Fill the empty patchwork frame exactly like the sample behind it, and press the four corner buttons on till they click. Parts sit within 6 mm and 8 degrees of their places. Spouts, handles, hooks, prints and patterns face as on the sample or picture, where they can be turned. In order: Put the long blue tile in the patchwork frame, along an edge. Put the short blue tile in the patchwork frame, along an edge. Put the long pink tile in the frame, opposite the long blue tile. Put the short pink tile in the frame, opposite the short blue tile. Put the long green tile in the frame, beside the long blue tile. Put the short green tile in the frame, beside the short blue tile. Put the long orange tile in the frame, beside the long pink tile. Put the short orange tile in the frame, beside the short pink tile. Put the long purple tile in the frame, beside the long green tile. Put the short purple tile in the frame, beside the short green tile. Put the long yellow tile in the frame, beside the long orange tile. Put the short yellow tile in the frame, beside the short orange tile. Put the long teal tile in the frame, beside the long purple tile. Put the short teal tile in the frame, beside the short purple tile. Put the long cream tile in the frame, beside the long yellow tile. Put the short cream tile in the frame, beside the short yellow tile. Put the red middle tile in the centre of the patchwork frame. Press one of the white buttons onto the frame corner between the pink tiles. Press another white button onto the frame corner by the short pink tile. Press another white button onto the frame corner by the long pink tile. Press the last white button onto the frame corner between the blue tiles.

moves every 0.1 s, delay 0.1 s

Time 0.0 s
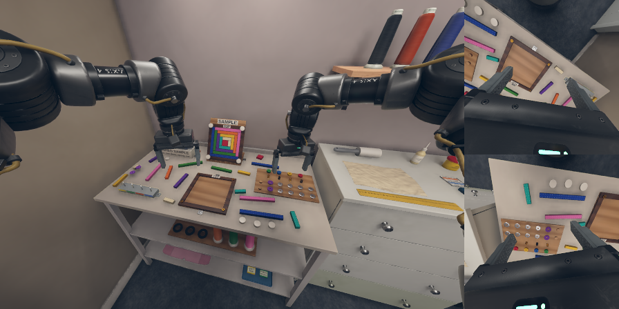C534 R555597364500600500401500488110e595513318 L456587360500600500401500488110e424510305 E493534

hold
R499504499500497500500
R498510497500492500460
R496517495500487500460
R496521493500483500460
R495524492500481500460
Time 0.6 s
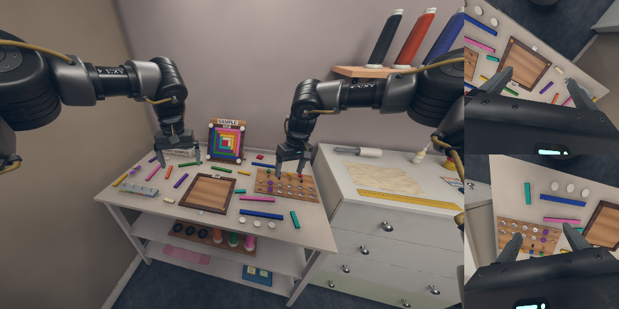C534 R554602363500600500403500475075e595515319 L456587360500600500401500488110e424510305 E493534

R495524492500480500460
R494525492500480500500
R495525492500480500500
R495525492500480500500e502517507
R495524493500481500500
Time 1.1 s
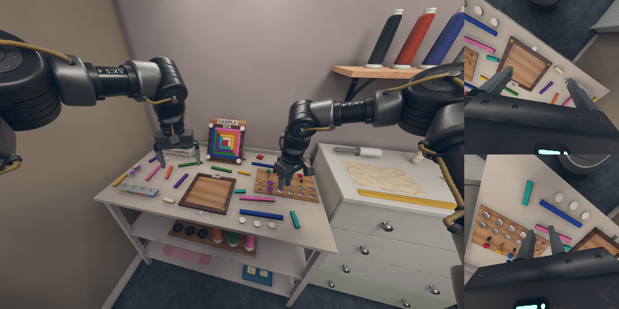C534 R552615359500600500418500443027e595521322 L456587360500600500401500488110e424510305 E493534

R495524493500481500500
R495524493500480500500
R494524493500480500500
R494525492500480500500e500520507
R495525493500481501500e501523507
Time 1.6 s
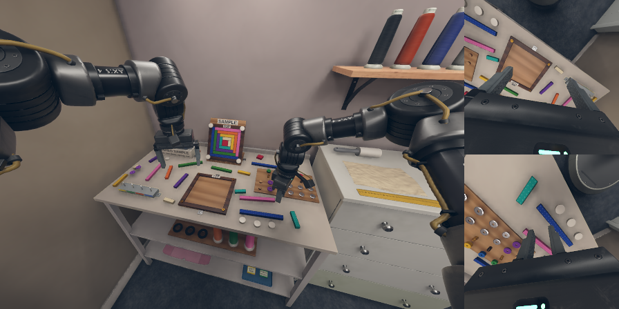C534 R549627355501600500443500418027e594528325 L456587360500600500401500488110e424510305 E493534

R496525494500481501500
R497524494500481500500
R497523494500482500500
R497518496500486500500
R498514498501490500500
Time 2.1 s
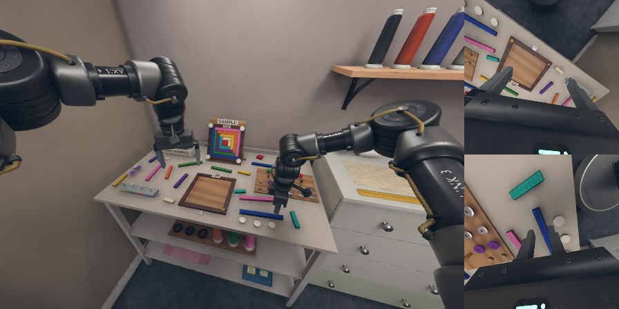C534 R547640352500600500473500404027e594538328 L456587360500600500401500488110e424510305 E493534

R499508499501494500500
R500505499500497500500
hold
R500500500500499500500
hold
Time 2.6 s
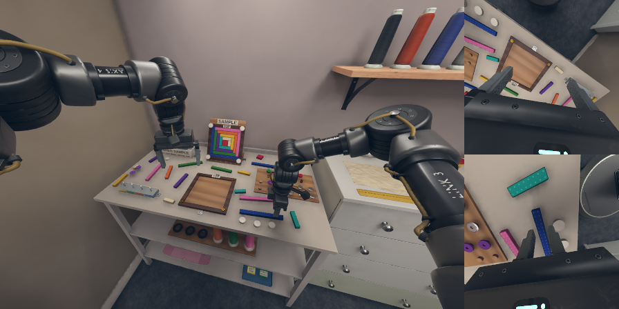C534 R546643352500600500481500402027e593540329 L456587360500600500401500488110e424510305 E493534

R500499500500500500500
hold
R499502501500500500506
R495512503500499500500
R492521505500498500500
R494521504500498500500
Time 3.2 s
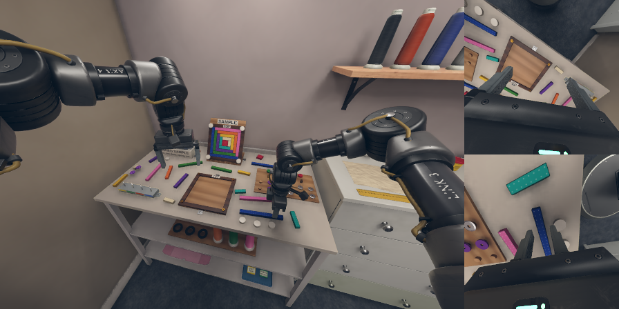C534 R545646353500600500482500402033e592542330 L456587360500600500401500488110e424510305 E493534

R497515501
R500508499
hold
hold
R500500500500500500467
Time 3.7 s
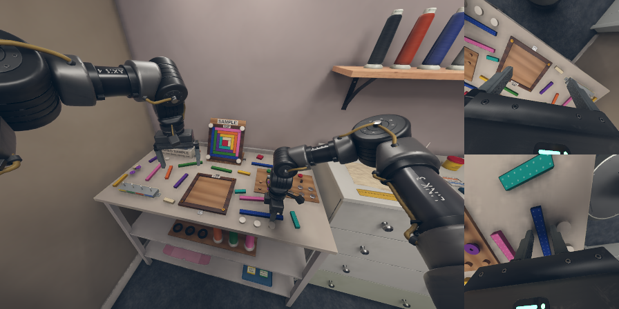C534 R544652353500600500484500401033e589547331 L456587360500600500401500488110e424510305 E493534

hold
hold
hold
hold
hold
hold
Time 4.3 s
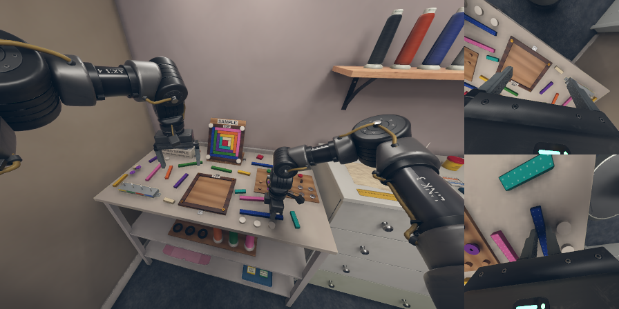C534 R544652353500600500484500401018e589547331 L456587360500600500401500488110e424510305 E493534

hold
R497486500e497488499 L495490491
R492472502e496478498 L490480482e486479484
R476467505500501501500e484478500 L485469473e480471476
R460473506 L482465468e477472473
R449482510500502500500 L482463468e478470469
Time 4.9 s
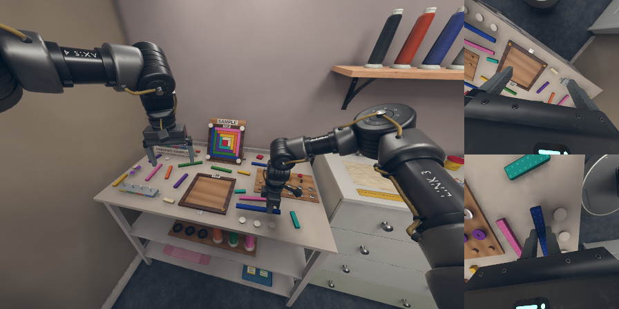C534 R538642355499600500483500402018e587540331 L451578352500600500401500488110e419503300 E493534

R444490512 L482467471e483470468
R443497512500501501500 L486472475e488477473
R444499512501501502500 L490479481e491485481
R446500512501502502500 L495489490
R445500512 L499496497
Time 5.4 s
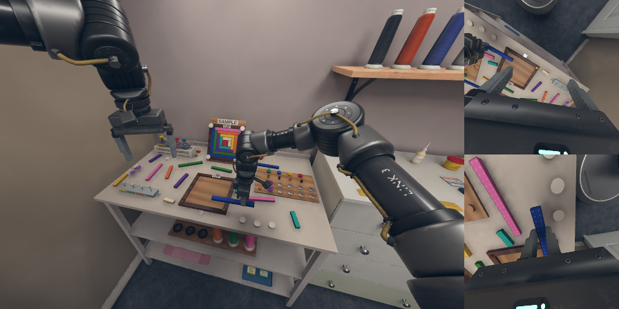C534 R510638361498600500480500402018e562540334 L444564339500600501401500488110e410491286 E493534

R444503512501501501500 L500500500
R446505511501501501500
R453507510501502501500
R462509508
R476511505
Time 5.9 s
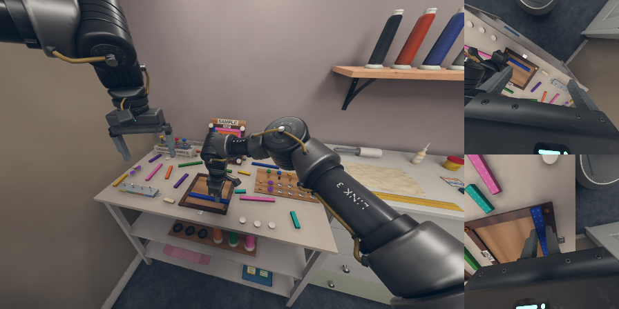C534 R484640366497600501478500403018e534548329 L444564339500600500401500488110e410490285 E493534

R488510503
R497507502
R500504501500500501500
hold
hold
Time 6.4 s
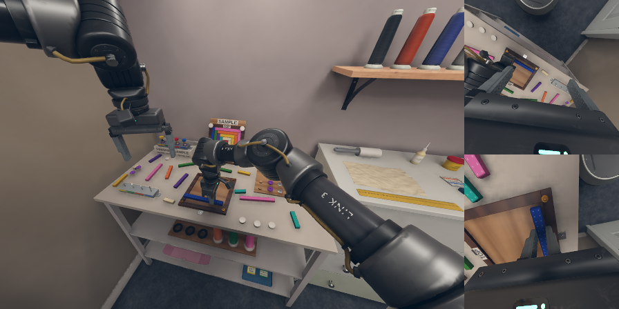C534 R479644367496600501477500403018e525553326 L444564339500600500401500488110e410490285 E493534

hold
R500506499
R500512499500500499500
R500513499
R500509499
R501504499
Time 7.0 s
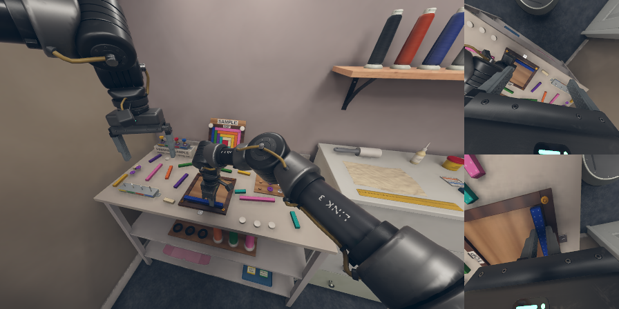C534 R478648367497600501477500403017e524556326 L444564339500600500401500488110e410490285 E493534

R502502499
R502502499500500499500
R501503499499500498500
R500503499499500497500
R500503500499500497510
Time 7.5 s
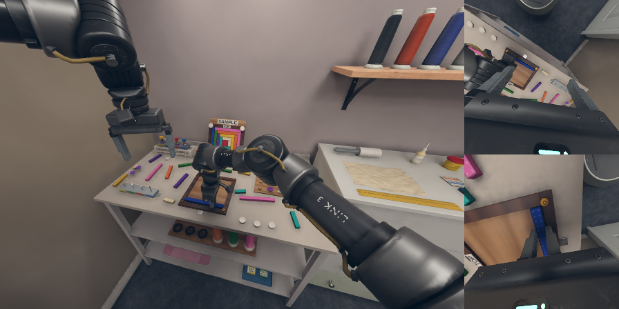C534 R479650367498600501478500403017e523557326 L444564339500600500401500488110e410490285 E493534

R500501500500500499509
hold
hold
R500500500
hold
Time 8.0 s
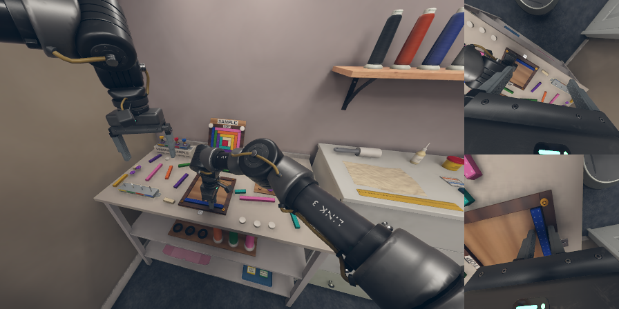C534 R479650367500600500478500403026e520559324 L444564339500600500401500488110e410490285 E493534

hold
R500500497
R499500495
R499500496
hold
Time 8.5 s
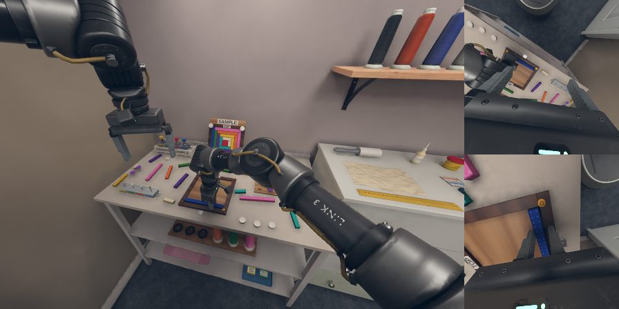C534 R478650365500600500478500403027e521558325 L444564339500600500401500488110e410490285 E493534

R500499501
R501496503
R503485503
R508475502
R522472504
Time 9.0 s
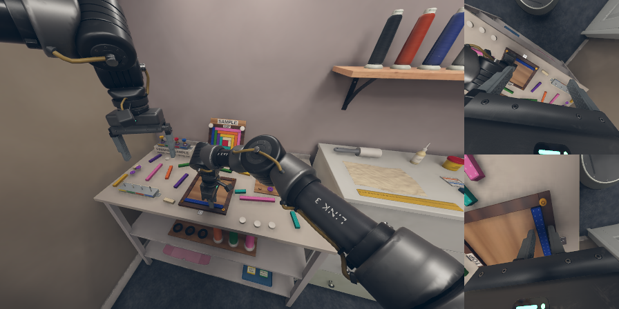C534 R479647366500600500477500403026e522557325 L444564339500600500401500488110e410490285 E493534

R537476507
R547482510
R550488510
R552492510
R550493509
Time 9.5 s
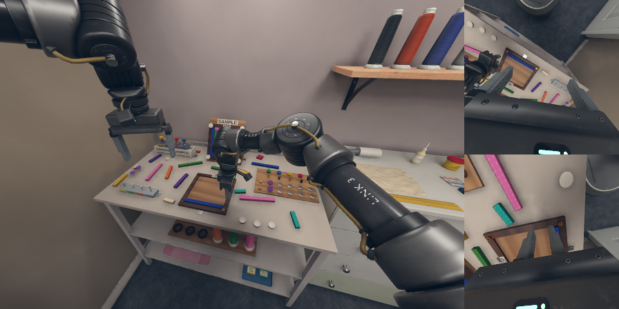C534 R499637370500600500478500403026e541546331 L444564339500600500401500488110e410490285 E493534

R551494509
R551494510
R550495510
R547495509e534493499
R537496507e525493498
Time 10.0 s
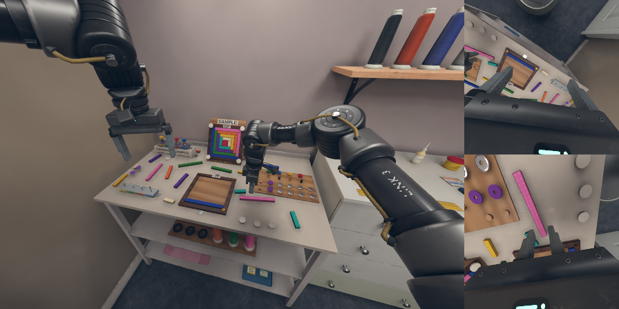C534 R525634375500600500478500403026e564542334 L444564339500600500401500488110e410490285 E493534

R527497505e518495498
R514498502
hold
R500500500
hold
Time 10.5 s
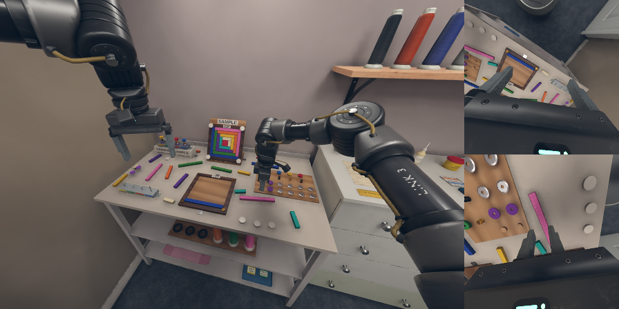C534 R535633377500600500478500403026e572540333 L444564339500600500401500488110e410490285 E493534

hold
B500500504
B500500514
B500500530
R498499500 B500500546
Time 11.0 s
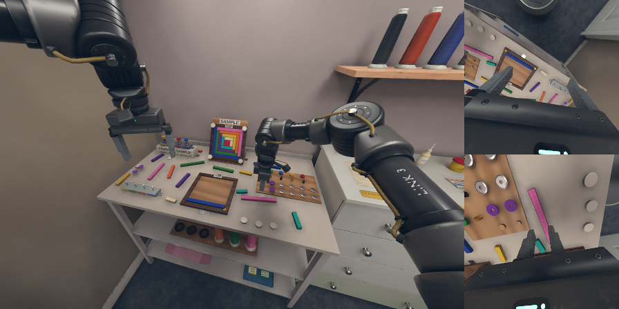C534 R535633377500600500477500403026e573540332 L444564339500600500401500488110e410490286 E493534

R496499500 L496500499 B500500558
L496500499 B500500567
B500500572
B500500574
R500500500 B500500571
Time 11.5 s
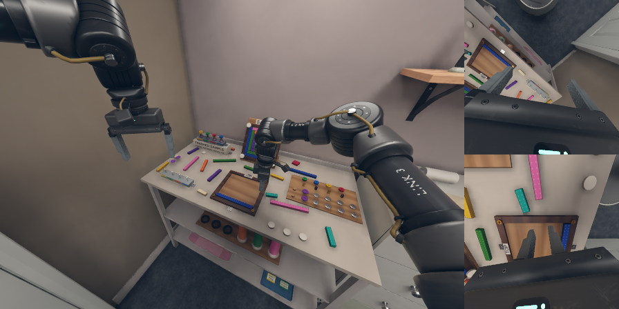C534 R535633377500600500478500403026e575540331 L444564339500600500401500488110e412490287 E493534

B500500565
B500500556
B500500542
R502500499 B500500529
R503500499 L503499500 B500500513
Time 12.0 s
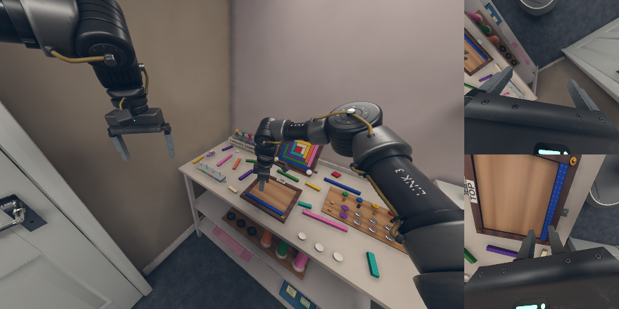C534 R535633377500600500478500403026e573540333 L444564339500600500401500488110e411490285 E493534

R504500500 B505500502
L503500501 B516500498
B529500499
B540500499
R498503504 B550500499
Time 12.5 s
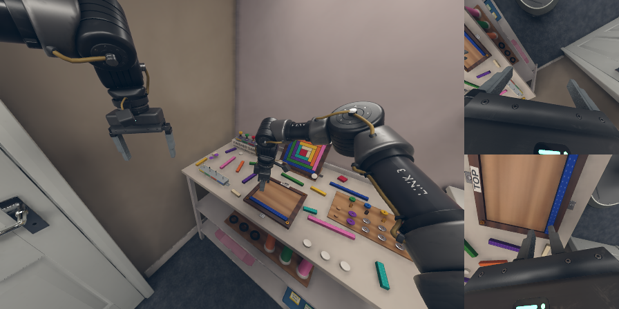C534 R535632378500600501478501403026e572540333 L444563339500600501401500488110e410491284 E493534

B558500499
B563500500
B565500500
B565500499
B563500499
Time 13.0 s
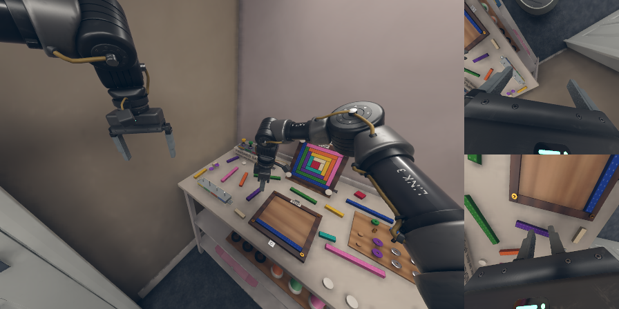C534 R535633377500600500477500403026e573540330 L444564339500600500401500488110e410490281 E493534

B558500499
B550500500
B540500500
B530500500
B518500500
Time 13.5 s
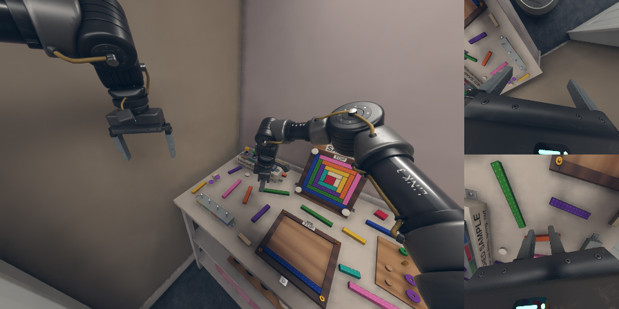C534 R535633377500600500477500403026e573540331 L444564339500600500401500488110e410490282 E493534

B506500497
B500500488
B499500474
R502499499 B500500458
L503500502 B500500444
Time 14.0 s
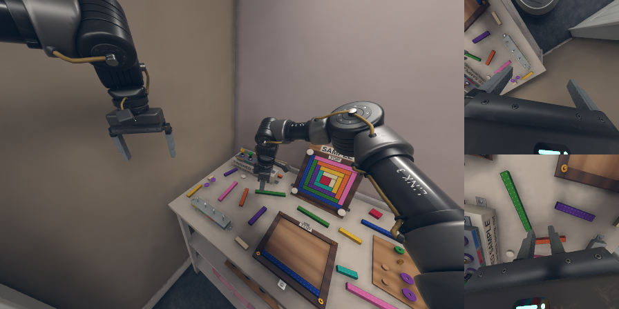C534 R535632377500600500478500403026e571540335 L444563339500600500401500488110e409491284 E493534

R503502502 L503501503 B500500434
B500500428
R502499498 L502499498 B500500427
B500500428
B500500430
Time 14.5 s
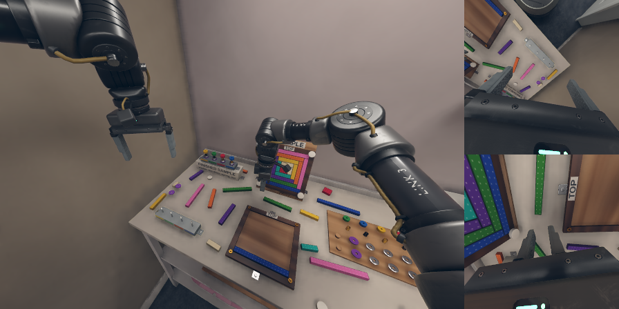C534 R536633377500600500477500403026e569540335 L445564339500600500401500488110e408490282 E493534

B500500439
B500500450
R499499500 B500500466
R497499499 B500500481
L496499499
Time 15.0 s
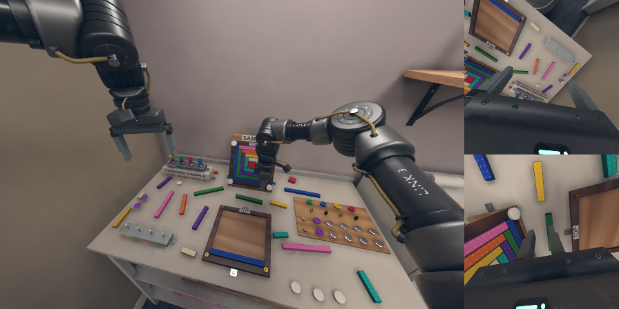C534 R535633377500600500477500403026e571540333 L445564339500600500401500488110e409490284 E493534

R497500500 L496500499
hold
hold
hold
R515501502
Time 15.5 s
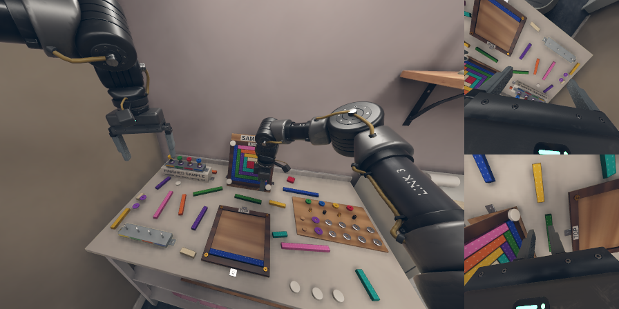C534 R535633377500600500477500403026e572540333 L444564339500600500401500488110e410490285 E493534

R529502504500500500507
R544504506500501500500
R551505507
R556505507e536508494
R556505507500501500500
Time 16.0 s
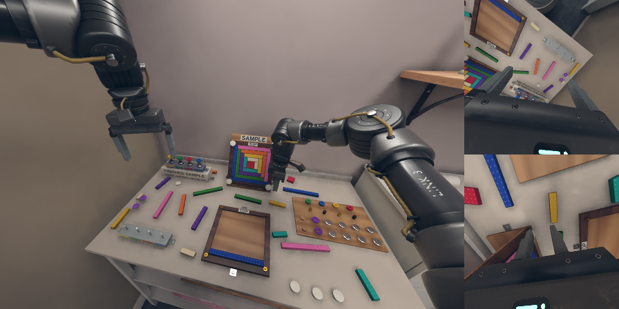C534 R554635380500600500477500403033e583541332 L444564339500600500401500488110e410490285 E493534

R556505507
R556504508
R555506507500501500500e525512493
R555507507e521512494
R551510507e515513496
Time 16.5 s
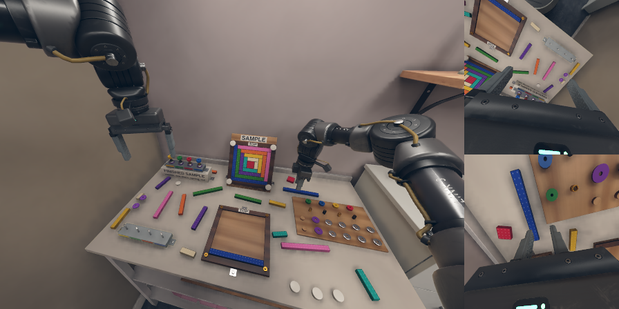C534 R582637384500600500475500403033e598545328 L444564339500600500401500488110e410490285 E493534

R543510507e510516498
R530512504e506514499
R518511502e502509500
R508507501e500506501
R502503501
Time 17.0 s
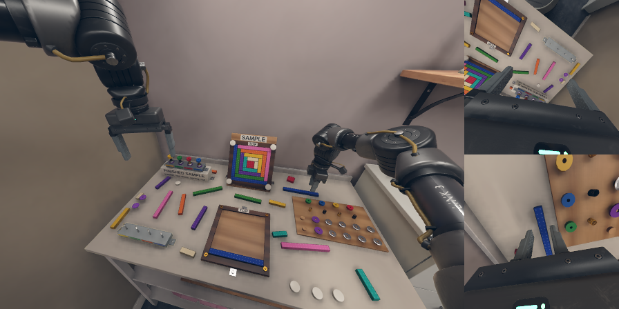C534 R599643386500600500475500403033e603552327 L444563339500600500401500488110e410491284 E493534

R500502500500501500500
hold
hold
hold
R495510499
R491520499500501499500
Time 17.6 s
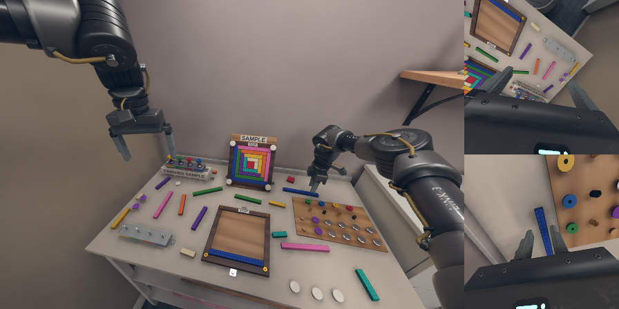C534 R600644386500600500474500403033e602554327 L444564339500600500401500488110e410491285 E493534

R493523499
R498517500501501500500
R500508500
hold
R500499500500500500500
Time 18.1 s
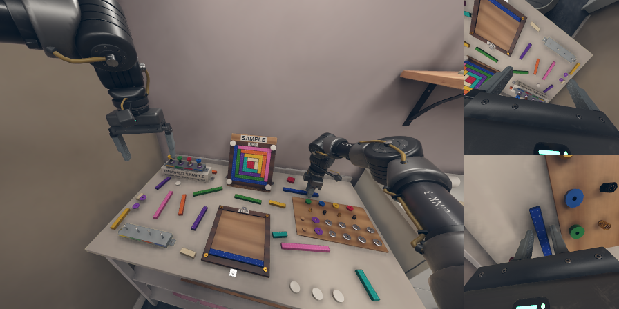C534 R597652386500600500473500404033e602559328 L444564339500600500401500488110e410490285 E493534

R500499500500500500467
hold
hold
hold
hold
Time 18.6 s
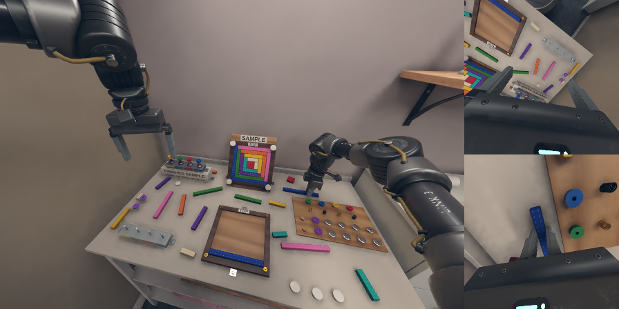C534 R597652386500600500473500404018e602559328 L444564339500600500401500488110e410490285 E493534

hold
R498487499500497500500
R493474498500493500500
R480468493500488500500
R466474488500483499500
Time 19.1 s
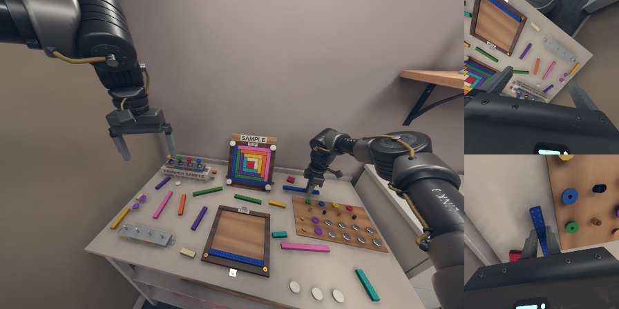C534 R595646385500600501479501402018e603555327 L444564339500600500401500488110e410490285 E493534

R457482485500480499500
R453490484499480500500e492483501
R451495484499480500500e488487503
R451498483499480500500
R451499483500480500500
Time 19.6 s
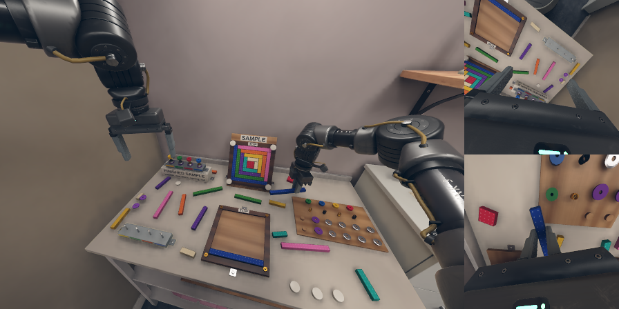C534 R573639378501600501514500401018e601545327 L444564339500600500401500488110e410490285 E493534

R451500483500480500500
R452500483500480500500
R451500483500480500500
R451500484500480501500e472496507
R452500484500480500500e470494506
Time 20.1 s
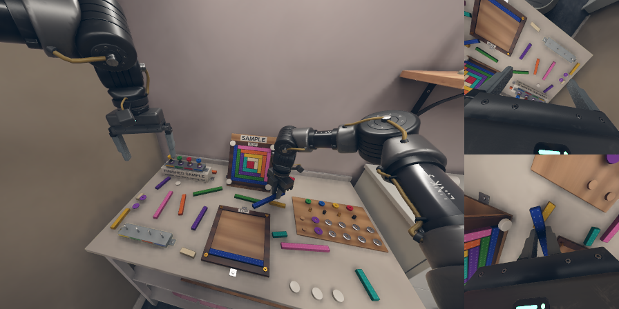C534 R548639369501600501548501412018e590544331 L444564339500600500401500488110e410490285 E493534

R452500483500480500500e467496506
R452500483500480500500e465497505
R452500484500480500500
R452499484500480500500
R452500484500480500500
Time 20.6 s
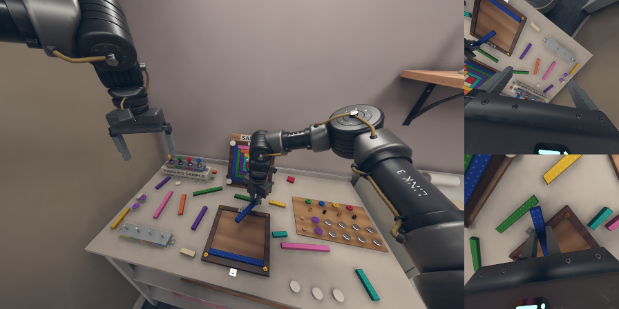C534 R523639361501600502576500435018e573542333 L444564339500600500401500488110e410490285 E493534

R452501484500480500500
R452502483500480500500
R453504484500481500500
R458507486500483500500e461503495
R466510488500485500500e467505495
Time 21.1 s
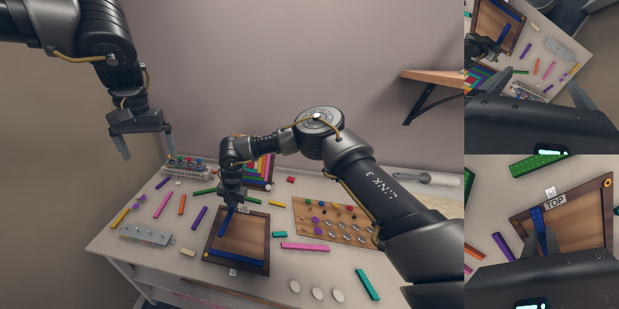C534 R499640352501600502594500465018e552542333 L444564339500600500401500488110e410490285 E493534

R478510492500489501500e477504496
R488510496500493501500e487506498
R496506499e496505500
R500504500500499500500
hold
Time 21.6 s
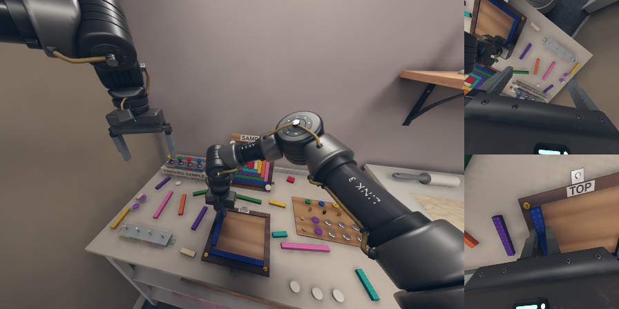C534 R490645349500600502598500479018e541545331 L444564339500600500401500488110e410491285 E493534

hold
hold
R500503499500499500500
R501507499
R501508499499499501500
R500506499
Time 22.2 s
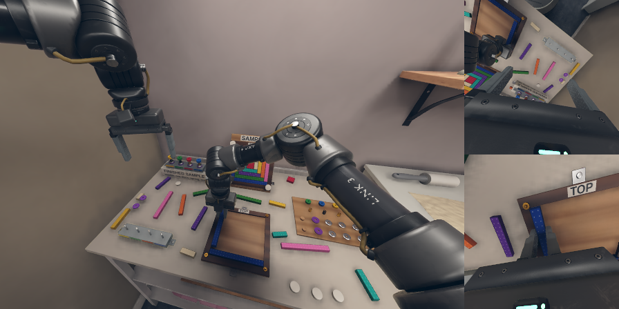C534 R490647349500600502598500480018e541546332 L444564339500600500401500488110e410491285 E493534

R499504498500500500500
R499503497
R499504498500500500500
R499505500499500500500
R500506501498500500500
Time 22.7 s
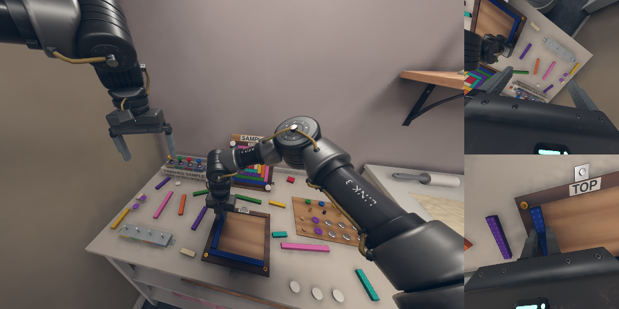C534 R490649349500600501598500480018e541548332 L444564339500600500401500488110e410491285 E493534

R500505500499500500510
R500502500500500501509
hold
hold
hold
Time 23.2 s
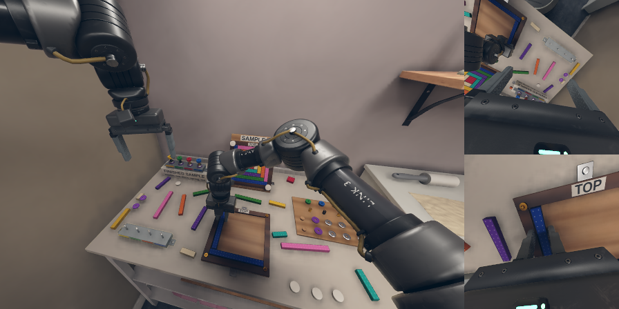C534 R490651349499600500598501480027e541550332 L444564339500600500401500488110e410491285 E493534

hold
R498500501
R496500501
R496500500
R497500500
R501499500
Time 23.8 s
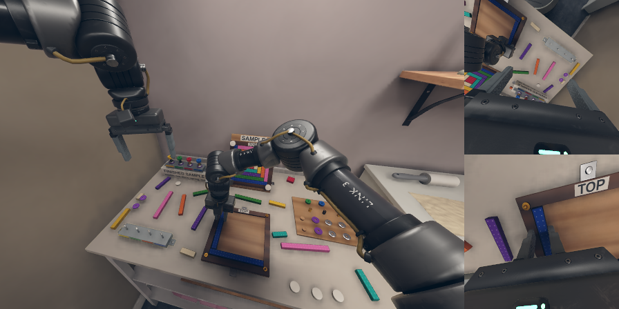C534 R489651349499600500598501480026e540550332 L444564339500600500401500488110e410491285 E493534

R504496499
R506486498500503500500
R508476497500506500507
R519474494500511500500
R531479490499516500500
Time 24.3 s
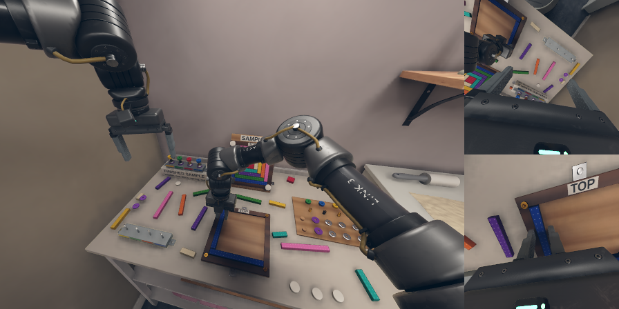C534 R491646348499600500597501476027e543547332 L444564339500600500401500488110e410491285 E493534

R540487487499519500500
R544492487500519499500e542490502
R544496486500519499500
R543498486499519500500
R543499485499519500500
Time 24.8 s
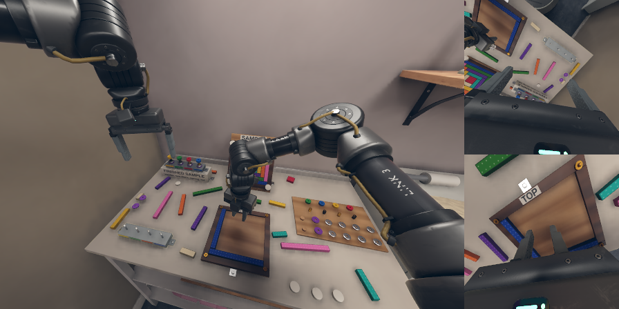C534 R510639342499600500585501447034e563541333 L444564339500600500401500488110e410490285 E493534

R544500486500519500500
R544500486500519499500
R544500486499519499500
R543500486499519499500e541500490
R543500486500519500500e542498487
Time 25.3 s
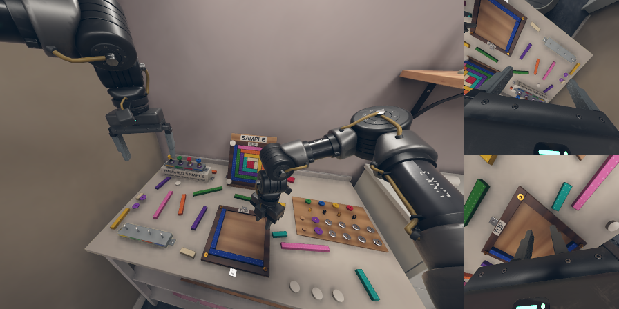C534 R532638335500600500562500422034e587542331 L444564339500600500401500488110e410490285 E493534

R543500486500519500500e542499485
R544500485500519500500e542502482
R544501485500519500500e543502479
R544501486500519500500
R544501486499519499500
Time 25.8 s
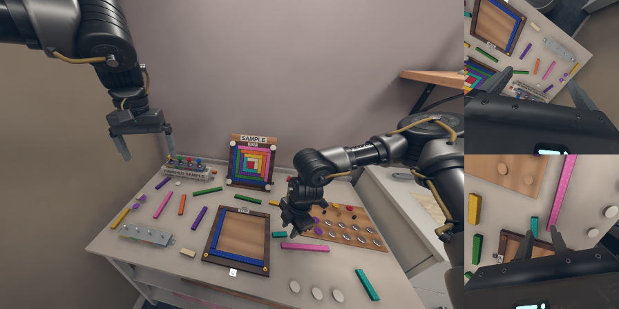C534 R555639328499600501532501405034e609542323 L444564339500600500401500488110e410490285 E493534

R542503486499519499500
R539505487500517500500
R534507489500515500500
R524508492500511499500
R514509495500508499500
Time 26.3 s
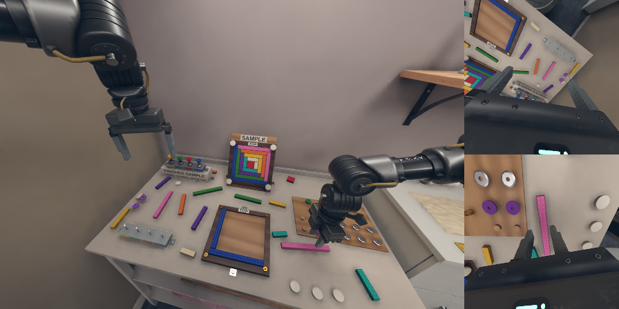C534 R575640321499600500501500400034e629545309 L444563339500600500401500488110e410490285 E493534

R506507498
R502504500500502500500
hold
hold
hold
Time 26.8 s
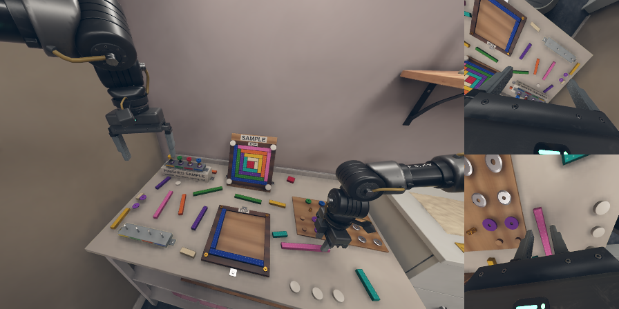C534 R579643320500600500493500400034e632548306 L444563339500600500401500488110e410490285 E493534

hold
hold
R495511500
R492521501e489510512
R494522501
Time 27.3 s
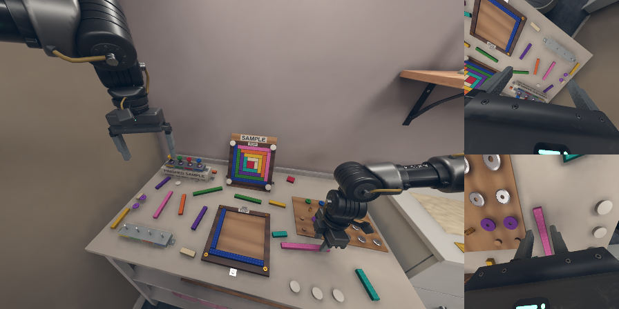C534 R578646320500600500493500400034e631549307 L444563339500600500401500488110e410490285 E493534

R498515501
R500508499
R500503499
hold
R500500500500500500467
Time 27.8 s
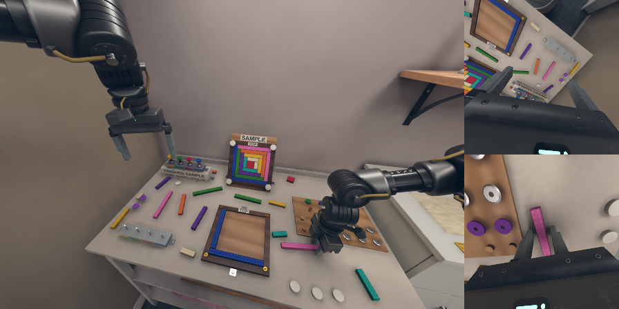C534 R577652320500600500493500400034e629552310 L444563339500600500401500488110e410490285 E493534

hold
R500499500
hold
hold
hold
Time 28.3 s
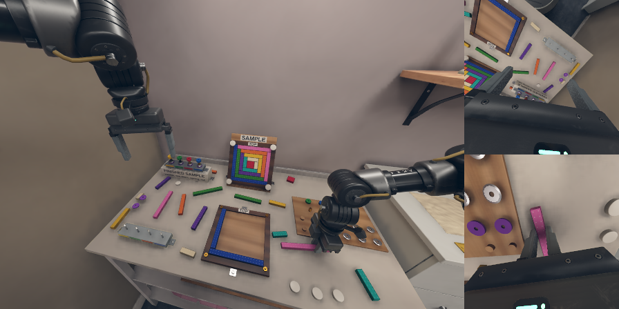C534 R577652320500600500493500400018e629552310 L444563339500600500401500488110e410490285 E493534

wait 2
R498487501
R495475503500501500500
R482470510500502500500
R468474518499503499500
R458481524499503499500e459481529
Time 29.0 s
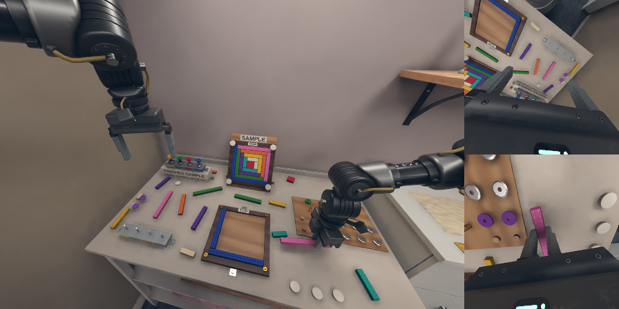C534 R574644322500600501492500400017e627547311 L444563339500600500401500488110e410490285 E493534

R454489527500503499500e453486530
R454495527500503500500e455493526
R454498527500503500500e453498524
R455500526500503500500e454500521
R454501526501503500500e452502519
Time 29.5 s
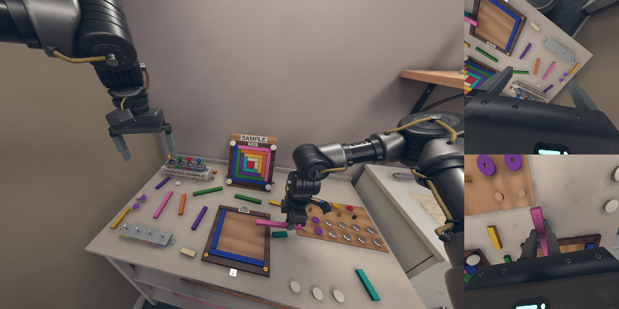C534 R552638335501600499486499401017e604542325 L444564339500600500401500488110e410490285 E493534

R453503526501504500500e453504516
R455505526e454505513
R463508522500503500500
R472510517
R483510510
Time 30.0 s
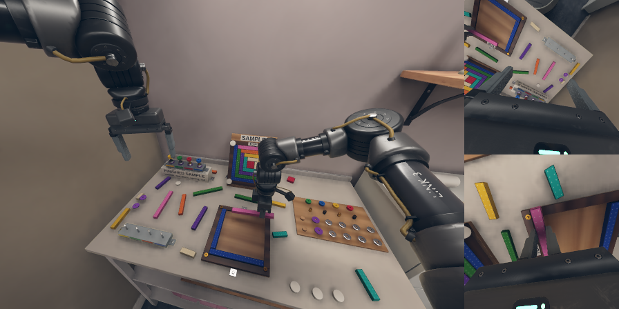C534 R530641348502600499481500402017e581544333 L444564339500600500401500488110e410490285 E493534

R492508505501501500500
R498506501
R500503500
hold
hold
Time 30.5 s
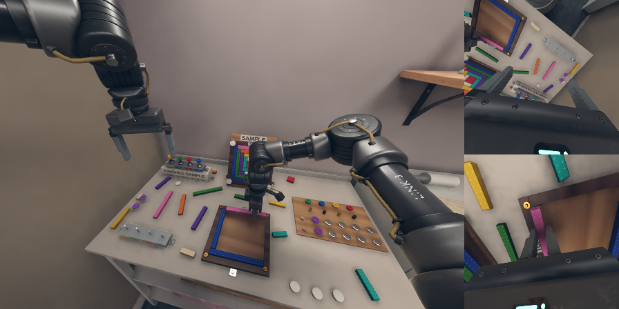C534 R525644351502600500479500402017e575547334 L444564339500600500401500488110e410490285 E493534

R500504499
R500508498
R500509499
R500507500
R499504500
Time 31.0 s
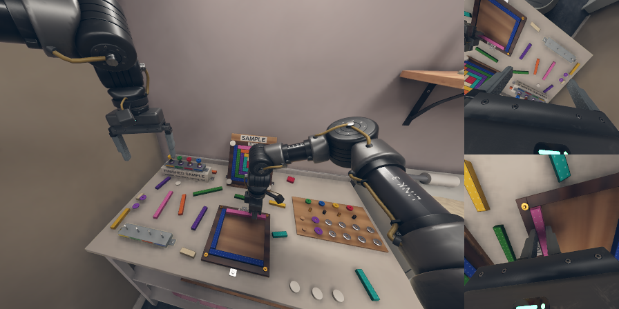C534 R525647351502600500479500402017e575549334 L444564339500600500401500488110e410490285 E493534

R498502500
R499503501
R500506501500500501500
R501507500
R501505500500500501510
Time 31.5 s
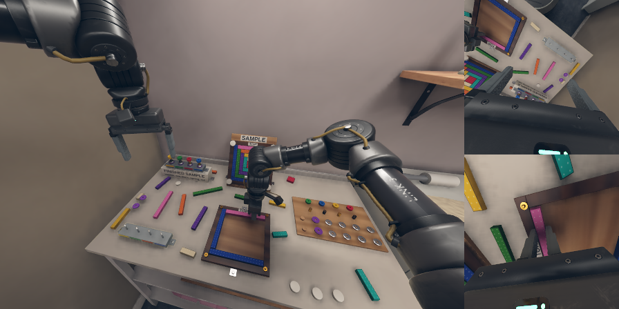C534 R524650351501600500479500402017e574551335 L444564339500600500401500488110e410490285 E493534

R500502500501500501509
hold
hold
hold
hold
R500500503
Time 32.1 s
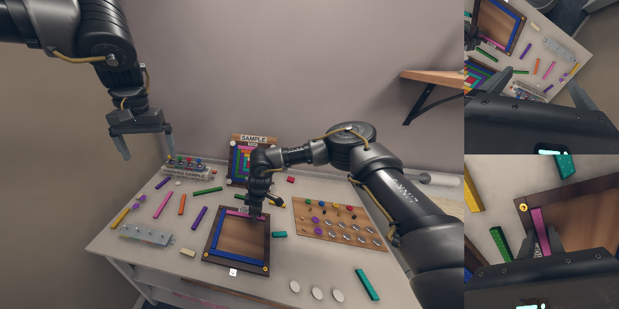C534 R524651351500600501479501402027e575552335 L444564339500600500401500488110e410490285 E493534

R501500505
R501500505
R501500503
R500499499
R500496497
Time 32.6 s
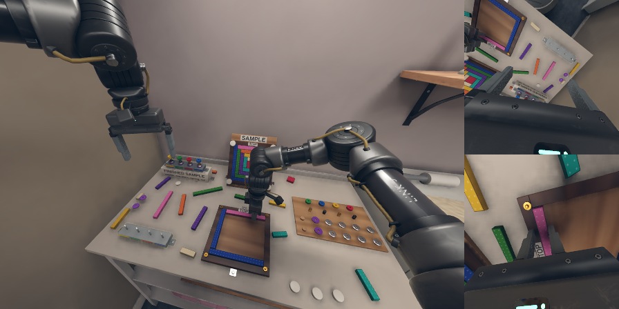C534 R525651353500600500479500402027e575552335 L444564339500600500401500488110e410490285 E493534

R500487497
R500477498
R503469497e508475496
R507466495499500500500
R510470495
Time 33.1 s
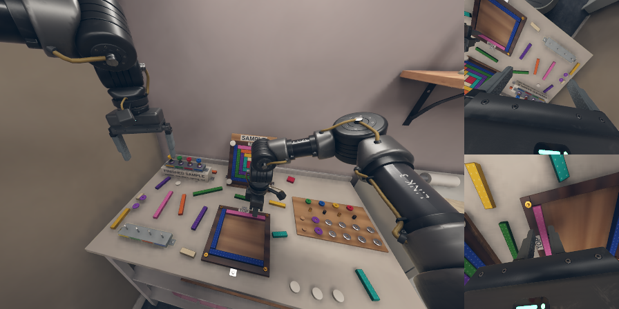C534 R525641351500600501479501402026e577546334 L444564339500600500401500488110e410490285 E493534

R510478495
R507489496
hold
hold
hold
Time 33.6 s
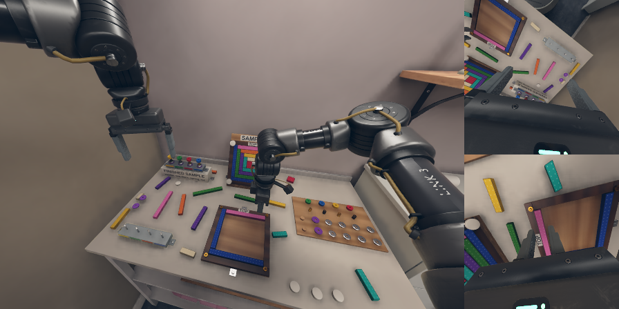C534 R529633349500600500479500402026e582539332 L444564339500600500401500488110e410490285 E493534

B500500496
B500500483
B500500465
R503500500 L503500500 B500500448
B500500438
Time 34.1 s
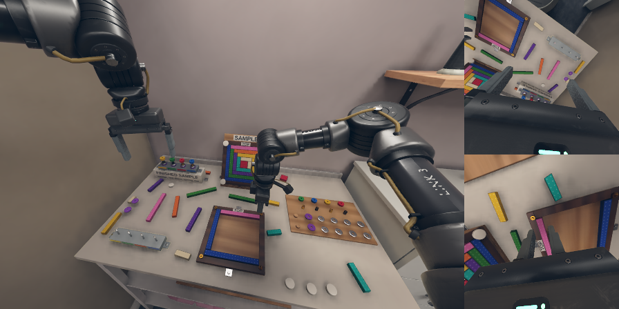C534 R529633349501600500479500402026e580539333 L444564339501600500401501488110e409490283 E493534

L504499501 B500500433
L501499500 B500500434
B500500441
B500500454
B500500471
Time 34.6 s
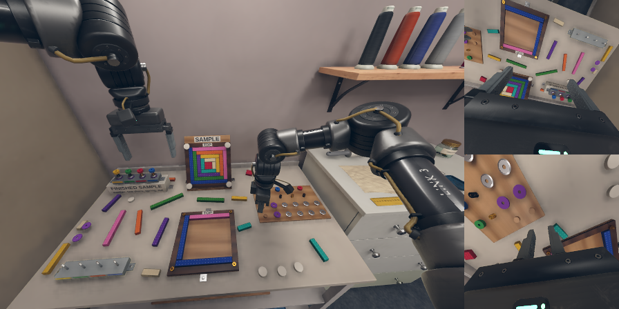C534 R529633349500600500479500402026e579539333 L445564339500600500401500488110e409490283 E493534

R498500500 L498500499 B500500488
R497500500 L496500499
hold
hold
L501500500
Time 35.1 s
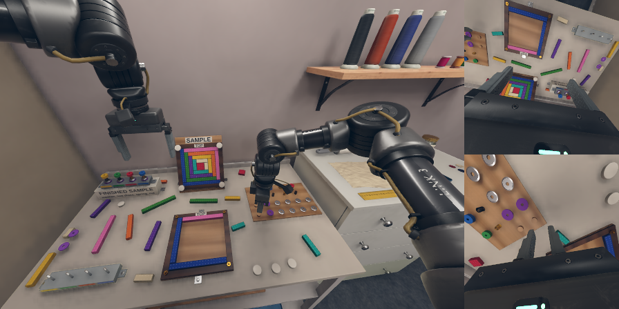C534 R529633349500600500479500402026e582539332 L444564339500600500401500488110e410490285 E493534

hold
hold
hold
L498502499
L490511498
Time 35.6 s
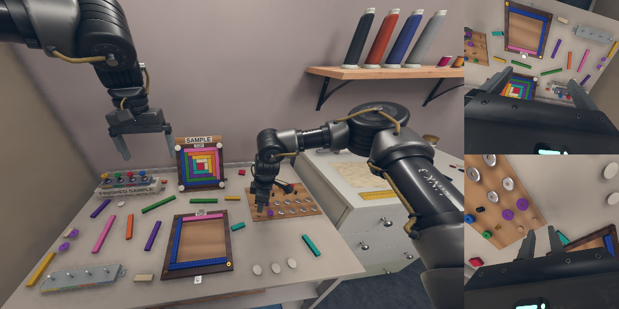C534 R529633349500600500479500402026e582539332 L444564339500600500401500488110e410490285 E493534

L480522496500499500460
L469533494500499500460
L462540492500499500460
L460542492500499500460e462522497
L461542492500499500460e465522496
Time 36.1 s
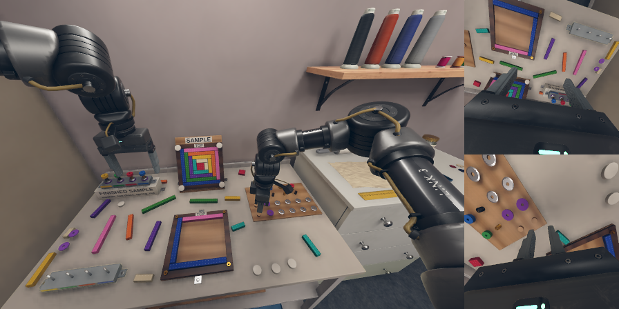C534 R529633349500600500479500402026e582539332 L431578336500600500401500487086e397497285 E493534

L462543491500499500460e466523496
L463542491500499500469
L462542492e466531496
L461542492500499500500e466536496
L461542492
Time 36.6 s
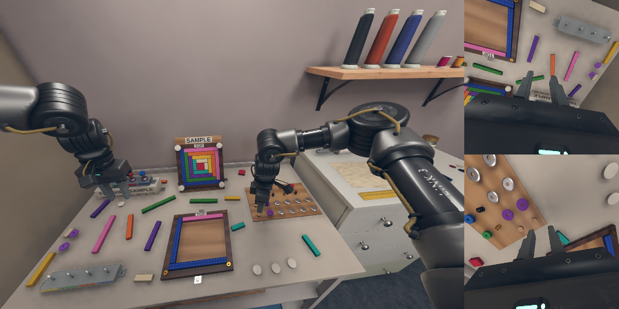C534 R529633349500600500479500402026e581539332 L411600332500600500401500485034e379510283 E493534

L461542492500499500500
L461543492e472536490
L461543492500499500500e474537490
L461544492e476538489
L463543493500498501500e479536489
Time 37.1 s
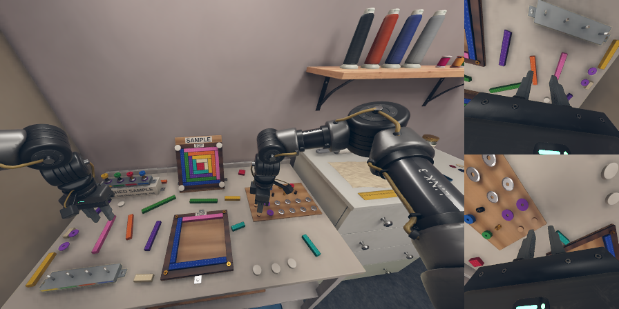C534 R529633349500600500479500402026e581539332 L391622328501600500401501483034e364529279 E493534

L467542493
L472538494
L480530495e490525493
L488521497
L495512499501499500500
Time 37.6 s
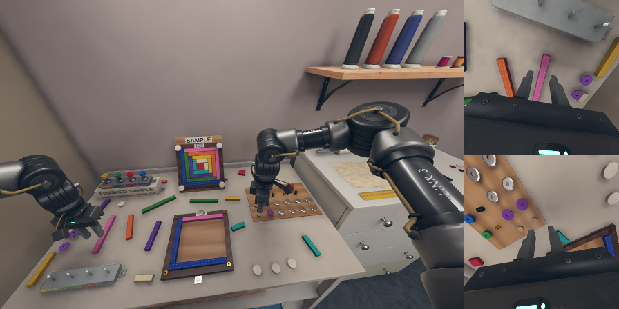C534 R529633349500600500479500402026e582539332 L377642325500600499402500482034e357545275 E493534

L499506500
hold
hold
hold
hold
L499510506500501500500
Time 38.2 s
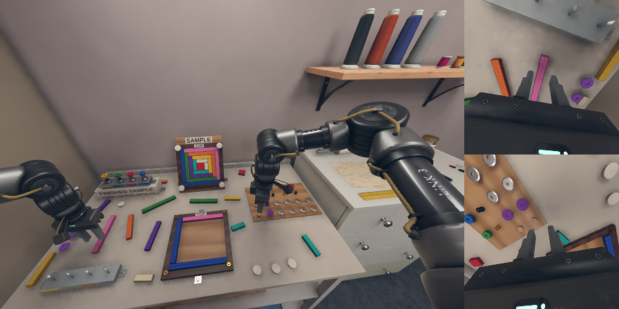C534 R529633349500600500479500402026e581539332 L376644325500600500402500481034e356547274 E493534

L499520512500502500500
L499522510
L499516505500501500500
L500509500
hold
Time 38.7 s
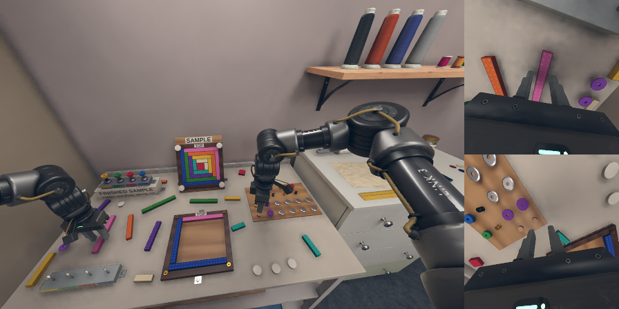C534 R529633349500600500479500402026e582539331 L375652328500600500401500483034e358552278 E493534

hold
L500499500500500500467
hold
hold
hold
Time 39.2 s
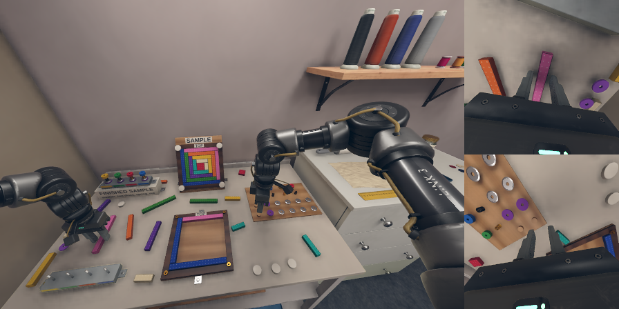C534 R529633349500600500479500402026e581539332 L375652328500600500401500483031e358552278 E493534

hold
hold
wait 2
L501489500500503500500
L502479500500506500500
L508476501500512500500
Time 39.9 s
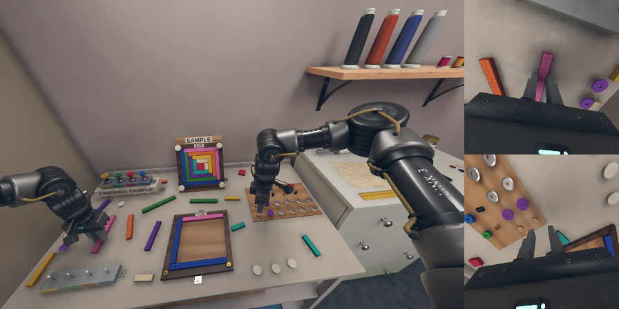C534 R529633349500600500479500402026e582539332 L376651328500600500401500485018e358551278 E493534

L514479501500517500500
L520484502500519500500e507487507
L523488502500520500500e508487508
L525492502500520500500
L526493502500520500500
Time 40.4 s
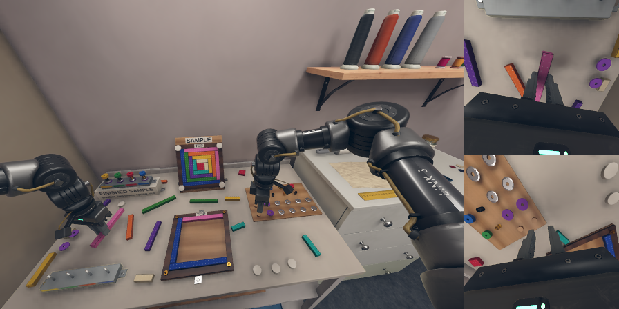C534 R529633349500600500479500402026e582539332 L383641329500600500401500513018e360545279 E493534

L526495502500520500500
L526497502500519500500
L527498502500520499500
L526498502500520499500
L526499502500520500500
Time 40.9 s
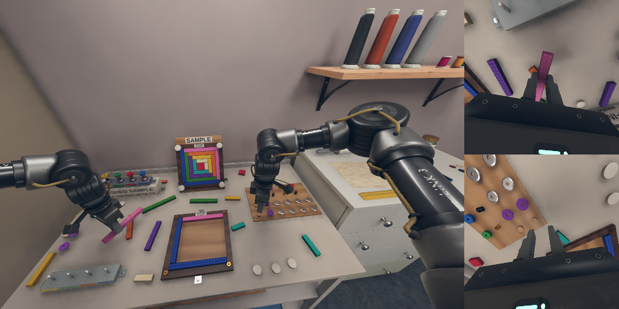C534 R529633349500600500479500402026e581539332 L396639330500600500411500546018e365542285 E493534

L526500502500519500500e516494515
L527500502500520500500
L527499502500520500500
L527499502500520500500
L526500502500519500500
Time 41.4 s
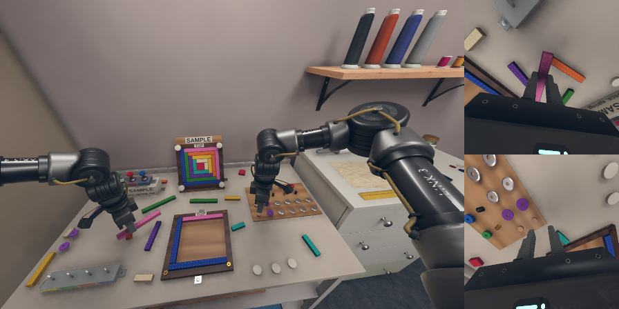C534 R529633349500600500479500402026e581539332 L410639331500600500434500575018e372540293 E493534

L526500502500519500500
L526500502500520500500
L526500502500520500500
L527500502500520500500
L527499502500519499500e522495513
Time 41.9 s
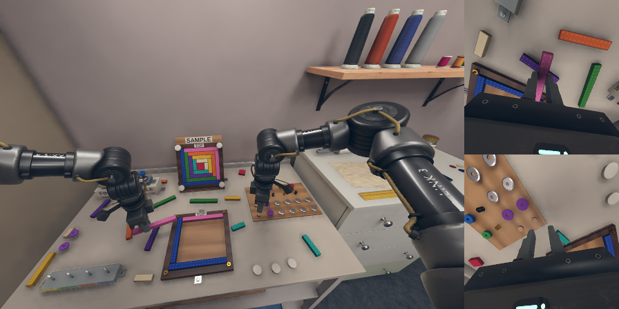C534 R529633349500600500479500402026e581539332 L423639332500600500464500593018e381539300 E493534

L527499502500519499500
L525499502500519499500
L525500502500520499500
L526500502499520499500
L526500502499520500500
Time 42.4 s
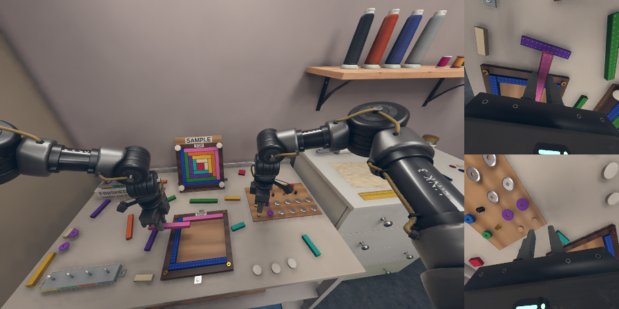C534 R529633349500600500479500402026e581539332 L437639334501600500498500600018e392537306 E493534

L526500502500520500500
L526500502500520499500
L525500502499519499500
L525499502499519499500e525496508
L526499502500519499500
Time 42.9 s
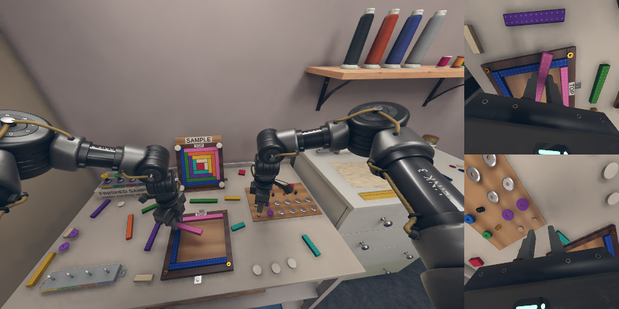C534 R529633349500600500479500402026e581539332 L450639335501600498533501594018e403537311 E493534

L526499502500520499500
L526500501500520499500
L526500501500520499500
L525500502499519499500
L526500502499520499500
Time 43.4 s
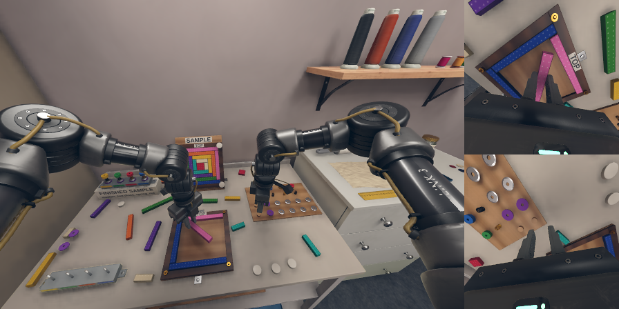C534 R529633349500600500479500402026e581539332 L463639335502600497564501577018e415536314 E493534

L526501502500520499500
L526501501500520499500
L525502502500519499500e528498502
L525502502500519499500
L525503502499520499500
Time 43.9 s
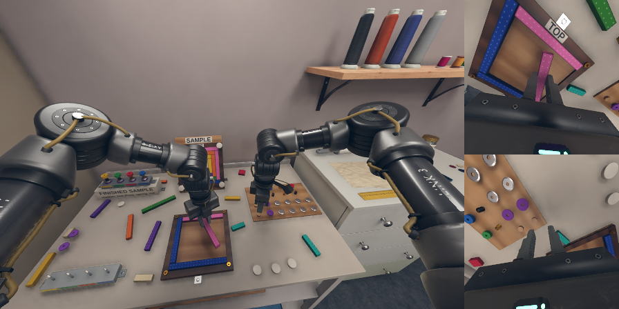C534 R529633349500600500479500402026e581539332 L477639337502600495586501550018e428536316 E493534

L524504502499519499500
L522507501500518499500
L518509501500516500500
L512508501500512500500
L506506501500507499500
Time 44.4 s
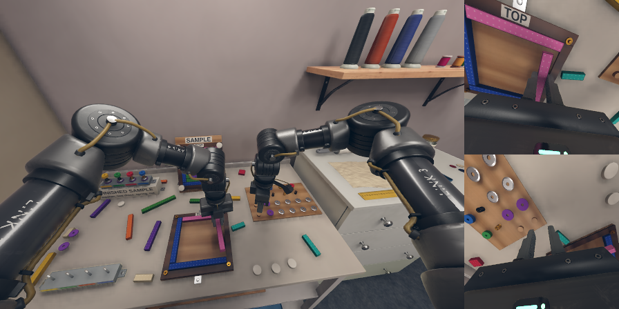C534 R529633349500600500479500402026e581539332 L488642337501600494598500519018e442537317 E493534

L502504500500504499500
L500503500
Le499504501
hold
hold
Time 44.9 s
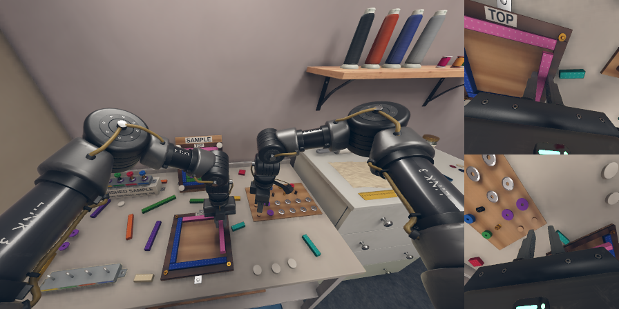C534 R529633349500600500479500402026e582539332 L490644338501600494599500512018e444539317 E493534

hold
L500504500
L500508500501500501500
L500509500
L500507500
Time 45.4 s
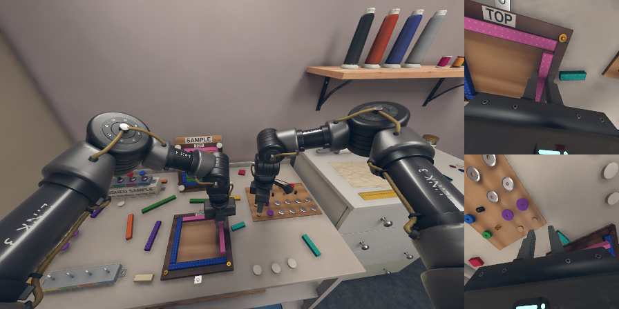C534 R529633349500600500479500402026e582539332 L490646338501600494599500512018e444541317 E493534

L500504502
L499502503
L500504502502500500500
L500507501505500500500e495508502
L501507501505500500500e495509502
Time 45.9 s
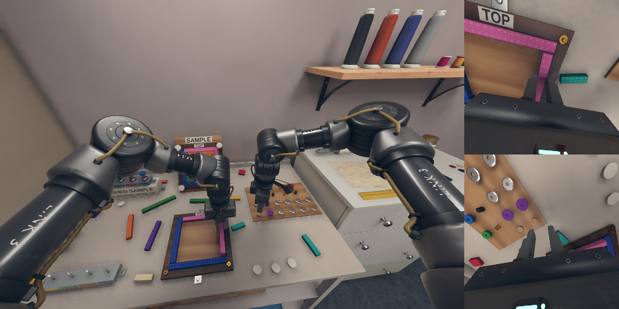C534 R529633349500600500479500402026e581539332 L490649338500600496599500512018e444543318 E493534

L500505501503500500510e495509502
L500503501502500500509
hold
hold
hold
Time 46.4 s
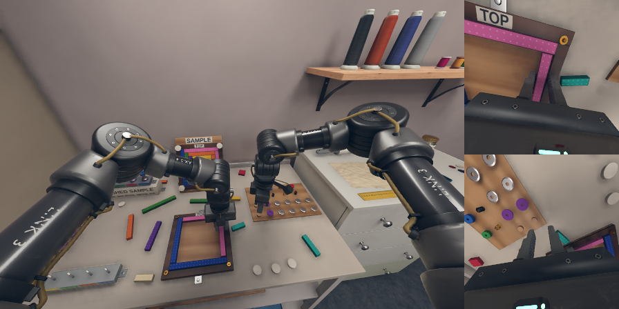C534 R529633349500600500479500402026e582540332 L490651338500600501599500512026e443546319 E493534

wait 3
L503501501
L506501501
L507501501
hold
L501500500
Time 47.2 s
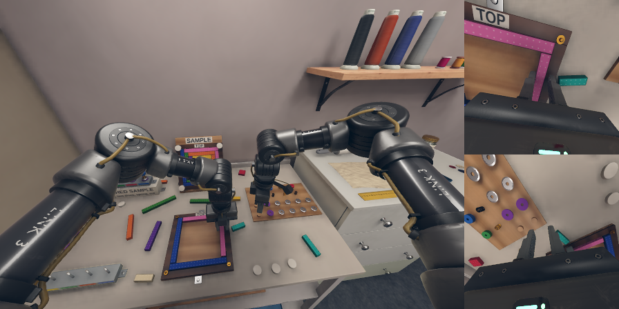C534 R529633349500600500479500402026e582540332 L492651339500600501599500512026e444547318 E493534

L497497500500500500500
L494485501500502500500
L491474503500506500507
L478473511500512500500
L465479518500517500500
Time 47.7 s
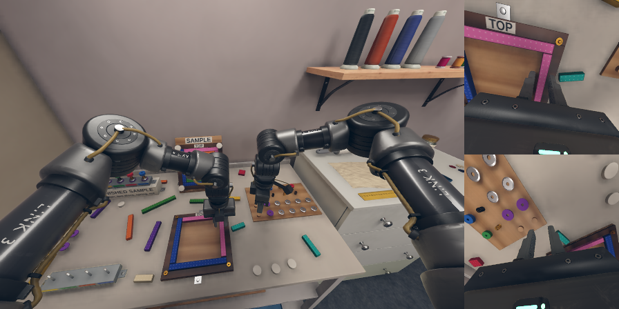C534 R529633349500600500479500402026e581539332 L489644339500600501600500506027e441542318 E493534

L455487524499519500500
L453493526499520500500
L452497526500520500500e471501498
L454499525500520500500e470509499
L453500524500520500500e470512499
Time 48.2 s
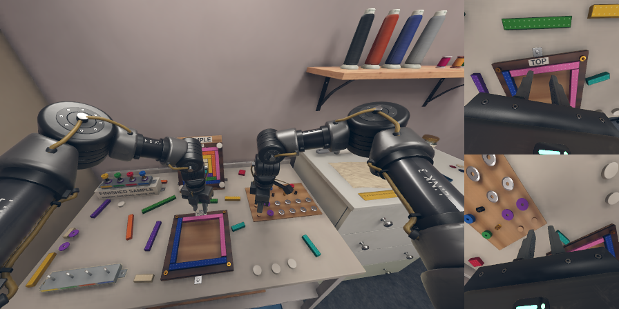C534 R529633349500600500479500402026e581539332 L466638352500600500596500472034e427535316 E493534

L453500525500520500500e475511499
L452500525500520501500e477512498
L454500525500520501500e483513499
L454501525500520500500e486513499
L454502525501520500500e490514500
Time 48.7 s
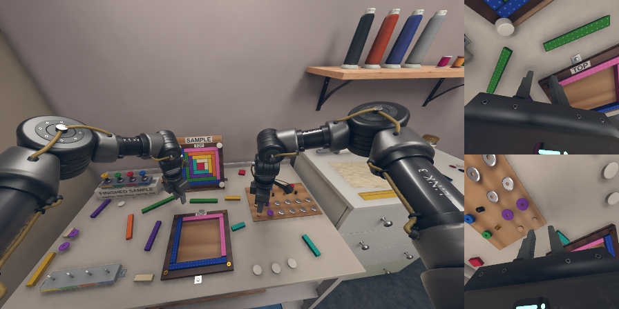C534 R529633349500600500479500402026e582539332 L442639365500600500580500440034e415542315 E493534

L456505523501519500500e493518501
L462506520500516500500e500520503
L473509514500512500500e503518503
L484509509500509501500e506516503
L493507505e505508502
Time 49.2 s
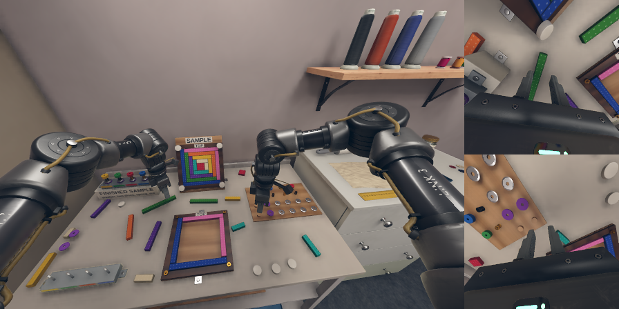C534 R529633349500600500479500402026e582539332 L423642375501600500561499421034e413551316 E493534

L498504502500502501500e503504502
L499501500500501500500
hold
hold
hold
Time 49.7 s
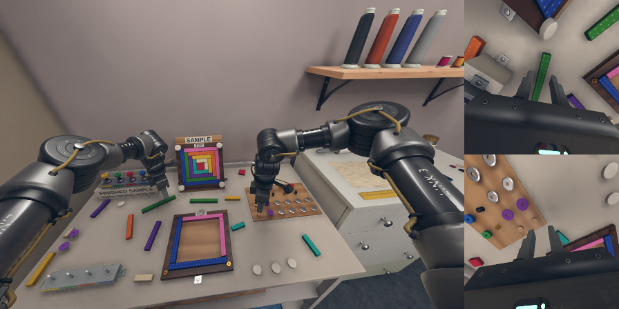C534 R529633349500600500479500402026e582539332 L422643375500600499558499419034e414553317 E493534

L498510496
L496520493501501500500
L496523494
L498516498
L500508500
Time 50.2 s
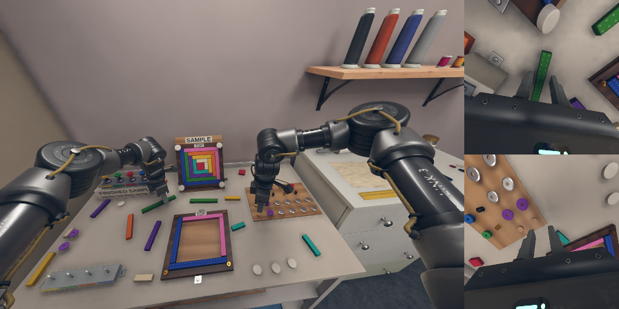C534 R529633349500600500479500402026e582539332 L421650374500600500557500418034e411556316 E493534

hold
hold
L499500499500500500467
hold
L500500500
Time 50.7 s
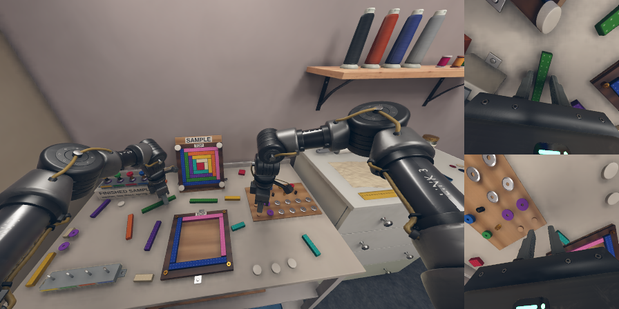C534 R529633349500600500479500402026e582539332 L421652374500600500557500418028e411558316 E493534

hold
hold
hold
hold
L502485498499502500500
L506472493498503500500
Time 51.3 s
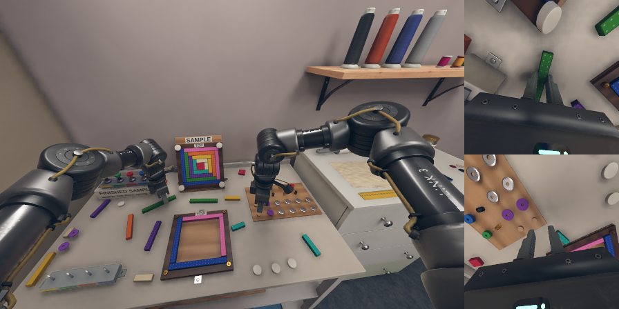C534 R529633349500600500479500402026e582539332 L421652374500600500557500418018e411558316 E493534

L518467481497505500500
L530474468495508499500
L538483461494509499500
L540491458494509499500
L542496457494509499500
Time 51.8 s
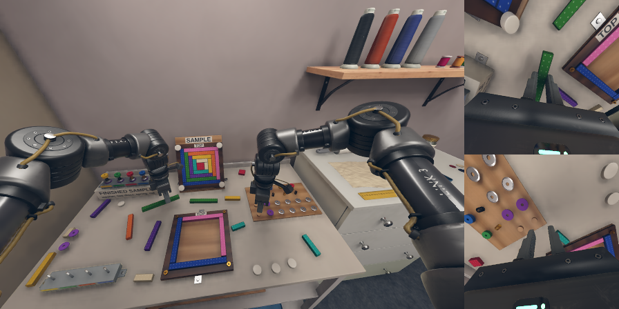C534 R529633349500600500479500402026e581539332 L431639363500600495548495413018e407546314 E493534

L542499457494509499500
L543500456494509499500
L543500456494510499500
L542500457494510499500
L542501456494509499500
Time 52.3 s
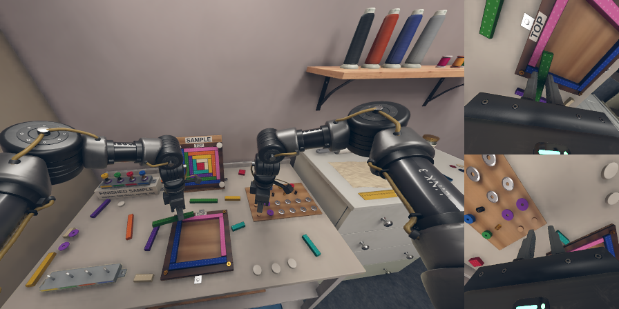C534 R529633349500600500479500402026e582539332 L452638341500599485533486407018e410544315 E493534

L541502457494509499500
L541503458494509499500
L536506463495508499500
L529509469496506500500
L519510480497505500500
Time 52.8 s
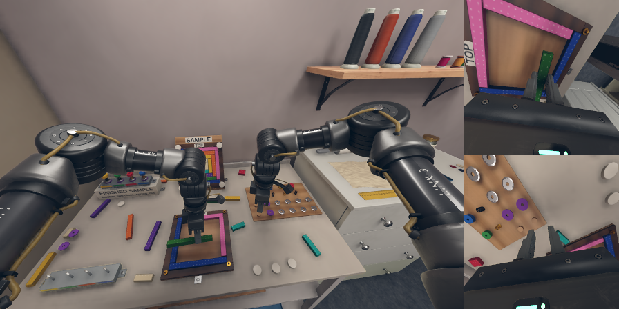C534 R529633349500600500479500402026e581539332 L473639320498597476518477404018e421547318 E493534

L510509489498503499500
L504506496
L501503498
L500501500
hold
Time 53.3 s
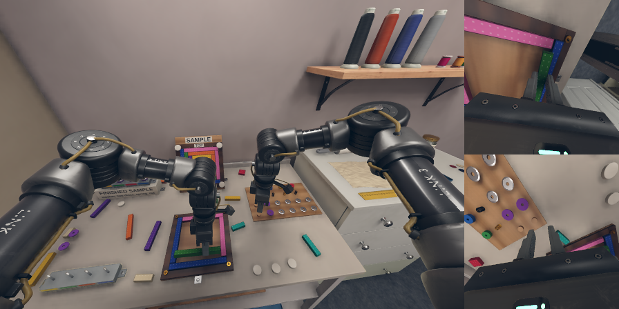C534 R529633349500600500479500402026e582539332 L479643314498596473513474404018e426551319 E493534

hold
hold
L499504500
L500507500
L500508500
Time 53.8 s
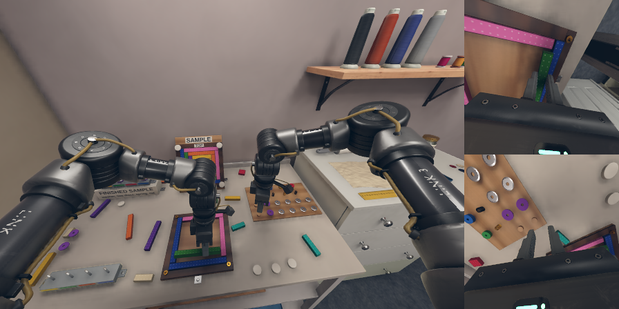C534 R529633349500600500479500402026e582539332 L478644314497596473513474404018e426551319 E493534

L501507500
L502505500
L503503500
L502503499501500498500
L501506499501500495500
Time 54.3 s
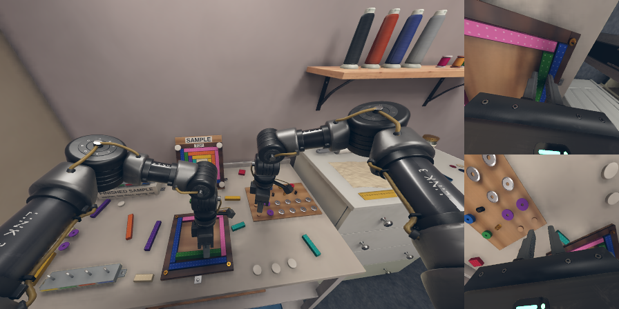C534 R529633349500600500479500402026e582539332 L479647314497596473513474404018e427554319 E493534

L501507499501500495500
L500505500500500496510
L501503500500500498509
hold
hold
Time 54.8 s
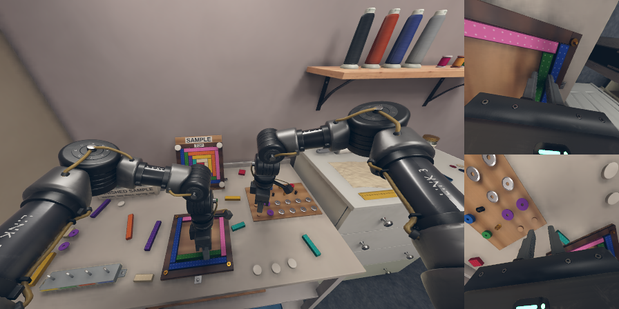C534 R529633349500600500479500402026e582539332 L479650314504597474512474404025e423556318 E493534

L499499499
hold
hold
L500500500
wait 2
L501500496
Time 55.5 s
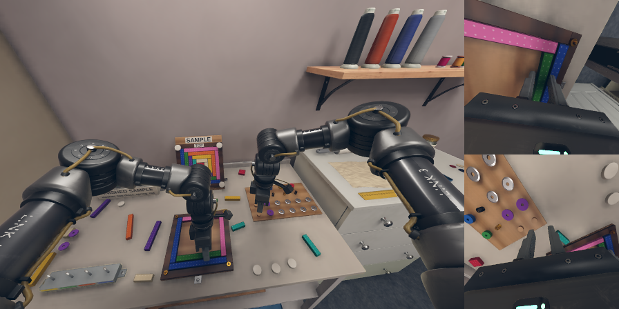C534 R529633349500600500479500402026e581539332 L479650314504597474512474404027e423556319 E493534

L501500493
L501500493
hold
L500499501
L499495504
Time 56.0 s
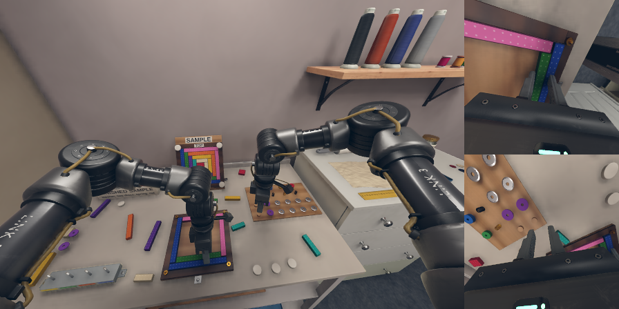C534 R529633349500600500479500402026e581539332 L479650311503597474512474404027e422557319 E493534

L499484507501501500500e498484500
L499475512502501500507e498476499
L497474528504502500500e502474498
L495481545505502501500
L494489556506502501500
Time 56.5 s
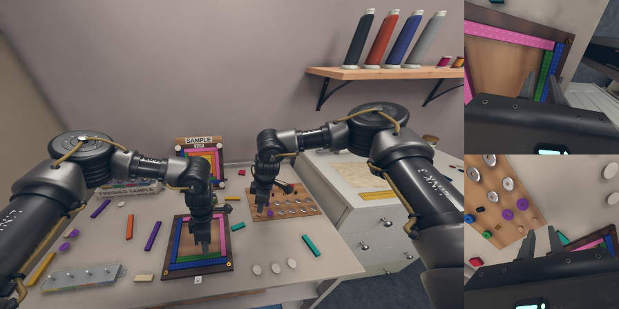C534 R529633349500600500479500402026e581539332 L479642318503597477510477403027e422549318 E493534

L495494560507502500500
L494498559507503501500
L494499559508503501500
L494501558507503501500
L494503558507503500500
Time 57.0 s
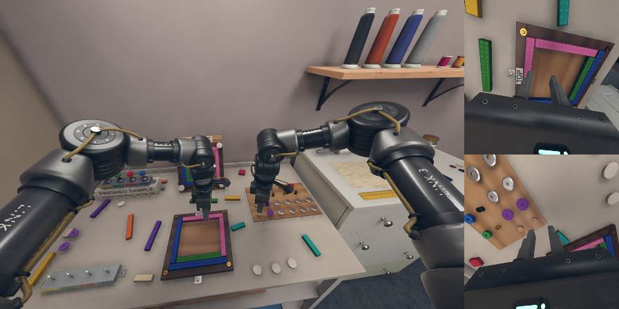C534 R529633349500600500479500402026e581539332 L476638347501599488506488401034e432545318 E493534

L495505554507503500500
L495508549507502501500
L497509535505501501500
L498510522504501501500
L499508511
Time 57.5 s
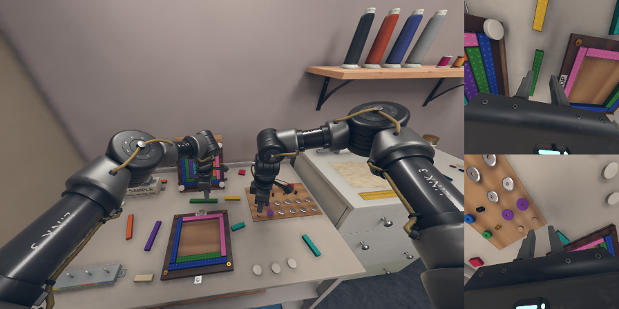C534 R529633349500600500479500402026e581539332 L473641372500600498502498400034e448552318 E493534

L499506504
hold
hold
hold
L497511498
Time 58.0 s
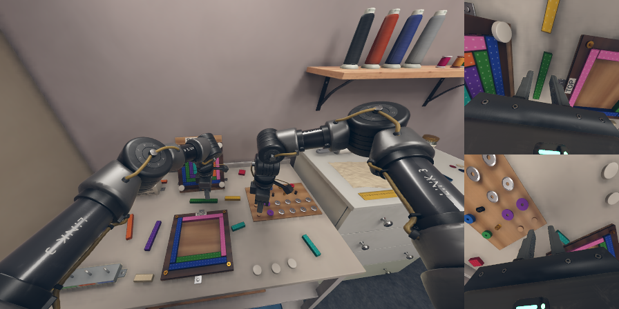C534 R529633349500600500479500402026e581539332 L473643375500600500502500400034e451555318 E493534

L495521496500501500500
L495523496
L498516499e500514500
L500509500e502511499
L501503500e501504500
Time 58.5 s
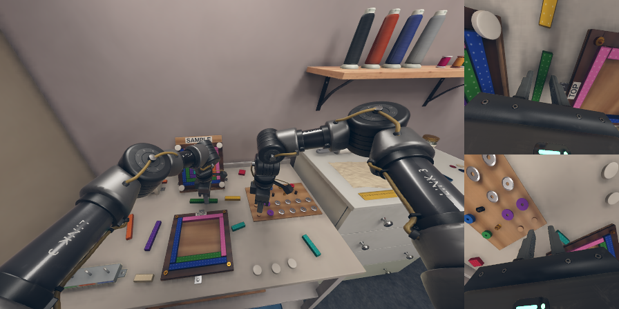C534 R529633349500600500479500402026e582539332 L471651374500600500501500400034e449560318 E493534

Le500501499
L499499500500500500467
hold
hold
hold
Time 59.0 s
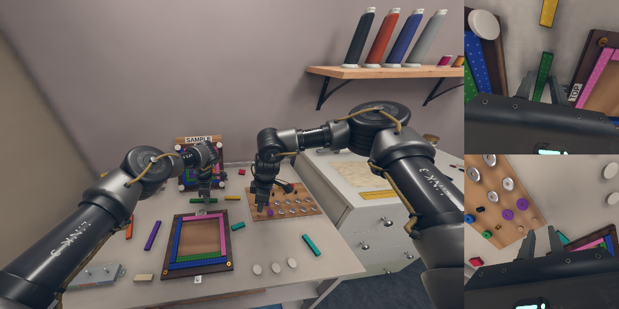C534 R529632349500600500479500402026e582539332 L471651374500600500501500400031e450561318 E493534

hold
hold
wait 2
L500490499501497500500
L500481499501493501500
L498477497501487502500
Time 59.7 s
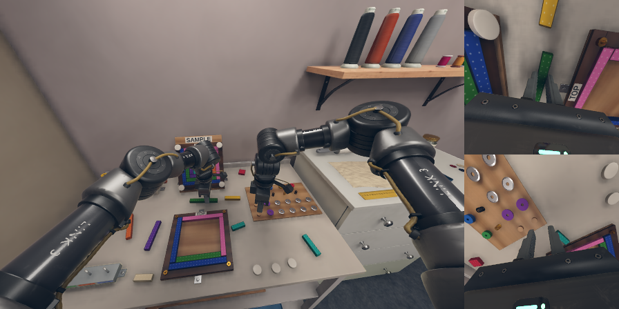C534 R529632349500600500479500402026e581539332 L471650374500600500502500400018e449560318 E493534

L496481492501483503500
L494484488501481503500
L493487485501480503500
L492490483502480504500
L492492481502480504500e483489500
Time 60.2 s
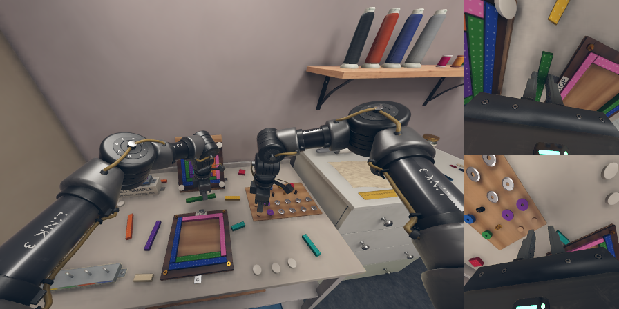C534 R529632349500600500479500402026e581539332 L469641370495600502531503405018e442552319 E493534

L492495481501480503500e485486499
L491496480501480503500e488487499
L491498480501480503500e490490499
L491498480501480504500e491489498
L491499480502480504500e492490498
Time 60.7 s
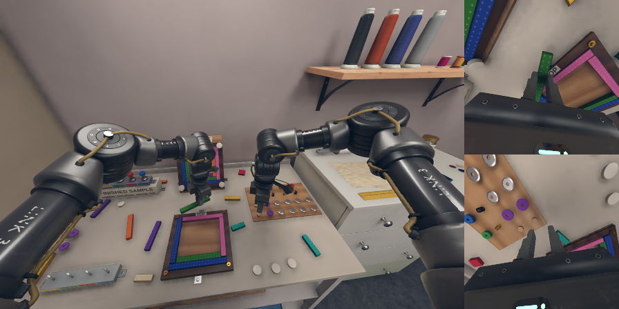C534 R529633349500600500479500402026e581539332 L465639360488599502562509422018e434546319 E493534

L492499480502480503500e493493499
L492500480501479503500e493491498
L492500481501480503500e496495499
L492500480501480504500e496493498
L492501480501480504500e495493498
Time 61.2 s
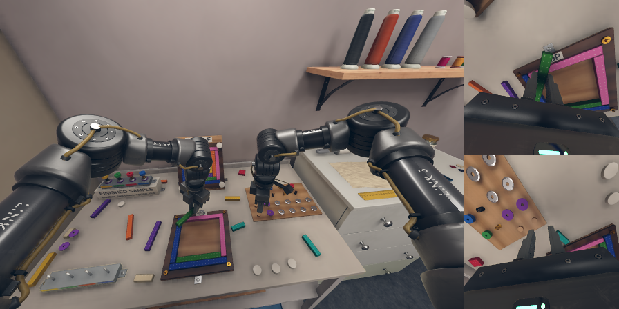C534 R529633349500600500479500402026e582539332 L461639350482598499584515449018e430542318 E493534

L491501480502480504500e494496499
L492502480502480503500e494497499
L492503480501480503500e497496499
L492504480501480503500e496498499
L493506482501481503500
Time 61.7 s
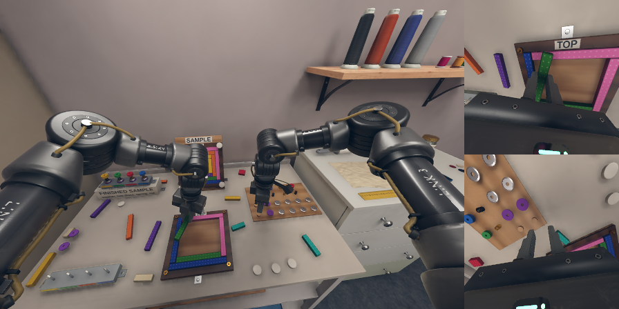C534 R529633349500600500479500402026e582539332 L456640340477597495596522482018e428540317 E493534

L494508485501483503500
L496507490501488503500
L498506495501492502500e504502501
L500504498500495501500e505496500
L500502499e503493499
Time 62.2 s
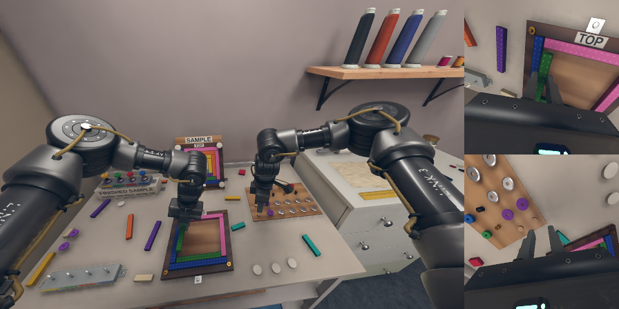C534 R529633349500600500479500402026e582539332 L454643333474596491596526507018e427542317 E493534

hold
hold
hold
L500504501500500499500
L500507501500500498500
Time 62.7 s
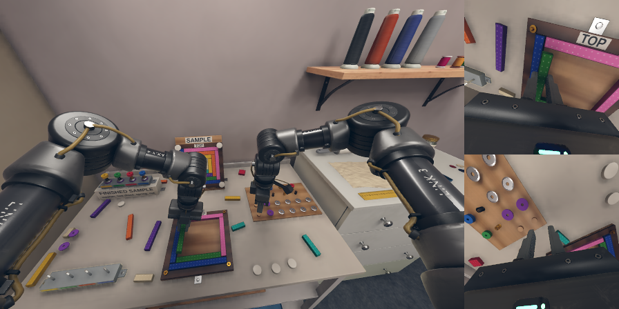C534 R529633349500600500479500402026e582539332 L454644333475596490596526509018e428541317 E493534

L500508500
L500507500
L500505501
L499503502501500500500
L499504502503500500500
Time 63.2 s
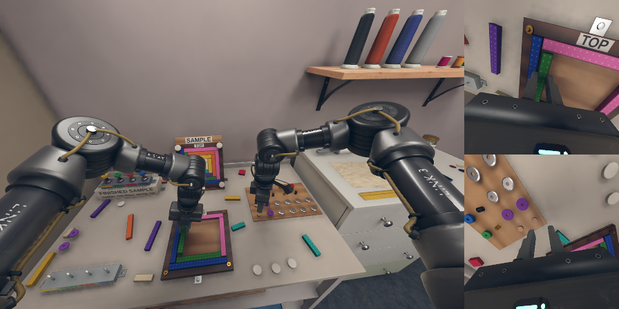C534 R529633349500600500479500402026e582539332 L454647334476597490596525509018e427543318 E493534

L499506500505500501500
L499506500505500501500
L500505500504500500510
L500503500502500500509
hold
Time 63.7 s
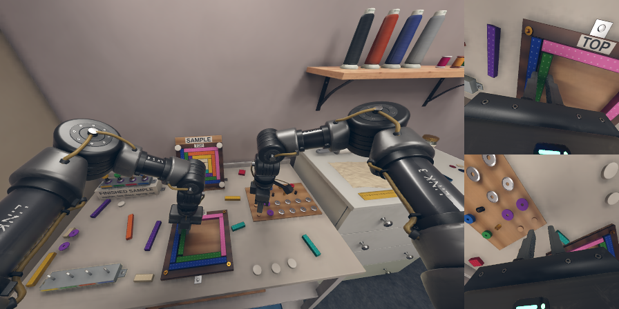C534 R529633349500600500479500402026e581539332 L453649334476597496596525511018e426544318 E493534

hold
hold
hold
L496500499
L493500499
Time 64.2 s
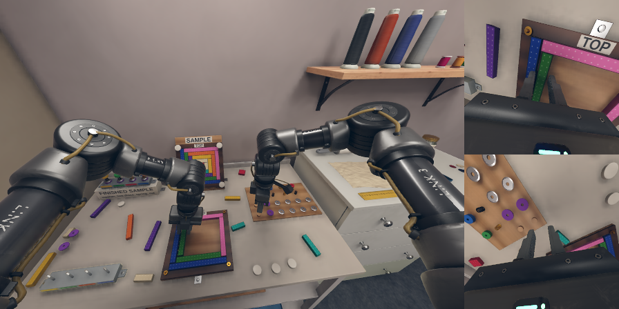C534 R529633349500600500479500402026e581539332 L453650334475597497596525511027e426545318 E493534

L493500499
hold
L501498500
L503495500
L502485499501500498500
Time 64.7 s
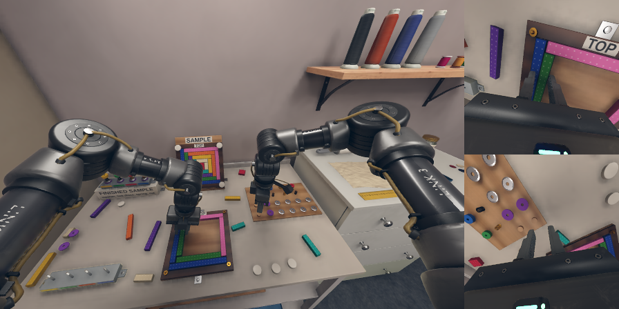C534 R529633349500600500479500402026e581539332 L452649334476597497596525511027e424544318 E493534

L496474495501500496500
L482470488501500493500
L469472480501500490500
L462478475501500488500e429482472
L461484475501499488500e430487467
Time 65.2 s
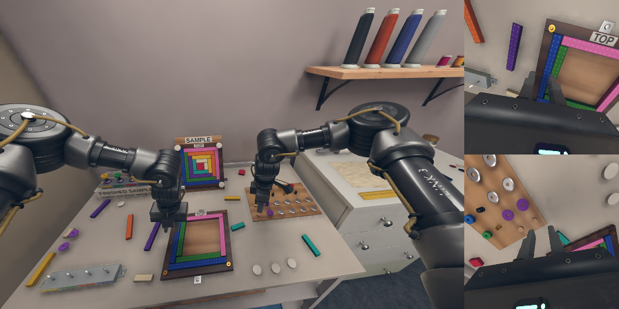C534 R528633349500600500479500402026e581539332 L444637328487599499598513511027e409535313 E493534

L468489478501500490500
L477492484500500492500
L488496491500500496500
hold
hold
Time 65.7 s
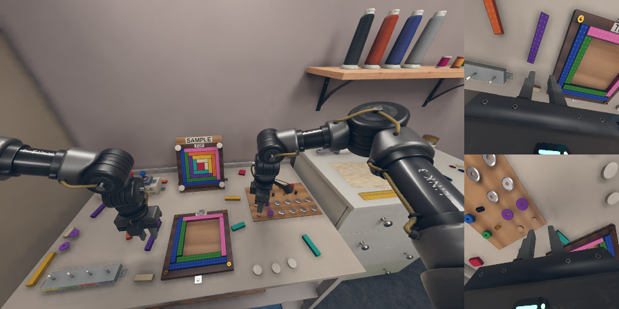C534 R529633349500600500479500402026e582539332 L432633320500600501599500512027e383532299 E493534

hold
hold
B500500497
B500500489
B500500477
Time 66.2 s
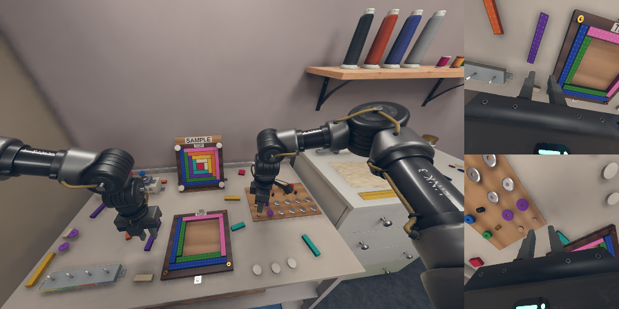C534 R529633349500600500479500402026e581539332 L432633320500600500599500512027e383532299 E493534

R502500500 L502499501 B500500464
B500500453
R502500500 B500500443
L501500500 B500500435
R501500499 L501500500 B500500429
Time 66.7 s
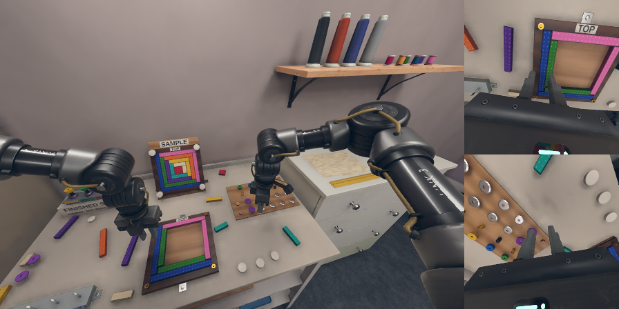C534 R529633349500600500479500402026e579539334 L432633320500600500599500512027e381532296 E493534

B500500423
B500500422
R501500500 B500500420
B500500420
B500500423
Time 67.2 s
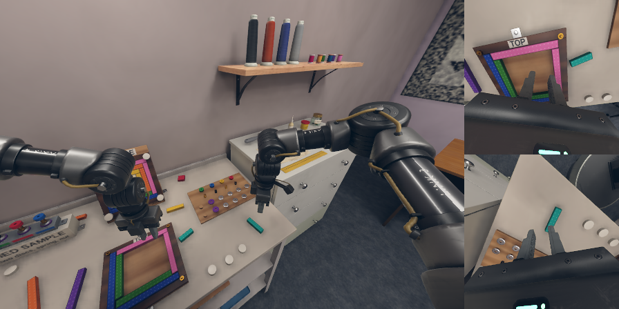C534 R529633349500600500479500402026e579539334 L432633320500600500599500512027e381532295 E493534

B500500428
B500500435
B500500444
R499499499 B500500454
R498499499 B500500465
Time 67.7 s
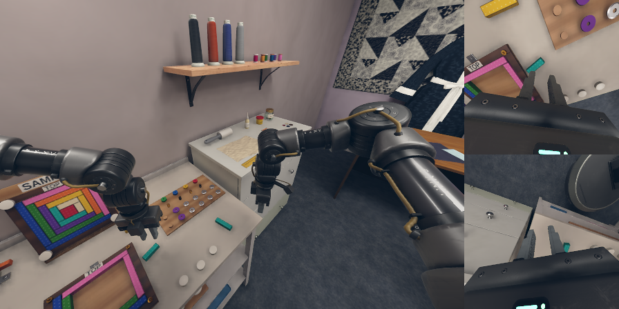C534 R529633349500600500479500402026e580539333 L432633320500600500599500512027e382532297 E493534

R498499500 L499500499 B500500477
B500500490
R498500500 L498500499
hold
hold
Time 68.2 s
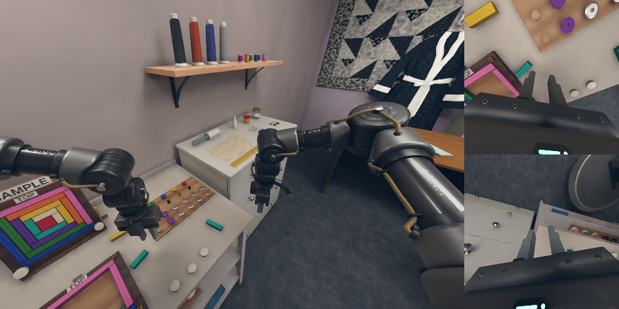C534 R529633349500600500479500402026e582539332 L432633320500600500599500512027e383532299 E493534

L500500500
hold
hold
hold
E506500
E527500
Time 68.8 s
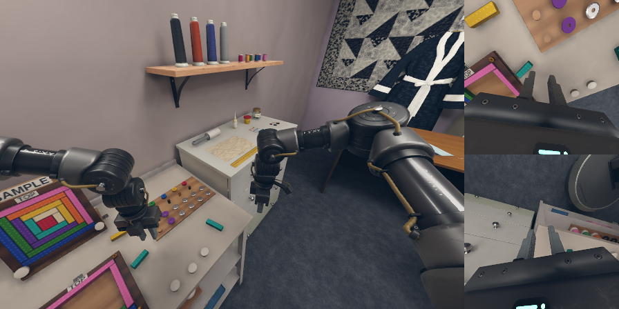C534 R529633349500600500479500402026e582539332 L432633320500600500599500512027e383532299 E493534

E558500
E588500
E604500
E599500
E573500
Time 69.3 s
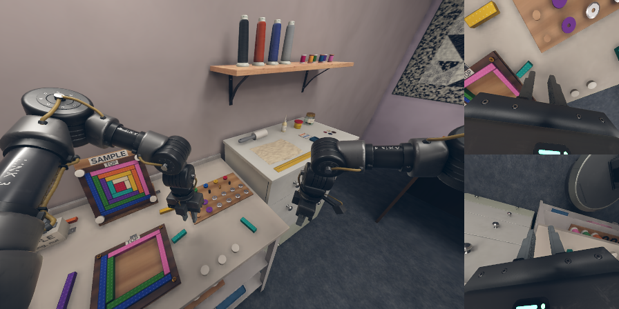C534 R570633332500600500446500416026e613539297 L468633338500600500597500476027e416532336 E514534

hold
hold
hold
hold
hold
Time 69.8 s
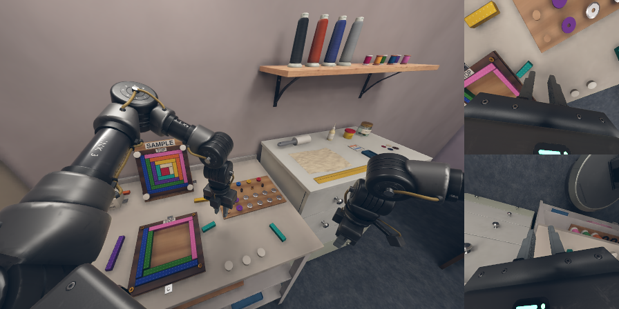C534 R589633316500600500431500428026e624539273 L491633343500600500591500458027e439532350 E525534

hold
L498500500500499500500
L491500501500495500500
L481500503499490500507
L472499505499485500500
L466499506498482500500
L464500507498480499500
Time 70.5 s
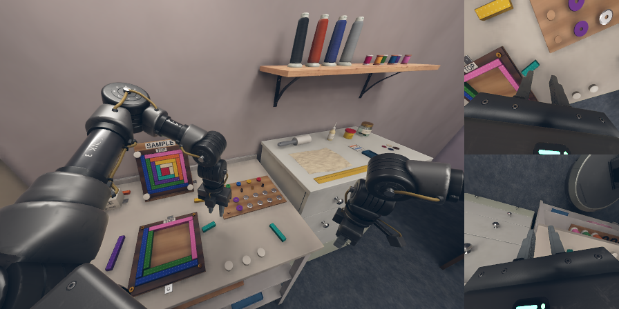C534 R589633316500600500431500428026e624539273 L484633344500600499595500469034e431533350 E525534

L463500507498480500500
L464499506498481500500
L465499506499481500500e459512489
L464500506499480500500
L464500507498480500500
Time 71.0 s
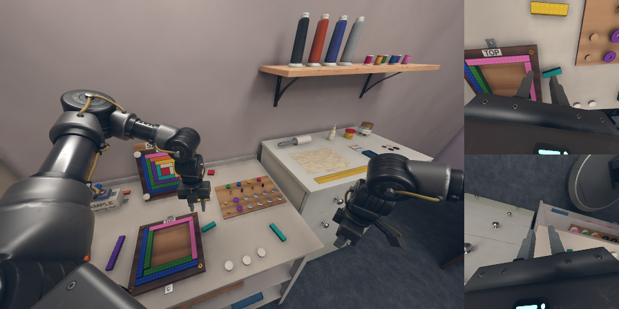C534 R589633316500600500431500428026e624539273 L466632347502600497600498504034e410537345 E525534

L465499507498480500500
L465499507498481500500
L465500506499481500500
L464500507499480500500
L464499507498480500500
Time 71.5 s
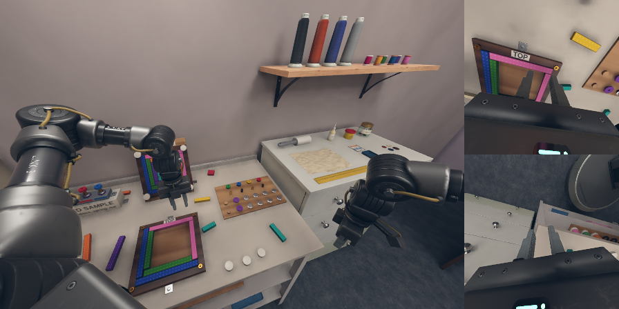C534 R589633316500600500431500428026e624540273 L447633351504600494592498538034e391542336 E525534

L464499507498480500500
L465500507498481500500
L465500507499481500500
L465499507499481500500e480506480
L465499507498480500500
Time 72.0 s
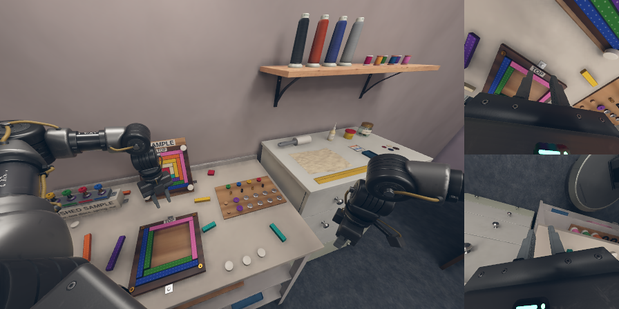C534 R589633316500600500431500428026e624540273 L429632354507600493574500568034e377548325 E525534

L465500508498480501500
L465500508498480501500
L465500509499481500500
L465500510499481500500
L465500510499480501500
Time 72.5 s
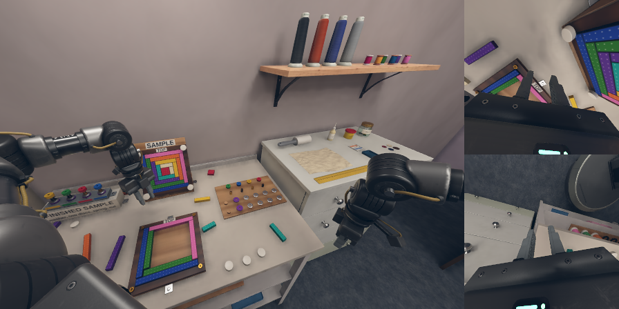C534 R589633316500600500431500428026e624539273 L411632359510599493545502589034e368552316 E525534

L466500511499480502500
L466500513499481503500
L466501514500481503500
L466501515500480503500
L466501517500480503500
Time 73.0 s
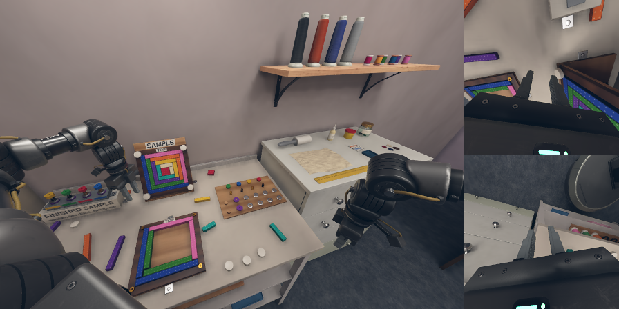C534 R589633316500600500431500428026e624539273 L393632365510599494512504599034e366553313 E525534

L468501519500481504500
L470502522500482504500
L470503529501486504500
L471505536502490505500
L477511539503495505500
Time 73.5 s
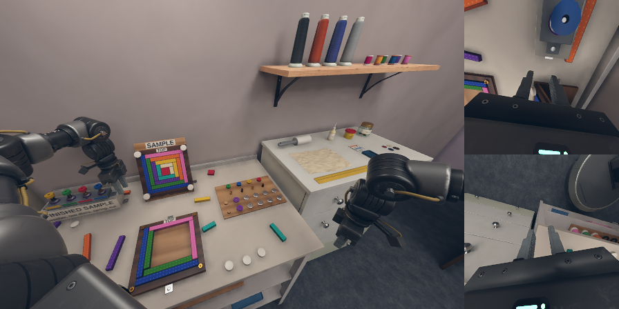C534 R589633316500600500431500428026e624539273 L376633375506600497480504598034e370551319 E525534

L486517535503499505500
L493519522
L498518509
L500512502e504511503
L501506500
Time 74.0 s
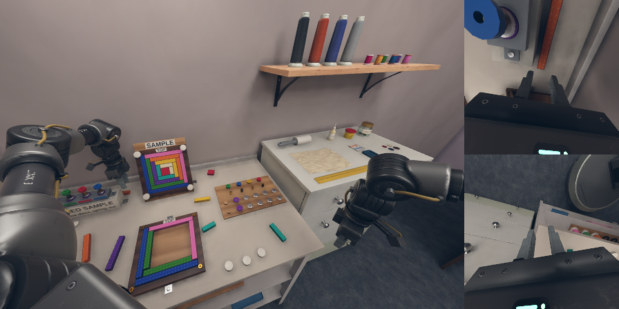C534 R589633316500600500431500428026e624539273 L369641389500600500475500597034e382553331 E525534

hold
L501500500500500500500
hold
L500500500
hold
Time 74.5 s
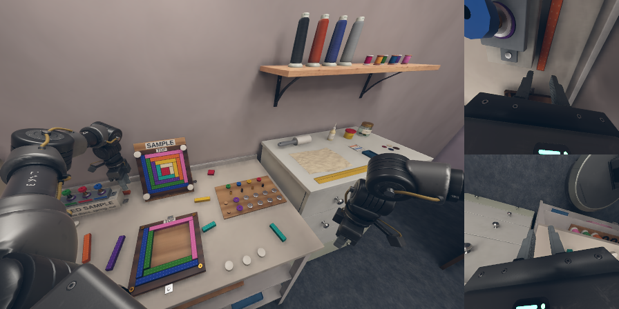C534 R589633316500600500431500428026e624539273 L369642389500600500475500597034e383555332 E525534

hold
L499509499500500500494
L498517497500499500500
L498521497
L498518499e502513500
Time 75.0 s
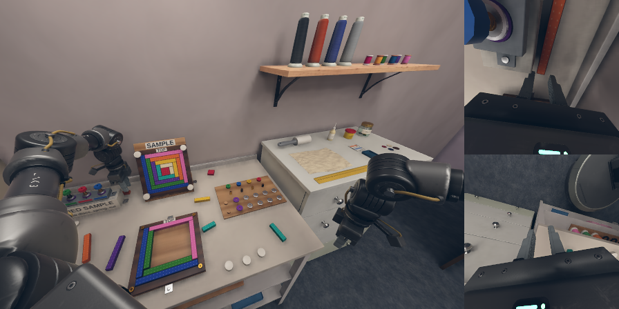C534 R589633316500600500431500428026e624539273 L369647388500600500474500597028e383557332 E525534

L499512500
L499507500
L499503505500497500500
L497501509500493500500
L497499511500490500500
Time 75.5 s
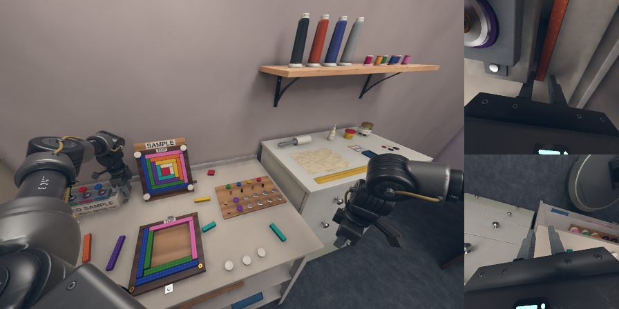C534 R589633316500600500431500428026e625540274 L368652390500600500472500596028e384561333 E525534

L496499510500489500500
L493500504500491501500
L490500497500495501500
L489499494
L490499494
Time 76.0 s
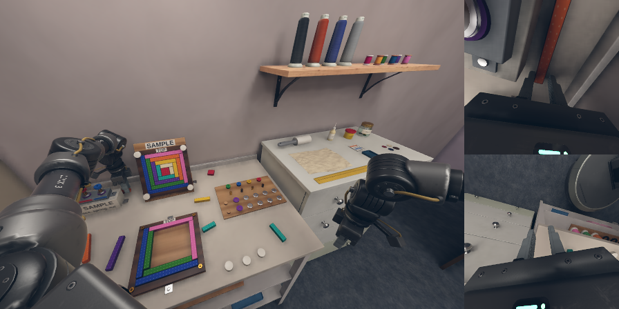C534 R589633316500600500431500428026e624539273 L364652392500600500458500591028e390564338 E525534

L494500497
hold
hold
L501499500500500500473
hold
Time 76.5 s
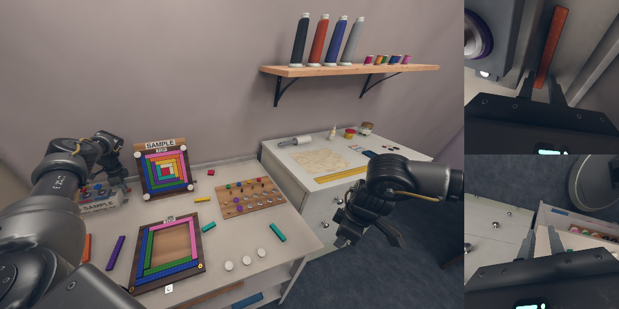C534 R589633316500600500431500428026e624539273 L362652391500600500459500591028e389564337 E525534

L500500500
hold
L500500500
hold
hold
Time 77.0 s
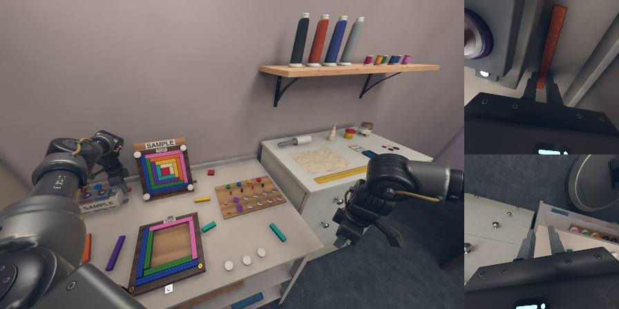C534 R589633316500600500431500428026e624539273 L362652391500600500459500591018e390565337 E525534

hold
L501485502502501500500
L503470505503503500500
L507456505505505499500
L512452504507508499500
L515459499506512496500
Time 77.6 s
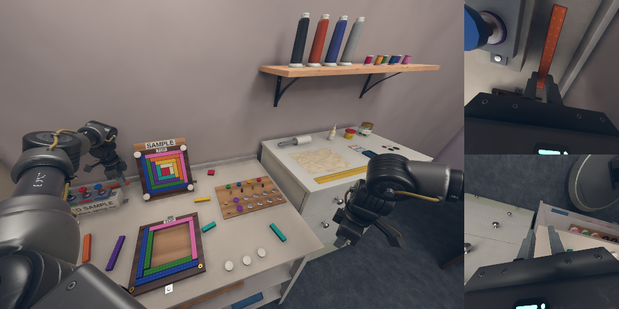C534 R589633316500600500431500428026e624539273 L364639393501600505463495593018e385557333 E525534

L515470494504515493500
L516479490502517491500
L518482487501517491500
L520484484501518491500
L519486482502518491500
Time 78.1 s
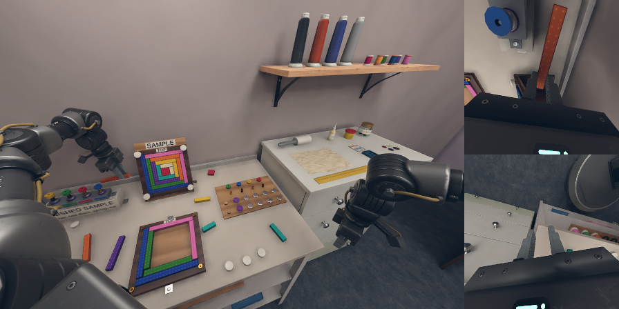C534 R589633316500600500431500428026e625539273 L373625388515598509489492599018e375551323 E525534

L521489482502518491500
L523491483501516491500
L528494481499512494500
L534497480498507498500
L542502479496499503500e492501489
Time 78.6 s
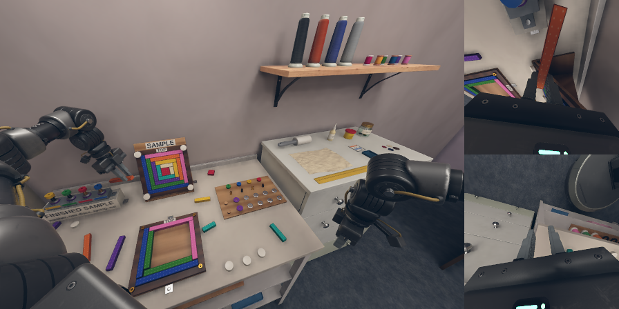C534 R589633316500600500431500428026e625539273 L385621379529595505514491598018e369550316 E525534

L547507479495494506500e497500496
L550511480494491508500e503496504
L549513480494490508500e508492510
L549513478498489508500e510492511
L547512476502489509500
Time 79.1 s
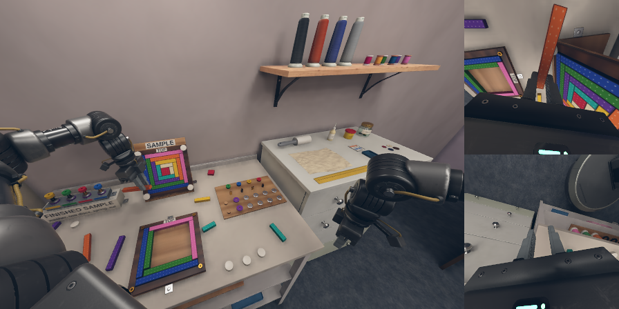C534 R589633316500600500431500428026e624539273 L409625369517598500503500600018e368549316 E525534

L545512473505488509500
L543512471508488510500
L543513470509488510500
L543513470510488510500e546478540
L542514470510488510500e568476550
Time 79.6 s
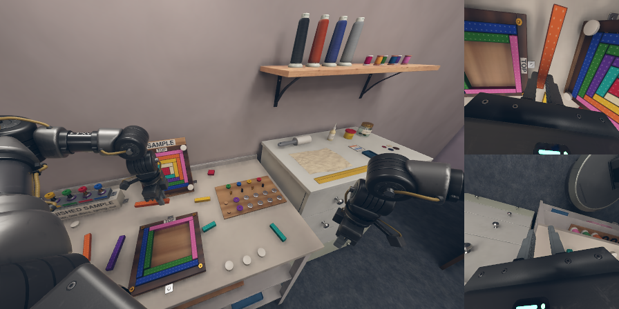C534 R589633316500600500431500428026e625539274 L432632355499599513484487598018e377544325 E525534

L540516470509488509500e587481553
L535519474505492505500e581495541
L528521479502496502500
L516518487
L507513493500499500500
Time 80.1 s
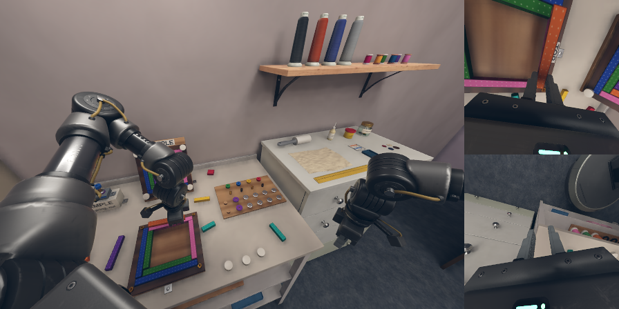C534 R588633316500600500431500428026e624539273 L449640342485596523473474593018e413538347 E525534

L502508498
L501504499
hold
hold
hold
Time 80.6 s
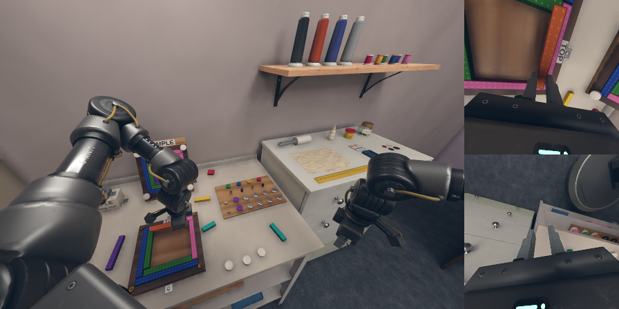C534 R589633316500600500431500428026e624539273 L450644340485596523472474593018e419541349 E525534

L499504500502500501500
L500508500504500503500
L501509499504501503500
L502507500
L502504500
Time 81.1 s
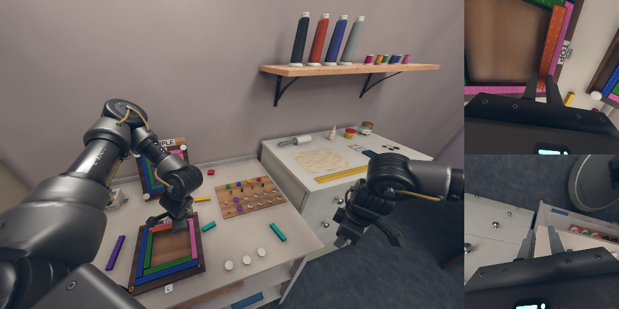C534 R589633316500600500431500428026e624539273 L450647340483595527474469591018e425543351 E525534

L502502501500500499500
L501503501501500497500
L500506500501500495500
L500506500501499495500
L500504501501499496510
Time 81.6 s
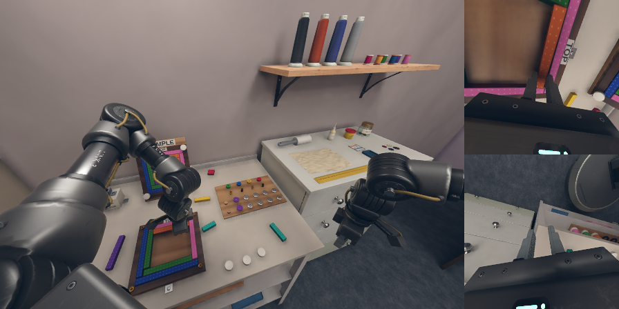C534 R589633316500600500431500428026e624539273 L451649341487595528472469591018e423546351 E525534

L500502500501500498509
hold
hold
hold
hold
hold
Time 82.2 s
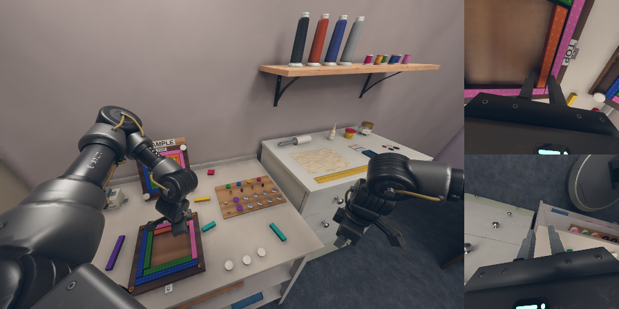C534 R589633316500600500431500428026e624539273 L451650341489595529471469591027e420548350 E525534

hold
L499500504
L498500507
L498500506
L499500503
L500499500
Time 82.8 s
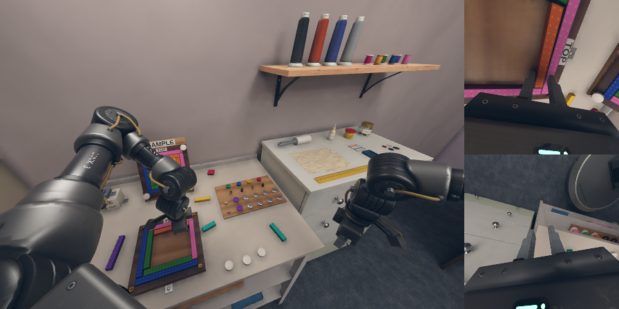C534 R589633316500600500431500428026e625539273 L450650343489595529471469591027e418547350 E525534

L501496497
L502486498499500499500
L503476502496500498500
L508472513491500497500
L515472525487500496500e474477486
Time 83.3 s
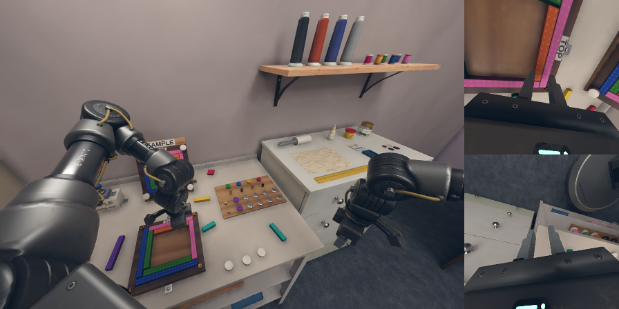C534 R589633316500600500431500428026e624539273 L451643343491596525471473592027e414543348 E525534

L519476532485500495500
L521481534486500494500e492499496
L518488528489500495500e498506500
L513492522491500497500
L506496512495500498500
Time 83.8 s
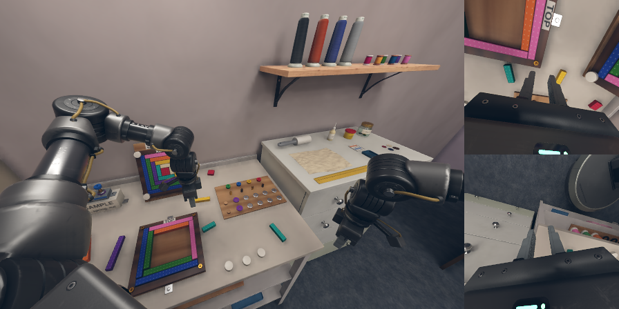C534 R589633316500600500431500428026e624539273 L460633358499600503470497595027e407538344 E525534

hold
hold
hold
hold
B500500503
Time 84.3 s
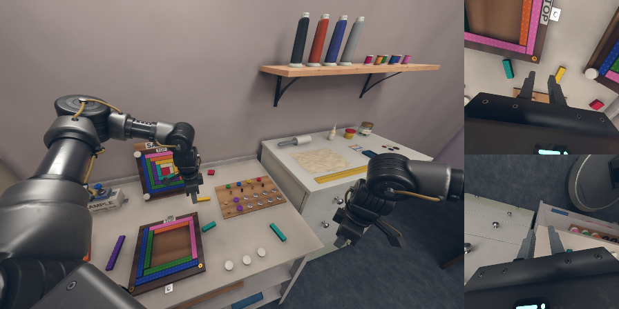C534 R589633316500600500431500428026e624539273 L461633360501600500470500595027e408538345 E525534

B500500511
B500500523
B500500536
R498499501 L498500500 B500500547
B500500557
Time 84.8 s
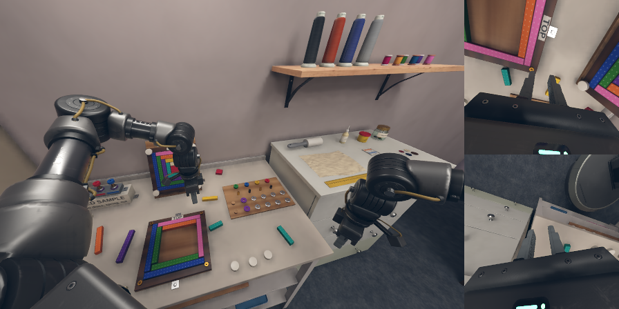C534 R589633316500600500431500428026e625539271 L461633360500600500470500595027e410538346 E525534

R498500501 L498500500 B500500565
R499500500 B500500572
L499500499 B500500576
B500500579
B500500580
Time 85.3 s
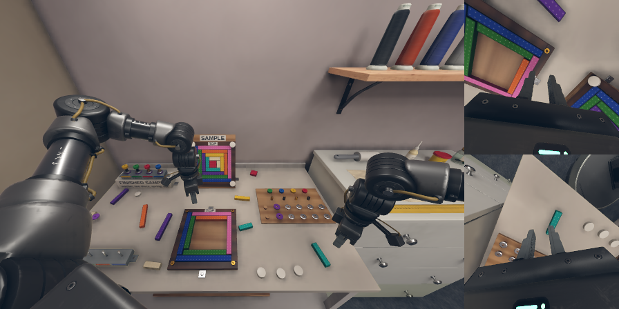C534 R588633316500600500431500428026e626539270 L461633360500600500470500595027e411538347 E525534

B500500579
B500500576
B500500572
B500500565
B500500557
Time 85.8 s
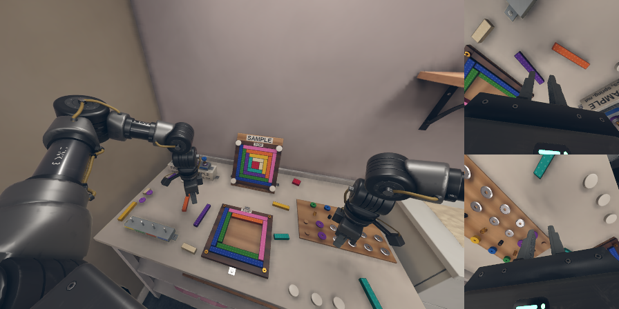C534 R588633316500600500431500428026e626539270 L461633360501600500470500595027e411538347 E525534

B500500546
B500500536
R501500499 L502499500 B500500524
R501500499 B500500511
R502500499 L502500500
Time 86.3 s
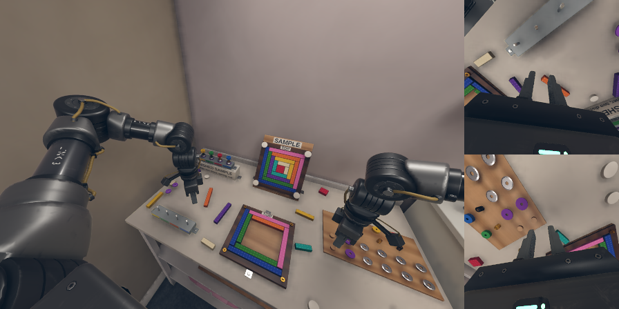C534 R589633316500600500431500428026e625539273 L461633360501600500470500595027e408538345 E525534

L502500500
hold
hold
hold
L501500502500505500500
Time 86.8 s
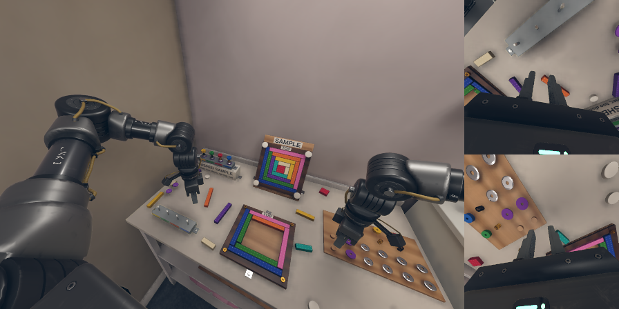C534 R589633316500600500431500428026e624539273 L461633360500600500470500595027e408538345 E525534

L503501505500511500507
L504502507500515500500
L503502508500518500500
L503502509500519500500
L504502509500520500500
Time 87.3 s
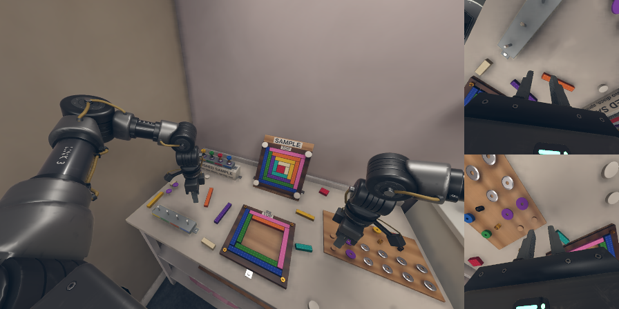C534 R589633316500600500431500428026e624539273 L463633363500600500492500600034e410539346 E525534

L505502509500520500500
L505502508500519500500
L504502509500519500500e508497502
L504502509501519500500e508496502
L504502509501520500500e505500502
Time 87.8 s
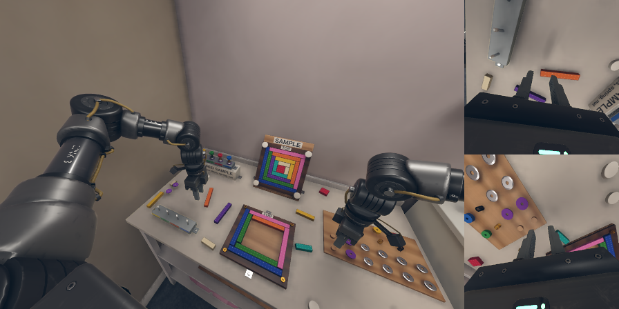C534 R589633316500600500431500428026e624539273 L465635368500600499527501596034e414538347 E525534

L504502509500520500500e503508503
L504503509500520500500
L504503509500520500500
L504503508500519500500
L504502508500519500500
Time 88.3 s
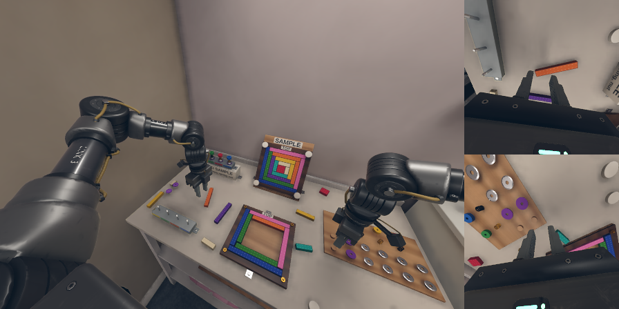C534 R589633316500600500431500428026e624539273 L467636372500600500559500581034e417540348 E525534

L504503509500519500500
L504503509500520500500
L504503509500520500500e504504502
L504503508500520499500e503506502
L504503508500520500500e504504502
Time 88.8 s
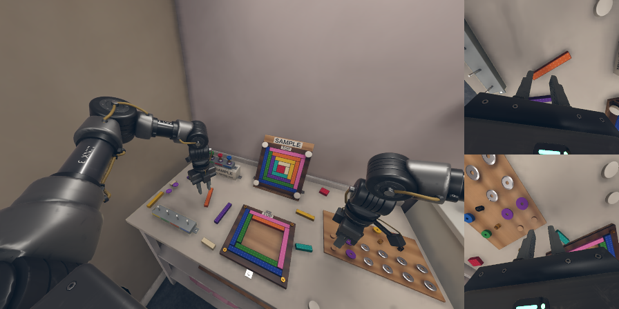C534 R589633316500600500431500428026e624539273 L469638377500600500583500556034e421541350 E525534

L504504509500520500500e507501502
L504504509500519500500
L504504509501519500500e506505502
L504504508501520500500e504507502
L503505507500520500500e505506502
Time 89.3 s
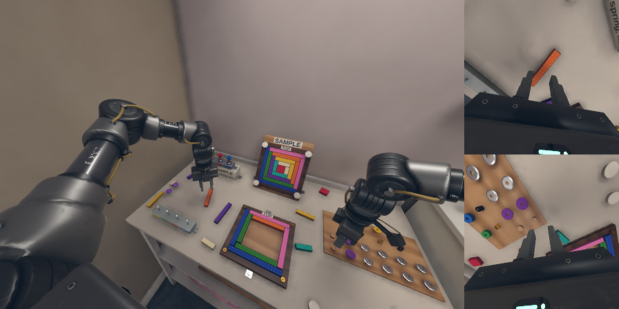C534 R589633316500600500431500428026e624539273 L471640381500600500597500524034e424543351 E525534

L502506507500519500500
L503506506500517500500
L502505504500514500500
L502504502500511500500
L500503501500507500500
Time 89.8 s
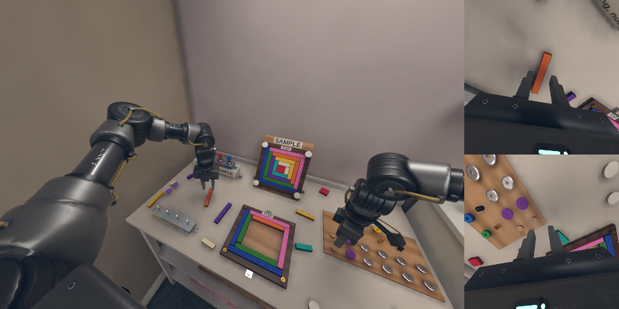C534 R589633316500600500431500428026e624539273 L472642384500600499600500494034e428545352 E525534

hold
L500501500500501500500
L500500500
hold
hold
hold
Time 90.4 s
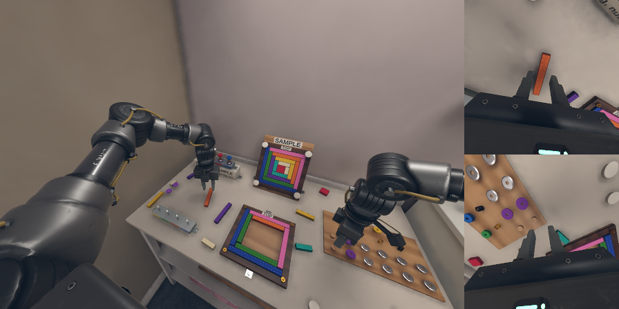C534 R589633316500600500431500428026e624539273 L472643385500600499599500488034e429545352 E525534

L500511495
L501521492501501500500
L501523493
L501516498
L500508500
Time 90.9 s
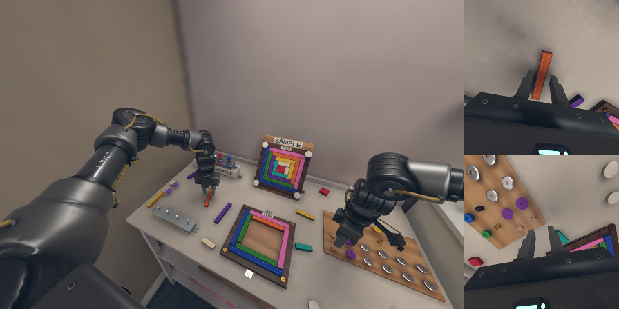C534 R589633316500600500431500428026e624539273 L473650382500600500599500488034e429549352 E525534

L500502500
hold
L500500499500500500467
hold
L500500500
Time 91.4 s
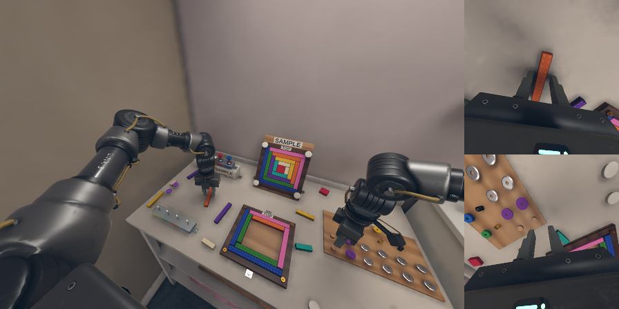C534 R589633316500600500431500428026e624539273 L473652382500600500599500488031e429551353 E525534

hold
hold
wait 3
L502486498500501499500
L506473495499502498500
L519468485499503497500
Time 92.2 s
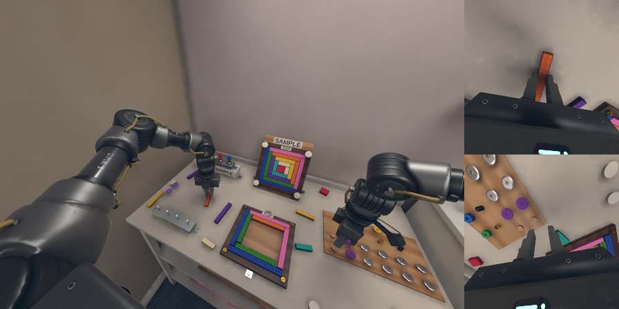C534 R589633316500600500431500428026e624539273 L473650382500600500599500487018e428550352 E525534

L532474474499504497500e508484499
L541483467499505496500e513487500
L544490464498506496500
L544496464498506496500
L544498464498505495500
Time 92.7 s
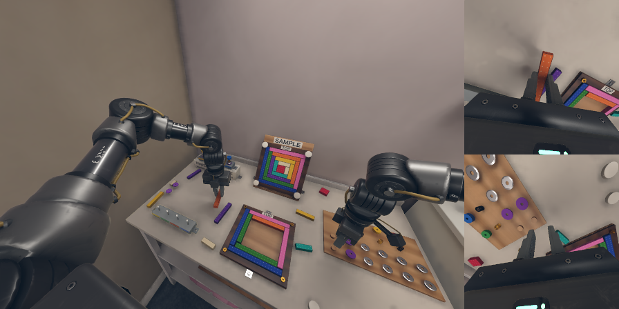C534 R589633316500600500431500428026e624539274 L489639370506600498598493480018e432542352 E525534

L545500463498505495500
L544500463498505495500
L545500464499505496500e531502501
L545500464499505495500e534501499
L545500463499506495500
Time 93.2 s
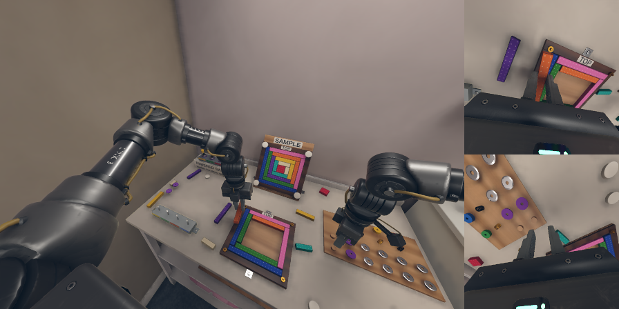C534 R589633316500600500431500428026e624539273 L512638351514599495595485471018e446544353 E525534

L545500463499506495500
L544501464498505496500
L543503465498505496500
L538506470499505496500
L530509475499504496500
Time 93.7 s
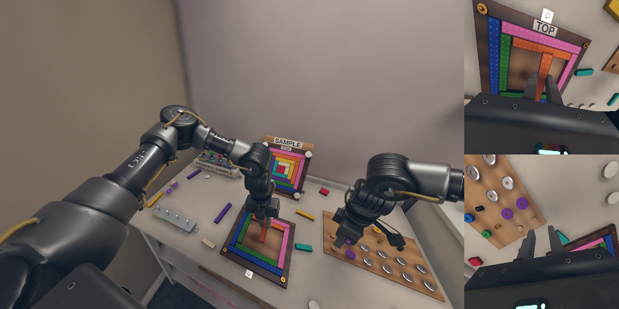C534 R589633316500600500431500428026e624539273 L535639332520597491590478463018e465547351 E525534

L519510484
L509509492500501498500
L503506497
hold
L500501500
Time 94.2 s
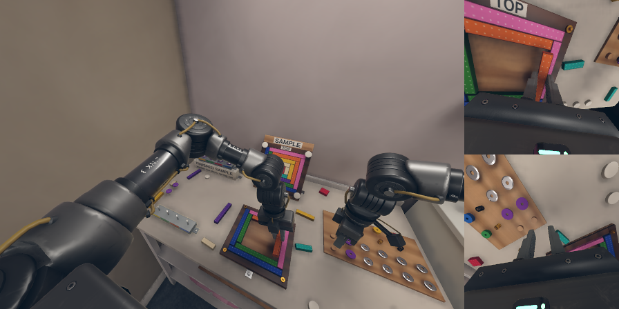C534 R589633316500600500431500428026e624539273 L544643325524596489587474459018e473552349 E525534

hold
hold
hold
L499506500499500498500e495503502
L499511501498500496500
L500513501
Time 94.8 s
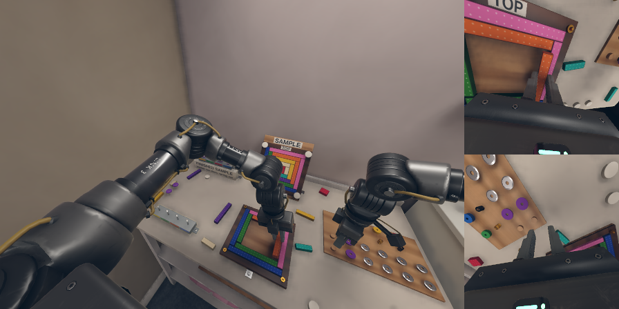C534 R589633316500600500431500428026e624539274 L544645325526596488587472459018e473553350 E525534

L500510501
L501508499
L501505499500500500510
L500503500500500500509
hold
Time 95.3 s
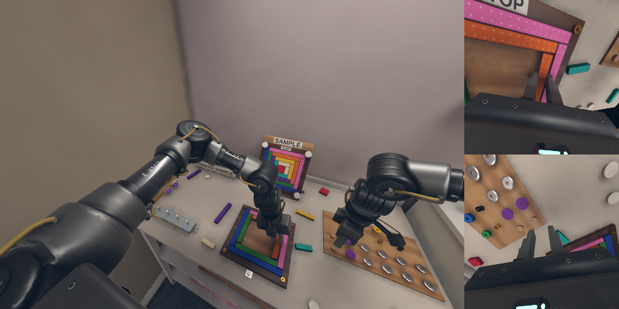C534 R589633316500600500431500428026e624539274 L544649325528595487586470460018e471557350 E525534

hold
hold
hold
L504499498
L507499497
L506500497
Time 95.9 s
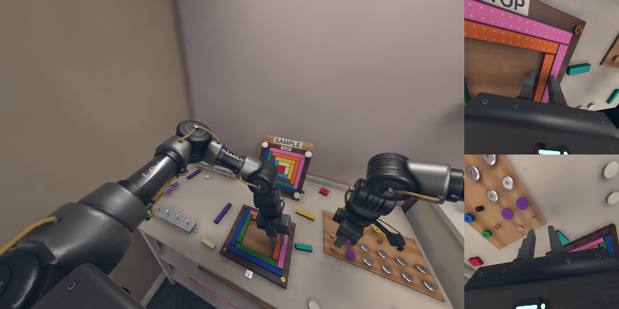C534 R589633316500600500431500428026e624539273 L544650325528595487586470460027e472558350 E525534

hold
L499499500
L497496501
L494484503
L490474507501501502507
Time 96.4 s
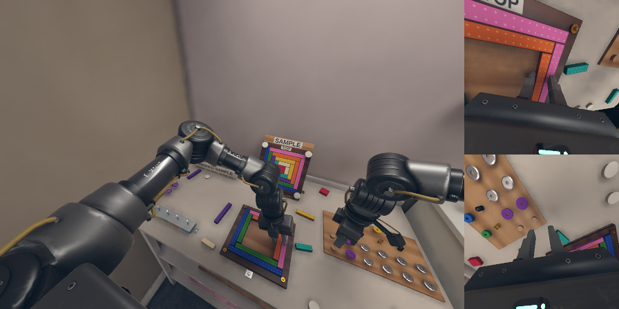C534 R589633316500600500431500428026e624539273 L545649324527595487586470460027e473557350 E525534

L477474517502502504500
L463481526503503506500
L453489533504503507500e470478504
L451494534504503507500
L451498534503503507500
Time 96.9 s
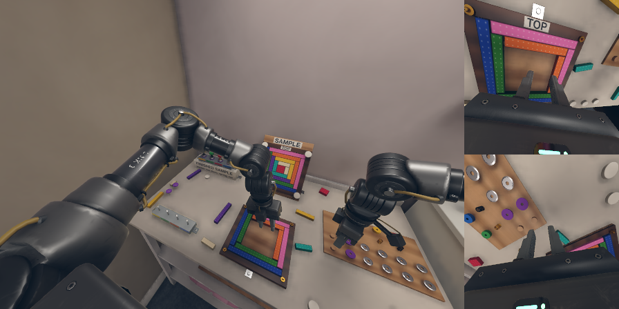C534 R589633316500600500431500428026e624539274 L531639334520597491587478455034e462546352 E525534

L451500534503503508500
L452501535504503508500
L453502535504503507500
L455505532503502506500e477493499
L460507528503502506500e483495499
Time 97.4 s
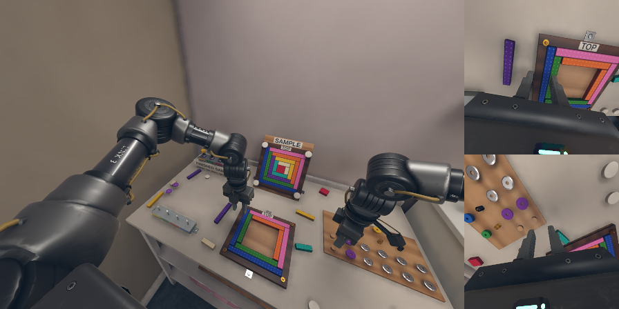C534 R589633316500600500431500428026e624539273 L506639352508600496586492450034e446542353 E525534

L471508520503502505500e489500500
L483508512502501503500
L492507506501501502500
L497504502
L500502500
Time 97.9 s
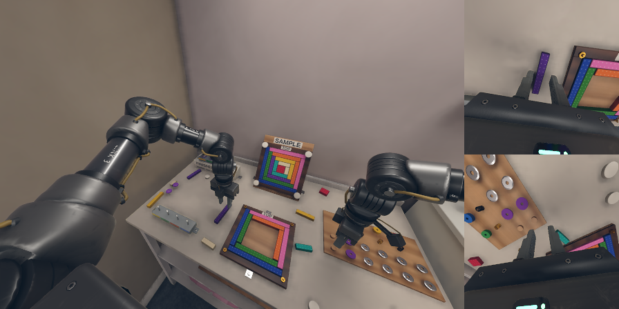C534 R589633316500600500431500428026e624539273 L493643361501600500585499447034e441542353 E525534

hold
hold
hold
L499511496
L497521493
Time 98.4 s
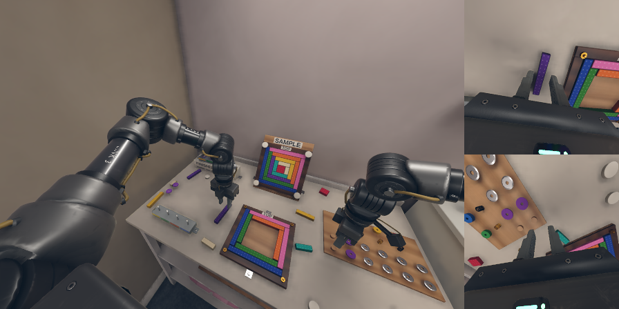C534 R589633316500600500431500428026e624539273 L493643361500600500585500447034e441542353 E525534

L497522494500501500500
L499516498
L500508500
L500503500
hold
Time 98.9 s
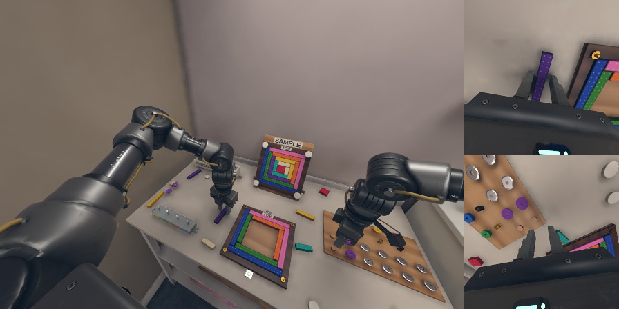C534 R589633316500600500431500428026e624539273 L493652359500600500584500446034e441548354 E525534

L500500500500500500467
hold
hold
hold
hold
hold
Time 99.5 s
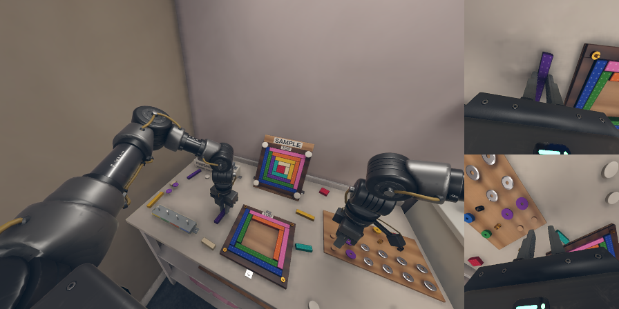C534 R589633316500600500431500428026e624539273 L493652360500600500584500446018e442548354 E525534

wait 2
L500489499500502500500
L501479498499506500500
L505475493498511499500
L510479488497516499500
L514483484496519499500
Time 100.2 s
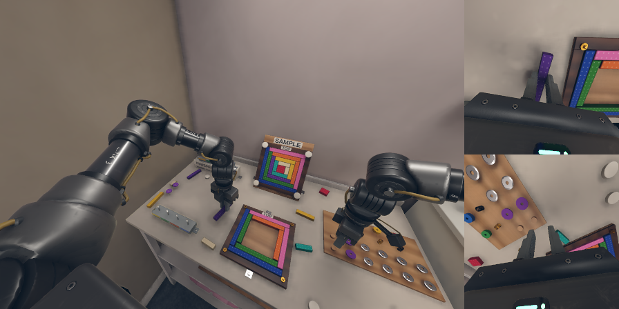C534 R589633316500600500431500428026e624539273 L494644358501600498578498437018e441544353 E525534

L516488482496519499500
L517492479496519499500
L517494478496520499500e518492498
L517495479496520499500
L517497479496519499500
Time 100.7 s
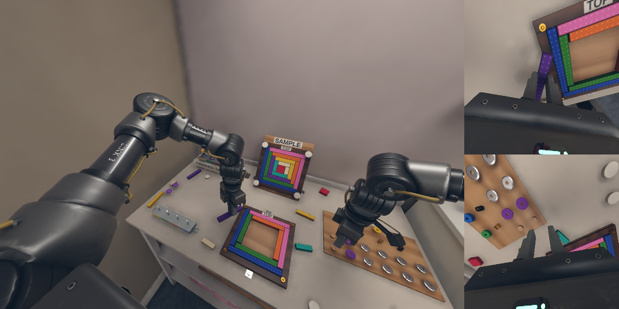C534 R589633316500600500431500428026e624539273 L502639348501600491552492415018e447539352 E525534

L518498479496519499500
L517499479496519499500
L518499479496519499500
L518500478496519499500
L518500479496519499500
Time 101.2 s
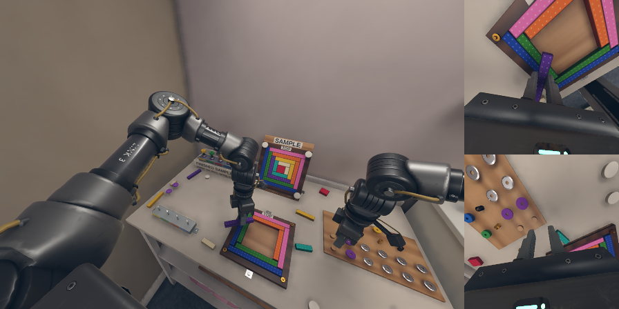C534 R589633316500600500431500428026e624539273 L511638337498599484520485403018e458538351 E525534

L517501479496519499500
L517502479496519498500
L517502479496519498500
L517503479496519499500
L516504479496519499500e527501491
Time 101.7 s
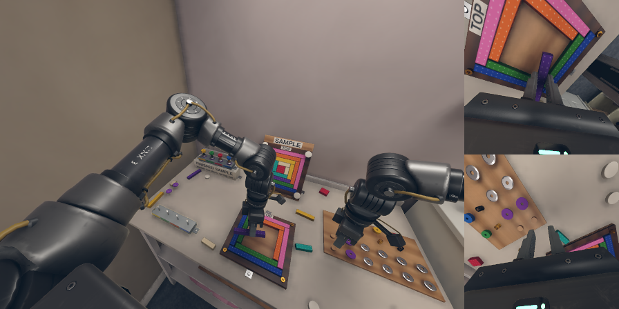C534 R589633316500600500431500428026e624539273 L520639326494598479486478403018e470539348 E525534

L514507482497517499500e525501491
L512508486497515499500
L507508491498510499500
L503507495499507499500
L501504499
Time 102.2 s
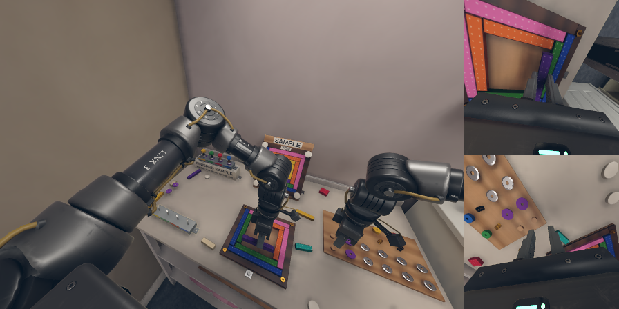C534 R589633316500600500431500428026e624539274 L526643319489597476462474411018e481540345 E525534

L500502500500502500500
L500501500
hold
hold
hold
L500505499498500501500
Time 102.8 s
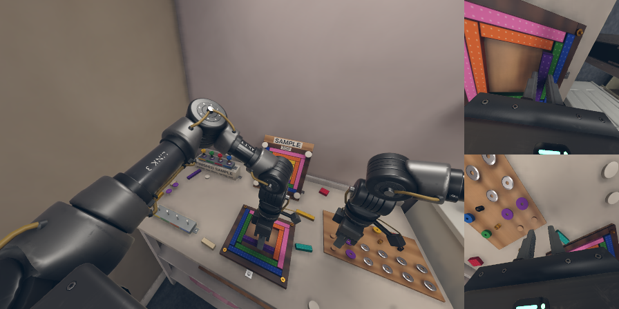C534 R589633316500600500431500428026e624539273 L526644319489597477459474413018e482541344 E525534

L500511498496500502500
L500513498
L500511499
L500508499
L500506499500500500510
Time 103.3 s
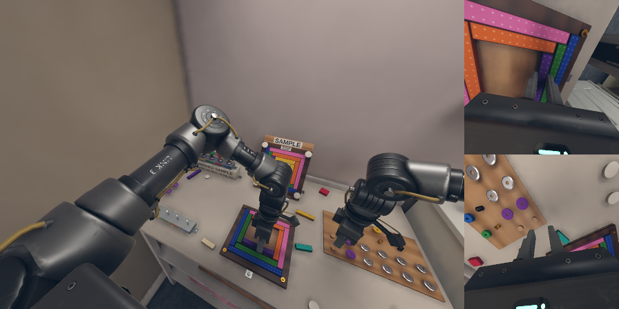C534 R589633316500600500431500428026e624539273 L526649318487595473460470414018e484545344 E525534

L500502500500500500509
hold
hold
hold
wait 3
L498500496
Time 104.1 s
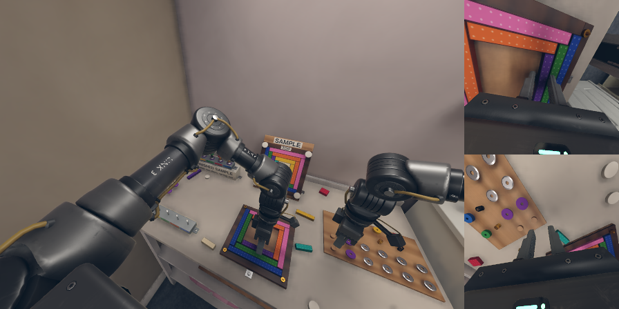C534 R589633316500600500431500428026e624539273 L526650318487595473460470414027e484546344 E525534

L497500493
L497500494
hold
L500499501
L501496503
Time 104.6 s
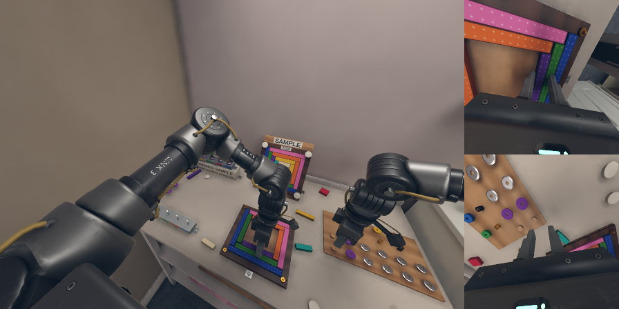C534 R589633316500600500431500428026e624539273 L525650316487595473460470414027e484547345 E525534

L499484506501498499500
L495474509502495499507
L484473522503490498500
L474481535504486498500
L467489545504484497500
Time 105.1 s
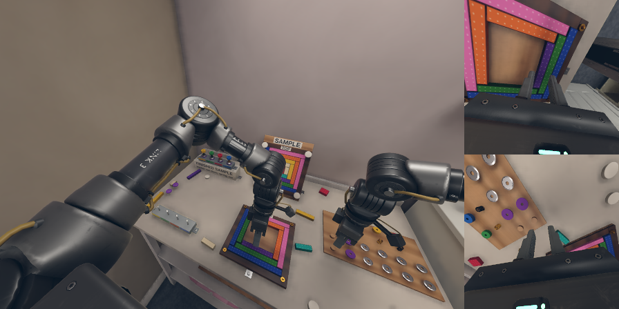C534 R589633316500600500431500428026e624539274 L521640323492597475468474409034e477540347 E525534

L465495547504483497500
L465498546505483497500e450496508
L465499546505483497500e452497505
L466500545505484497500e455500503
L466500547505484497500e456507502
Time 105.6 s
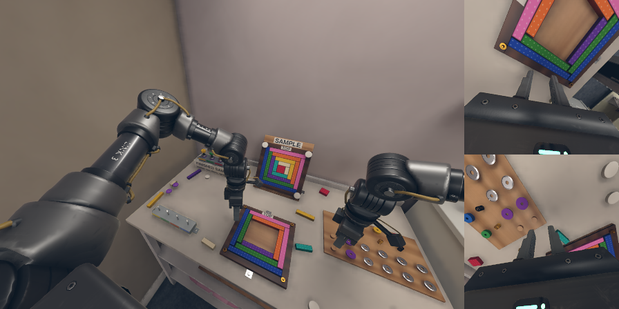C534 R589633316500600500431500428026e624539273 L504638347503598482495482402034e451537352 E525534

L466500547505483498500e457511501
L466501546505483498500
L466500546505484497500
L465500546505484497500
L466500546505484497500
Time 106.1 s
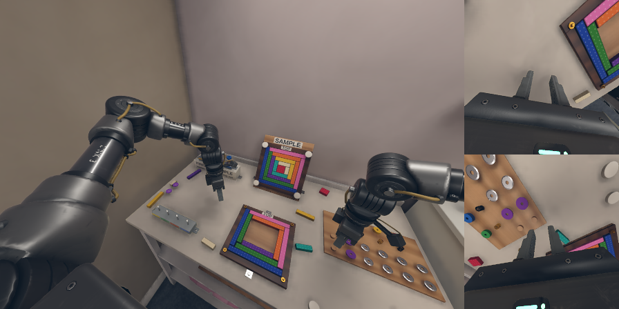C534 R589633316500600500431500428026e624539273 L486638371512599493523490403034e429541351 E525534

L466500547505483497500e474511496
L465500548505483498500e476513496
L465500547505483498500e482512497
L465500546505484497500e487506497
L465499547506484497500e491506498
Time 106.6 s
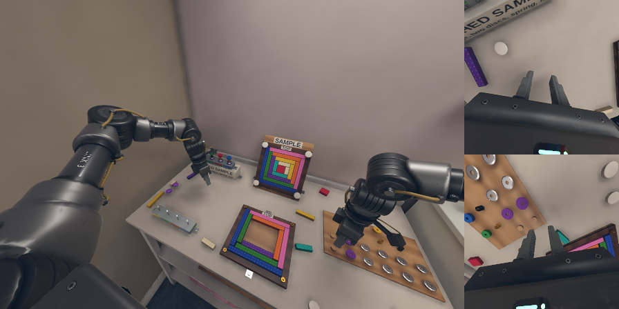C534 R589633316500600500431500428026e624539273 L468638395517598505551496414034e417546350 E525534

L465500547506483498500
L465501547505483498500
L468503544505484497500
L472505539505486497500
L479507529504490498500
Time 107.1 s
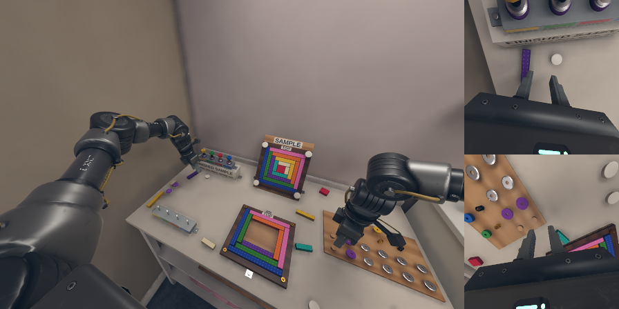C534 R589633316500600500431500428026e624539273 L450639418519596519573499432034e416551350 E525534

L487507518502493499500
L495505509
L499504503501498500500
hold
hold
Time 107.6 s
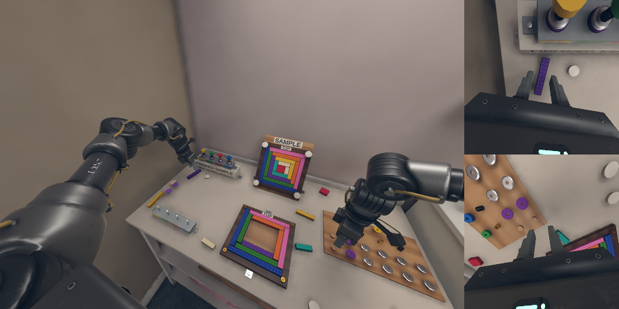C534 R589633316500600500431500428026e624539273 L445642425518596523579500439034e418555351 E525534

hold
L500511497
L500523495
L500525495
L500517498
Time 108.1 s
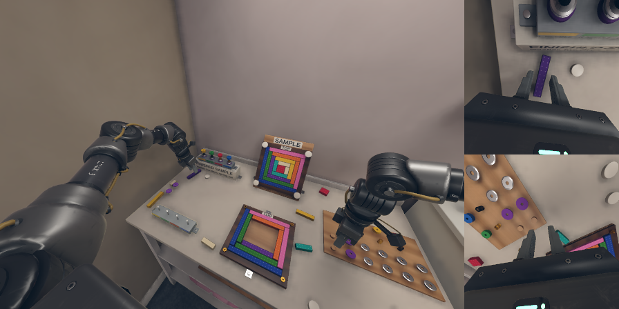C534 R589633316500600500431500428026e624539273 L445648424518596523579500439034e417558351 E525534

L500508499
hold
hold
L500500500500501500467
hold
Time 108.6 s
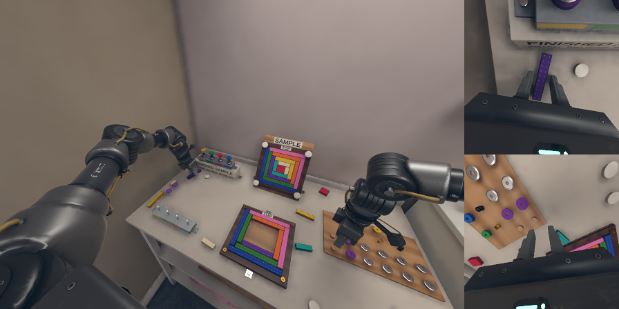C534 R589633316500600500431500428026e624539273 L445651424518595523579500438034e417561351 E525534

hold
hold
hold
hold
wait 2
L502485498500499501500
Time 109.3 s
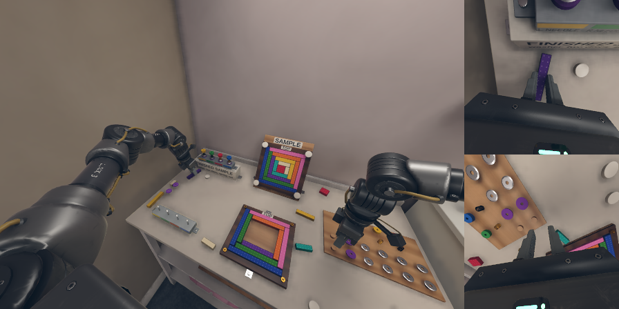C534 R589633316500600500431500428026e624539273 L445651424519595523578500438017e418561351 E525534

L506472493501499502500
L516468481502498502500
L526474468502497503500
L533483460502497504500
L536491457501497504500e498487498
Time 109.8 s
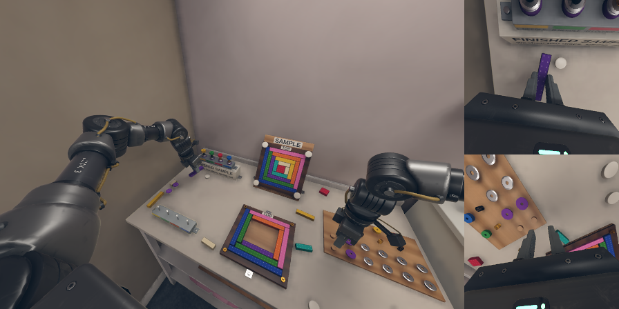C534 R589633316500600500431500428026e624539274 L453639415514595527580505441017e412553349 E525534

L537497457501497504500e506489501
L538499457502497503500
L538500456502497503500
L537500456502497504500
L537500457501497504500
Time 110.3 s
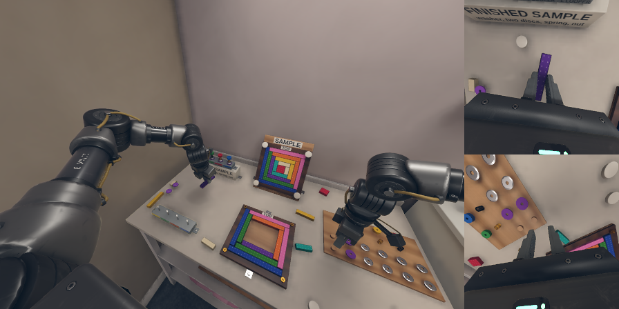C534 R589633316500600500431500428026e624539274 L472638392507595531583512446017e415548349 E525534

L537501457501497504500
L537500457502497504500e548494508
L537500457502497504500e556486505
L537499456502497503500e563483501
L536500456502497504500e569480495
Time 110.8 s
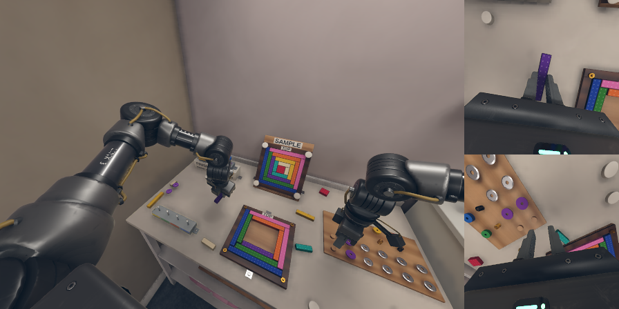C534 R589633316500600500431500428026e624539273 L491638370498594534585520450017e437545353 E525534

L537500456502497504500e572482490
L537500456502496504500e577481482
L536501457502496504500e574487477
L536503457502497504500e573489471
L531506463502497503500e562494470
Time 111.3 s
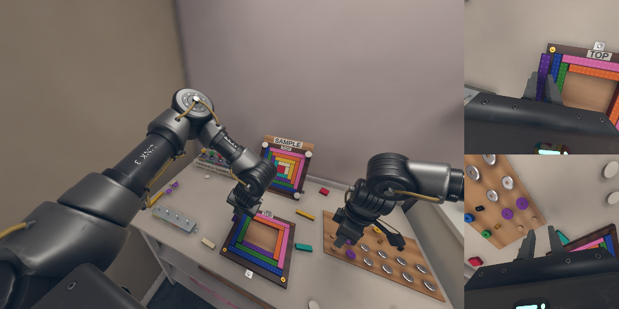C534 R589633316500600500431500428026e624539273 L510638348490592538586527456017e474536346 E525534

L526508470501498502500e548500474
L517510479501498501500
L509509489500499501500
L503507496
L501503499500500500500
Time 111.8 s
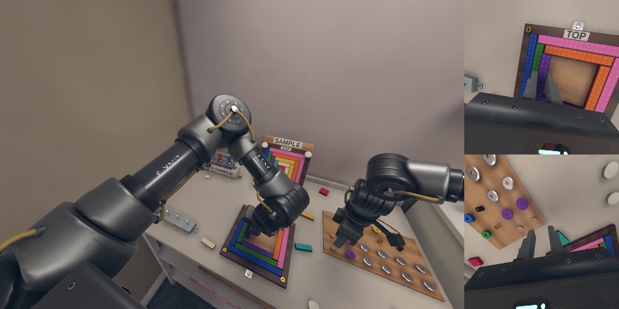C534 R589633316500600500431500428026e624539274 L520643336486591539586531459017e496537336 E525534

L500501500
hold
hold
hold
L499505501
L500510502500500499500
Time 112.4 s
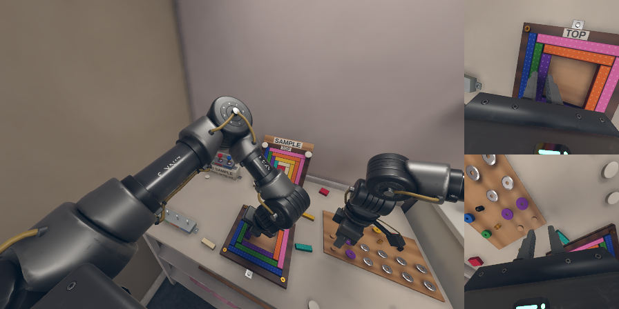C534 R589633316500600500431500428026e624539273 L520643336486591539586531460017e497538335 E525534

L500513502
L500511501
L499508500
L500505500500501500510
hold
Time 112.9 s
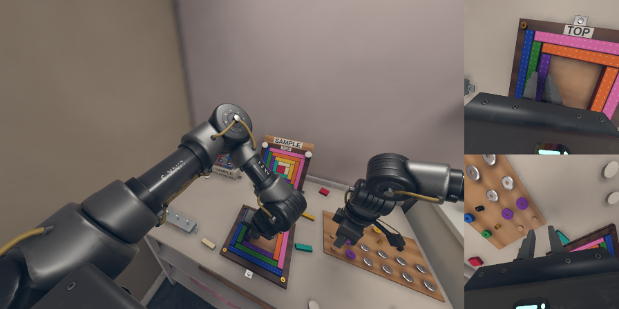C534 R589633316500600500431500428026e624539273 L520649337486591539586530460017e497542336 E525534

hold
hold
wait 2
L496500501
L492500503
L492500503
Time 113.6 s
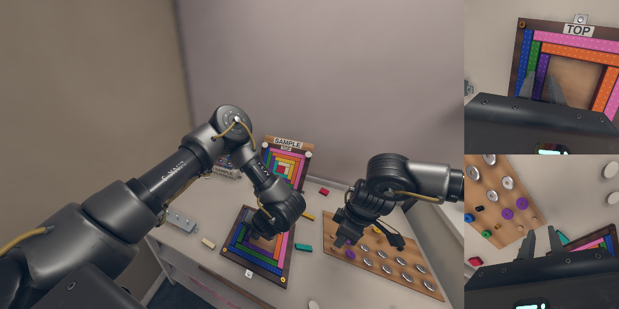C534 R589633316500600500431500428026e624539274 L519649337487591539586530459027e497543337 E525534

hold
L501499500
L503496499
L500485499499499500500
L492475502498499500506
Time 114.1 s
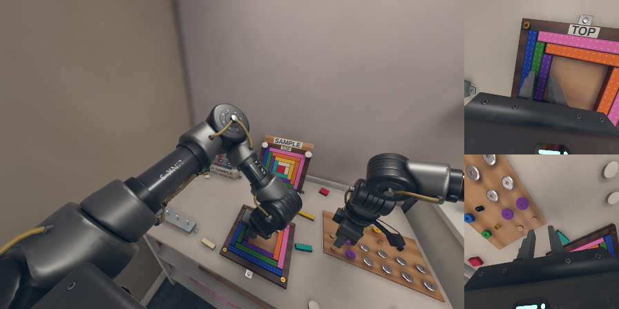C534 R589633316500600500431500428026e624539273 L518649337487591539586530459027e495542337 E525534

L474474510495498499500
L458482515492498499500
L449490519491498499500e434485524
L446495520491498500500e433490520
L446498520491497500500e431495516
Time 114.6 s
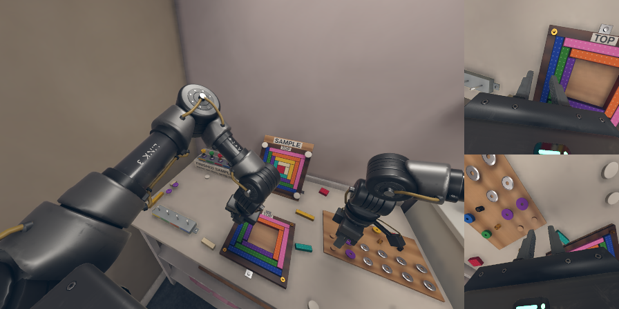C534 R589633316500600500431500428026e624539273 L504639343487594530587525459033e475532345 E525534

L448500518491497500500e427506514
L447500519491498500500e423513510
L447501520491498500500e429510503
L446501521491497499500
L448500519491497499500
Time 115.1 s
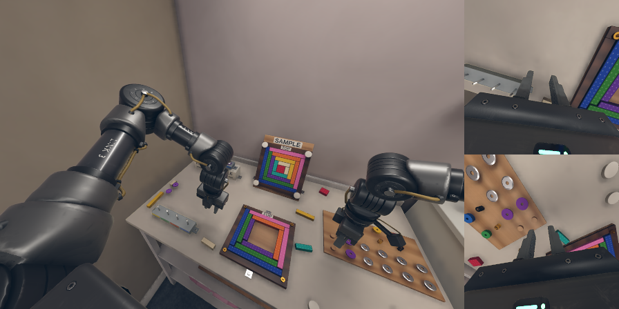C534 R589633316500600500431500428026e624539273 L477638353486598514589518459033e438534351 E525534

L448499519491498500500e443510490
L448499519491498500500e450515489
L448500519491498500500e457512488
L447500520491497500500e463507487
L447500520492497500500e474504489
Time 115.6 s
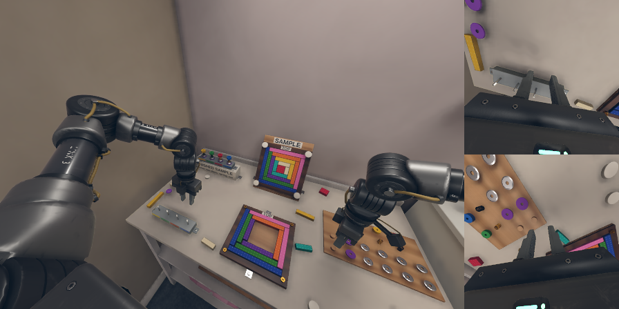C534 R589633316500600500431500428026e624539273 L450638363487599497591510460033e409540346 E525534

L448500519492498500500
L449500519492498500500
L449501520491498500500
L452504519492498500500
L458507516493498500500
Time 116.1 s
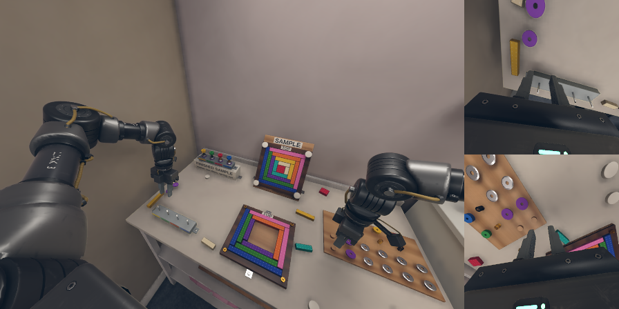C534 R589633316500600500431500428026e624539274 L423638373489598481593504463033e400542342 E525534

L470509511495499500500
L482509507497500500500
L492507503498500501500
L497505501
hold
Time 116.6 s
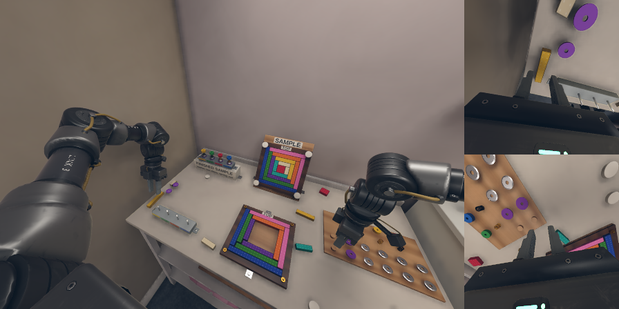C534 R589633316500600500431500428026e624539273 L409643378490596472594500465033e403547344 E525534

hold
hold
L499510496
L497520494
L497521495
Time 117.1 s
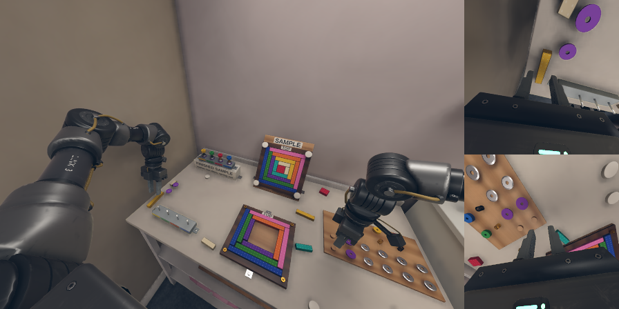C534 R589633316500600500431500428026e624539273 L408644378489595472594500465033e404548345 E525534

L499515498
hold
L500502499
hold
L500500500500500499467
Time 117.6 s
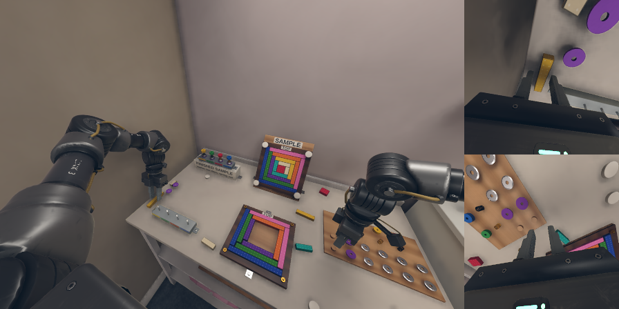C534 R589633316500600500431500428026e624539273 L408651377489595472594500465033e403552345 E525534

hold
hold
hold
hold
hold
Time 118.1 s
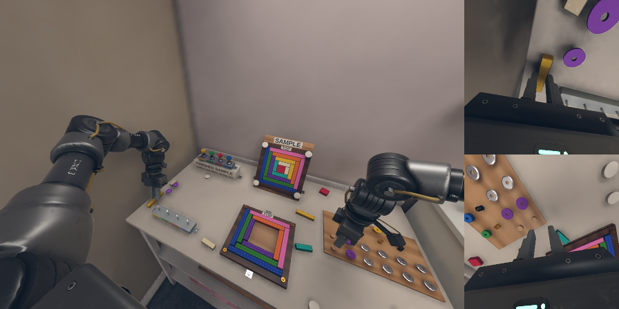C534 R589633316500600500431500428026e624539273 L408651377490595472594500465018e403552345 E525534

hold
hold
R500488500 L500485500501503501500
R500476500 L503469499502507501500
R500470499 L514460495503512501500
R500475498e498478494 L528461490503517501500
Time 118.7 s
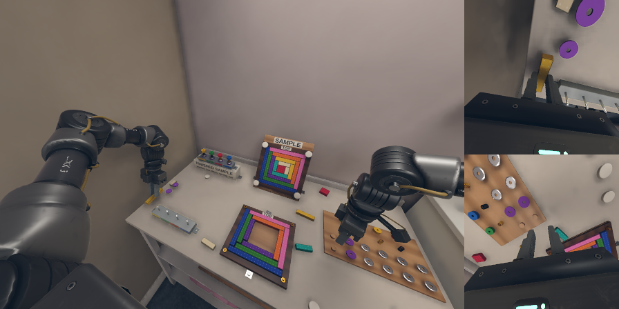C534 R589627316500600500431500428026e624536272 L409643376488596475591501459017e401548343 E525534

R501484499e497483496 L541469487503520502500
R501495500 L548481486503520502500
L552491484503520502500
L554496484504519501500
L554499483504519501500
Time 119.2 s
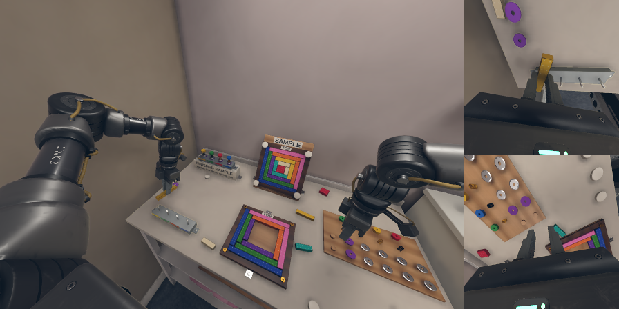C534 R589621316500600500431500428026e623530271 L431632370477597487572508431017e404537343 E525534

L554500483504520501500
L554500483503520502500
L555500483503520502500e551489510
L555500484504520501500e556484506
L555499484504520501500e558485503
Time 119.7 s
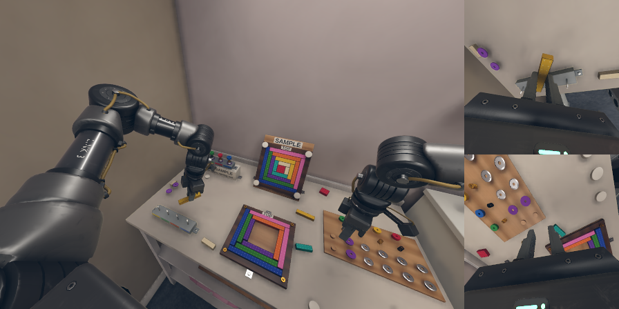C534 R589621316500600500431500428026e624530271 L459632361473596503543515411017e425533349 E525534

L555499483504519501500
L555500483503519501500
L554500484503520501500
L555499484504520501500
L556499484504520501500
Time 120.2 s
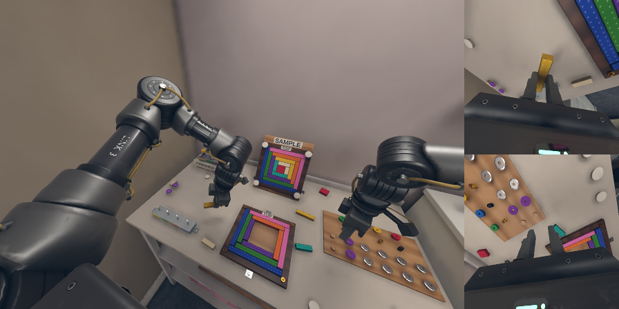C534 R589621316500600500431500428026e624530271 L487632353474595519509522403017e455530349 E525534

L556500483504519502500e560493481
L556500483504520502500e563489473
L556500483504520501500e558492471
L555504484504520501500
L554508484504519501500
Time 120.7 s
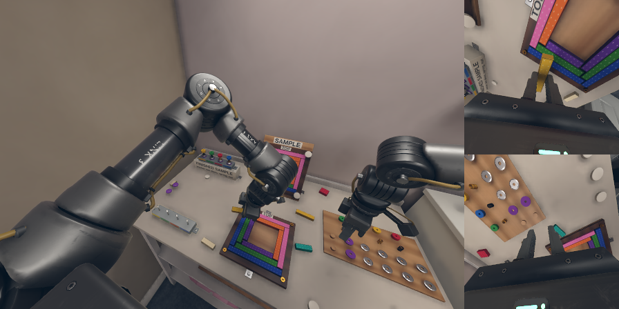C534 R589622316500600500431500428026e623530271 L516632344481592534475528407017e485527339 E525534

L546516486503513501500
L537521488501507500500
L523522493e519525493
L511518497e509520499
L503511499
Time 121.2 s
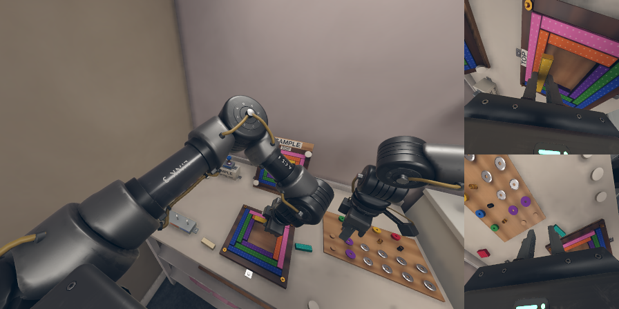C534 R589622316500600500431500428026e623530271 L535641338485591539459531414017e504536329 E525534

L500505500
L499502500
hold
L500500500
hold
hold
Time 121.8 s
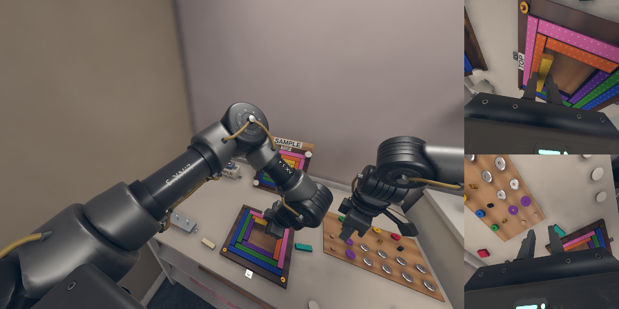C534 R589622316500600500431500428026e623530271 L535643338486591539460531414017e505539329 E525534

L500505499502500499500
L501511498503500499500
L501513499
L501511500
L500508501
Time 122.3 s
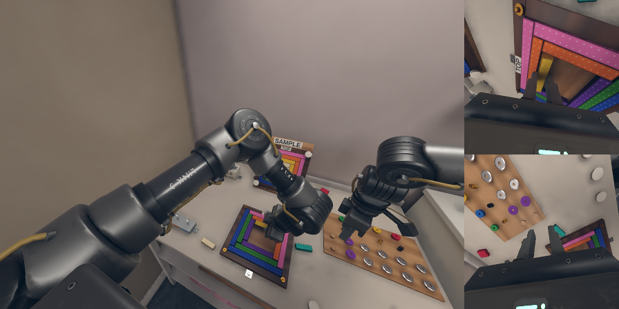C534 R589622316500600500431500428026e623530271 L536647338486590542460533415017e507542329 E525534

L500505500500500500510
L500502500
hold
hold
hold
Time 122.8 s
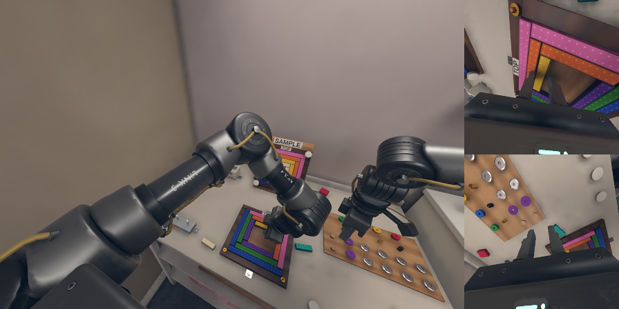C534 R589622316500600500431500428026e623530271 L536649338486590541460533415027e507544329 E525534

hold
R498506513500498500500 L502500504
R496512527500496500507 L503500507
R493519541500494500500 L503500507
R492521548501493500500
R491524551501492500500 L500499500
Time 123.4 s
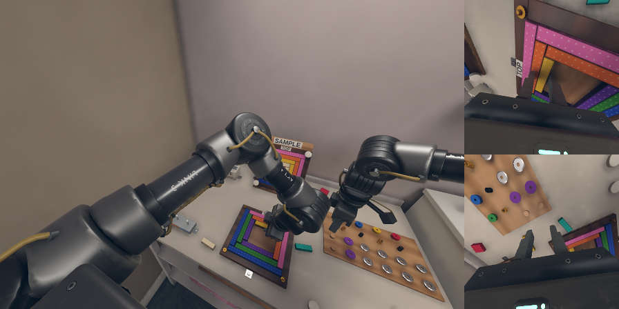C534 R587627328500600499435499424033e617534277 L537649340486590541460533415028e507545329 E525534

R492525550501492500500 L498496498
R493525545500493499500 L496485498499500499500
R494525540501494499500 L492473501497500499500
R495520528501495500500 L479468509494499498500
R497515516501497500500 L466471516491499497500
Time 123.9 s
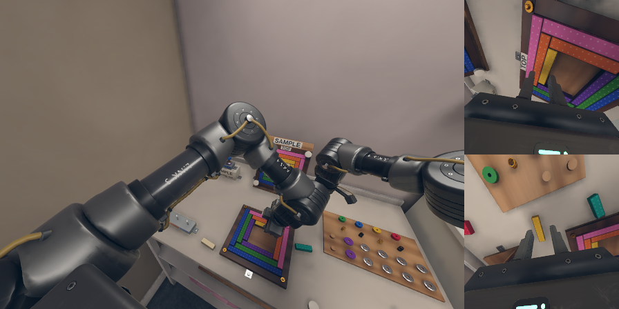C534 R583640351500600500445500416033e596547293 L534642340487591539460531414027e504539330 E525534

R499510508 L457475521489499496500
R499506504 L455479522489499496500
L454483522489498497500
L454485522490498497500e432487517
L453485523490499497500e431489512
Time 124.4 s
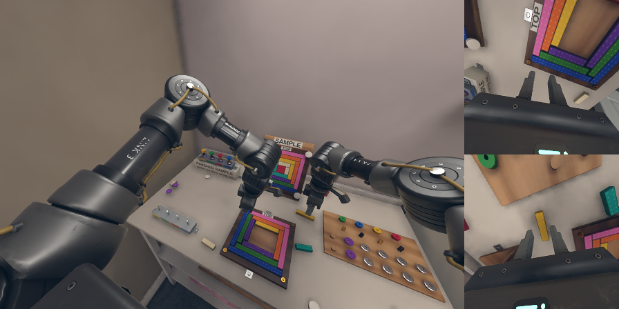C534 R583643354500600500447500415033e590552295 L513631351493597522464518408027e473528344 E525534

L453485523490499496500e433492507
L454485522489499496500e436497504
L457486521490499497500e442504502
L465489517492499498500e455508501
L474492513494499498500
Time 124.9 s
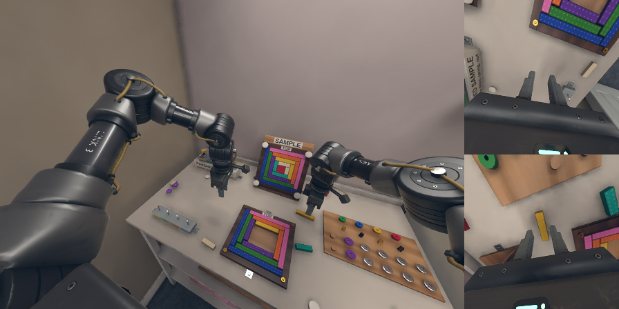C534 R583643354500600500447500415033e590552295 L490623362499600504466503406027e439525348 E525534

L487495506
hold
R501500499500499500500
hold
R500499500
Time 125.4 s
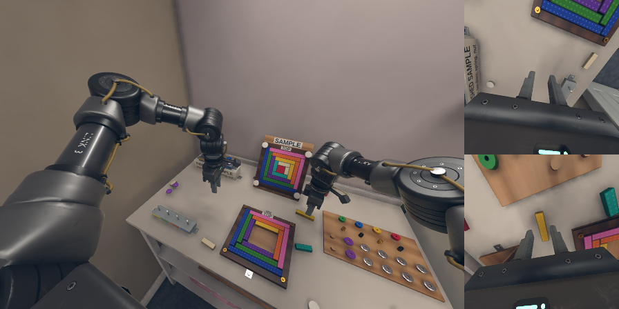C534 R583644354500600500447500415033e590552295 L485622364500600500467500406027e430527348 E525534

R498505501
R495516502
R495523502 L500500500
R497520502
R499512501
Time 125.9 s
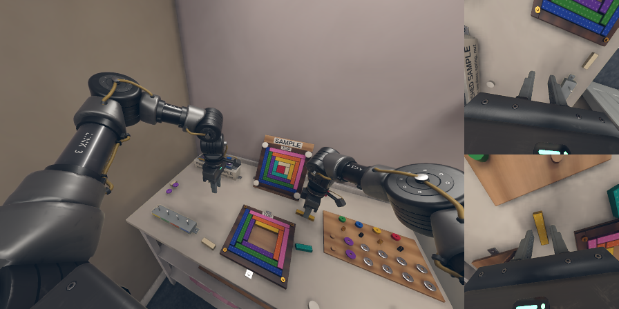C534 R581650355500600500447500415033e588556296 L485622364500600500467500406027e431527348 E525534

R500505500
hold
hold
R500500500500501500467
hold
R500500500500500500500
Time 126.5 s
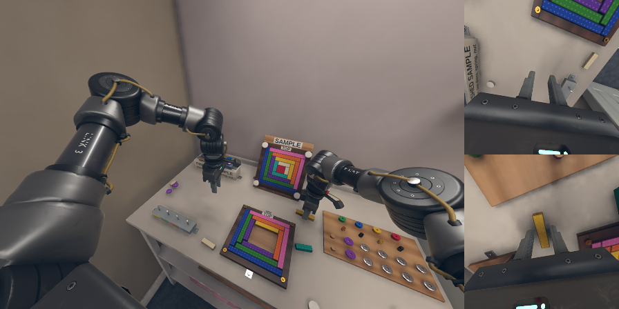C534 R581652355500600500447500415033e587559296 L485622364500600500467500406027e431527348 E525534

hold
hold
hold
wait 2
R499490499499498500500
R499480498499494500500
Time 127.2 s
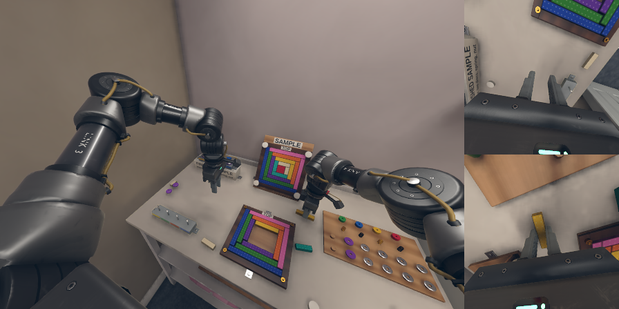C534 R581652355500600500447500415017e587559296 L485622364500600500467500406027e431527348 E525534

R495476496498489499500
R491480493497484499500
R486485490496481499500
R485488488497481499500
R483491487497481499500
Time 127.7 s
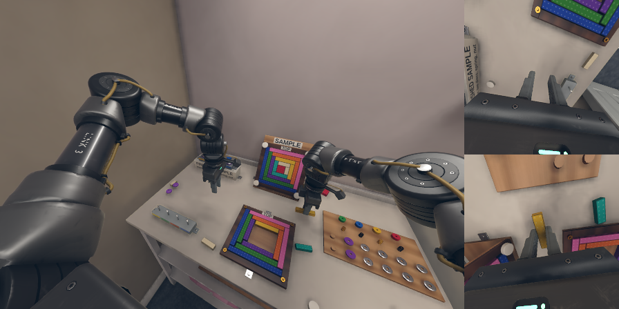C534 R577642352502600496470497405017e585551296 L485622364500600500467500406027e431527348 E525534

R483493487497481499500
R482495487496481499500
R481496487496482499500
R480497486496481499500
R481498486497481499500
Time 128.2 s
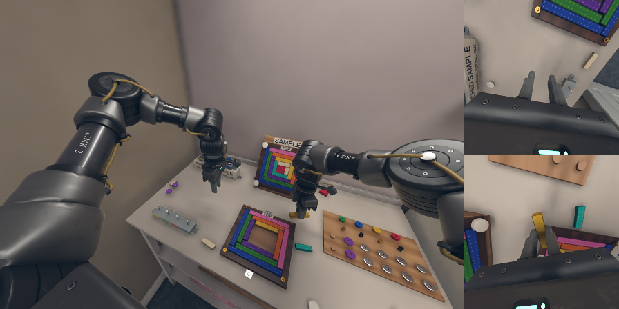C534 R568639345506599491502491400017e582544296 L485622364500600500467500406027e431527348 E525534

R481499486497481500500
R482499487497481500500
R482499487496482499500e489501502
R481500487496482499500e490503502
R481501487497482499500e490502502
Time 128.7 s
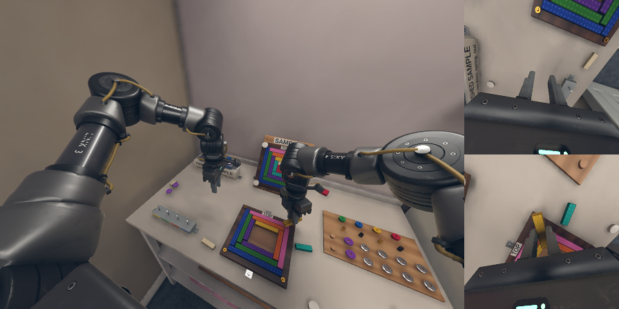C534 R558638338511599488535485408017e577541297 L485621364500600500467500406027e431527348 E525534

R482500487497481499500e488496501
R482501487497481499500
R482501487496481499500
R481502487496481499500
R481502488497482499500
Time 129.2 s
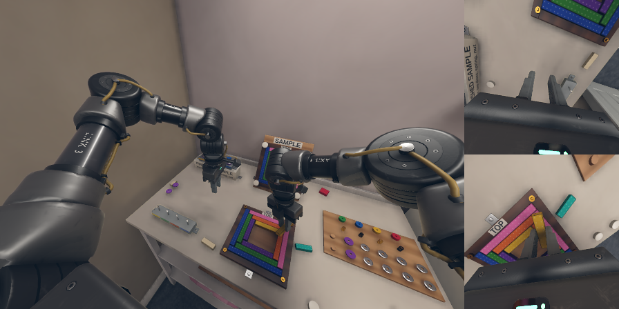C534 R549639332517598487564479426017e571540297 L485622364500600500467500406027e431527348 E525534

R482504487497482499500
R483505488497481499500e488504501
R485506490497483500500e489508502
R487507491497485500500
R492508494498489499500
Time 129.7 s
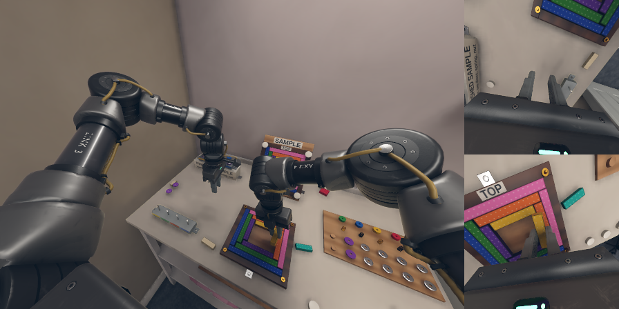C534 R540641326522597488583475450017e563541298 L485621364500600500467500406027e431527348 E525534

R496507497499493499500
R499504499500497500500
hold
R500501500500499500500
R500500500
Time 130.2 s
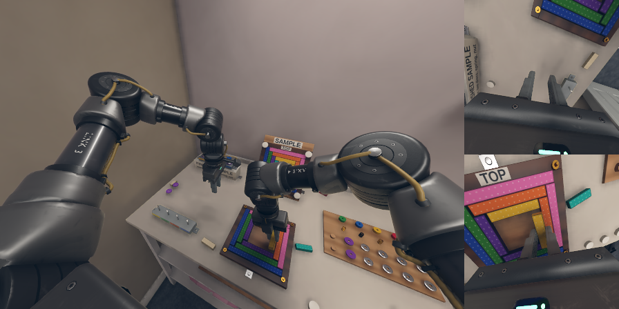C534 R538644325524597489587474458017e561542298 L485621364500600500467500406027e431527348 E525534

hold
hold
hold
R500506501
R500511501499500500500
R500513501
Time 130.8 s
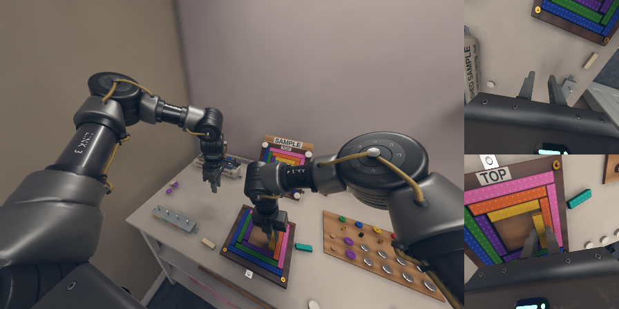C534 R538644325524596489587474459017e560543298 L485621364500600500467500406027e431527348 E525534

R500510500e501513502
R500508499e504513502
R501505500501500500510e503508501
R501503500500500500509e500503500
R500501500500500500500e499501500
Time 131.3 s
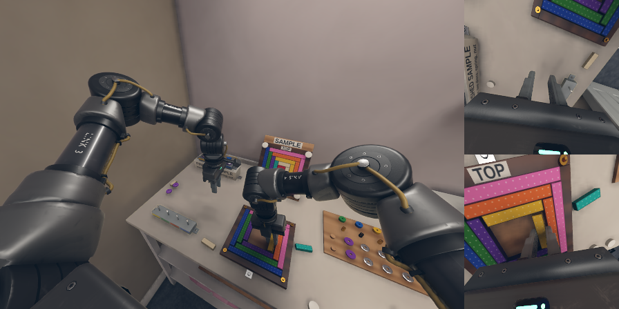C534 R538650325524596488587473459017e560549299 L485622364500600500467500406027e431527348 E525534

Re500500500
hold
hold
hold
R503500498
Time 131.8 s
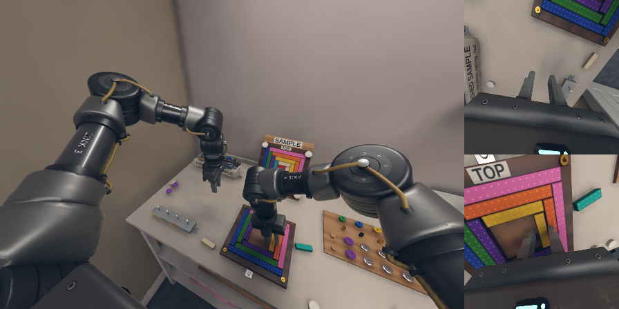C534 R538650325524596488587473459026e560548299 L485621364500600500467500406027e431527348 E525534

R506500497
R506499497
hold
R499499500
R497496501
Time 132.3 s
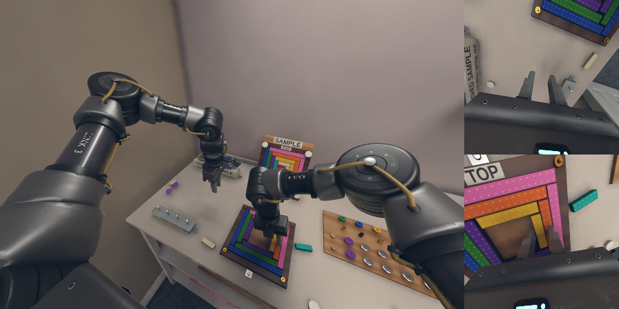C534 R540649324524596488587473459027e562548299 L485621364500600500467500406027e430527348 E525534

R500485500
R506475496501499501507
R521474485501498503500
R536480475501496504500
R545488469501496504500
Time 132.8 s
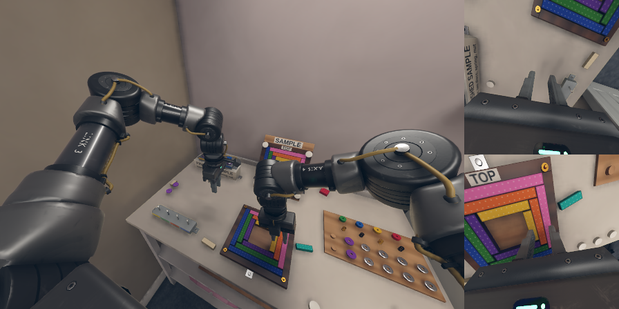C534 R545640321522597490589476461034e569541298 L485621364500600500467500406027e431527348 E525534

R546494467501496504500
R545498468501496504500
R544500468501496504500
R545500467501496505500e556494472
R545500468501496505500
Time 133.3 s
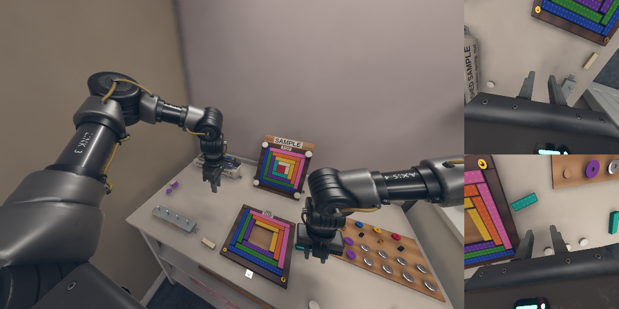C534 R568638304515599494593484467033e600535288 L485621364500600500467500406027e431527348 E525534

R546500468501496504500
R545500468501496504500
R544500468501496504500
R544500468501496504500e548502450
R544501468501496504500e546508445
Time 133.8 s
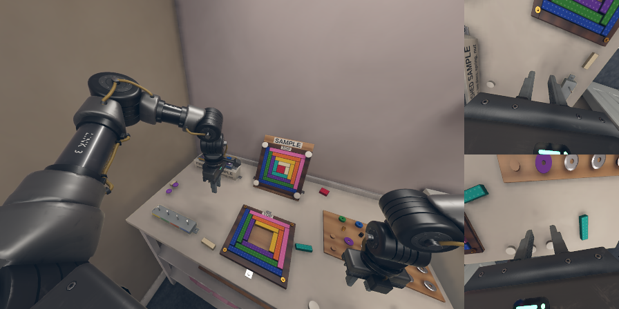C534 R591639288508600497596492474033e628535269 L485622364500600500467500406027e431527348 E525534

R544502469501497504500e545515439
R542505470501497504500
R536507474501497503500
R526508481501497502500
R515508489
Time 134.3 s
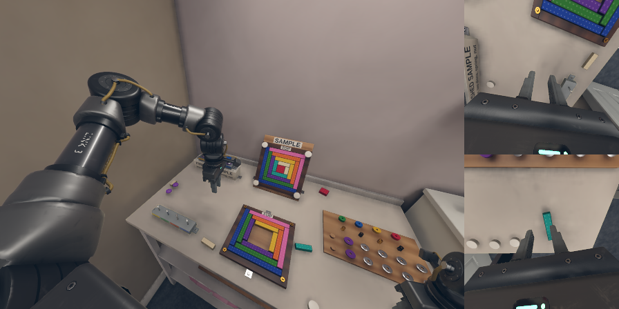C534 R611641273501600500598499480033e648541239 L484621365500600500467500406027e430527348 E525534

R507507496e507513488
R502505499e504512495
hold
hold
hold
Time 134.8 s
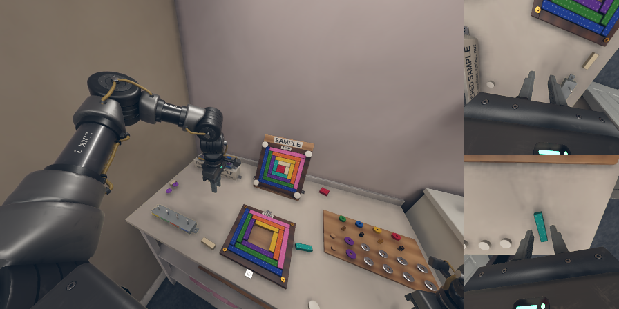C534 R614643271500600500598500480033e652546232 L485621364500600500467500406027e430527348 E525534

hold
hold
R498511496500501500500
R496521493500502500500
R497522493
R499516497
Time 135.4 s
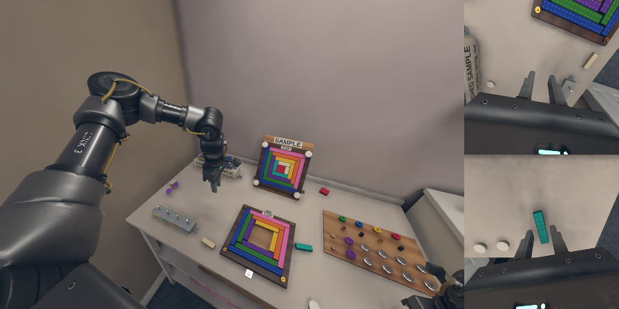C534 R613648270500600500598500479033e652549233 L485621364500600500467500406027e431527348 E525534

R500508499
hold
hold
R500500500500500500467
hold
hold
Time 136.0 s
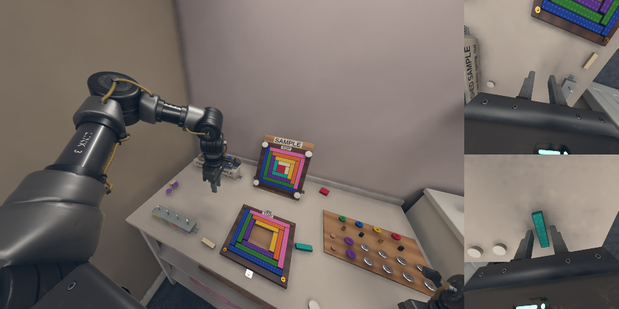C534 R614651269500600500598500479033e652552234 L485621364500600500467500406027e431527348 E525534

hold
hold
hold
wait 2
R497485502500498501500
R492472505499494502500
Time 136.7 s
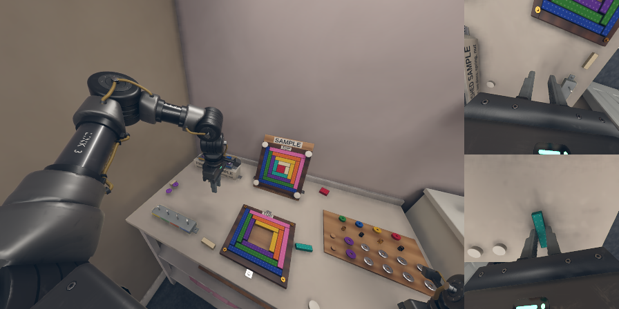C534 R613651269500600500598500479017e652552234 L485621364500600500467500406027e430527348 E525534

R479468513498488502500
R464475521498483503500e483479537
R455484528498480504500e477484548
R452491530498480504500
R451496530498480504500
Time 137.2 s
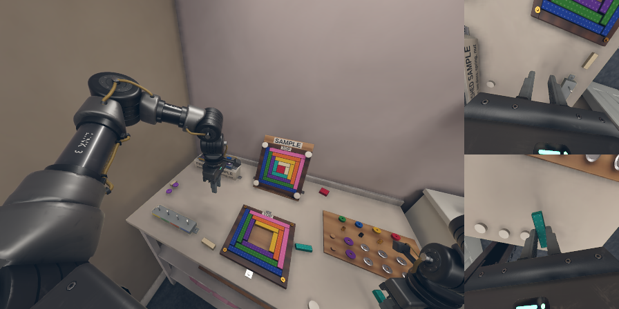C534 R599639278496600497600505505017e646543245 L485622364500600500467500406027e431527348 E525534

R451498530498480504500
R452500530498480504500
R451500530498480505500e461499543
R451500530499480505500
R452499530499480504500
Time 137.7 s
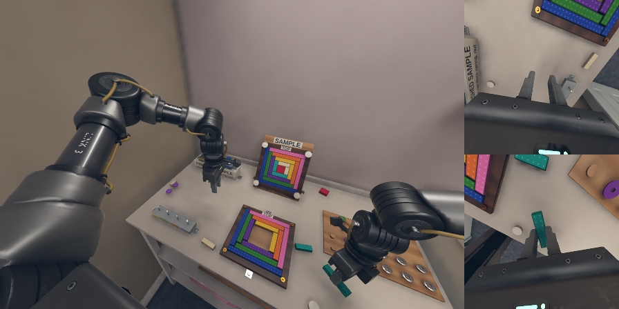C534 R573638294491599490591512539017e629542270 L485622364500600500467500406027e431527348 E525534

R452499530499480504500
R452500530498480504500
R452500530498480504500
R452500530499480504500
R452501530499480504500
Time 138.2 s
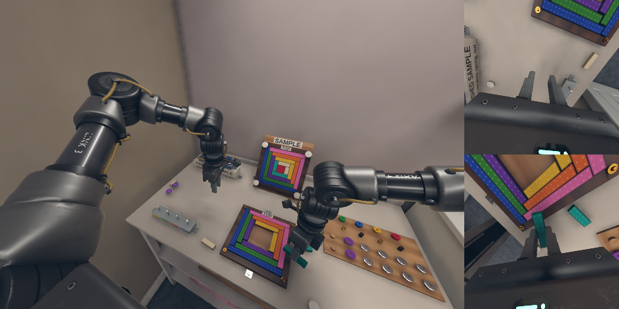C534 R549638309489598483571520568017e605543288 L485621364500600500467500406027e430527348 E525534

R454504528499481504500
R458507526499482504500
R465509522499485503500
R478509514499489502500
R488509507500493501500
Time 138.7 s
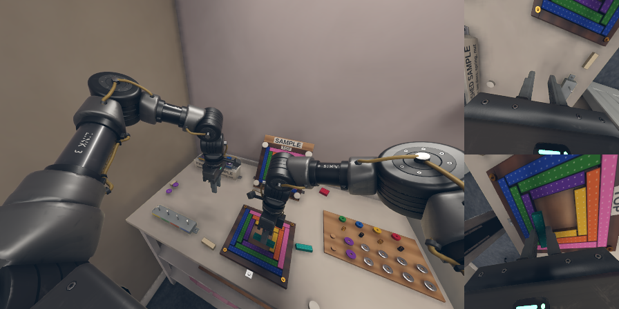C534 R528641322489597477545526585017e578546297 L485621364500600500467500406027e431527348 E525534

R496506503
R500504501500499501500
hold
R500501499500500500500
hold
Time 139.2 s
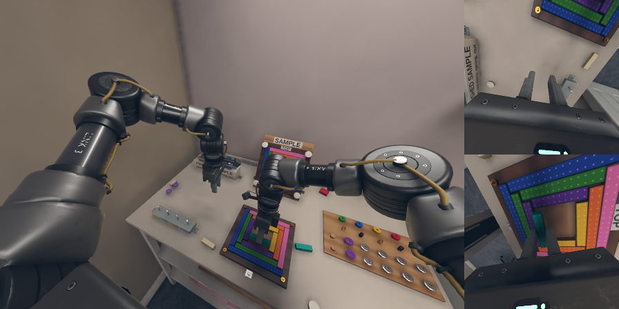C534 R526644324488596476541527587017e572548298 L485621364500600500467500406027e431527348 E525534

hold
hold
R500505500
R499511500
R499513499501500500500
R499510499
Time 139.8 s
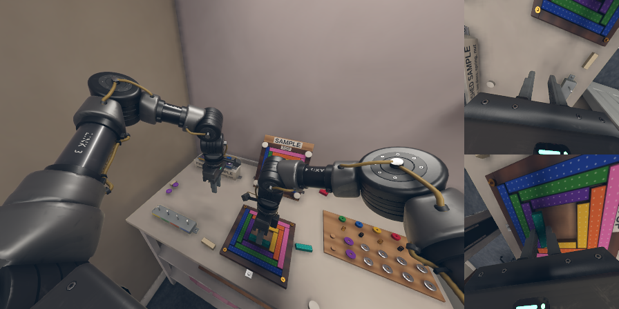C534 R526646324489596476541526587017e572550299 L485621364500600500467500406027e431527348 E525534

R500508499
R500505500500500500510
R500503500500500500509
hold
hold
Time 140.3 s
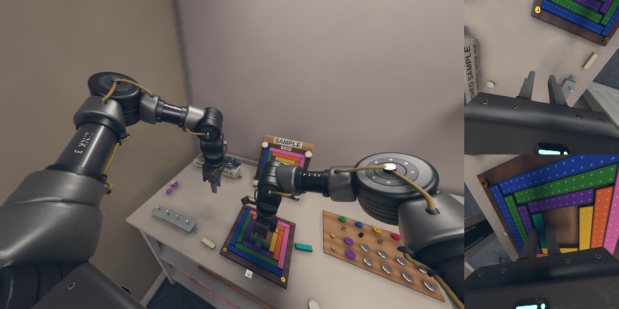C534 R525650323489597477541526588021e571553299 L485621364500600500467500406027e431527348 E525534

hold
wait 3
R499499496
R497499493
R497500494
R498500497
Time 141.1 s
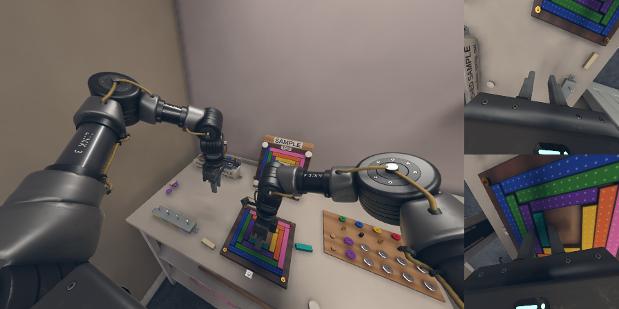C534 R525650322489597477541526587027e572552299 L485621364500600500467500406027e431527348 E525534

R500499501
R502495502 L502500499
R504484500 L511502494500499500500
R508474495502500500500 L524505487500498500506
R519473482504500499500e528473492 L536507481
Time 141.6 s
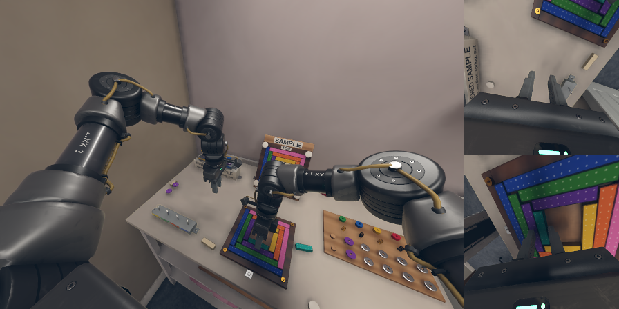C534 R525647322489597477541526587026e573551298 L486622364500600500467500406027e432527348 E525534

R532476470505500498500 L544509476500498501500
R539483463505500497500 L548509474500497501500
R541489461505500497500 L548510474500497500500
R541493460505500497500 L547509475500498499500
R540494461505500497500 L546509476500498499500e546506494
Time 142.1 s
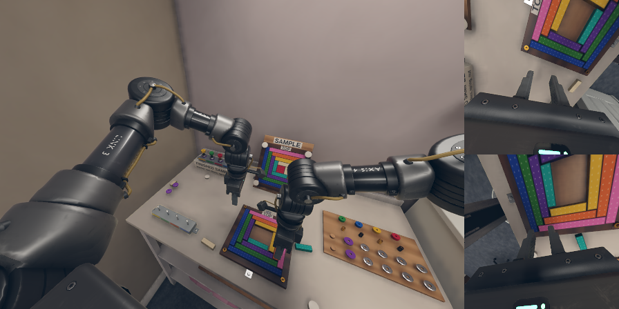C534 R540637308493599486542516589026e593539292 L507626352499600500471500404033e452530350 E525534

R540495460505500497500 L546510475500498500500
R541496460505500497500 L547509475500497500500
R540496461505500497500e535489475 L547509474
R537496464505500497500e531490475 L546510475500498499500
R530496471504500498500e524493478 L546509475500497499500
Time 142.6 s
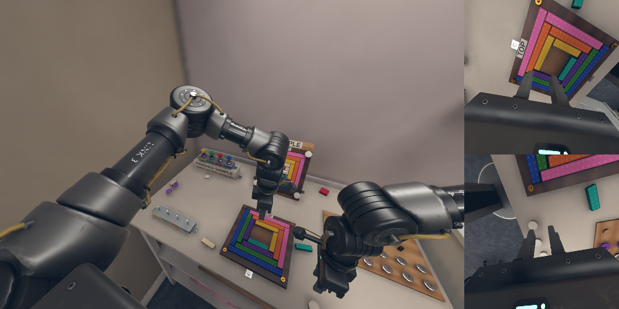C534 R561634287498600496542505590026e614534280 L532631339499600500475500403033e477535345 E525534

R523497477502500498500 L546510475
R512498488501500499500 L546511476501498500500
L546513476500498500500
R500500500 L541513478500497500500
L534514482
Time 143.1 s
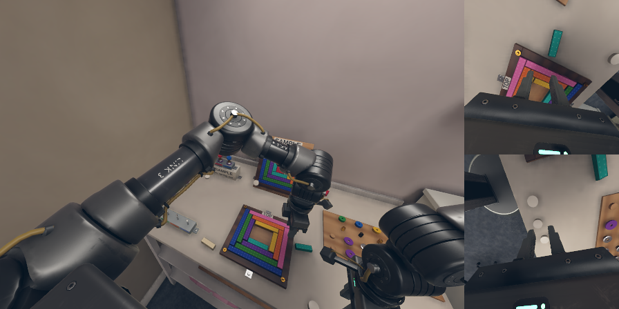C534 R571633278500600501543500590026e623532272 L555637327499600500479500402033e500542334 E525534

L523513488501499499500
L513511493
L506507497500499499500
L502504499
hold
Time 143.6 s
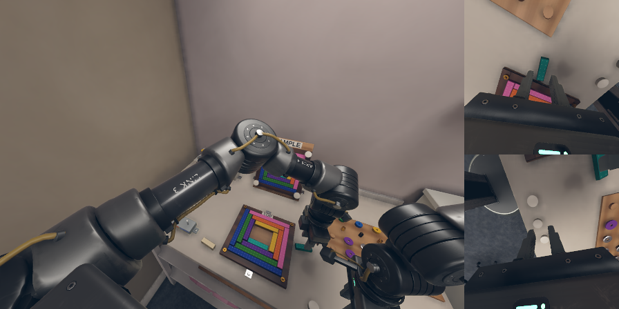C534 R571633278500600500543500590026e623532272 L567643321500600500482500402033e511548326 E525534

hold
hold
L500511499
L500521499500499500500
L500523499
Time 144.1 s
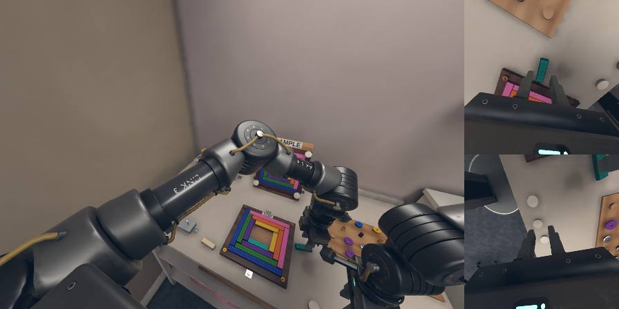C534 R571633278500600500543500590026e623532273 L567645321500600500482500402033e511549326 E525534

L500516500
L500508500
hold
hold
L500500500500500500467
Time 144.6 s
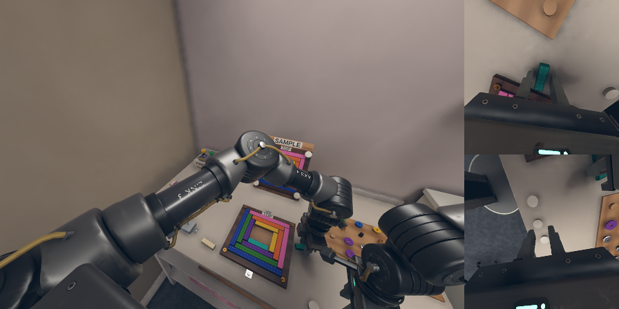C534 R571633278500600500543500590026e623532272 L567652320500600500483500401033e512554325 E525534

hold
hold
hold
hold
hold
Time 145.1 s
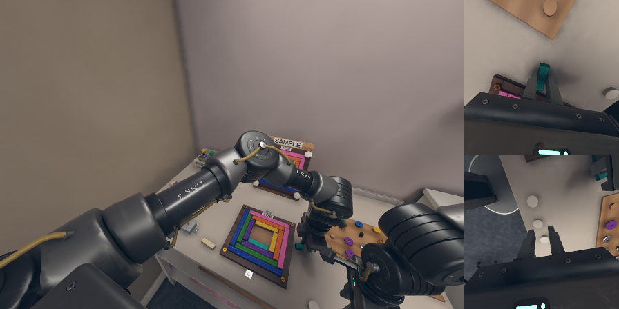C534 R571633278500600500543500590026e623532272 L567652320500600500483500401018e512554325 E525534

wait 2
L499489500501497500500
L498479500501494501500
L493475502502488501500
L488479504503484502500
L482483507504481502500
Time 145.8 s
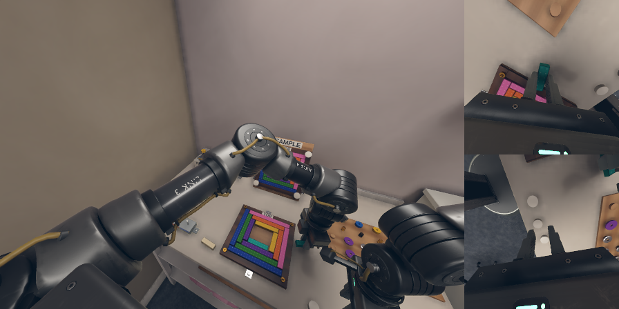C534 R571633278500600500543500590026e623532273 L565644321499600502495502400018e511550326 E525534

L479487508504481502500
L476491508504481502500
L475494508504481502500e488488508
L475496508504481502500e490487506
L474497508503481503500e490489506
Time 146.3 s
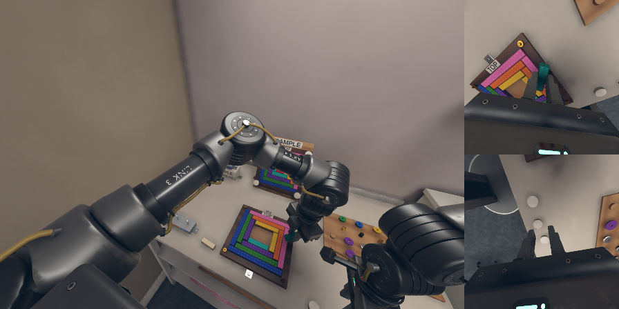C534 R571633278500600500543500590026e623532272 L554639325494599508528509405018e505545331 E525534

L474498508503481503500e491490505
L474499509504481502500e490489505
L474500508504480502500
L474501508504481502500e490494506
L474501508504481502500e490492505
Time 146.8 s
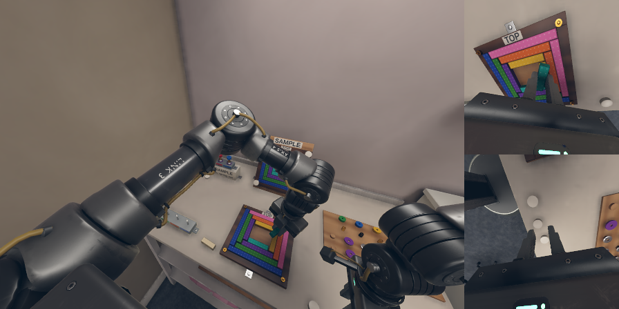C534 R571633278500600500543500590026e623532272 L541638329487599511559516421018e499540334 E525534

L474501508504481502500e491495505
L474503507503481502500e488500508
L475505507503481502500
L478507507503483502500
L483509505503485502500e497504503
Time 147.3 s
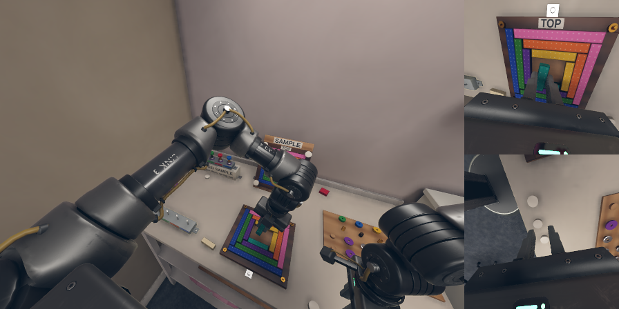C534 R571633278500600500543500590026e623532272 L528640333480597512581523445018e493539338 E525534

L489509503502489502500e502501499
L495507501502493501500e503499498
L498504500501496500500e503500498
Le500500500
hold
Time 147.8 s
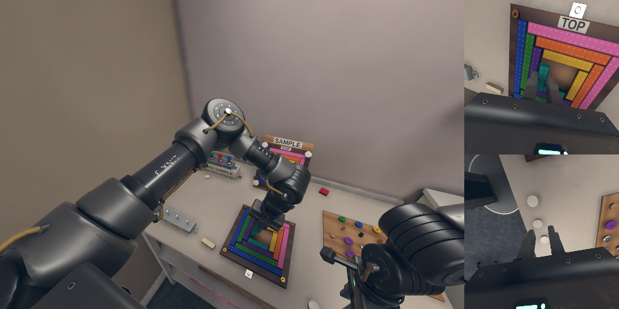C534 R571633278500600500543500590026e623532272 L524644334476597511587526459018e493540338 E525534

hold
L500506502500499501500
L501512504501499502500
L500514503
L500511501
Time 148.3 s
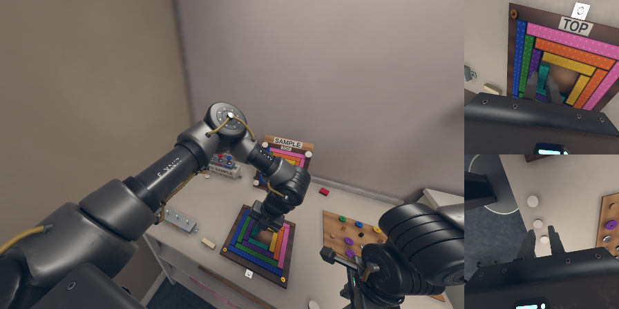C534 R571633278500600500543500590026e623532272 L524647335475596511587528460018e494542338 E525534

L499508500
L500505500500500500510
L500502500500500500509
hold
hold
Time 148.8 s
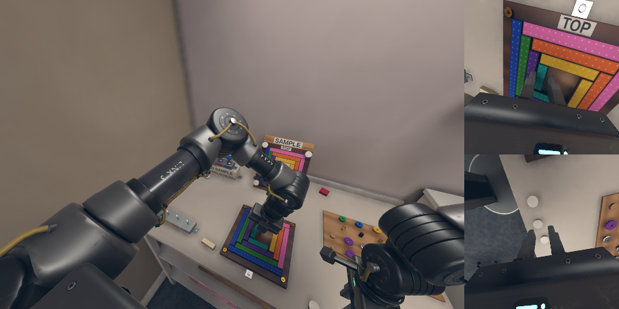C534 R571633278500600500543500590026e623532272 L524650335475596512587528460027e495545338 E525534

hold
hold
L496500502
L493500503
L494500503
L497500501
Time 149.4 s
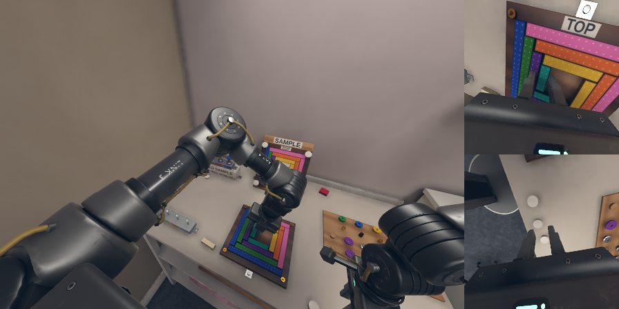C534 R571633278500600500543500590026e623532272 L522650336475596512587528460027e494545339 E525534

L501499499
L503496498
L502488498500497500500
L499481499500494499507
L493479498501489498500
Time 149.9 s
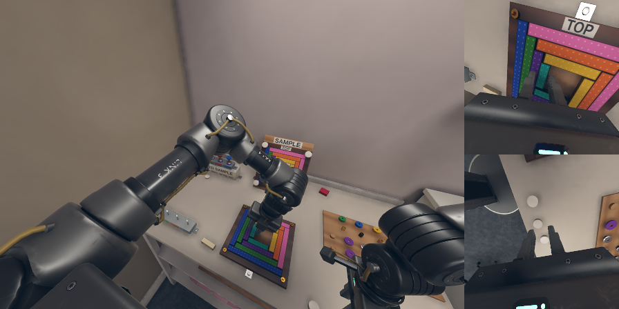C534 R571633278500600500543500590026e623532272 L522647335474596511588528462027e493543339 E525534

L487483496501484497500
L483487494501481496500
L480491494501480496500
L478494494501480496500e473494511
L478496494501481496500e472496511
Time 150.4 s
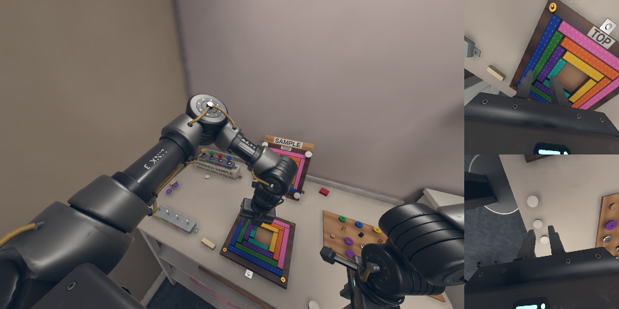C534 R571633278500600500543500590026e623532272 L515640333478597506597522490034e483538343 E525534

L478497494501481497500
L478498493501481497500
L478499494501480496500
L478500494501481496500
L477500494501481496500
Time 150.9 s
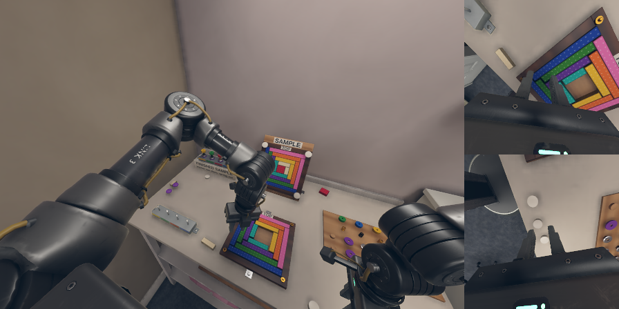C534 R571633278500600500543500590026e623532272 L504638330484599501596515524034e469538349 E525534

L478500493501481496500
L478501493501480496500
L478501494501481497500
L478501494501481497500e473500503
L478502494501481496500e474500501
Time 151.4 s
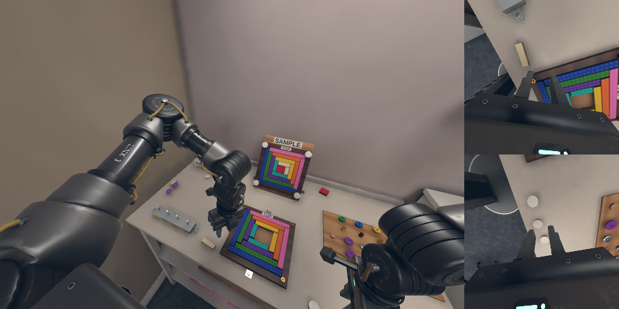C534 R571633278500600500543500590026e623532272 L492639327491600499583508555034e454540352 E525534

L478503494501481496500e472503501
L479504495501481496500
L481505495501482497500
L483506496501484497500
L488507497501488498500
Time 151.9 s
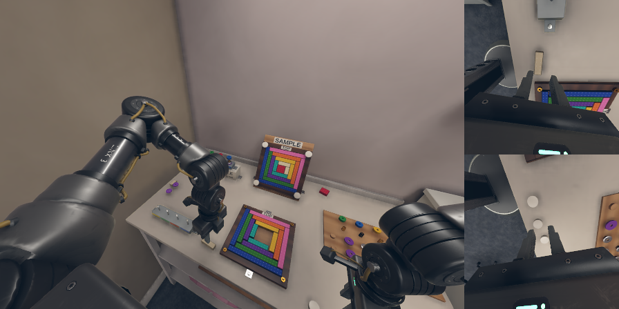C534 R571632278500600500543500590026e623532272 L482640324498600499560502580034e440541353 E525534

L493507498501491498500
L498505499
L500503500500498500500
L500501500500499500500
hold
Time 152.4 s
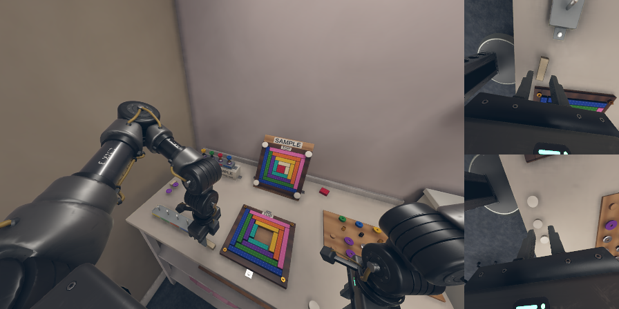C534 R571632278500600500543500590026e623532272 L479643324500600500551500586034e435545353 E525534

hold
hold
L500511501
L499521501
L499522501
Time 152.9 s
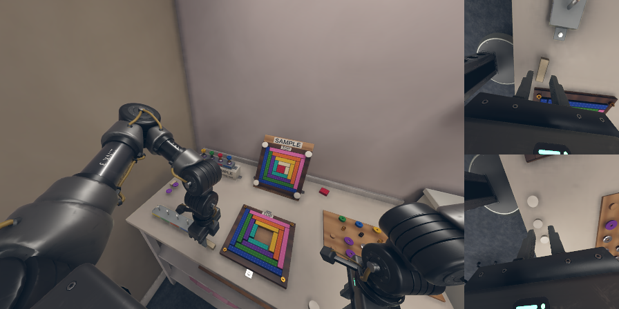C534 R571632278500600500543500590026e623532272 L479646324500600500550500586034e435546353 E525534

L499516501
L500508501
L500502500
hold
L500500500500500500467
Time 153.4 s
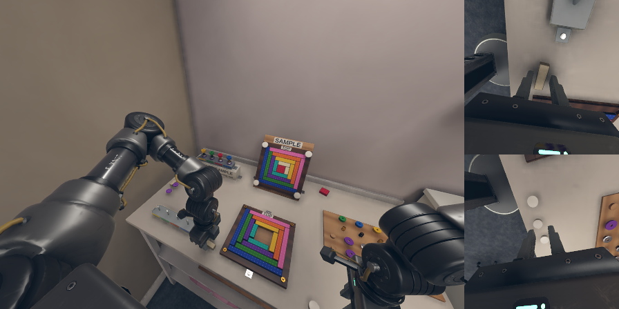C534 R571632278500600500543500590026e623532272 L479652324500600500550500586034e435553354 E525534

L500500500
hold
hold
hold
hold
L502486501501500500500
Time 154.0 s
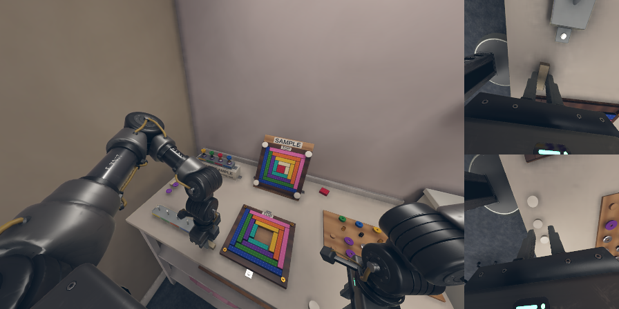C534 R571632278500600500543500590026e623532272 L479652324500600500550500586018e435553354 E525534

L507473502502500499500
L524469504504499498500e520470498
L540474506505498497500e537473497
L551483509506497497500
L556490510506497497500
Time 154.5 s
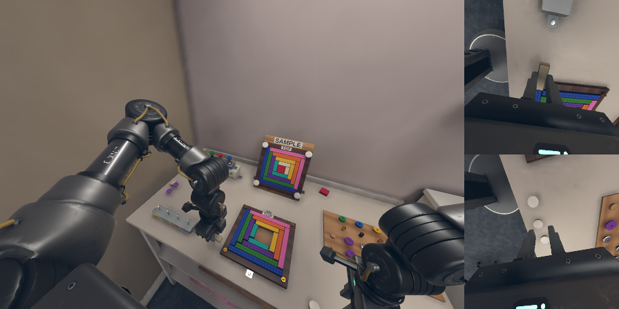C534 R571633278500600500543500590026e623532272 L488641326503600505549494587018e443542353 E525534

L556496510506498497500
L556499510507498496500
L555502510507497496500e547502490
L554504510506497496500e545503488
L548507509506498497500
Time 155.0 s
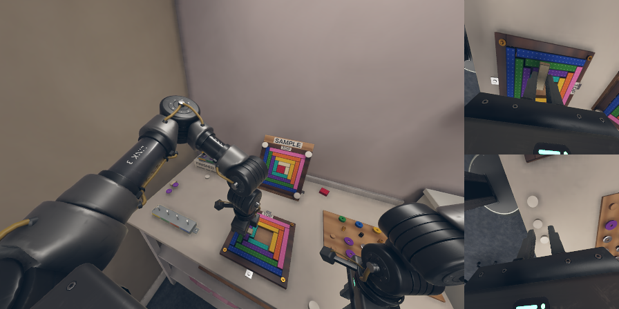C534 R571633278500600500543500590026e623532272 L516639331507598516544482588018e468541349 E525534

L538509507505499497500
L523510505504499497500
L511509503
L503506501
L501503500
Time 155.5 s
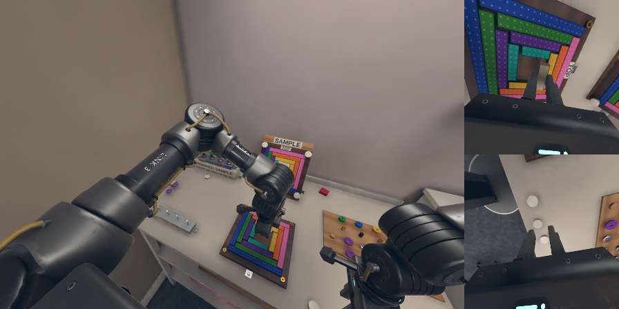C534 R571633278500600500543500590026e622532272 L533643334511597523541474587018e481545346 E525534

hold
hold
hold
hold
L500506500501500500500
L500511501501500499500
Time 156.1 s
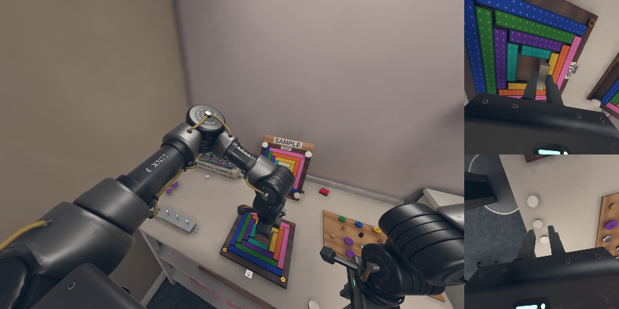C534 R571633278500600500543500590026e623532272 L533644334511597523541474587018e481545346 E525534

L500513501
L499511501
L499508500
L500505500500500500510
L500503500500500500509
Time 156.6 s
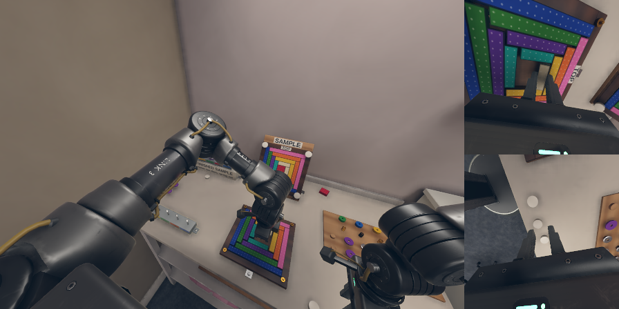C534 R571633278500600500543500590026e623532272 L533649334512596524541473587018e482550346 E525534

L500501500
hold
hold
hold
L502500503
L503500506
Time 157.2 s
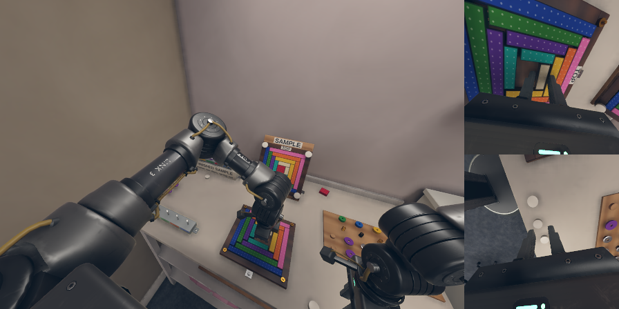C534 R571633278500600500543500590026e623532272 L533650335512596524541473587027e482551346 E525534

L502500506
hold
L500499499
L498495497
L496485498500500501500
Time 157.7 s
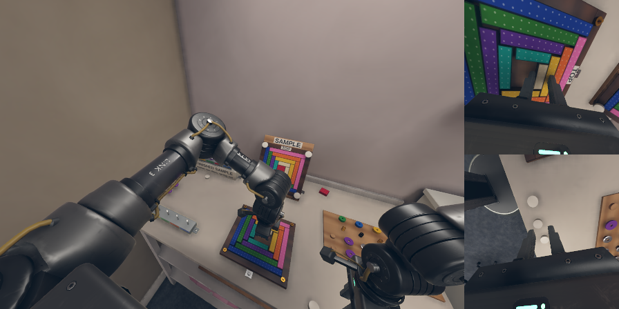C534 R571633278500600500543500590026e623532272 L534650336512596524541473587027e481551346 E525534

L490475503500500502526
L477474514499500503500e477474505
L462480523499500504500
L452488529498500504500
L450494530498500505500
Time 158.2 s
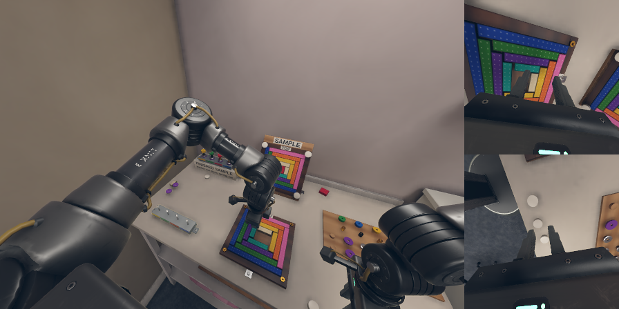C534 R571633278500600500543500590026e622532273 L522639342508597523542475587052e473541348 E525534

L450498531499500505500
L451499530499501505500e456496505
L451500530499501505500e456496503
L451500530499500505500e459497501
L450500530499500505500
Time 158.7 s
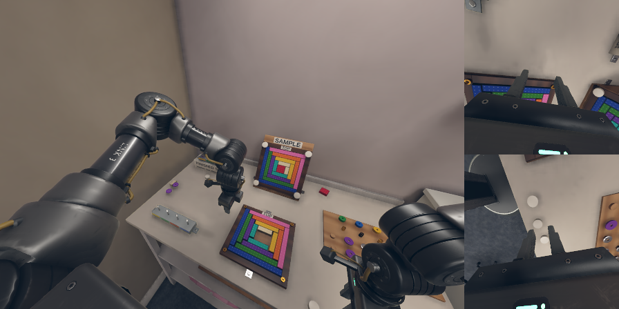C534 R571633278500600500543500590026e623532272 L497638358500598521545481587053e448539352 E525534

L450500530499500505500
L451500530499500505500
L451500530499500505500
L450500530499500505500e471500495
L450499531499500505500e473498494
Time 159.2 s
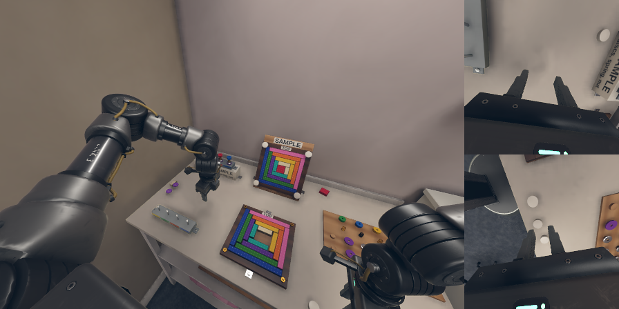C534 R571633278500600500543500590026e623532272 L472639373492598519546487588053e428540351 E525534

L451499530499500505500e473504494
L451500530499500505500e474511495
L452500529499500505500
L451500530499500505500
L451501530499500505500
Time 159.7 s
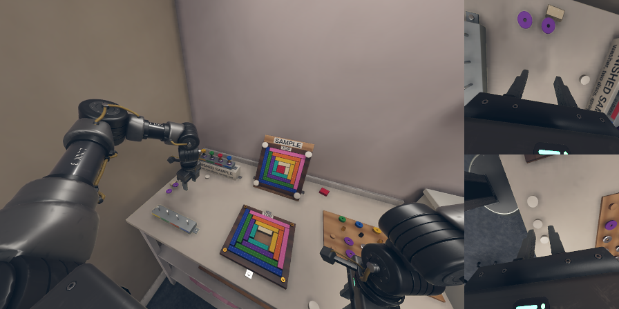C534 R571633278500600500543500590026e623532272 L447639389483597516547494588053e415542348 E525534

L452501530499500505500
L455503528499500505500
L461505524500500504500
L472508517500500504500e499513501
L482508511e501512502
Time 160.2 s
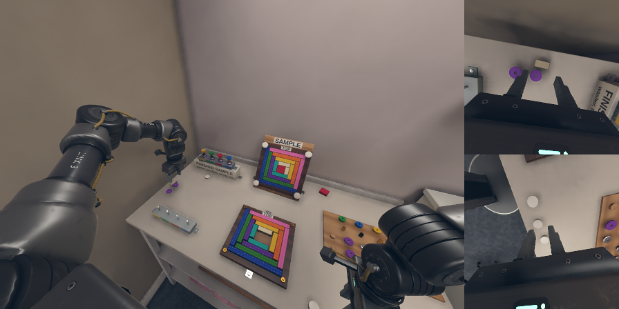C534 R571633278500600500543500590026e623532272 L424640402476596514547499588053e411546347 E525534

L492506505e501506501
L498503502
hold
hold
L500500500
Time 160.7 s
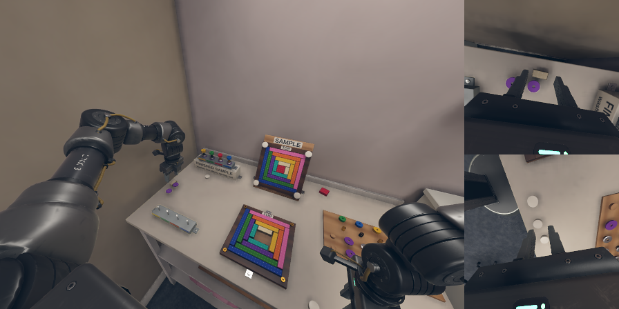C534 R571633278500600500543500590026e623532272 L420642405474596514547500588053e411549348 E525534

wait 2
L501511500500501500500
L501522499500502500500e500519502
L501523499e498521501
L500516500500501500500e500515501
L500508500e499507500
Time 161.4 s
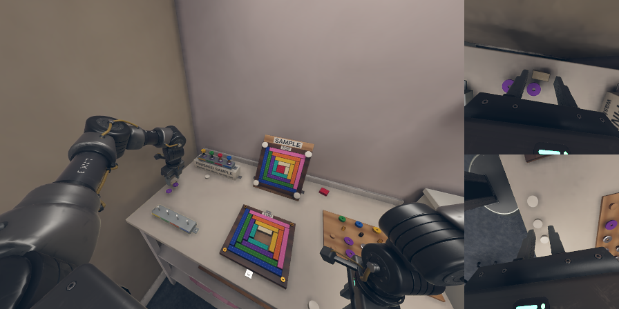C534 R571633278500600500543500590026e623532272 L421649404474596514549500587053e411554348 E525534

hold
hold
L501499500500501500460
L500500500500500500460
L500500500500500500460
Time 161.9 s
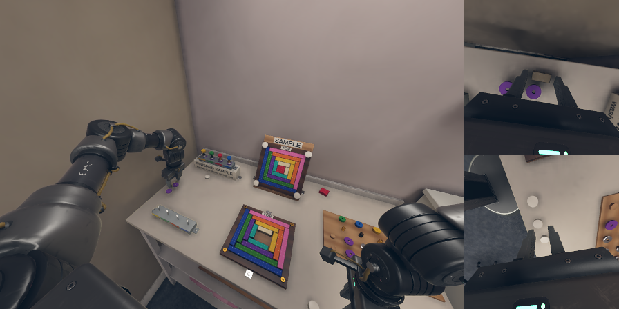C534 R571633278500600500543500590026e623532272 L421651404475596515550500587053e411556348 E525534

hold
L501499500500500500463
hold
L500500500
hold
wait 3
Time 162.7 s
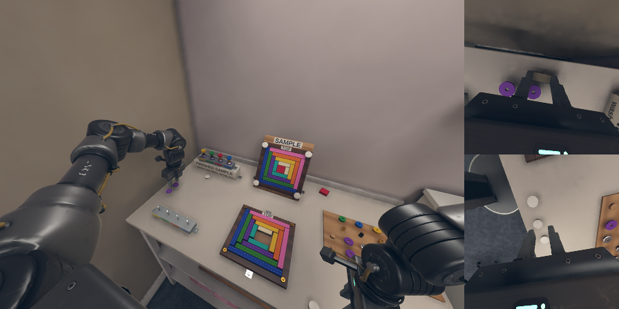C534 R571633278500600500543500590026e623532272 L421651404475596515550500587036e411556348 E525534

hold
L502486499
L507472495
L521468486
L534475476500499501500
L543484471e512487503
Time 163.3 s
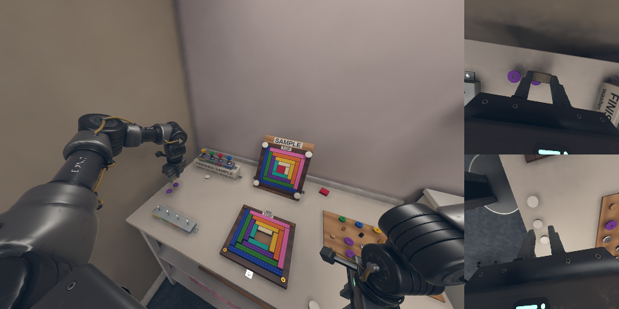C534 R571633278500600500543500590026e623532272 L426642401475596515550499587036e410551348 E525534

L546492469499499500500e520485505
L547497468499499500500e525485506
L547499467e529485506
L546500467500499500500e534489507
L548500467e537489506
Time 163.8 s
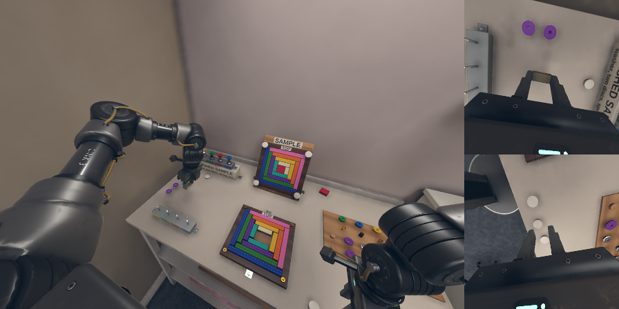C534 R571633278500600500543500590026e623532272 L450638385474595515548500588036e420544350 E525534

L548500467499499500500e542489505
L547500467499499500500e542493504
L547500467e546490501
L548500467500499499500e547490499
L547500468e547494497
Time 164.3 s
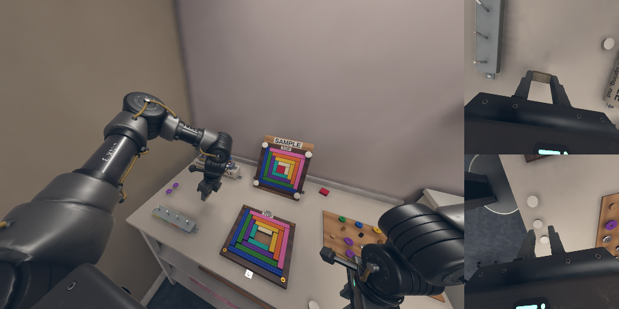C534 R571633278500600500543500590026e623532272 L474638368474595514547500588036e441539352 E525534

L546499468499498500500e547497495
L546500468e550492491
L547500468500499500500e552493488
L548500467e549498487
L548500467500499500500e546503486
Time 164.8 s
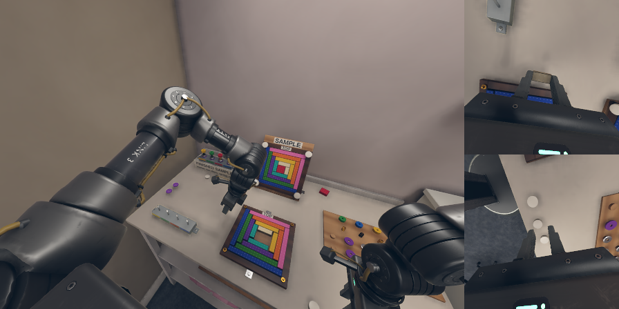C534 R571633278500600500543500590026e623532272 L498638351473595514545500589036e466535348 E525534

L547500468e546503483
L547500468e549496476
L546502468500499499500e548496473
L546503469
L540506472
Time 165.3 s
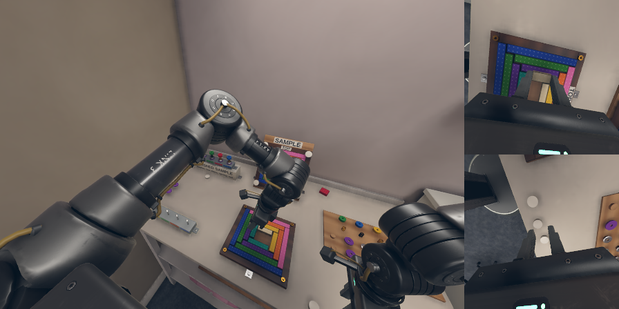C534 R571633278500600500543500590026e623532272 L522639335473595513543500590036e491535338 E525534

L532508478500499500500
L520509486
L511508493
L504506497
L501503499
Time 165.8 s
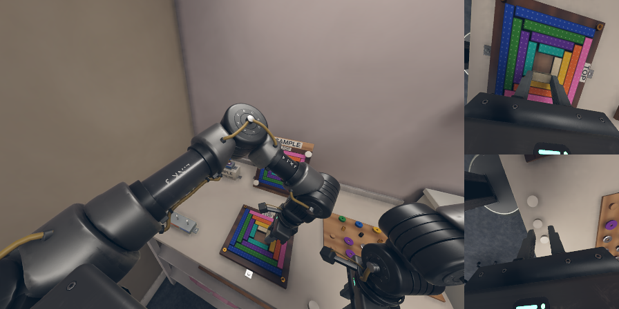C534 R571633278500600500543500590026e622532272 L535643326473595513542500591036e505540330 E525534

hold
hold
L499507500500500499500
L499513500
L499513500
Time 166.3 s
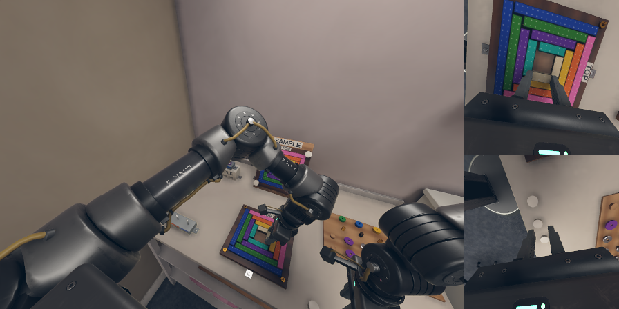C534 R571633278500600500543500590026e623532272 L534645326474596513542500591036e505542330 E525534

L501509500
L502506499
L502504499500500500510
L501502499
hold
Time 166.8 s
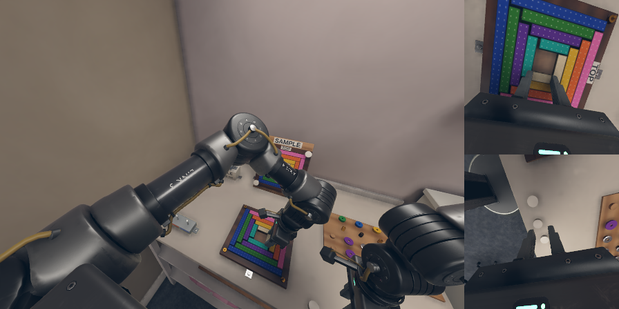C534 R571633278500600500543500590026e623532272 L535649326474596513542499591038e506545330 E525534

hold
hold
hold
L500497500
L500492500
L499484500499500498500
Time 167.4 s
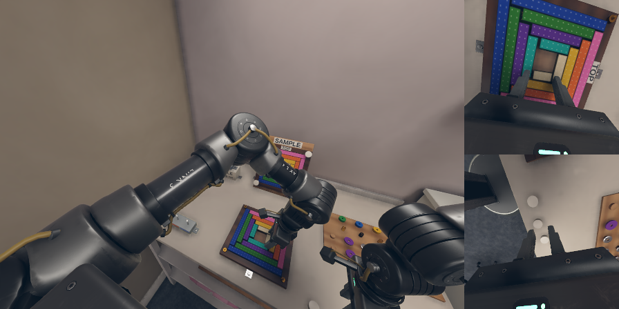C534 R571633278500600500543500590026e623532272 L535648326474596513543500591046e506545330 E525534

L496478501498500497500e485480508
L485475504496500492500e466475520
L474476506494500488500
L467480507493500486500
L467485507494500487500
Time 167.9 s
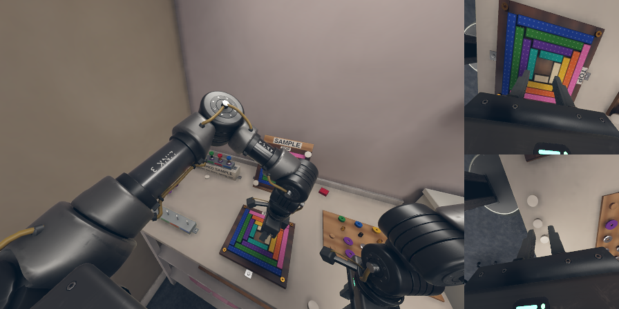C534 R571633278500600500543500590026e622532273 L528637328486599507543500590046e492536338 E525534

L473490506495500490500
L481493504496500493500
L490497501
L497499500499500499500
L500500500
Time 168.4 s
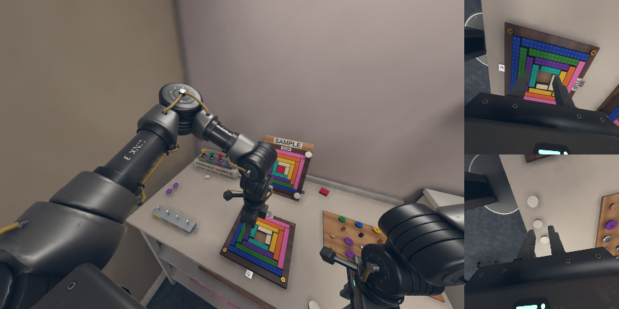C534 R571633278500600500543500590026e623532272 L518633330500600500543500590046e468533347 E525534

hold
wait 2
B500500501
B500500509
B500500523
B500500540
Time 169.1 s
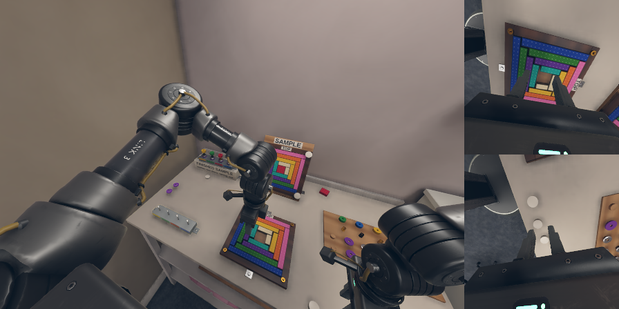C534 R571633278500600500543500590026e622532273 L518633330500600500543500590046e468533348 E525534

L497500501 B500500554
R497499501 B500500563
R498500501 B500500570
B500500572
B500500570
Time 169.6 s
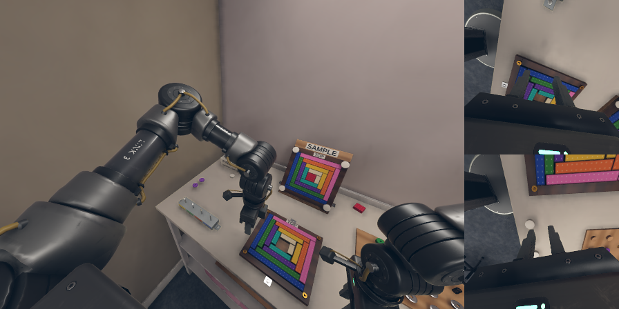C534 R571633278500600500543500590026e622532272 L518633330500600500543500590046e468533347 E525534

B500500562
B500500553
B500500540
R501499499 B500500524
L502500499
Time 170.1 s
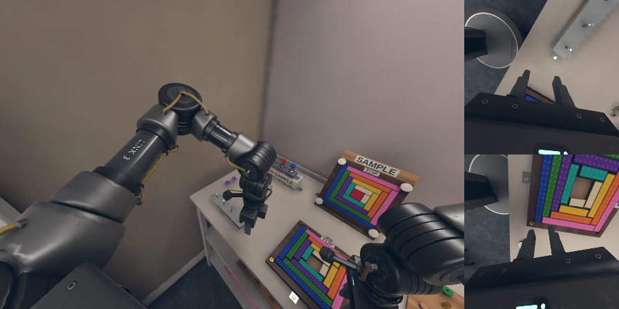C534 R571633278500600500543500590026e623532272 L518633330500600500543500590046e468533347 E525534

R502500498
hold
hold
hold
R507500503501505500500
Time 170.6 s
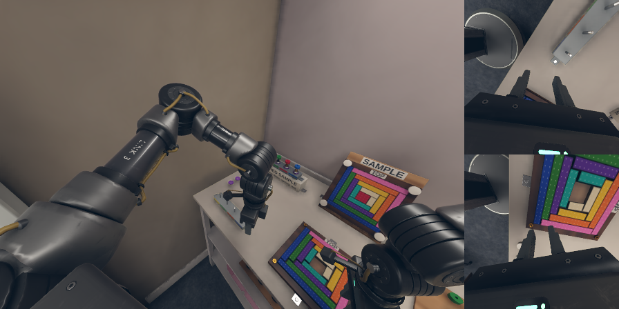C534 R571633278500600500543500590026e622532273 L518633330500600500543500590046e467533348 E525534

R516501507502510500540
R525501510502515500540
R529502512503518500540
R531501513503520500532
R531501513503520499500
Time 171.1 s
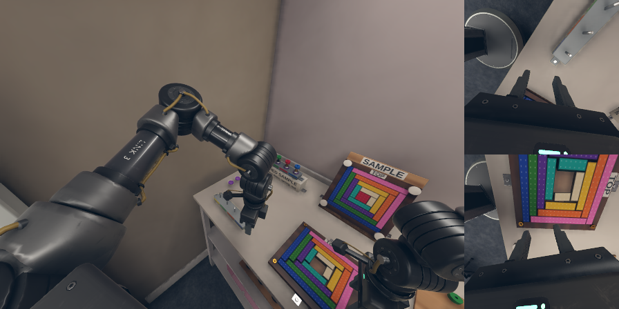C534 R579633282500600503559497581053e630533266 L518633330500600500543500590046e468533348 E525534

R531501513503520499500
R531502513504519499500
R531502512504519500500e513502481
R530501512503519500500
R531501513503520500500
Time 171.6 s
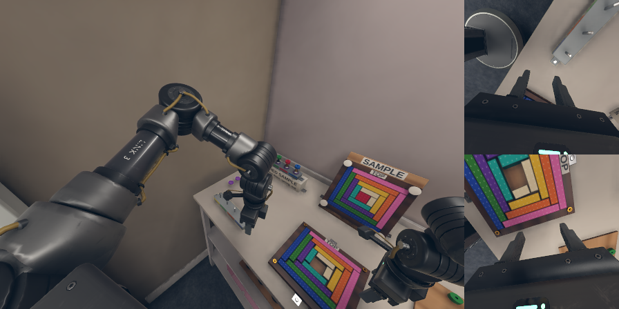C534 R596634288503600508583493555071e639535255 L518633330500600500543500590046e468533348 E525534

R531501513503520499500
R531502513504520499500
R531501513504519499500
R531501512503519500500
R531501512503519500500
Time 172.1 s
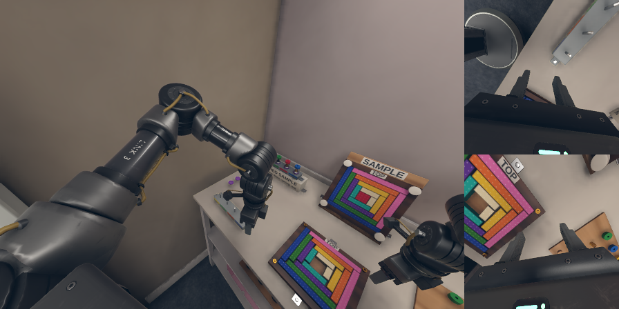C534 R611635295507599512597491523071e644537248 L518633330500600500543500590046e468533347 E525534

R531502513503520499500
R531501513504520499500
R531501513504520499500
R531501512504519500500e501502498
R531501512503519500500
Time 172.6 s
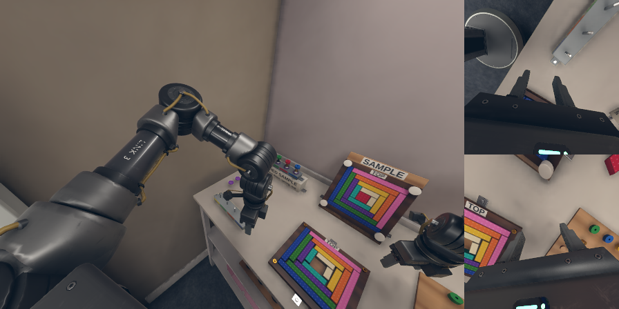C534 R628636301512598515599490487071e646540244 L518633330500600500543500590046e468533347 E525534

R531501512503519499500
R530502512503519499500
R530502512503519499500
R531501513504520500500
R531501512504520500500
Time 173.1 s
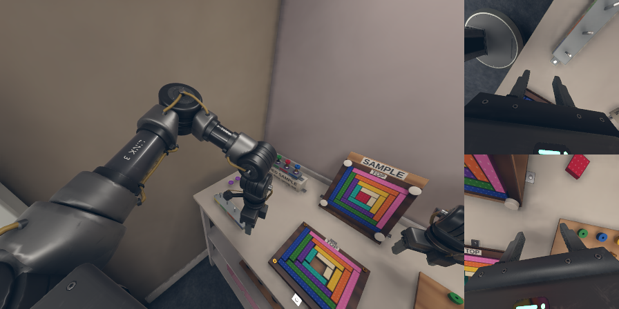C534 R644637307517597515589491454071e646542245 L518633330500600500543500590046e468533347 E525534

R531501512503519499500
R531501512503519499500
R531502512503519499500
R531503511503520499500
R531503512504520499500
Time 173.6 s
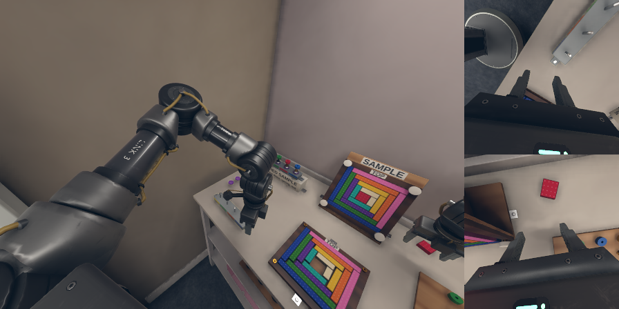C534 R660638314523597513567494426071e645546249 L518633330500600500543500590046e468533347 E525534

R530504511504519500500
R528506511503518499500
R524507509503516499500
R517507507502512499500
R511506504502508500500
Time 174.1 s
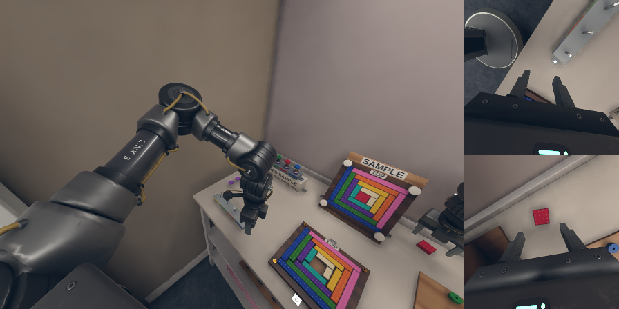C534 R674640319527596510540498408071e641552257 L518633330500600500543500590046e468533347 E525534

R505505501501505500500
R502503501
hold
hold
hold
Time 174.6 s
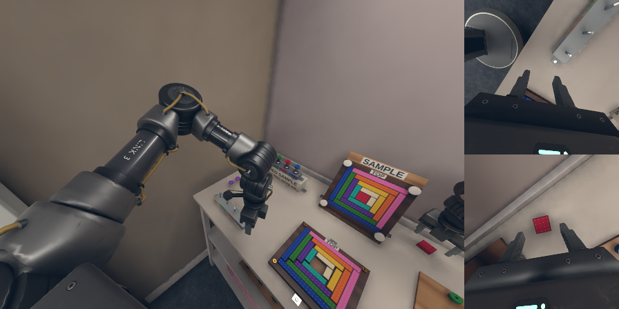C534 R677643321528596509532500405071e639555260 L518633330500600500543500590046e468533348 E525534

hold
R504511500500499500482
R508521501500498500500
R507523501
R503516502
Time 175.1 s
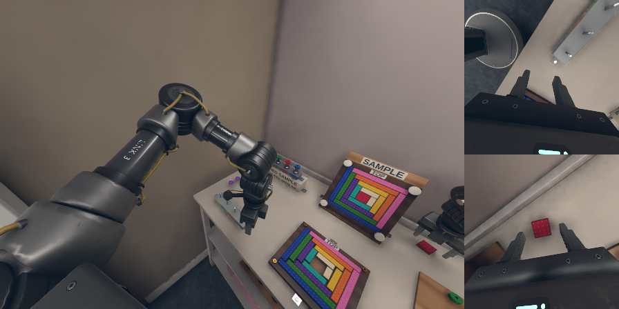C534 R679648321528596510533500406061e638558261 L518633330500600500543500590046e468533348 E525534

R500508501
hold
hold
R500500499500500500460
R500500500500500500460
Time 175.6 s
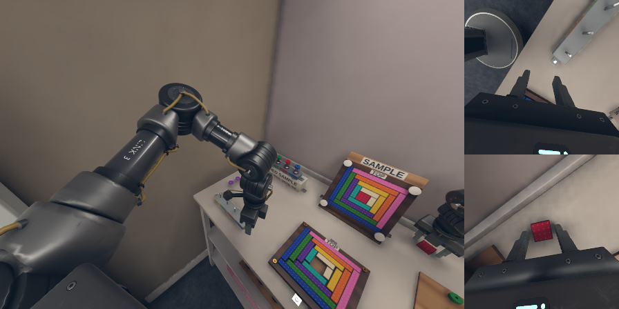C534 R680651321528596510533500406053e637561262 L518633330500600500543500590046e468533348 E525534

R500500500500500500460
R500499500500500500460
R500499500500500500490
R500500500500500500490
R500500500500500500490
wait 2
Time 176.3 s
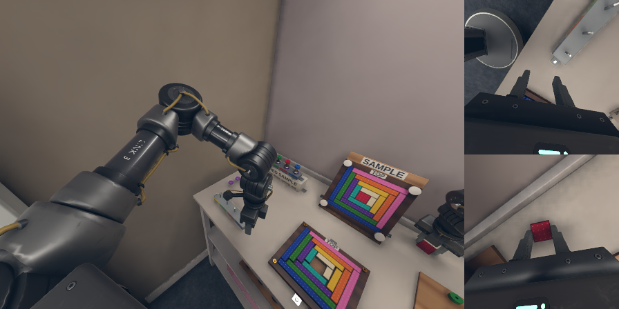C534 R680651321528596510533500406036e637562262 L518633330500600500543500590046e468533347 E525534

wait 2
R499485500
R496471499500499500500
R484460498500497500500e509466485
R470461495500495500500e510465482
R457469493500494500500e509470482
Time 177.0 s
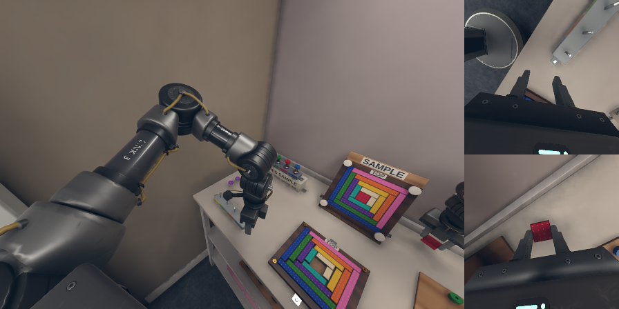C534 R675640321528595511536500407036e639554259 L518633330500600500543500590046e468533347 E525534

R450481492499495500500
R445490492499495500500
R444496492499495501500
R442499492500494501500
R442500492500494501500
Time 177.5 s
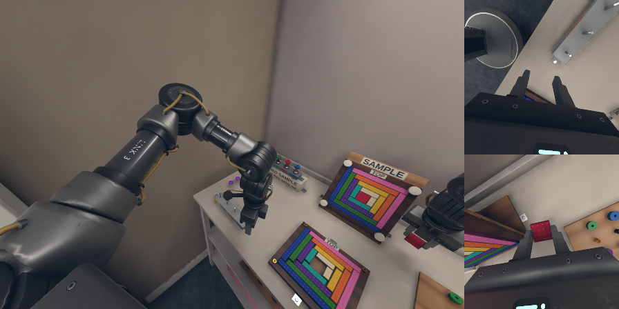C534 R650632317527595513545500410036e642544253 L518633330500600500543500590046e468533347 E525534

R442501492500494501500
R443501492499495500500e487489517
R442501491499495500500e481483522
R442500491499495500500e479486524
R442501491499495501500e478491525
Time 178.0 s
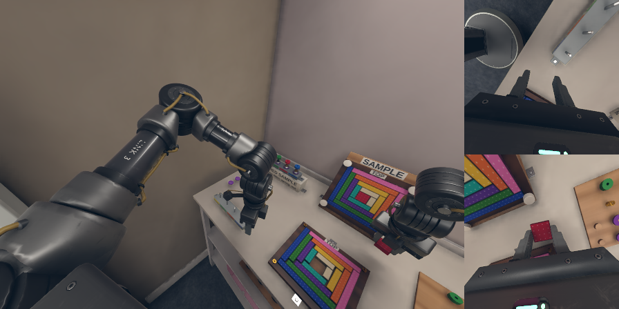C534 R621632312526595516553500415036e637539259 L518633330500600500543500590046e468533347 E525534

R443501492500494501500e472487528
R444501492500494501500e466485530
R444502492500495500500
R443505492499495500500
R446509492499495500500e458499532
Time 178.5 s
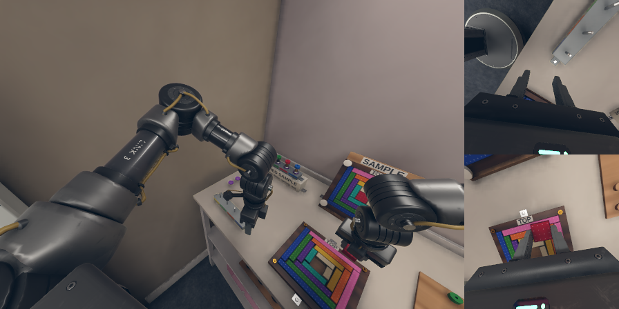C534 R591633308524595518561500421036e623533273 L518633330500600500543500590046e468533348 E525534

R454516493e456500530
R464521494500498501500e464507524
R478521496
R490517498
R498510500
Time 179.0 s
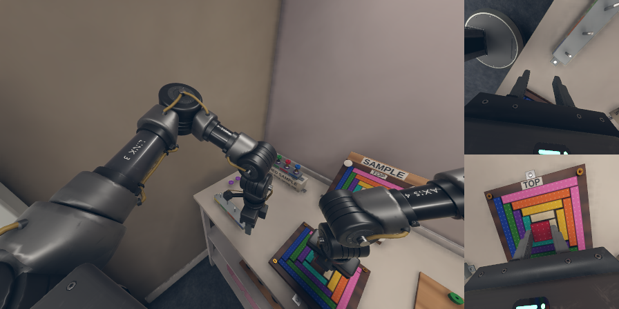C534 R573641305523596519564500423036e605536286 L518633330500600500543500590046e468533347 E525534

R500505500
hold
hold
hold
hold
R500505500
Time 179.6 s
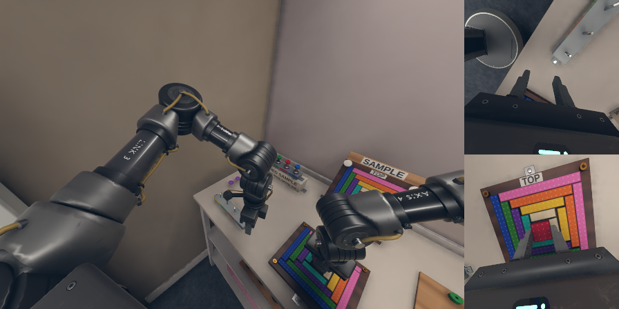C534 R573643305522596519564500423036e604539287 L518633330500600500543500590046e468533347 E525534

R499510500
R499512500
R500510500
R500507500
R500504499500500500510
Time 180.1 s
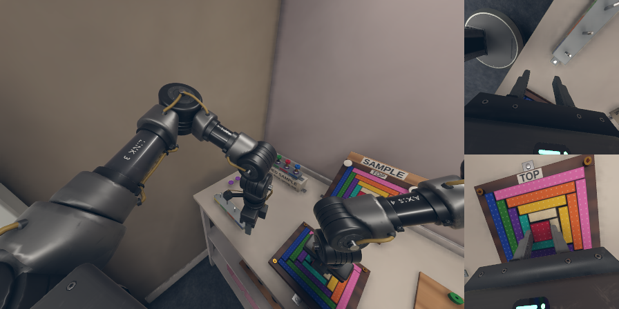C534 R573647305523596519564500424036e604543288 L518633330500600500543500590046e468533347 E525534

R500502500500500500506
hold
hold
R500501500
hold
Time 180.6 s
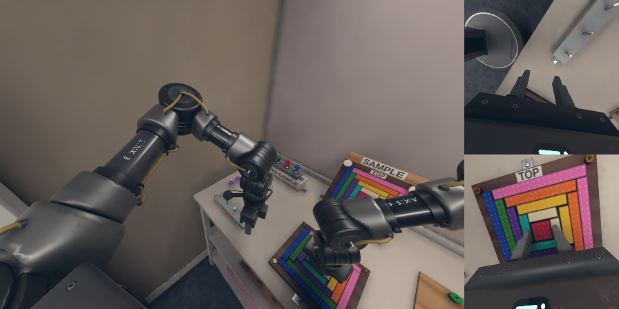C534 R573648305522596519564500423043e604544289 L518633330500600500543500590046e468533348 E525534

hold
hold
hold
R500497500
R500492500
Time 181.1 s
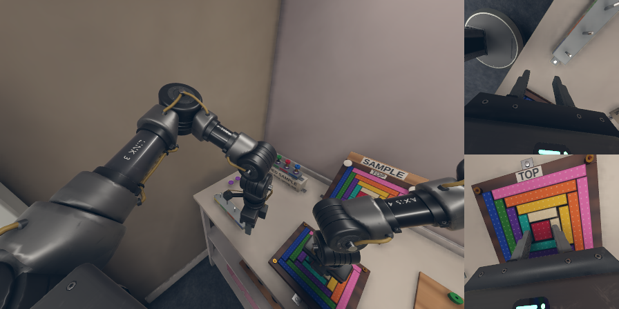C534 R572648305522596519564500423043e604544289 L518633330500600500543500590046e468533348 E525534

R500484499499500501500
R500478496498500503500
R503476487495500506500
R505477476491500510500
R507481471490500512500
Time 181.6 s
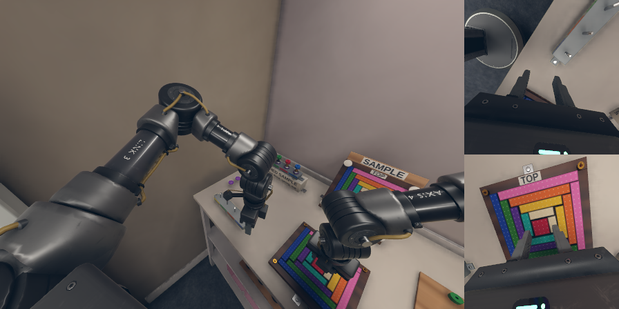C534 R573640303518597515564500424042e608537285 L518633330500600500543500590046e468533347 E525534

R508485470491500512500e536489469
R506489475492500509500e528493475
R504492482494500506500e519496482
R501496490496500504500
hold
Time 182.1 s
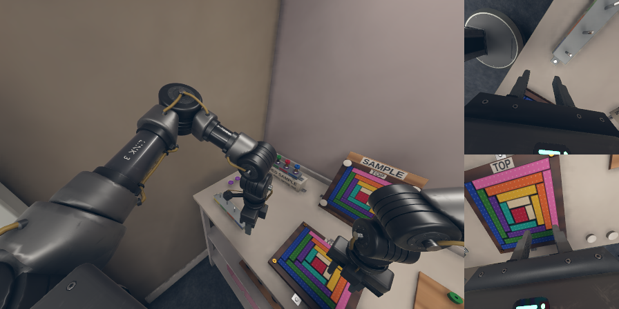C534 R576633290502600501564500424042e623532272 L518633330500600500543500590046e468533348 E525534

hold
hold
B500500497
R500500500 B500500486
B500500471
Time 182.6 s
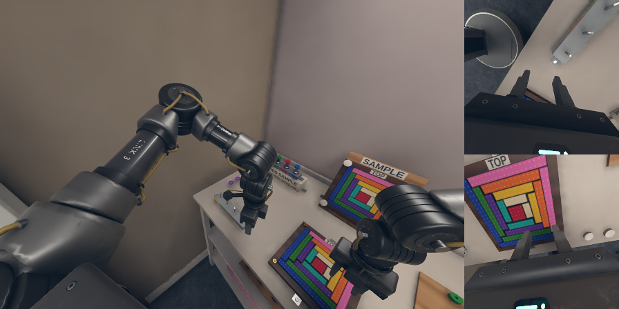C534 R576633289500600500564500424042e625532270 L518633330500600500543500590046e468533347 E525534

R502500499 L502500499 B500500455
B500500443
R502500498 B500500434
B500500428
B500500425
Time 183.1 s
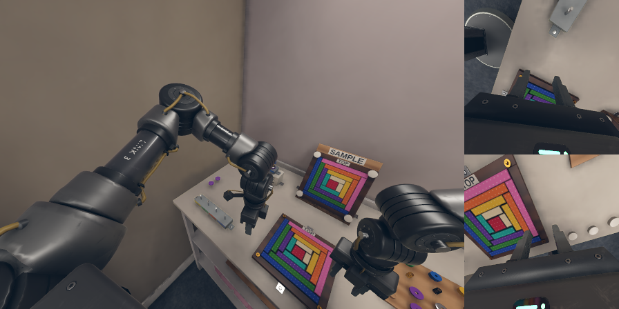C534 R576633289500600500564500424042e625532270 L518633330500600500543500590046e468533347 E525534

R500500500500501500500 B500500426
B500500430
B500500438
B500500448
R498499500 B500500460
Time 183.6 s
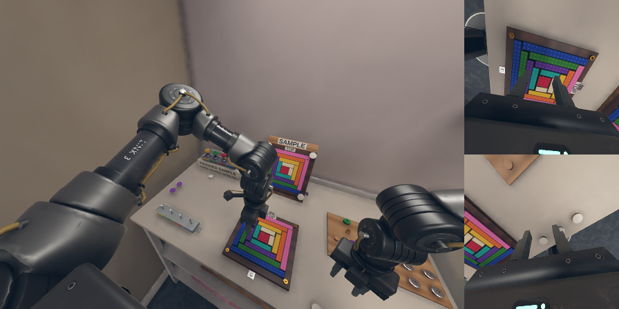C534 R576633289500600500564500423042e625532270 L518633330500600500543500590046e468533348 E525534

B500500475
hold
R498500501500499499500 L498500501
hold
R499500501
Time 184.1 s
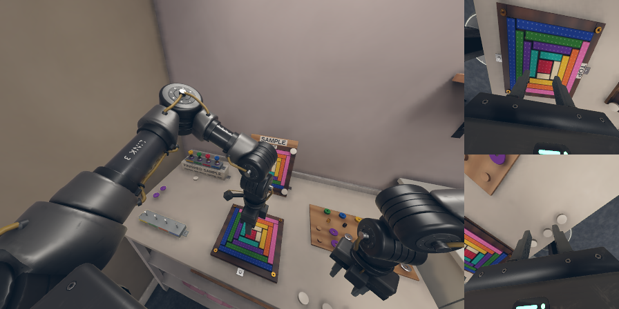C534 R576633289500600500564500423042e625532271 L518633330500600500543500590046e468533348 E525534

hold
hold
hold
hold
R500501498
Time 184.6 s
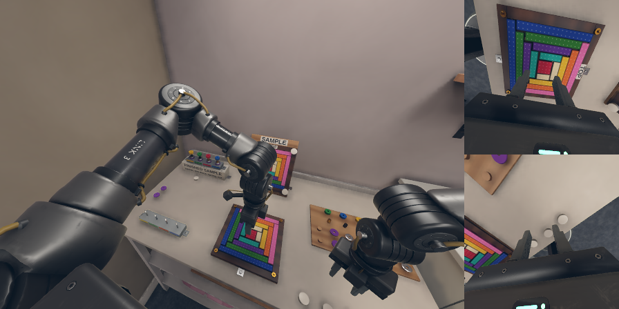C534 R576633289500600500564500424042e624532271 L518633330500600500543500590046e467533348 E525534

R505505488
R511511477
R515518469500501500500
R514522469
R510521477500501500500
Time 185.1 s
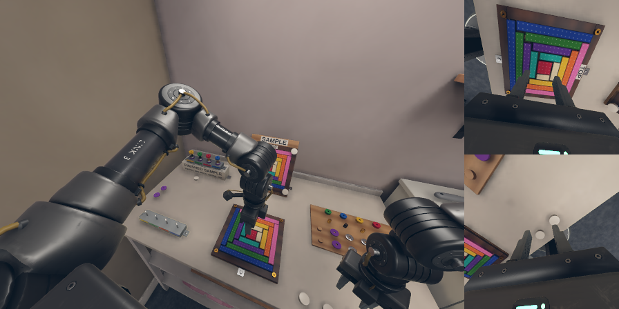C534 R580637281500600500564499423042e629536268 L518633330500600500543500590046e468533348 E525534

R505517488
R502511495
R501506498500500500500
hold
hold
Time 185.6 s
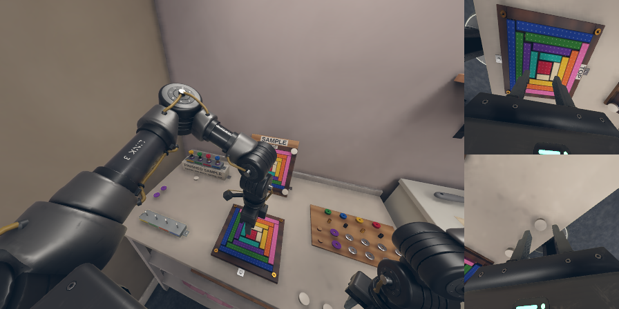C534 R582645275500600500563500423042e633544265 L518633330500600500543500590046e468533347 E525534

hold
hold
R500511501
R500522502
R500523501
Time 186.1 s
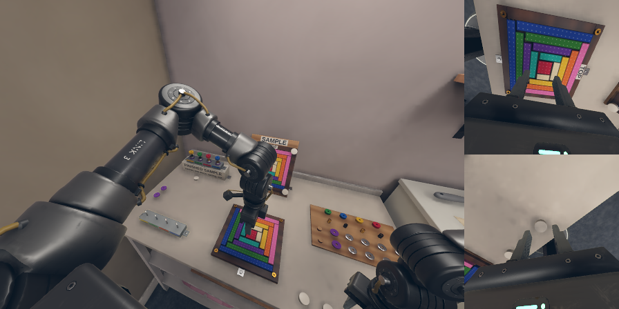C534 R583648275500600500563500423042e634545266 L518633330500600500543500590046e468533348 E525534

R501516502e499512503
R500508501
hold
hold
R500499500500500500460
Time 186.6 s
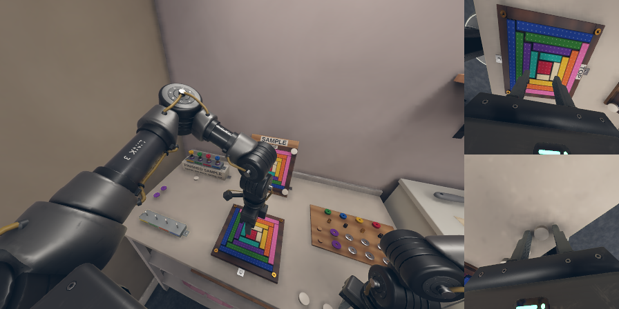C534 R583654276500600500563500423042e633551267 L518633330500600500543500590046e468533348 E525534

R500499500500500500460
R500500500500500500461
hold
hold
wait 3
R499486501 L489500505
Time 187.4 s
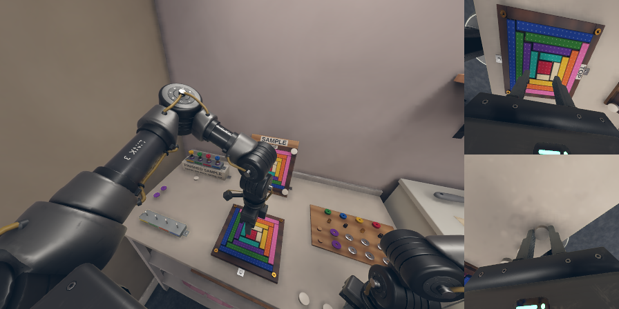C534 R583653276500600500563500423028e633551267 L518633330500600500543500590046e468533348 E525534

R498472505 L477500510
R491466520 L465499516
R482470534500500500500 L459499519
R478480545 L457500520
R477489549e471488524 L460500519e458498502
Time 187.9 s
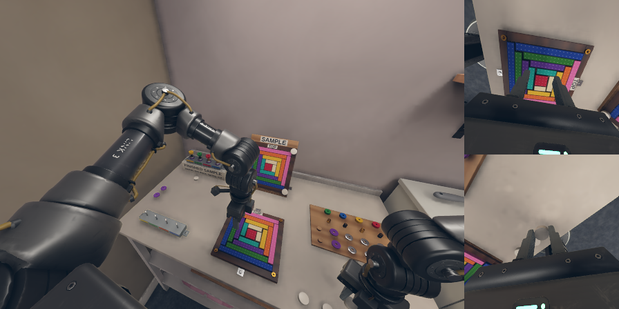C534 R579642283500600500563500423028e629541270 L505633336500600500543500591046e454533351 E525534

R477495550e469494525 L469500515e467497500
R477497551e466499526 L477499510
R477499550e468503524 L487500505
R477500551e464504524
R477501551e463506523
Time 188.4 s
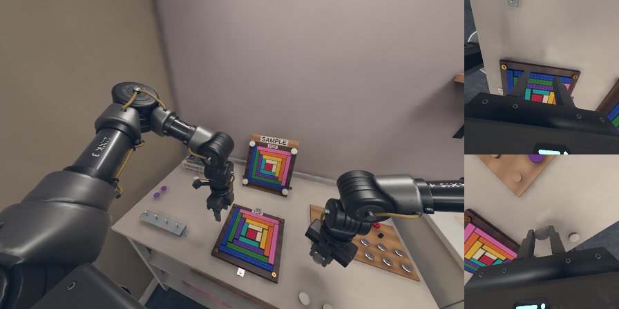C534 R567638309500600499563499423028e613538282 L491633342500600500543500590046e438533351 E525534

R476501551e460506522
R476501550e459507520
R477502548e456509519
R481504542e460509515
R485506534
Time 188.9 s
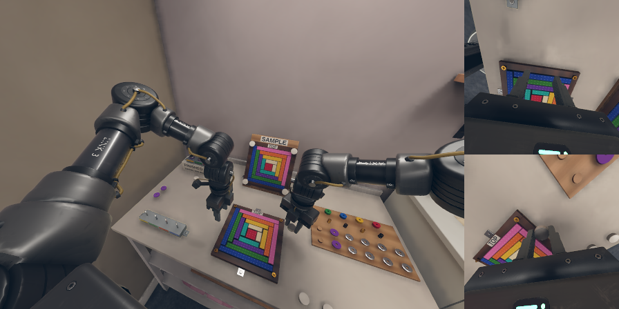C534 R555639334500600499563499423028e592542293 L491633342500600500543500590046e439533350 E525534

R491507522
R495506512
R499504505
R500502501
hold
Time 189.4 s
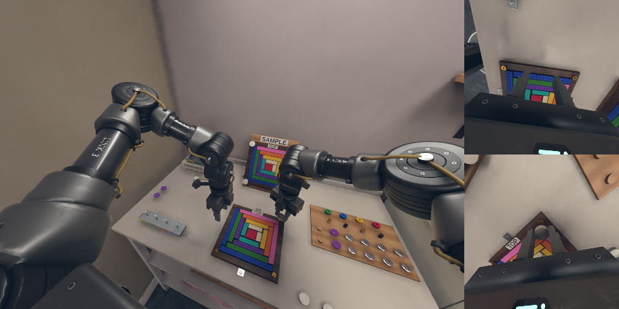C534 R550642345500600500564500423028e580546297 L491633342500600500543500590046e439533350 E525534

hold
R503505502
R506510505
R506511504
R503508503
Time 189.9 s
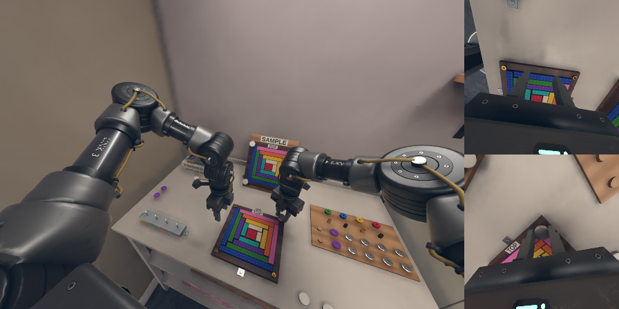C534 R552645346500600500563500423028e580548297 L491633343500600500543500590046e439533350 E525534

R501506501
R500505500
R500506499
R500507500
hold
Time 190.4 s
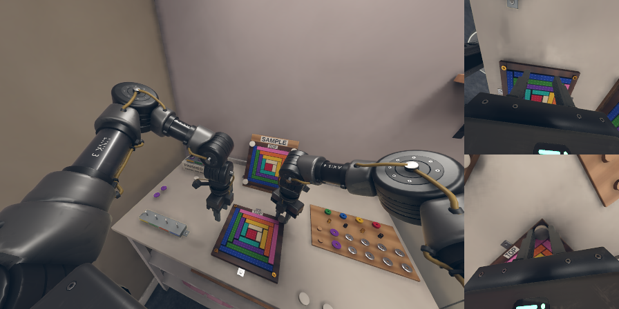C534 R552648347500600500563500423028e579550298 L491633343500600500543500590046e439533351 E525534

R500502500
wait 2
R500506500
R500509500
R500512500
R500515500499500500500
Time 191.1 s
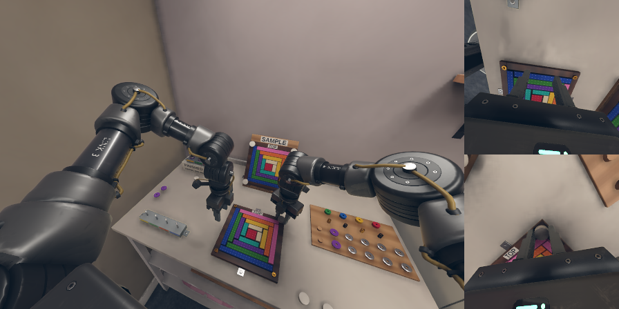C534 R552648347500600500563500423028e579552298 L491633343500600500543500590046e439533351 E525534

R500515500
hold
hold
R500509500
R500504500
R500501500
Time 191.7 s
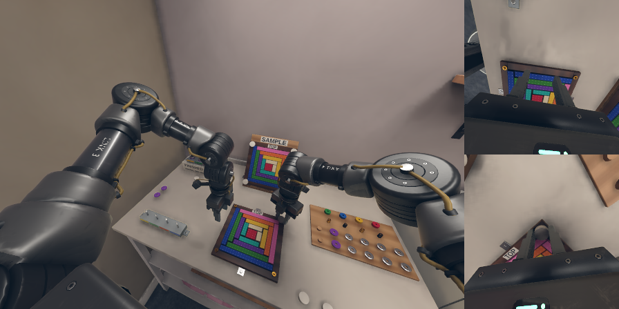C534 R553649347500600500563500423028e579552299 L491633343500600500543500590046e439533351 E525534

R500498500
hold
hold
R500499500500500500510
R500500500
hold
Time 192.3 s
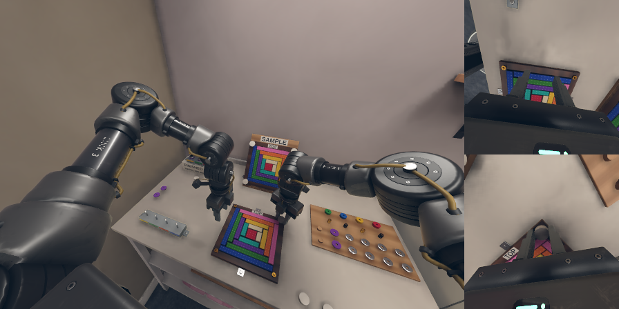C534 R552648346500600500563500423028e579551298 L491633342500600500543500590046e439533350 E525534

hold
R500496499
R500490498
R501481495
R503477487500500500506
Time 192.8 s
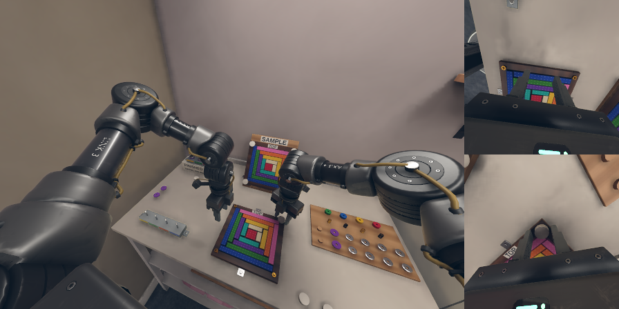C534 R552647346500600500563500423038e580550297 L491633342500600500543500590046e439533350 E525534

R507481471
R511489456
R513495448e543487483
R513497445e540488482
R512499445
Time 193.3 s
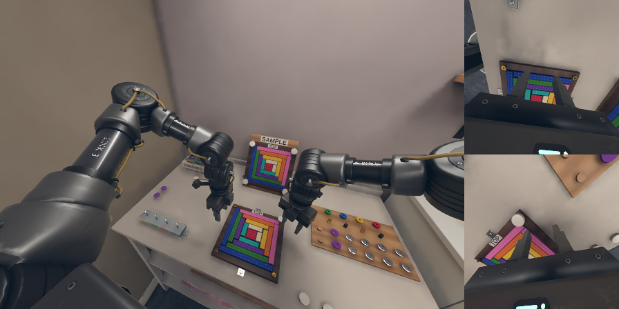C534 R556639330500600500563500423044e595541292 L491633342500600500543500590046e438533350 E525534

R512500446
R512501445
R513501446
R513502445
R512504447e521500486
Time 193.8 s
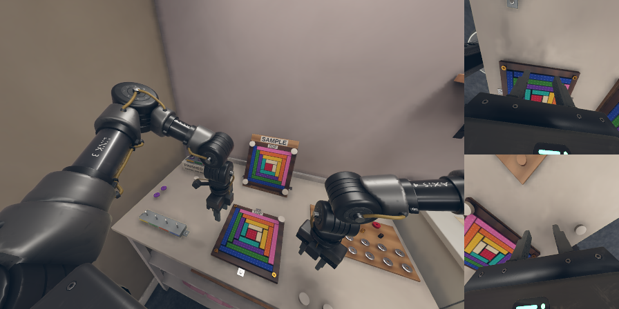C534 R562639303500600500563500423044e612539283 L491633342500600500543500590046e438533350 E525534

R511507452e516503489
R509510458e512507493
R506511471
R504512483 L500500500
R502509493
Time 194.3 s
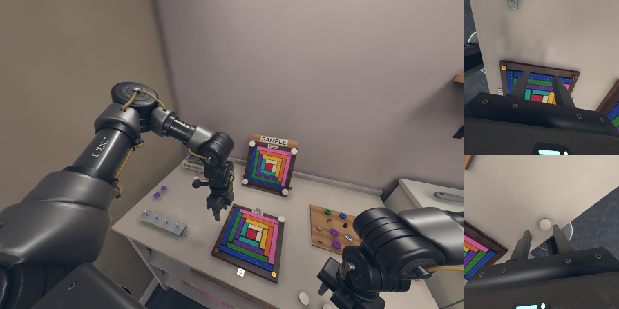C534 R567642280500600500563500423044e620542278 L491633343500600500543500590046e438533351 E525534

R501505497500500500500
hold
hold
hold
R500512501
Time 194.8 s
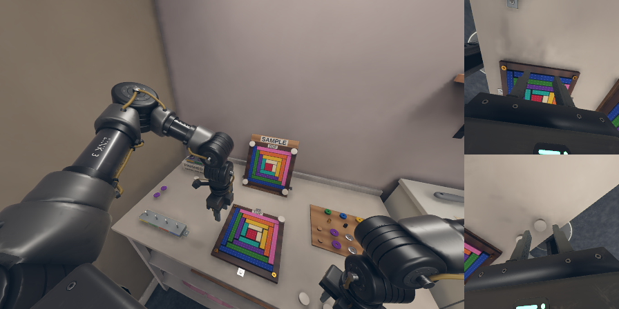C534 R568645278500600500563500423044e620544278 L491633342500600500543500590046e439533350 E525534

R500522501
R500523501
R500516501
hold
R500503500
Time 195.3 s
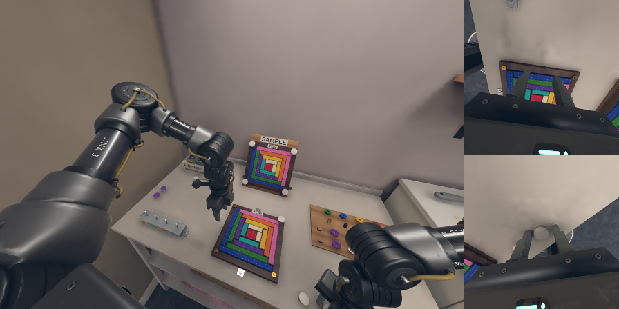C534 R568653279500600500563500423044e620552279 L491633342500600500543500590046e438533350 E525534

hold
R500500500500500500460
R500500499500500500460
R500500499500500500460
hold
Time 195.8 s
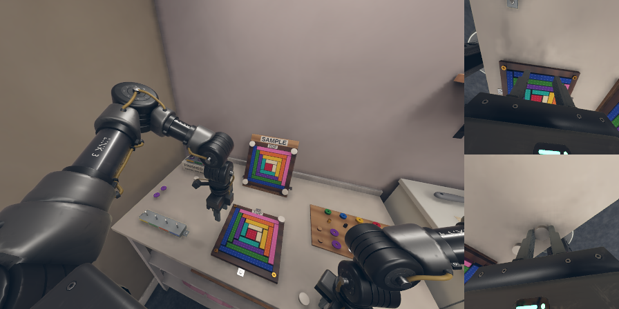C534 R568654279500600500563500423028e620553279 L491633342500600500543500590046e438533350 E525534

hold
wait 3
R499486501500498500500
R496473503500495500500
R484466509500489500500e483465507
R470469515500485500500
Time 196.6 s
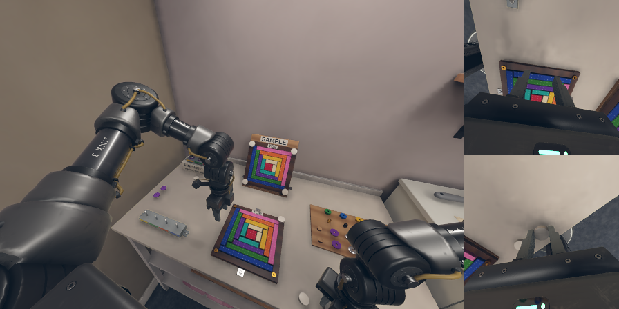C534 R567648279500600500566500425028e620548279 L491633342500600500543500590046e438533350 E525534

R458477521500482500500
R453489523500482500500
R452497525500483500500
R453501524500483500500
R459504520500485501500e460503516
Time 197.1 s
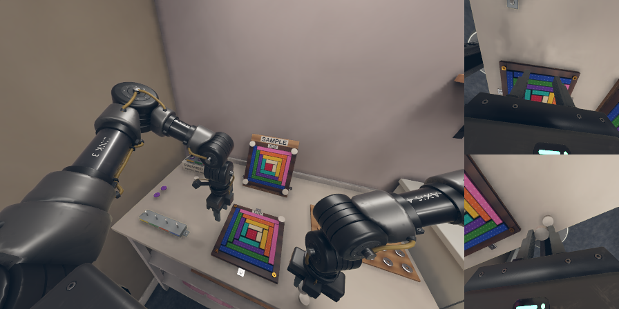C534 R548639289500600500585500447028e601539289 L491633342500600500543500590046e439533350 E525534

R468506515500488501500
R481506510501493501500
R490506506501495500500
R497505502
R500503500500499500500
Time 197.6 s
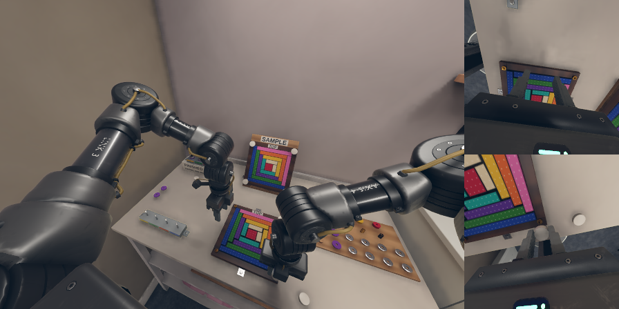C534 R533642297500600500593500464028e586542295 L491633342500600500543500590046e439533350 E525534

hold
hold
hold
R502504504
R503509507501500499500
R502510506
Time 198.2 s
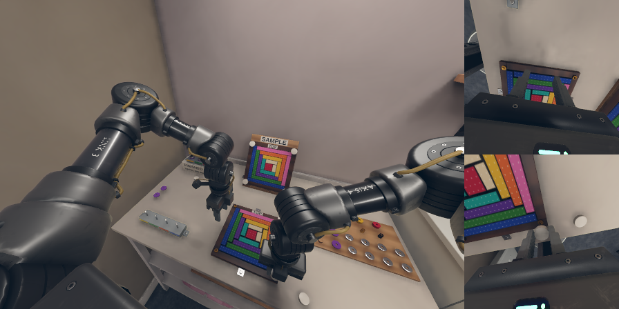C534 R534643297500600500594500465028e586543295 L491633342500600500543500590046e439533350 E525534

R501508503
R500506501
R500506500
R500506500
R500507500
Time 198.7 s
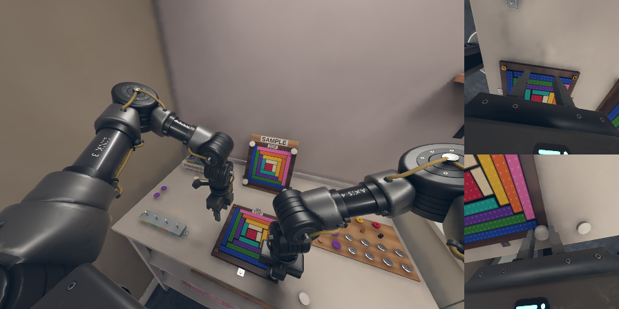C534 R534647299501600501593500465028e586546296 L491633342500600500543500590046e439533350 E525534

R500505500
hold
hold
R500505500
R500509500
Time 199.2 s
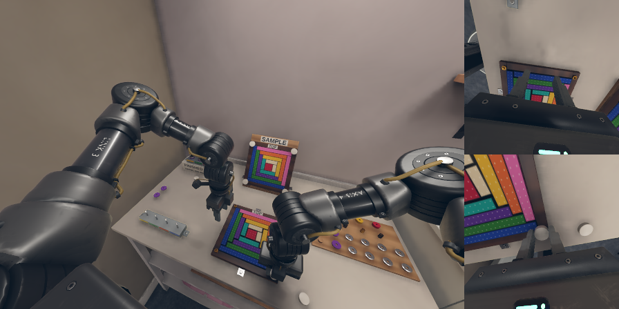C534 R534649299501600501594500465028e586548296 L491633343500600500543500590046e439533351 E525534

R500512500
R500515500
R500516500
hold
hold
R500510500
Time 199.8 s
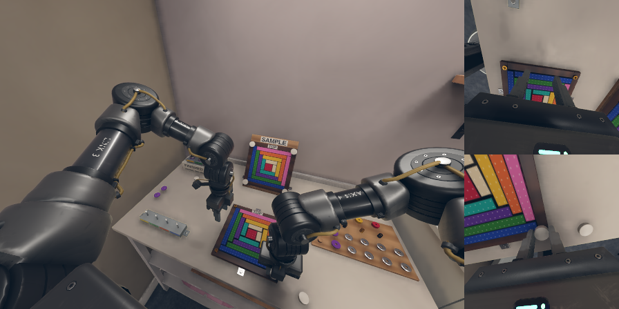C534 R534649300501600502594500465028e586548297 L491633343500600500543500590046e439533351 E525534

R500504500
R500501500
R500498500
hold
hold
hold
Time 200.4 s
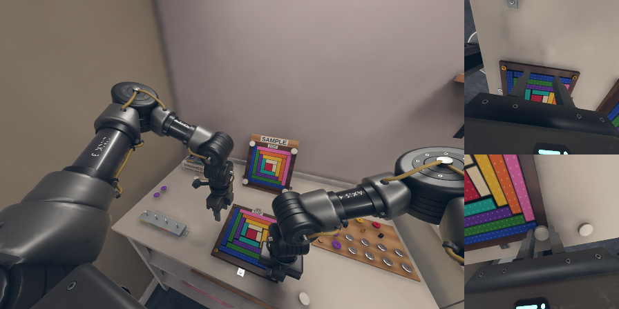C534 R534649299501600501593500464028e585548296 L491633342500600500543500590046e439533350 E525534

hold
R500499500500500501510 L492501513
R500500500 L484502528500499500497
L476504541
R499499500 L473505547500499500500
R500495499 L471505551500498500500e475513499
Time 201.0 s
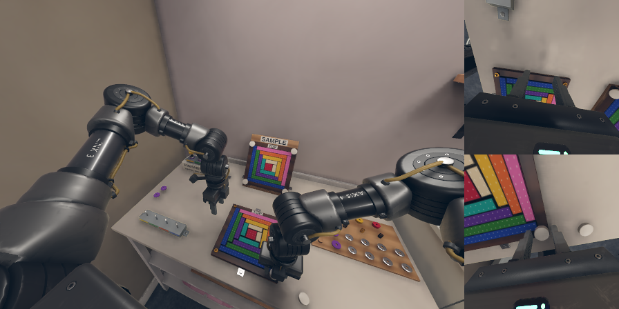C534 R534649299500600501593500464038e586548296 L485634352500600500542500591044e432534350 E525534

R501490499 L471504551e479513499
R505482499 L471504550501498500500
R511475499 L471504551e492512501
R527474498 L471504551501498500500e496513502
R542477496499500500500 L472504550e502513503
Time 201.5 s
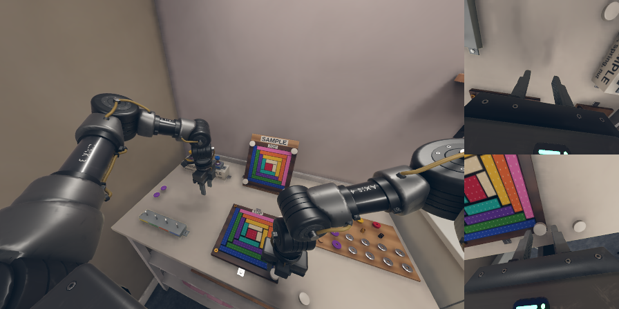C534 R536641299500600501593500464038e589542294 L470636379500600500539500592043e423540350 E525534

R552481496e547479475 L473505551501498500500e511511504
R554483495 L474506550e517515506
R554484495 L474509548501499501500e523520507
R552485495 L477513541500499501500e532526508
R553485496 L483515531e531526507
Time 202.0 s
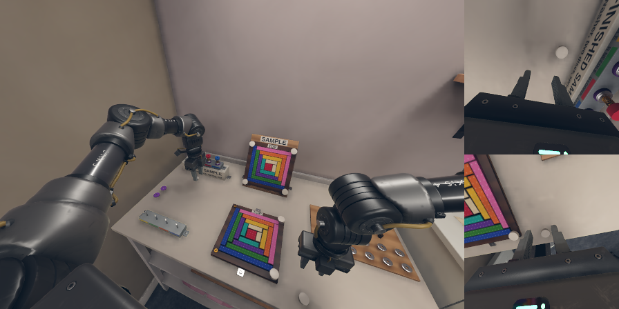C534 R560631297500600501593501464038e611532281 L455639404500600500537500593043e428548352 E525534

R553486496 L492513518501499500500e520521503
R552486495 L497510508e510516501
R549486495 L499505503e504508502
R539489497499500500500 Le501503501
R530492498
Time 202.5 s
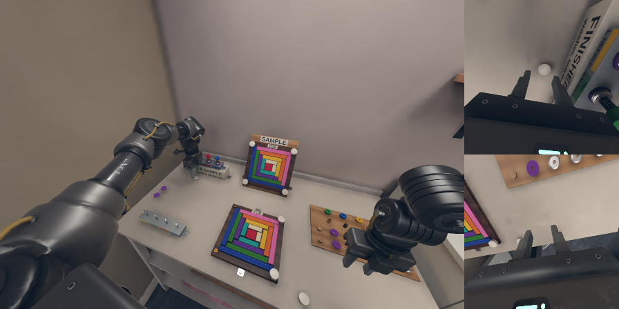C534 R587624295500600501593501464038e631527262 L450645413500600500536500593043e438558354 E525534

R516496499
hold
hold
hold
L500500500
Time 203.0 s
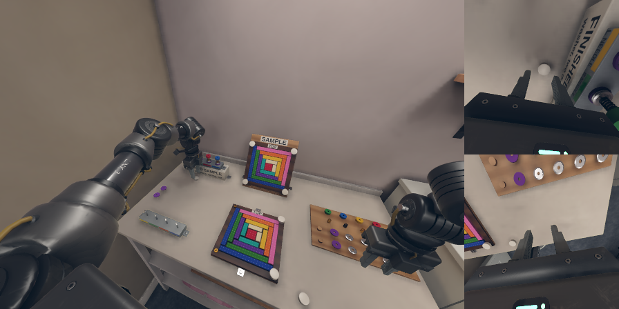C534 R595622294500600500593500464038e635527256 L450645413500600500536500593043e438557354 E525534

R500500500 L500502500500500500493
L499511503
L497521505
L497522505
L499517503
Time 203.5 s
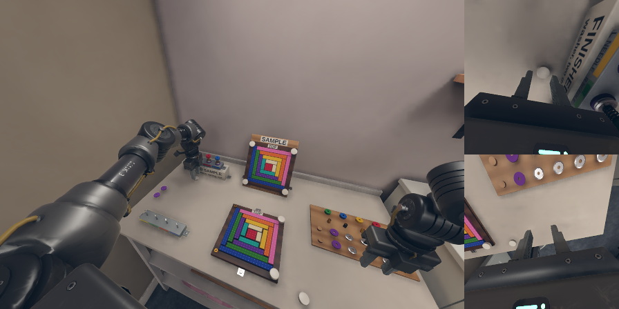C534 R595622294500600500593500464038e635527256 L450649414500600500536500593036e441562354 E525534

L500508501
hold
hold
L500500499500500500464
hold
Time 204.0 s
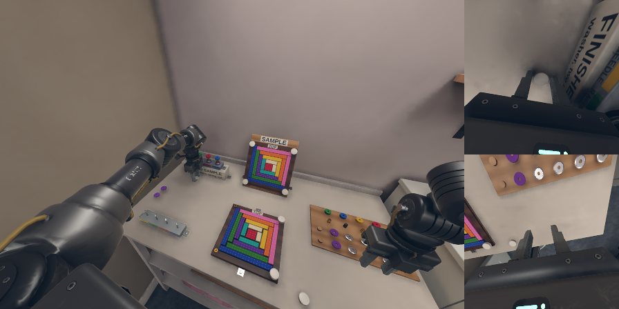C534 R595622294500600500593500464038e635527256 L450653415500600500536500593036e444566354 E525534

L500500500
hold
hold
hold
L501486499500501500500
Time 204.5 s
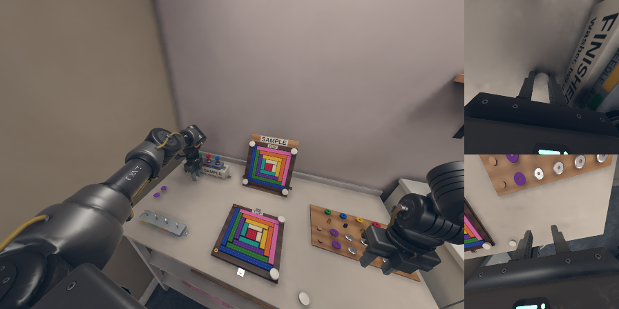C534 R595622294500600500593500464038e635527256 L450654415500600500536500593027e444566354 E525534

L504473496500503500500
L516466485500506500500
L527470473500509500500
L536478466500510500500
L540487463499510500500e487481497
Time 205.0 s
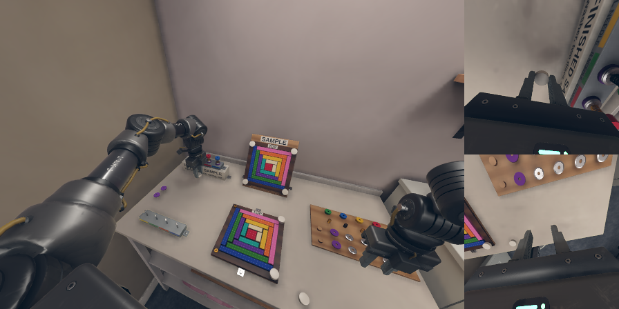C534 R595622294500600500593500464038e635527256 L457641408500600501544499590027e435554354 E525534

L542495461499510500500e496486498
L542498461499511500500
L541500461499511500500
L541500461499510500500
L541501461499510500500
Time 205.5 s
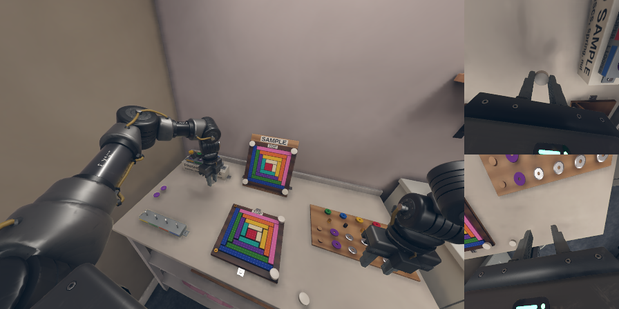C534 R595622294500600500593500464038e635527256 L478638388500600500560500580027e433548353 E525534

L541501462500510500500
L541501463500510499500
L539502464499510499500e525500501
L534504468499509500500e527500500
L528506474500507500500e525501499
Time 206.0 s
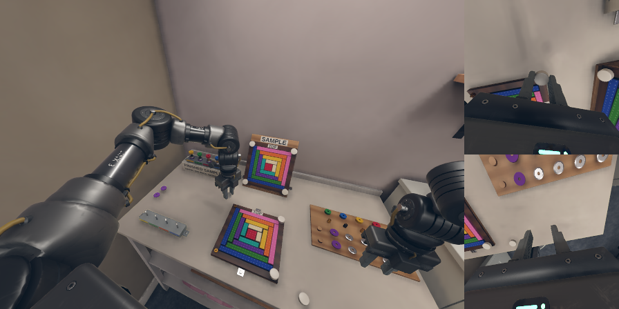C534 R595622294500600500593500464038e635527256 L499640369500600500573500568027e443549354 E525534

L518507483500504500500
L510505491500503500500
L504504496
hold
hold
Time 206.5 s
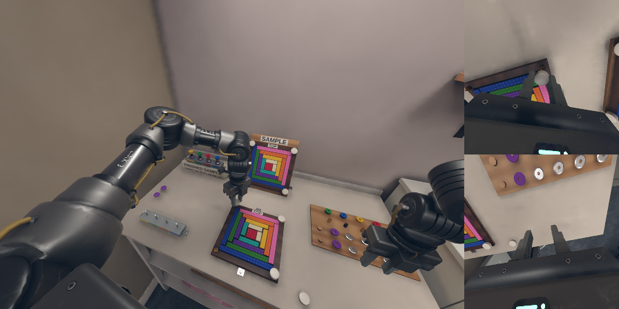C534 R595621294500600500593500464038e635526256 L506641363500600500578500563027e451548353 E525534

L500500500
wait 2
L498504503499500499500
L496508506
L496510506
L498508503
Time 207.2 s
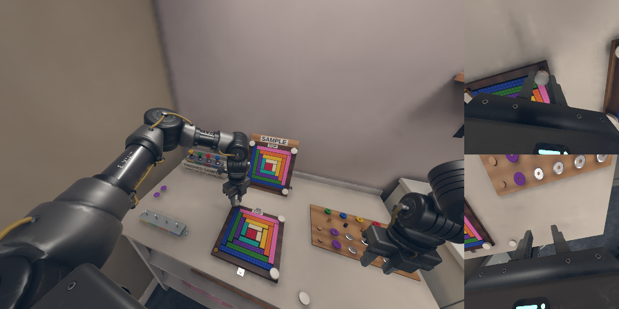C534 R595621294500600500593500464038e635526256 L505643364500600499577500563027e450550354 E525534

L499506500
L500505499
L500506500
L500507500
L500505500
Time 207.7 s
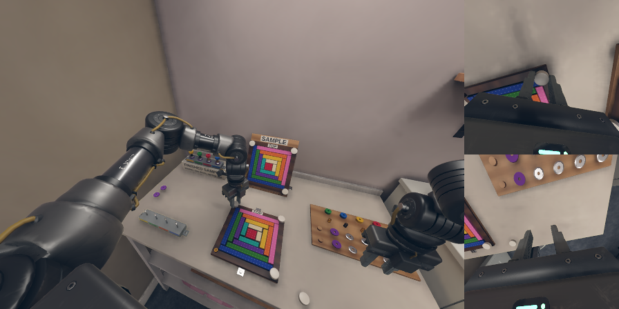C534 R595621294500600500593500464038e635526256 L505647365500600499577500563027e450552354 E525534

hold
hold
L500505500
L500509500
L500512500
L500514500
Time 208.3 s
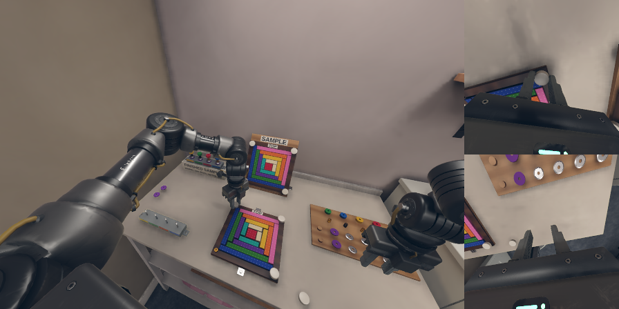C534 R595621294500600500593500464038e635526256 L505648365500600500577500563027e450553354 E525534

L500515500
hold
hold
L500509500
L499504500
L500501500
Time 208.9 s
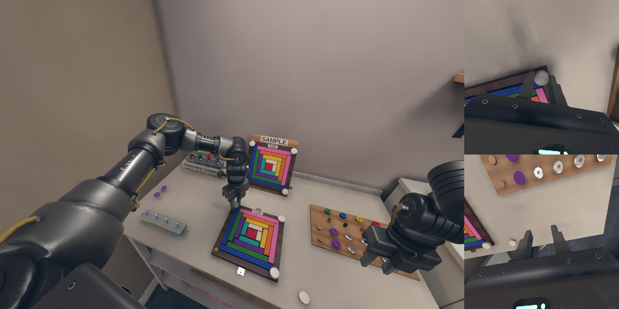C534 R595621294500600500593500464038e635526256 L505648365500600500577500563027e451553355 E525534

L500498500
R500499500
hold
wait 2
L500499500500500500510
L500500500
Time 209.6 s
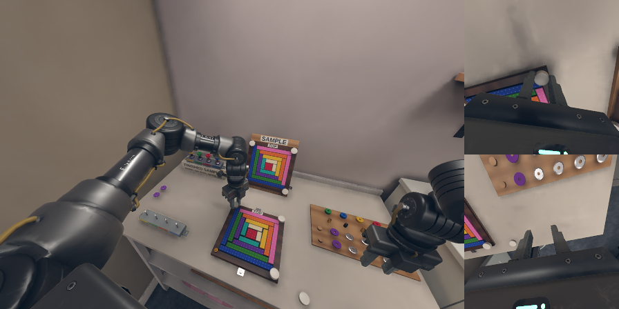C534 R595621294500600500593500464038e635526255 L505648364500600499577500563027e450553354 E525534

hold
L500500499
L500496499
L500490499
L502482496500502500500
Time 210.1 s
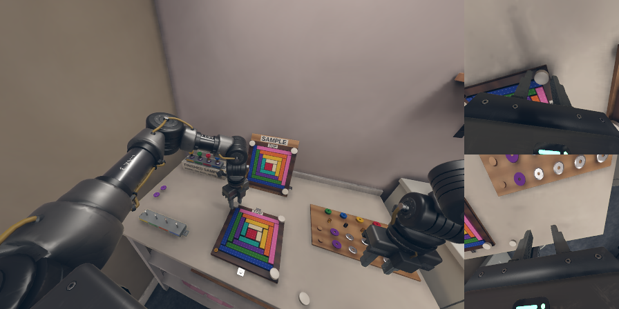C534 R595621294500600500593500464038e635526255 L505647364500600499577500563037e450553354 E525534

L506477489500505500506
L516480474500511500500
L524489461500515500500e521489497
L529495454500517500500e530487495
L530498453500517500500e536484492
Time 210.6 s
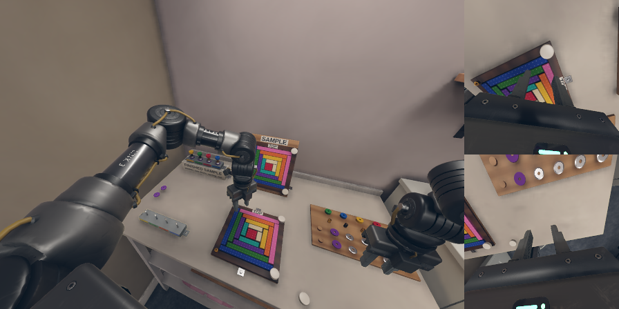C534 R595622294500600500593500464038e635527256 L512639353500600499587500550043e454547353 E525534

L529499452500517500500e537489491
L529499452500517500500e538495490
L528500453500517500500
L529501453500517500500
L529500453500518500500
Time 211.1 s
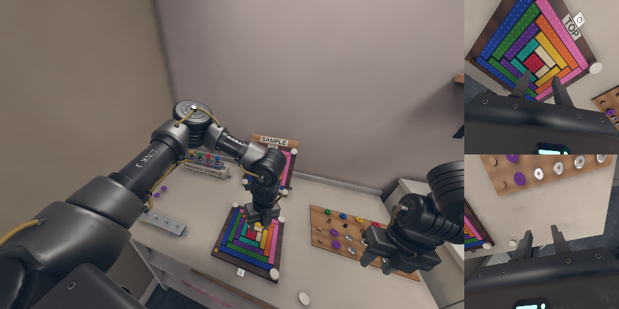C534 R595622294500600500593500464038e635527256 L527639328500600500598500521043e473543348 E525534

L529500453499517500500
L529500453499517500500
L529500452500517500500e543498474
L529501453500517500500e542497471
L529503453500517500500
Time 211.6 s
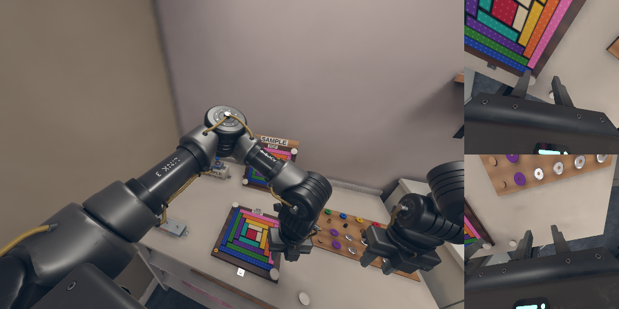C534 R595622294500600500593500464038e635526256 L542639304500600500600500491043e495543338 E525534

L526506458500516500500
L522509464500514499500
L515511476500510499500
L508511486500507500500e512513490
L503508494e505512497
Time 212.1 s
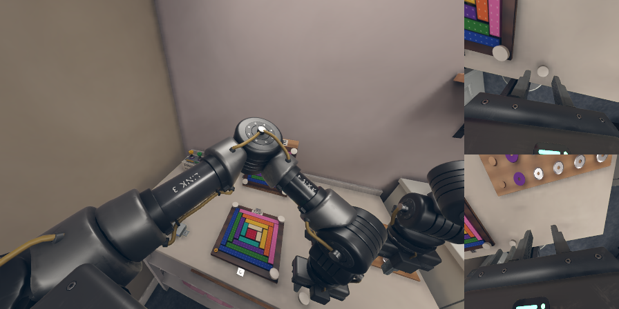C534 R595622294500600500593500464038e635526256 L553643286500600500594500467043e512546324 E525534

L501505498
L500502500500501499500
hold
L500500500500500500500
hold
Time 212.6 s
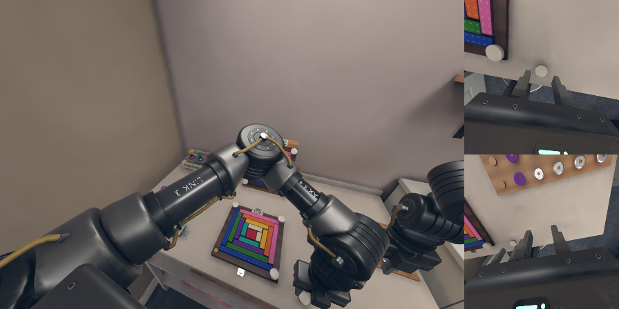C534 R595622294500600500593500464038e635527256 L554645285500600500593500464043e514549323 E525534

hold
L499511500
L499522500
L499523500
L499516501
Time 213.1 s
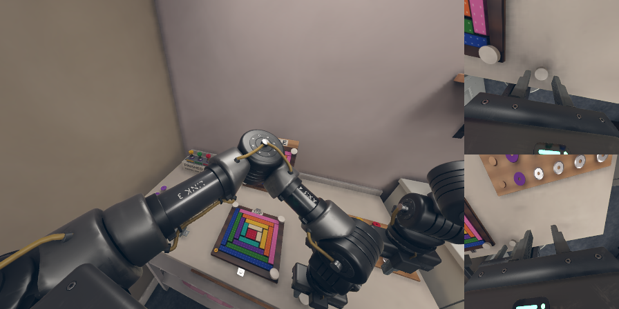C534 R595622294500600500593500464038e635527256 L554650285500600500594500465043e515552323 E525534

L499508500
L500502500
L500500500
L500500500500500500460
L500500500500500500460
L500500500500500500460
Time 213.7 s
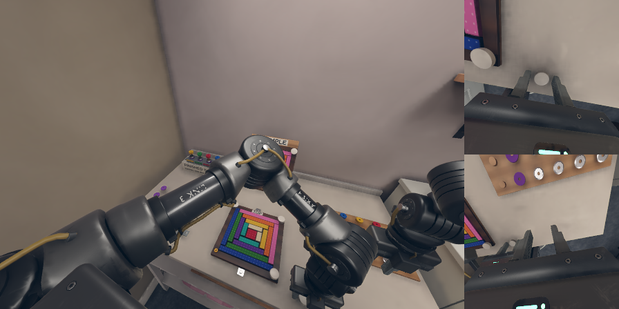C534 R595622294500600500593500464038e635527256 L553653285500600500594500465043e515556322 E525534

L500500500500500500462
hold
hold
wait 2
L498486500
L494473502
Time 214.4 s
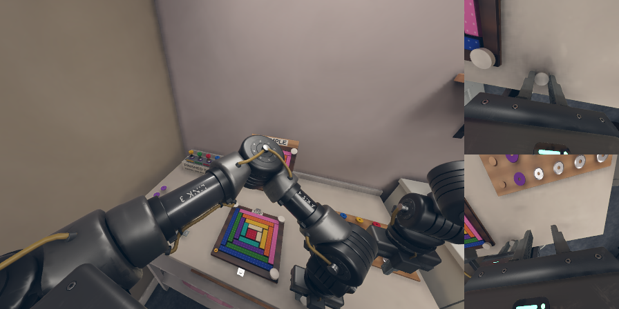C534 R595622294500600500593500464038e635526256 L553653285500600500594500465028e515556322 E525534

L481467509
L467471515
L456479520
L451488521e463486528
L450495521e461491528
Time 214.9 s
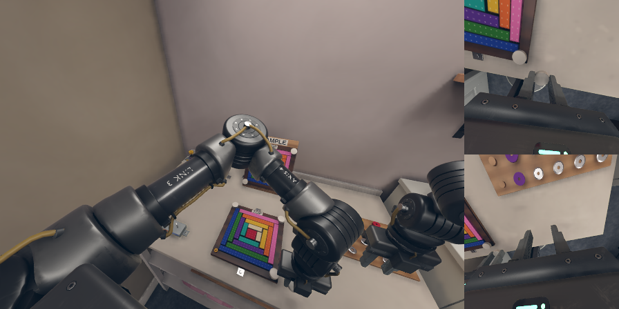C534 R595622294500600500593500464038e635527256 L542640290500600501594500465028e504546331 E525534

L450497522e459494526
L450499522e456498526
L450500522e454499524
L449501522e452499521
L449501522e447500520
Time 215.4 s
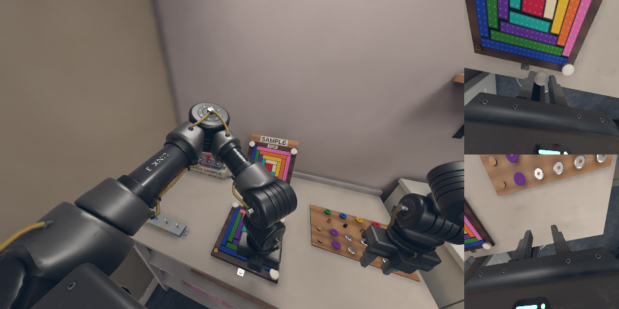C534 R595622294500600500593500464038e635527256 L516639302500600500594500465028e483543345 E525534

L450501522e445501517
L453502520e445502514
L459504517e451504510
L467506514e460506506
L479506509
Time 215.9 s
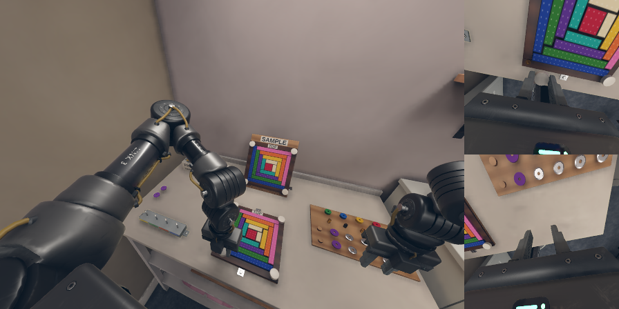C534 R595622294500600500593500464038e635527256 L492640312500600500594500465028e456544352 E525534

L489506505
hold
L499502501
hold
hold
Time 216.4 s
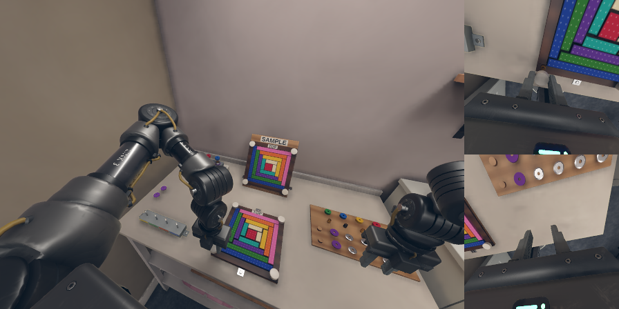C534 R595622294500600500593500464038e635527256 L486642315500600500593500465028e448546353 E525534

hold
L502504504
L504508507
L503510507
L502508504
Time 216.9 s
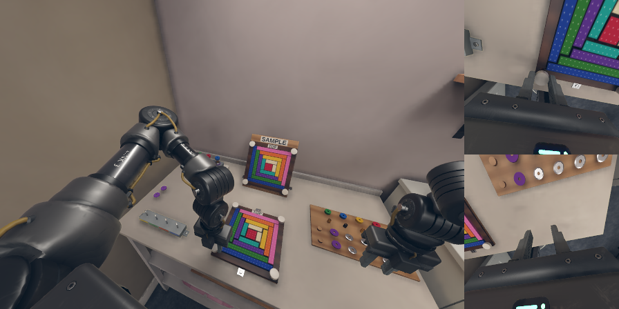C534 R595622294500600500593500464038e635527256 L487644317500600500594500465028e447548354 E525534

L500506501
L500505500
L500506500
L500507500
L500506499
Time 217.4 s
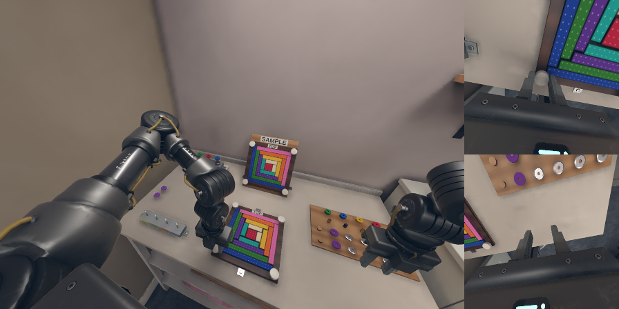C534 R595622294500600500593500464038e635527256 L487647318500600500594500465028e447551354 E525534

hold
L500506499500500500500
hold
hold
L500503500
L500500500
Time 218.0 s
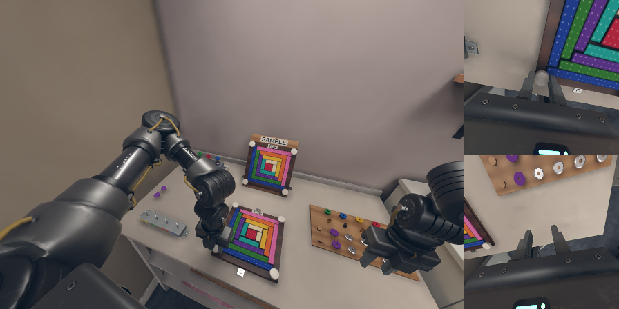C534 R595622294500600500593500464038e635527256 L487647318500600501593501465028e448552354 E525534

L500499499
L500500499
L500503499
L500506499
L500507499
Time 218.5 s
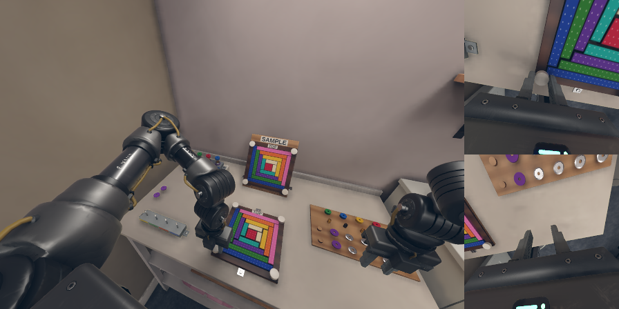C534 R595622294500600500593500464038e635527256 L487647317500600501594500465028e447551354 E525534

hold
hold
L500503500
L500500500
L500499499
L500500499
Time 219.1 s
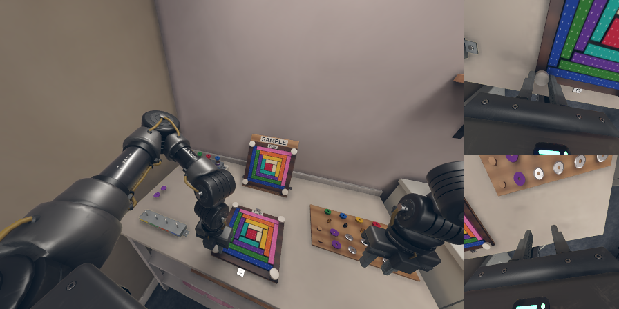C534 R595622294500600500593500464038e635527256 L487647317500600501593500464028e447551354 E525534

L500500500
L500501501
L499501501
L498501500
L498501499
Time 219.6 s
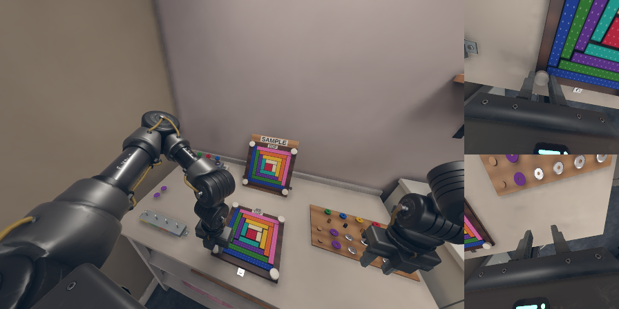C534 R595622294500600500593500464038e635527256 L487647317500600501593500465028e447552354 E525534

L499500498
L500500498
L501500498
L502500499
L502500500
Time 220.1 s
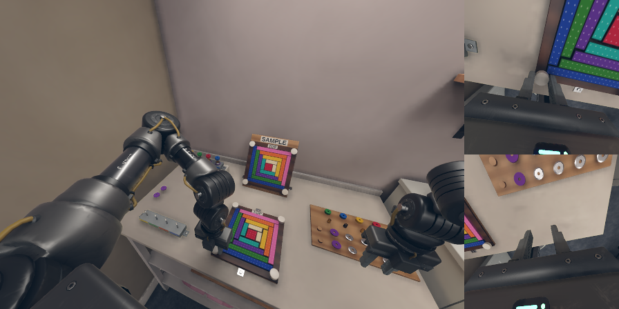C534 R595622294500600500593500464038e635527256 L487647317500600501594500465028e448552354 E525534

L502501501
L501501502
L500503501
L499505500
L500505500
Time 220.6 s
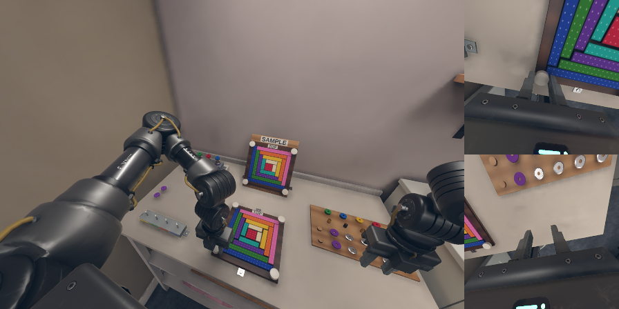C534 R595622294500600500593500464038e635527256 L487647317500600501593501465028e448552354 E525534

hold
hold
hold
L500505500
L500509500
L500512500
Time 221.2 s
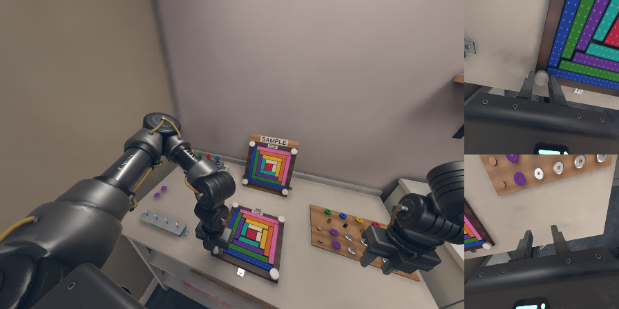C534 R595622294500600500593500464038e635527256 L487649317500600501593500465028e448553354 E525534

L500514500
hold
L500515500
hold
hold
L500509500
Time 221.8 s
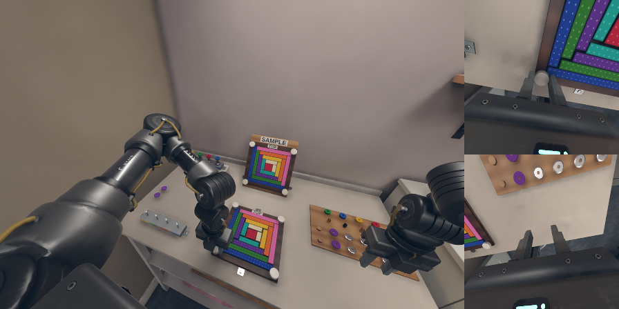C534 R595622295500600500593500464038e635527257 L487649318500600502593501464028e448554355 E525534

L500504500
L500500500e500498500
L500498500e500495500
hold
hold
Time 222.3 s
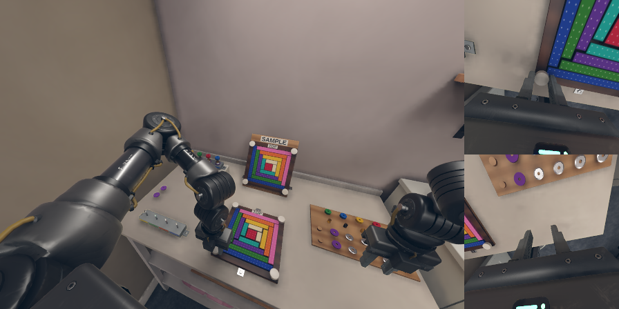C534 R595622294500600500593500464038e635527256 L487648317500600501594500465028e448553354 E525534

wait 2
L500499500500500500510
hold
L500500500
L500500500
L500496500
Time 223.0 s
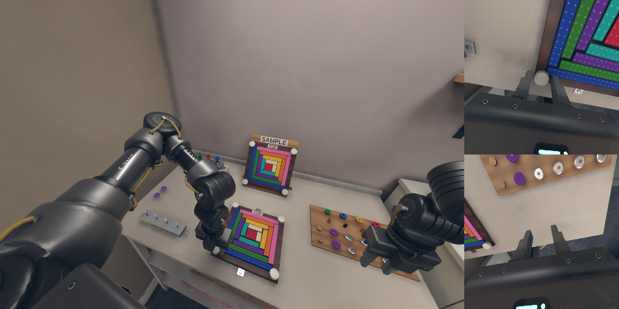C534 R595622294500600500593500464038e635527256 L487648317500600501594500465038e448553354 E525534

L500490500
L501481500
L503473500499500500522
L509463503
L514458507500500500500
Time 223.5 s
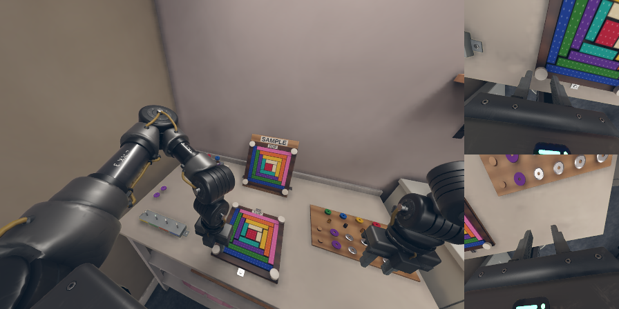C534 R595622294500600500593500464038e635527256 L487641317500600501594500465038e447546353 E525534

L517459508e502460490
L518462507
L514471506
L510480505
L505489503
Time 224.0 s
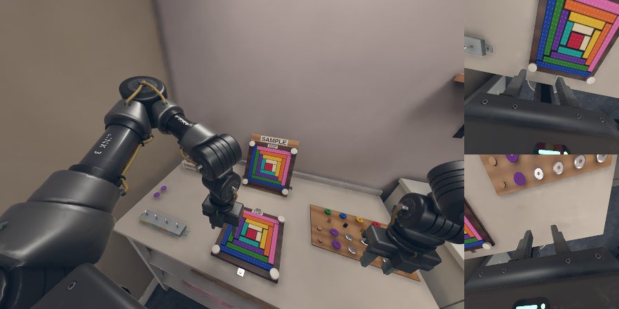C534 R595622294500600500593500464038e635526256 L495622321500600501593500465060e447528349 E525534

L503494502
L501498500
L501499500
hold
hold
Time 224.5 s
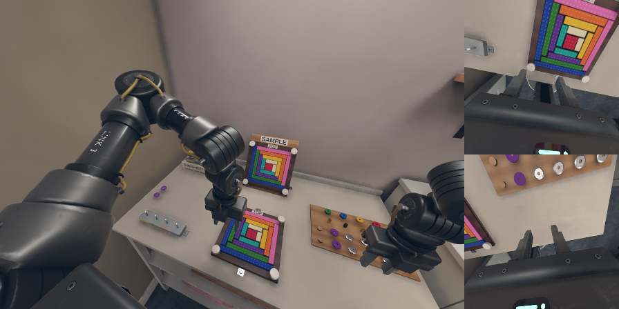C534 R595622294500600500593500464038e635526256 L497618321500600501593500464060e447526348 E525534

hold
hold
hold
hold
hold
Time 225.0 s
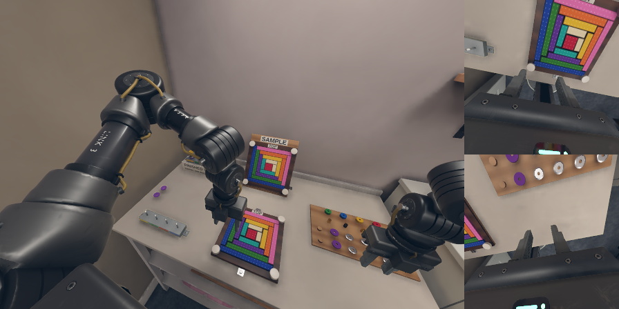C534 R595622294500600500593500464038e635526256 L497618321500600501593500464060e447526348 E525534

hold
hold
hold
hold
hold
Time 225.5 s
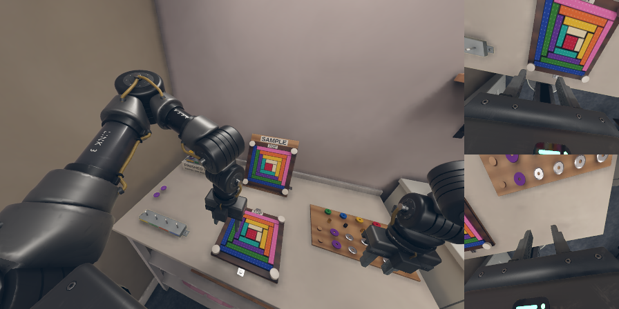C534 R595622294500600500593500464038e635526256 L497618321500600501593500464060e447526348 E525534

done
